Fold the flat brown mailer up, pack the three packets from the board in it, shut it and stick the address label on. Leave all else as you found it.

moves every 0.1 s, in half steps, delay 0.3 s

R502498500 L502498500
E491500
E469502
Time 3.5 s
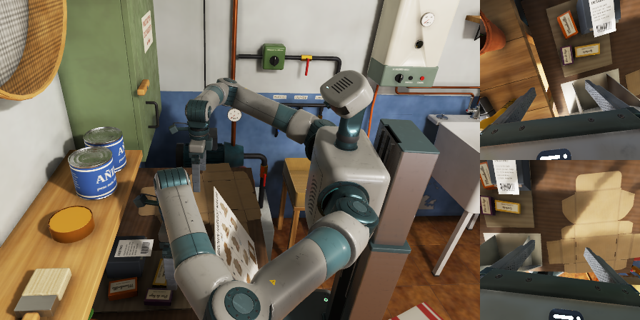C531 R469677508500600500507500600128e492622588 L463681410500600500506500600128e500626335

E436503
E402505
E375506
E360507
E359507
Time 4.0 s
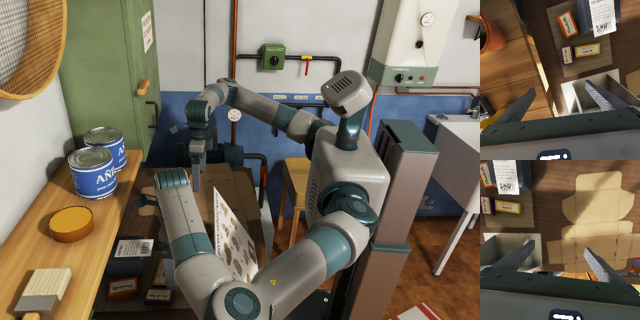C531 R469677507500600500507500600128e492622588 L463681410500600500506500600128e500626335

E370506
E395505
E429504
hold
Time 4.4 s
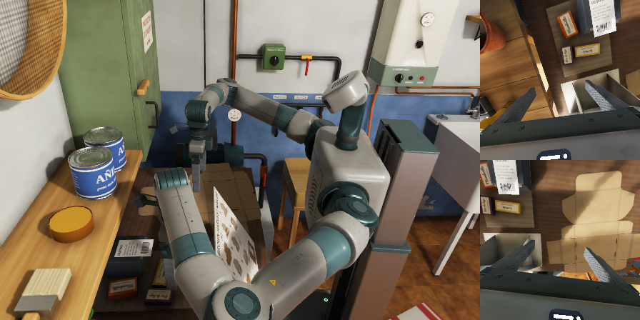C531 R469677507500600500507500600128e492622588 L463681410500600500506500600128e500626334

hold
hold
hold
hold
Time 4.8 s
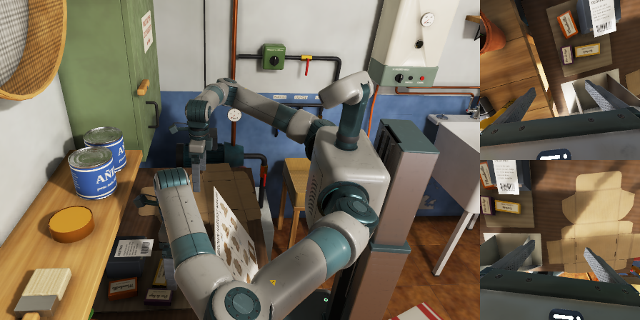C531 R469677507500600500507500600128e492622588 L463681410500600500506500600128e500626335

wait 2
R503496503 L503496503
R503490503e500494500 L503488503e497492503
R503480503e500484500 L503478503e497482503
R502468501e498472499 L502466501e497470503
R502456501e498460499 L502456501e497460503
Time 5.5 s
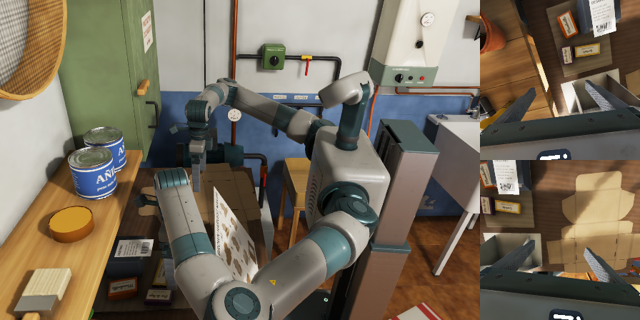C531 R469677508500600500507500600128e492621588 L463680410500600500506500600128e500626335

R503444500e498452499 L502444501e497452503
R503438500e498448499 L503440500e497448503
R503438500e498446499 L503438500e497446503
R502442501e498446499 L503442500e497446503
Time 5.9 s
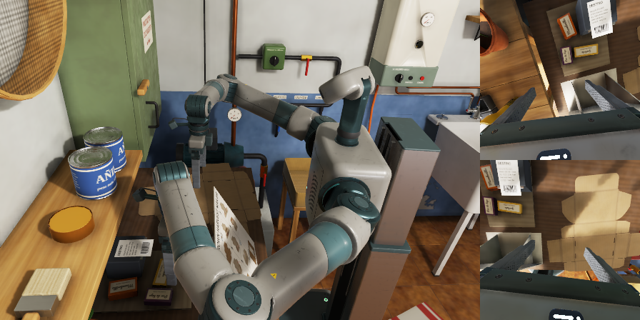C531 R469671508500600500507500600128e492616588 L463674410500600500506500600128e500620335

R502444501e498448499 L502442501e497446503
R502446501e498450499 L502446501e496450502
R502442501e498448499 L502442501e497446503
R502442501e498448499 L502442501e497448503
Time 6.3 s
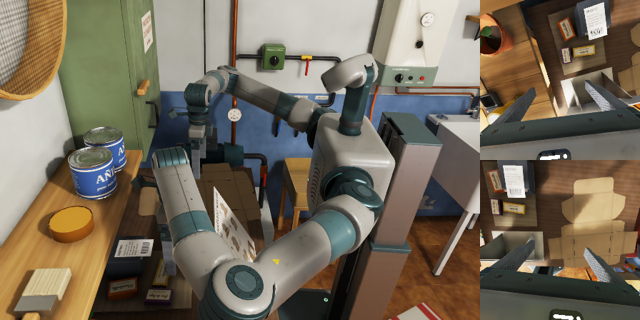C531 R469662508500600500507500600128e492607588 L463665410500600500506500600128e500611335

R504446501e498452499 L503446503e497450503
R504448501e498454499 L503448503e496452502
R503446500e498450499 L503446503e496450502
R502444501e498448499 L502444501e496448502
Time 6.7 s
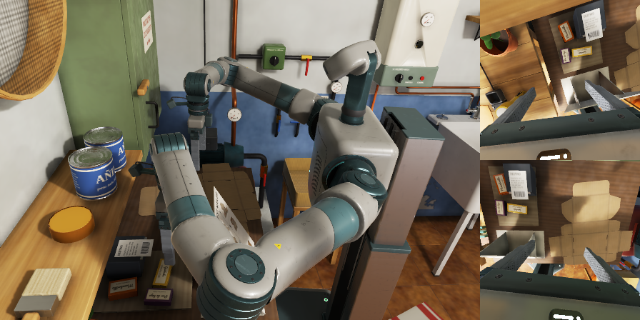C531 R469653508500600500507500600128e492598588 L463656410500600500506500600128e500603335

R502442501e498444499 L503440500e497444503
R502442501e500446500 L503442500e497444503
R503448503e500450500 L503446500e497448503
R503448503e498452499 L503448503e497452503
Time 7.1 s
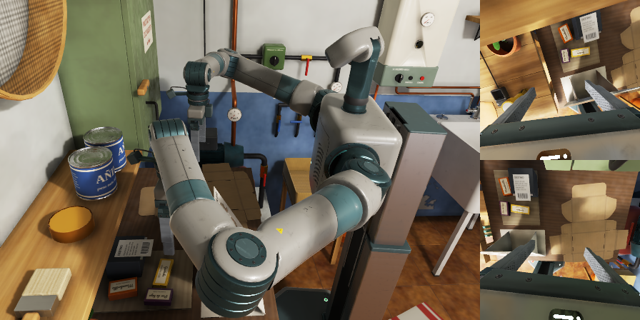C531 R469644507500600500507500600128e492590588 L463648410500600500506500600128e500595335

R503450503e498454499 L502450501e496452502
R502446501e498450499 L502446501e496448502
R503444500e498448499 L502442501e496446502
R503442500e498446499 L503442503e497444503
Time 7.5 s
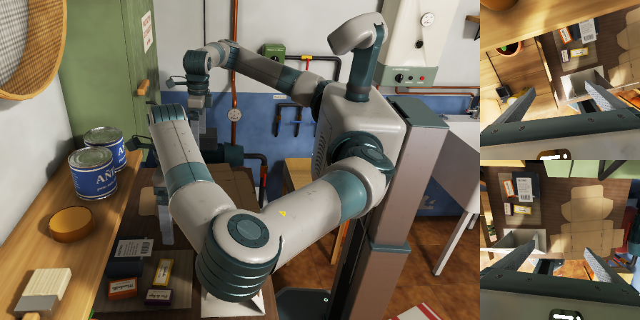C531 R469636508500600500507500600128e492582588 L463640410500600500506500600128e500586335

R504442501e498448499 L504442501e497446503
R504444501e498448499 L503444503e497448503
R502448501e498450499 L502446501e496450502
R502444501e498448499 L502444501e496448502
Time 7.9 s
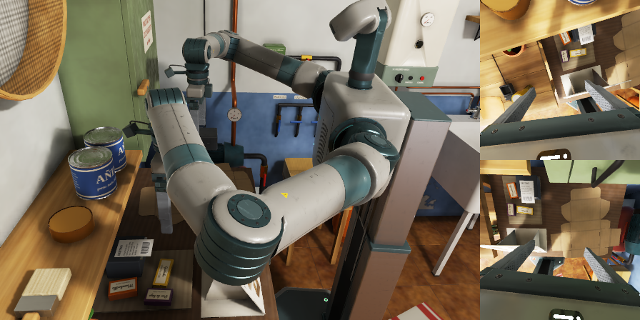C531 R469627508500600500507500600128e492573588 L463630410500600500506500600128e500577335

R502442501e498446499 L502442501e496444502
R502442501e498446499 L504442501e497442503
R504448501e498450499 L504446501e497448503
R504458501e497456500 L504456501e496454502
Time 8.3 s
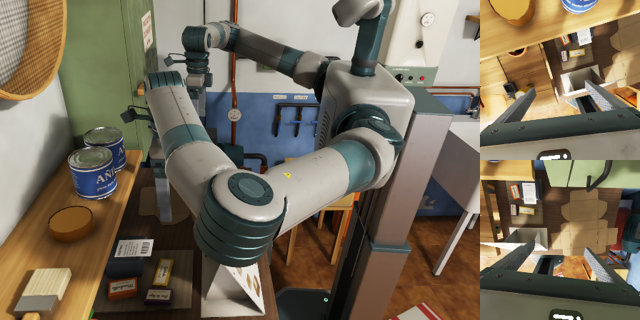C531 R469619508500600500507500600128e492564588 L463623410500600500506500600128e500569335

R504468501e497466500 L502468501e497464503
R502480501 L502480501e497480500
hold
hold
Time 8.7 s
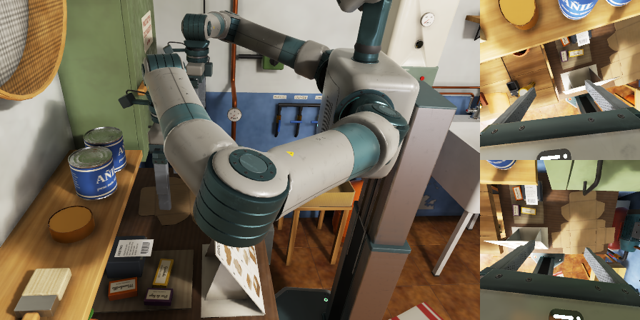C531 R469612507500600500507500600128e492557588 L463615410500600500506500600128e500561335

hold
hold
hold
B498496501
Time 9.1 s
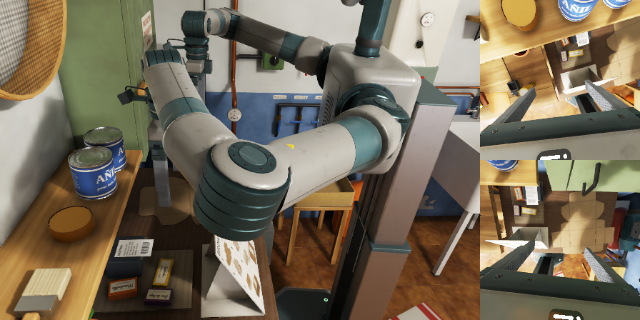C531 R469611507500600500507500600128e492555588 L463615410500600500506500600128e500560334

B493486504
B488474508
B483463512
B478454514
B474447516
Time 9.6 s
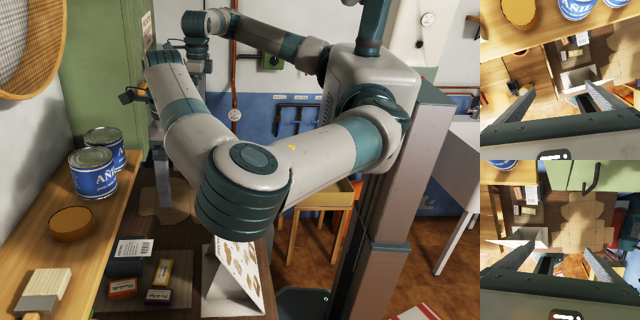C531 R470611509501600501506499600128e493555593 L465615411501600501505499600128e505560339

B473443517
B472441518
B473442518
B474445517
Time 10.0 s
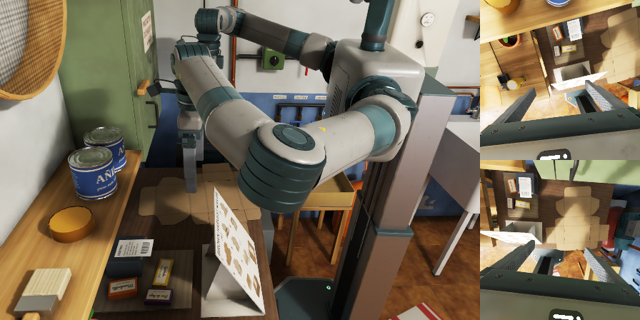C531 R480611525500600500501500600128e499555609 L479614427500600500501500600128e522560356

B477451515
B480458513
B485468510
B490479506
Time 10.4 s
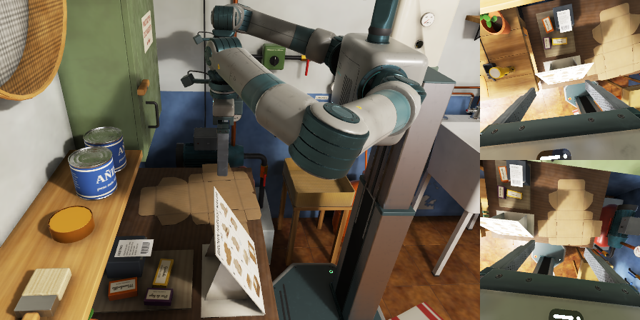C531 R490611542500600500496500600128e505555626 L494614444500600500496500600128e540560375

B495491503
hold
hold
hold
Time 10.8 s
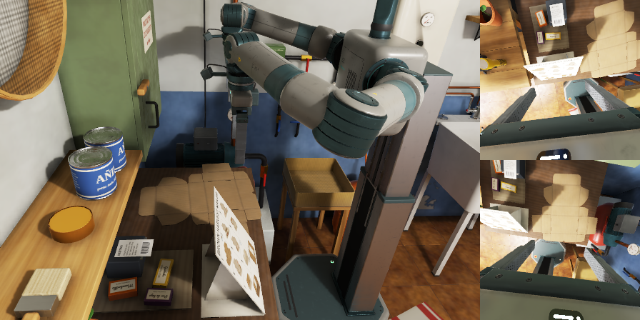C531 R495611552500600500494500600128e507556634 L501614455500600500493500600128e548560383

hold
hold
hold
hold
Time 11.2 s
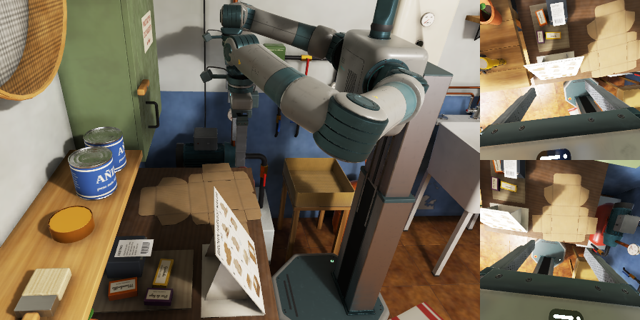C531 R494611550500600500494500600128e507555634 L501615452500600500493500600128e548560383

hold
hold
hold
hold
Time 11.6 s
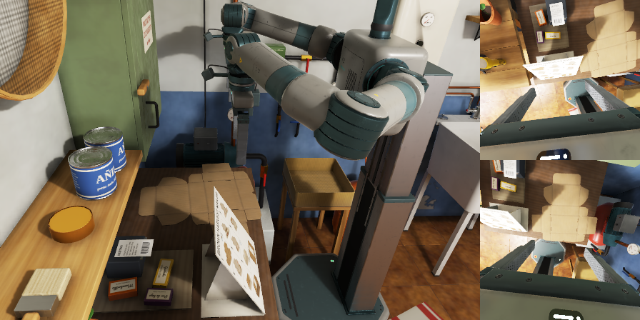C531 R495611551500600500494500600128e507555634 L501614453500600500493500600128e548560383

hold
E507502
E530509
E562520
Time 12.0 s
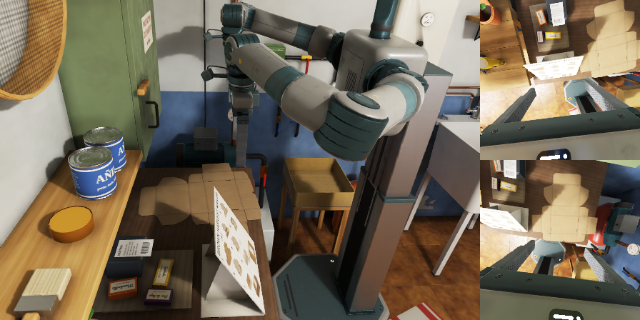C531 R495611551500600500494500600128e507555634 L501615453500600500493500600128e548560383

E594530
E612536
E611536
E589529
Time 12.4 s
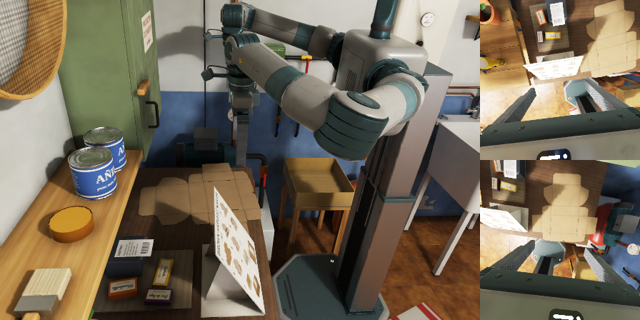C531 R494611551500600500494500600128e507555634 L501614453500600500493500600128e548560383

E555518
hold
hold
hold
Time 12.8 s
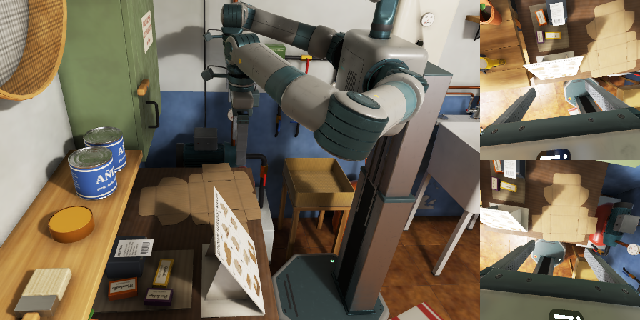C531 R495611551500600500494500600128e507555634 L501614453500600500493500600128e548560383

hold
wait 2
R497522512488524487486 L486518540498498504484
R491548523477548474470 L469536578499498508467
R484570534467570461500 L454554614497498512500
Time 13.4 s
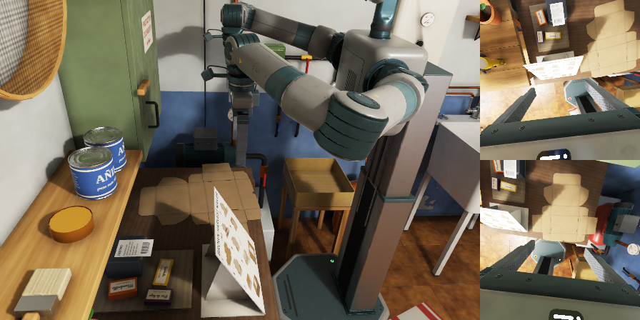C531 R494611551500600500494500600128e507555634 L501614453500600500493500600128e548560383

R476580541463582458485 L446558631498496514484
R476580541463584458500 L447560633500496516500
R476578537465584460484e560584590 L448560629500496516484e412522594
R478574533467584459500 L450560626500496516500e415520602
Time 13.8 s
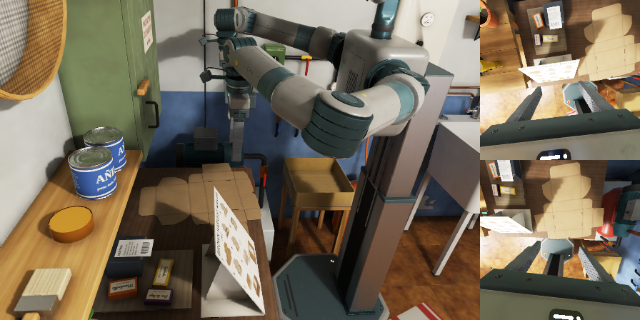C531 R493618553512598487519510598085e511567645 L496620464496600499492501600082e536562392

R474576533469586459484 L450562624500496516483
R470578538471588459500 L451564622500496516500
R464580540471588459484 L453570618500496516485
R463582542473588461500 L462580607500496516500
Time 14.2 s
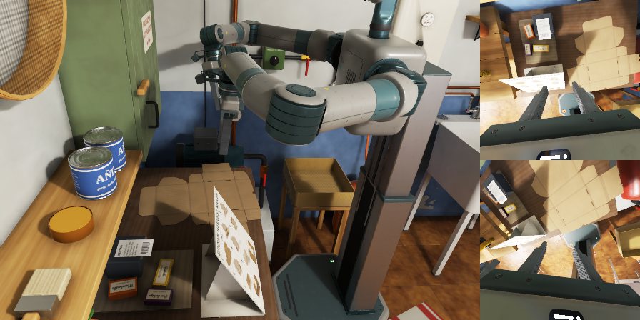C531 R489631559522589461563517575054e521579659 L487630484489599498489501599049e523565408

R461582543475588460483 L470594592500496518485
R461584543478588462500e568548547 L484610572500496520500
R459586545478588462482e565538543 L494624553498494520484
R457590547480588462500 L503634542498494520500
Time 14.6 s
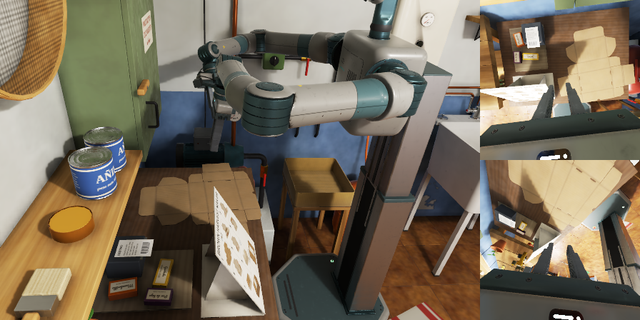C531 R483644566517577438593507535021e533590669 L480642503481598496487501599018e513572424

R457588549482584464500 L506634536498494520500
R468564538487562473500 L507598525e496570533
R482536522 L506556513e498538520
hold
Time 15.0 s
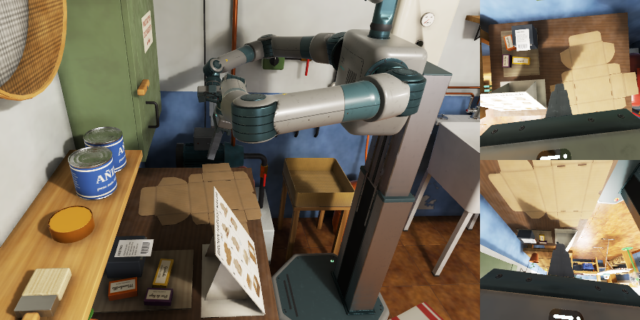C531 R475660574497566425597485483000e543596676 L479664513470595494484501599000e509585433

hold
R502498498500502500500
L502498498
hold
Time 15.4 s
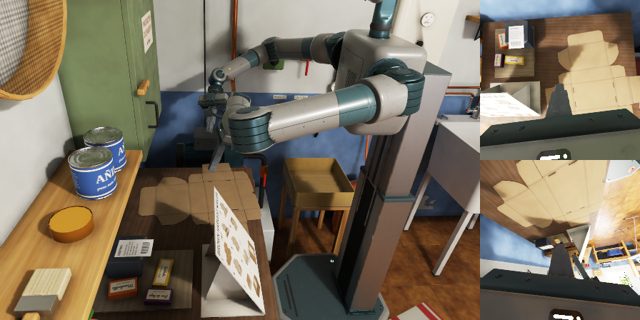C531 R473664577490564424592478469000e545597677 L479671515467594494483501599000e509590436

hold
R504496498 L502496498
R506496495 L504496496
hold
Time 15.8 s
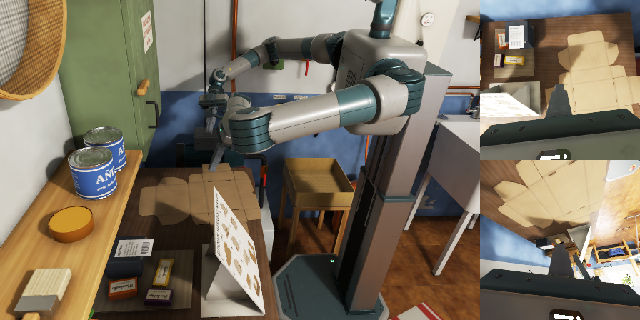C531 R472664577489564424592478468000e546597677 L479671515467594494483500599000e509590436

hold
hold
hold
R502496496
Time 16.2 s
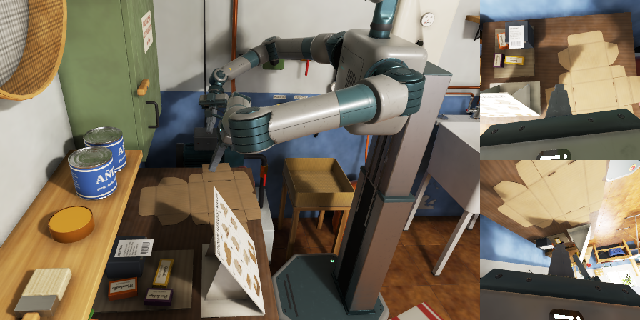C531 R473664577489564424592478468000e546597677 L479671514467594494483500599000e509590436

R501492490496504498500
R498484480489512495500
R494474468481520490500
R489464459472530483500e502506500
R481454454463542476500e502506500
R471448453456552469500e504506502
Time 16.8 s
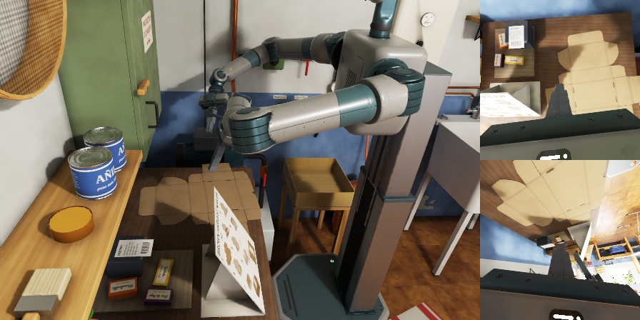C531 R472662574487561422590474465000e546598677 L479671514467594494483500599000e509590436

R463446460449560461500e506510501
R455452473446568454500e508514501
R451462489446574448500e510512503
R447480508447580442500
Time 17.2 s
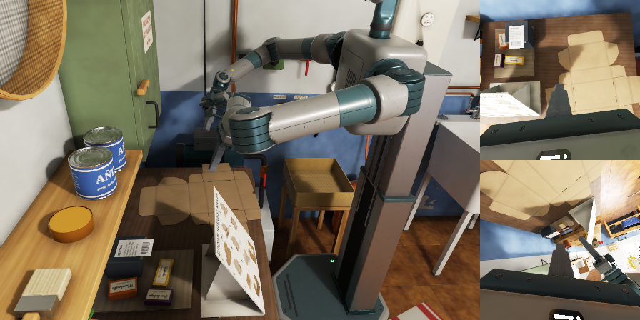C531 R468655567475546415574452452000e547598678 L479671514467594494483500599000e509590436

R450500524451582439500
R456522539455582437500
R468538552459578436500
R480552559465574438500e512514503
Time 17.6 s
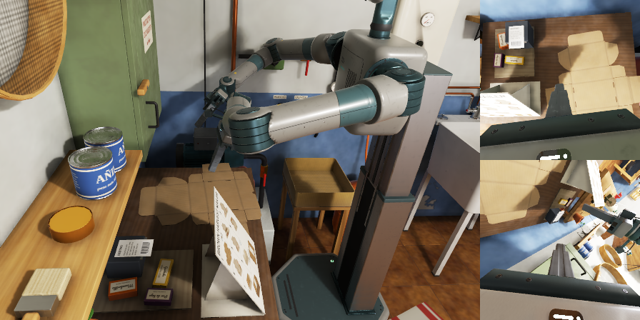C531 R460651567451533419533421448000e549599679 L479671514467594494483500599000e509590436

R495562559471566443500e510512503
R506564556478558448500e508510501
R514560549485548457500
R514548539490536467500
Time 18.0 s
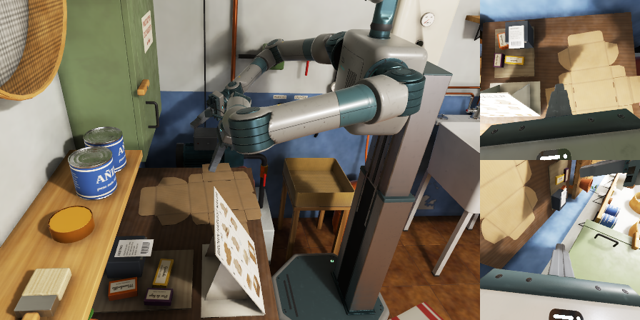C531 R455658576433537436484408463000e551601680 L479671514467594494483500599000e509590436

R513534525494524479500
R510518513496514486500
R505508506499506494500
hold
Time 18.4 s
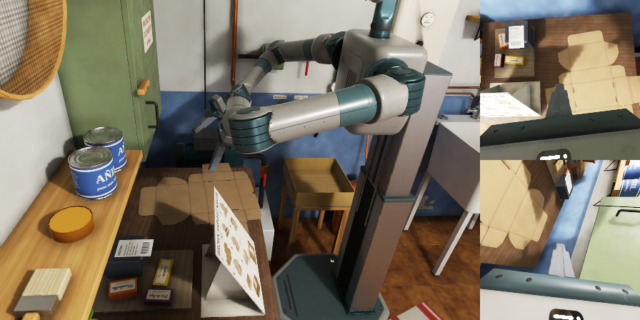C531 R457667583428548449458412477000e553602680 L479671514467594494483500599000e509590436

R502498498
hold
hold
hold
R501522508486520479500 L500524496
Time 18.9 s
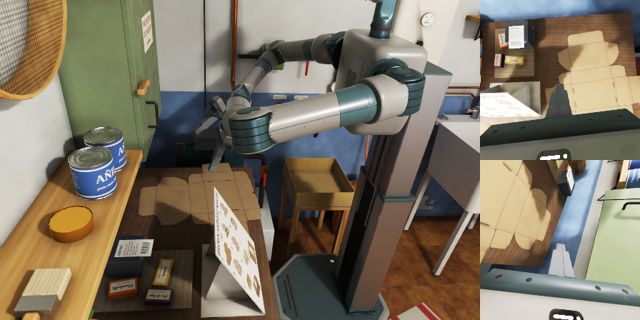C531 R457668584429549450456413478000e552602680 L479671514467594494483500599000e509590436

R500548520471538459500 L495550494
R499572530461556442500 L495574492
R500582532457566436500 L493582493e508550503
R502584534459570436500 L493584493e509548505
R502582534461572438500 L493584491e509548507
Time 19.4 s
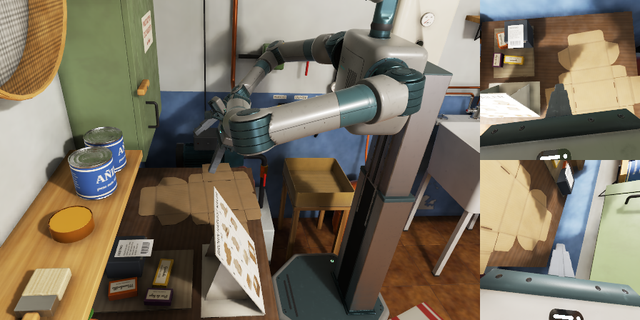C531 R457672586429554454444418491000e551603679 L478675514467594494483500598000e510594436

R504584536463576440500 L493582493e511550507
R504584536465578442500 L493584493e513552507
R504584536467580443500 L491584491e513550509
R506582534472582445500 L493584489e513550509
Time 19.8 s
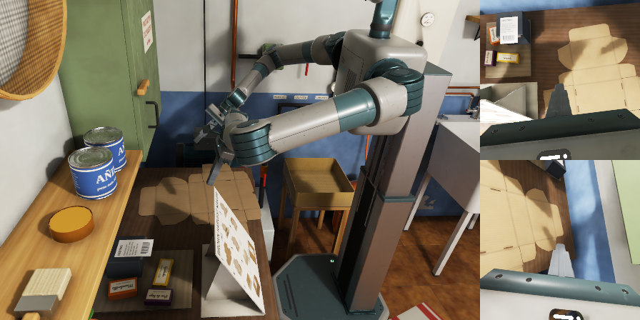C531 R456686591435568465424444533000e548608676 L477689513467594494483501599000e511602437

R506582534474584447500 L494584487e515548506
R508582535478588448500 L494582485e517548504
R508580535482590452500 L496580482e517546504
R510580533487586455500 L498576480e517544504
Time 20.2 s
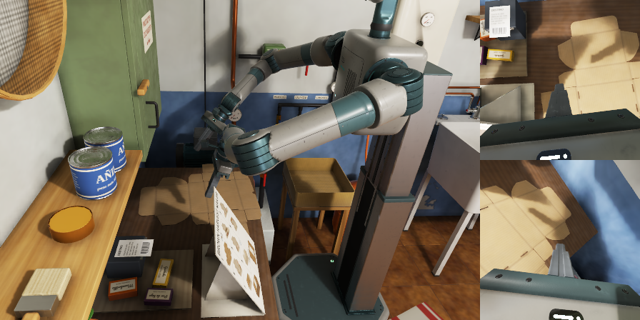C531 R456699597446581478435477572000e544613671 L475702512467594494483501599000e513609438

R507576523492564469500 L498570480e516540502
R505574511 L500564482e516536502
R504572504 L500558484e515532504
R504568500 L503548488e513528505
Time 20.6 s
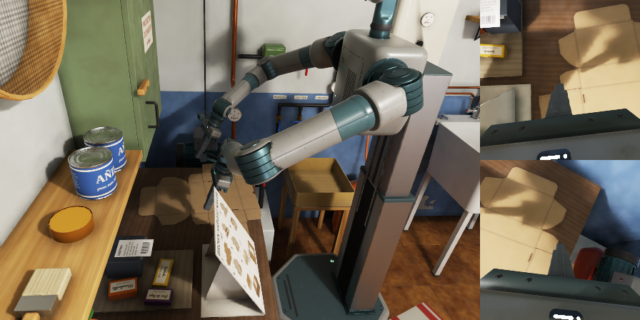C531 R457712603462592491473498596000e539620663 L474715509467594494483501599000e516616439

R502548500 L503532492e509520505
L502516496e504512504
R502508500500500500500 Le502504502
hold
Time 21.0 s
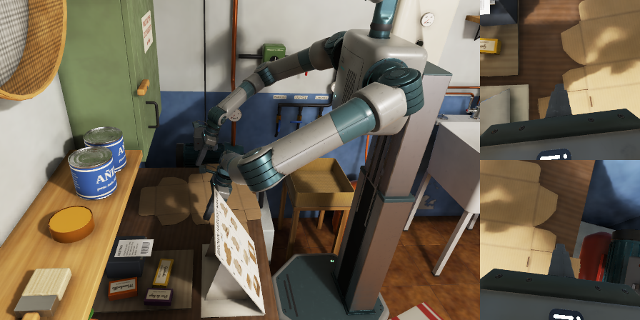C531 R457725604466594494483500599000e538625659 L474725507467594494483500599000e518621439

R502498500
hold
R502500498 L502500500
R502512498 L502514498
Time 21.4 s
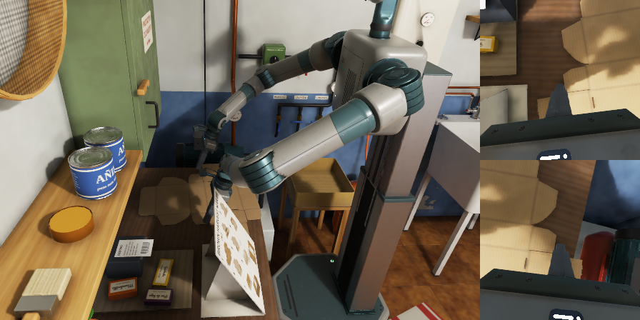C531 R457726604466594494483500599000e538626658 L474726507467594494483500599000e518621439

R502526498 L502526498
R504532498 L502534498
R504530498 L502532500
R504520500 L502522500
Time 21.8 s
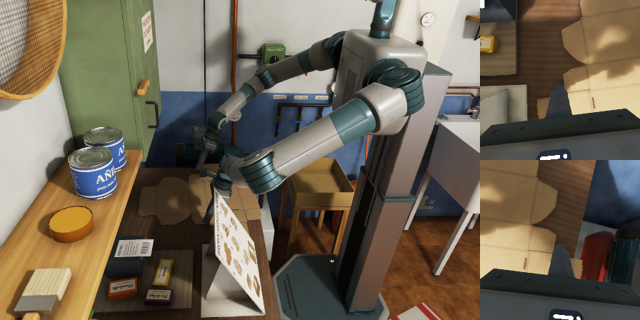C531 R457728604466594494483500599000e538627658 L474728507467594494483501599000e519623440

R504510500 L504512500
hold
hold
R504502500 L504502500
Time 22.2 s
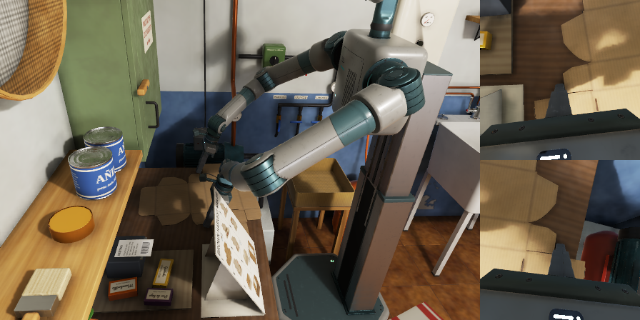C531 R458731604466594494483500599000e538629656 L474731507466594494483500599000e520625441

R508500499 L508500499
R516500502 L516500500
R527498505 L525500505502502500500
R542498513500502498500 L536500512e500504502
R555500522500504498500 L545500521500504500500
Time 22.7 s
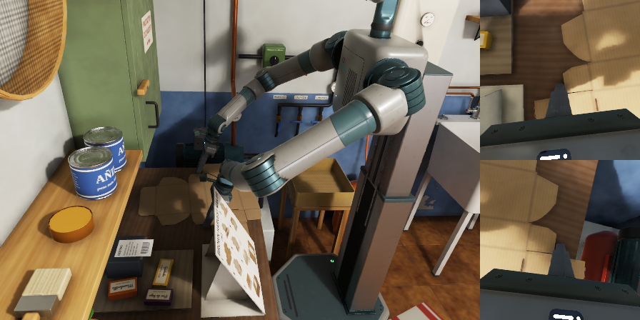C531 R458731604466594494483500599000e539629656 L474731507466594494483500599000e520625441

R562500531500506500500 L548500529500506500500
R565500537 L546500533500506500500
R563500537502506500500e536486536 L544500533500506500500
R558500534502506498500 L540500532500506500500
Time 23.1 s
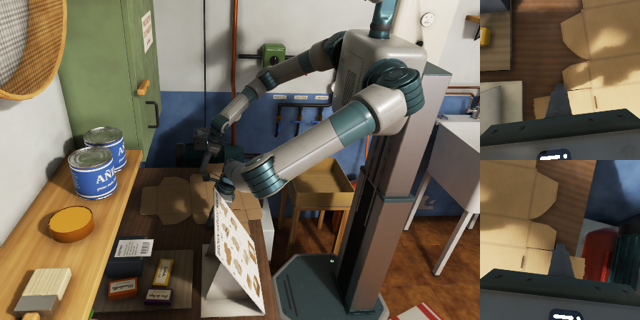C531 R463731606466594494485500599000e543628661 L479731509466594494484500599000e520626441

R549500527 L531500525
R536496518 L524496519
R519482510 L513480513500504498500
R508466501500498500510 L505462509498506500510e486476502
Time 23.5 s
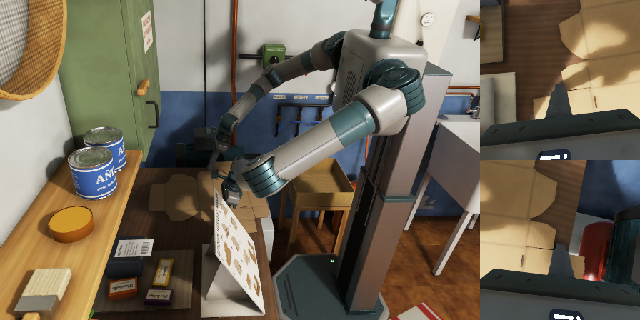C531 R473731612466594496488500599000e549626667 L485731514465594495487501599000e520628444

R505458489500490500507 L507452511494512501507e479468508
R513462470500478498500 L521456526490522503504e477470525
R526474467502468498503 L536468532482530504500
R538486460504458498511 L551476543478538504512
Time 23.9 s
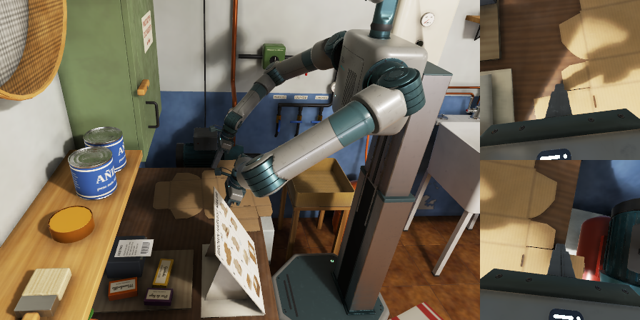C531 R476729614466594496488500599010e551624670 L487728516465594495490501599008e519626444

R545494455504452496500 L558482548474542505500
R547498452504450496517 L562484549473544507506
R549498452502450496500 L562486551473544507500e486492586
R549498450502450496507 L562486551473544507507
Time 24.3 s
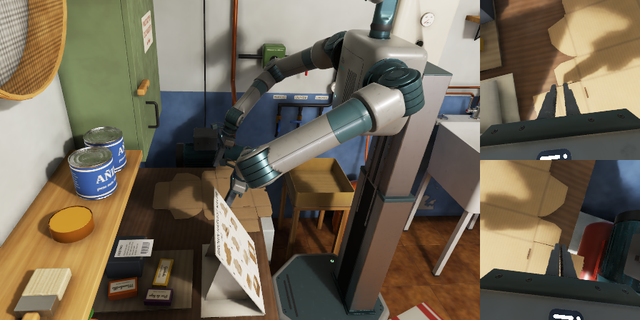C531 R480725608469595491467499595004e551621671 L493723523462592492509512599017e516623452

R551498452502450496500 L562484551473544507500
R549500452504448498505 L564484549472546505506
R551500450504448498500 L564484549472546505500
R549498450504448498506e477492489 L564486549472546505506
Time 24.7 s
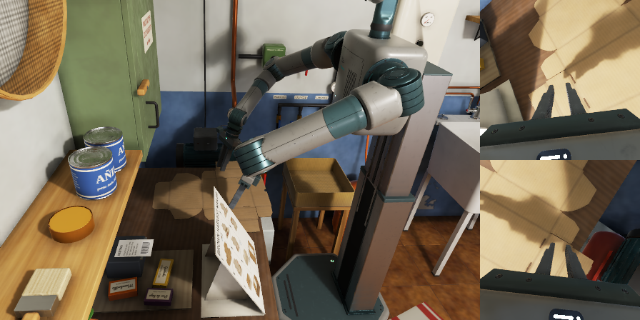C531 R487725602474595485446498584027e550620671 L502721530457590489529525592030e514622465

R551498452504450496500 L564486549473544507500e514512585
R549498452504450496506 L562486551473544507507e521522578
R549498452504450496500 L562488551473544507500e529538565
R549500450502450496505 L562488551473546507500e533538563
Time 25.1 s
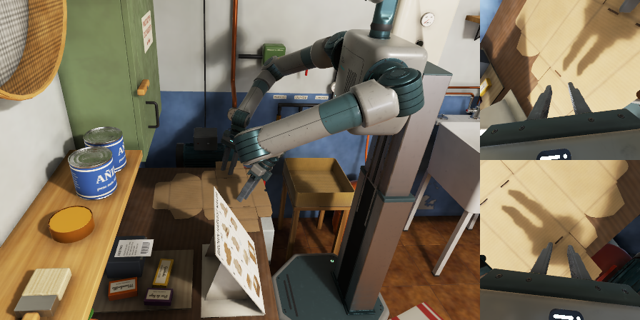C531 R494726594480596480425498566038e547619670 L511719538452587488550539578042e514622479

R547500452502452496500 L564496551473546507500e541548558
R544504459502456496500 L564504551473546507500e546556553
R534512466502464498500 L562514551473544507500e556566546
R526522477502476498500 L562518551473544507500e561570539
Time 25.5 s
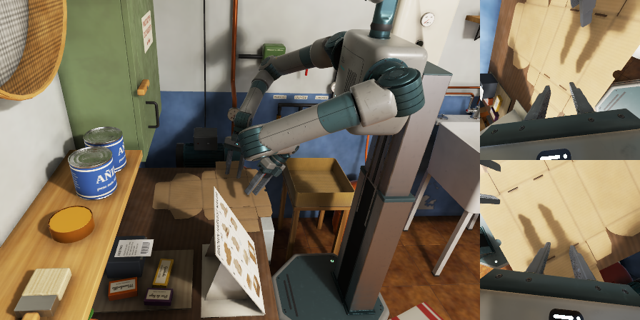C531 R502726587488597477410499543049e543619667 L521718546445583487565551557049e519628490

R515530486502486498500 L562522549475544507500e564570535
R509534493 L559526546477542507500e566568529
R506526495 L549536539480534504500e563564519
L535542528486524504500e557558508
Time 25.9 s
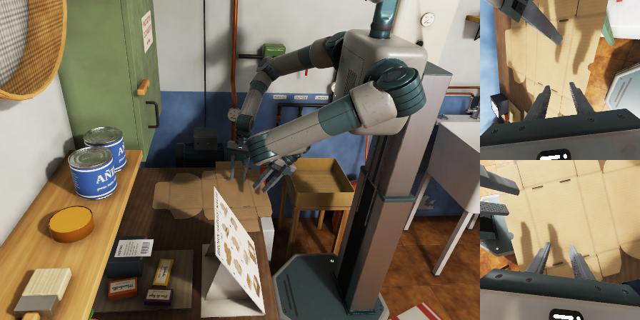C531 R507729582494597476403500525049e541620664 L531720556439579490574561528049e528639497

L522536516492514503500e540540501
Le522522498
hold
R502508500500500500500 L500502500500502500500
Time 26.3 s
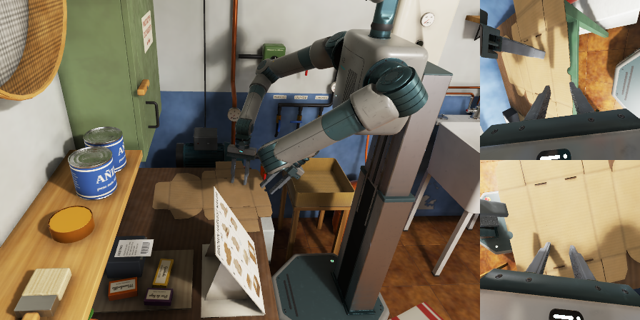C531 R507731581494597476403500523049e540621663 L538726561436576492576564510049e538648499

hold
hold
L487516489e509518477
L472530483500498500500e519534458
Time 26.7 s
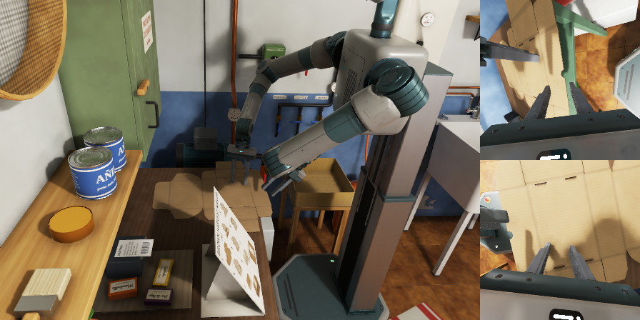C531 R507731581494597477403500523049e540621663 L538728562436576493576565508049e539649499

L470528481e521538453
L477508489e514526464
L489484493
L496464496
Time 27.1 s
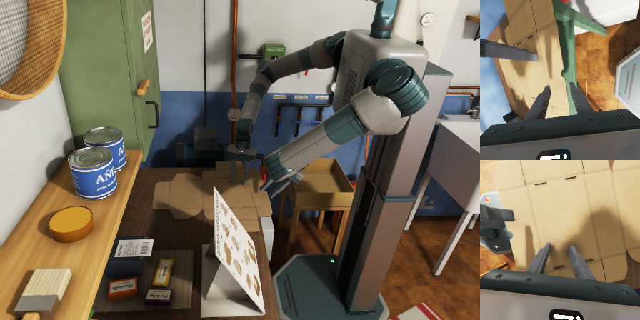C531 R507731581494597476403500523049e540621663 L535731560436576492576564509049e541653494

L494454499502500496500
L488448497501500492500
L479450496502500482500
L473452495503500473494
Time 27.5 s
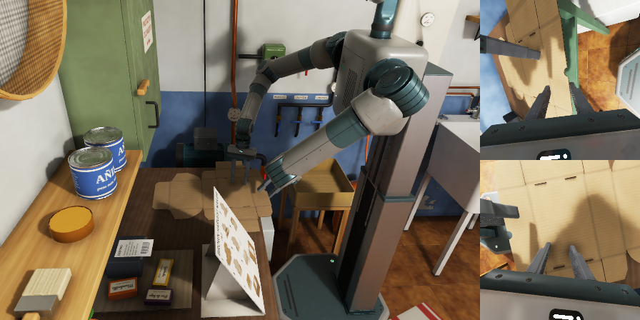C531 R507731581494597476403500523049e540621663 L534727559437577492577563509050e540654491

L467460496504500465500
L463470496505500459480
L468492498507500457500e462468452
R508508499 L474510499507500457500e473476459
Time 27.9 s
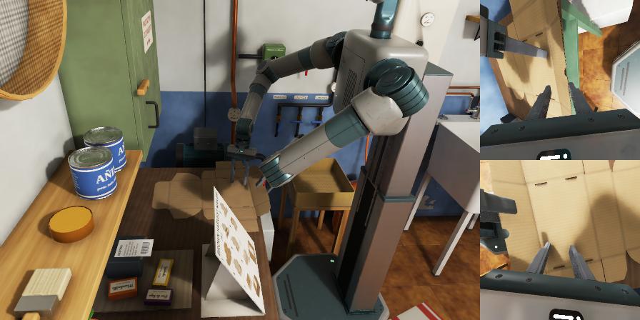C531 R507731581494597476403500524049e540621663 L531721558447585493584553509045e534649486

L484514498507498469500e483486470
L490510499
hold
L496502498500500498473
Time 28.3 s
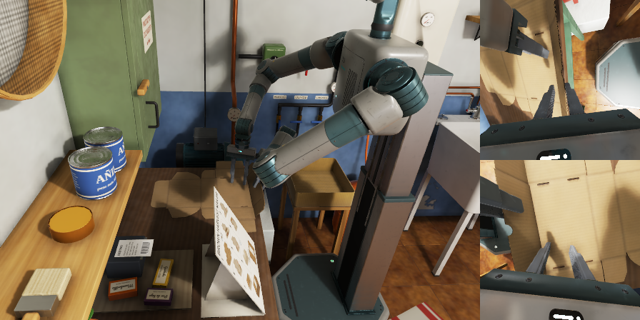C531 R506731581494597476403500524048e540621663 L527721558469595496595531511027e530645480

L498500498500500500500
hold
hold
R508496499 L502502498501498494500
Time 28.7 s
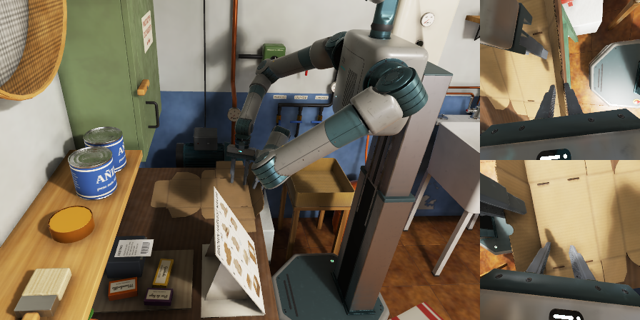C531 R506731581494597476403500524048e540621663 L526721558471596496595529511006e529645479

R508476499 L500500498502498486500
R485458494 L498500496504498477500
R442448482 L496500496503498473500
R403456475500498500500 L496500496505498471500
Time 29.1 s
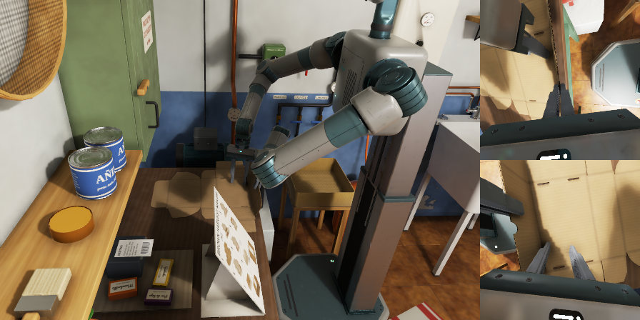C531 R507731581495597477403500523049e540621663 L525721558472596497595529510004e529644478

R374472474 L496500496505498469500
R361484477 L494500497505498469500
R355490482e432492431 L494500497505498469500
R353492484e433494425 L498502496503498473500
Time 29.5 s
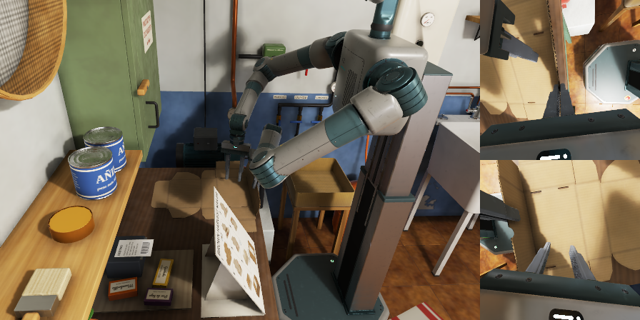C531 R492724578495597476403500523049e534618660 L524720558486599498598514511004e527643476

R353494484e434498417
R353494484
R353494484
R363498485 L506504497502498496500
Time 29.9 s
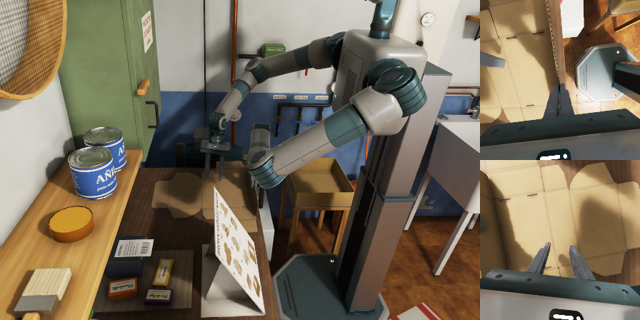C531 R472724576496597476403501522049e524617649 L522720558497600499599503511003e526641474

R380504485
R408514488
R443526492
R472538497
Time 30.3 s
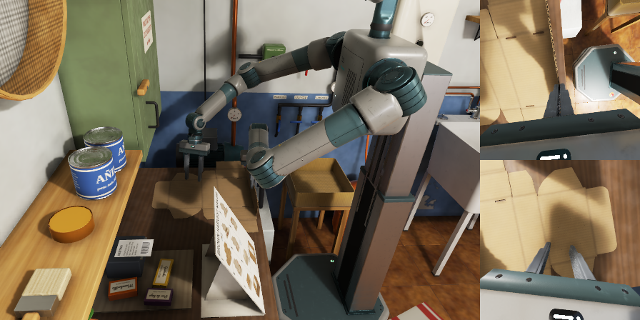C531 R450724574496597476403501522049e515619634 L522720558498600500599502511003e526641474

R490546499
R498540500
R502526498
hold
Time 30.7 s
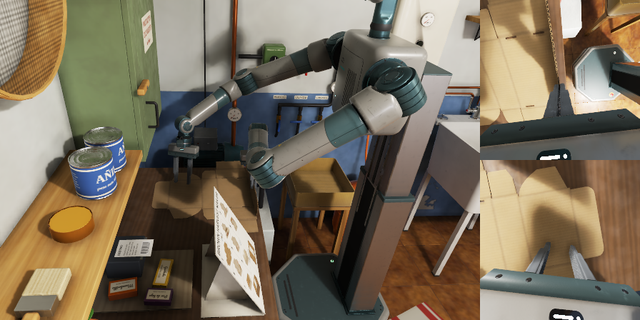C531 R442729573495597476403501523049e513623623 L522720558499600500599501511003e526641474

hold
hold
L502484500502500496500
L496460500502502496500
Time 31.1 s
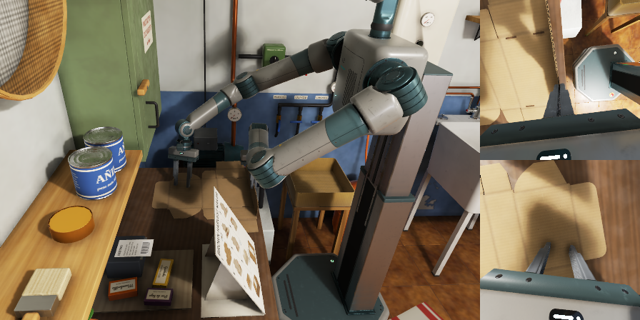C531 R442731573495597476403500523048e513625621 L522720558498600500599502511003e526641474

L488426499
L476402499
L461392496
L449392494
L433398493
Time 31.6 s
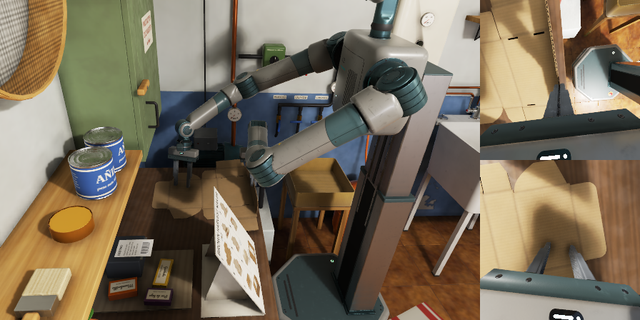C531 R442731573495597476403500523048e513625621 L521713558500600500599500511003e523637474

L420406491
L406418490
L396430490
L388446488
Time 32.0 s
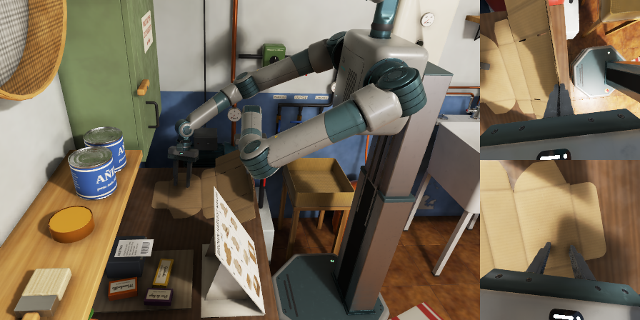C531 R441731573494597476403500523048e513625621 L514697557503600500599498510003e517628473

L384458489
L382474489e479452508
L380488487
L382506489
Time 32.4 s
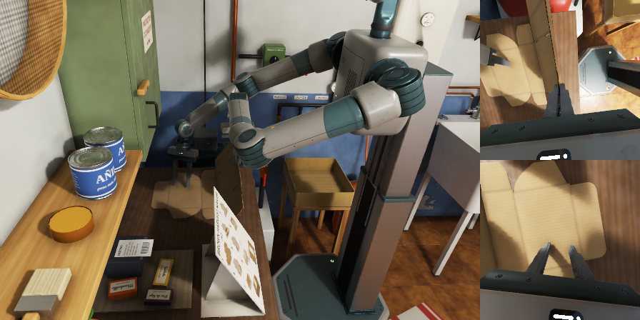C531 R441731573494597476403500523048e513625621 L499686556502600500599498510003e513620473

L384522489
L398534489
L415542491501500506500
L445538494
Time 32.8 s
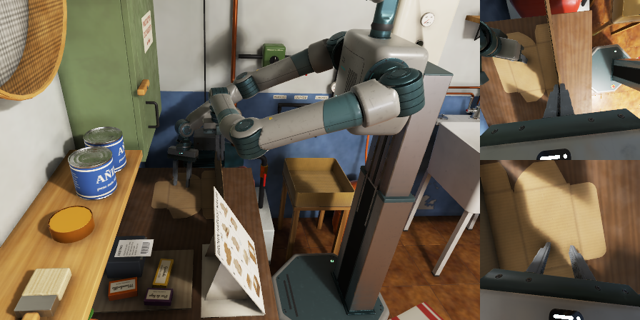C531 R441731573494597477403500523048e513625621 L481683554503600500599497510003e510613476

R506502503 L476528499
R507476527500504498500e499480526 L510510501
R508448557502508498489 L537498504
R508428586502518496500 L557490506
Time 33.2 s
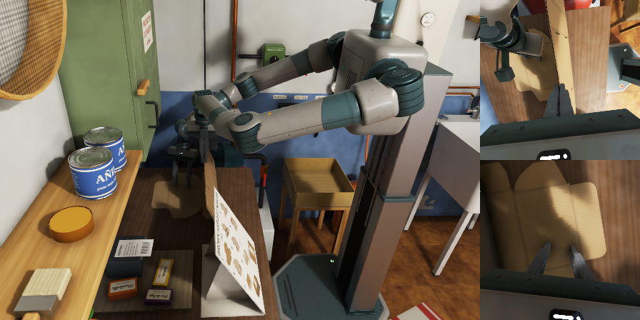C531 R441731573494597476403500523048e513625621 L468686553500600500599500510003e510613479

R509426600501526492475 L571486506
R512440607503536488500 L582488509
R508452610504542485486 L585492508e504512483
R509460612504546483500 L589500508
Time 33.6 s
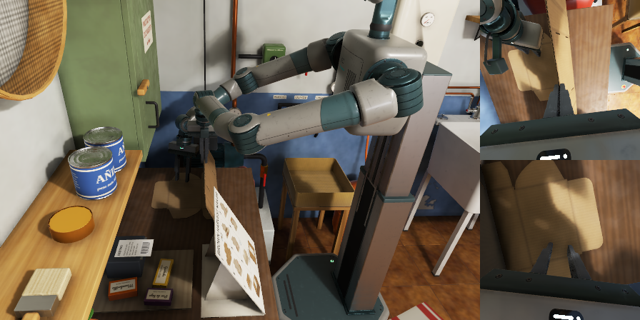C531 R442724582494597477404501528025e515618633 L472685553498600500599502510003e510613476

R508462608504548483490 L596506509
R509464598504550483500 L604518508
R511468581504548483500 L610530510
R512472555504548483500e497480510 L610548510
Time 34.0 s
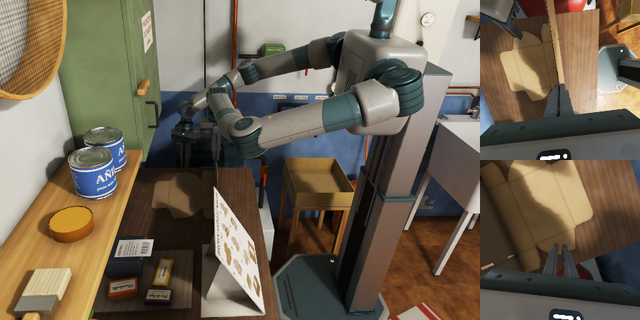C531 R443717599497598480413507549000e518614642 L484682555499600500599501510003e511615473

R513478529504548483500 L604564510
R513482509506548483500 L590582510
R514482498506548483500 L572594510
R515482494504548483500 L551604510500498500500
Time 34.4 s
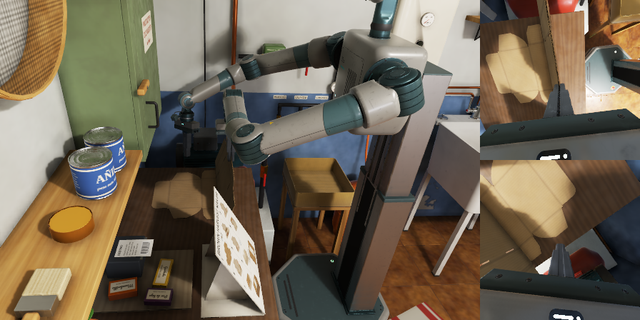C531 R445712612501598482430513570000e519610646 L501686556499600500599501510003e514622472

R515484492504548483500 L535610508
R515484494504548483500 L521606506
R513484492504548483500 L509594505500498498500
R513482492504548483500 L500578502e520526516
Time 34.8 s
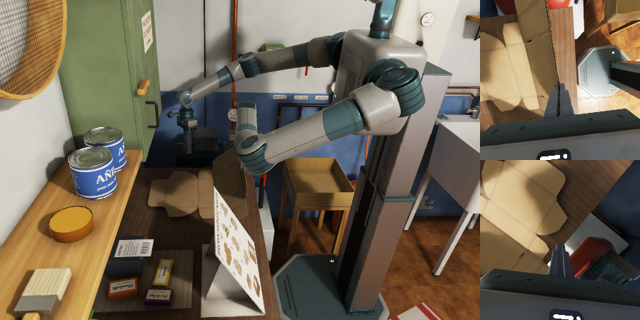C531 R446710612505599484452516586000e518609646 L511701558499600500599501511003e519632474

R513484492504546483500 L496564500
R511486495503534488500 L498542500
hold
L500508498
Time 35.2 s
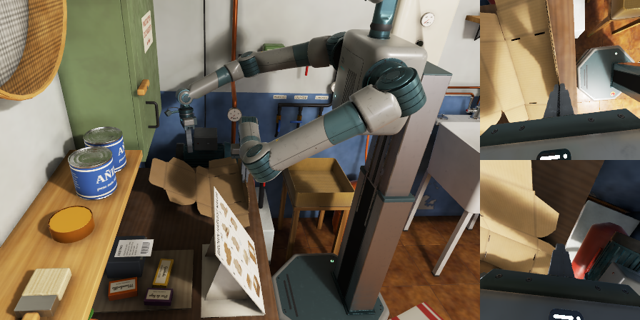C531 R448708611510598484478518596000e517608645 L512716559500600500599500511003e523637476

hold
hold
hold
R496530486501500492500
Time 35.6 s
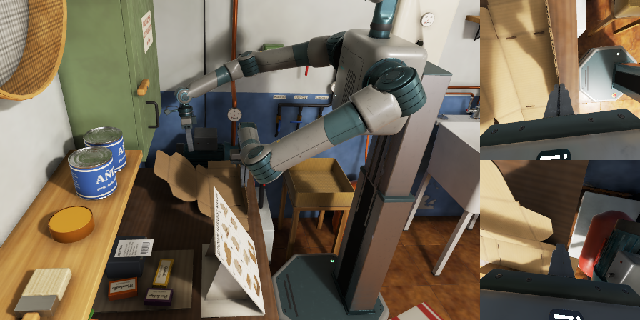C531 R449706611512598484490517598000e517607645 L512719559500600500599500512003e524638476

R495560474502502486500
R503586472502502486500
R516594478503500490500
R529594487e499556436 L502502498
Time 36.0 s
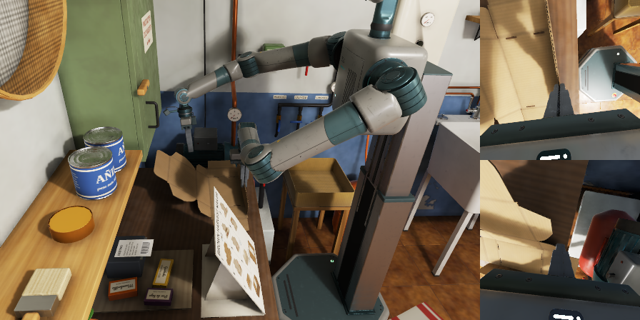C531 R449710610515597484491518598000e514610639 L512719559500600500599500512003e524638476

R537586490e508546463
R547558487
R556526480
R566486474
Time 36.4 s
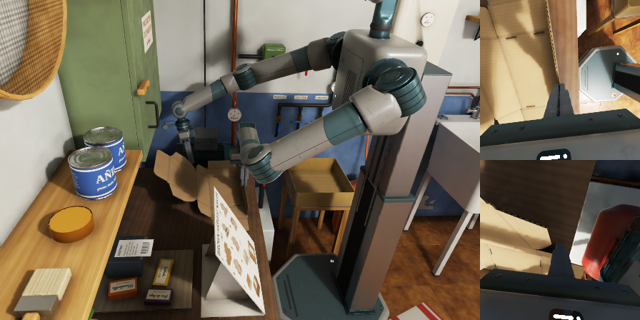C531 R451725607520597484492517598000e513619628 L512719559500600500599500512003e524638477

R571458472500500498500
R574444461499500494500
R567438450501500490500
R553446434500500486500
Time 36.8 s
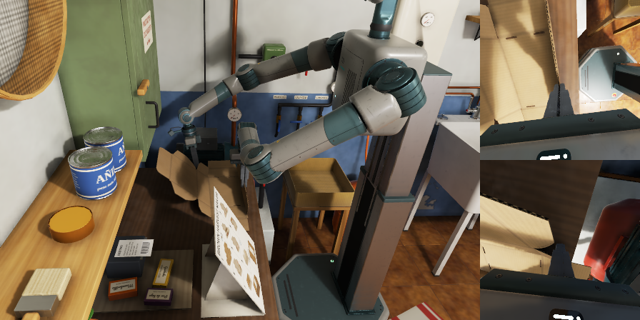C531 R460726604520597485492517598000e517618638 L512719559500600500599500512003e524638476

R539460421502500484500e477486470
R523480415502500484500
R511498414504500485500
R499516420503500488500
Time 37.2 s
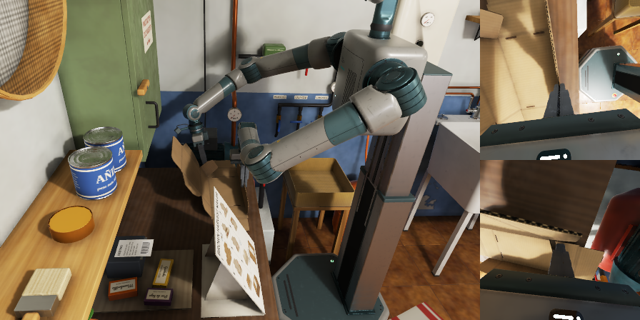C531 R469718594526596486493516598000e518614642 L512719559500600500599500512003e524638476

R486528433503500490500
R478534450
R478536464499500494500
R484526480
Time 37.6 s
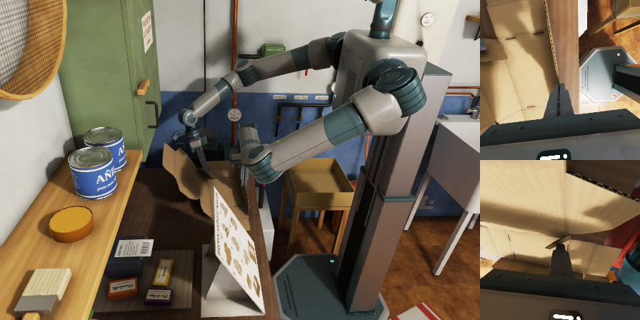C531 R468720582533594488494515599000e512616630 L512719559500600500599501513003e524638477

R493514491
R515488506502500502500
R536466520504498502500
R556448534508498501500
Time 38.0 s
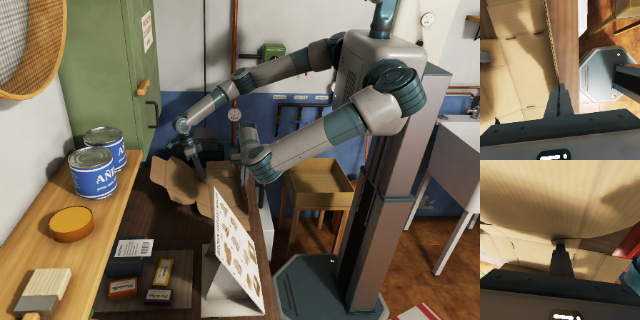C531 R466724579535593488494515599000e510621620 L512719559500600500599500513003e524638477

R565440539510496501510e518450587
R566442547514496500506
R558448550516494500524
R540460550516494500500
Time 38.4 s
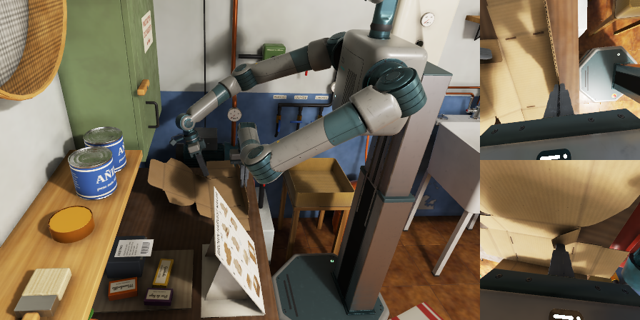C531 R472718583534594491493512599010e512616631 L512719559499600500599501513003e524638477

R523472544516494500500
R510484533512496501500
hold
hold
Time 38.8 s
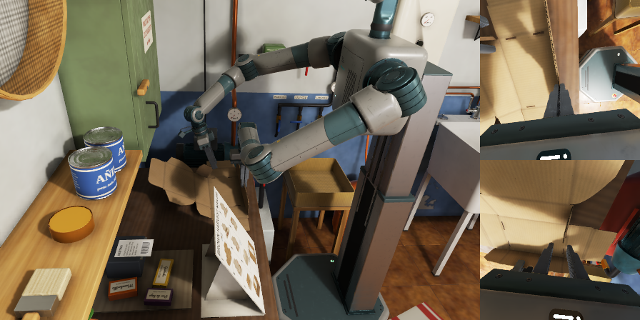C531 R479712591533594500490503599034e514609640 L512719559499600500599501513003e524638477

hold
hold
hold
R483510496501498490500
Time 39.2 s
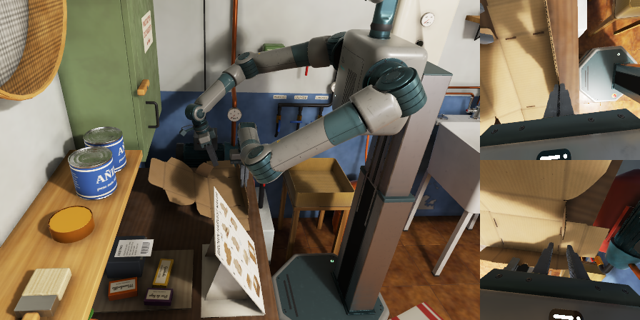C531 R480711593533594503489500599034e515608641 L512719559500600500599501513003e524638477

R465520494502496482497
R463532492504496479500
R473538493504496483494
R492542497503498490500
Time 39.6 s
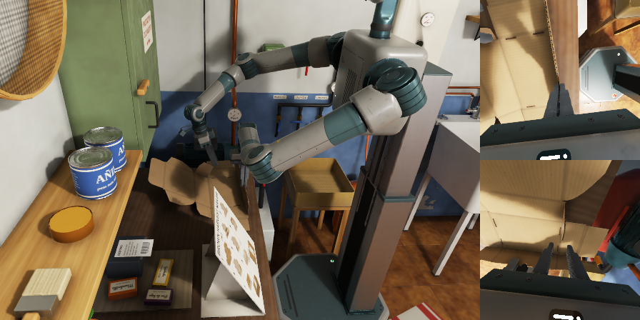C531 R478712593537593504488501599032e513610636 L512719559499600500599501513003e524638476

R504542500
R508530501
R508518499
hold
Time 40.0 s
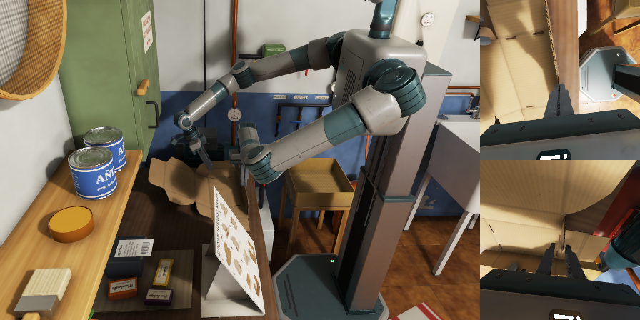C531 R474719593544589506487500599026e510616625 L512719559500600500599500513003e524638477

R504500498500500502474
R502498498
hold
R502498498500500500500
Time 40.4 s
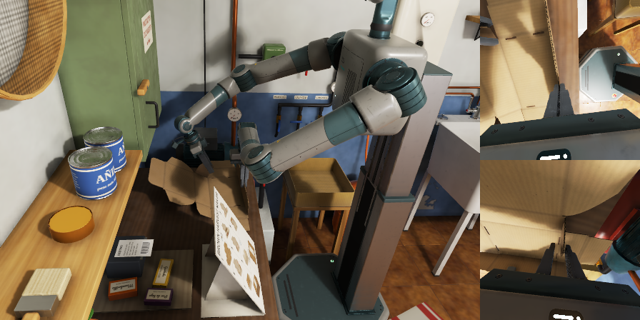C531 R475721593544590506487500599004e510618624 L512719559499600500599501513003e524638477

R502498500500500502500
R506502499500500514500
R512504499497500530500e520476572
R516508498495500541500
R518510498493500547500
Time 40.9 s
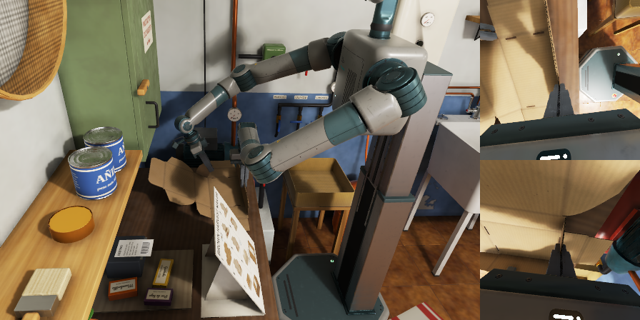C531 R475721593543590506487500599002e511617625 L512719559499600500599501513003e524638477

R518510498493500547500
R518512498493500547500
R518512498493498545500
R518512498493498545500
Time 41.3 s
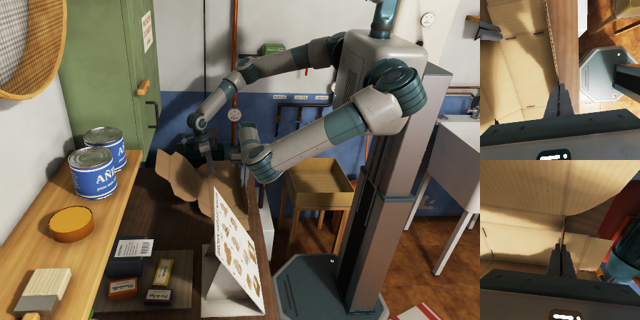C531 R477723593516599503487499599002e517613641 L512719560499600500599501513003e524638477

R516514498493498545500
R516514498493498547500e552518551
R514516498493498547500e553526544
R514516498493498547500e557534538
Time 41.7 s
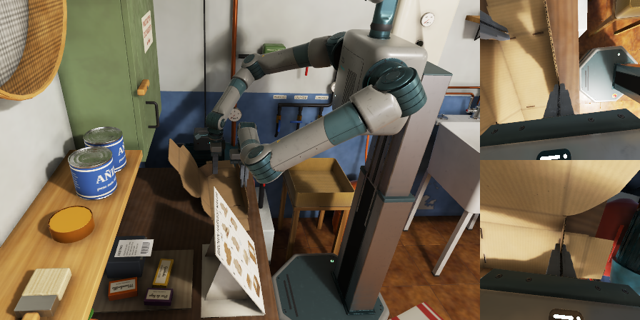C531 R479726593490599500488499599002e525613653 L511719560499600500599501513003e524638477

R512516497493498547500
R512516497493498545500
R509516495494498537500
R508516495495498529500 L504502498500502500522
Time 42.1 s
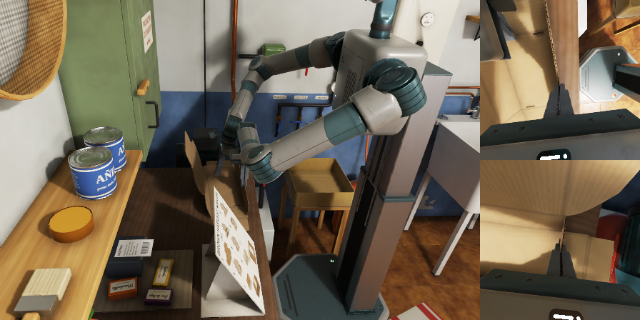C531 R481728593467594497488499599002e534618660 L511719559499600500599501512003e524638477

R506518495 L502500498500500502500
R506518495 L498496496501500506540
R506518497 L491490495499498510520
L485486494498498514500
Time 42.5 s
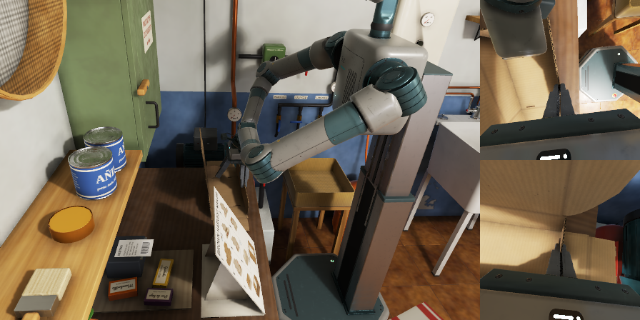C531 R481730593450586494487500599002e542625662 L512720559499600500599501512026e524638477

L471480491496498521500
L455478491497500527500
L443482490497500528500
L437494491497500527500
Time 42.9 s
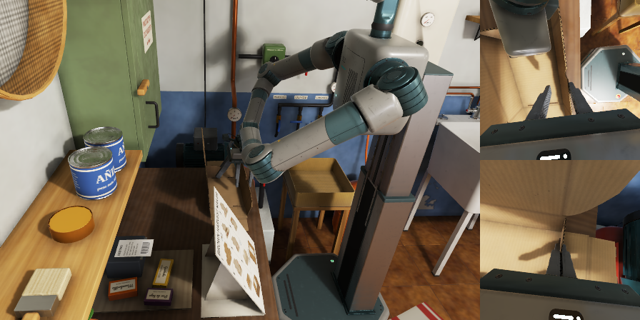C531 R481730593449586494487500599002e542625662 L510718559492600499599508513046e523638476

L436508489
L441522491497500512500
L453532493499500508500
L465540494
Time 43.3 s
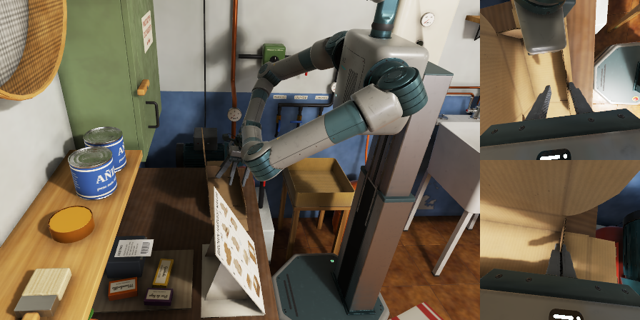C531 R481730593449586494488500599002e542625662 L501717558479598497597521513046e522636476

L479544494
L487544495
L492540497
L496536496
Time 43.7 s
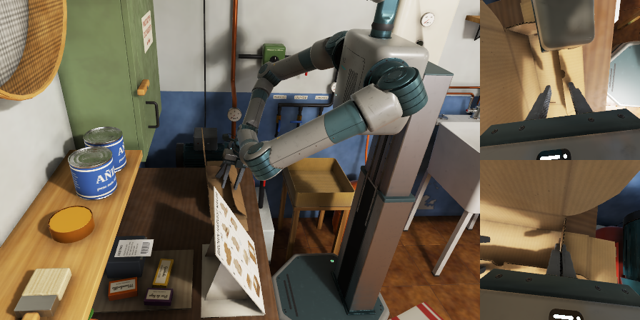C531 R481730593449586494487500599002e542625662 L494722557476597497596524513045e523636477

hold
hold
hold
hold
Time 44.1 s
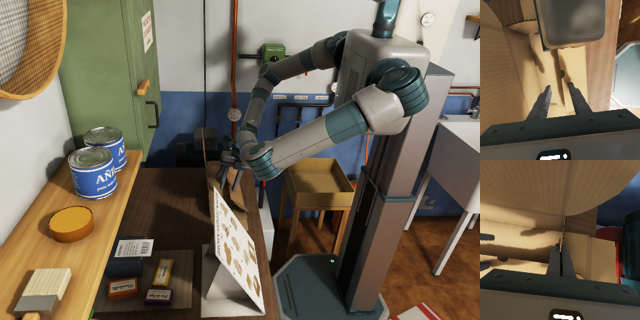C531 R481730593449586494487500599002e542625662 L494723557476597497596524512044e523637478

hold
hold
hold
hold
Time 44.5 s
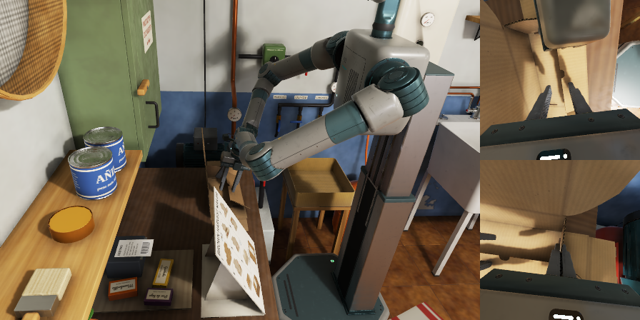C531 R481730593449586494487500599002e542625662 L493724557476597497596524512044e523637478

hold
hold
hold
hold
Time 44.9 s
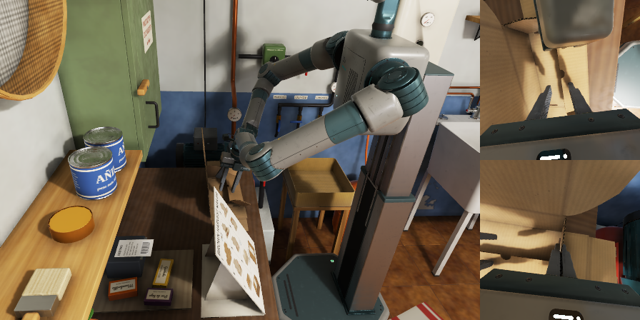C531 R481730593449586494487500599002e542625662 L493724557475597497596525512044e523637478

hold
hold
hold
hold
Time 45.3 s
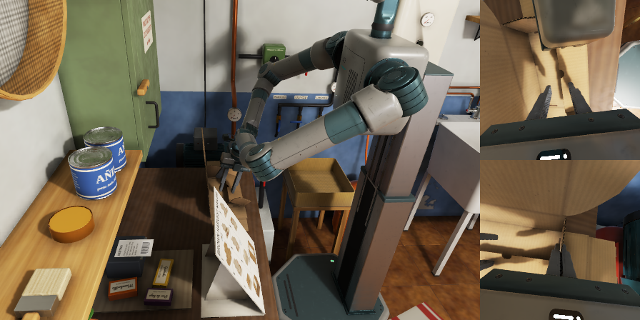C531 R481730593449586494487500599002e542625662 L493725557475597497596525513044e524638478

hold
L509496493
L515482486500502498500e490490483
L525470475
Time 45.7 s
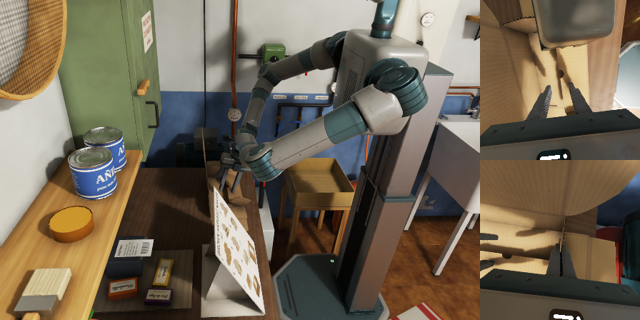C531 R481730593449586494487500599002e542625662 L493725557475597497596525513044e524638478

L536464466500502496500
L550470458501502490500
L558478457500500486500
L559494455502500482500
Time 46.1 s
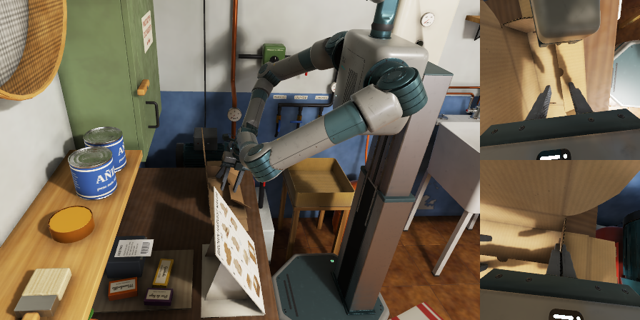C531 R481730593449586494487500599002e542625662 L496721554476597497596524512046e522636474

L559504455502500482500
L553512450502500480500
L546514443502498480500
L543512435502484484500
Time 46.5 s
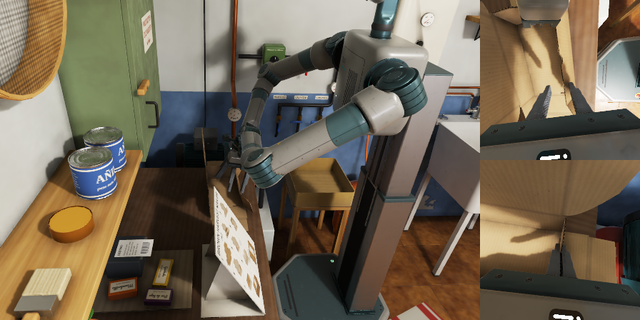C531 R481730593449586494487500599002e542625662 L505719548484599498598516512046e523637465

L542508427503470490500
L531504422503456494500e526516423
L516502424504450498500
L494502432506448497500
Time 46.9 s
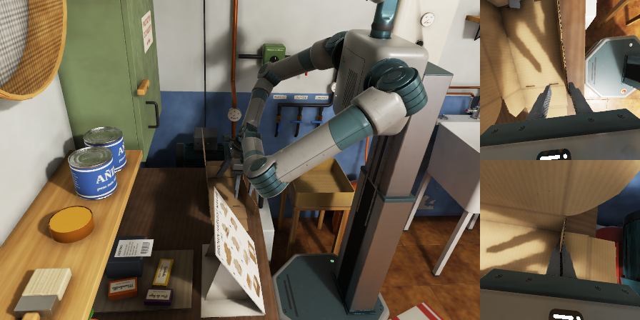C531 R481730593449586494487500599002e542625662 L512721538493600499598507518046e525639456

L480504444508450499500
L467502459512450499500
L463504474514450498496
L458502489514450498500
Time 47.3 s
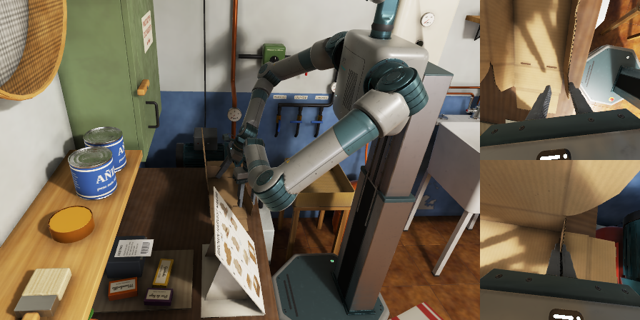C531 R481730593449586494487500599002e542625662 L513722527494600500589505544046e530642444

L458502501512450499496
L461502510512450499500
L466502520512448497491
L471500531512448497500
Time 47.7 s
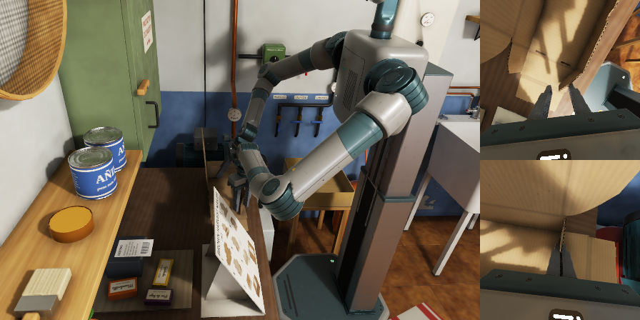C531 R481730593449586494487500599002e542625662 L506722524494600506574500567039e533644440

L477500543509448495491
L482500552509450495500e505520546
L484500558509450493490e504518552
L491500559509448493500
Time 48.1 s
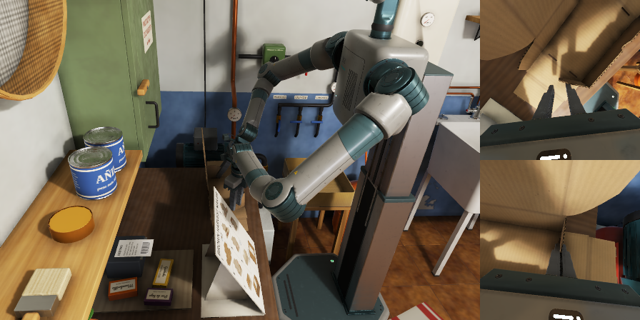C531 R481730593449586494488500599002e542625662 L502722528495599510553494585021e535647443

L497500563507448491496
L503500564507448491500
L509502565505450489500
L517508562505452491500
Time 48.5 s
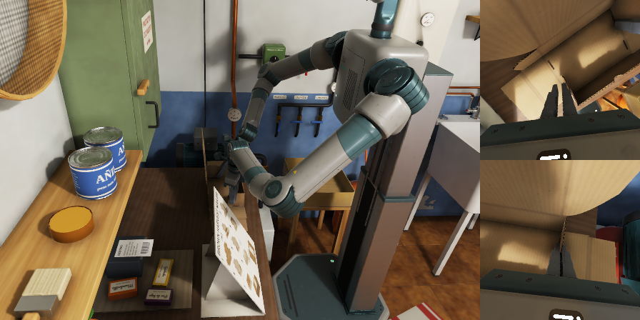C531 R481730593449586494488500599002e542625662 L500722538495599513527488596003e536650451

L525512558505454491500
L535516546503464492500
L536514536501476494500
L531510523502486498500
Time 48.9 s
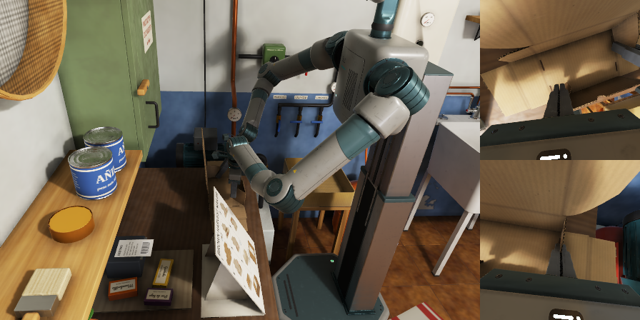C531 R481730593449586494488500599002e542625662 L502724549497599515497485599003e539655461

L517506512
hold
L504500502500500500500
L502500500
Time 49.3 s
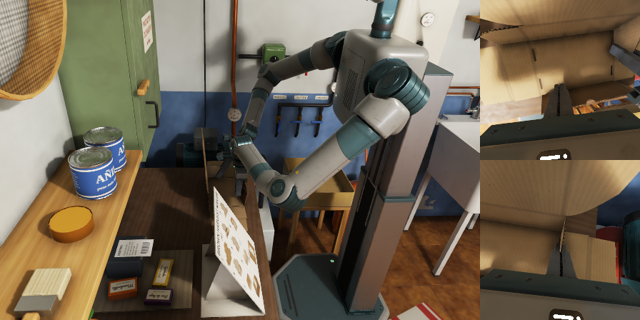C531 R481730593449586494488500599002e542625662 L506725552498599515488484598003e543658465

hold
hold
hold
L500500498
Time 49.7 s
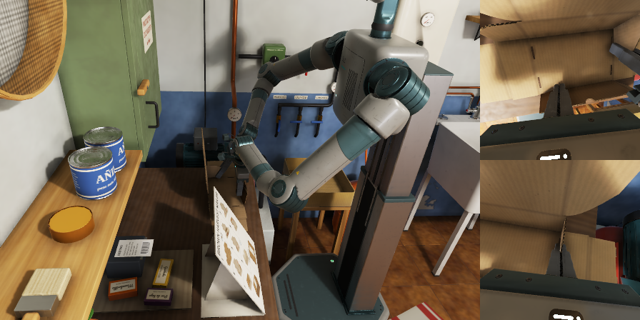C531 R481730593449586494488500599002e542625662 L507726553498599515488485598003e543658465

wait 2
L480492484498500504500
L464486466495500509500e480484480
L457480442494500515500
L463480424490500521500
L478480410491500531500
L487478403490500539500
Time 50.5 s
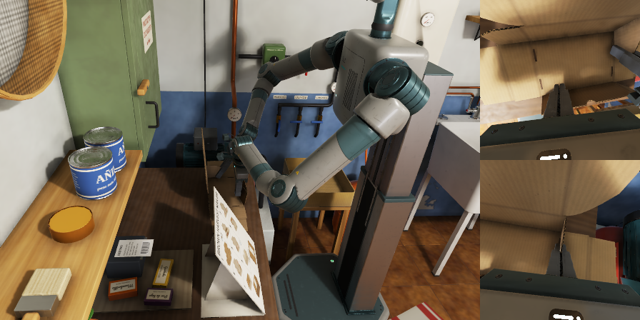C531 R481730593449586494488500599002e542625662 L503725550495599514489486598003e541657462

L482470409493500545500
L463458420497500547500
L446450430499502548500e513484420
L434446435501502548500e510480424
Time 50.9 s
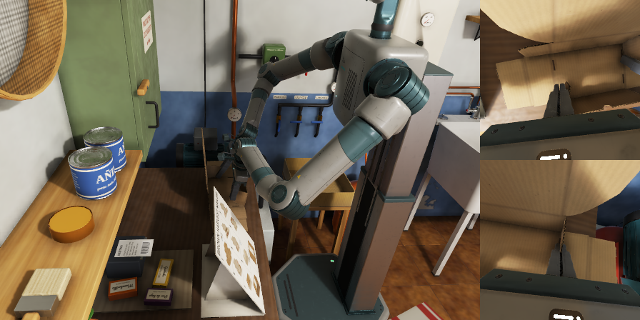C531 R481730593449586494488500599002e542625662 L500721536479597509491489599003e544657449

L425448440501504548500e509480433
L419458445501504544500e508482443
L408484456500502534500e502484464
L404514471500502522495e494488487
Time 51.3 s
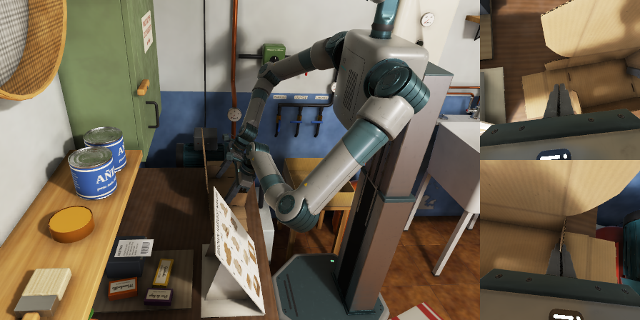C531 R481730593449586494488500599002e542625662 L491714525454588509495487599003e546654436

L414542488500500514500e493500511
L436556501499500510500e499510524
L480554518e508522531
L519544530500500504500e517528530
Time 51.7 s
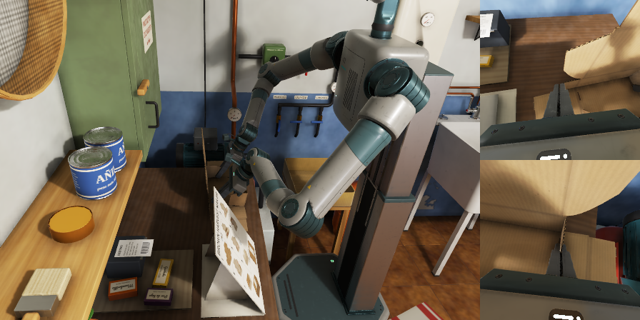C531 R481730593449586494488500599002e542625662 L477712519440579510498487599000e546652433

L557530540e525530527
L580522551502502496500
L582516563501500492500
L571506573501500488500
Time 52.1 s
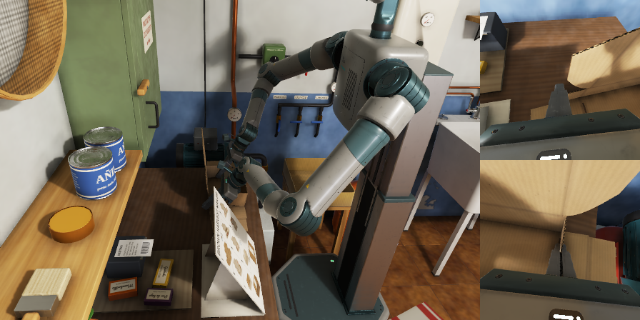C531 R481730593449586494488500599002e542625662 L473719520436576509499487599000e547655437

L552500583500500486500
L528498589500500484500e479508581
L500498587500498486500e467496586
L477498579500498486500
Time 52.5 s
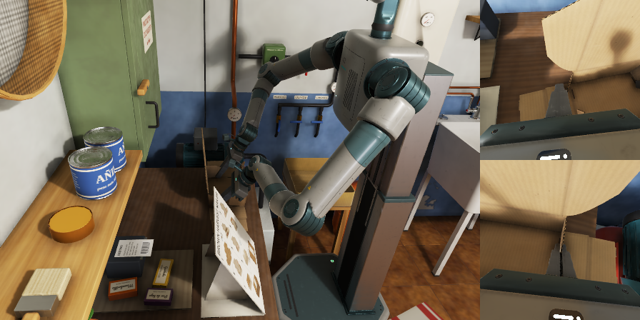C531 R481730593449586494488500599002e542625662 L485721530440579510499486599000e550660444

L459500565501498488500
L453500552501500490500
L461500533
L481498514
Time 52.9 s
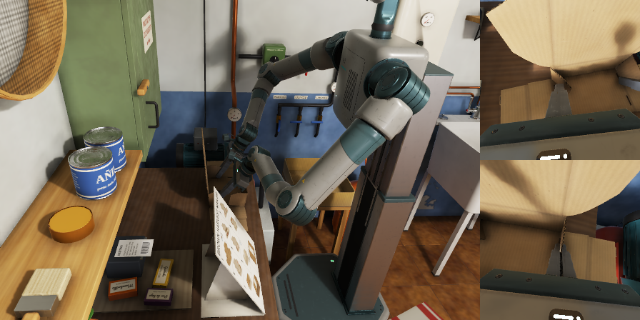C531 R481730593449586494488500599002e542625662 L484722543446583509497487599000e545659458

L515498488500500500500
L540496465498500502500
L555494435496498504500e525512437
L558494411492496505500
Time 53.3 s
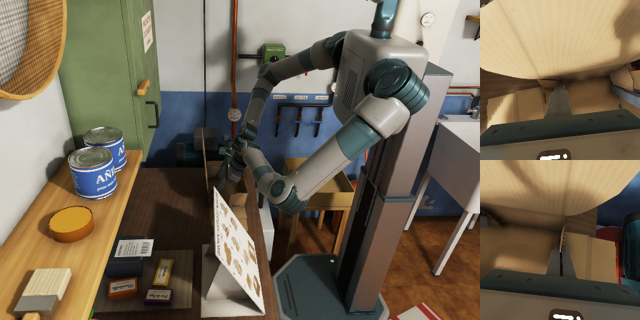C531 R481730593449586494488500599002e542625662 L479722549449585509496487599000e542658462

L563494396489496509500
L573496395487498512500
L592500405483502514500e552516424
L610504419479504514500e555518437
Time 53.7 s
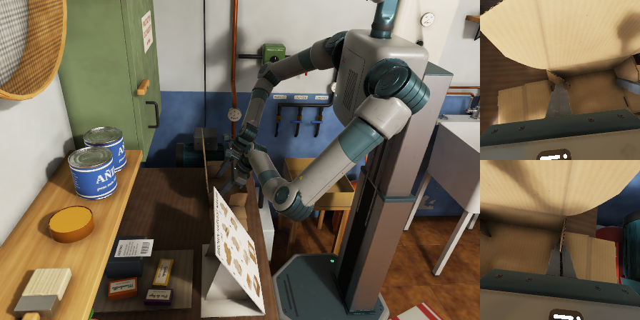C531 R481730593449586494488500599002e542625662 L487721539447584507495489599000e547660451

L623506428477506515500e559522451
L627508433476506515500e564524459
L624512436478506517500e566524464
L612518437480506518510e565522467
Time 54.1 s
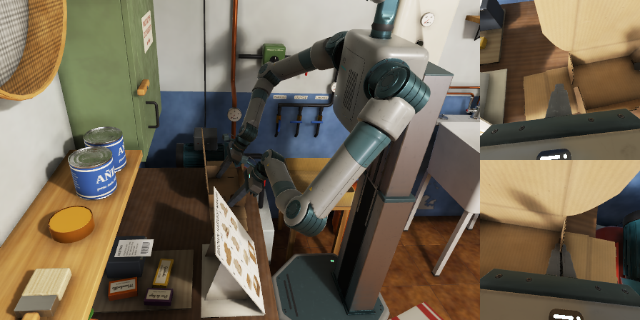C531 R481730593449586494488500599002e542625662 L502721524441581500497497600000e556663440

L586532442485504524506e563520469
L560542445489502525500e557516471
L534536462492502521500
hold
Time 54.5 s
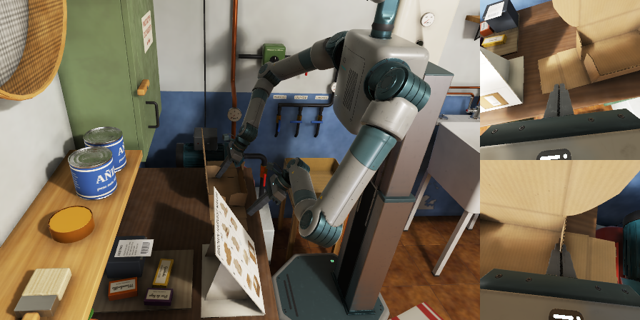C531 R481730593449586494488500599002e542625662 L520723514434575494500509600008e566666434

hold
hold
hold
hold
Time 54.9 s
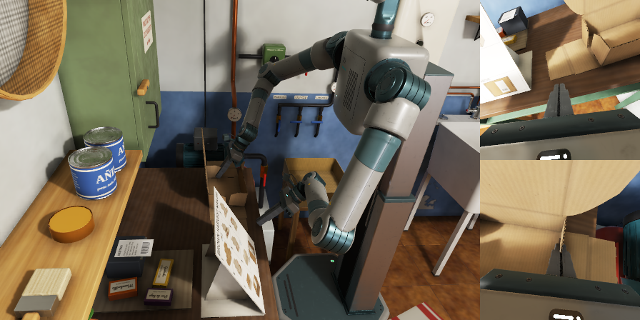C531 R481730593449586494488500599002e542625662 L526728509426567491500513599002e571667431

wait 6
R506518497492498499500
R506516497486498498500 L498500500
R506516497479498496500 L494500499
R506516497477498497500 L483500496
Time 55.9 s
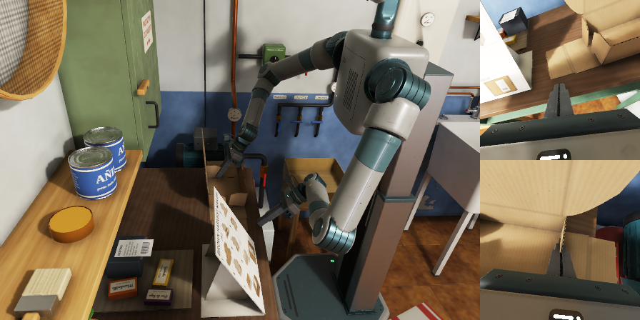C531 R481730593449586494488500599002e542625662 L526728508426567491500513599002e571667432

R506516497482498498500 L469500491
L454500489
R506516495494498499500 L440500489e469482491
L434494487502498500500e465480490
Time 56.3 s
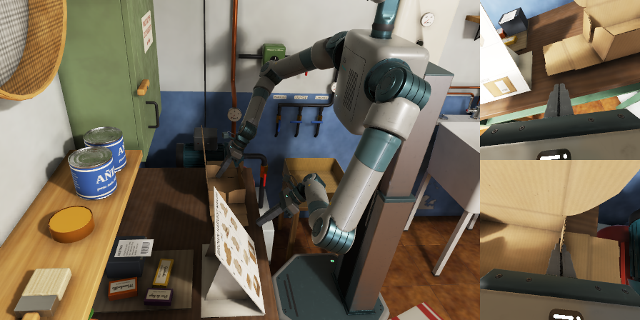C531 R481730593450586485488510599002e545624665 L524728508426567491500513599002e571667431

L449460490512490499500e472480485
L471424495524482497518e486484479
R506516495498498500500 L489394507529480491500e484484484
R506518495502498500500 L491382523531482486521e473484495
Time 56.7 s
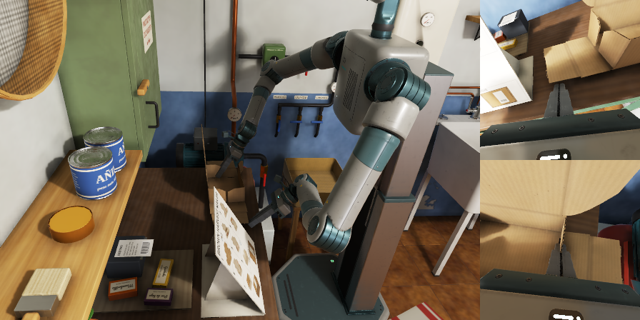C531 R481730593451585484488511599002e545623666 L515727506426567491499512599002e566664430

R506518497504496500500 L487390546530490479500e459484513
R506518497506496499500e489506489 L484408570529496471516e451486530
R506518497508496499500 L480434587530502466500e448486538
R506518497508496499500 L475458597532504464510e452488542
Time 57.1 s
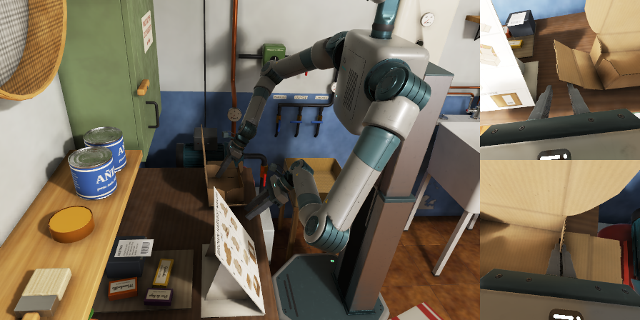C531 R481730593450585485489511599002e545624665 L513711509432573495489497599039e563662428

R506518497508496501500 L473482600534506464500e460488537
R506518497508496499500 L471502598536508464509e467490528
R506518499508496499500 L472518590536510466500
R506518499508496499500 L473530578533510470493
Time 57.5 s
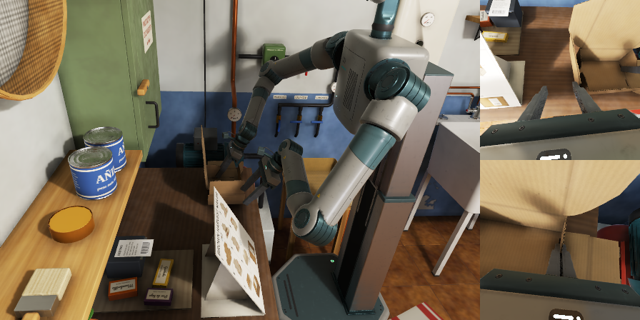C531 R481730593450586488489507599002e544624664 L509703523447584509489482598065e555660434

R506518499508496501500 L475534565527508475500
R506518499508496501500 L478540555520506482492
L483540546513504488500
L488542538503504494494
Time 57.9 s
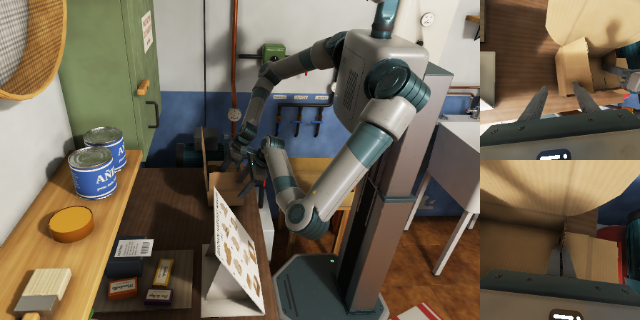C531 R481730593450586492488503599003e543624663 L505707535463589526489468594066e552659437

L493542529493502495500
L494544519481502494495
L493544509469500491500e462492571
L491550507461500490494
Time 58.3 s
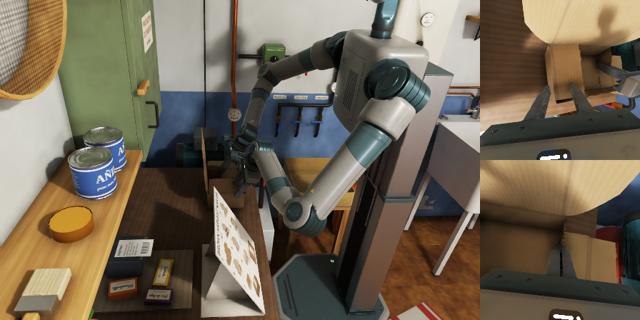C531 R481730593449586494488500599003e542625662 L503713542469590531489465593051e551660442

L488552503461500490500
R506516499500496498500 L488556503465502490492
L488558499471502491500
L492554499475500491500
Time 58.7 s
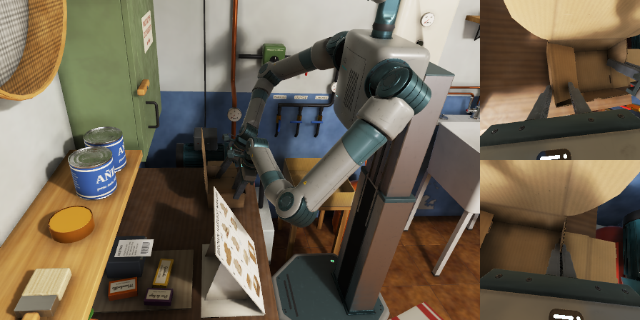C531 R481730593449586494488500599003e542625662 L502719542474596513488484598043e544658453

L494542499
L496526500492500499489
L500516498
L500512498502500502490
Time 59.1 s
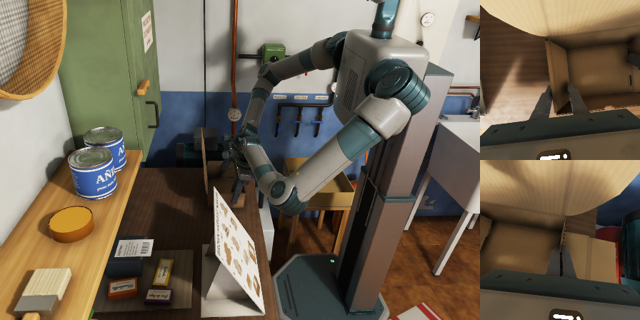C531 R481730593449586494488500599003e542625662 L500727541480598497488501599031e541657463

L502510496
L501510494500500500490
L501508492500500500490
L501506490500500500490
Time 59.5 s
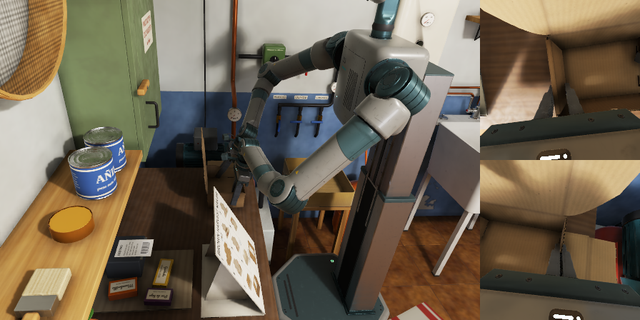C531 R481730593449586494488500599003e542625662 L500727540479598498489500599025e542657462

L503504488
L503500488
L503498490496500500490
L503496490
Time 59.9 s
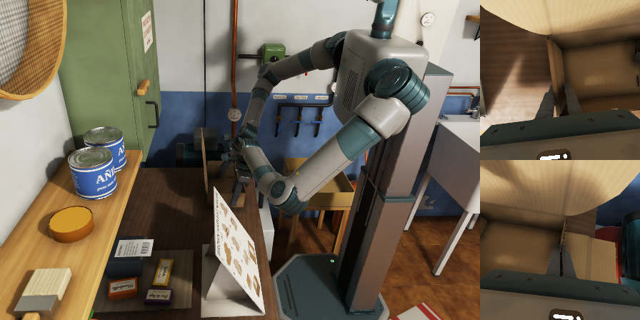C531 R481730593449586494488500599003e542625662 L500727540479598499489498599022e542658461

L501496492496500500490
L501494494496500500491
L500496496496500500492
L500496496496498500493
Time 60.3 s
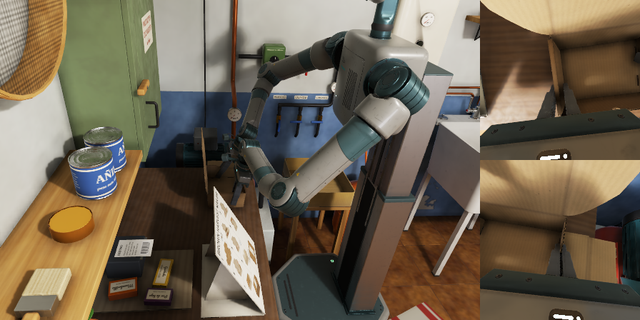C531 R481730593449586494488500599003e542625662 L500727539479598499489498599016e542658460

L500496498498498500494
L500498500498498500495
L498498502500500500495
hold
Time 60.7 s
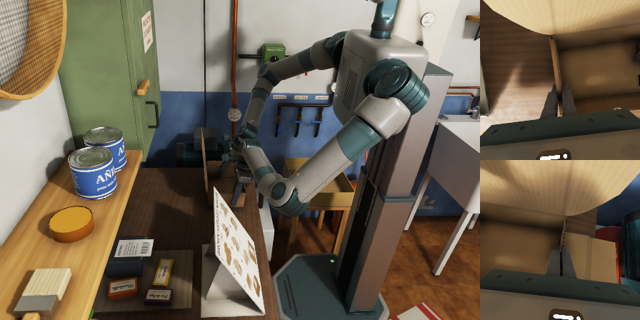C531 R481730593449586494488500599003e542625662 L501727538479598498489500599009e542657460

hold
L500506500
L500516500e498500502
L500524500
L500532500
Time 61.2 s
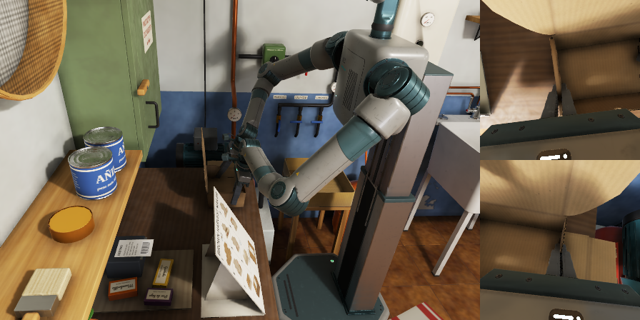C531 R481730593449586494488500599003e542625662 L501727538479598497489500599009e542657460

L500542500
L502548500
L502546500
L502538500500498498490
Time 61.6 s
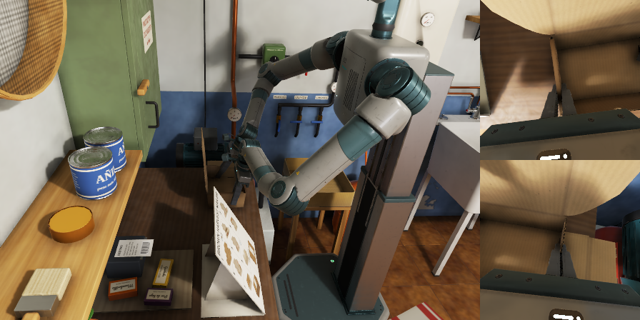C531 R481730593449586494488500599003e542625662 L500727538479598497490501599009e542657460

hold
hold
L502526500502498500500
hold
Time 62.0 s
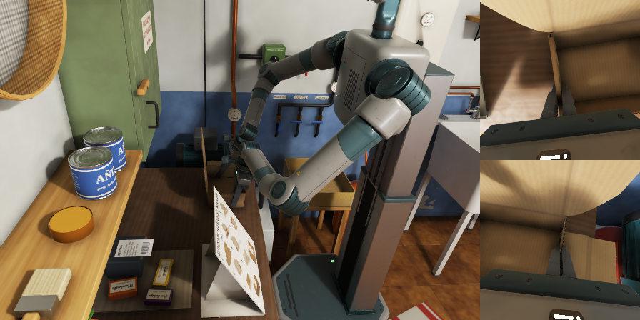C531 R481730593449586494488500599003e542625662 L500730538479598497489501599010e542658461

hold
hold
hold
hold
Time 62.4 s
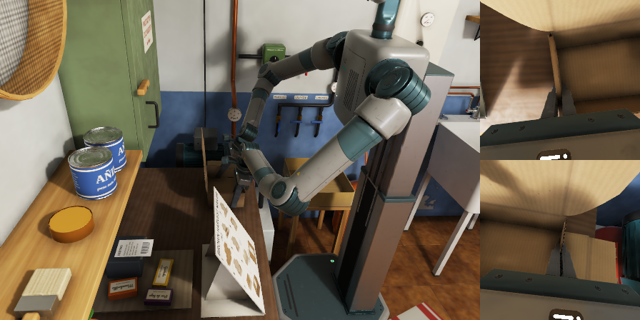C531 R481730593449586494488500599003e542625662 L500730538479598497489501599009e542658461

R508508495500498498523 L502518500
R508500495 L502512500
hold
R510494497
R530466499
R550432500e518462536
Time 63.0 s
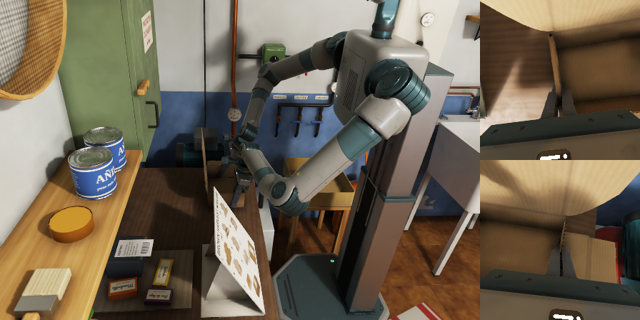C531 R481730593449586494488499599003e542625662 L500730538479598497489501599009e543658461

R567406507500498498500e524446550 L504510500
R574402514501498492491
R583416521502500482500
R590434528503502470487
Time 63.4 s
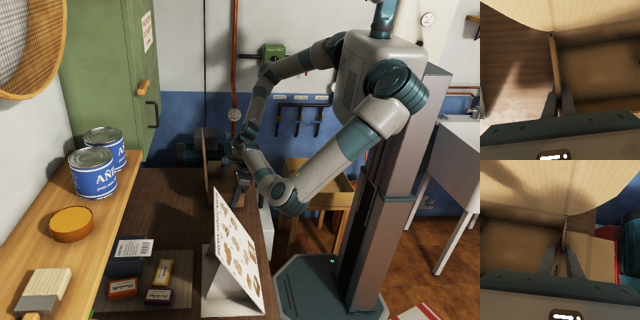C531 R486724593450586494488500599026e544621667 L500730539479598498489500599009e543658460

R599454535505504459500
R603472541507504453493
R603500541507504451500e502460518
R595526538505502453500
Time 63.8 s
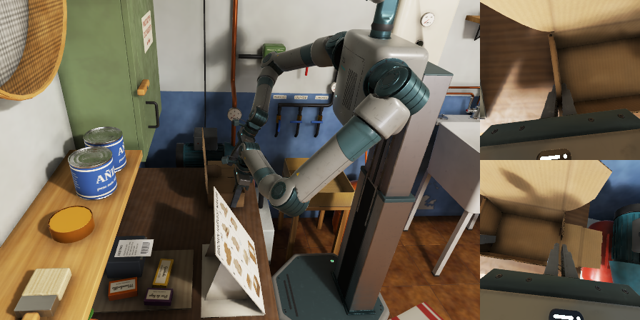C531 R499711597458591495488500599007e548611674 L500730539479598498489500599009e543658460

R568554529503502459500
R533570522502500468500
R492564521500500478500
R458548521496500484500
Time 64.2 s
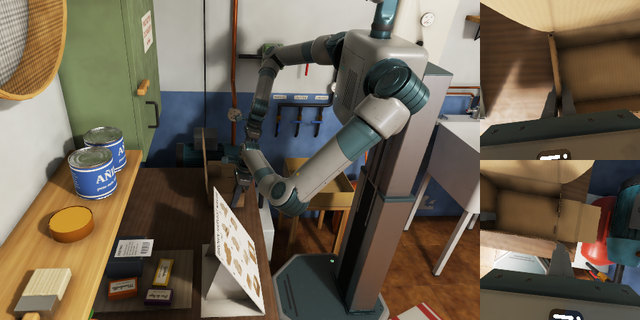C531 R514712603481598498490500599000e549607676 L500730539479598498489500599009e543658460

R431526514491500491500
R413512500487500495500
R411504476486500498500e458498470
R416500453486500498500
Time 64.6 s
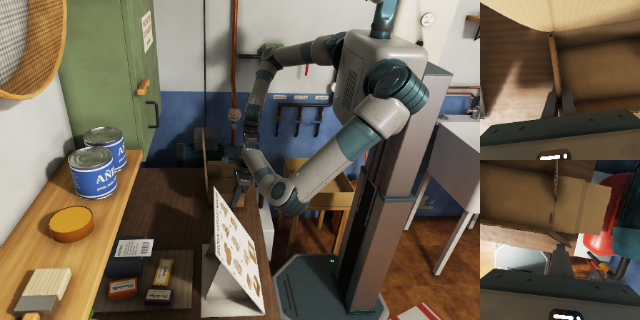C531 R513721607494600498490502599000e546609674 L500730539479598498489500599009e543658460

R430500433488500497500
R447500419490500497500
R472502413492500497500
R494504412493500495500
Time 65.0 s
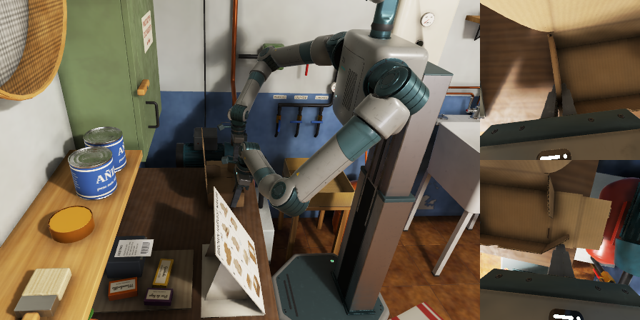C531 R499723603497599490490510599000e539609669 L500730539479598497488500599009e543658461

R517508420495500494500
R533512432e476520466 L504510498
R543514449498500496500e487520477
R546514465e497516488
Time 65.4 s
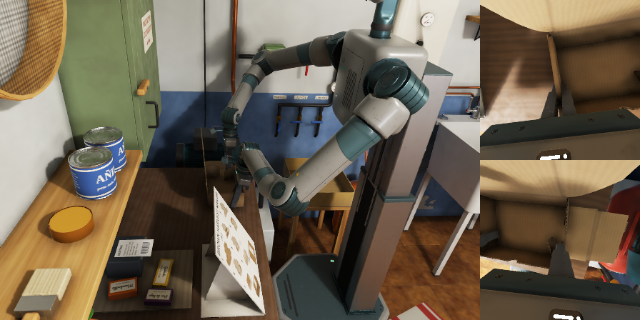C531 R495723590500599485490514598000e533613661 L500730539479598497488500599009e543658461

R538510480
R519504492500500500500
R489494505502500504500
R464486520503500510500
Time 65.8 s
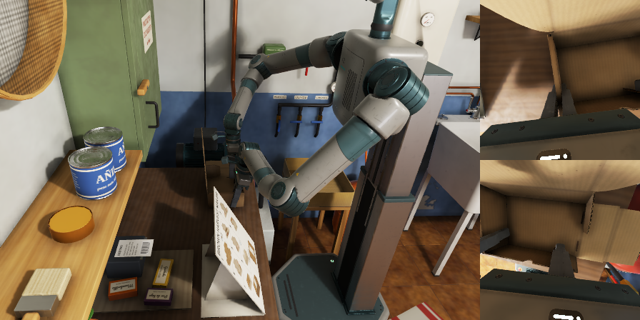C531 R501726582501599485490516598000e531615659 L500730539479598498488500599009e543658461

R449480544504500518500
R451478566505500524500
R467482584504500532500
R489486596504500540500
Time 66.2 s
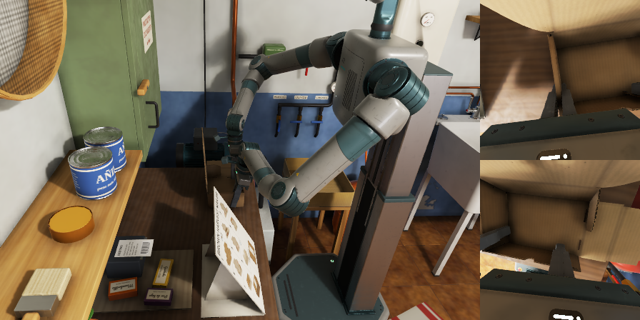C531 R499725584499599486490514598000e532614660 L500730539479598498489500599009e543658461

R513492597505496546500
R534494591507494547500
R548496583510492549500
R557498580512492549500e609502558
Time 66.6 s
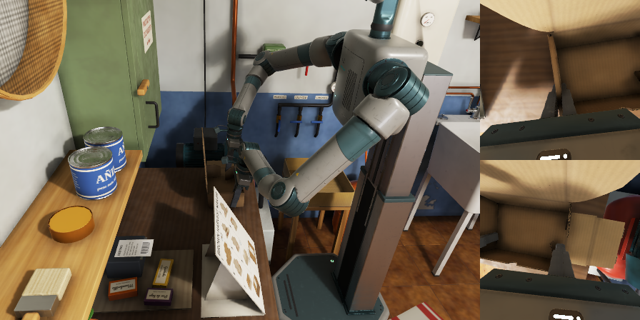C531 R494722597482598488488510599000e543612670 L500730539479598498489500599009e543658461

R561498578512490551500e606502550
R561498576512490551500
R557504574510490549500
R550510571509490547510
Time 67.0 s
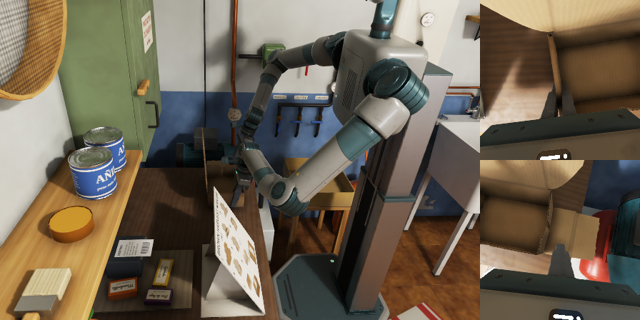C531 R501722611458590491482501598000e560612680 L500730539479598498489500599009e543658461

R540524566507492544506
R528534555502496538500
R516530536501498526500
hold
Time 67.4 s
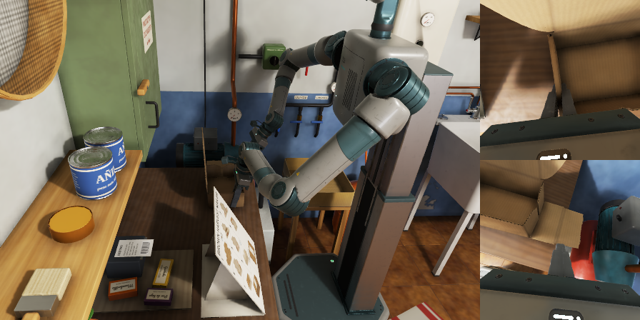C531 R509724623436577494479490597000e574614685 L500730539479598498489500599009e543658460

hold
R502500502500500502500
R502500500
hold
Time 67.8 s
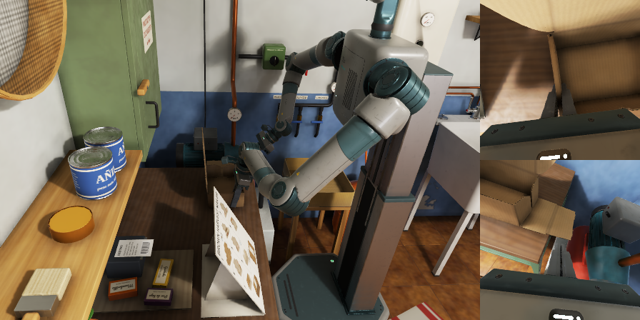C531 R512728629426567493479487597002e578617685 L500730539479598498489500599009e543658460

hold
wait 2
L504510496506498501500
L504510496514498500500
R496498500 L504510496520500502500
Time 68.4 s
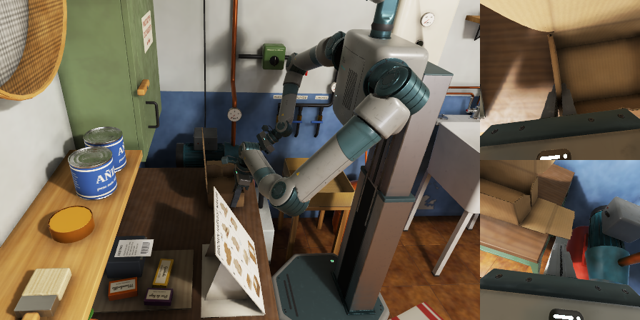C531 R512728629426567493479487597002e578617685 L500730539479598498489500599009e543658461

R486498502 L504510496522500502500
R470498501
R454500499 L504510498510500501500
R439498497
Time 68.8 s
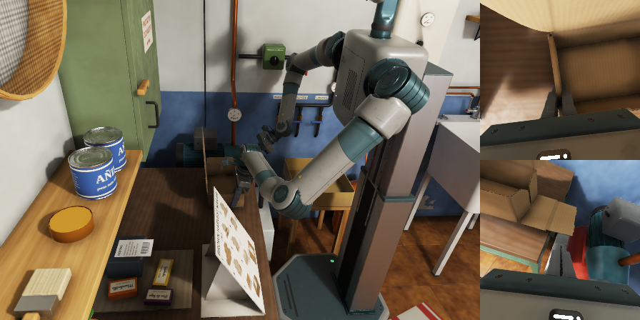C531 R511728629426567493479487597002e578617684 L500730539478597506489491599009e545659455

R433492497498502500500e469500491
R449460498490510497500
R472424497479518492518
R491392489474520487500 L504510498498500500500
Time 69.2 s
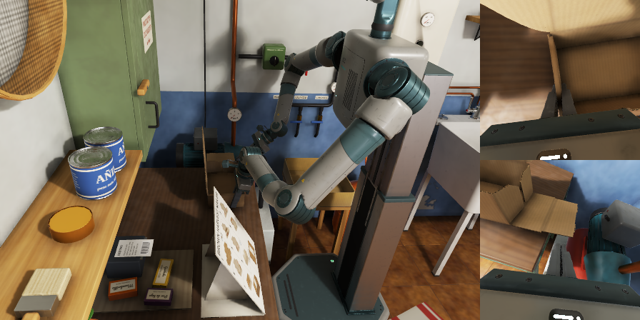C531 R502728629426567493479488597002e575618683 L500730539478597510489487599009e546659453

R499380474474516481537 L504510498496500498500
R500390450477510472500 L504510498492500499500
R500408426478502464540 L504510498490500499500
R499436403475496459540 L504510496490502497500
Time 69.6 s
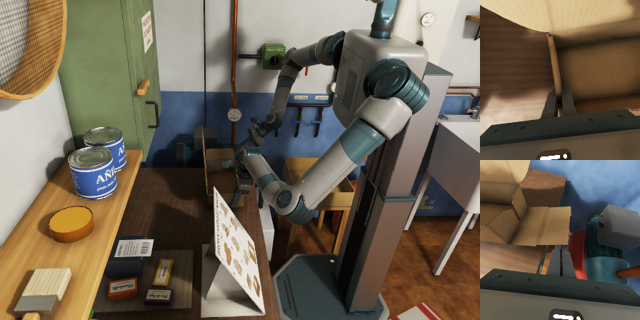C531 R499715628430571492488499599002e575608687 L500730539477597510488487598009e546660453

R498460392475494457524e440476489 L504510498492504499500
R494482390473492457500 L504510498494504499500
R494500392473490457509 L504510498492504499500
R491518402473490459500 L504510498492504499500
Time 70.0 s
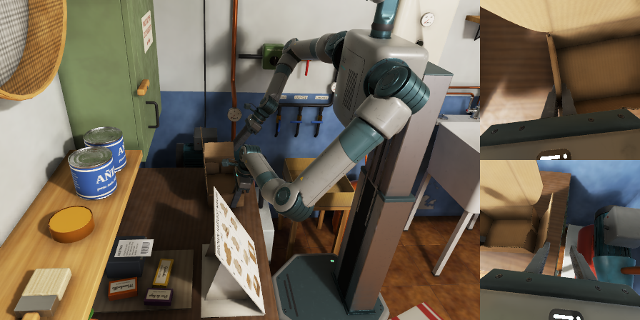C531 R499704617445582483490514599065e571601688 L500730539478597505487492599009e545659456

R488530415474490463493 L504510498492504499500
R488534427479492470500 L504510498492504499500
R489538437483494478491 L504510498492504499500
R492540447492496487500 L504510498494504499500
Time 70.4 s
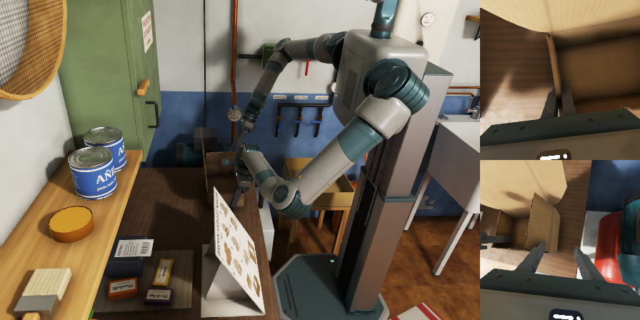C531 R498706602466589469490530595066e559601684 L500730539478598501487496599009e544659458

R497540456499496492495
R498542468509498495500
R500544478522498498495e455536459
R496546486534498498500e446538450
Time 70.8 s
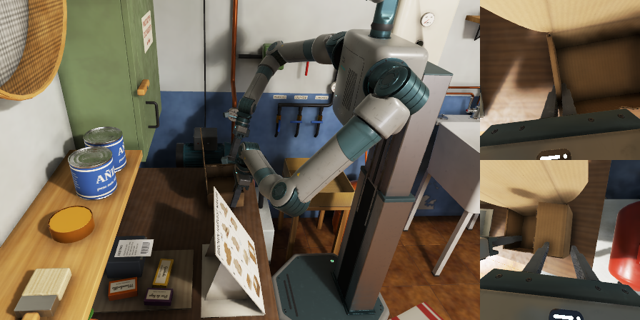C531 R496712593476589462491537593051e551605678 L500730539479598497487500599009e543658461

R495546491542498499494e439542440
R491548495542500499500e439542436
R491554493538500498493
R490556497532500498500
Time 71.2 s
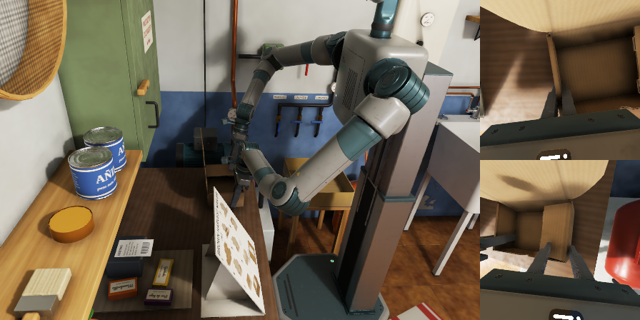C531 R496717592478595476490522597042e544609672 L500730539479598497487500599009e543658461

R490556497524498497500
R492546497
R498528498506500499489
R500518502500500500500
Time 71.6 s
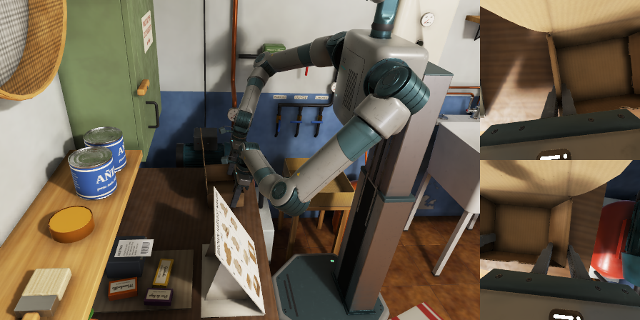C531 R494725592479598497490501600036e535615662 L500730539479598497487500599009e543658461

R502514502498500500490
R502512504
R503512506502500500490
R501510510502500500490
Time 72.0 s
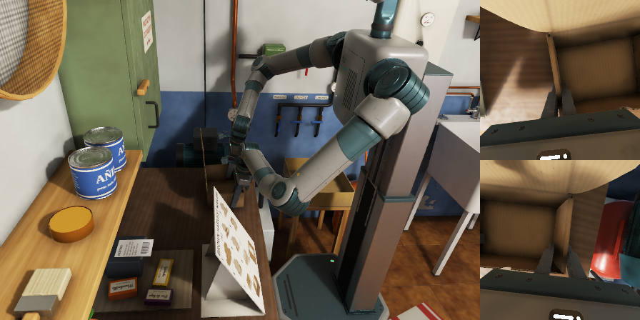C531 R493727592479598498490500599027e534617661 L500730538479598497487500599009e543658461

R501508512502500500490
R502506514
R502504514
R501500512506502501490
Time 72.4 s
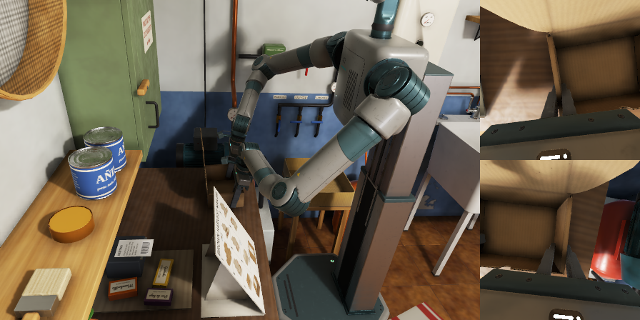C531 R493727593480598496490502599024e535616662 L500730538479598497487500599009e543658461

R501498512
R501496510
R501496508506500501490
R499496506506500499490 L506510497
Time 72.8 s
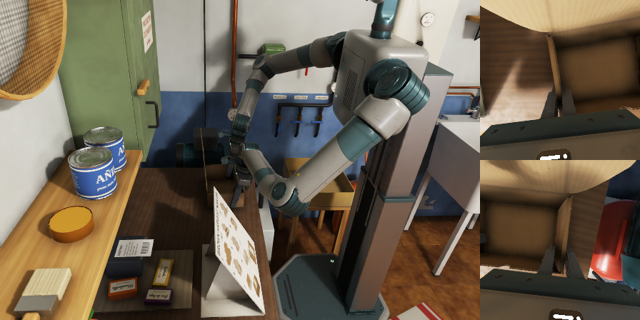C531 R494727593479598495490503599021e536616663 L500730539479598497487500599009e543658461

R500498504506500499491
R500498504506502499491
R500500502504502500492
R500500502504502500492
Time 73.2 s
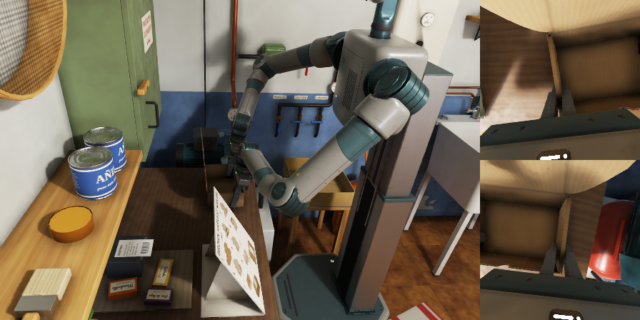C531 R494726594480598496489502599017e536615663 L500730539479598498488500599009e543658461

R500500502504502500492
R500500502504502500492
hold
R500500500502502500493
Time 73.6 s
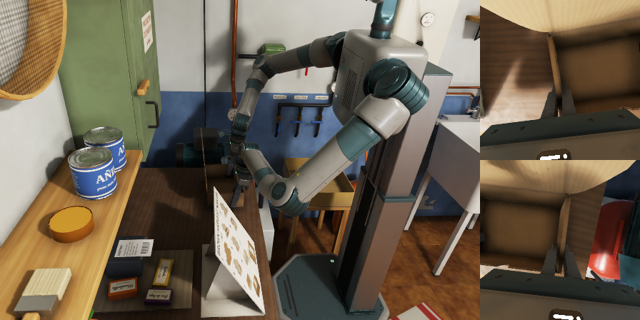C531 R494726594480598496489501599015e536615663 L500730539479598498488500599009e543658461

R500498498502502500495
R500498498502502500495
R500498496502502500495
hold
hold
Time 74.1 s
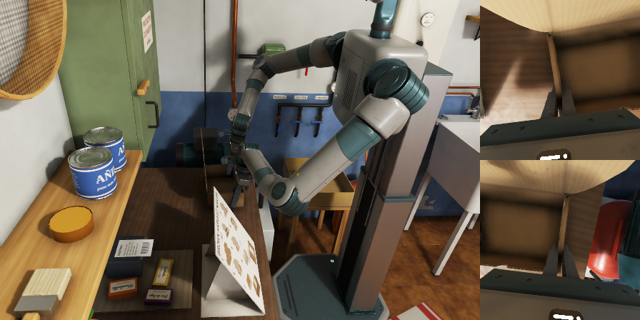C531 R494726595479598497489500599010e536616663 L500730539479598497488500599009e543658461

R502506496
R502514498
R502524498
R502532500
R504540500e496518486
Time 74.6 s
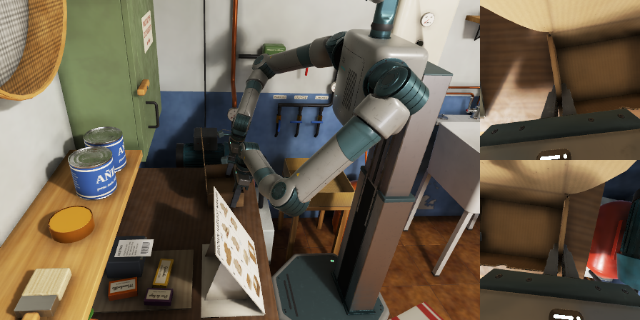C531 R494726595479598498489500599009e536616662 L500730539479598497488500599009e543658461

R504544500
R504542502
hold
hold
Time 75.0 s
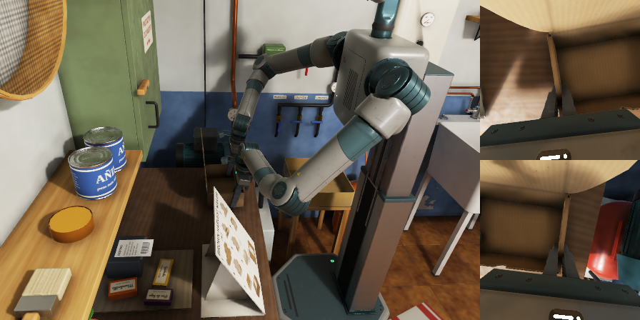C531 R493728595479598498489500599010e535616662 L500730539479598497488500599009e543658461

hold
hold
L500500500500500500500
hold
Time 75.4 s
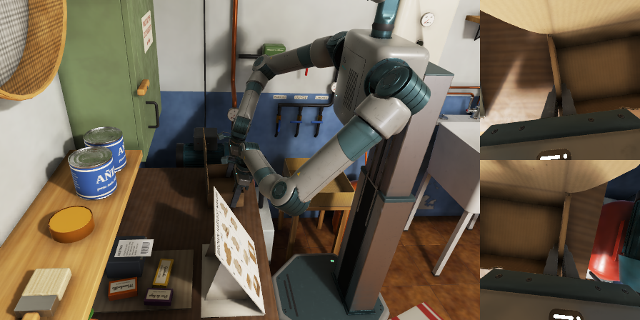C531 R493730595479598498489500599009e535617661 L500730539479598497488500599009e543658461

hold
R506524501
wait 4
L500500500500500500521
R506520501
R506516501500504498521 L500496500
L496478500
R502508498500502500500 L494452501
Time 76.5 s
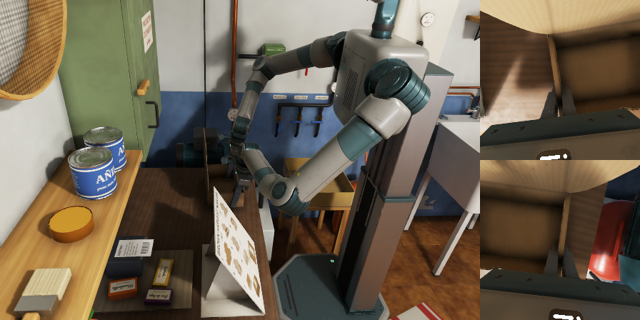C531 R493730595479598498489500599009e535617661 L500730539479598497487500599030e543658461

R491476493500498502500 L494414499
R485446490500494502500 L498388496
R485408492 L499384492500508498503e460462486
R493384495500496500500 L500398486498518498506
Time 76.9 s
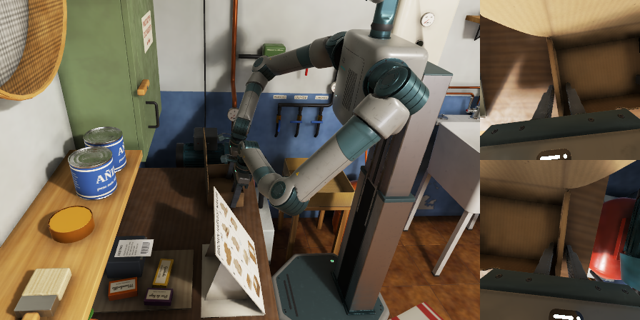C531 R494731596480598498490500599030e535617661 L499726539479598497487500599030e542657461

R497386506502490500500 L500426480498532496500
R498402516502482498504e504434532 L497452476498542496503
R497430528504470496500e505438530 L495470470498548496500
R494452539506460495503 L494478468496552496503
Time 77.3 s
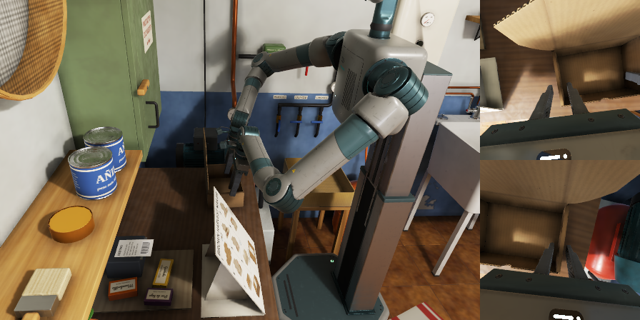C531 R492718595479598497487500599030e535609665 L498709538479598498493500600036e536651458

R493468547506454495500 L496480468496552496500
R492474551506452495503 L496480468495552494504
R494478553506452495500 L496480468497552494500
R492476551506452495503 L494480466497552494503
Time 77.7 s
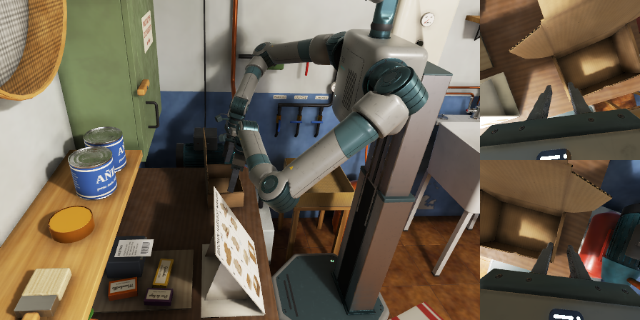C531 R491707599481598496471498596037e537600670 L497704534481598502518502598042e532646450

R493478549506450495500 L496482466498554496500
R491476549508450495500 L496482466498554496504
R487476546508450495500 L496482468498554496500
R482476540506450495500e498470504 L494480468495552494504e478454466
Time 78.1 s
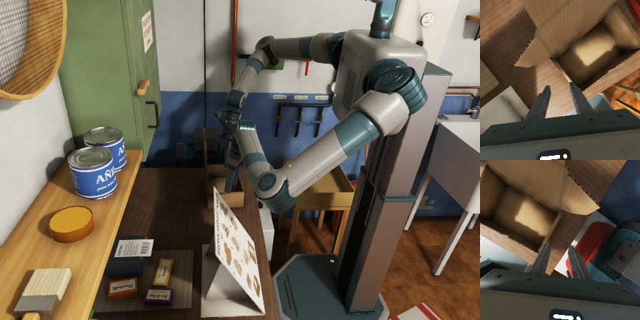C531 R489703608485599494447497585043e540595674 L497701529485599504546503589049e529640443

R471476531506452495500 L494480468495552494500
R464478524506452495503 L494480466495552494503
R456476517506450497500 L496482468498552496500
R453476513508450497500 L494480466498552496504
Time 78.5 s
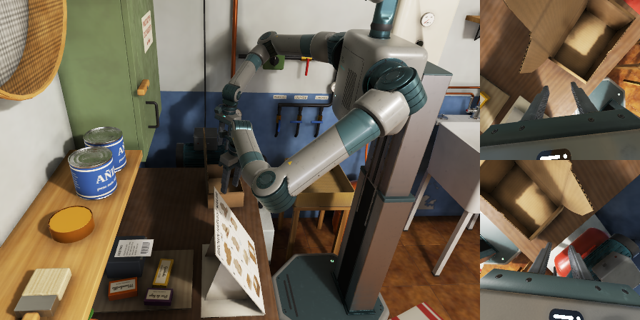C531 R487700615490599494426496567043e541590676 L496699524489599507569503572057e526634438

R453476511508450497500 L496480468498554496500
R453476511508450495500 L496480468498554496503
R453476511506450495500 L496482468497554494500
R453476511506450495500e462488470 L495482470498550496500
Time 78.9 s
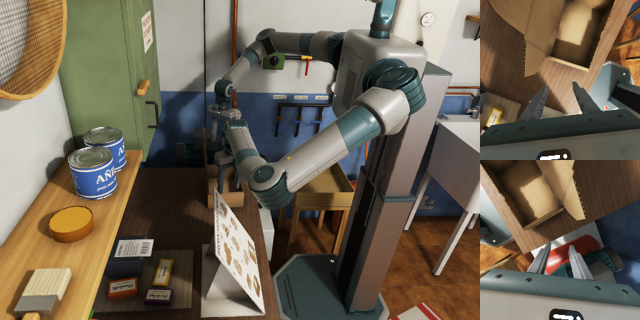C531 R480697618493600495411496545046e537587673 L494696520493599507587502549064e524628433

R453476511506452497500e462484470 L498486478498536496500
R453476511506452497500e462490468
R453476511508452497500e464492468
R455476511506454495500e466494468
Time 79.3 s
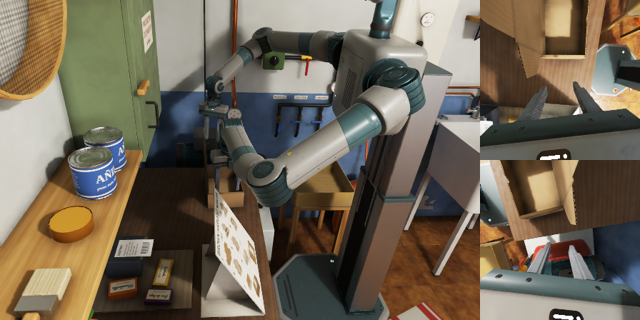C531 R472693620497600496402498519046e532585669 L493693515498600507597501522067e523622429

R469482508504466498500
R484490504
R494494501502492500500
hold
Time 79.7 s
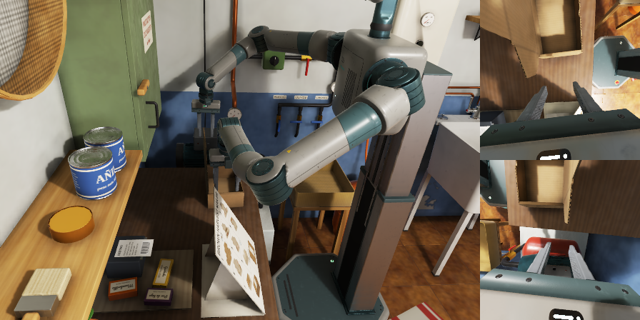C531 R464690622500600499400500491046e527584665 L493692514499600507599500517067e523622429

hold
L502498498
hold
hold
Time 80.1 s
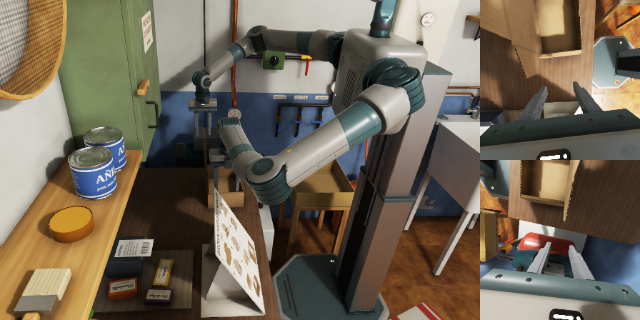C531 R463689623500600500401500487046e527584665 L493692514499600507599500517067e523622429

L504498496
hold
hold
L504498498
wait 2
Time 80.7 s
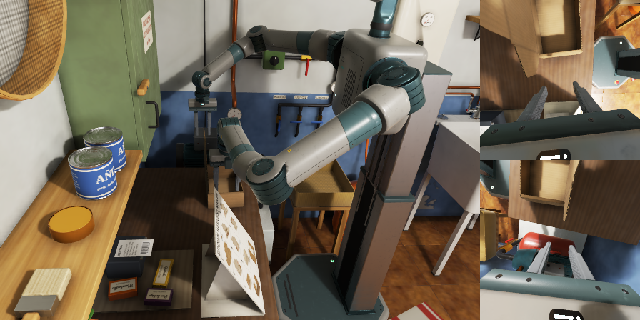C531 R463689622500600500401500487046e527584664 L493692514499600507599500517067e523621429

R502498498 L504498498
R501498492500498500500 L503498494 B500500498
R496498486 L505498489500498500500 B501500495
R494498481500496500500 L506498483500496500500 B501501492
R489498473500494502500 L508498479 B501501490
R488498465500494502500 L511498472500494500500 B502501487
R485496460500492502500 L512498468500492500500 B503501485
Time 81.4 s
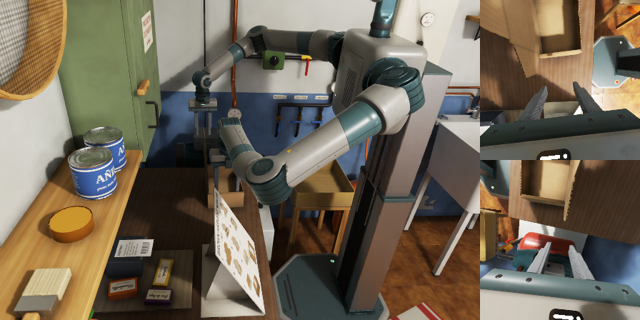C531 R463689623500600500401500487046e527584665 L493692514499600507599500516067e522621429

R481498454500492500500 L513498464500490500500 B502502483
R478498447500490500500 L514498459500490500500 B502502482
R476496443500490500500 L517498455500490500500 B503502480
R474496438500488500500 L518498452500490500500 B503501479
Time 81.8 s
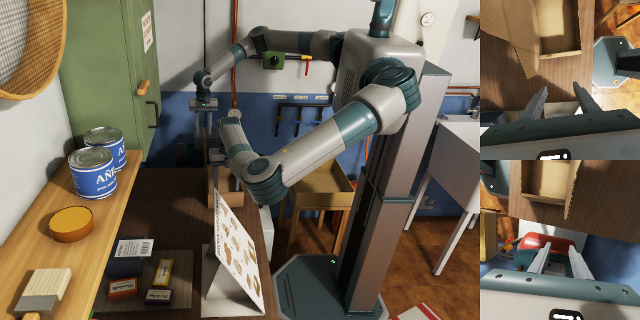C531 R463689624500600500401500488046e529584665 L493692515499600507599500516067e518622429

R471498436500488500500e456504452 L517500450500488500500 B503501477
R472498435500488500500e452502449 L518498449500488500500e520496453 B503502477
R470496435500488502500 L518498446500488500500 B504502476
R470496431500486502500 L519498446500488500500 B504502476
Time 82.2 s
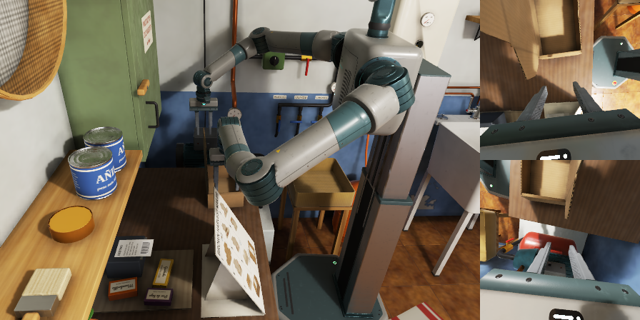C531 R464689624500600500401500488046e530586664 L493692515499600507599500516067e514622428

R470498429500486500500 L518500445500486500500 B503502476
R472498431500486500500 L520500448500486500500 B503502477
R471496434500488500500 L519498448500488500500 B503502478
R473496437500488500500 L517498450500488500500 B503502478
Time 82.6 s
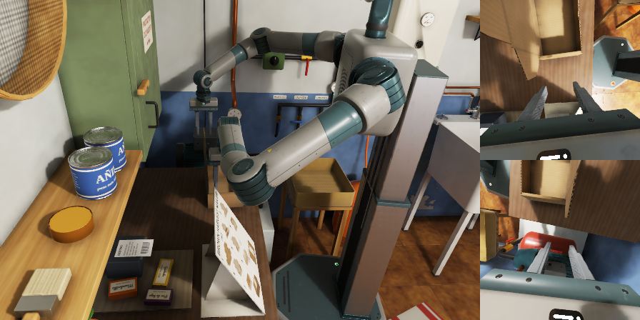C531 R463689624500600500401500488046e531586662 L493692515499600507599500515067e509621427

R473498442500490500500 L515498452500488500500 B503502479
R476498445501490502500 L517498458500490500500 B503501481
R479498450501490502500e468502461 L515498460500490500500 B502501484
R482498455 L515498466500492500500 B502501485
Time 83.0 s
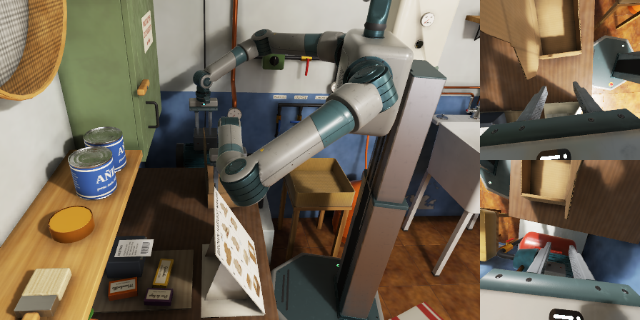C531 R464689624501600500401501488046e533587660 L493692515498600507599500516067e505620426

R484496461500492500500 L511498469500492500500 B502501487
R486496467500494500500 L509498475 B502501490
R489498474 L506500480500496500500 B501501493
R494498481500496500500 L506500484 B501501495
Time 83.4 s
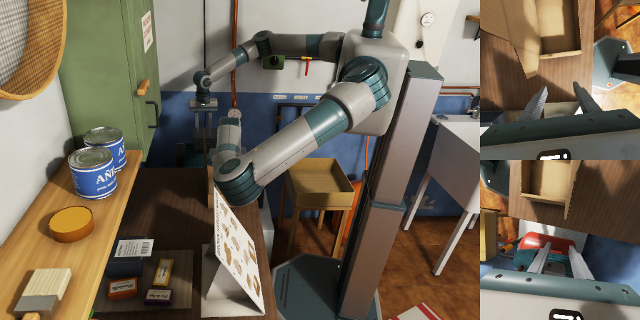C531 R463689624500600500401500488046e533587659 L493692514498600507599500516067e502620425

L505498491500498500500
L505498496
hold
R502498499
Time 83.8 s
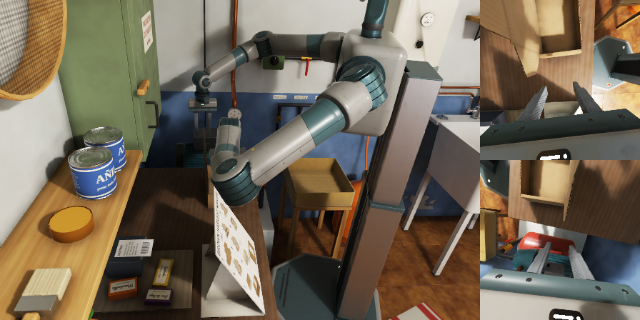C531 R463689622500600500401500487046e533588657 L493692513498600507599500516067e501620424

hold
hold
L465494476499502498500
L427490454500504496500
L395486433499506494500
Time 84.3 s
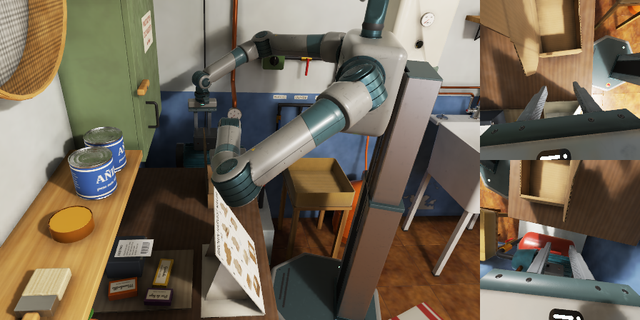C531 R462689622500600500401500486046e532588657 L494692513498600507599500517067e501620424

L384486428499508494500
L383486421500508496500
L387488420500508496500
L396496411501508497500
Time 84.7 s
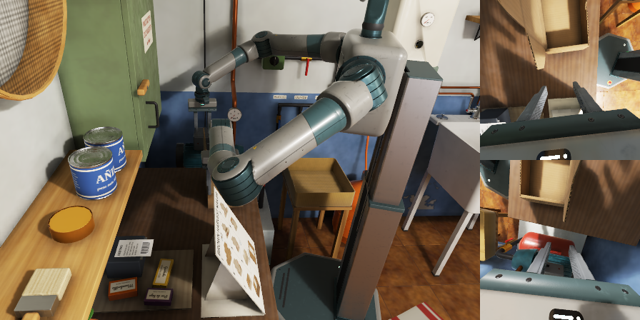C531 R462689622500600500401500486046e532588657 L483691506501600507599498514067e502614419

L410508403503510501500
L427522393504512505500
L444534382505512506500
L460548378505510506500
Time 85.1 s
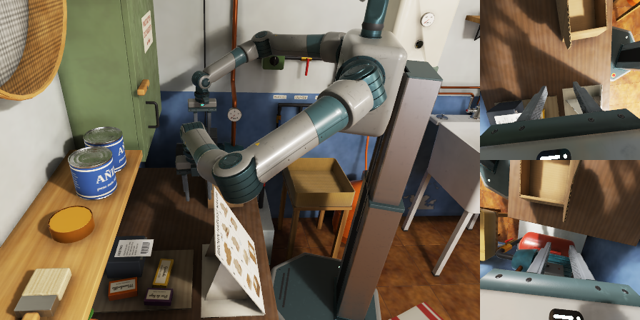C531 R462689622500600500401500486046e532588657 L465690493505600507599495510067e503609414

L471558377505508506500e544496447
L480568379505506506500e544498452
L487574380505504506500
L490578381505504506500
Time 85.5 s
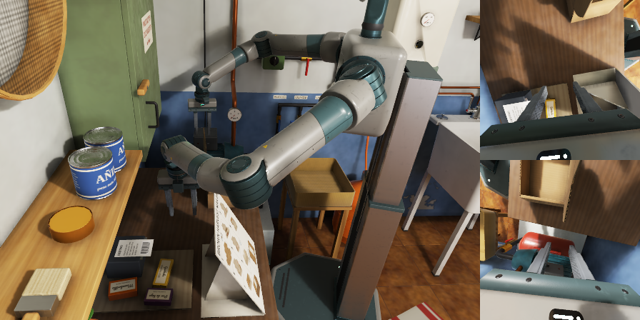C531 R462689622500600500401500486046e532588657 L456696475503599510600497503067e509608405

L488578387505504506500
L481572399506504508500
L470568410507504510500
L457560425509506511500
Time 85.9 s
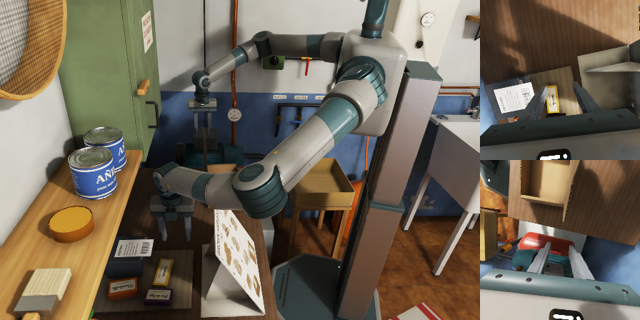C531 R462689622500600500401500486046e532588657 L453708456501599513600499500067e516609399

L449552442509508511500
L458534462
hold
hold
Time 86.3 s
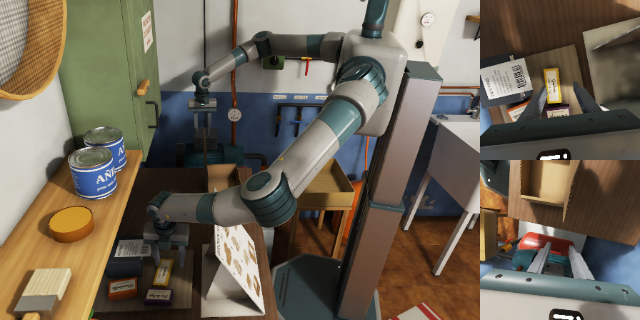C531 R462689622500600500401500486046e532588657 L447720441496598518600504497067e518613399

hold
L502498499501500502500
hold
hold
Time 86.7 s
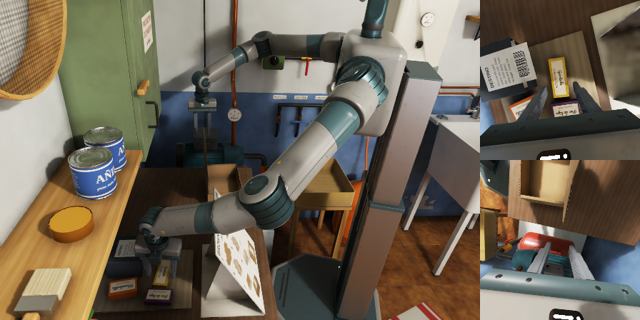C531 R462689622500600500401500486046e532588657 L444723439495598520600506496067e518615400

hold
L503510501500500496500
L503524501501502493500
L504534505501502488500
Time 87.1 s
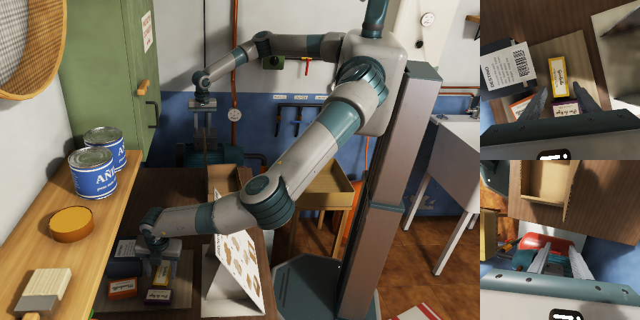C531 R462689622500600500401500486046e532588657 L444723438494598520600507496067e518615400

L503534507501502488500
L502524505
hold
hold
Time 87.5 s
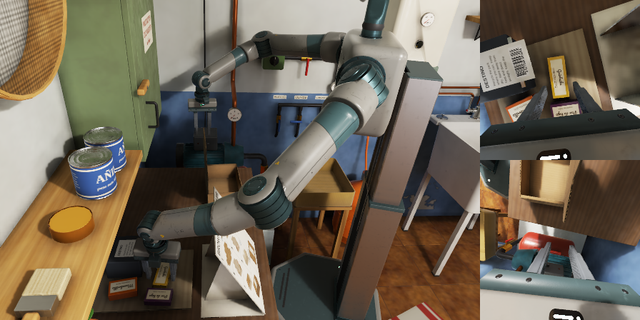C531 R462689622500600500401500486046e532588657 L444727439499598521600503495067e516619404

L503498503500500500470
hold
hold
hold
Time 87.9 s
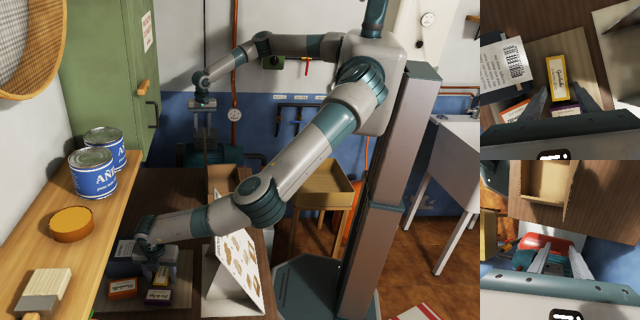C531 R462689622500600500401500486046e532588657 L444729439501598521600500494066e515620406

L503494503498498501500
L508478507497496503500
L516456517494494505490
L532436536491490504500
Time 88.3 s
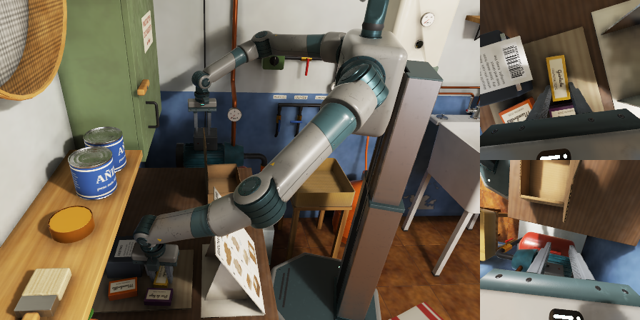C531 R462689622500600500401500486046e532588657 L444729439501598521600500495045e515620406

L545424556488486499500e502454471
L553418577486484493500
L552414591484484490500
L546410598483488486500
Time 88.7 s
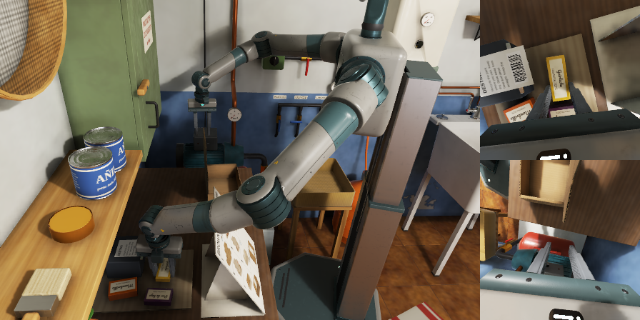C531 R462689622500600500401500486046e532588657 L447722443498599516600502499044e517615401

L538406603484494485500
L533404606484498485500
L533406606484500485500
L540416607482500490500
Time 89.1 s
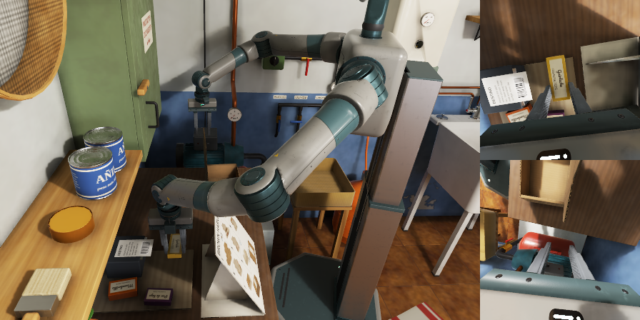C531 R462689622500600500401500486046e532588657 L454708458503600508600496507044e513610401

L549430607479496497500e442492570
L562446608477494504500
L574460605477494508500
L589478596486498508500
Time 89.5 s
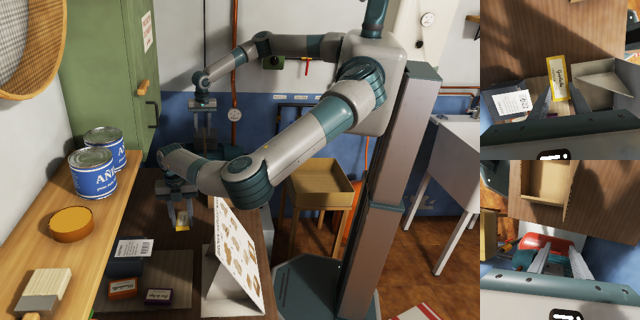C531 R462689622500600500401500486046e532588657 L460695474509600499599491508044e505608410

L600494584498504510500
L613514570512510508500
L621530559522516505500
L618538561528514503500
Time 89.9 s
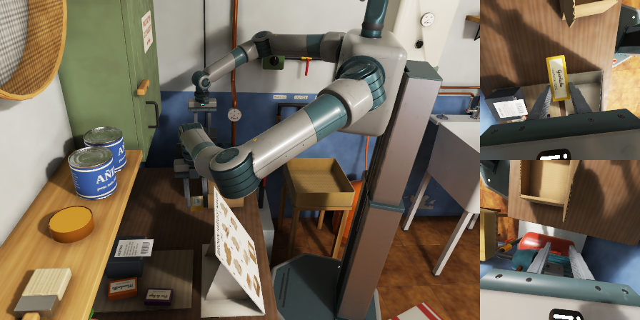C531 R462689622500600500401500486046e532588657 L472691490504599490599497510044e500610419

L607540572529510502500
L586538593528502503500e514552520
L566538613524496504500e501558546
L548536625521490503500
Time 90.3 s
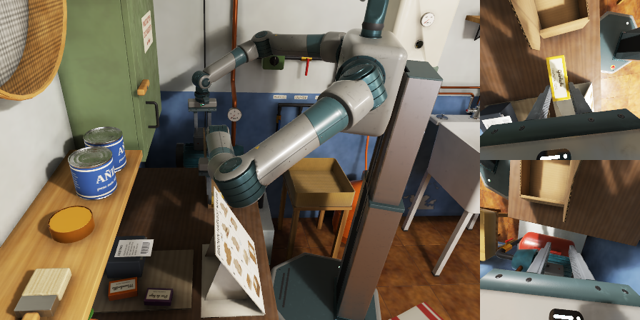C531 R462689622500600500401500486046e532588657 L490696500500600502600500503044e504616416

L537534630519486502500
L524528630516486501500
L512522624513490501500
L498516617509492500500
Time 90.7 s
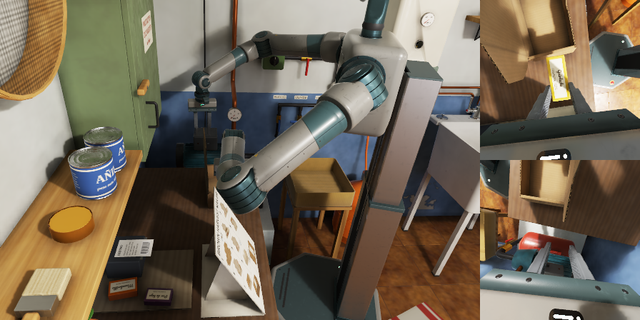C531 R462689622500600500401500486046e532588657 L498703518498599514600501507044e504626425

L488512613507496501500
L482510609504496500500
L479506604504498500500
L486504575
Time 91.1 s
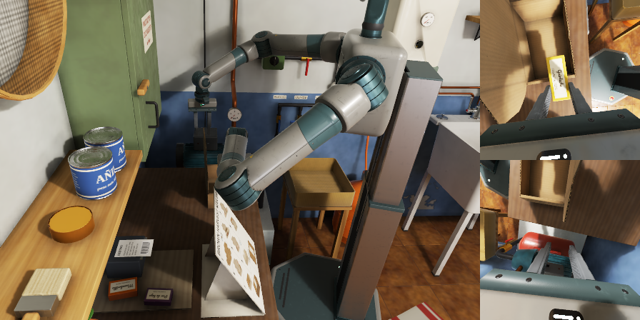C531 R462689622500600500401500486046e532588657 L499706537498598519599500512044e502634440

hold
hold
hold
hold
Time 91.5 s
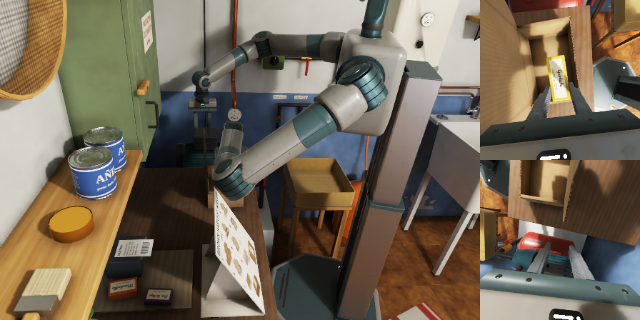C531 R462689622500600500401500486046e532588657 L496708551498598520599500513044e500636452

hold
hold
hold
L503498501
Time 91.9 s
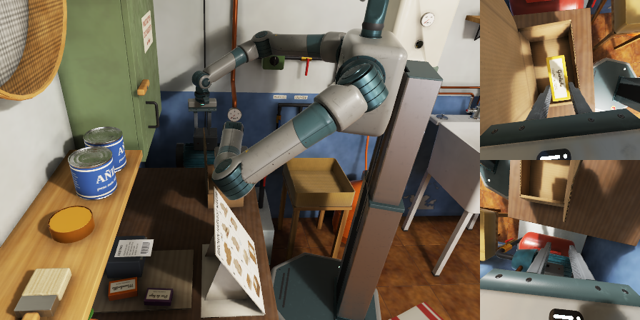C531 R462689622500600500401500486046e532588657 L496708551497598521599500513044e500636452

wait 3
L502532499
L502568499e514522507
L504600498
L501608497
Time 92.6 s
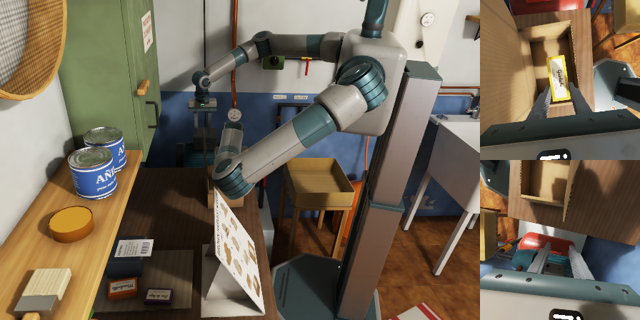C531 R462689622500600500401500486046e532588657 L496708551497598521599500513044e500637453

L501596497
L501576497501500502510
L502546499501500502509
hold
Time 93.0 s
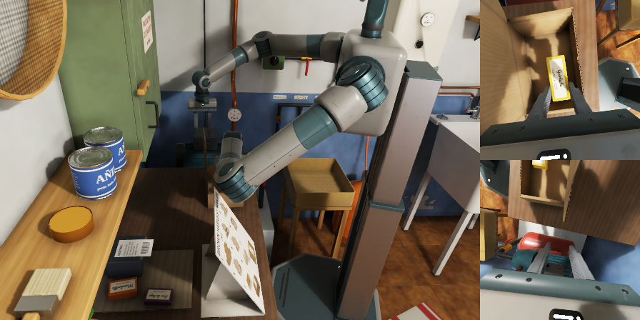C531 R462689622500600500401500486046e532588657 L496723551498598520599499513044e504642454

hold
L501494497
L502462490
L503426483500498500500
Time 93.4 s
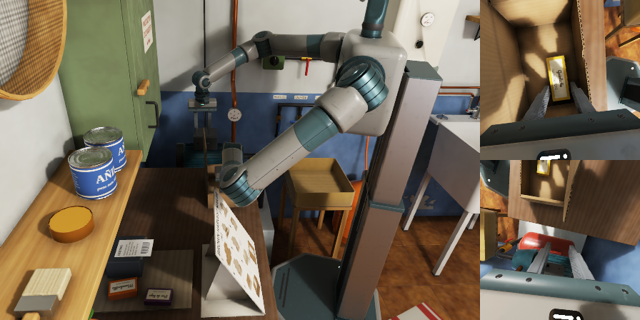C531 R462689622500600500401500486046e532588657 L496730551497598521599500513053e506645455

L510402474499498503500
L517392466497496503500
L528400450493490508500
L536408435488486512511
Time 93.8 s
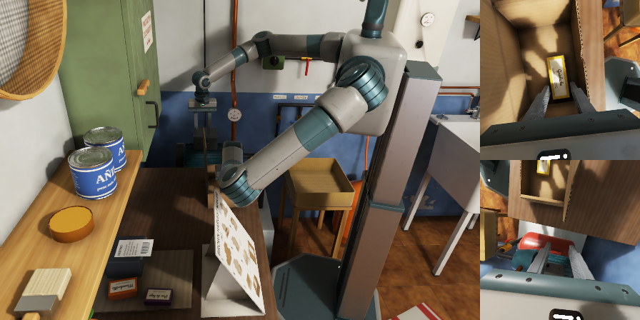C531 R462689622500600500401500486046e532588657 L496724550497598521599500513053e504642452

L530422416484482509500e490468458
L517430402483484501522
L493440387484486490500
R502498499 L472444381486488480514
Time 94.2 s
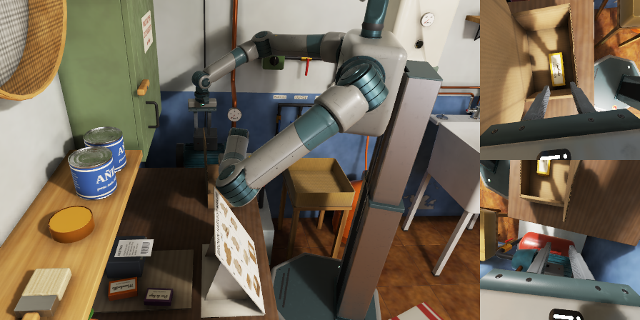C531 R462689622500600500401500486046e532588657 L500709542491598517598506518065e503637445

L455448377487490475500
L445452378488492475500
L429462387490494478500
L416472398493496484500
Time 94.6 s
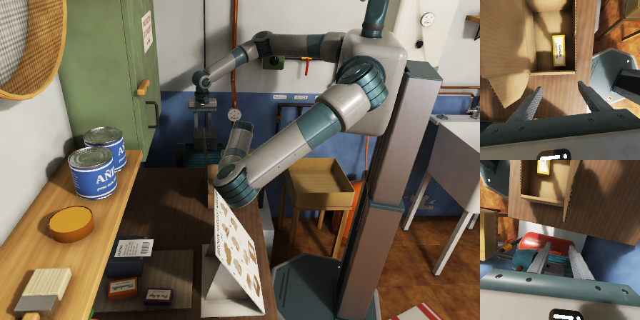C531 R462689622500600500401500486046e532588657 L499699525495600509597503525094e501628433

L401484407
L390492414496502495503
L383496417
L382500420496504500500
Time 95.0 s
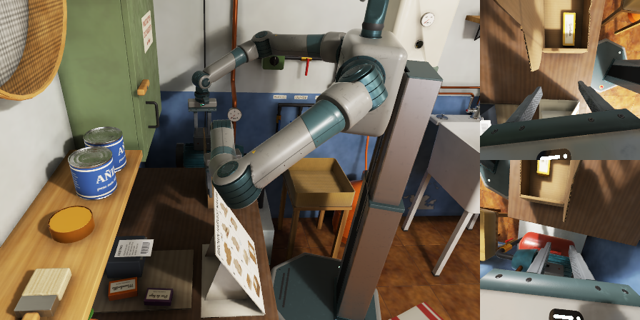C531 R462689622500600500401500486046e532588657 L488694508507600504596493528094e502619422

L387502415
L397506408497504503500e501474482
L415514396501506508500e514476463
L433520386503508512500
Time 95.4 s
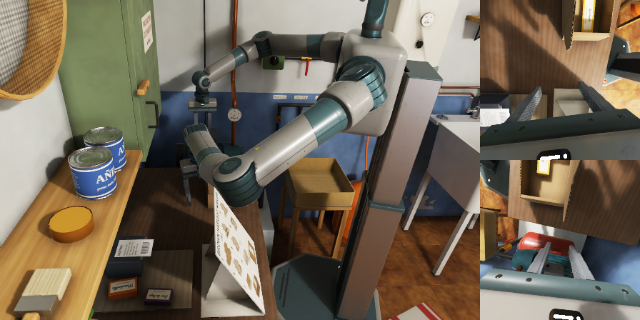C531 R462689622500600500401500486046e533588657 L469693495509600502596491527097e502614418

L449526374505510515500
L460530369506512517500
L467536365508514518500
L475542368512516517500
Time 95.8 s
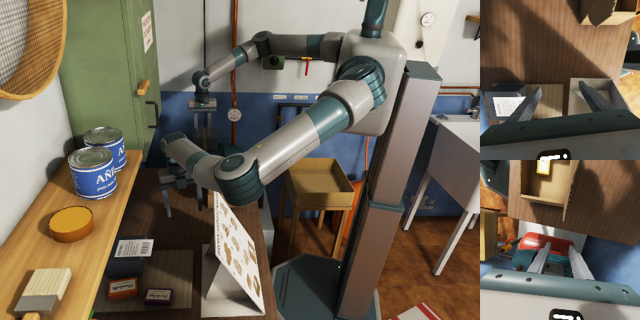C531 R462689622500600500401500486046e533588657 L456696478506600502597494524097e506610410

L483548370515518513500
L489552373517520512500
L491556374518522511500
L493556378518522511500
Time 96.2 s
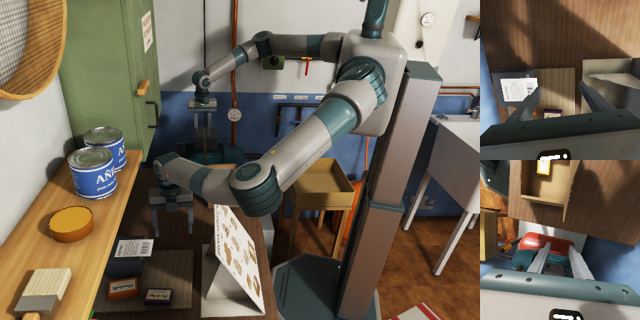C531 R462689622500600500401500486046e533588657 L450702458498600507599501516097e516609399

L491556383515518509500
L486556392510516507500e513516499
L483554404
L481552419498508501500
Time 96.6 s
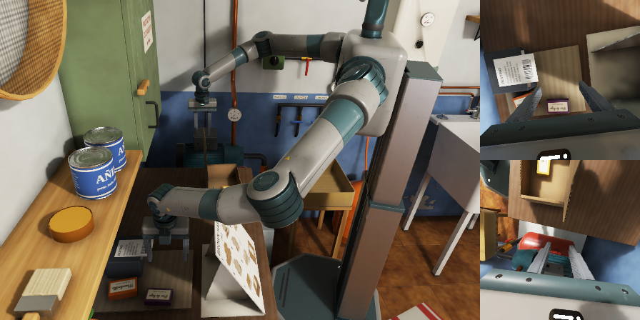C531 R462689622500600500401500486046e533588657 L449711438494598518600505505097e524609392

L486536445
hold
hold
hold
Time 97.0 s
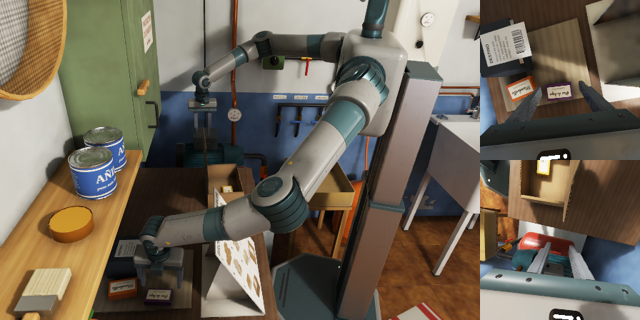C531 R462689622500600500401500486046e533588657 L445721422494598521600506499097e523613395

hold
hold
hold
hold
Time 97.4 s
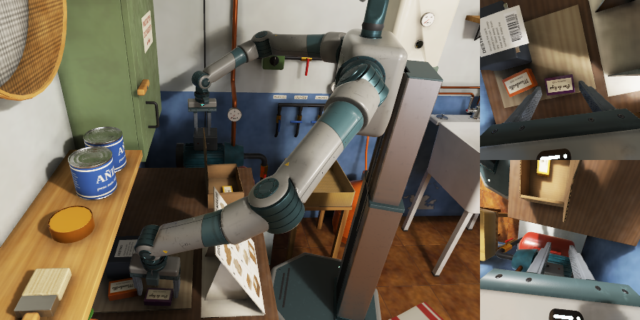C531 R462689622500600500401500486046e533588657 L445722420494598520600506498097e523613395

hold
L502496504
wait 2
L502512505501500497500
L502526510501500493500
L503538512502500490500
L502538514501500488500
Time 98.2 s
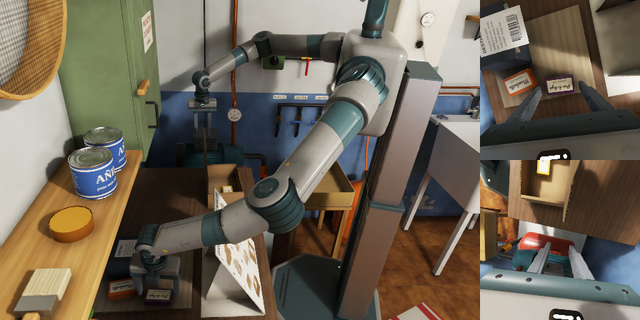C531 R462689622500600500401500486046e532588657 L445722421494598520600507498097e522614395

L501528508
L502514505
hold
L504498500500500500475
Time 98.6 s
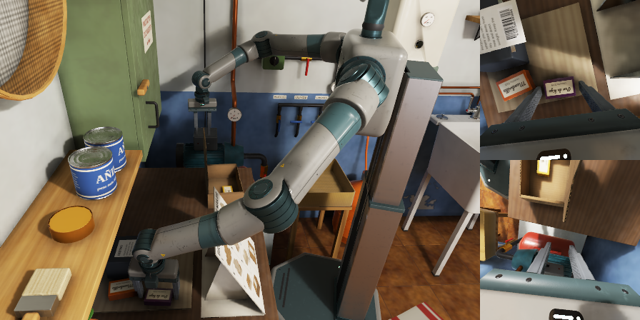C531 R462689622500600500401500486046e532588657 L445728422499598521600501498097e519619401

hold
hold
hold
L502494504
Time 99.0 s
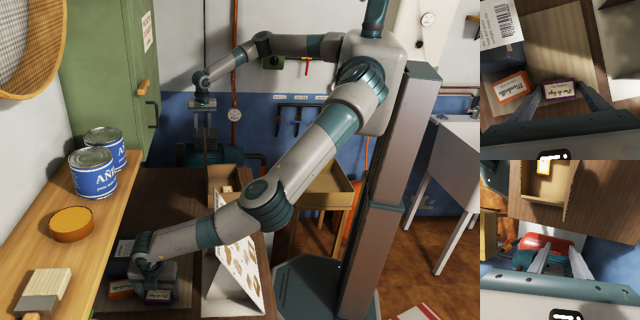C531 R462689622500600500401500486046e533588657 L445729422500598521600500498080e518619402

L504480509497496503490
L506462519495488504500
L515448542494478505500
L522442567494468501500
L527438589491460495500
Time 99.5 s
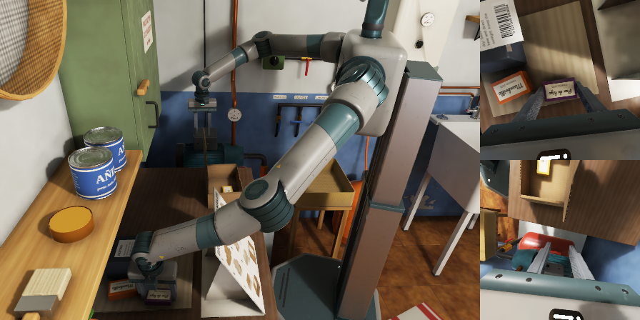C531 R462689622500600500401500486046e532588657 L445728423500598520600501499079e519618400

L529434603489456490500e481470502
L532428613485454487500
L533422617484454483500
L536418618481456482500
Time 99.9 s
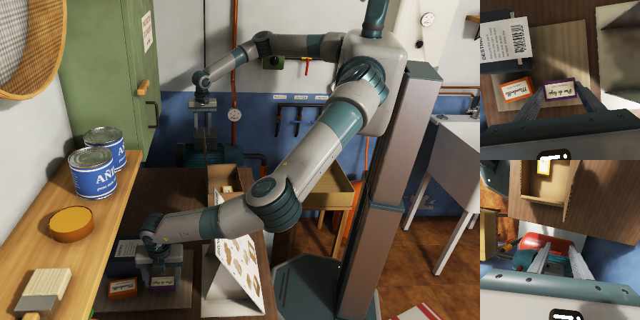C531 R462689622500600500401500486046e533588657 L448720433496599516599501516079e521612396

L536416618480456480500
L539416619480458480500
L541418620483458481500
L546428620485462487500
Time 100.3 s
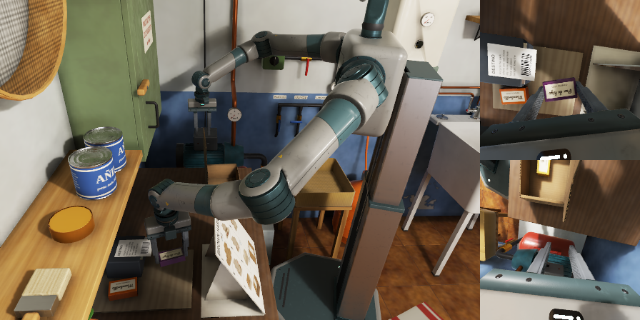C531 R462689622500600500401500486046e532588657 L452708451502600506592496540079e514609400

L555442622487464495500e451504562
L566458622491470504500
L577474621494474511500
L583488620499474513500
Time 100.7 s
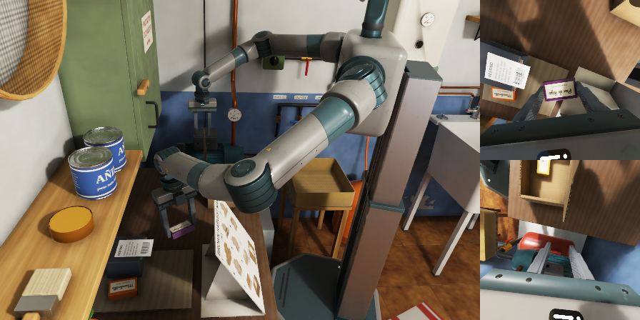C531 R462689622500600500401500486046e532588657 L460695472510599498578494562079e506609409

L589500620502474514500
L590506622507472515500
L590510622507470515500
L590514622509468516500
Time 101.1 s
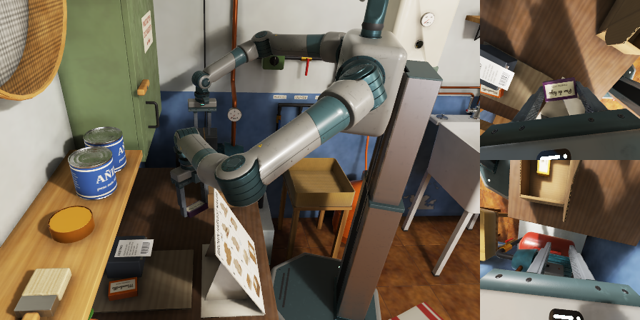C531 R462689622500600500401500486046e533588657 L470693488504600496570500571079e503613416

L589514622509468516500e489564582
L581516619507466516500e490566595
L568516616506464517500e492568607
L547520613504460518500e496568616
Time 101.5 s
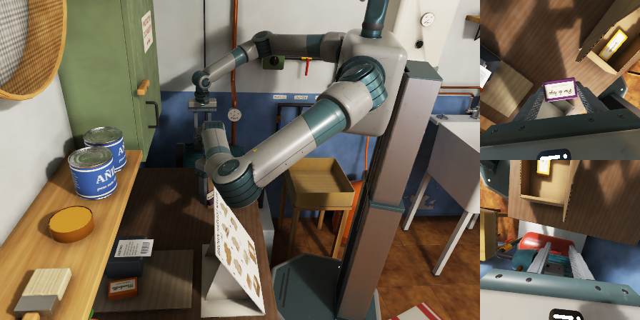C531 R462689622500600500401500486046e532588657 L485695510495600500556503583079e501623426

L524522610504456518500e498564622
L500526606505454515500e503556617
L480526601506452513500e505548612
L465530597508450507500e508540604
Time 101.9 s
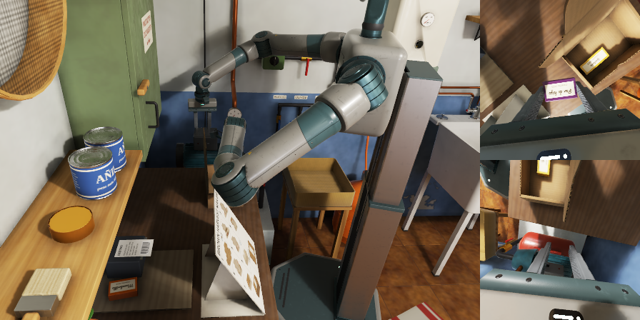C531 R462689622500600500401500486046e532588657 L493698526487599500540505592079e500633444

L455530595510450507500e508532600
L450530593509448505500
L452528588509452505500
L463520563508464503500
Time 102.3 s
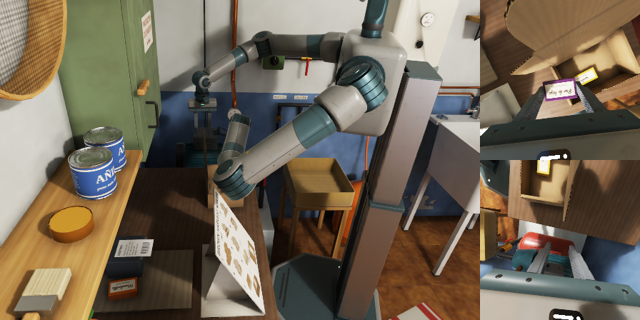C531 R462689622500600500401500486046e532588657 L490703542481598498514505599079e501640461

hold
hold
L498498501
hold
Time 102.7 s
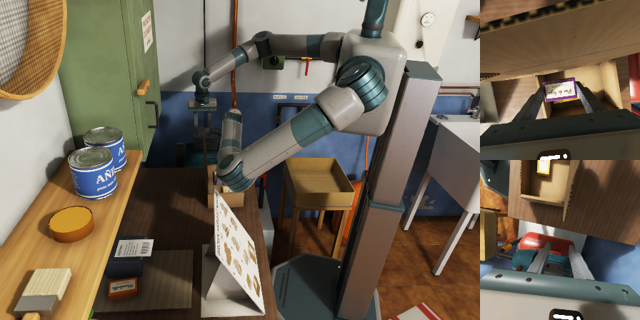C531 R462689622500600500401500486046e533588657 L483707555480598497489501599079e503644473

hold
hold
hold
L501498497
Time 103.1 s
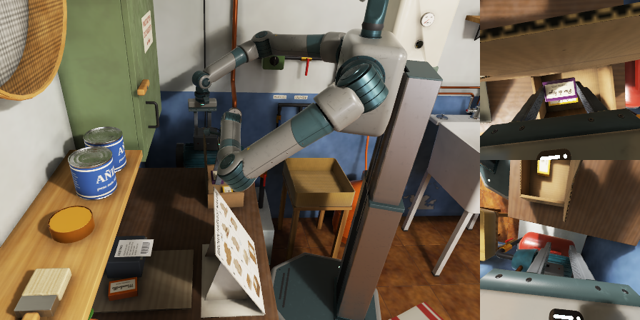C531 R462689622500600500401500486046e533588657 L482707556480598498487500599079e503644473

hold
L500500496
hold
hold
hold
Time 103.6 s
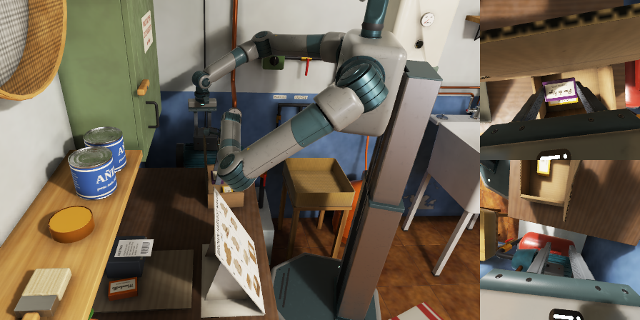C531 R462689622500600500401500486046e533588657 L482707556480598498487500599079e503644473

hold
L502532499
L501566497
L501598497
L499608498e529532511
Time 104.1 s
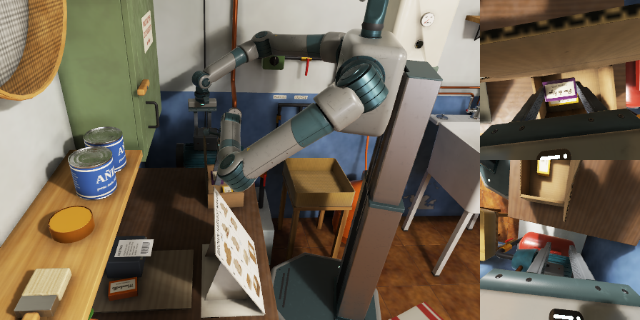C531 R462689622500600500401500486046e533588657 L482710555480598498487500599079e503644472

L500596500501500502500e525526513
L502576499501500502510
L502544499501500502509
L501522497
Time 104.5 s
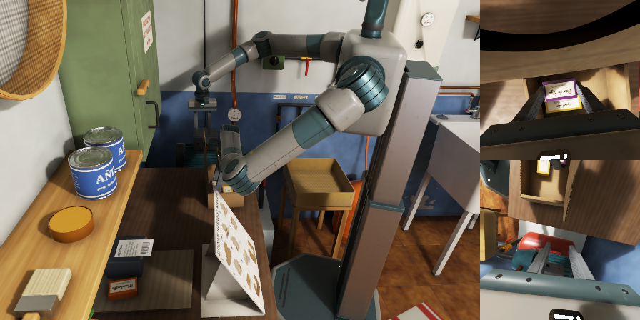C531 R462689622500600500401500486046e533588657 L481725555480598497487500599079e508649474

hold
L504496498
L511462500
L517424499
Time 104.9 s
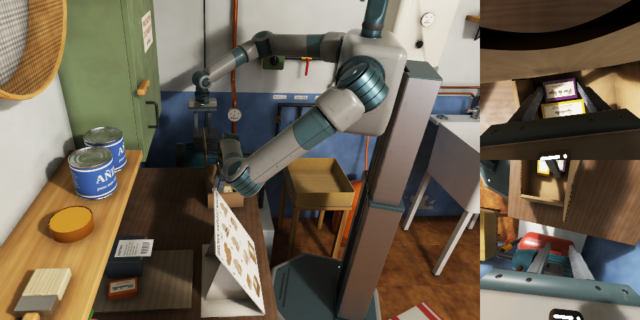C531 R462689622500600500401500486046e533588657 L481730555480598497487500599088e510651474

L523394496499504498500e470470492
L526386490496508495500e465462490
L526388479492516488500
L524394465489524481500
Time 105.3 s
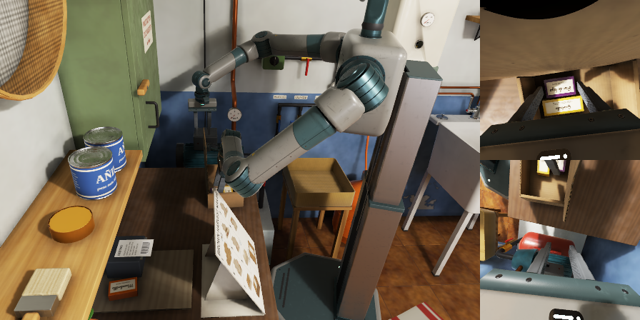C531 R462689622500600500401500486046e532588657 L483722555479598498488500599088e508649473

L522406446486530480500
L520418427486534480493
L513432402487534486500
L509446380490534492494
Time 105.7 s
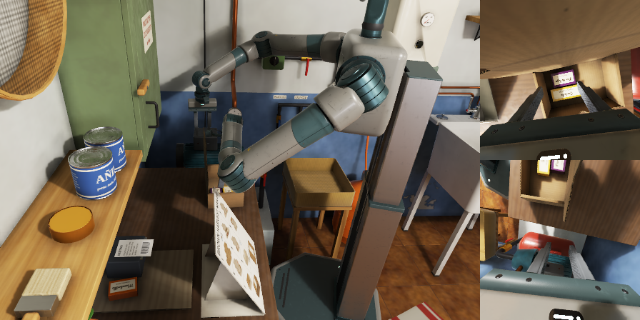C531 R462689622500600500401500486046e533588657 L487705551486599495499505600088e502642470

L503456362490532498500e489454380
L499464353494530501497e499452367
L490472353495524498500e506448363
L477480357496520495500
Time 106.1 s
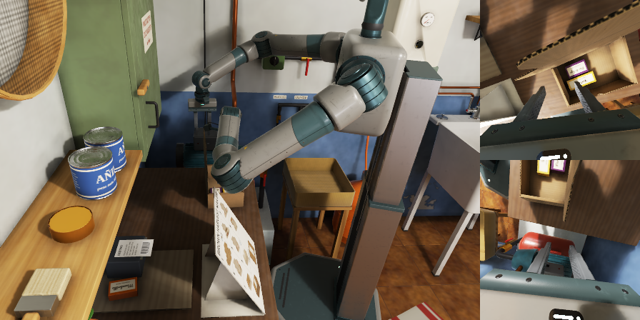C531 R462689622500600500401500486046e533588657 L488696535490599492517510598075e499636456

L459490365496512491500
L441500371497504484500
L426506375498498481500
L419510379499494478500
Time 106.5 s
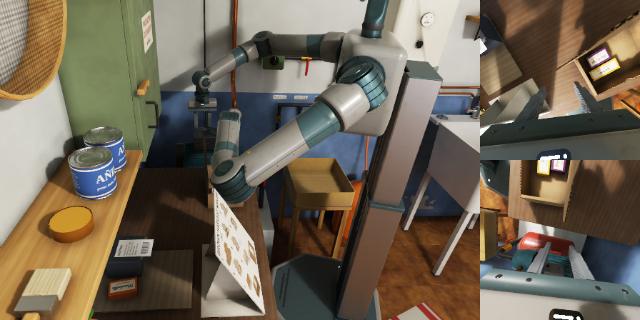C531 R462689622500600500401500486046e533588657 L485692513490599491529512595072e500628434

L417510380499492478500
L417512380498490481500
L422516377501486488500
L428522375504482498500e524472445
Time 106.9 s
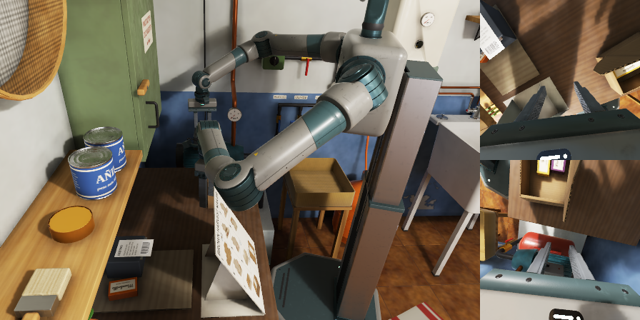C531 R462689622500600500401500486046e533588657 L473694493502599490529509595072e504621421

L434528370505476511500
L440530367506472519500
L441532364507470521500
L441530364507472521500
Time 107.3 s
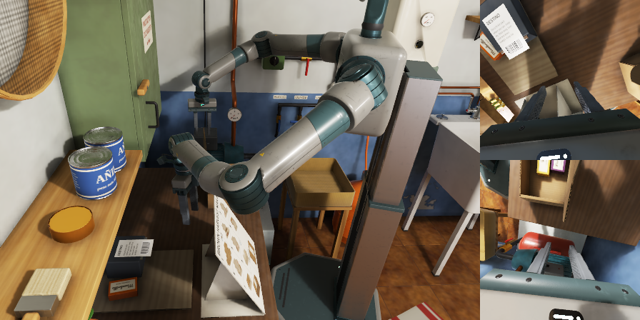C531 R462689622500600500401500486046e533588657 L461697474507599492520507598072e507617412

L438530368507476521500
L437530371505478522500
L438532374504478524500
L440536382504476529500
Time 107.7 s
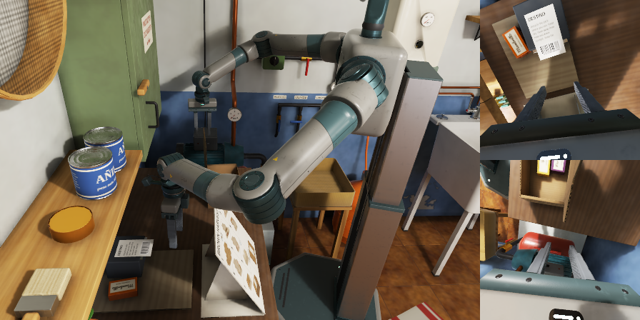C531 R462689622500600500401500486046e533588657 L451703453498600496505504600072e516614401

L441540399503476531500e527500477
L438544421503480531500e518512492
L429542449502484530500e501526513
L422542469503490527500e488534527
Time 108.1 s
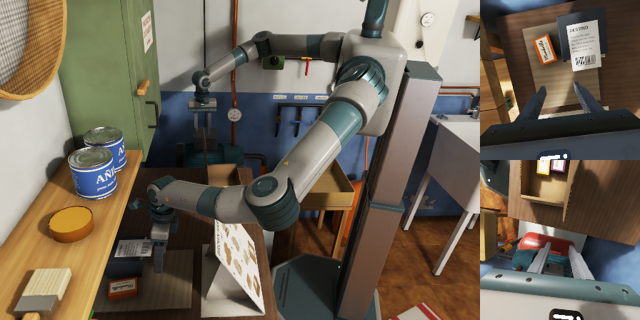C531 R462689622500600500401500486046e532588657 L441709434485599498491501600072e522613395

L414540484503492525500
L417538492504494523500
L438528495
hold
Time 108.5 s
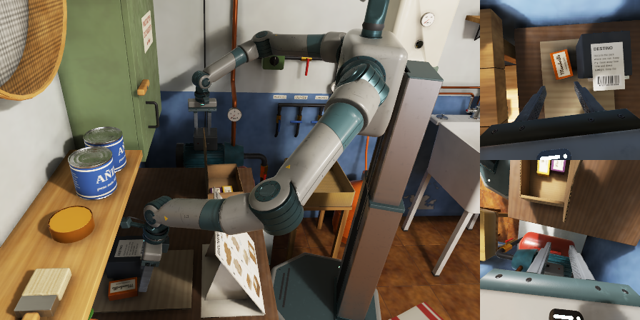C531 R462689622500600500401500486046e532588657 L429716426471596498484497599072e522617398

hold
hold
hold
hold
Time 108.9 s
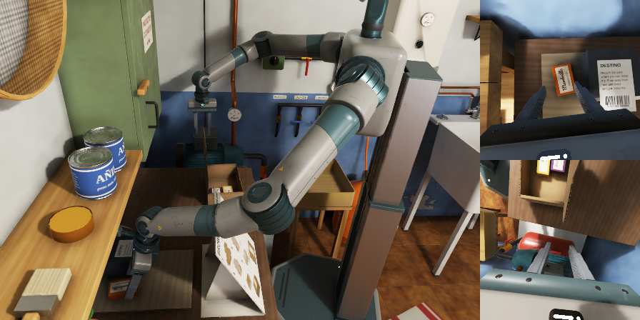C531 R462689622500600500401500486046e532588657 L421720425465594499483495598072e519620402

hold
hold
L502496505
hold
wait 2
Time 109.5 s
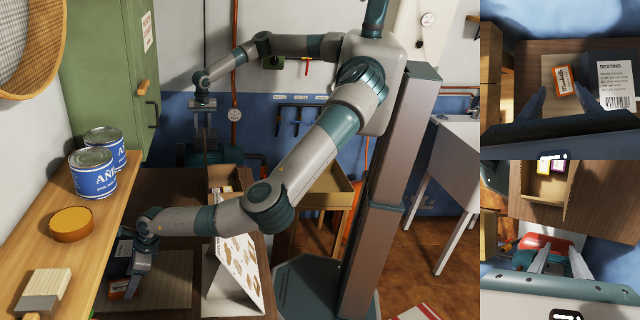C531 R462689622500600500401500486046e532588657 L421720425464593499483495598072e519621402

hold
L484500503499500507500
L465504505498500510500
L454510505499500512500
L454516505
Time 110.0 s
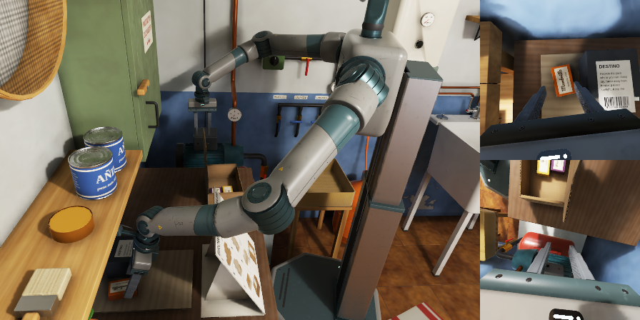C531 R462689622500600500401500486046e532588657 L421720426464593499483495598072e519621402

L464522503
L475528503499498498500
L482530499500498496500
L487530501
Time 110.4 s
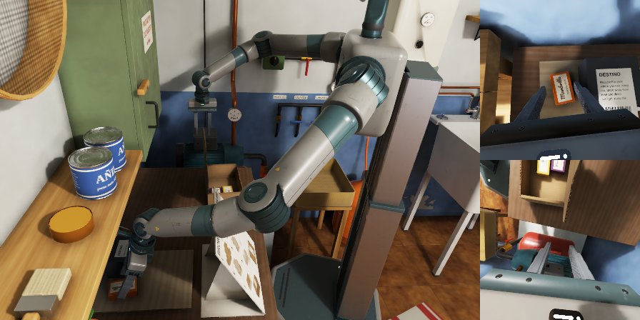C531 R462689622500600500401500486046e532588657 L414722426460592498483494598072e516624408

L494520501500500496500
L498510501
hold
L503498501500500500475
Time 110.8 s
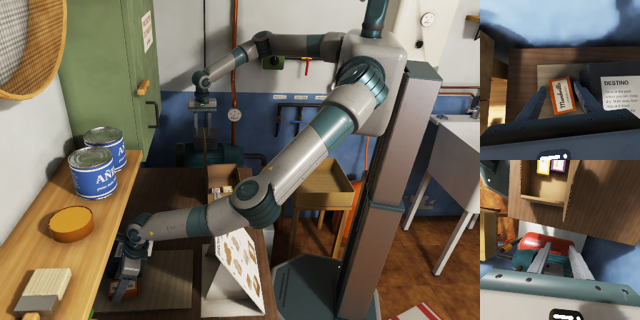C531 R462689622500600500401500486046e532588657 L411727426462592498482494598072e512627414

L503496501
hold
hold
L504494500
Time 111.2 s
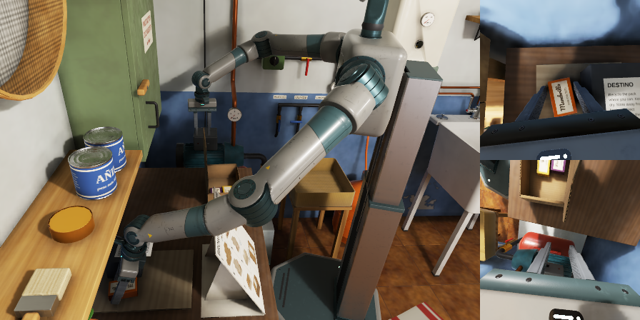C531 R462689622500600500401500486046e533588657 L411728426463593499483495598057e512627415

L518482501498502501500
L538468502
L567454507497504497500
L593444517497508493500
L611438527493510485500e538450428
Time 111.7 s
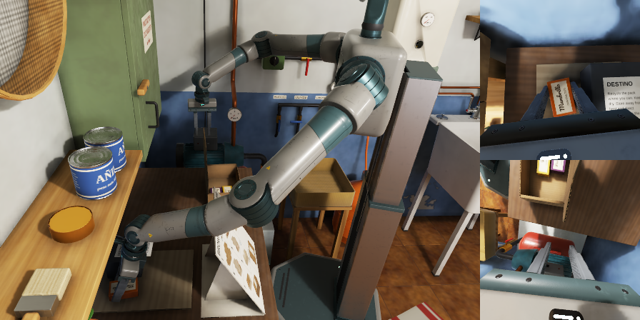C531 R462689622500600500401501486046e533588657 L413726426462593498483495598056e513626412

L620434538492510477500
L619434549490512469500
L612434563490512463500
L598434581490514458500
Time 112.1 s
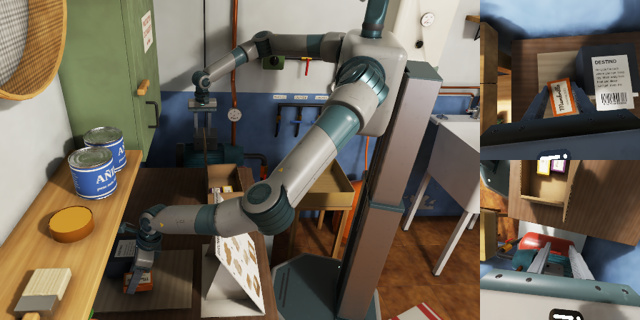C531 R462689622500600500401500486046e533588657 L427718429467594496487499599056e521619400

L586434597492514458500
L573438612493514461500
L561442624497512469500
L549446632497508479500e443508563
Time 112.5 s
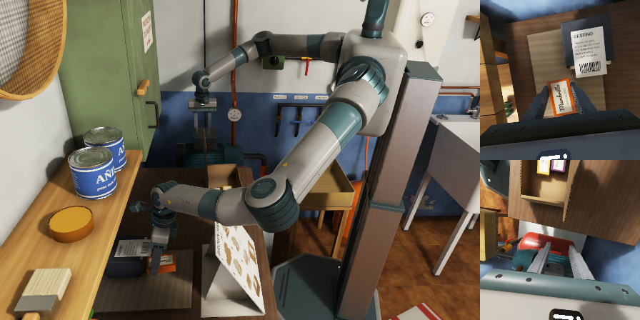C531 R462689622500600500401500486046e532588657 L443709440486599493494506600056e519615399

L537450630499504487500e446508564
L525464599
hold
hold
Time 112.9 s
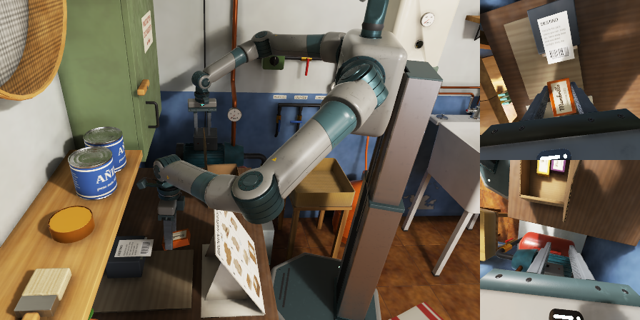C531 R462689622500600500401500486046e532588657 L451701460499600491500509600056e511615407

hold
hold
hold
L509484544
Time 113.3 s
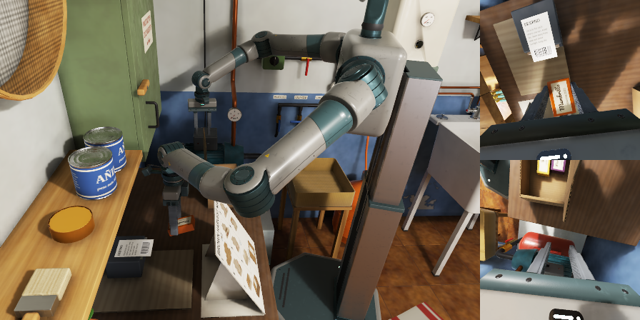C531 R462689622500600500401500486046e533588657 L453698467500600491501509600056e509616410

L519472586499498503500
L530464618497496503500
L542464622496496506500
L562470612499496507500
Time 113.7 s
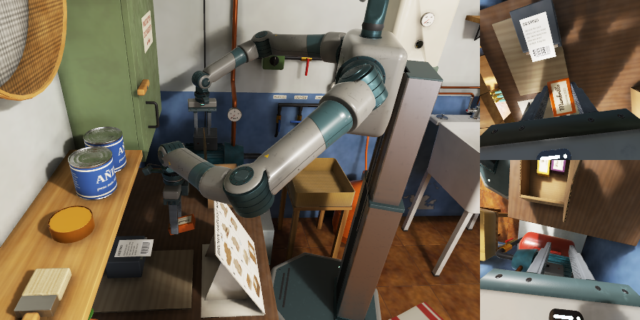C531 R462689622500600500401500486046e533588657 L453697471500600492500508600056e507617412

L584478598500498511500
L604488584501498513500e499528527
L617494574500498515500e503532525
L623498572500498515500
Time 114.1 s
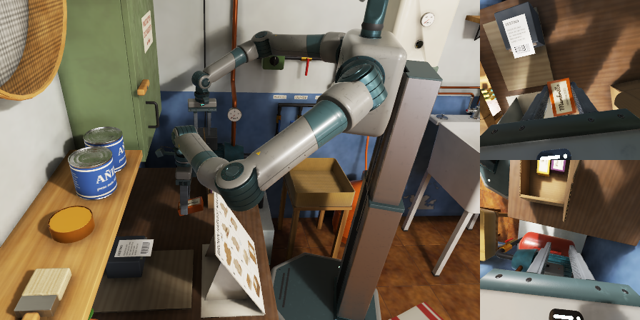C531 R462689622500600500401500486046e533588657 L461692490496599490498510599056e503620421

L623502572500498515500
L606506579499498513500
L587512590500498511500
L555520607
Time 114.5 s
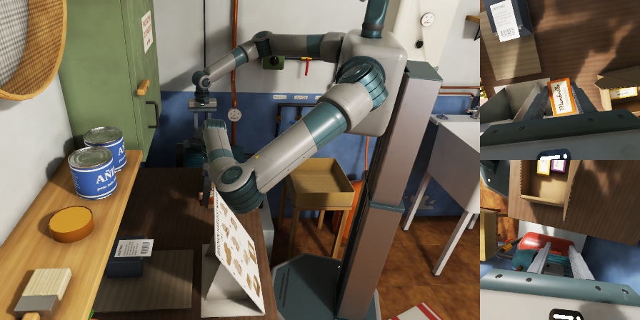C531 R462689622500600500401500486046e533588657 L479692501487599490496510599056e504626425

L529526621502498504500
L509532632e483540631
L498534637e484532635
L495534639503500503500e488526633
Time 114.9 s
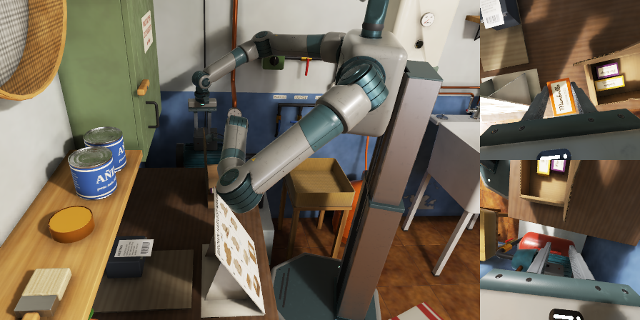C531 R462689622500600500401500486046e532588657 L490696519483598490494509599056e503635439

L489532637504498505500e494522628
L486528629506498508500e499518619
L482522620506496513500e502512611
L476516612507496515500
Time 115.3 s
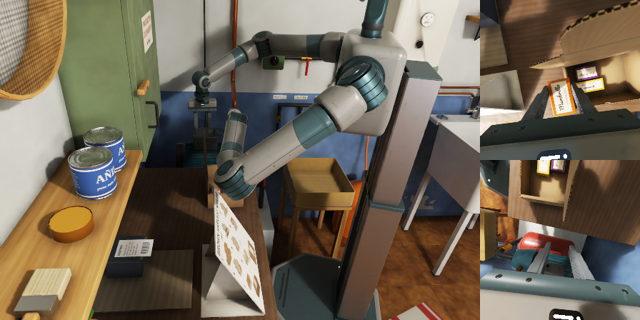C531 R462689622500600500401500486046e532588657 L489701538482598490494509599056e501640460

L472512607506496517500
L470510604506496519500
L470510604506496519500
L470510604507496521500
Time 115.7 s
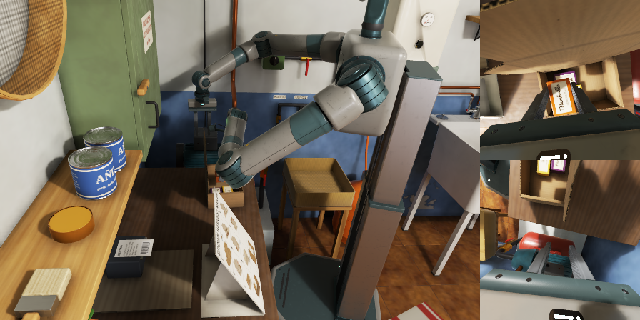C531 R462689622500600500401500486046e533588657 L485705557476597492491506599056e502642478

L469508597506496519500e515494590
L479504571e509492564
L487500539504498509500e503492536
hold
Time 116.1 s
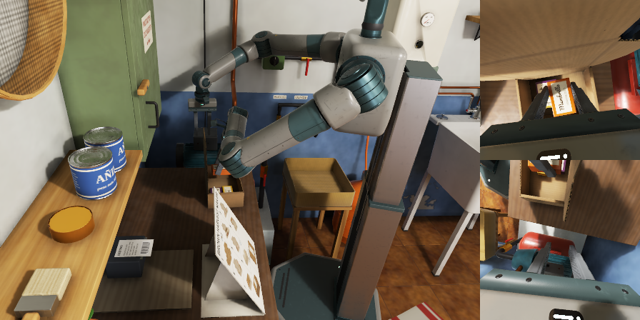C531 R462689622500600500401500486046e533588657 L480707574466594494488502599056e504642493

hold
hold
hold
hold
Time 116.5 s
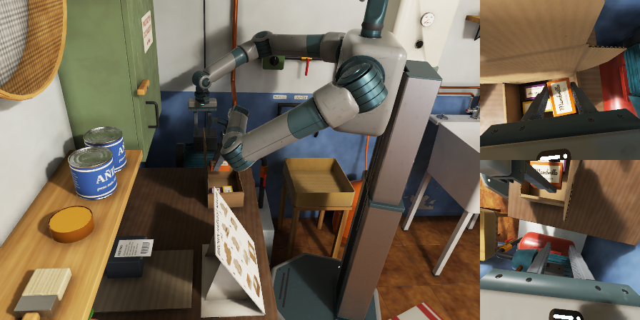C531 R462689622500600500401500486046e532588657 L479707579463593495487500599056e505641497

hold
L502498495
hold
L501498493
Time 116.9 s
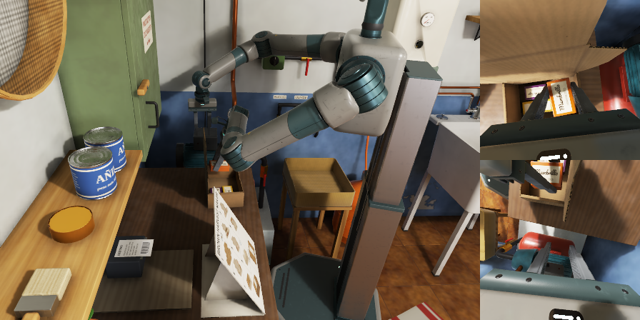C531 R462689622500600500401500486046e533588657 L479707579463593495487500599056e505641497

hold
hold
hold
L503532497
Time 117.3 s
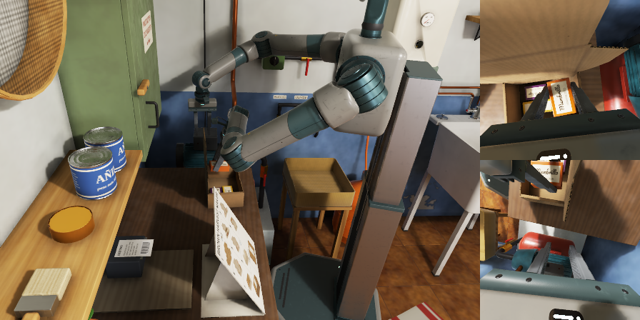C531 R462689622500600500401500486046e533588657 L479708578463593495487500599056e504641497

L502566495
L502598495
L500604496e533532509
L503592497e529526511
L502572499503502501510e522518510
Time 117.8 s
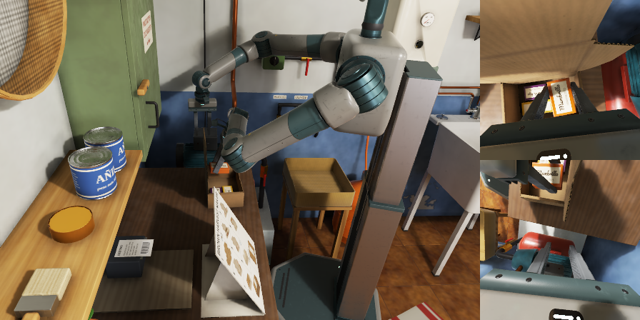C531 R462689622500600500401500486046e533588657 L479714578463593494487501599056e507645497

L504544498502502499507e514512507
hold
hold
L504494498
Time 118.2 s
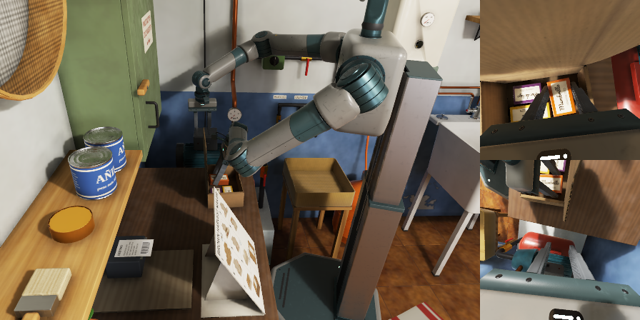C531 R462689622500600500401500486046e533588657 L479728578463593495487500599066e511648498

L515464500
L529428500
L537404494500504500500
L541400484499508498500e471476474
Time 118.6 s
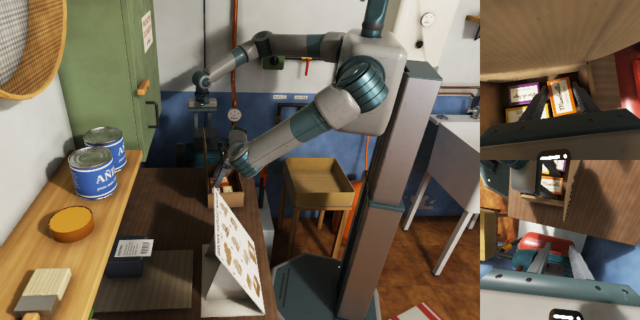C531 R462689622500600500401500486046e532588657 L479729578463593495487500599063e511648498

L540414462498518495500e464476450
L534430440499530492500e459474424
L529446419497540488500e458474398
L524454403496546486500e460468382
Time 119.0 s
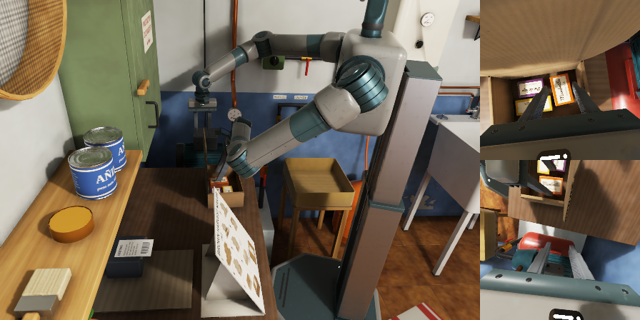C531 R462689622500600500401500486046e532588657 L484716577463593497490500600063e507646493

L524462397496550486500e463464376
L522464393496550486494e467458374
L520468394493552485500
L517470393492552486489
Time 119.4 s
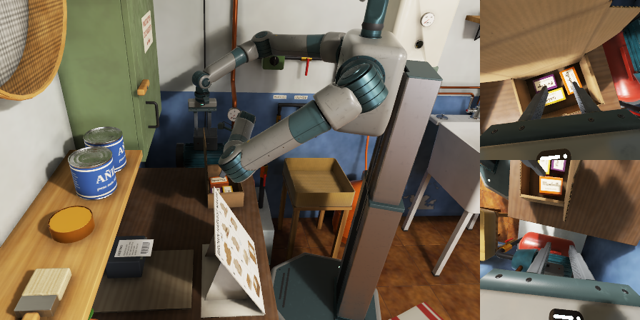C531 R462689622500600500401500486046e532588657 L489706563469595504514501599063e501641476

L514472395492552486500
L513474393490552487485
L511474394490550487500
L509476395490550487497
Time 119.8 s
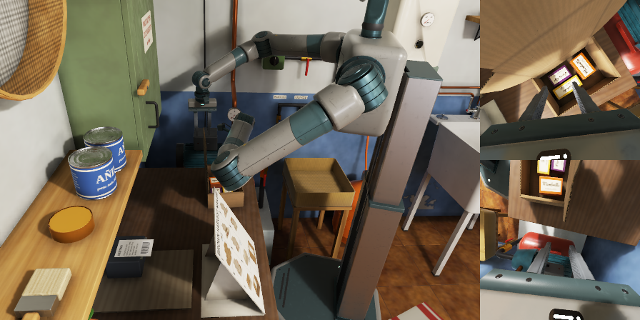C531 R462689622500600500401500486046e533588657 L491702549476597508538502592063e497634458

L506476401490550487500e493436411
L500476408488552488500
L494476419489552490500
L485478428487552491500
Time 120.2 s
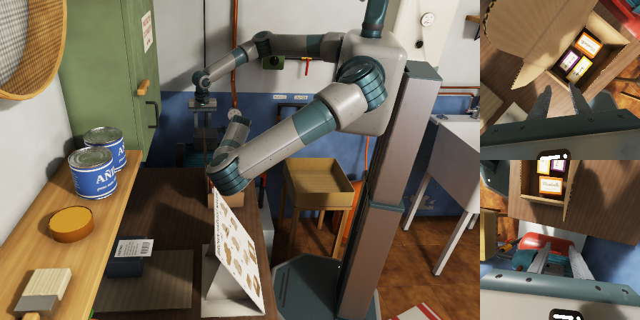C531 R462689622500600500401500486046e533588657 L493698533485599508562503578045e496626441

L475476439490550492500
L466478445490552493500
L457478454492552493500
L451478459492552493500
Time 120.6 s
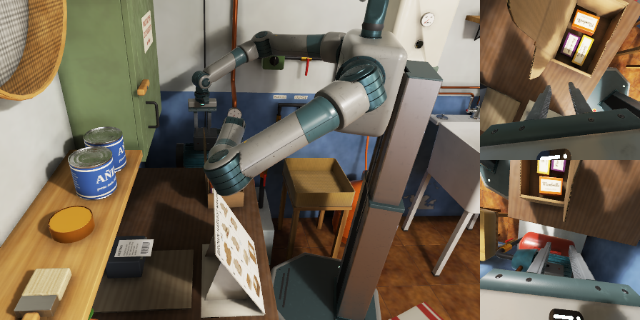C531 R462689622500600500401500486046e533588657 L491695520492600505582503557045e495616432

L446478463493552494500
L445478466493550494500
L458482475496536495500
hold
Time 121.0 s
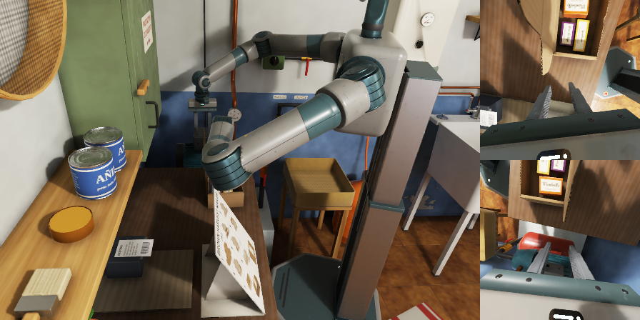C531 R462689622500600500401500486046e533588657 L484692513498600502595502532045e494609428

hold
hold
hold
hold
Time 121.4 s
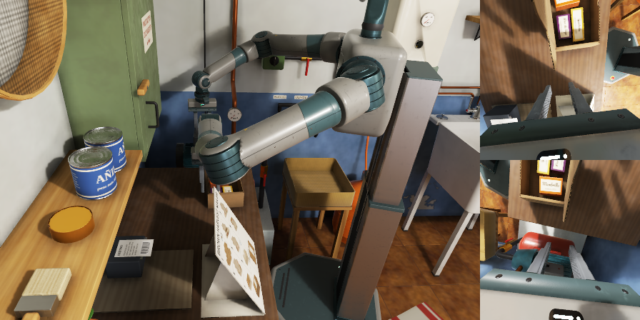C531 R462689622500600500401500486046e533588657 L478689509501600500599499513045e493606427

hold
hold
L503500501
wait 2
R503498501 L503498503
R504498505 L501498506500502500500 B499499502
R508498512500502500500 L498498510500504500500 B499499505
R512498517500504500500 L496498515 B498498509
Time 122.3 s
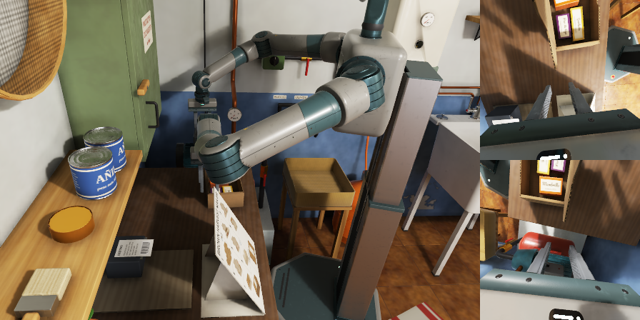C531 R462689622500600500401500486046e533588657 L478690509500600500599500513045e493606427

R515498524500506500500 L492498521501506502500 B498497511
R515498530500508500500 L490498526501506502500 B497496514
R518498538500508500500 L486498532501508502500 B496496516
R519498542500510500500 L483498537500510500500e480496541 B496496518
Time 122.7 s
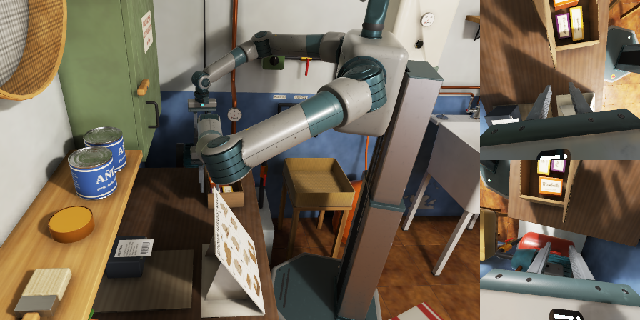C531 R462689621500600500401501486046e532588658 L478690509501600500599499513045e496606427

R522496545500510500500 L481498540500510500500 B496496519
R524498546500512500500 L480498544500512500500 B495495521
R526498552500512500500 L479498546500512500500 B495494522
R527498554500512500500 L479496550500512500500 B495494523
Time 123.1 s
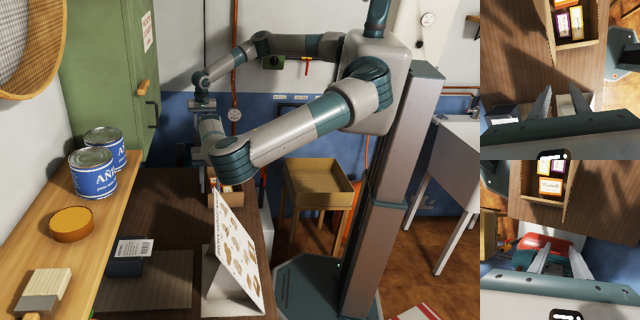C531 R462689621500600500401500486046e531588659 L478690508500600500599500514045e500606427

R528498558500512500500e525494530 L479496551501512502500 B495494524
R528498556500512500500 L479498553501512502500 B494494524
R529496556500512500500 L477498548501512502500 B495494523
R527498555500512500500 L478498549500512500500 B495495523
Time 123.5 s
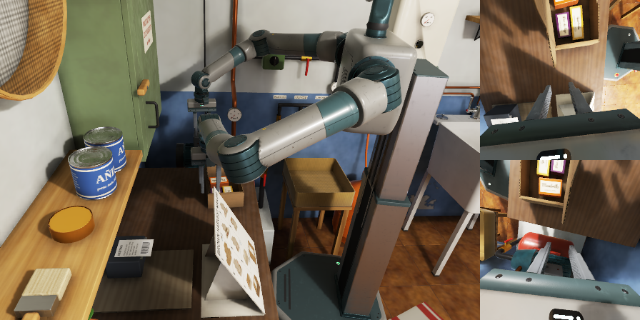C531 R462689621500600500401500485046e529587660 L478689508501600500599499514045e506606429

R526498553500512500500 L477498547500512500500 B495495522
R524500550500512500500 L480500544500512500500 B495495521
R524498546500512500500 L482498541500512502500 B496495519
R521498543502510500500 L483498538500510502500 B496496517
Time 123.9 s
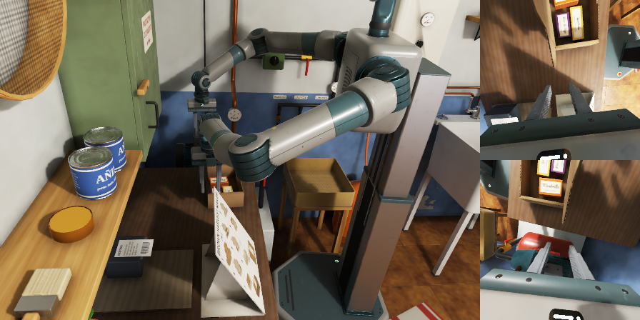C531 R462689621500600500401500485046e528586662 L478690508500600500599500514045e512606431

R519498537502508500500 L484498534500508502500 B497496514
R518496531500506500500 L487498529500506500500 B497497512
R514496524500506500500 L489498522500506500500 B498498510
R511498519 L494498515 B498498507
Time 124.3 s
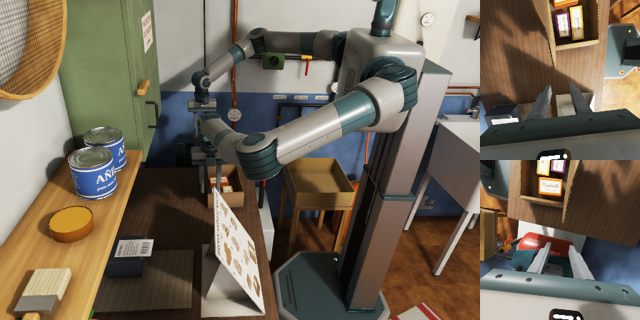C531 R462689621500600500401500486046e527586664 L478690509500600500599500513045e516606434

R508496511 L497498509 B499499504
R505498505500502500500
hold
hold
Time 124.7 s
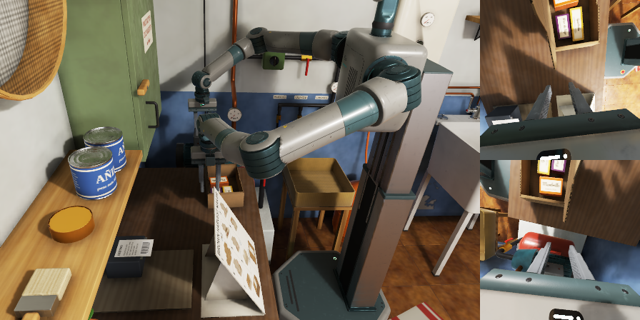C531 R463689622500600500401500486046e527586665 L478690509500600500599500513045e518606436

hold
hold
R510498456500500500497 L498496531500500498497
R514498417500500498500 L495496561
R518498388502500498497 L490496584502500498497
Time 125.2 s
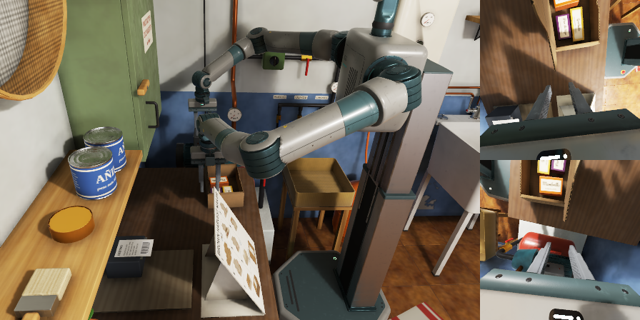C531 R463689622500600500401500487046e527586665 L478690509500600500599500513045e517607436

R516498387e458504443 L488498587
R516498397502500500497e462502447 L491498580500500500497
R516496411500500500500e467502452 L494498568
R512496440500500500497 L499496547500500502497
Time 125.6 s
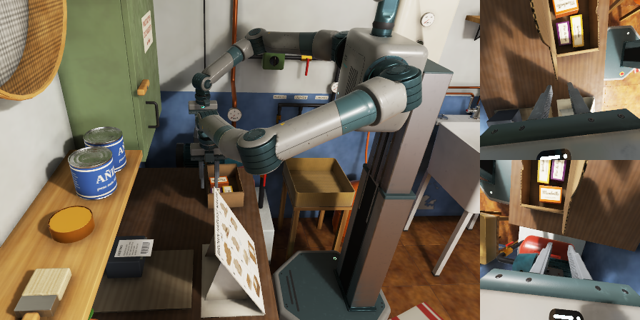C531 R464689611501600500401501487040e523586659 L476689518502600500599498513040e514608446

hold
R504498485500500500497 L501498510500500502497
hold
R502498498500500500497 L500498498500500500497
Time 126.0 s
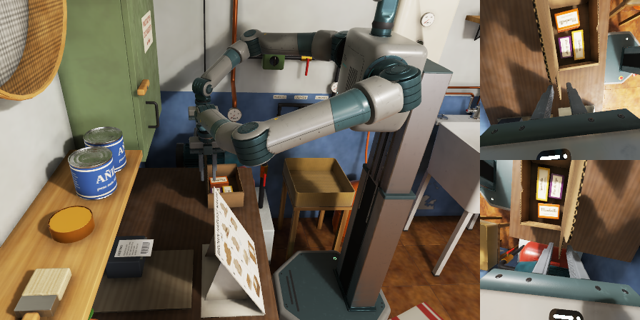C531 R466689598501600501401501487034e519586654 L475689529502600500599498513034e512608454

L502498498
R502498500500500500497 L502498498502500500497
hold
R504496497500500500497 L504498497500500500497
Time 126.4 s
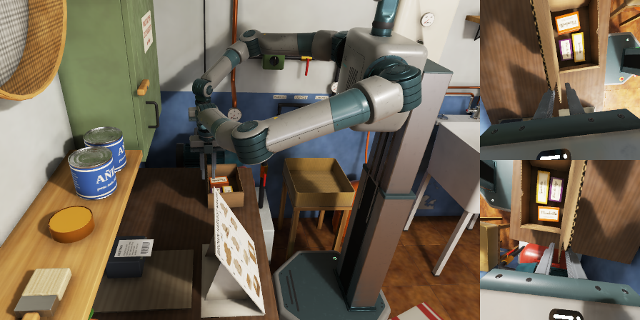C531 R466689597501600501401502487028e518586653 L475689530501600500599499513028e512608455

hold
R504496497500500500497 L502498498500500500497
hold
R502498498500500500497 L502498498500500500497
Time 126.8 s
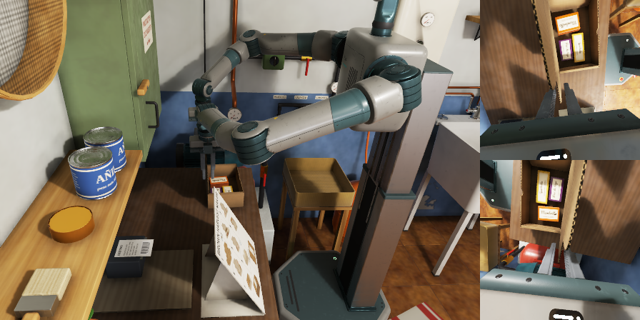C531 R466689597502600501401502487022e519586654 L475689530501600500599499513022e512608454

hold
R502498498500500500497 L504498497500500500497
hold
R502498500500500500497 L502498500500500500497
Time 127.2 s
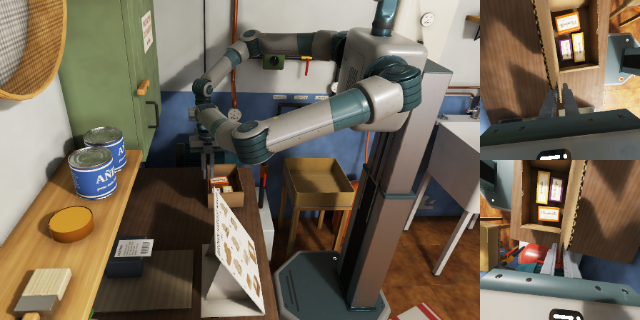C531 R466689597502600500401502487016e518586654 L475689529502600500599498513016e512608454

hold
R502498500500500502497 L502498500500500500497
hold
R504498497500500500497 L504498497500500500497
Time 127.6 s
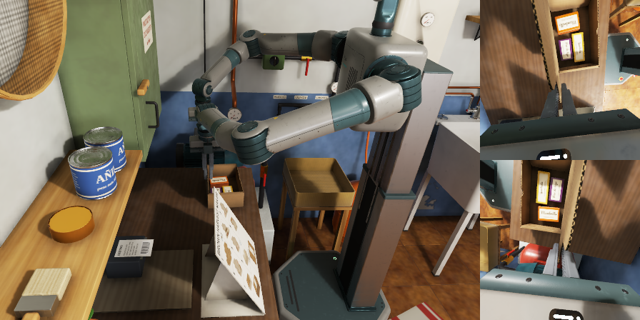C531 R466689597502600500401502487010e519587654 L475689529502600500599498513010e512608455

R504496497500500500500
hold
R504496497500502500500 L504498497500498500500
R506496497500516500500 L506498499500484500500
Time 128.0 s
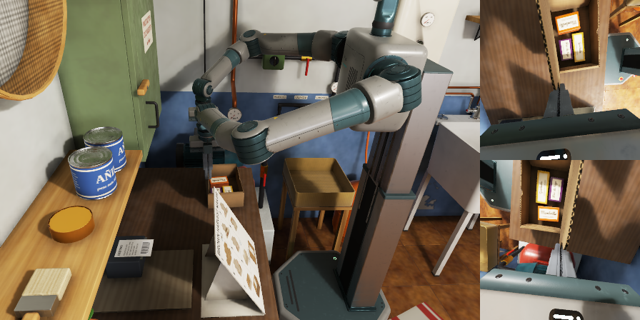C531 R466690597501600500401501487002e519587654 L475689530502600500599498513002e512608455

R510496499500530500506 L510498501500470500506
R514496498500542502500 L514498502500458502500
R516496498500546502500 L516498502500454502500
R518496495500548502500 L517498504500452502500
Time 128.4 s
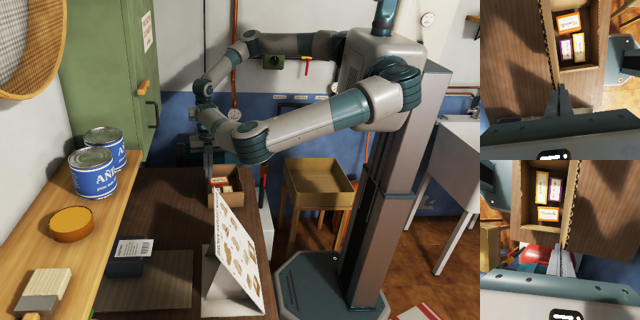C531 R467690597501600500400501493002e519587654 L475689530502600500598499519002e512608454

R518496495500550502500e500500502 L517498504500450502500e502508502
R520498495500550502500e503500504 L517498506500450502500
R519498493500550502500e500502500 L517498506500450502500
R519498493498550502500e500504500 L517498508500450502500
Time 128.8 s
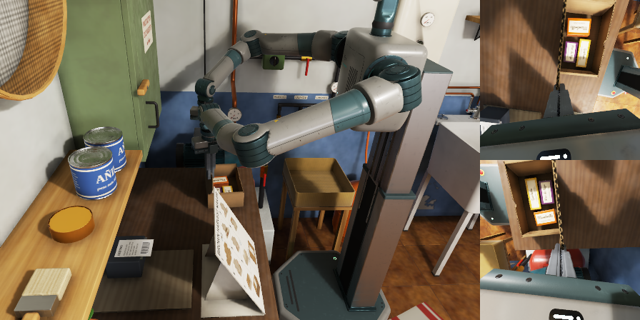C531 R469689597500600500402500518002e520587656 L478690530500600500590500543003e513610454

R519498491498550502500 L515498508500450502500
R519498491498550502500 L516498510500450502500
R519498491498548502500 L516498510503450504500
R519498489498548502500 L516498510503452504500
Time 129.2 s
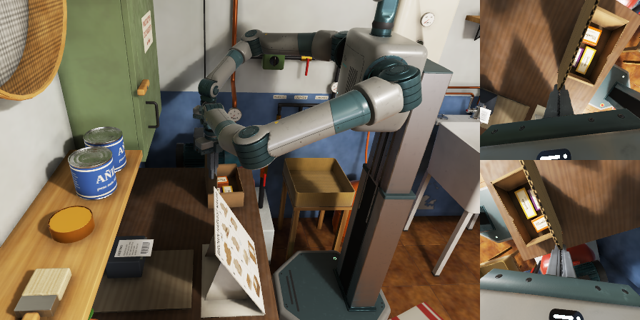C531 R471690597499600500410499544002e521587657 L480690531499600499575501566003e514612454

R517498490497548505500 L514498512503452506500
R517498490497550505500 L514498512503452506500
R516498488497550505500 L514500512503450506500
R516500488497550505500 L514500512503450506500
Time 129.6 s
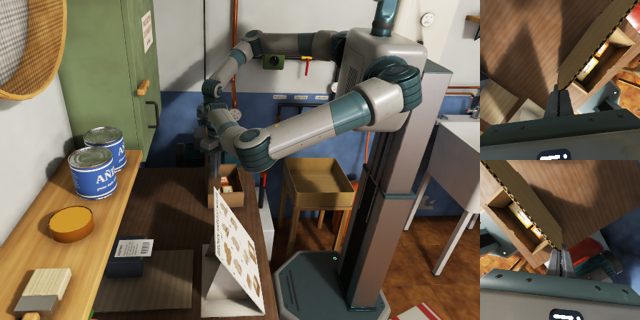C531 R473690595497600500425498566002e522588659 L482690533497600499555502584003e515614454

R516500486497548507500e502508502 L512500512503450508500
R516500486495548507500e502506502 L512500514503452508500
R516500486495548507500 L512500514503452508500
R516500486493548507500 L512500514505452507500e506516513
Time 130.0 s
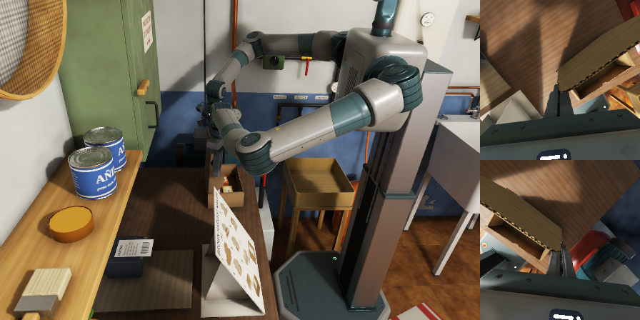C531 R476690594493600499446497584002e523589660 L483690535494600499530503595003e516618455

R514500486493548507500 L510502515505452509500
R514502484493548507500 L510502515505452509500
R512502484491548507500 L508502515505452509500
R512502484491548507500 L508502515505452509500
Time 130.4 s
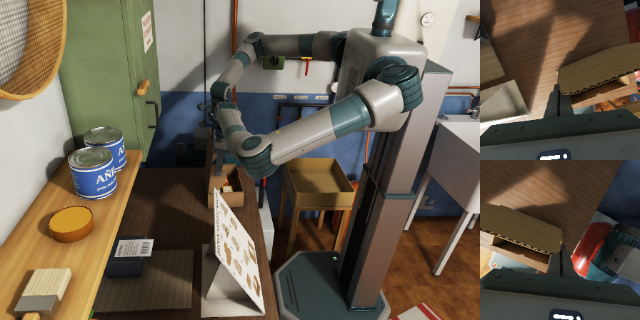C531 R478690592489599499470498595002e524590661 L485690537489599498504502600003e517621457

R512500484491546507500 L508500513507456509500
R508500489493532505500 L507500509505468507500
R507498491497518505500
hold
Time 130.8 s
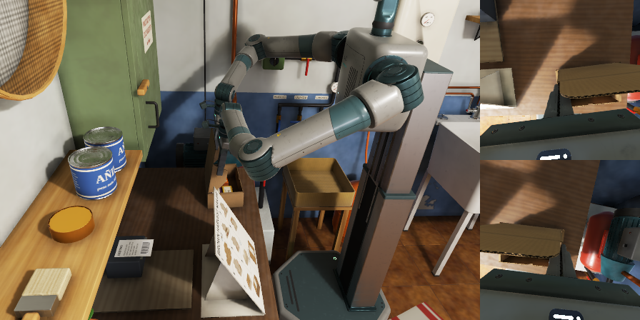C531 R479691590484599498496501600002e526593662 L486691540485599497478499597003e519625459

R503498495 L502498502
hold
R501498496500500500500
hold
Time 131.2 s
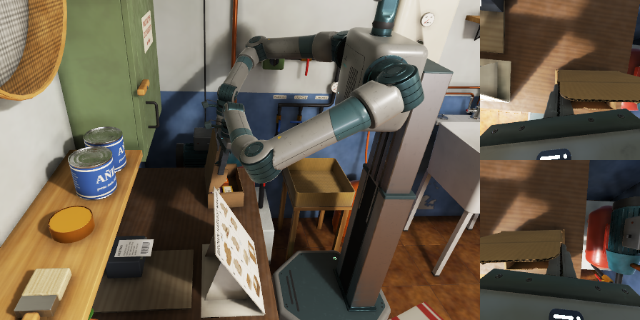C531 R480691590483598498504503600002e527595662 L486691540483598497470497595003e519626460

hold
R514506500498500516490 L514506500498500516490
R524514501496498531500 L525514503496500531500
R535522503496498543500 L535520503494502543500e516528500
R539524504494496545500 L539524504492504546500e517532506
R539528503496496545500e553556533 L537526503492504546500e518534512
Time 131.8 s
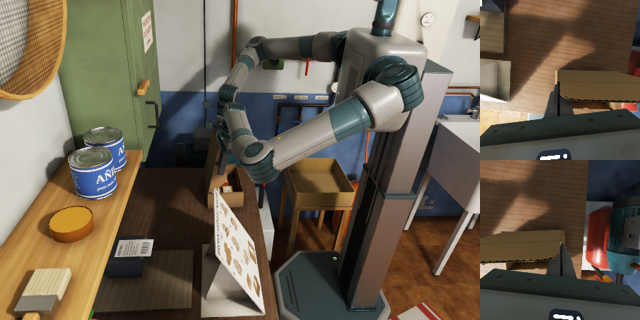C531 R480692590476597497504504600002e529596664 L487692540476597496470496595002e520627460

R535530503497494547500e554562527 L535530501493504548500e521538519
R531532502497494547500e555568520 L533532501491506548500
R531534502499492547500e557572516 L530534500489508548500
R529536504501492546500e556574510 L528536500488508546500
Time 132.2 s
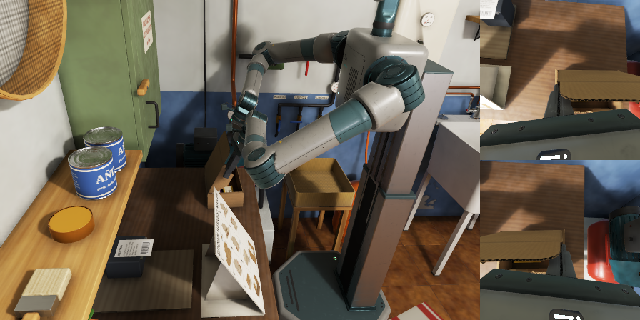C531 R486696591452587494501507600002e538605670 L492696541452588493473493596002e523633461

R527536502501492546500e555576504 L528536500488508546500
R523536503501494546500e552576497 L524538499488506544500
R520536501502494542500 L520536499488506542500
R516532502503496536500 L516532500489506536500
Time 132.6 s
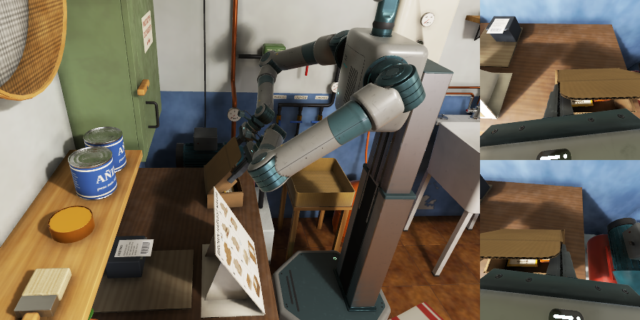C531 R489702592430571491495508600002e547617673 L496702541431572490479493597002e527639466

R512522500504496526500 L512522498492504527500
R506504499505498503500 L506504497497504505500
R500484498505498481500 L500484498499502482500
R493472497505498467500 L496472499504502469500e472464472
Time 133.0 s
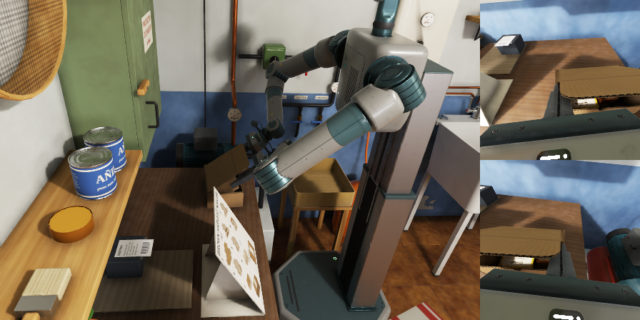C531 R492707592417554489491506599002e554627672 L499707541417555489483495598002e531645471

R493472495505500467518 L494472499504502469518
R495480495503500477500 L496480499503502477500
L498486498
hold
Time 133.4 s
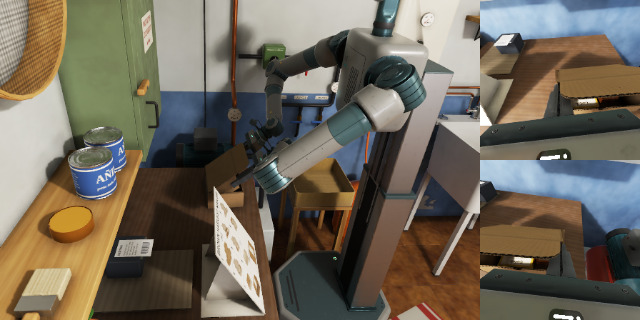C531 R491704592424564490490504599010e551621673 L498704541424564490483496599013e529642468

R506492501 L504492497
R523476503502500500500 L520478499
R541460504502498500500e508480517 L541462502
R555446506 L557446504498502500500
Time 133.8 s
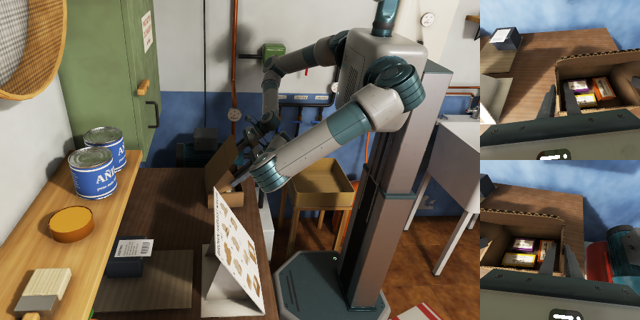C531 R491703592427568490491504599020e549619673 L498703541428568491484496599020e527640467

R558442512504498499491 L563440501498502500480e496496517
R535448535506496485500 L555436474495504497500e491486491
R502460558510494470500 L541434448497504492500e484472460
R468472559508494456500 L518424439499506490500
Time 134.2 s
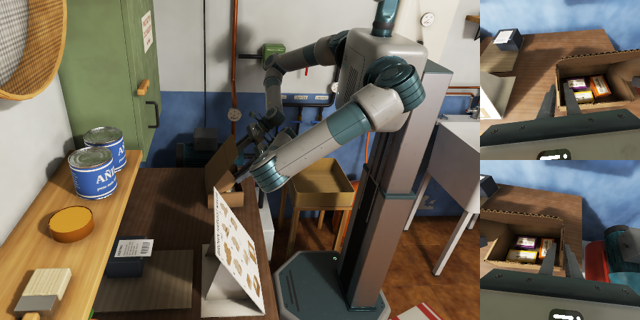C531 R498696593428569490490503599011e552616677 L505696542428569491485497599016e527640468

R445480542505494451500 L495414448502508488500
R430486518501494447500 L473402467504508487500e466434444
R421488499499494448504 L460394488508508485500e463426455
R415492482498496446500 L453398511510506484500e464428471
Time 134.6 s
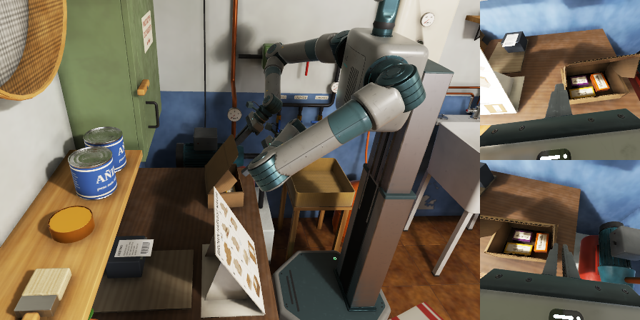C531 R496692602442581492487501599011e551602682 L509685535431572493488498599000e524635461

R415498468496498446520 L452408529514504482500e470438486
R415508445496498446500 L454434557518500481500e475458512
R418518423495498448524 L457458579519498479500e481476535
R426528404493498452500 L465484596520496481500e488492554
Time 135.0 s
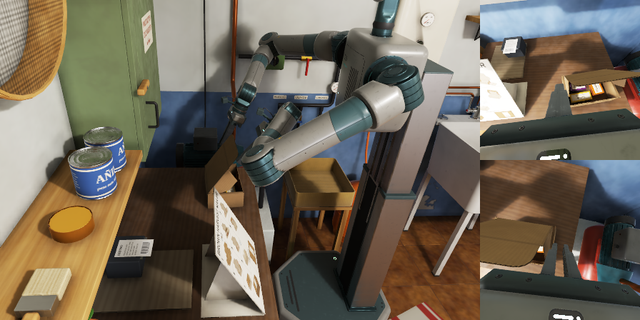C531 R482692601468594490485505599035e539591676 L502670535437578499491494599000e519624455

R434538390494500458534 L472500599518496483500
R453548382496500470500 L483512593512498488500
R470560377498500484521 L493520580
R486572391499500494500 L502516554
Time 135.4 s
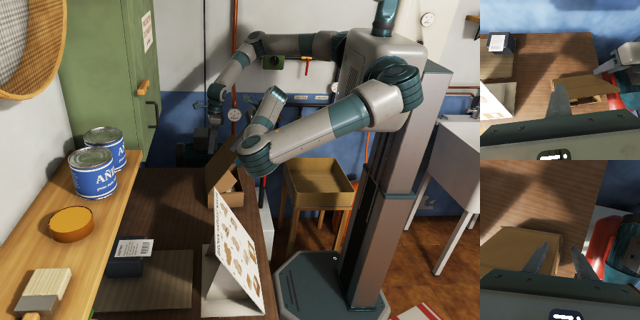C531 R469696589494599488486512598089e521591656 L495665548446584506488486598000e516621462

R496582414e471562407
R502588445e486558431
R506586471 L502500502
R510568488
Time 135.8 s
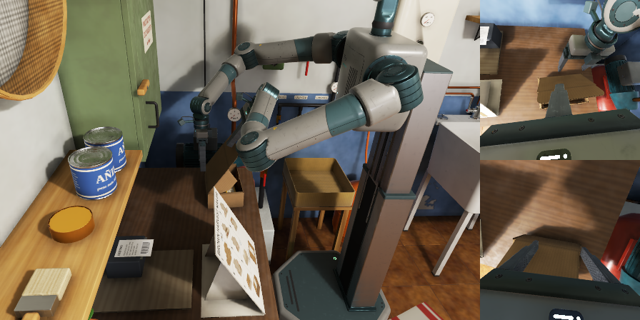C531 R465707571502599486487514598110e513600638 L494668558449585508487483598000e517623471

R514546498
hold
hold
hold
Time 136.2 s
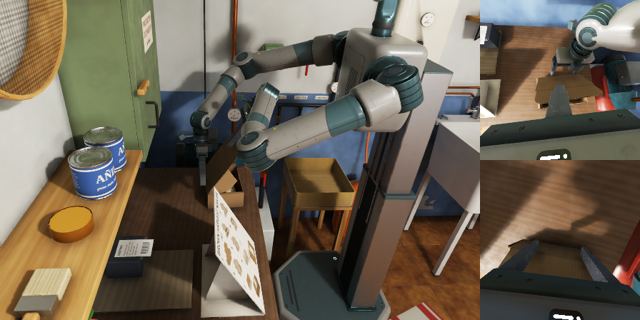C531 R466719568502599486487514598110e512607632 L494668559449585508487483598000e517624471

R504500497
hold
hold
hold
hold
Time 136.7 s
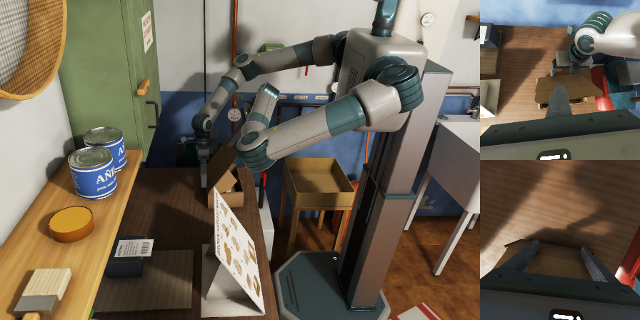C531 R467720568501599486487514598110e513608632 L494668559448585508487483598000e517624471

hold
L503496495
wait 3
L502498498
hold
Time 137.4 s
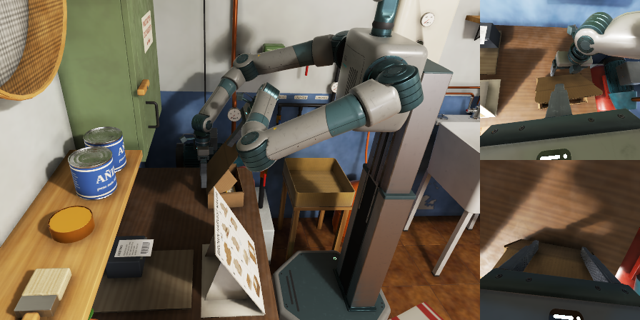C531 R467720568501599486487514598110e513608632 L494668559448585508487483598000e517624471

hold
R500498498 L533514501501500496500
R497498496500498500500 L561532505503498492500e515528508
L584554510502500488500e524542513
L586566510501500490500e528548512
L578578509501500490500e533554507
L572586508501502490500e537558503
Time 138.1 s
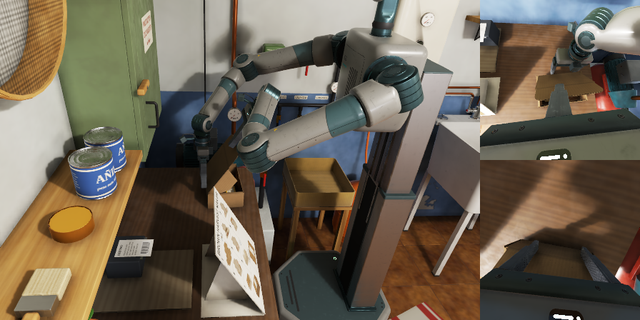C531 R466720568502599486487514598110e513608632 L499671559451587509487482598000e519627472

L564592507503502490500e538556499
L555598506503502490500e538554495
L547602503e537550491
L539606503501502492500e537548491
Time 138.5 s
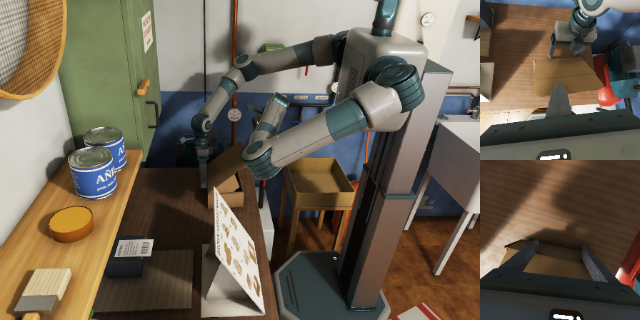C531 R466720568502599486486514598110e513608632 L511683561455589509486483598000e524636473

L530608500501502490500e537544489
L522606499500502488500e535538487
L510590499504502483500e524524482
L498570498505504477500
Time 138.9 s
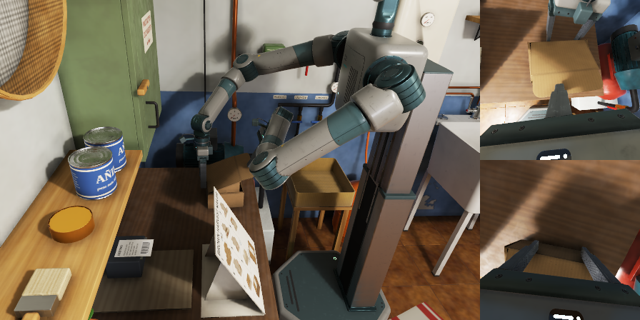C531 R466720568502599486486514598110e512608632 L518699562460591511486483597000e530644472

L489552495506506469500
L485542496505508463500
L487544496505508461500
L489552495505506461500
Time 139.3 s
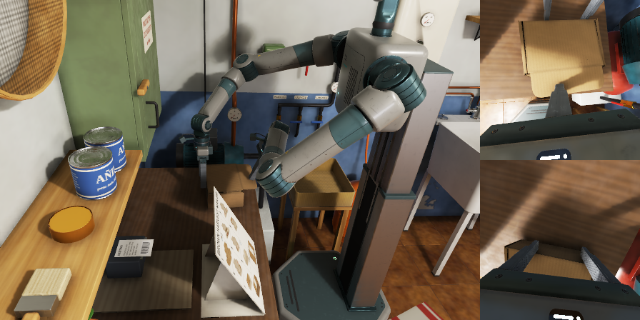C531 R466720568502599486486514598110e513608631 L520714562469594512486483597000e533647469

L495564497506504469500
L502570498505502477500
L499570496501502492500
L495556497500500502500e513516506
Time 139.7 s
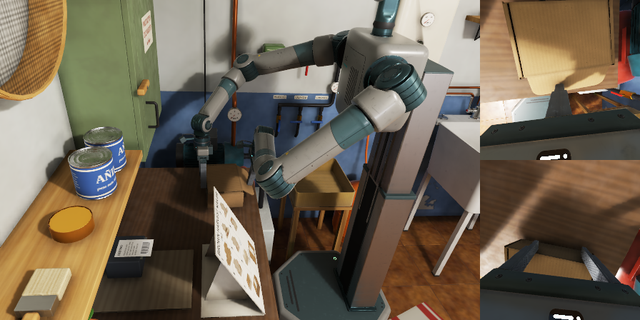C531 R466720567502599486486514598110e513608631 L518720562490598516486483598000e532646467

L494512499498498514500e502504502
L493484497497496523500
L492462497497496525500
L487448496497496521500
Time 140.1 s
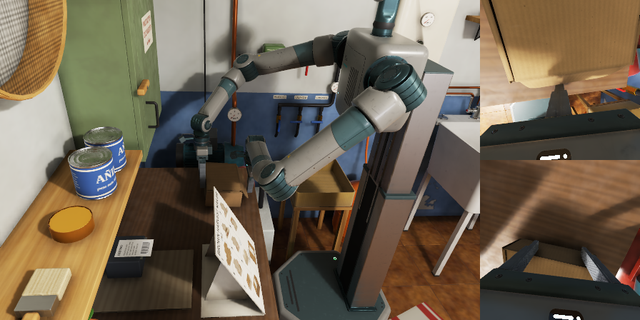C531 R465720567501599486487514598110e512608631 L518729562496598517486483598000e535648468

L483442496498496516500
L479440495498498512500
L475440495
L471442494499498506500e473468498
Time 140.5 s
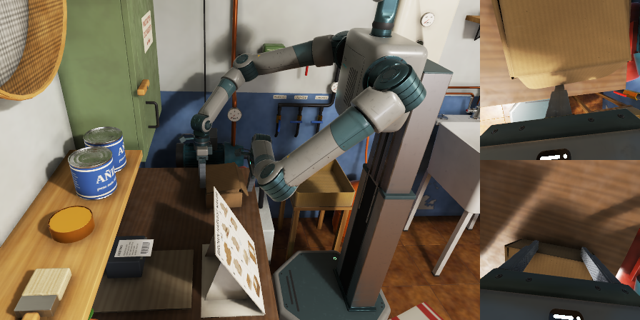C531 R466720567501599486487514598110e512608632 L518725562485598515486483598000e534648468

L467450495499498506500
L465460493
L461474494499498506500
L458482492499498506500
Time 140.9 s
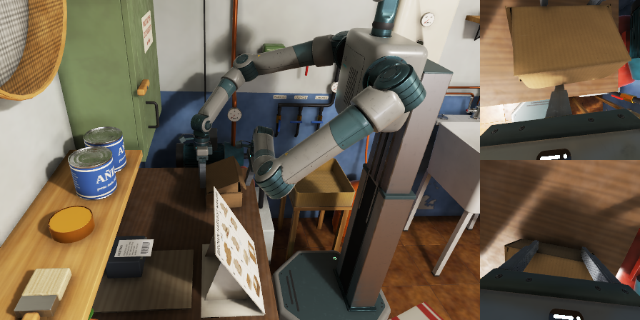C531 R466720567501599486487514598110e512608631 L514716561481597514486483598000e530644467

L469490492499500506500
hold
hold
hold
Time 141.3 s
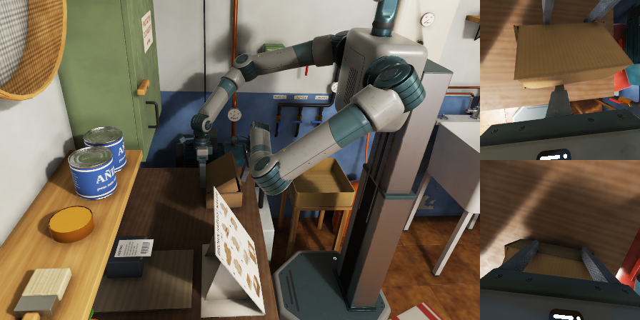C531 R466720567501599486487514598110e512608631 L508713561479597514486483597000e528641467

hold
hold
L495500497
R504490499 L493506497500502502500
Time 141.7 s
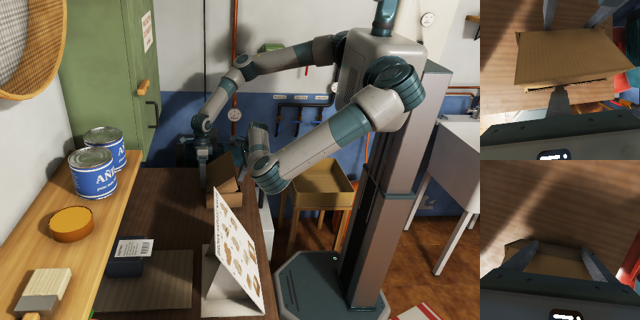C531 R466720567501599486487514598110e512608632 L507712560478596514486483598000e528641467

R498458500 L491512495
R490422503498496500478 L493512495
R490414512494486503500 L495510497500502500500
R493430519489474506460
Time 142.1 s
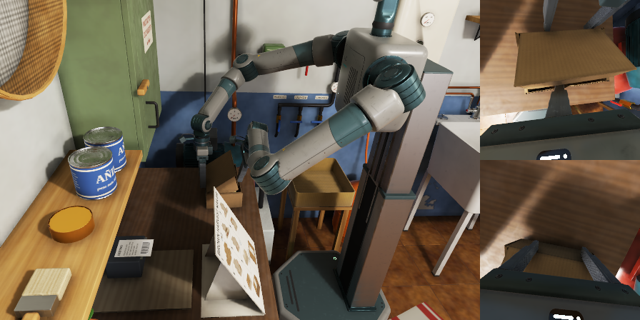C531 R466718567501599486486514598110e512607632 L506714560477596514487483598000e528641466

R500454526485462508479e515482548
R500466530483456508477e522488551
R504472530483454510500e524492551
R504474530483452510479
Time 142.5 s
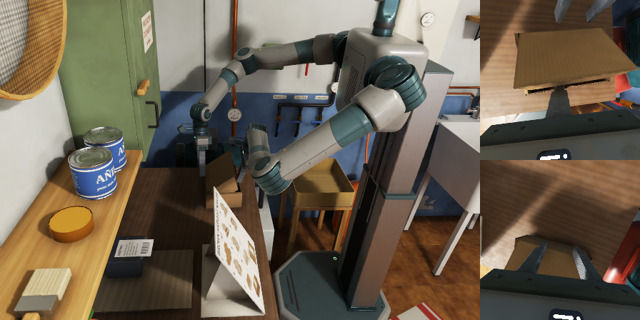C531 R464707570501598482476518595067e514601639 L506714560478596515488482598000e529641466

R506474529481452511500
R507474531481452511476
R507476531481452511500
R511478533483456510500
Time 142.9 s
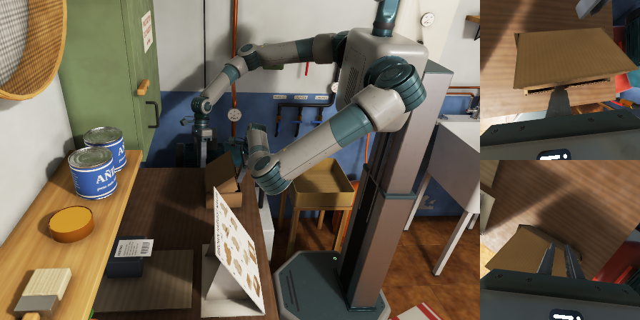C531 R465703576501596472448525582010e518600647 L506714560478596514488483598000e528641466

R528490542487466508500
R546504550493478505500
R555518549496488503500e537504547
R556526540
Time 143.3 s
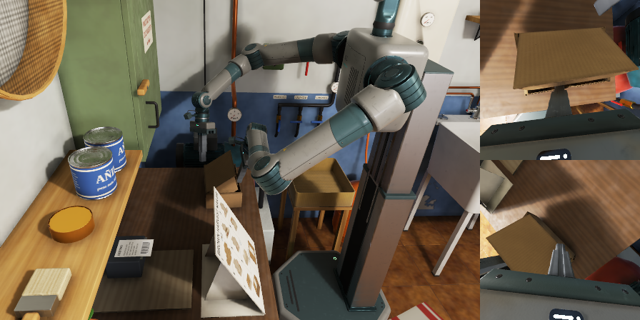C531 R466700580503593465431528567000e523601655 L506714560478596514488483598000e528641466

R544528526
R530524512
R522516499
R523512491
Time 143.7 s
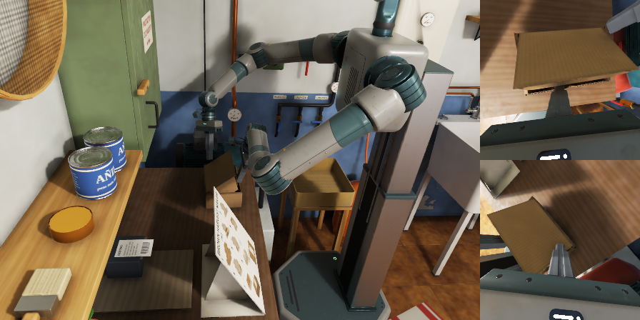C531 R475704588504593463428528563000e529602662 L506714560478596514488483598000e528641466

R536514483
R547518475 L497504496
R541512476 L500496498
R524506484 L508486499
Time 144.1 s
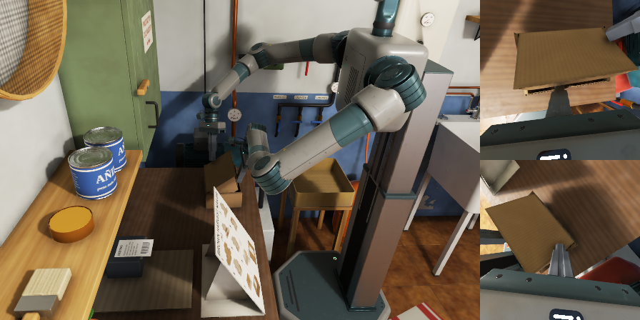C531 R477705588503593463428527563000e530603663 L506714560478597514488483598000e528641466

L529480502
L551474501e502502500
R506508499 L571462488e504502487
R506514499 L579454473e504500473
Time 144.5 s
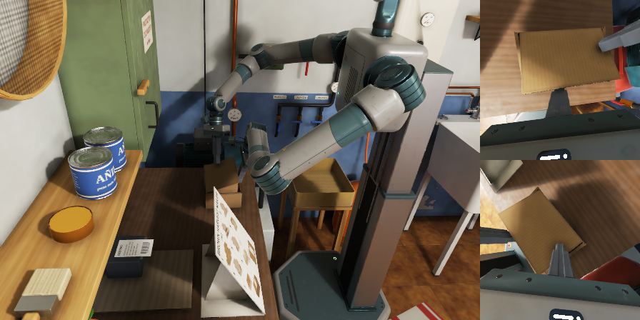C531 R481707585504593463428528563000e530603664 L507713560478597514488483598000e528641466

R506514499 L562460471e502498473
hold
hold
hold
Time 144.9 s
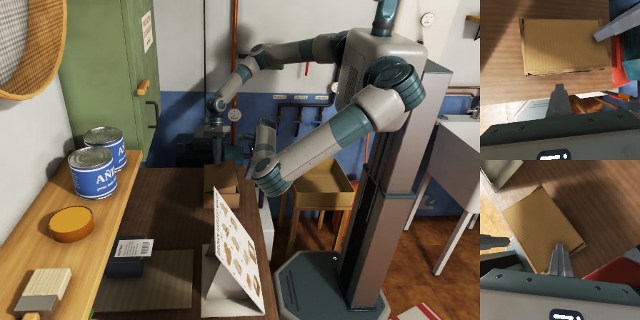C531 R482709585504593463428528563000e531604664 L517707558477596514488483598000e529642463

hold
hold
R504504497 L499496494500502500500
R504510499 L482484470496516501500
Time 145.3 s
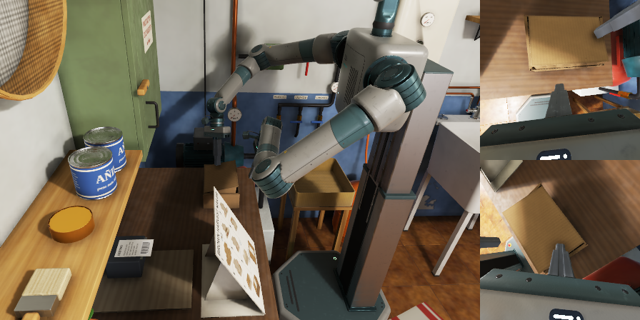C531 R482709585504593463428528563000e531604663 L519706557478596514488483598000e529642462

R506516499 L462470445492530499510
R504520499 L444464421488542498507
R504522499 L437464410487548496510
R502522498 L430468407487552494500
R502522498 L424472406487552494509e471414423
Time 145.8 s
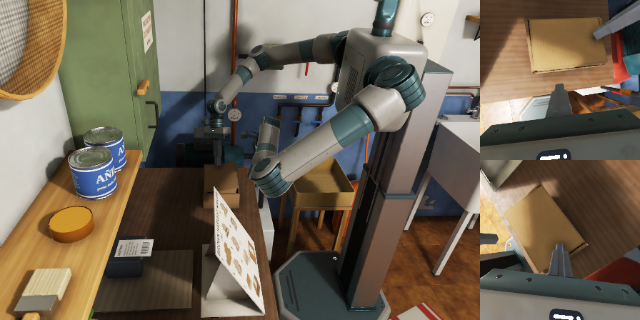C531 R482710585504593463428528563000e531605663 L516703552479597514497485599009e526636456

L422476404487552494500e476416429
L419480402489550494509e483422436
L419482402489550492500
L417482403489550492509
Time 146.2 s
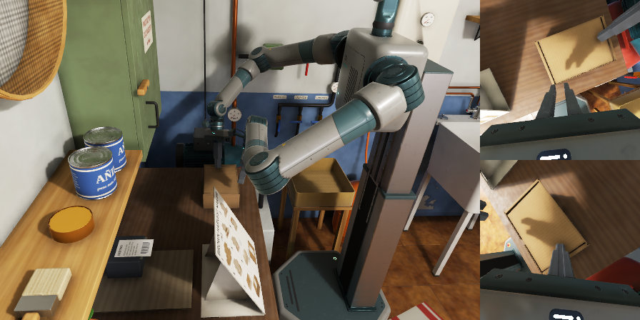C531 R482713585504593463428528563000e531607662 L505699538485598512524492597021e521623444

L420482404489552492500
L419482402487552494508
L420480404487552494500
L419482402487552494508
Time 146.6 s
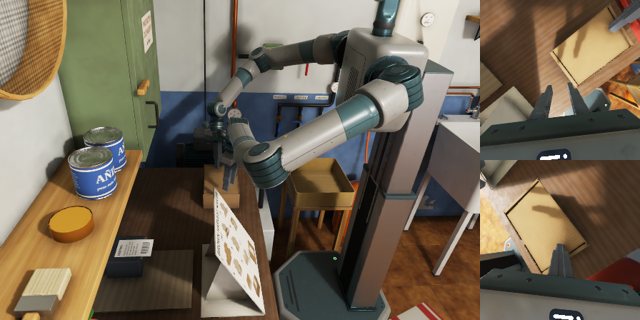C531 R482713585504593463428528563000e531607662 L490696521493599508553497585039e520612436

L420484404487550494500
L420486404485550494500
L422490406481548493500
L422492410477548493500e480468527
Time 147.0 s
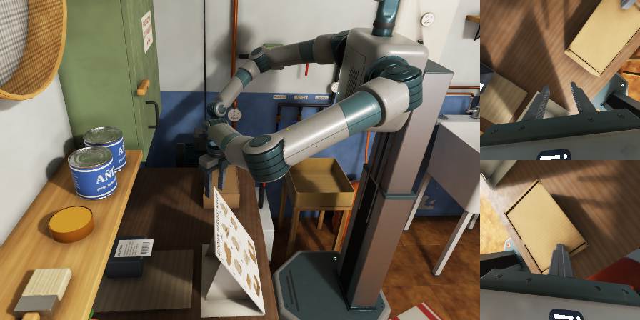C531 R482713585504593463428528563000e531607662 L479693507498600503572499570055e519605432

L425496412475548494500e477472536
L427500413475546495500e481480535
L433504415478544501500e487484522
L435506416483542508500
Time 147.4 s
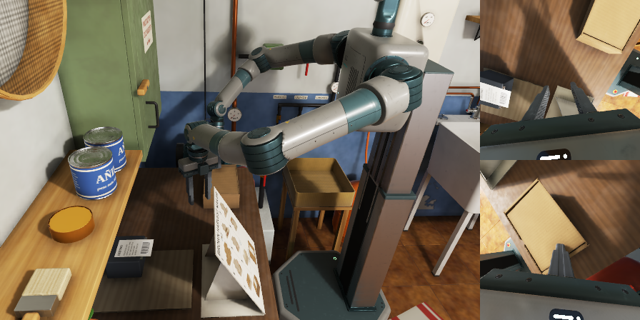C531 R482713585504593463428528563000e531607662 L467692493502600494588502548055e516600434

L436510420490538518500
L433514425498530527500
L431520429503524536500
L430524433508520541500
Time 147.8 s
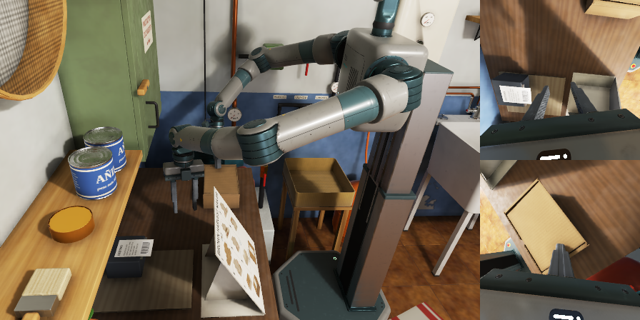C531 R482713585504593463428528563000e531607662 L455693480498598482596506526055e515598435

L428524436510518545500
L426524436513516547500
L426524438513516547500
L431522441512514545500
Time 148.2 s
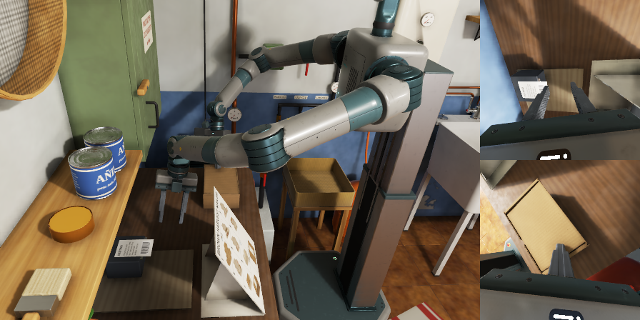C531 R482713585504593463428528563000e531607662 L445696469479597485596523512055e520600426

L451516456511510533500
L474508473507506519500
hold
L498498498
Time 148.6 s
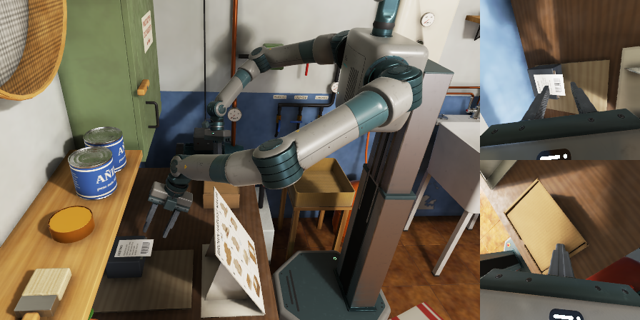C531 R482713585504593463428528563000e531607662 L433700459455589494589545507055e527605417

Le495496505
L500498502
hold
hold
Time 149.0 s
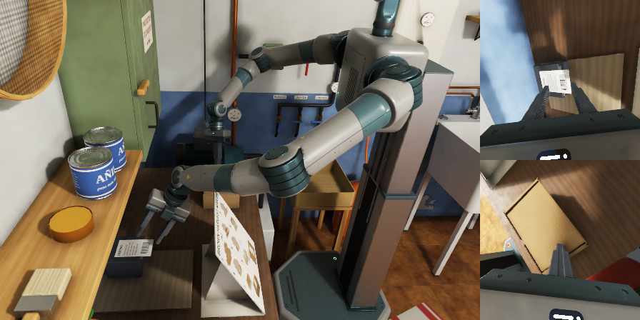C531 R482713585504593463428528563000e531607662 L431701457451587496587550506055e528605416

hold
hold
hold
L500500500
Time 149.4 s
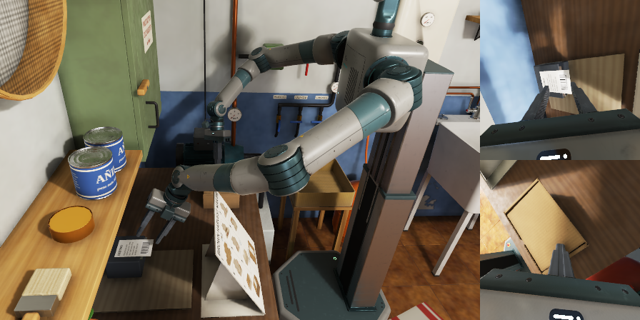C531 R482713585504593463428528563000e531607662 L431701457450587496587550506055e528605416

L500500502
L500500502
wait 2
L496526499
L490550497
L485564496
L481554497
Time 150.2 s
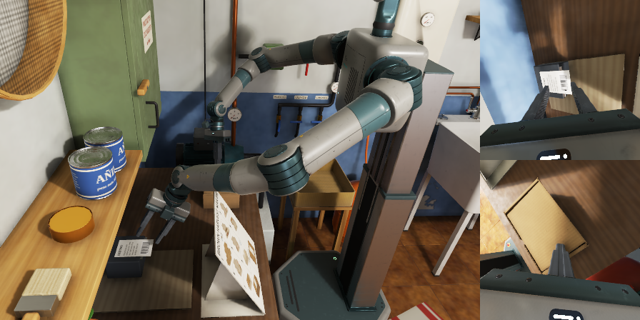C531 R482713585504593463428528563000e531607662 L430701457450587496587550506055e527605417

L482532499
L482508499
L486490500
L488478498
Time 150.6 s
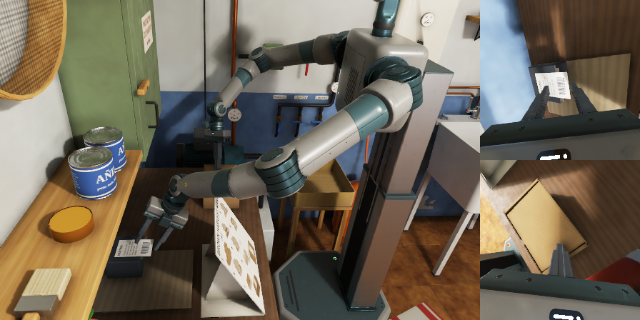C531 R482713585504593463428528563000e531607662 L427710456451587497587550506055e526611422

L486472498
L479470497
L473472498
L469474496500498502471
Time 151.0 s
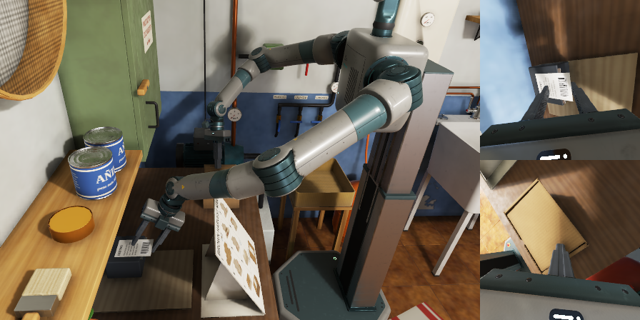C531 R482713585504593463428528563000e531607662 L425709456450587497587550506056e525610423

L479488497
L498504498500500502460
L508510499498500502481
L524512501498500502484
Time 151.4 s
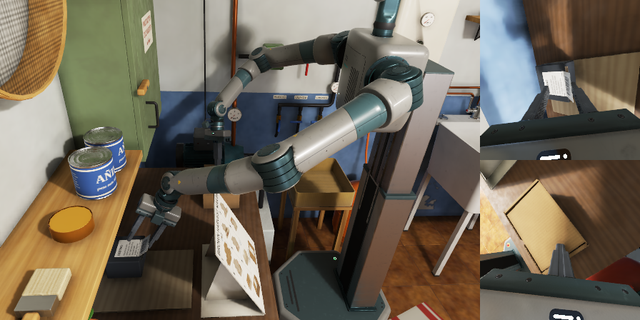C531 R482713585504593463428528563000e531607662 L422704456451587497587549507042e524608424

L529512502
L524514501500500502500
L520512501e503502495
L514504502500500500500
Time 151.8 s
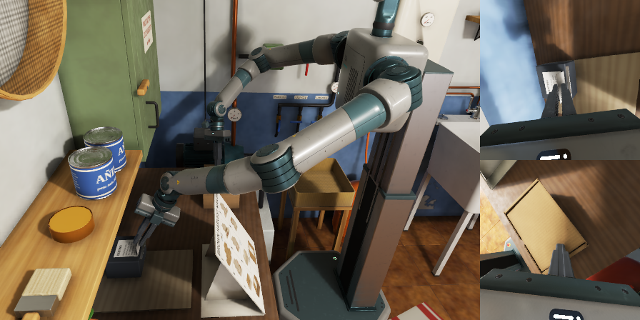C531 R482713585504593463428528563000e531607662 L424706456450587496587550506000e525609423

L506492501501500506500
L500474500500500512500
L492458499499500520500
L486442498498500527500
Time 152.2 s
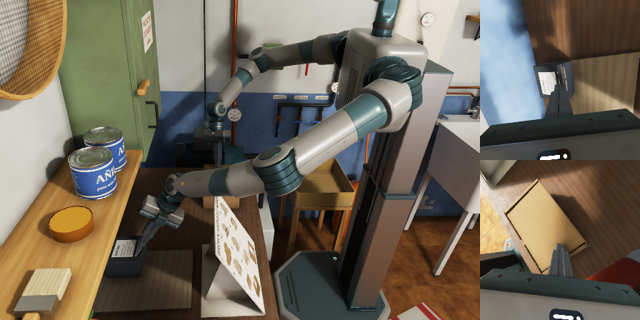C531 R482713585505593463428528563000e531607662 L425707456448585496585552506000e526609421

L482436499498500531500
L482432501499500533500
L484424500499500535500
L488424500499500533500
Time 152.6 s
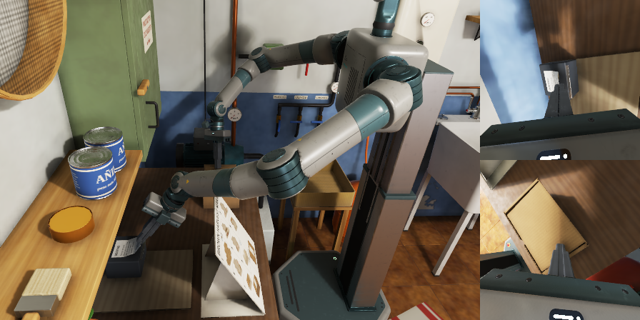C531 R482713585504593463428528563000e531607662 L424701456439579495579561506000e529609416

L492440499497500525500
L496464501
hold
hold
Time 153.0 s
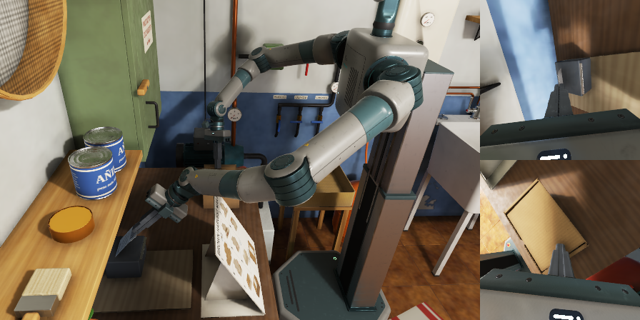C531 R482713585504593463428528563000e531607662 L421690456426568495567574505000e533610411

hold
hold
L505498546e483504525
L509498592e469512549
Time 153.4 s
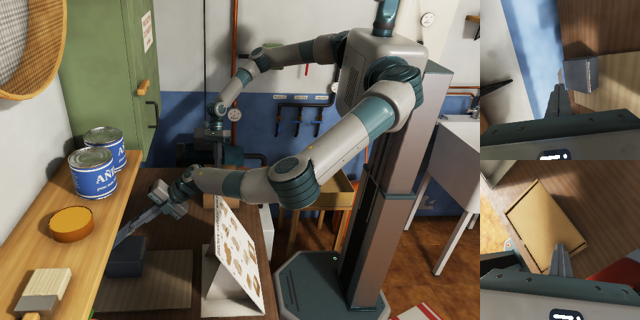C531 R482713585504593463428528563000e531607662 L421687456424564494564576504000e534610411

L511496634e458518571
L513496648e455522581
L519498649e458524585
L529498643e463526582
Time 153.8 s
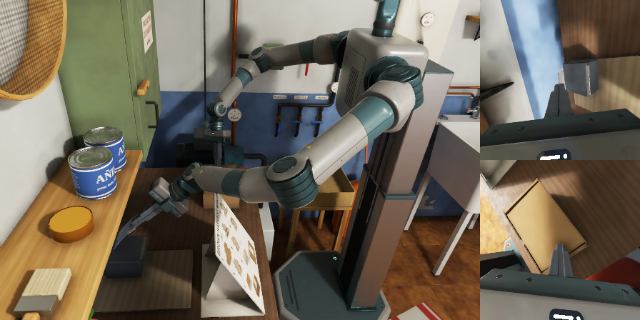C531 R482713585504593464428528563000e531607662 L421687463424564494564577504000e530611416

L544500637e470526575
L561500633e477528568
L576502624e485530563
L588502621e489534562
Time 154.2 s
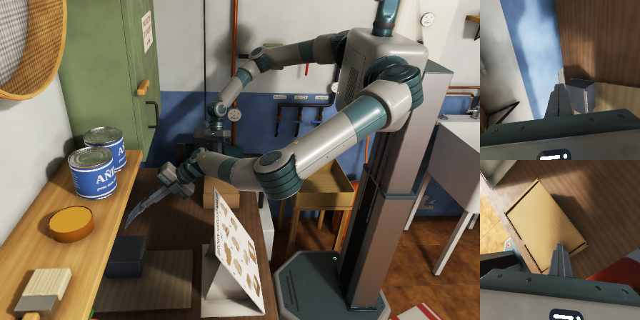C531 R482713585504593463428528563000e531607662 L424687486424564494564577504000e524615428

L594504618502500500500e493536562
L598504617e494538568
L598504617e492538574
L599504615e494538582
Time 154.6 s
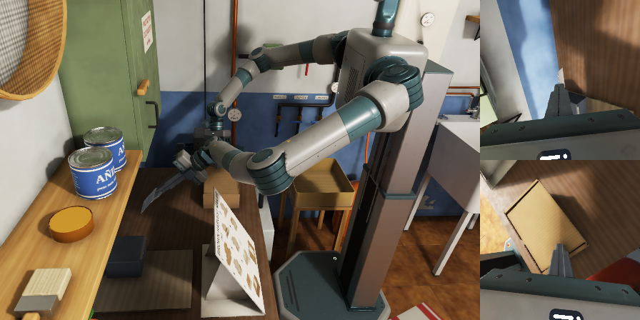C531 R482713585504593463428528563000e531607662 L436687506424564494564577504000e522620438

L597504615
L597504613
L597504613
L597502611
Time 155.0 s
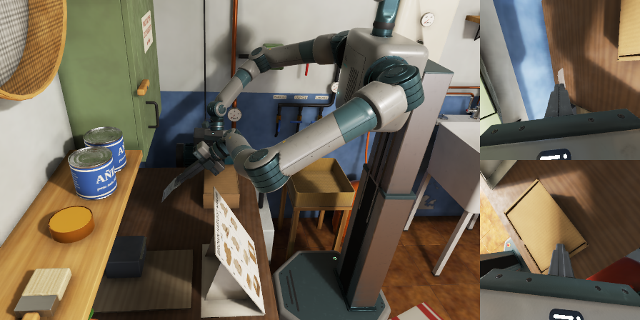C531 R482713585504593463428528563000e531607662 L453688527424564495564577505000e521626450

L594502608e509534602
L594502604500502500500e511530602
L591502598e514528599
L589502596e518528598
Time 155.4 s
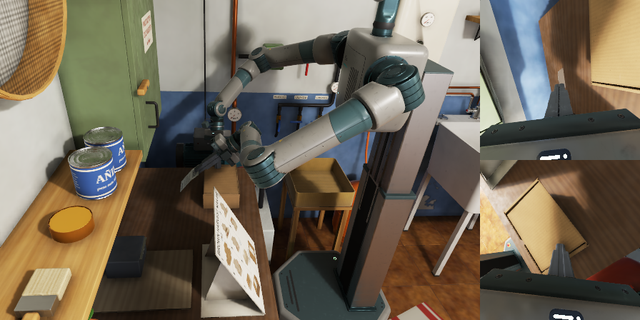C531 R482713585504593463428528563000e531607662 L466689543424564495564576505000e522632465

L586500593
L583500587
L561498562
L535500535
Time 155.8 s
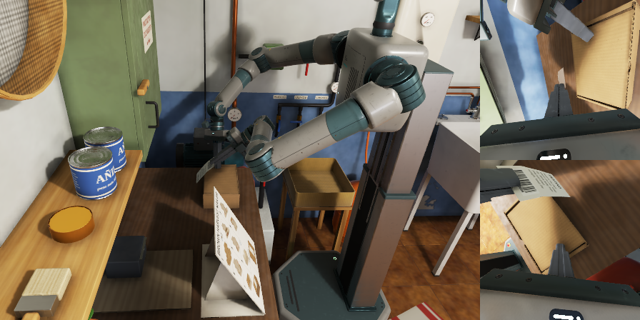C531 R482713585504593463428528563000e531607662 L480689559424564495564577504000e525637480

hold
hold
hold
hold
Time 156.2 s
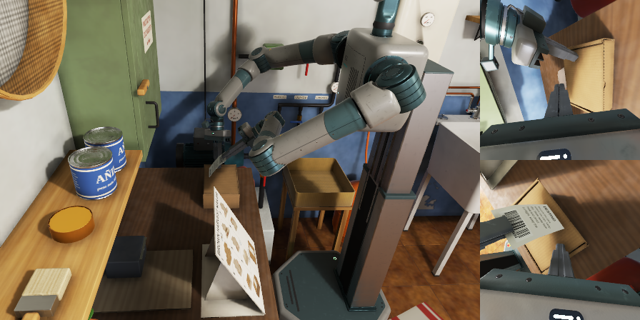C531 R482713585504593463428528563000e531607662 L489689569424564495564577504000e527639488

L496514499
L490530497
L490544497498500502500
L495548497
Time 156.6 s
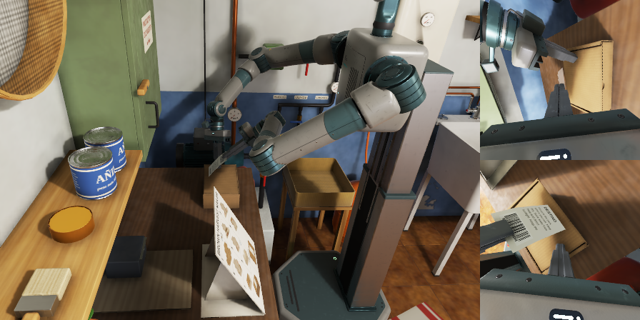C531 R482713585504593463428528563000e531607662 L489689569424564495564576504000e528640489

L510546499499500506500
L522544499501500508500
L531544502501502510500e524524511
L533546501499502510500
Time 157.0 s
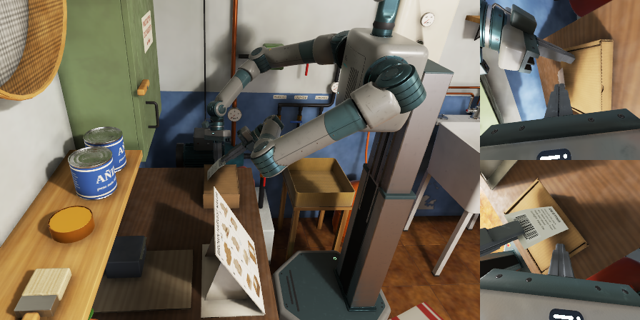C531 R482713585504593463428528563000e531607662 L488696569423564495564577504000e530642489

L529544502499500508500
L526546500499500506500
L520542499501500504500
L516536498501500504516
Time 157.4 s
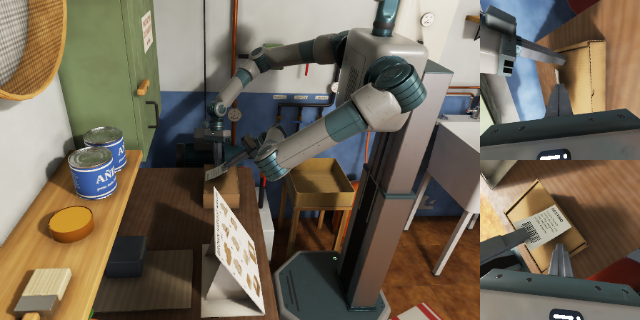C531 R482713585504593463428528563000e531607662 L492703569420560495560580503000e534646491

hold
L508508499
hold
L504496499
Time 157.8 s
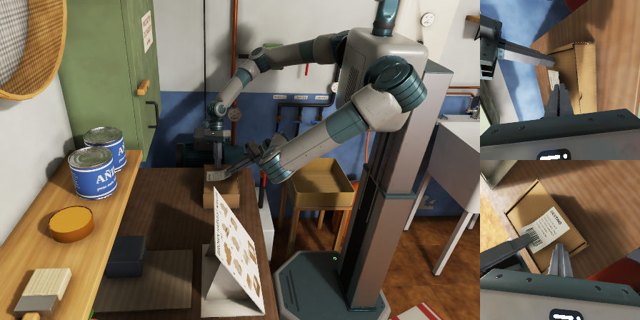C531 R482713585504593463428528563000e531607662 L495710569418557495557582504016e537650492

L514488498
L526480500
L538472499
L538470501500502500495
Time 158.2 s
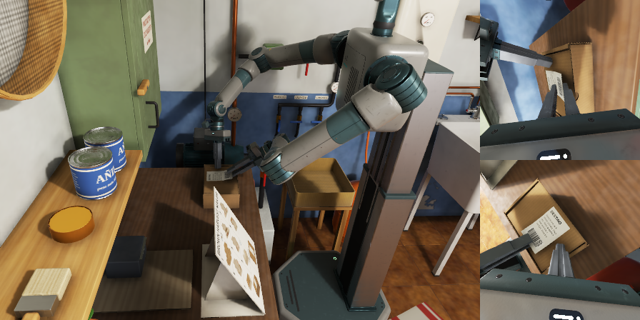C531 R482713585504593463428528563000e531607662 L496710569418557495557582503016e538650492

L520472497500514498500e478484477
L495478495497530494497
L475480492497542492500
L462484491497548492500
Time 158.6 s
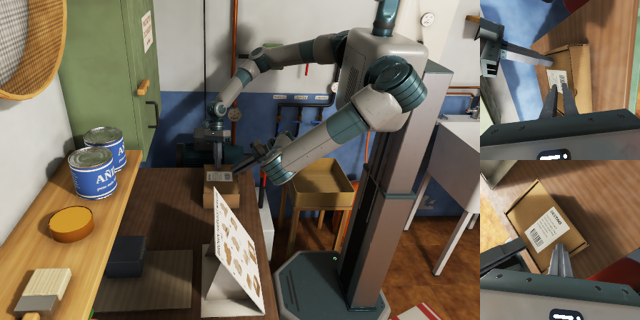C531 R482713585504593463428528563000e531607662 L501706570418557496557582503011e537650491

L450490491499548492500
L438498493499550492494
L428504494499550490500e444422417
L424506493499550490500e446416423
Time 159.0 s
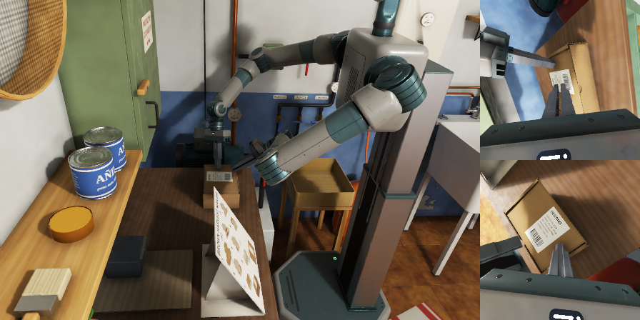C531 R482713585504593463428528563000e531607662 L497704569421560512559580489006e529642479

L422508493499550490500
L424512493499548492500
L430522494499536494500
L441532494499524496500
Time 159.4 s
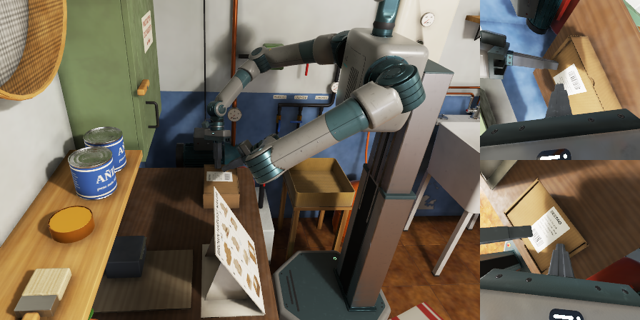C531 R482713585504593463428528563000e531607662 L484705568431565533558576470000e521630467

L459536494
L475530495
L496524499
L512516498
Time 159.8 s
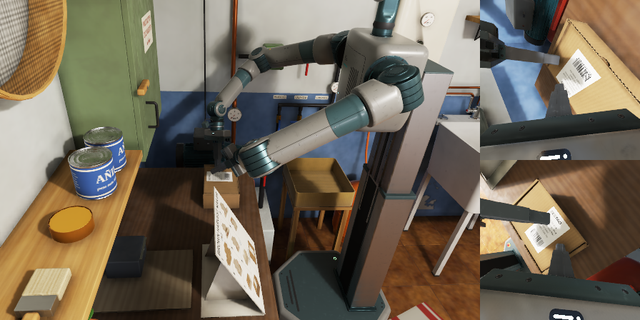C531 R482713585504593463428528563000e531607662 L475708567439567543554575461000e518625463

L531510502
L547506501e506510499
L561506501
L567508503
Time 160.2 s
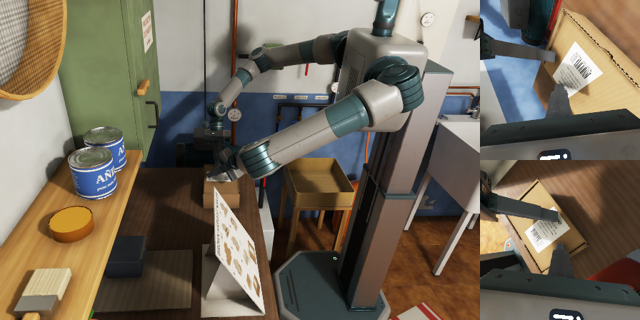C531 R482713585504593463428528563000e531607662 L473712567439566544553575460000e519627463

L569508502
L569508502
L569508502
L569508504
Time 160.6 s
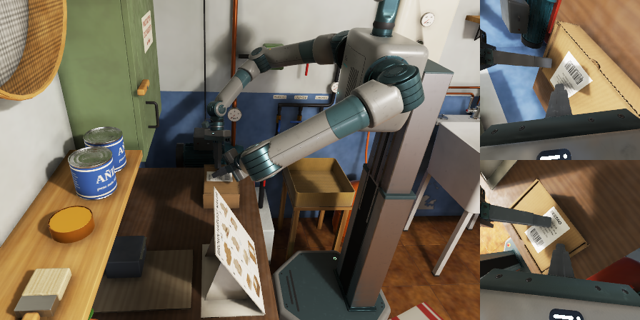C531 R482713585504593463428528563000e531607662 L481712567439566544553575460000e520629462

L569508504
L567508503e510516503
L553506503
L535506501
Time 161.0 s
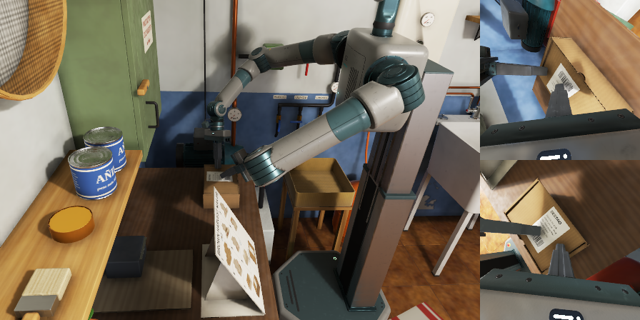C531 R482713585504593463428528563000e531607662 L490712568438566544552576461000e523633462

hold
hold
hold
hold
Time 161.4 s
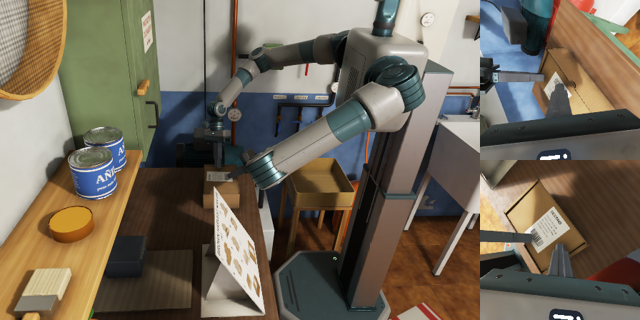C531 R482713585504593463428528563000e531607662 L496712568438566544552575461000e524635463

R505486507502500500510 L513486492499502494500
R511460519504500501529e503468518 L518468483497502492516
R519436546512500502500 L525450462492500489500
R529420564517500504526 L534442443490500483518
R540410583521500503500 L544438423485500480500
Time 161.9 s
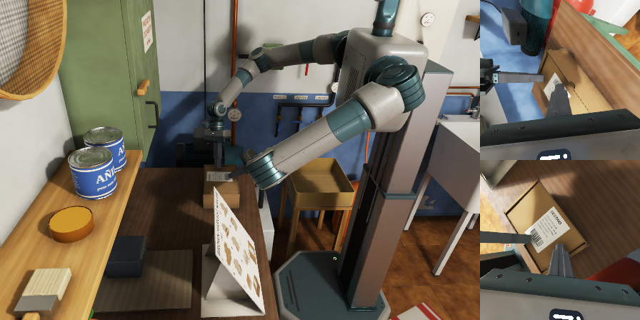C531 R483712585505593463428529563021e531606663 L498712568440567544554574460000e523633462

R546406592525500503525 L552440410482500476516e470420444
R548406598527500502500 L557440403480500475500e471416441
R544412595525500503500 L558442399480500473516e476414443
R532436570518500501500 L558442399480500473500e480412442
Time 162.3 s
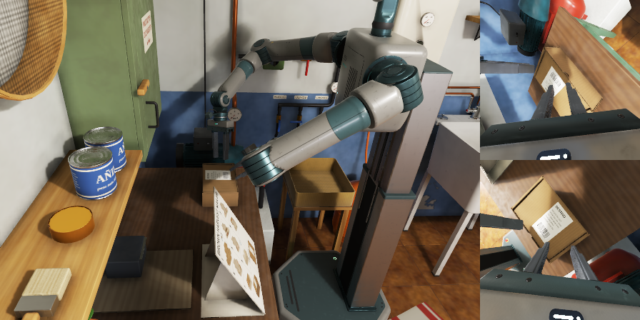C531 R487701596503596471427521565069e536595673 L503703560446574540560567456045e519624454

R520462540 L556442397480500473516e484410442
L558442397480500473500e488410441
R505494503 L555446401480500475500e490414447
L540460428485500482500
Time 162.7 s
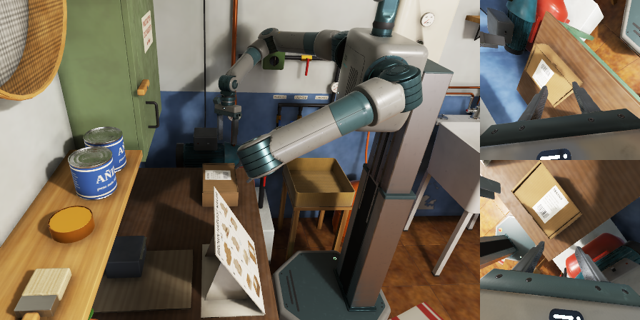C531 R493688609501599483427512567080e543586680 L511694544457584532568554450077e516610445

L524476458490500489500
hold
L505496493
hold
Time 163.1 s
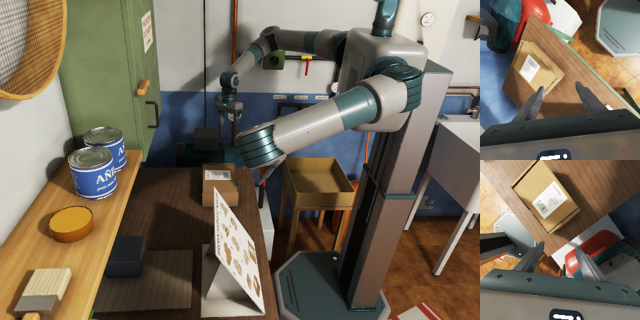C531 R494687610502599484427512567080e543586680 L519686531468592524574540446080e515600438

hold
hold
hold
hold
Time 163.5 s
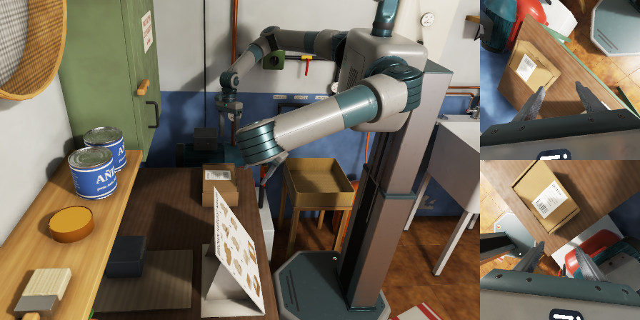C531 R494687611502599484427512567080e543586680 L520686530469592523574538445080e514599438

L504500497
hold
hold
L501498496
hold
L502498498
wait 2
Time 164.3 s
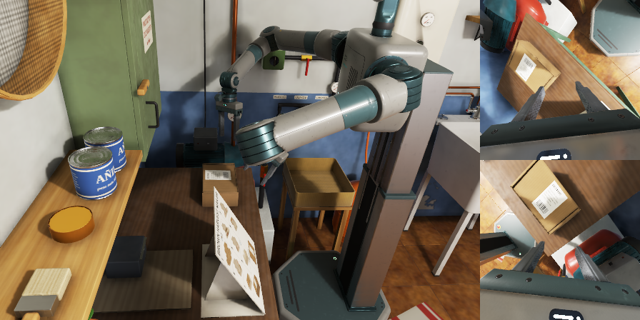C531 R494687611502599484427512567080e543586680 L520686529469592522574538445080e515599437

hold
hold
hold
hold
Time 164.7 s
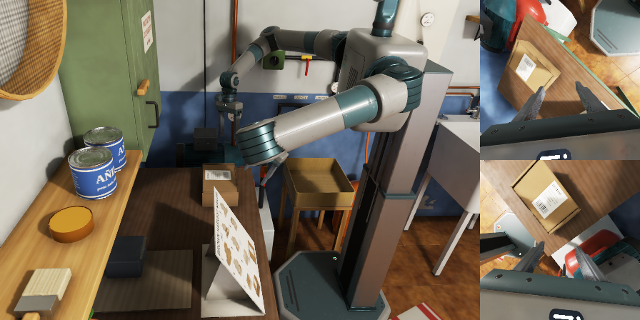C531 R494687611502599484427512567080e543586680 L520686529469592523574538445080e515599437

hold
hold
hold
hold
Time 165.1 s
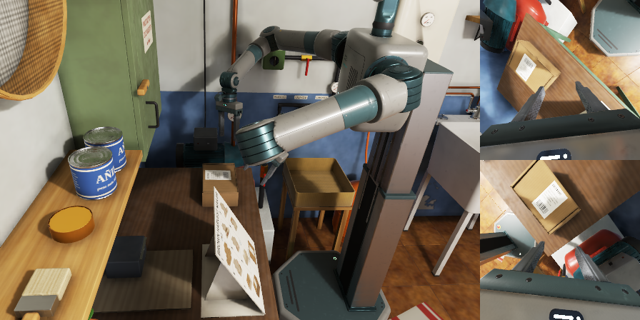C531 R494687611502599484427512567080e543586680 L520686529469592523574538445080e515599437

done
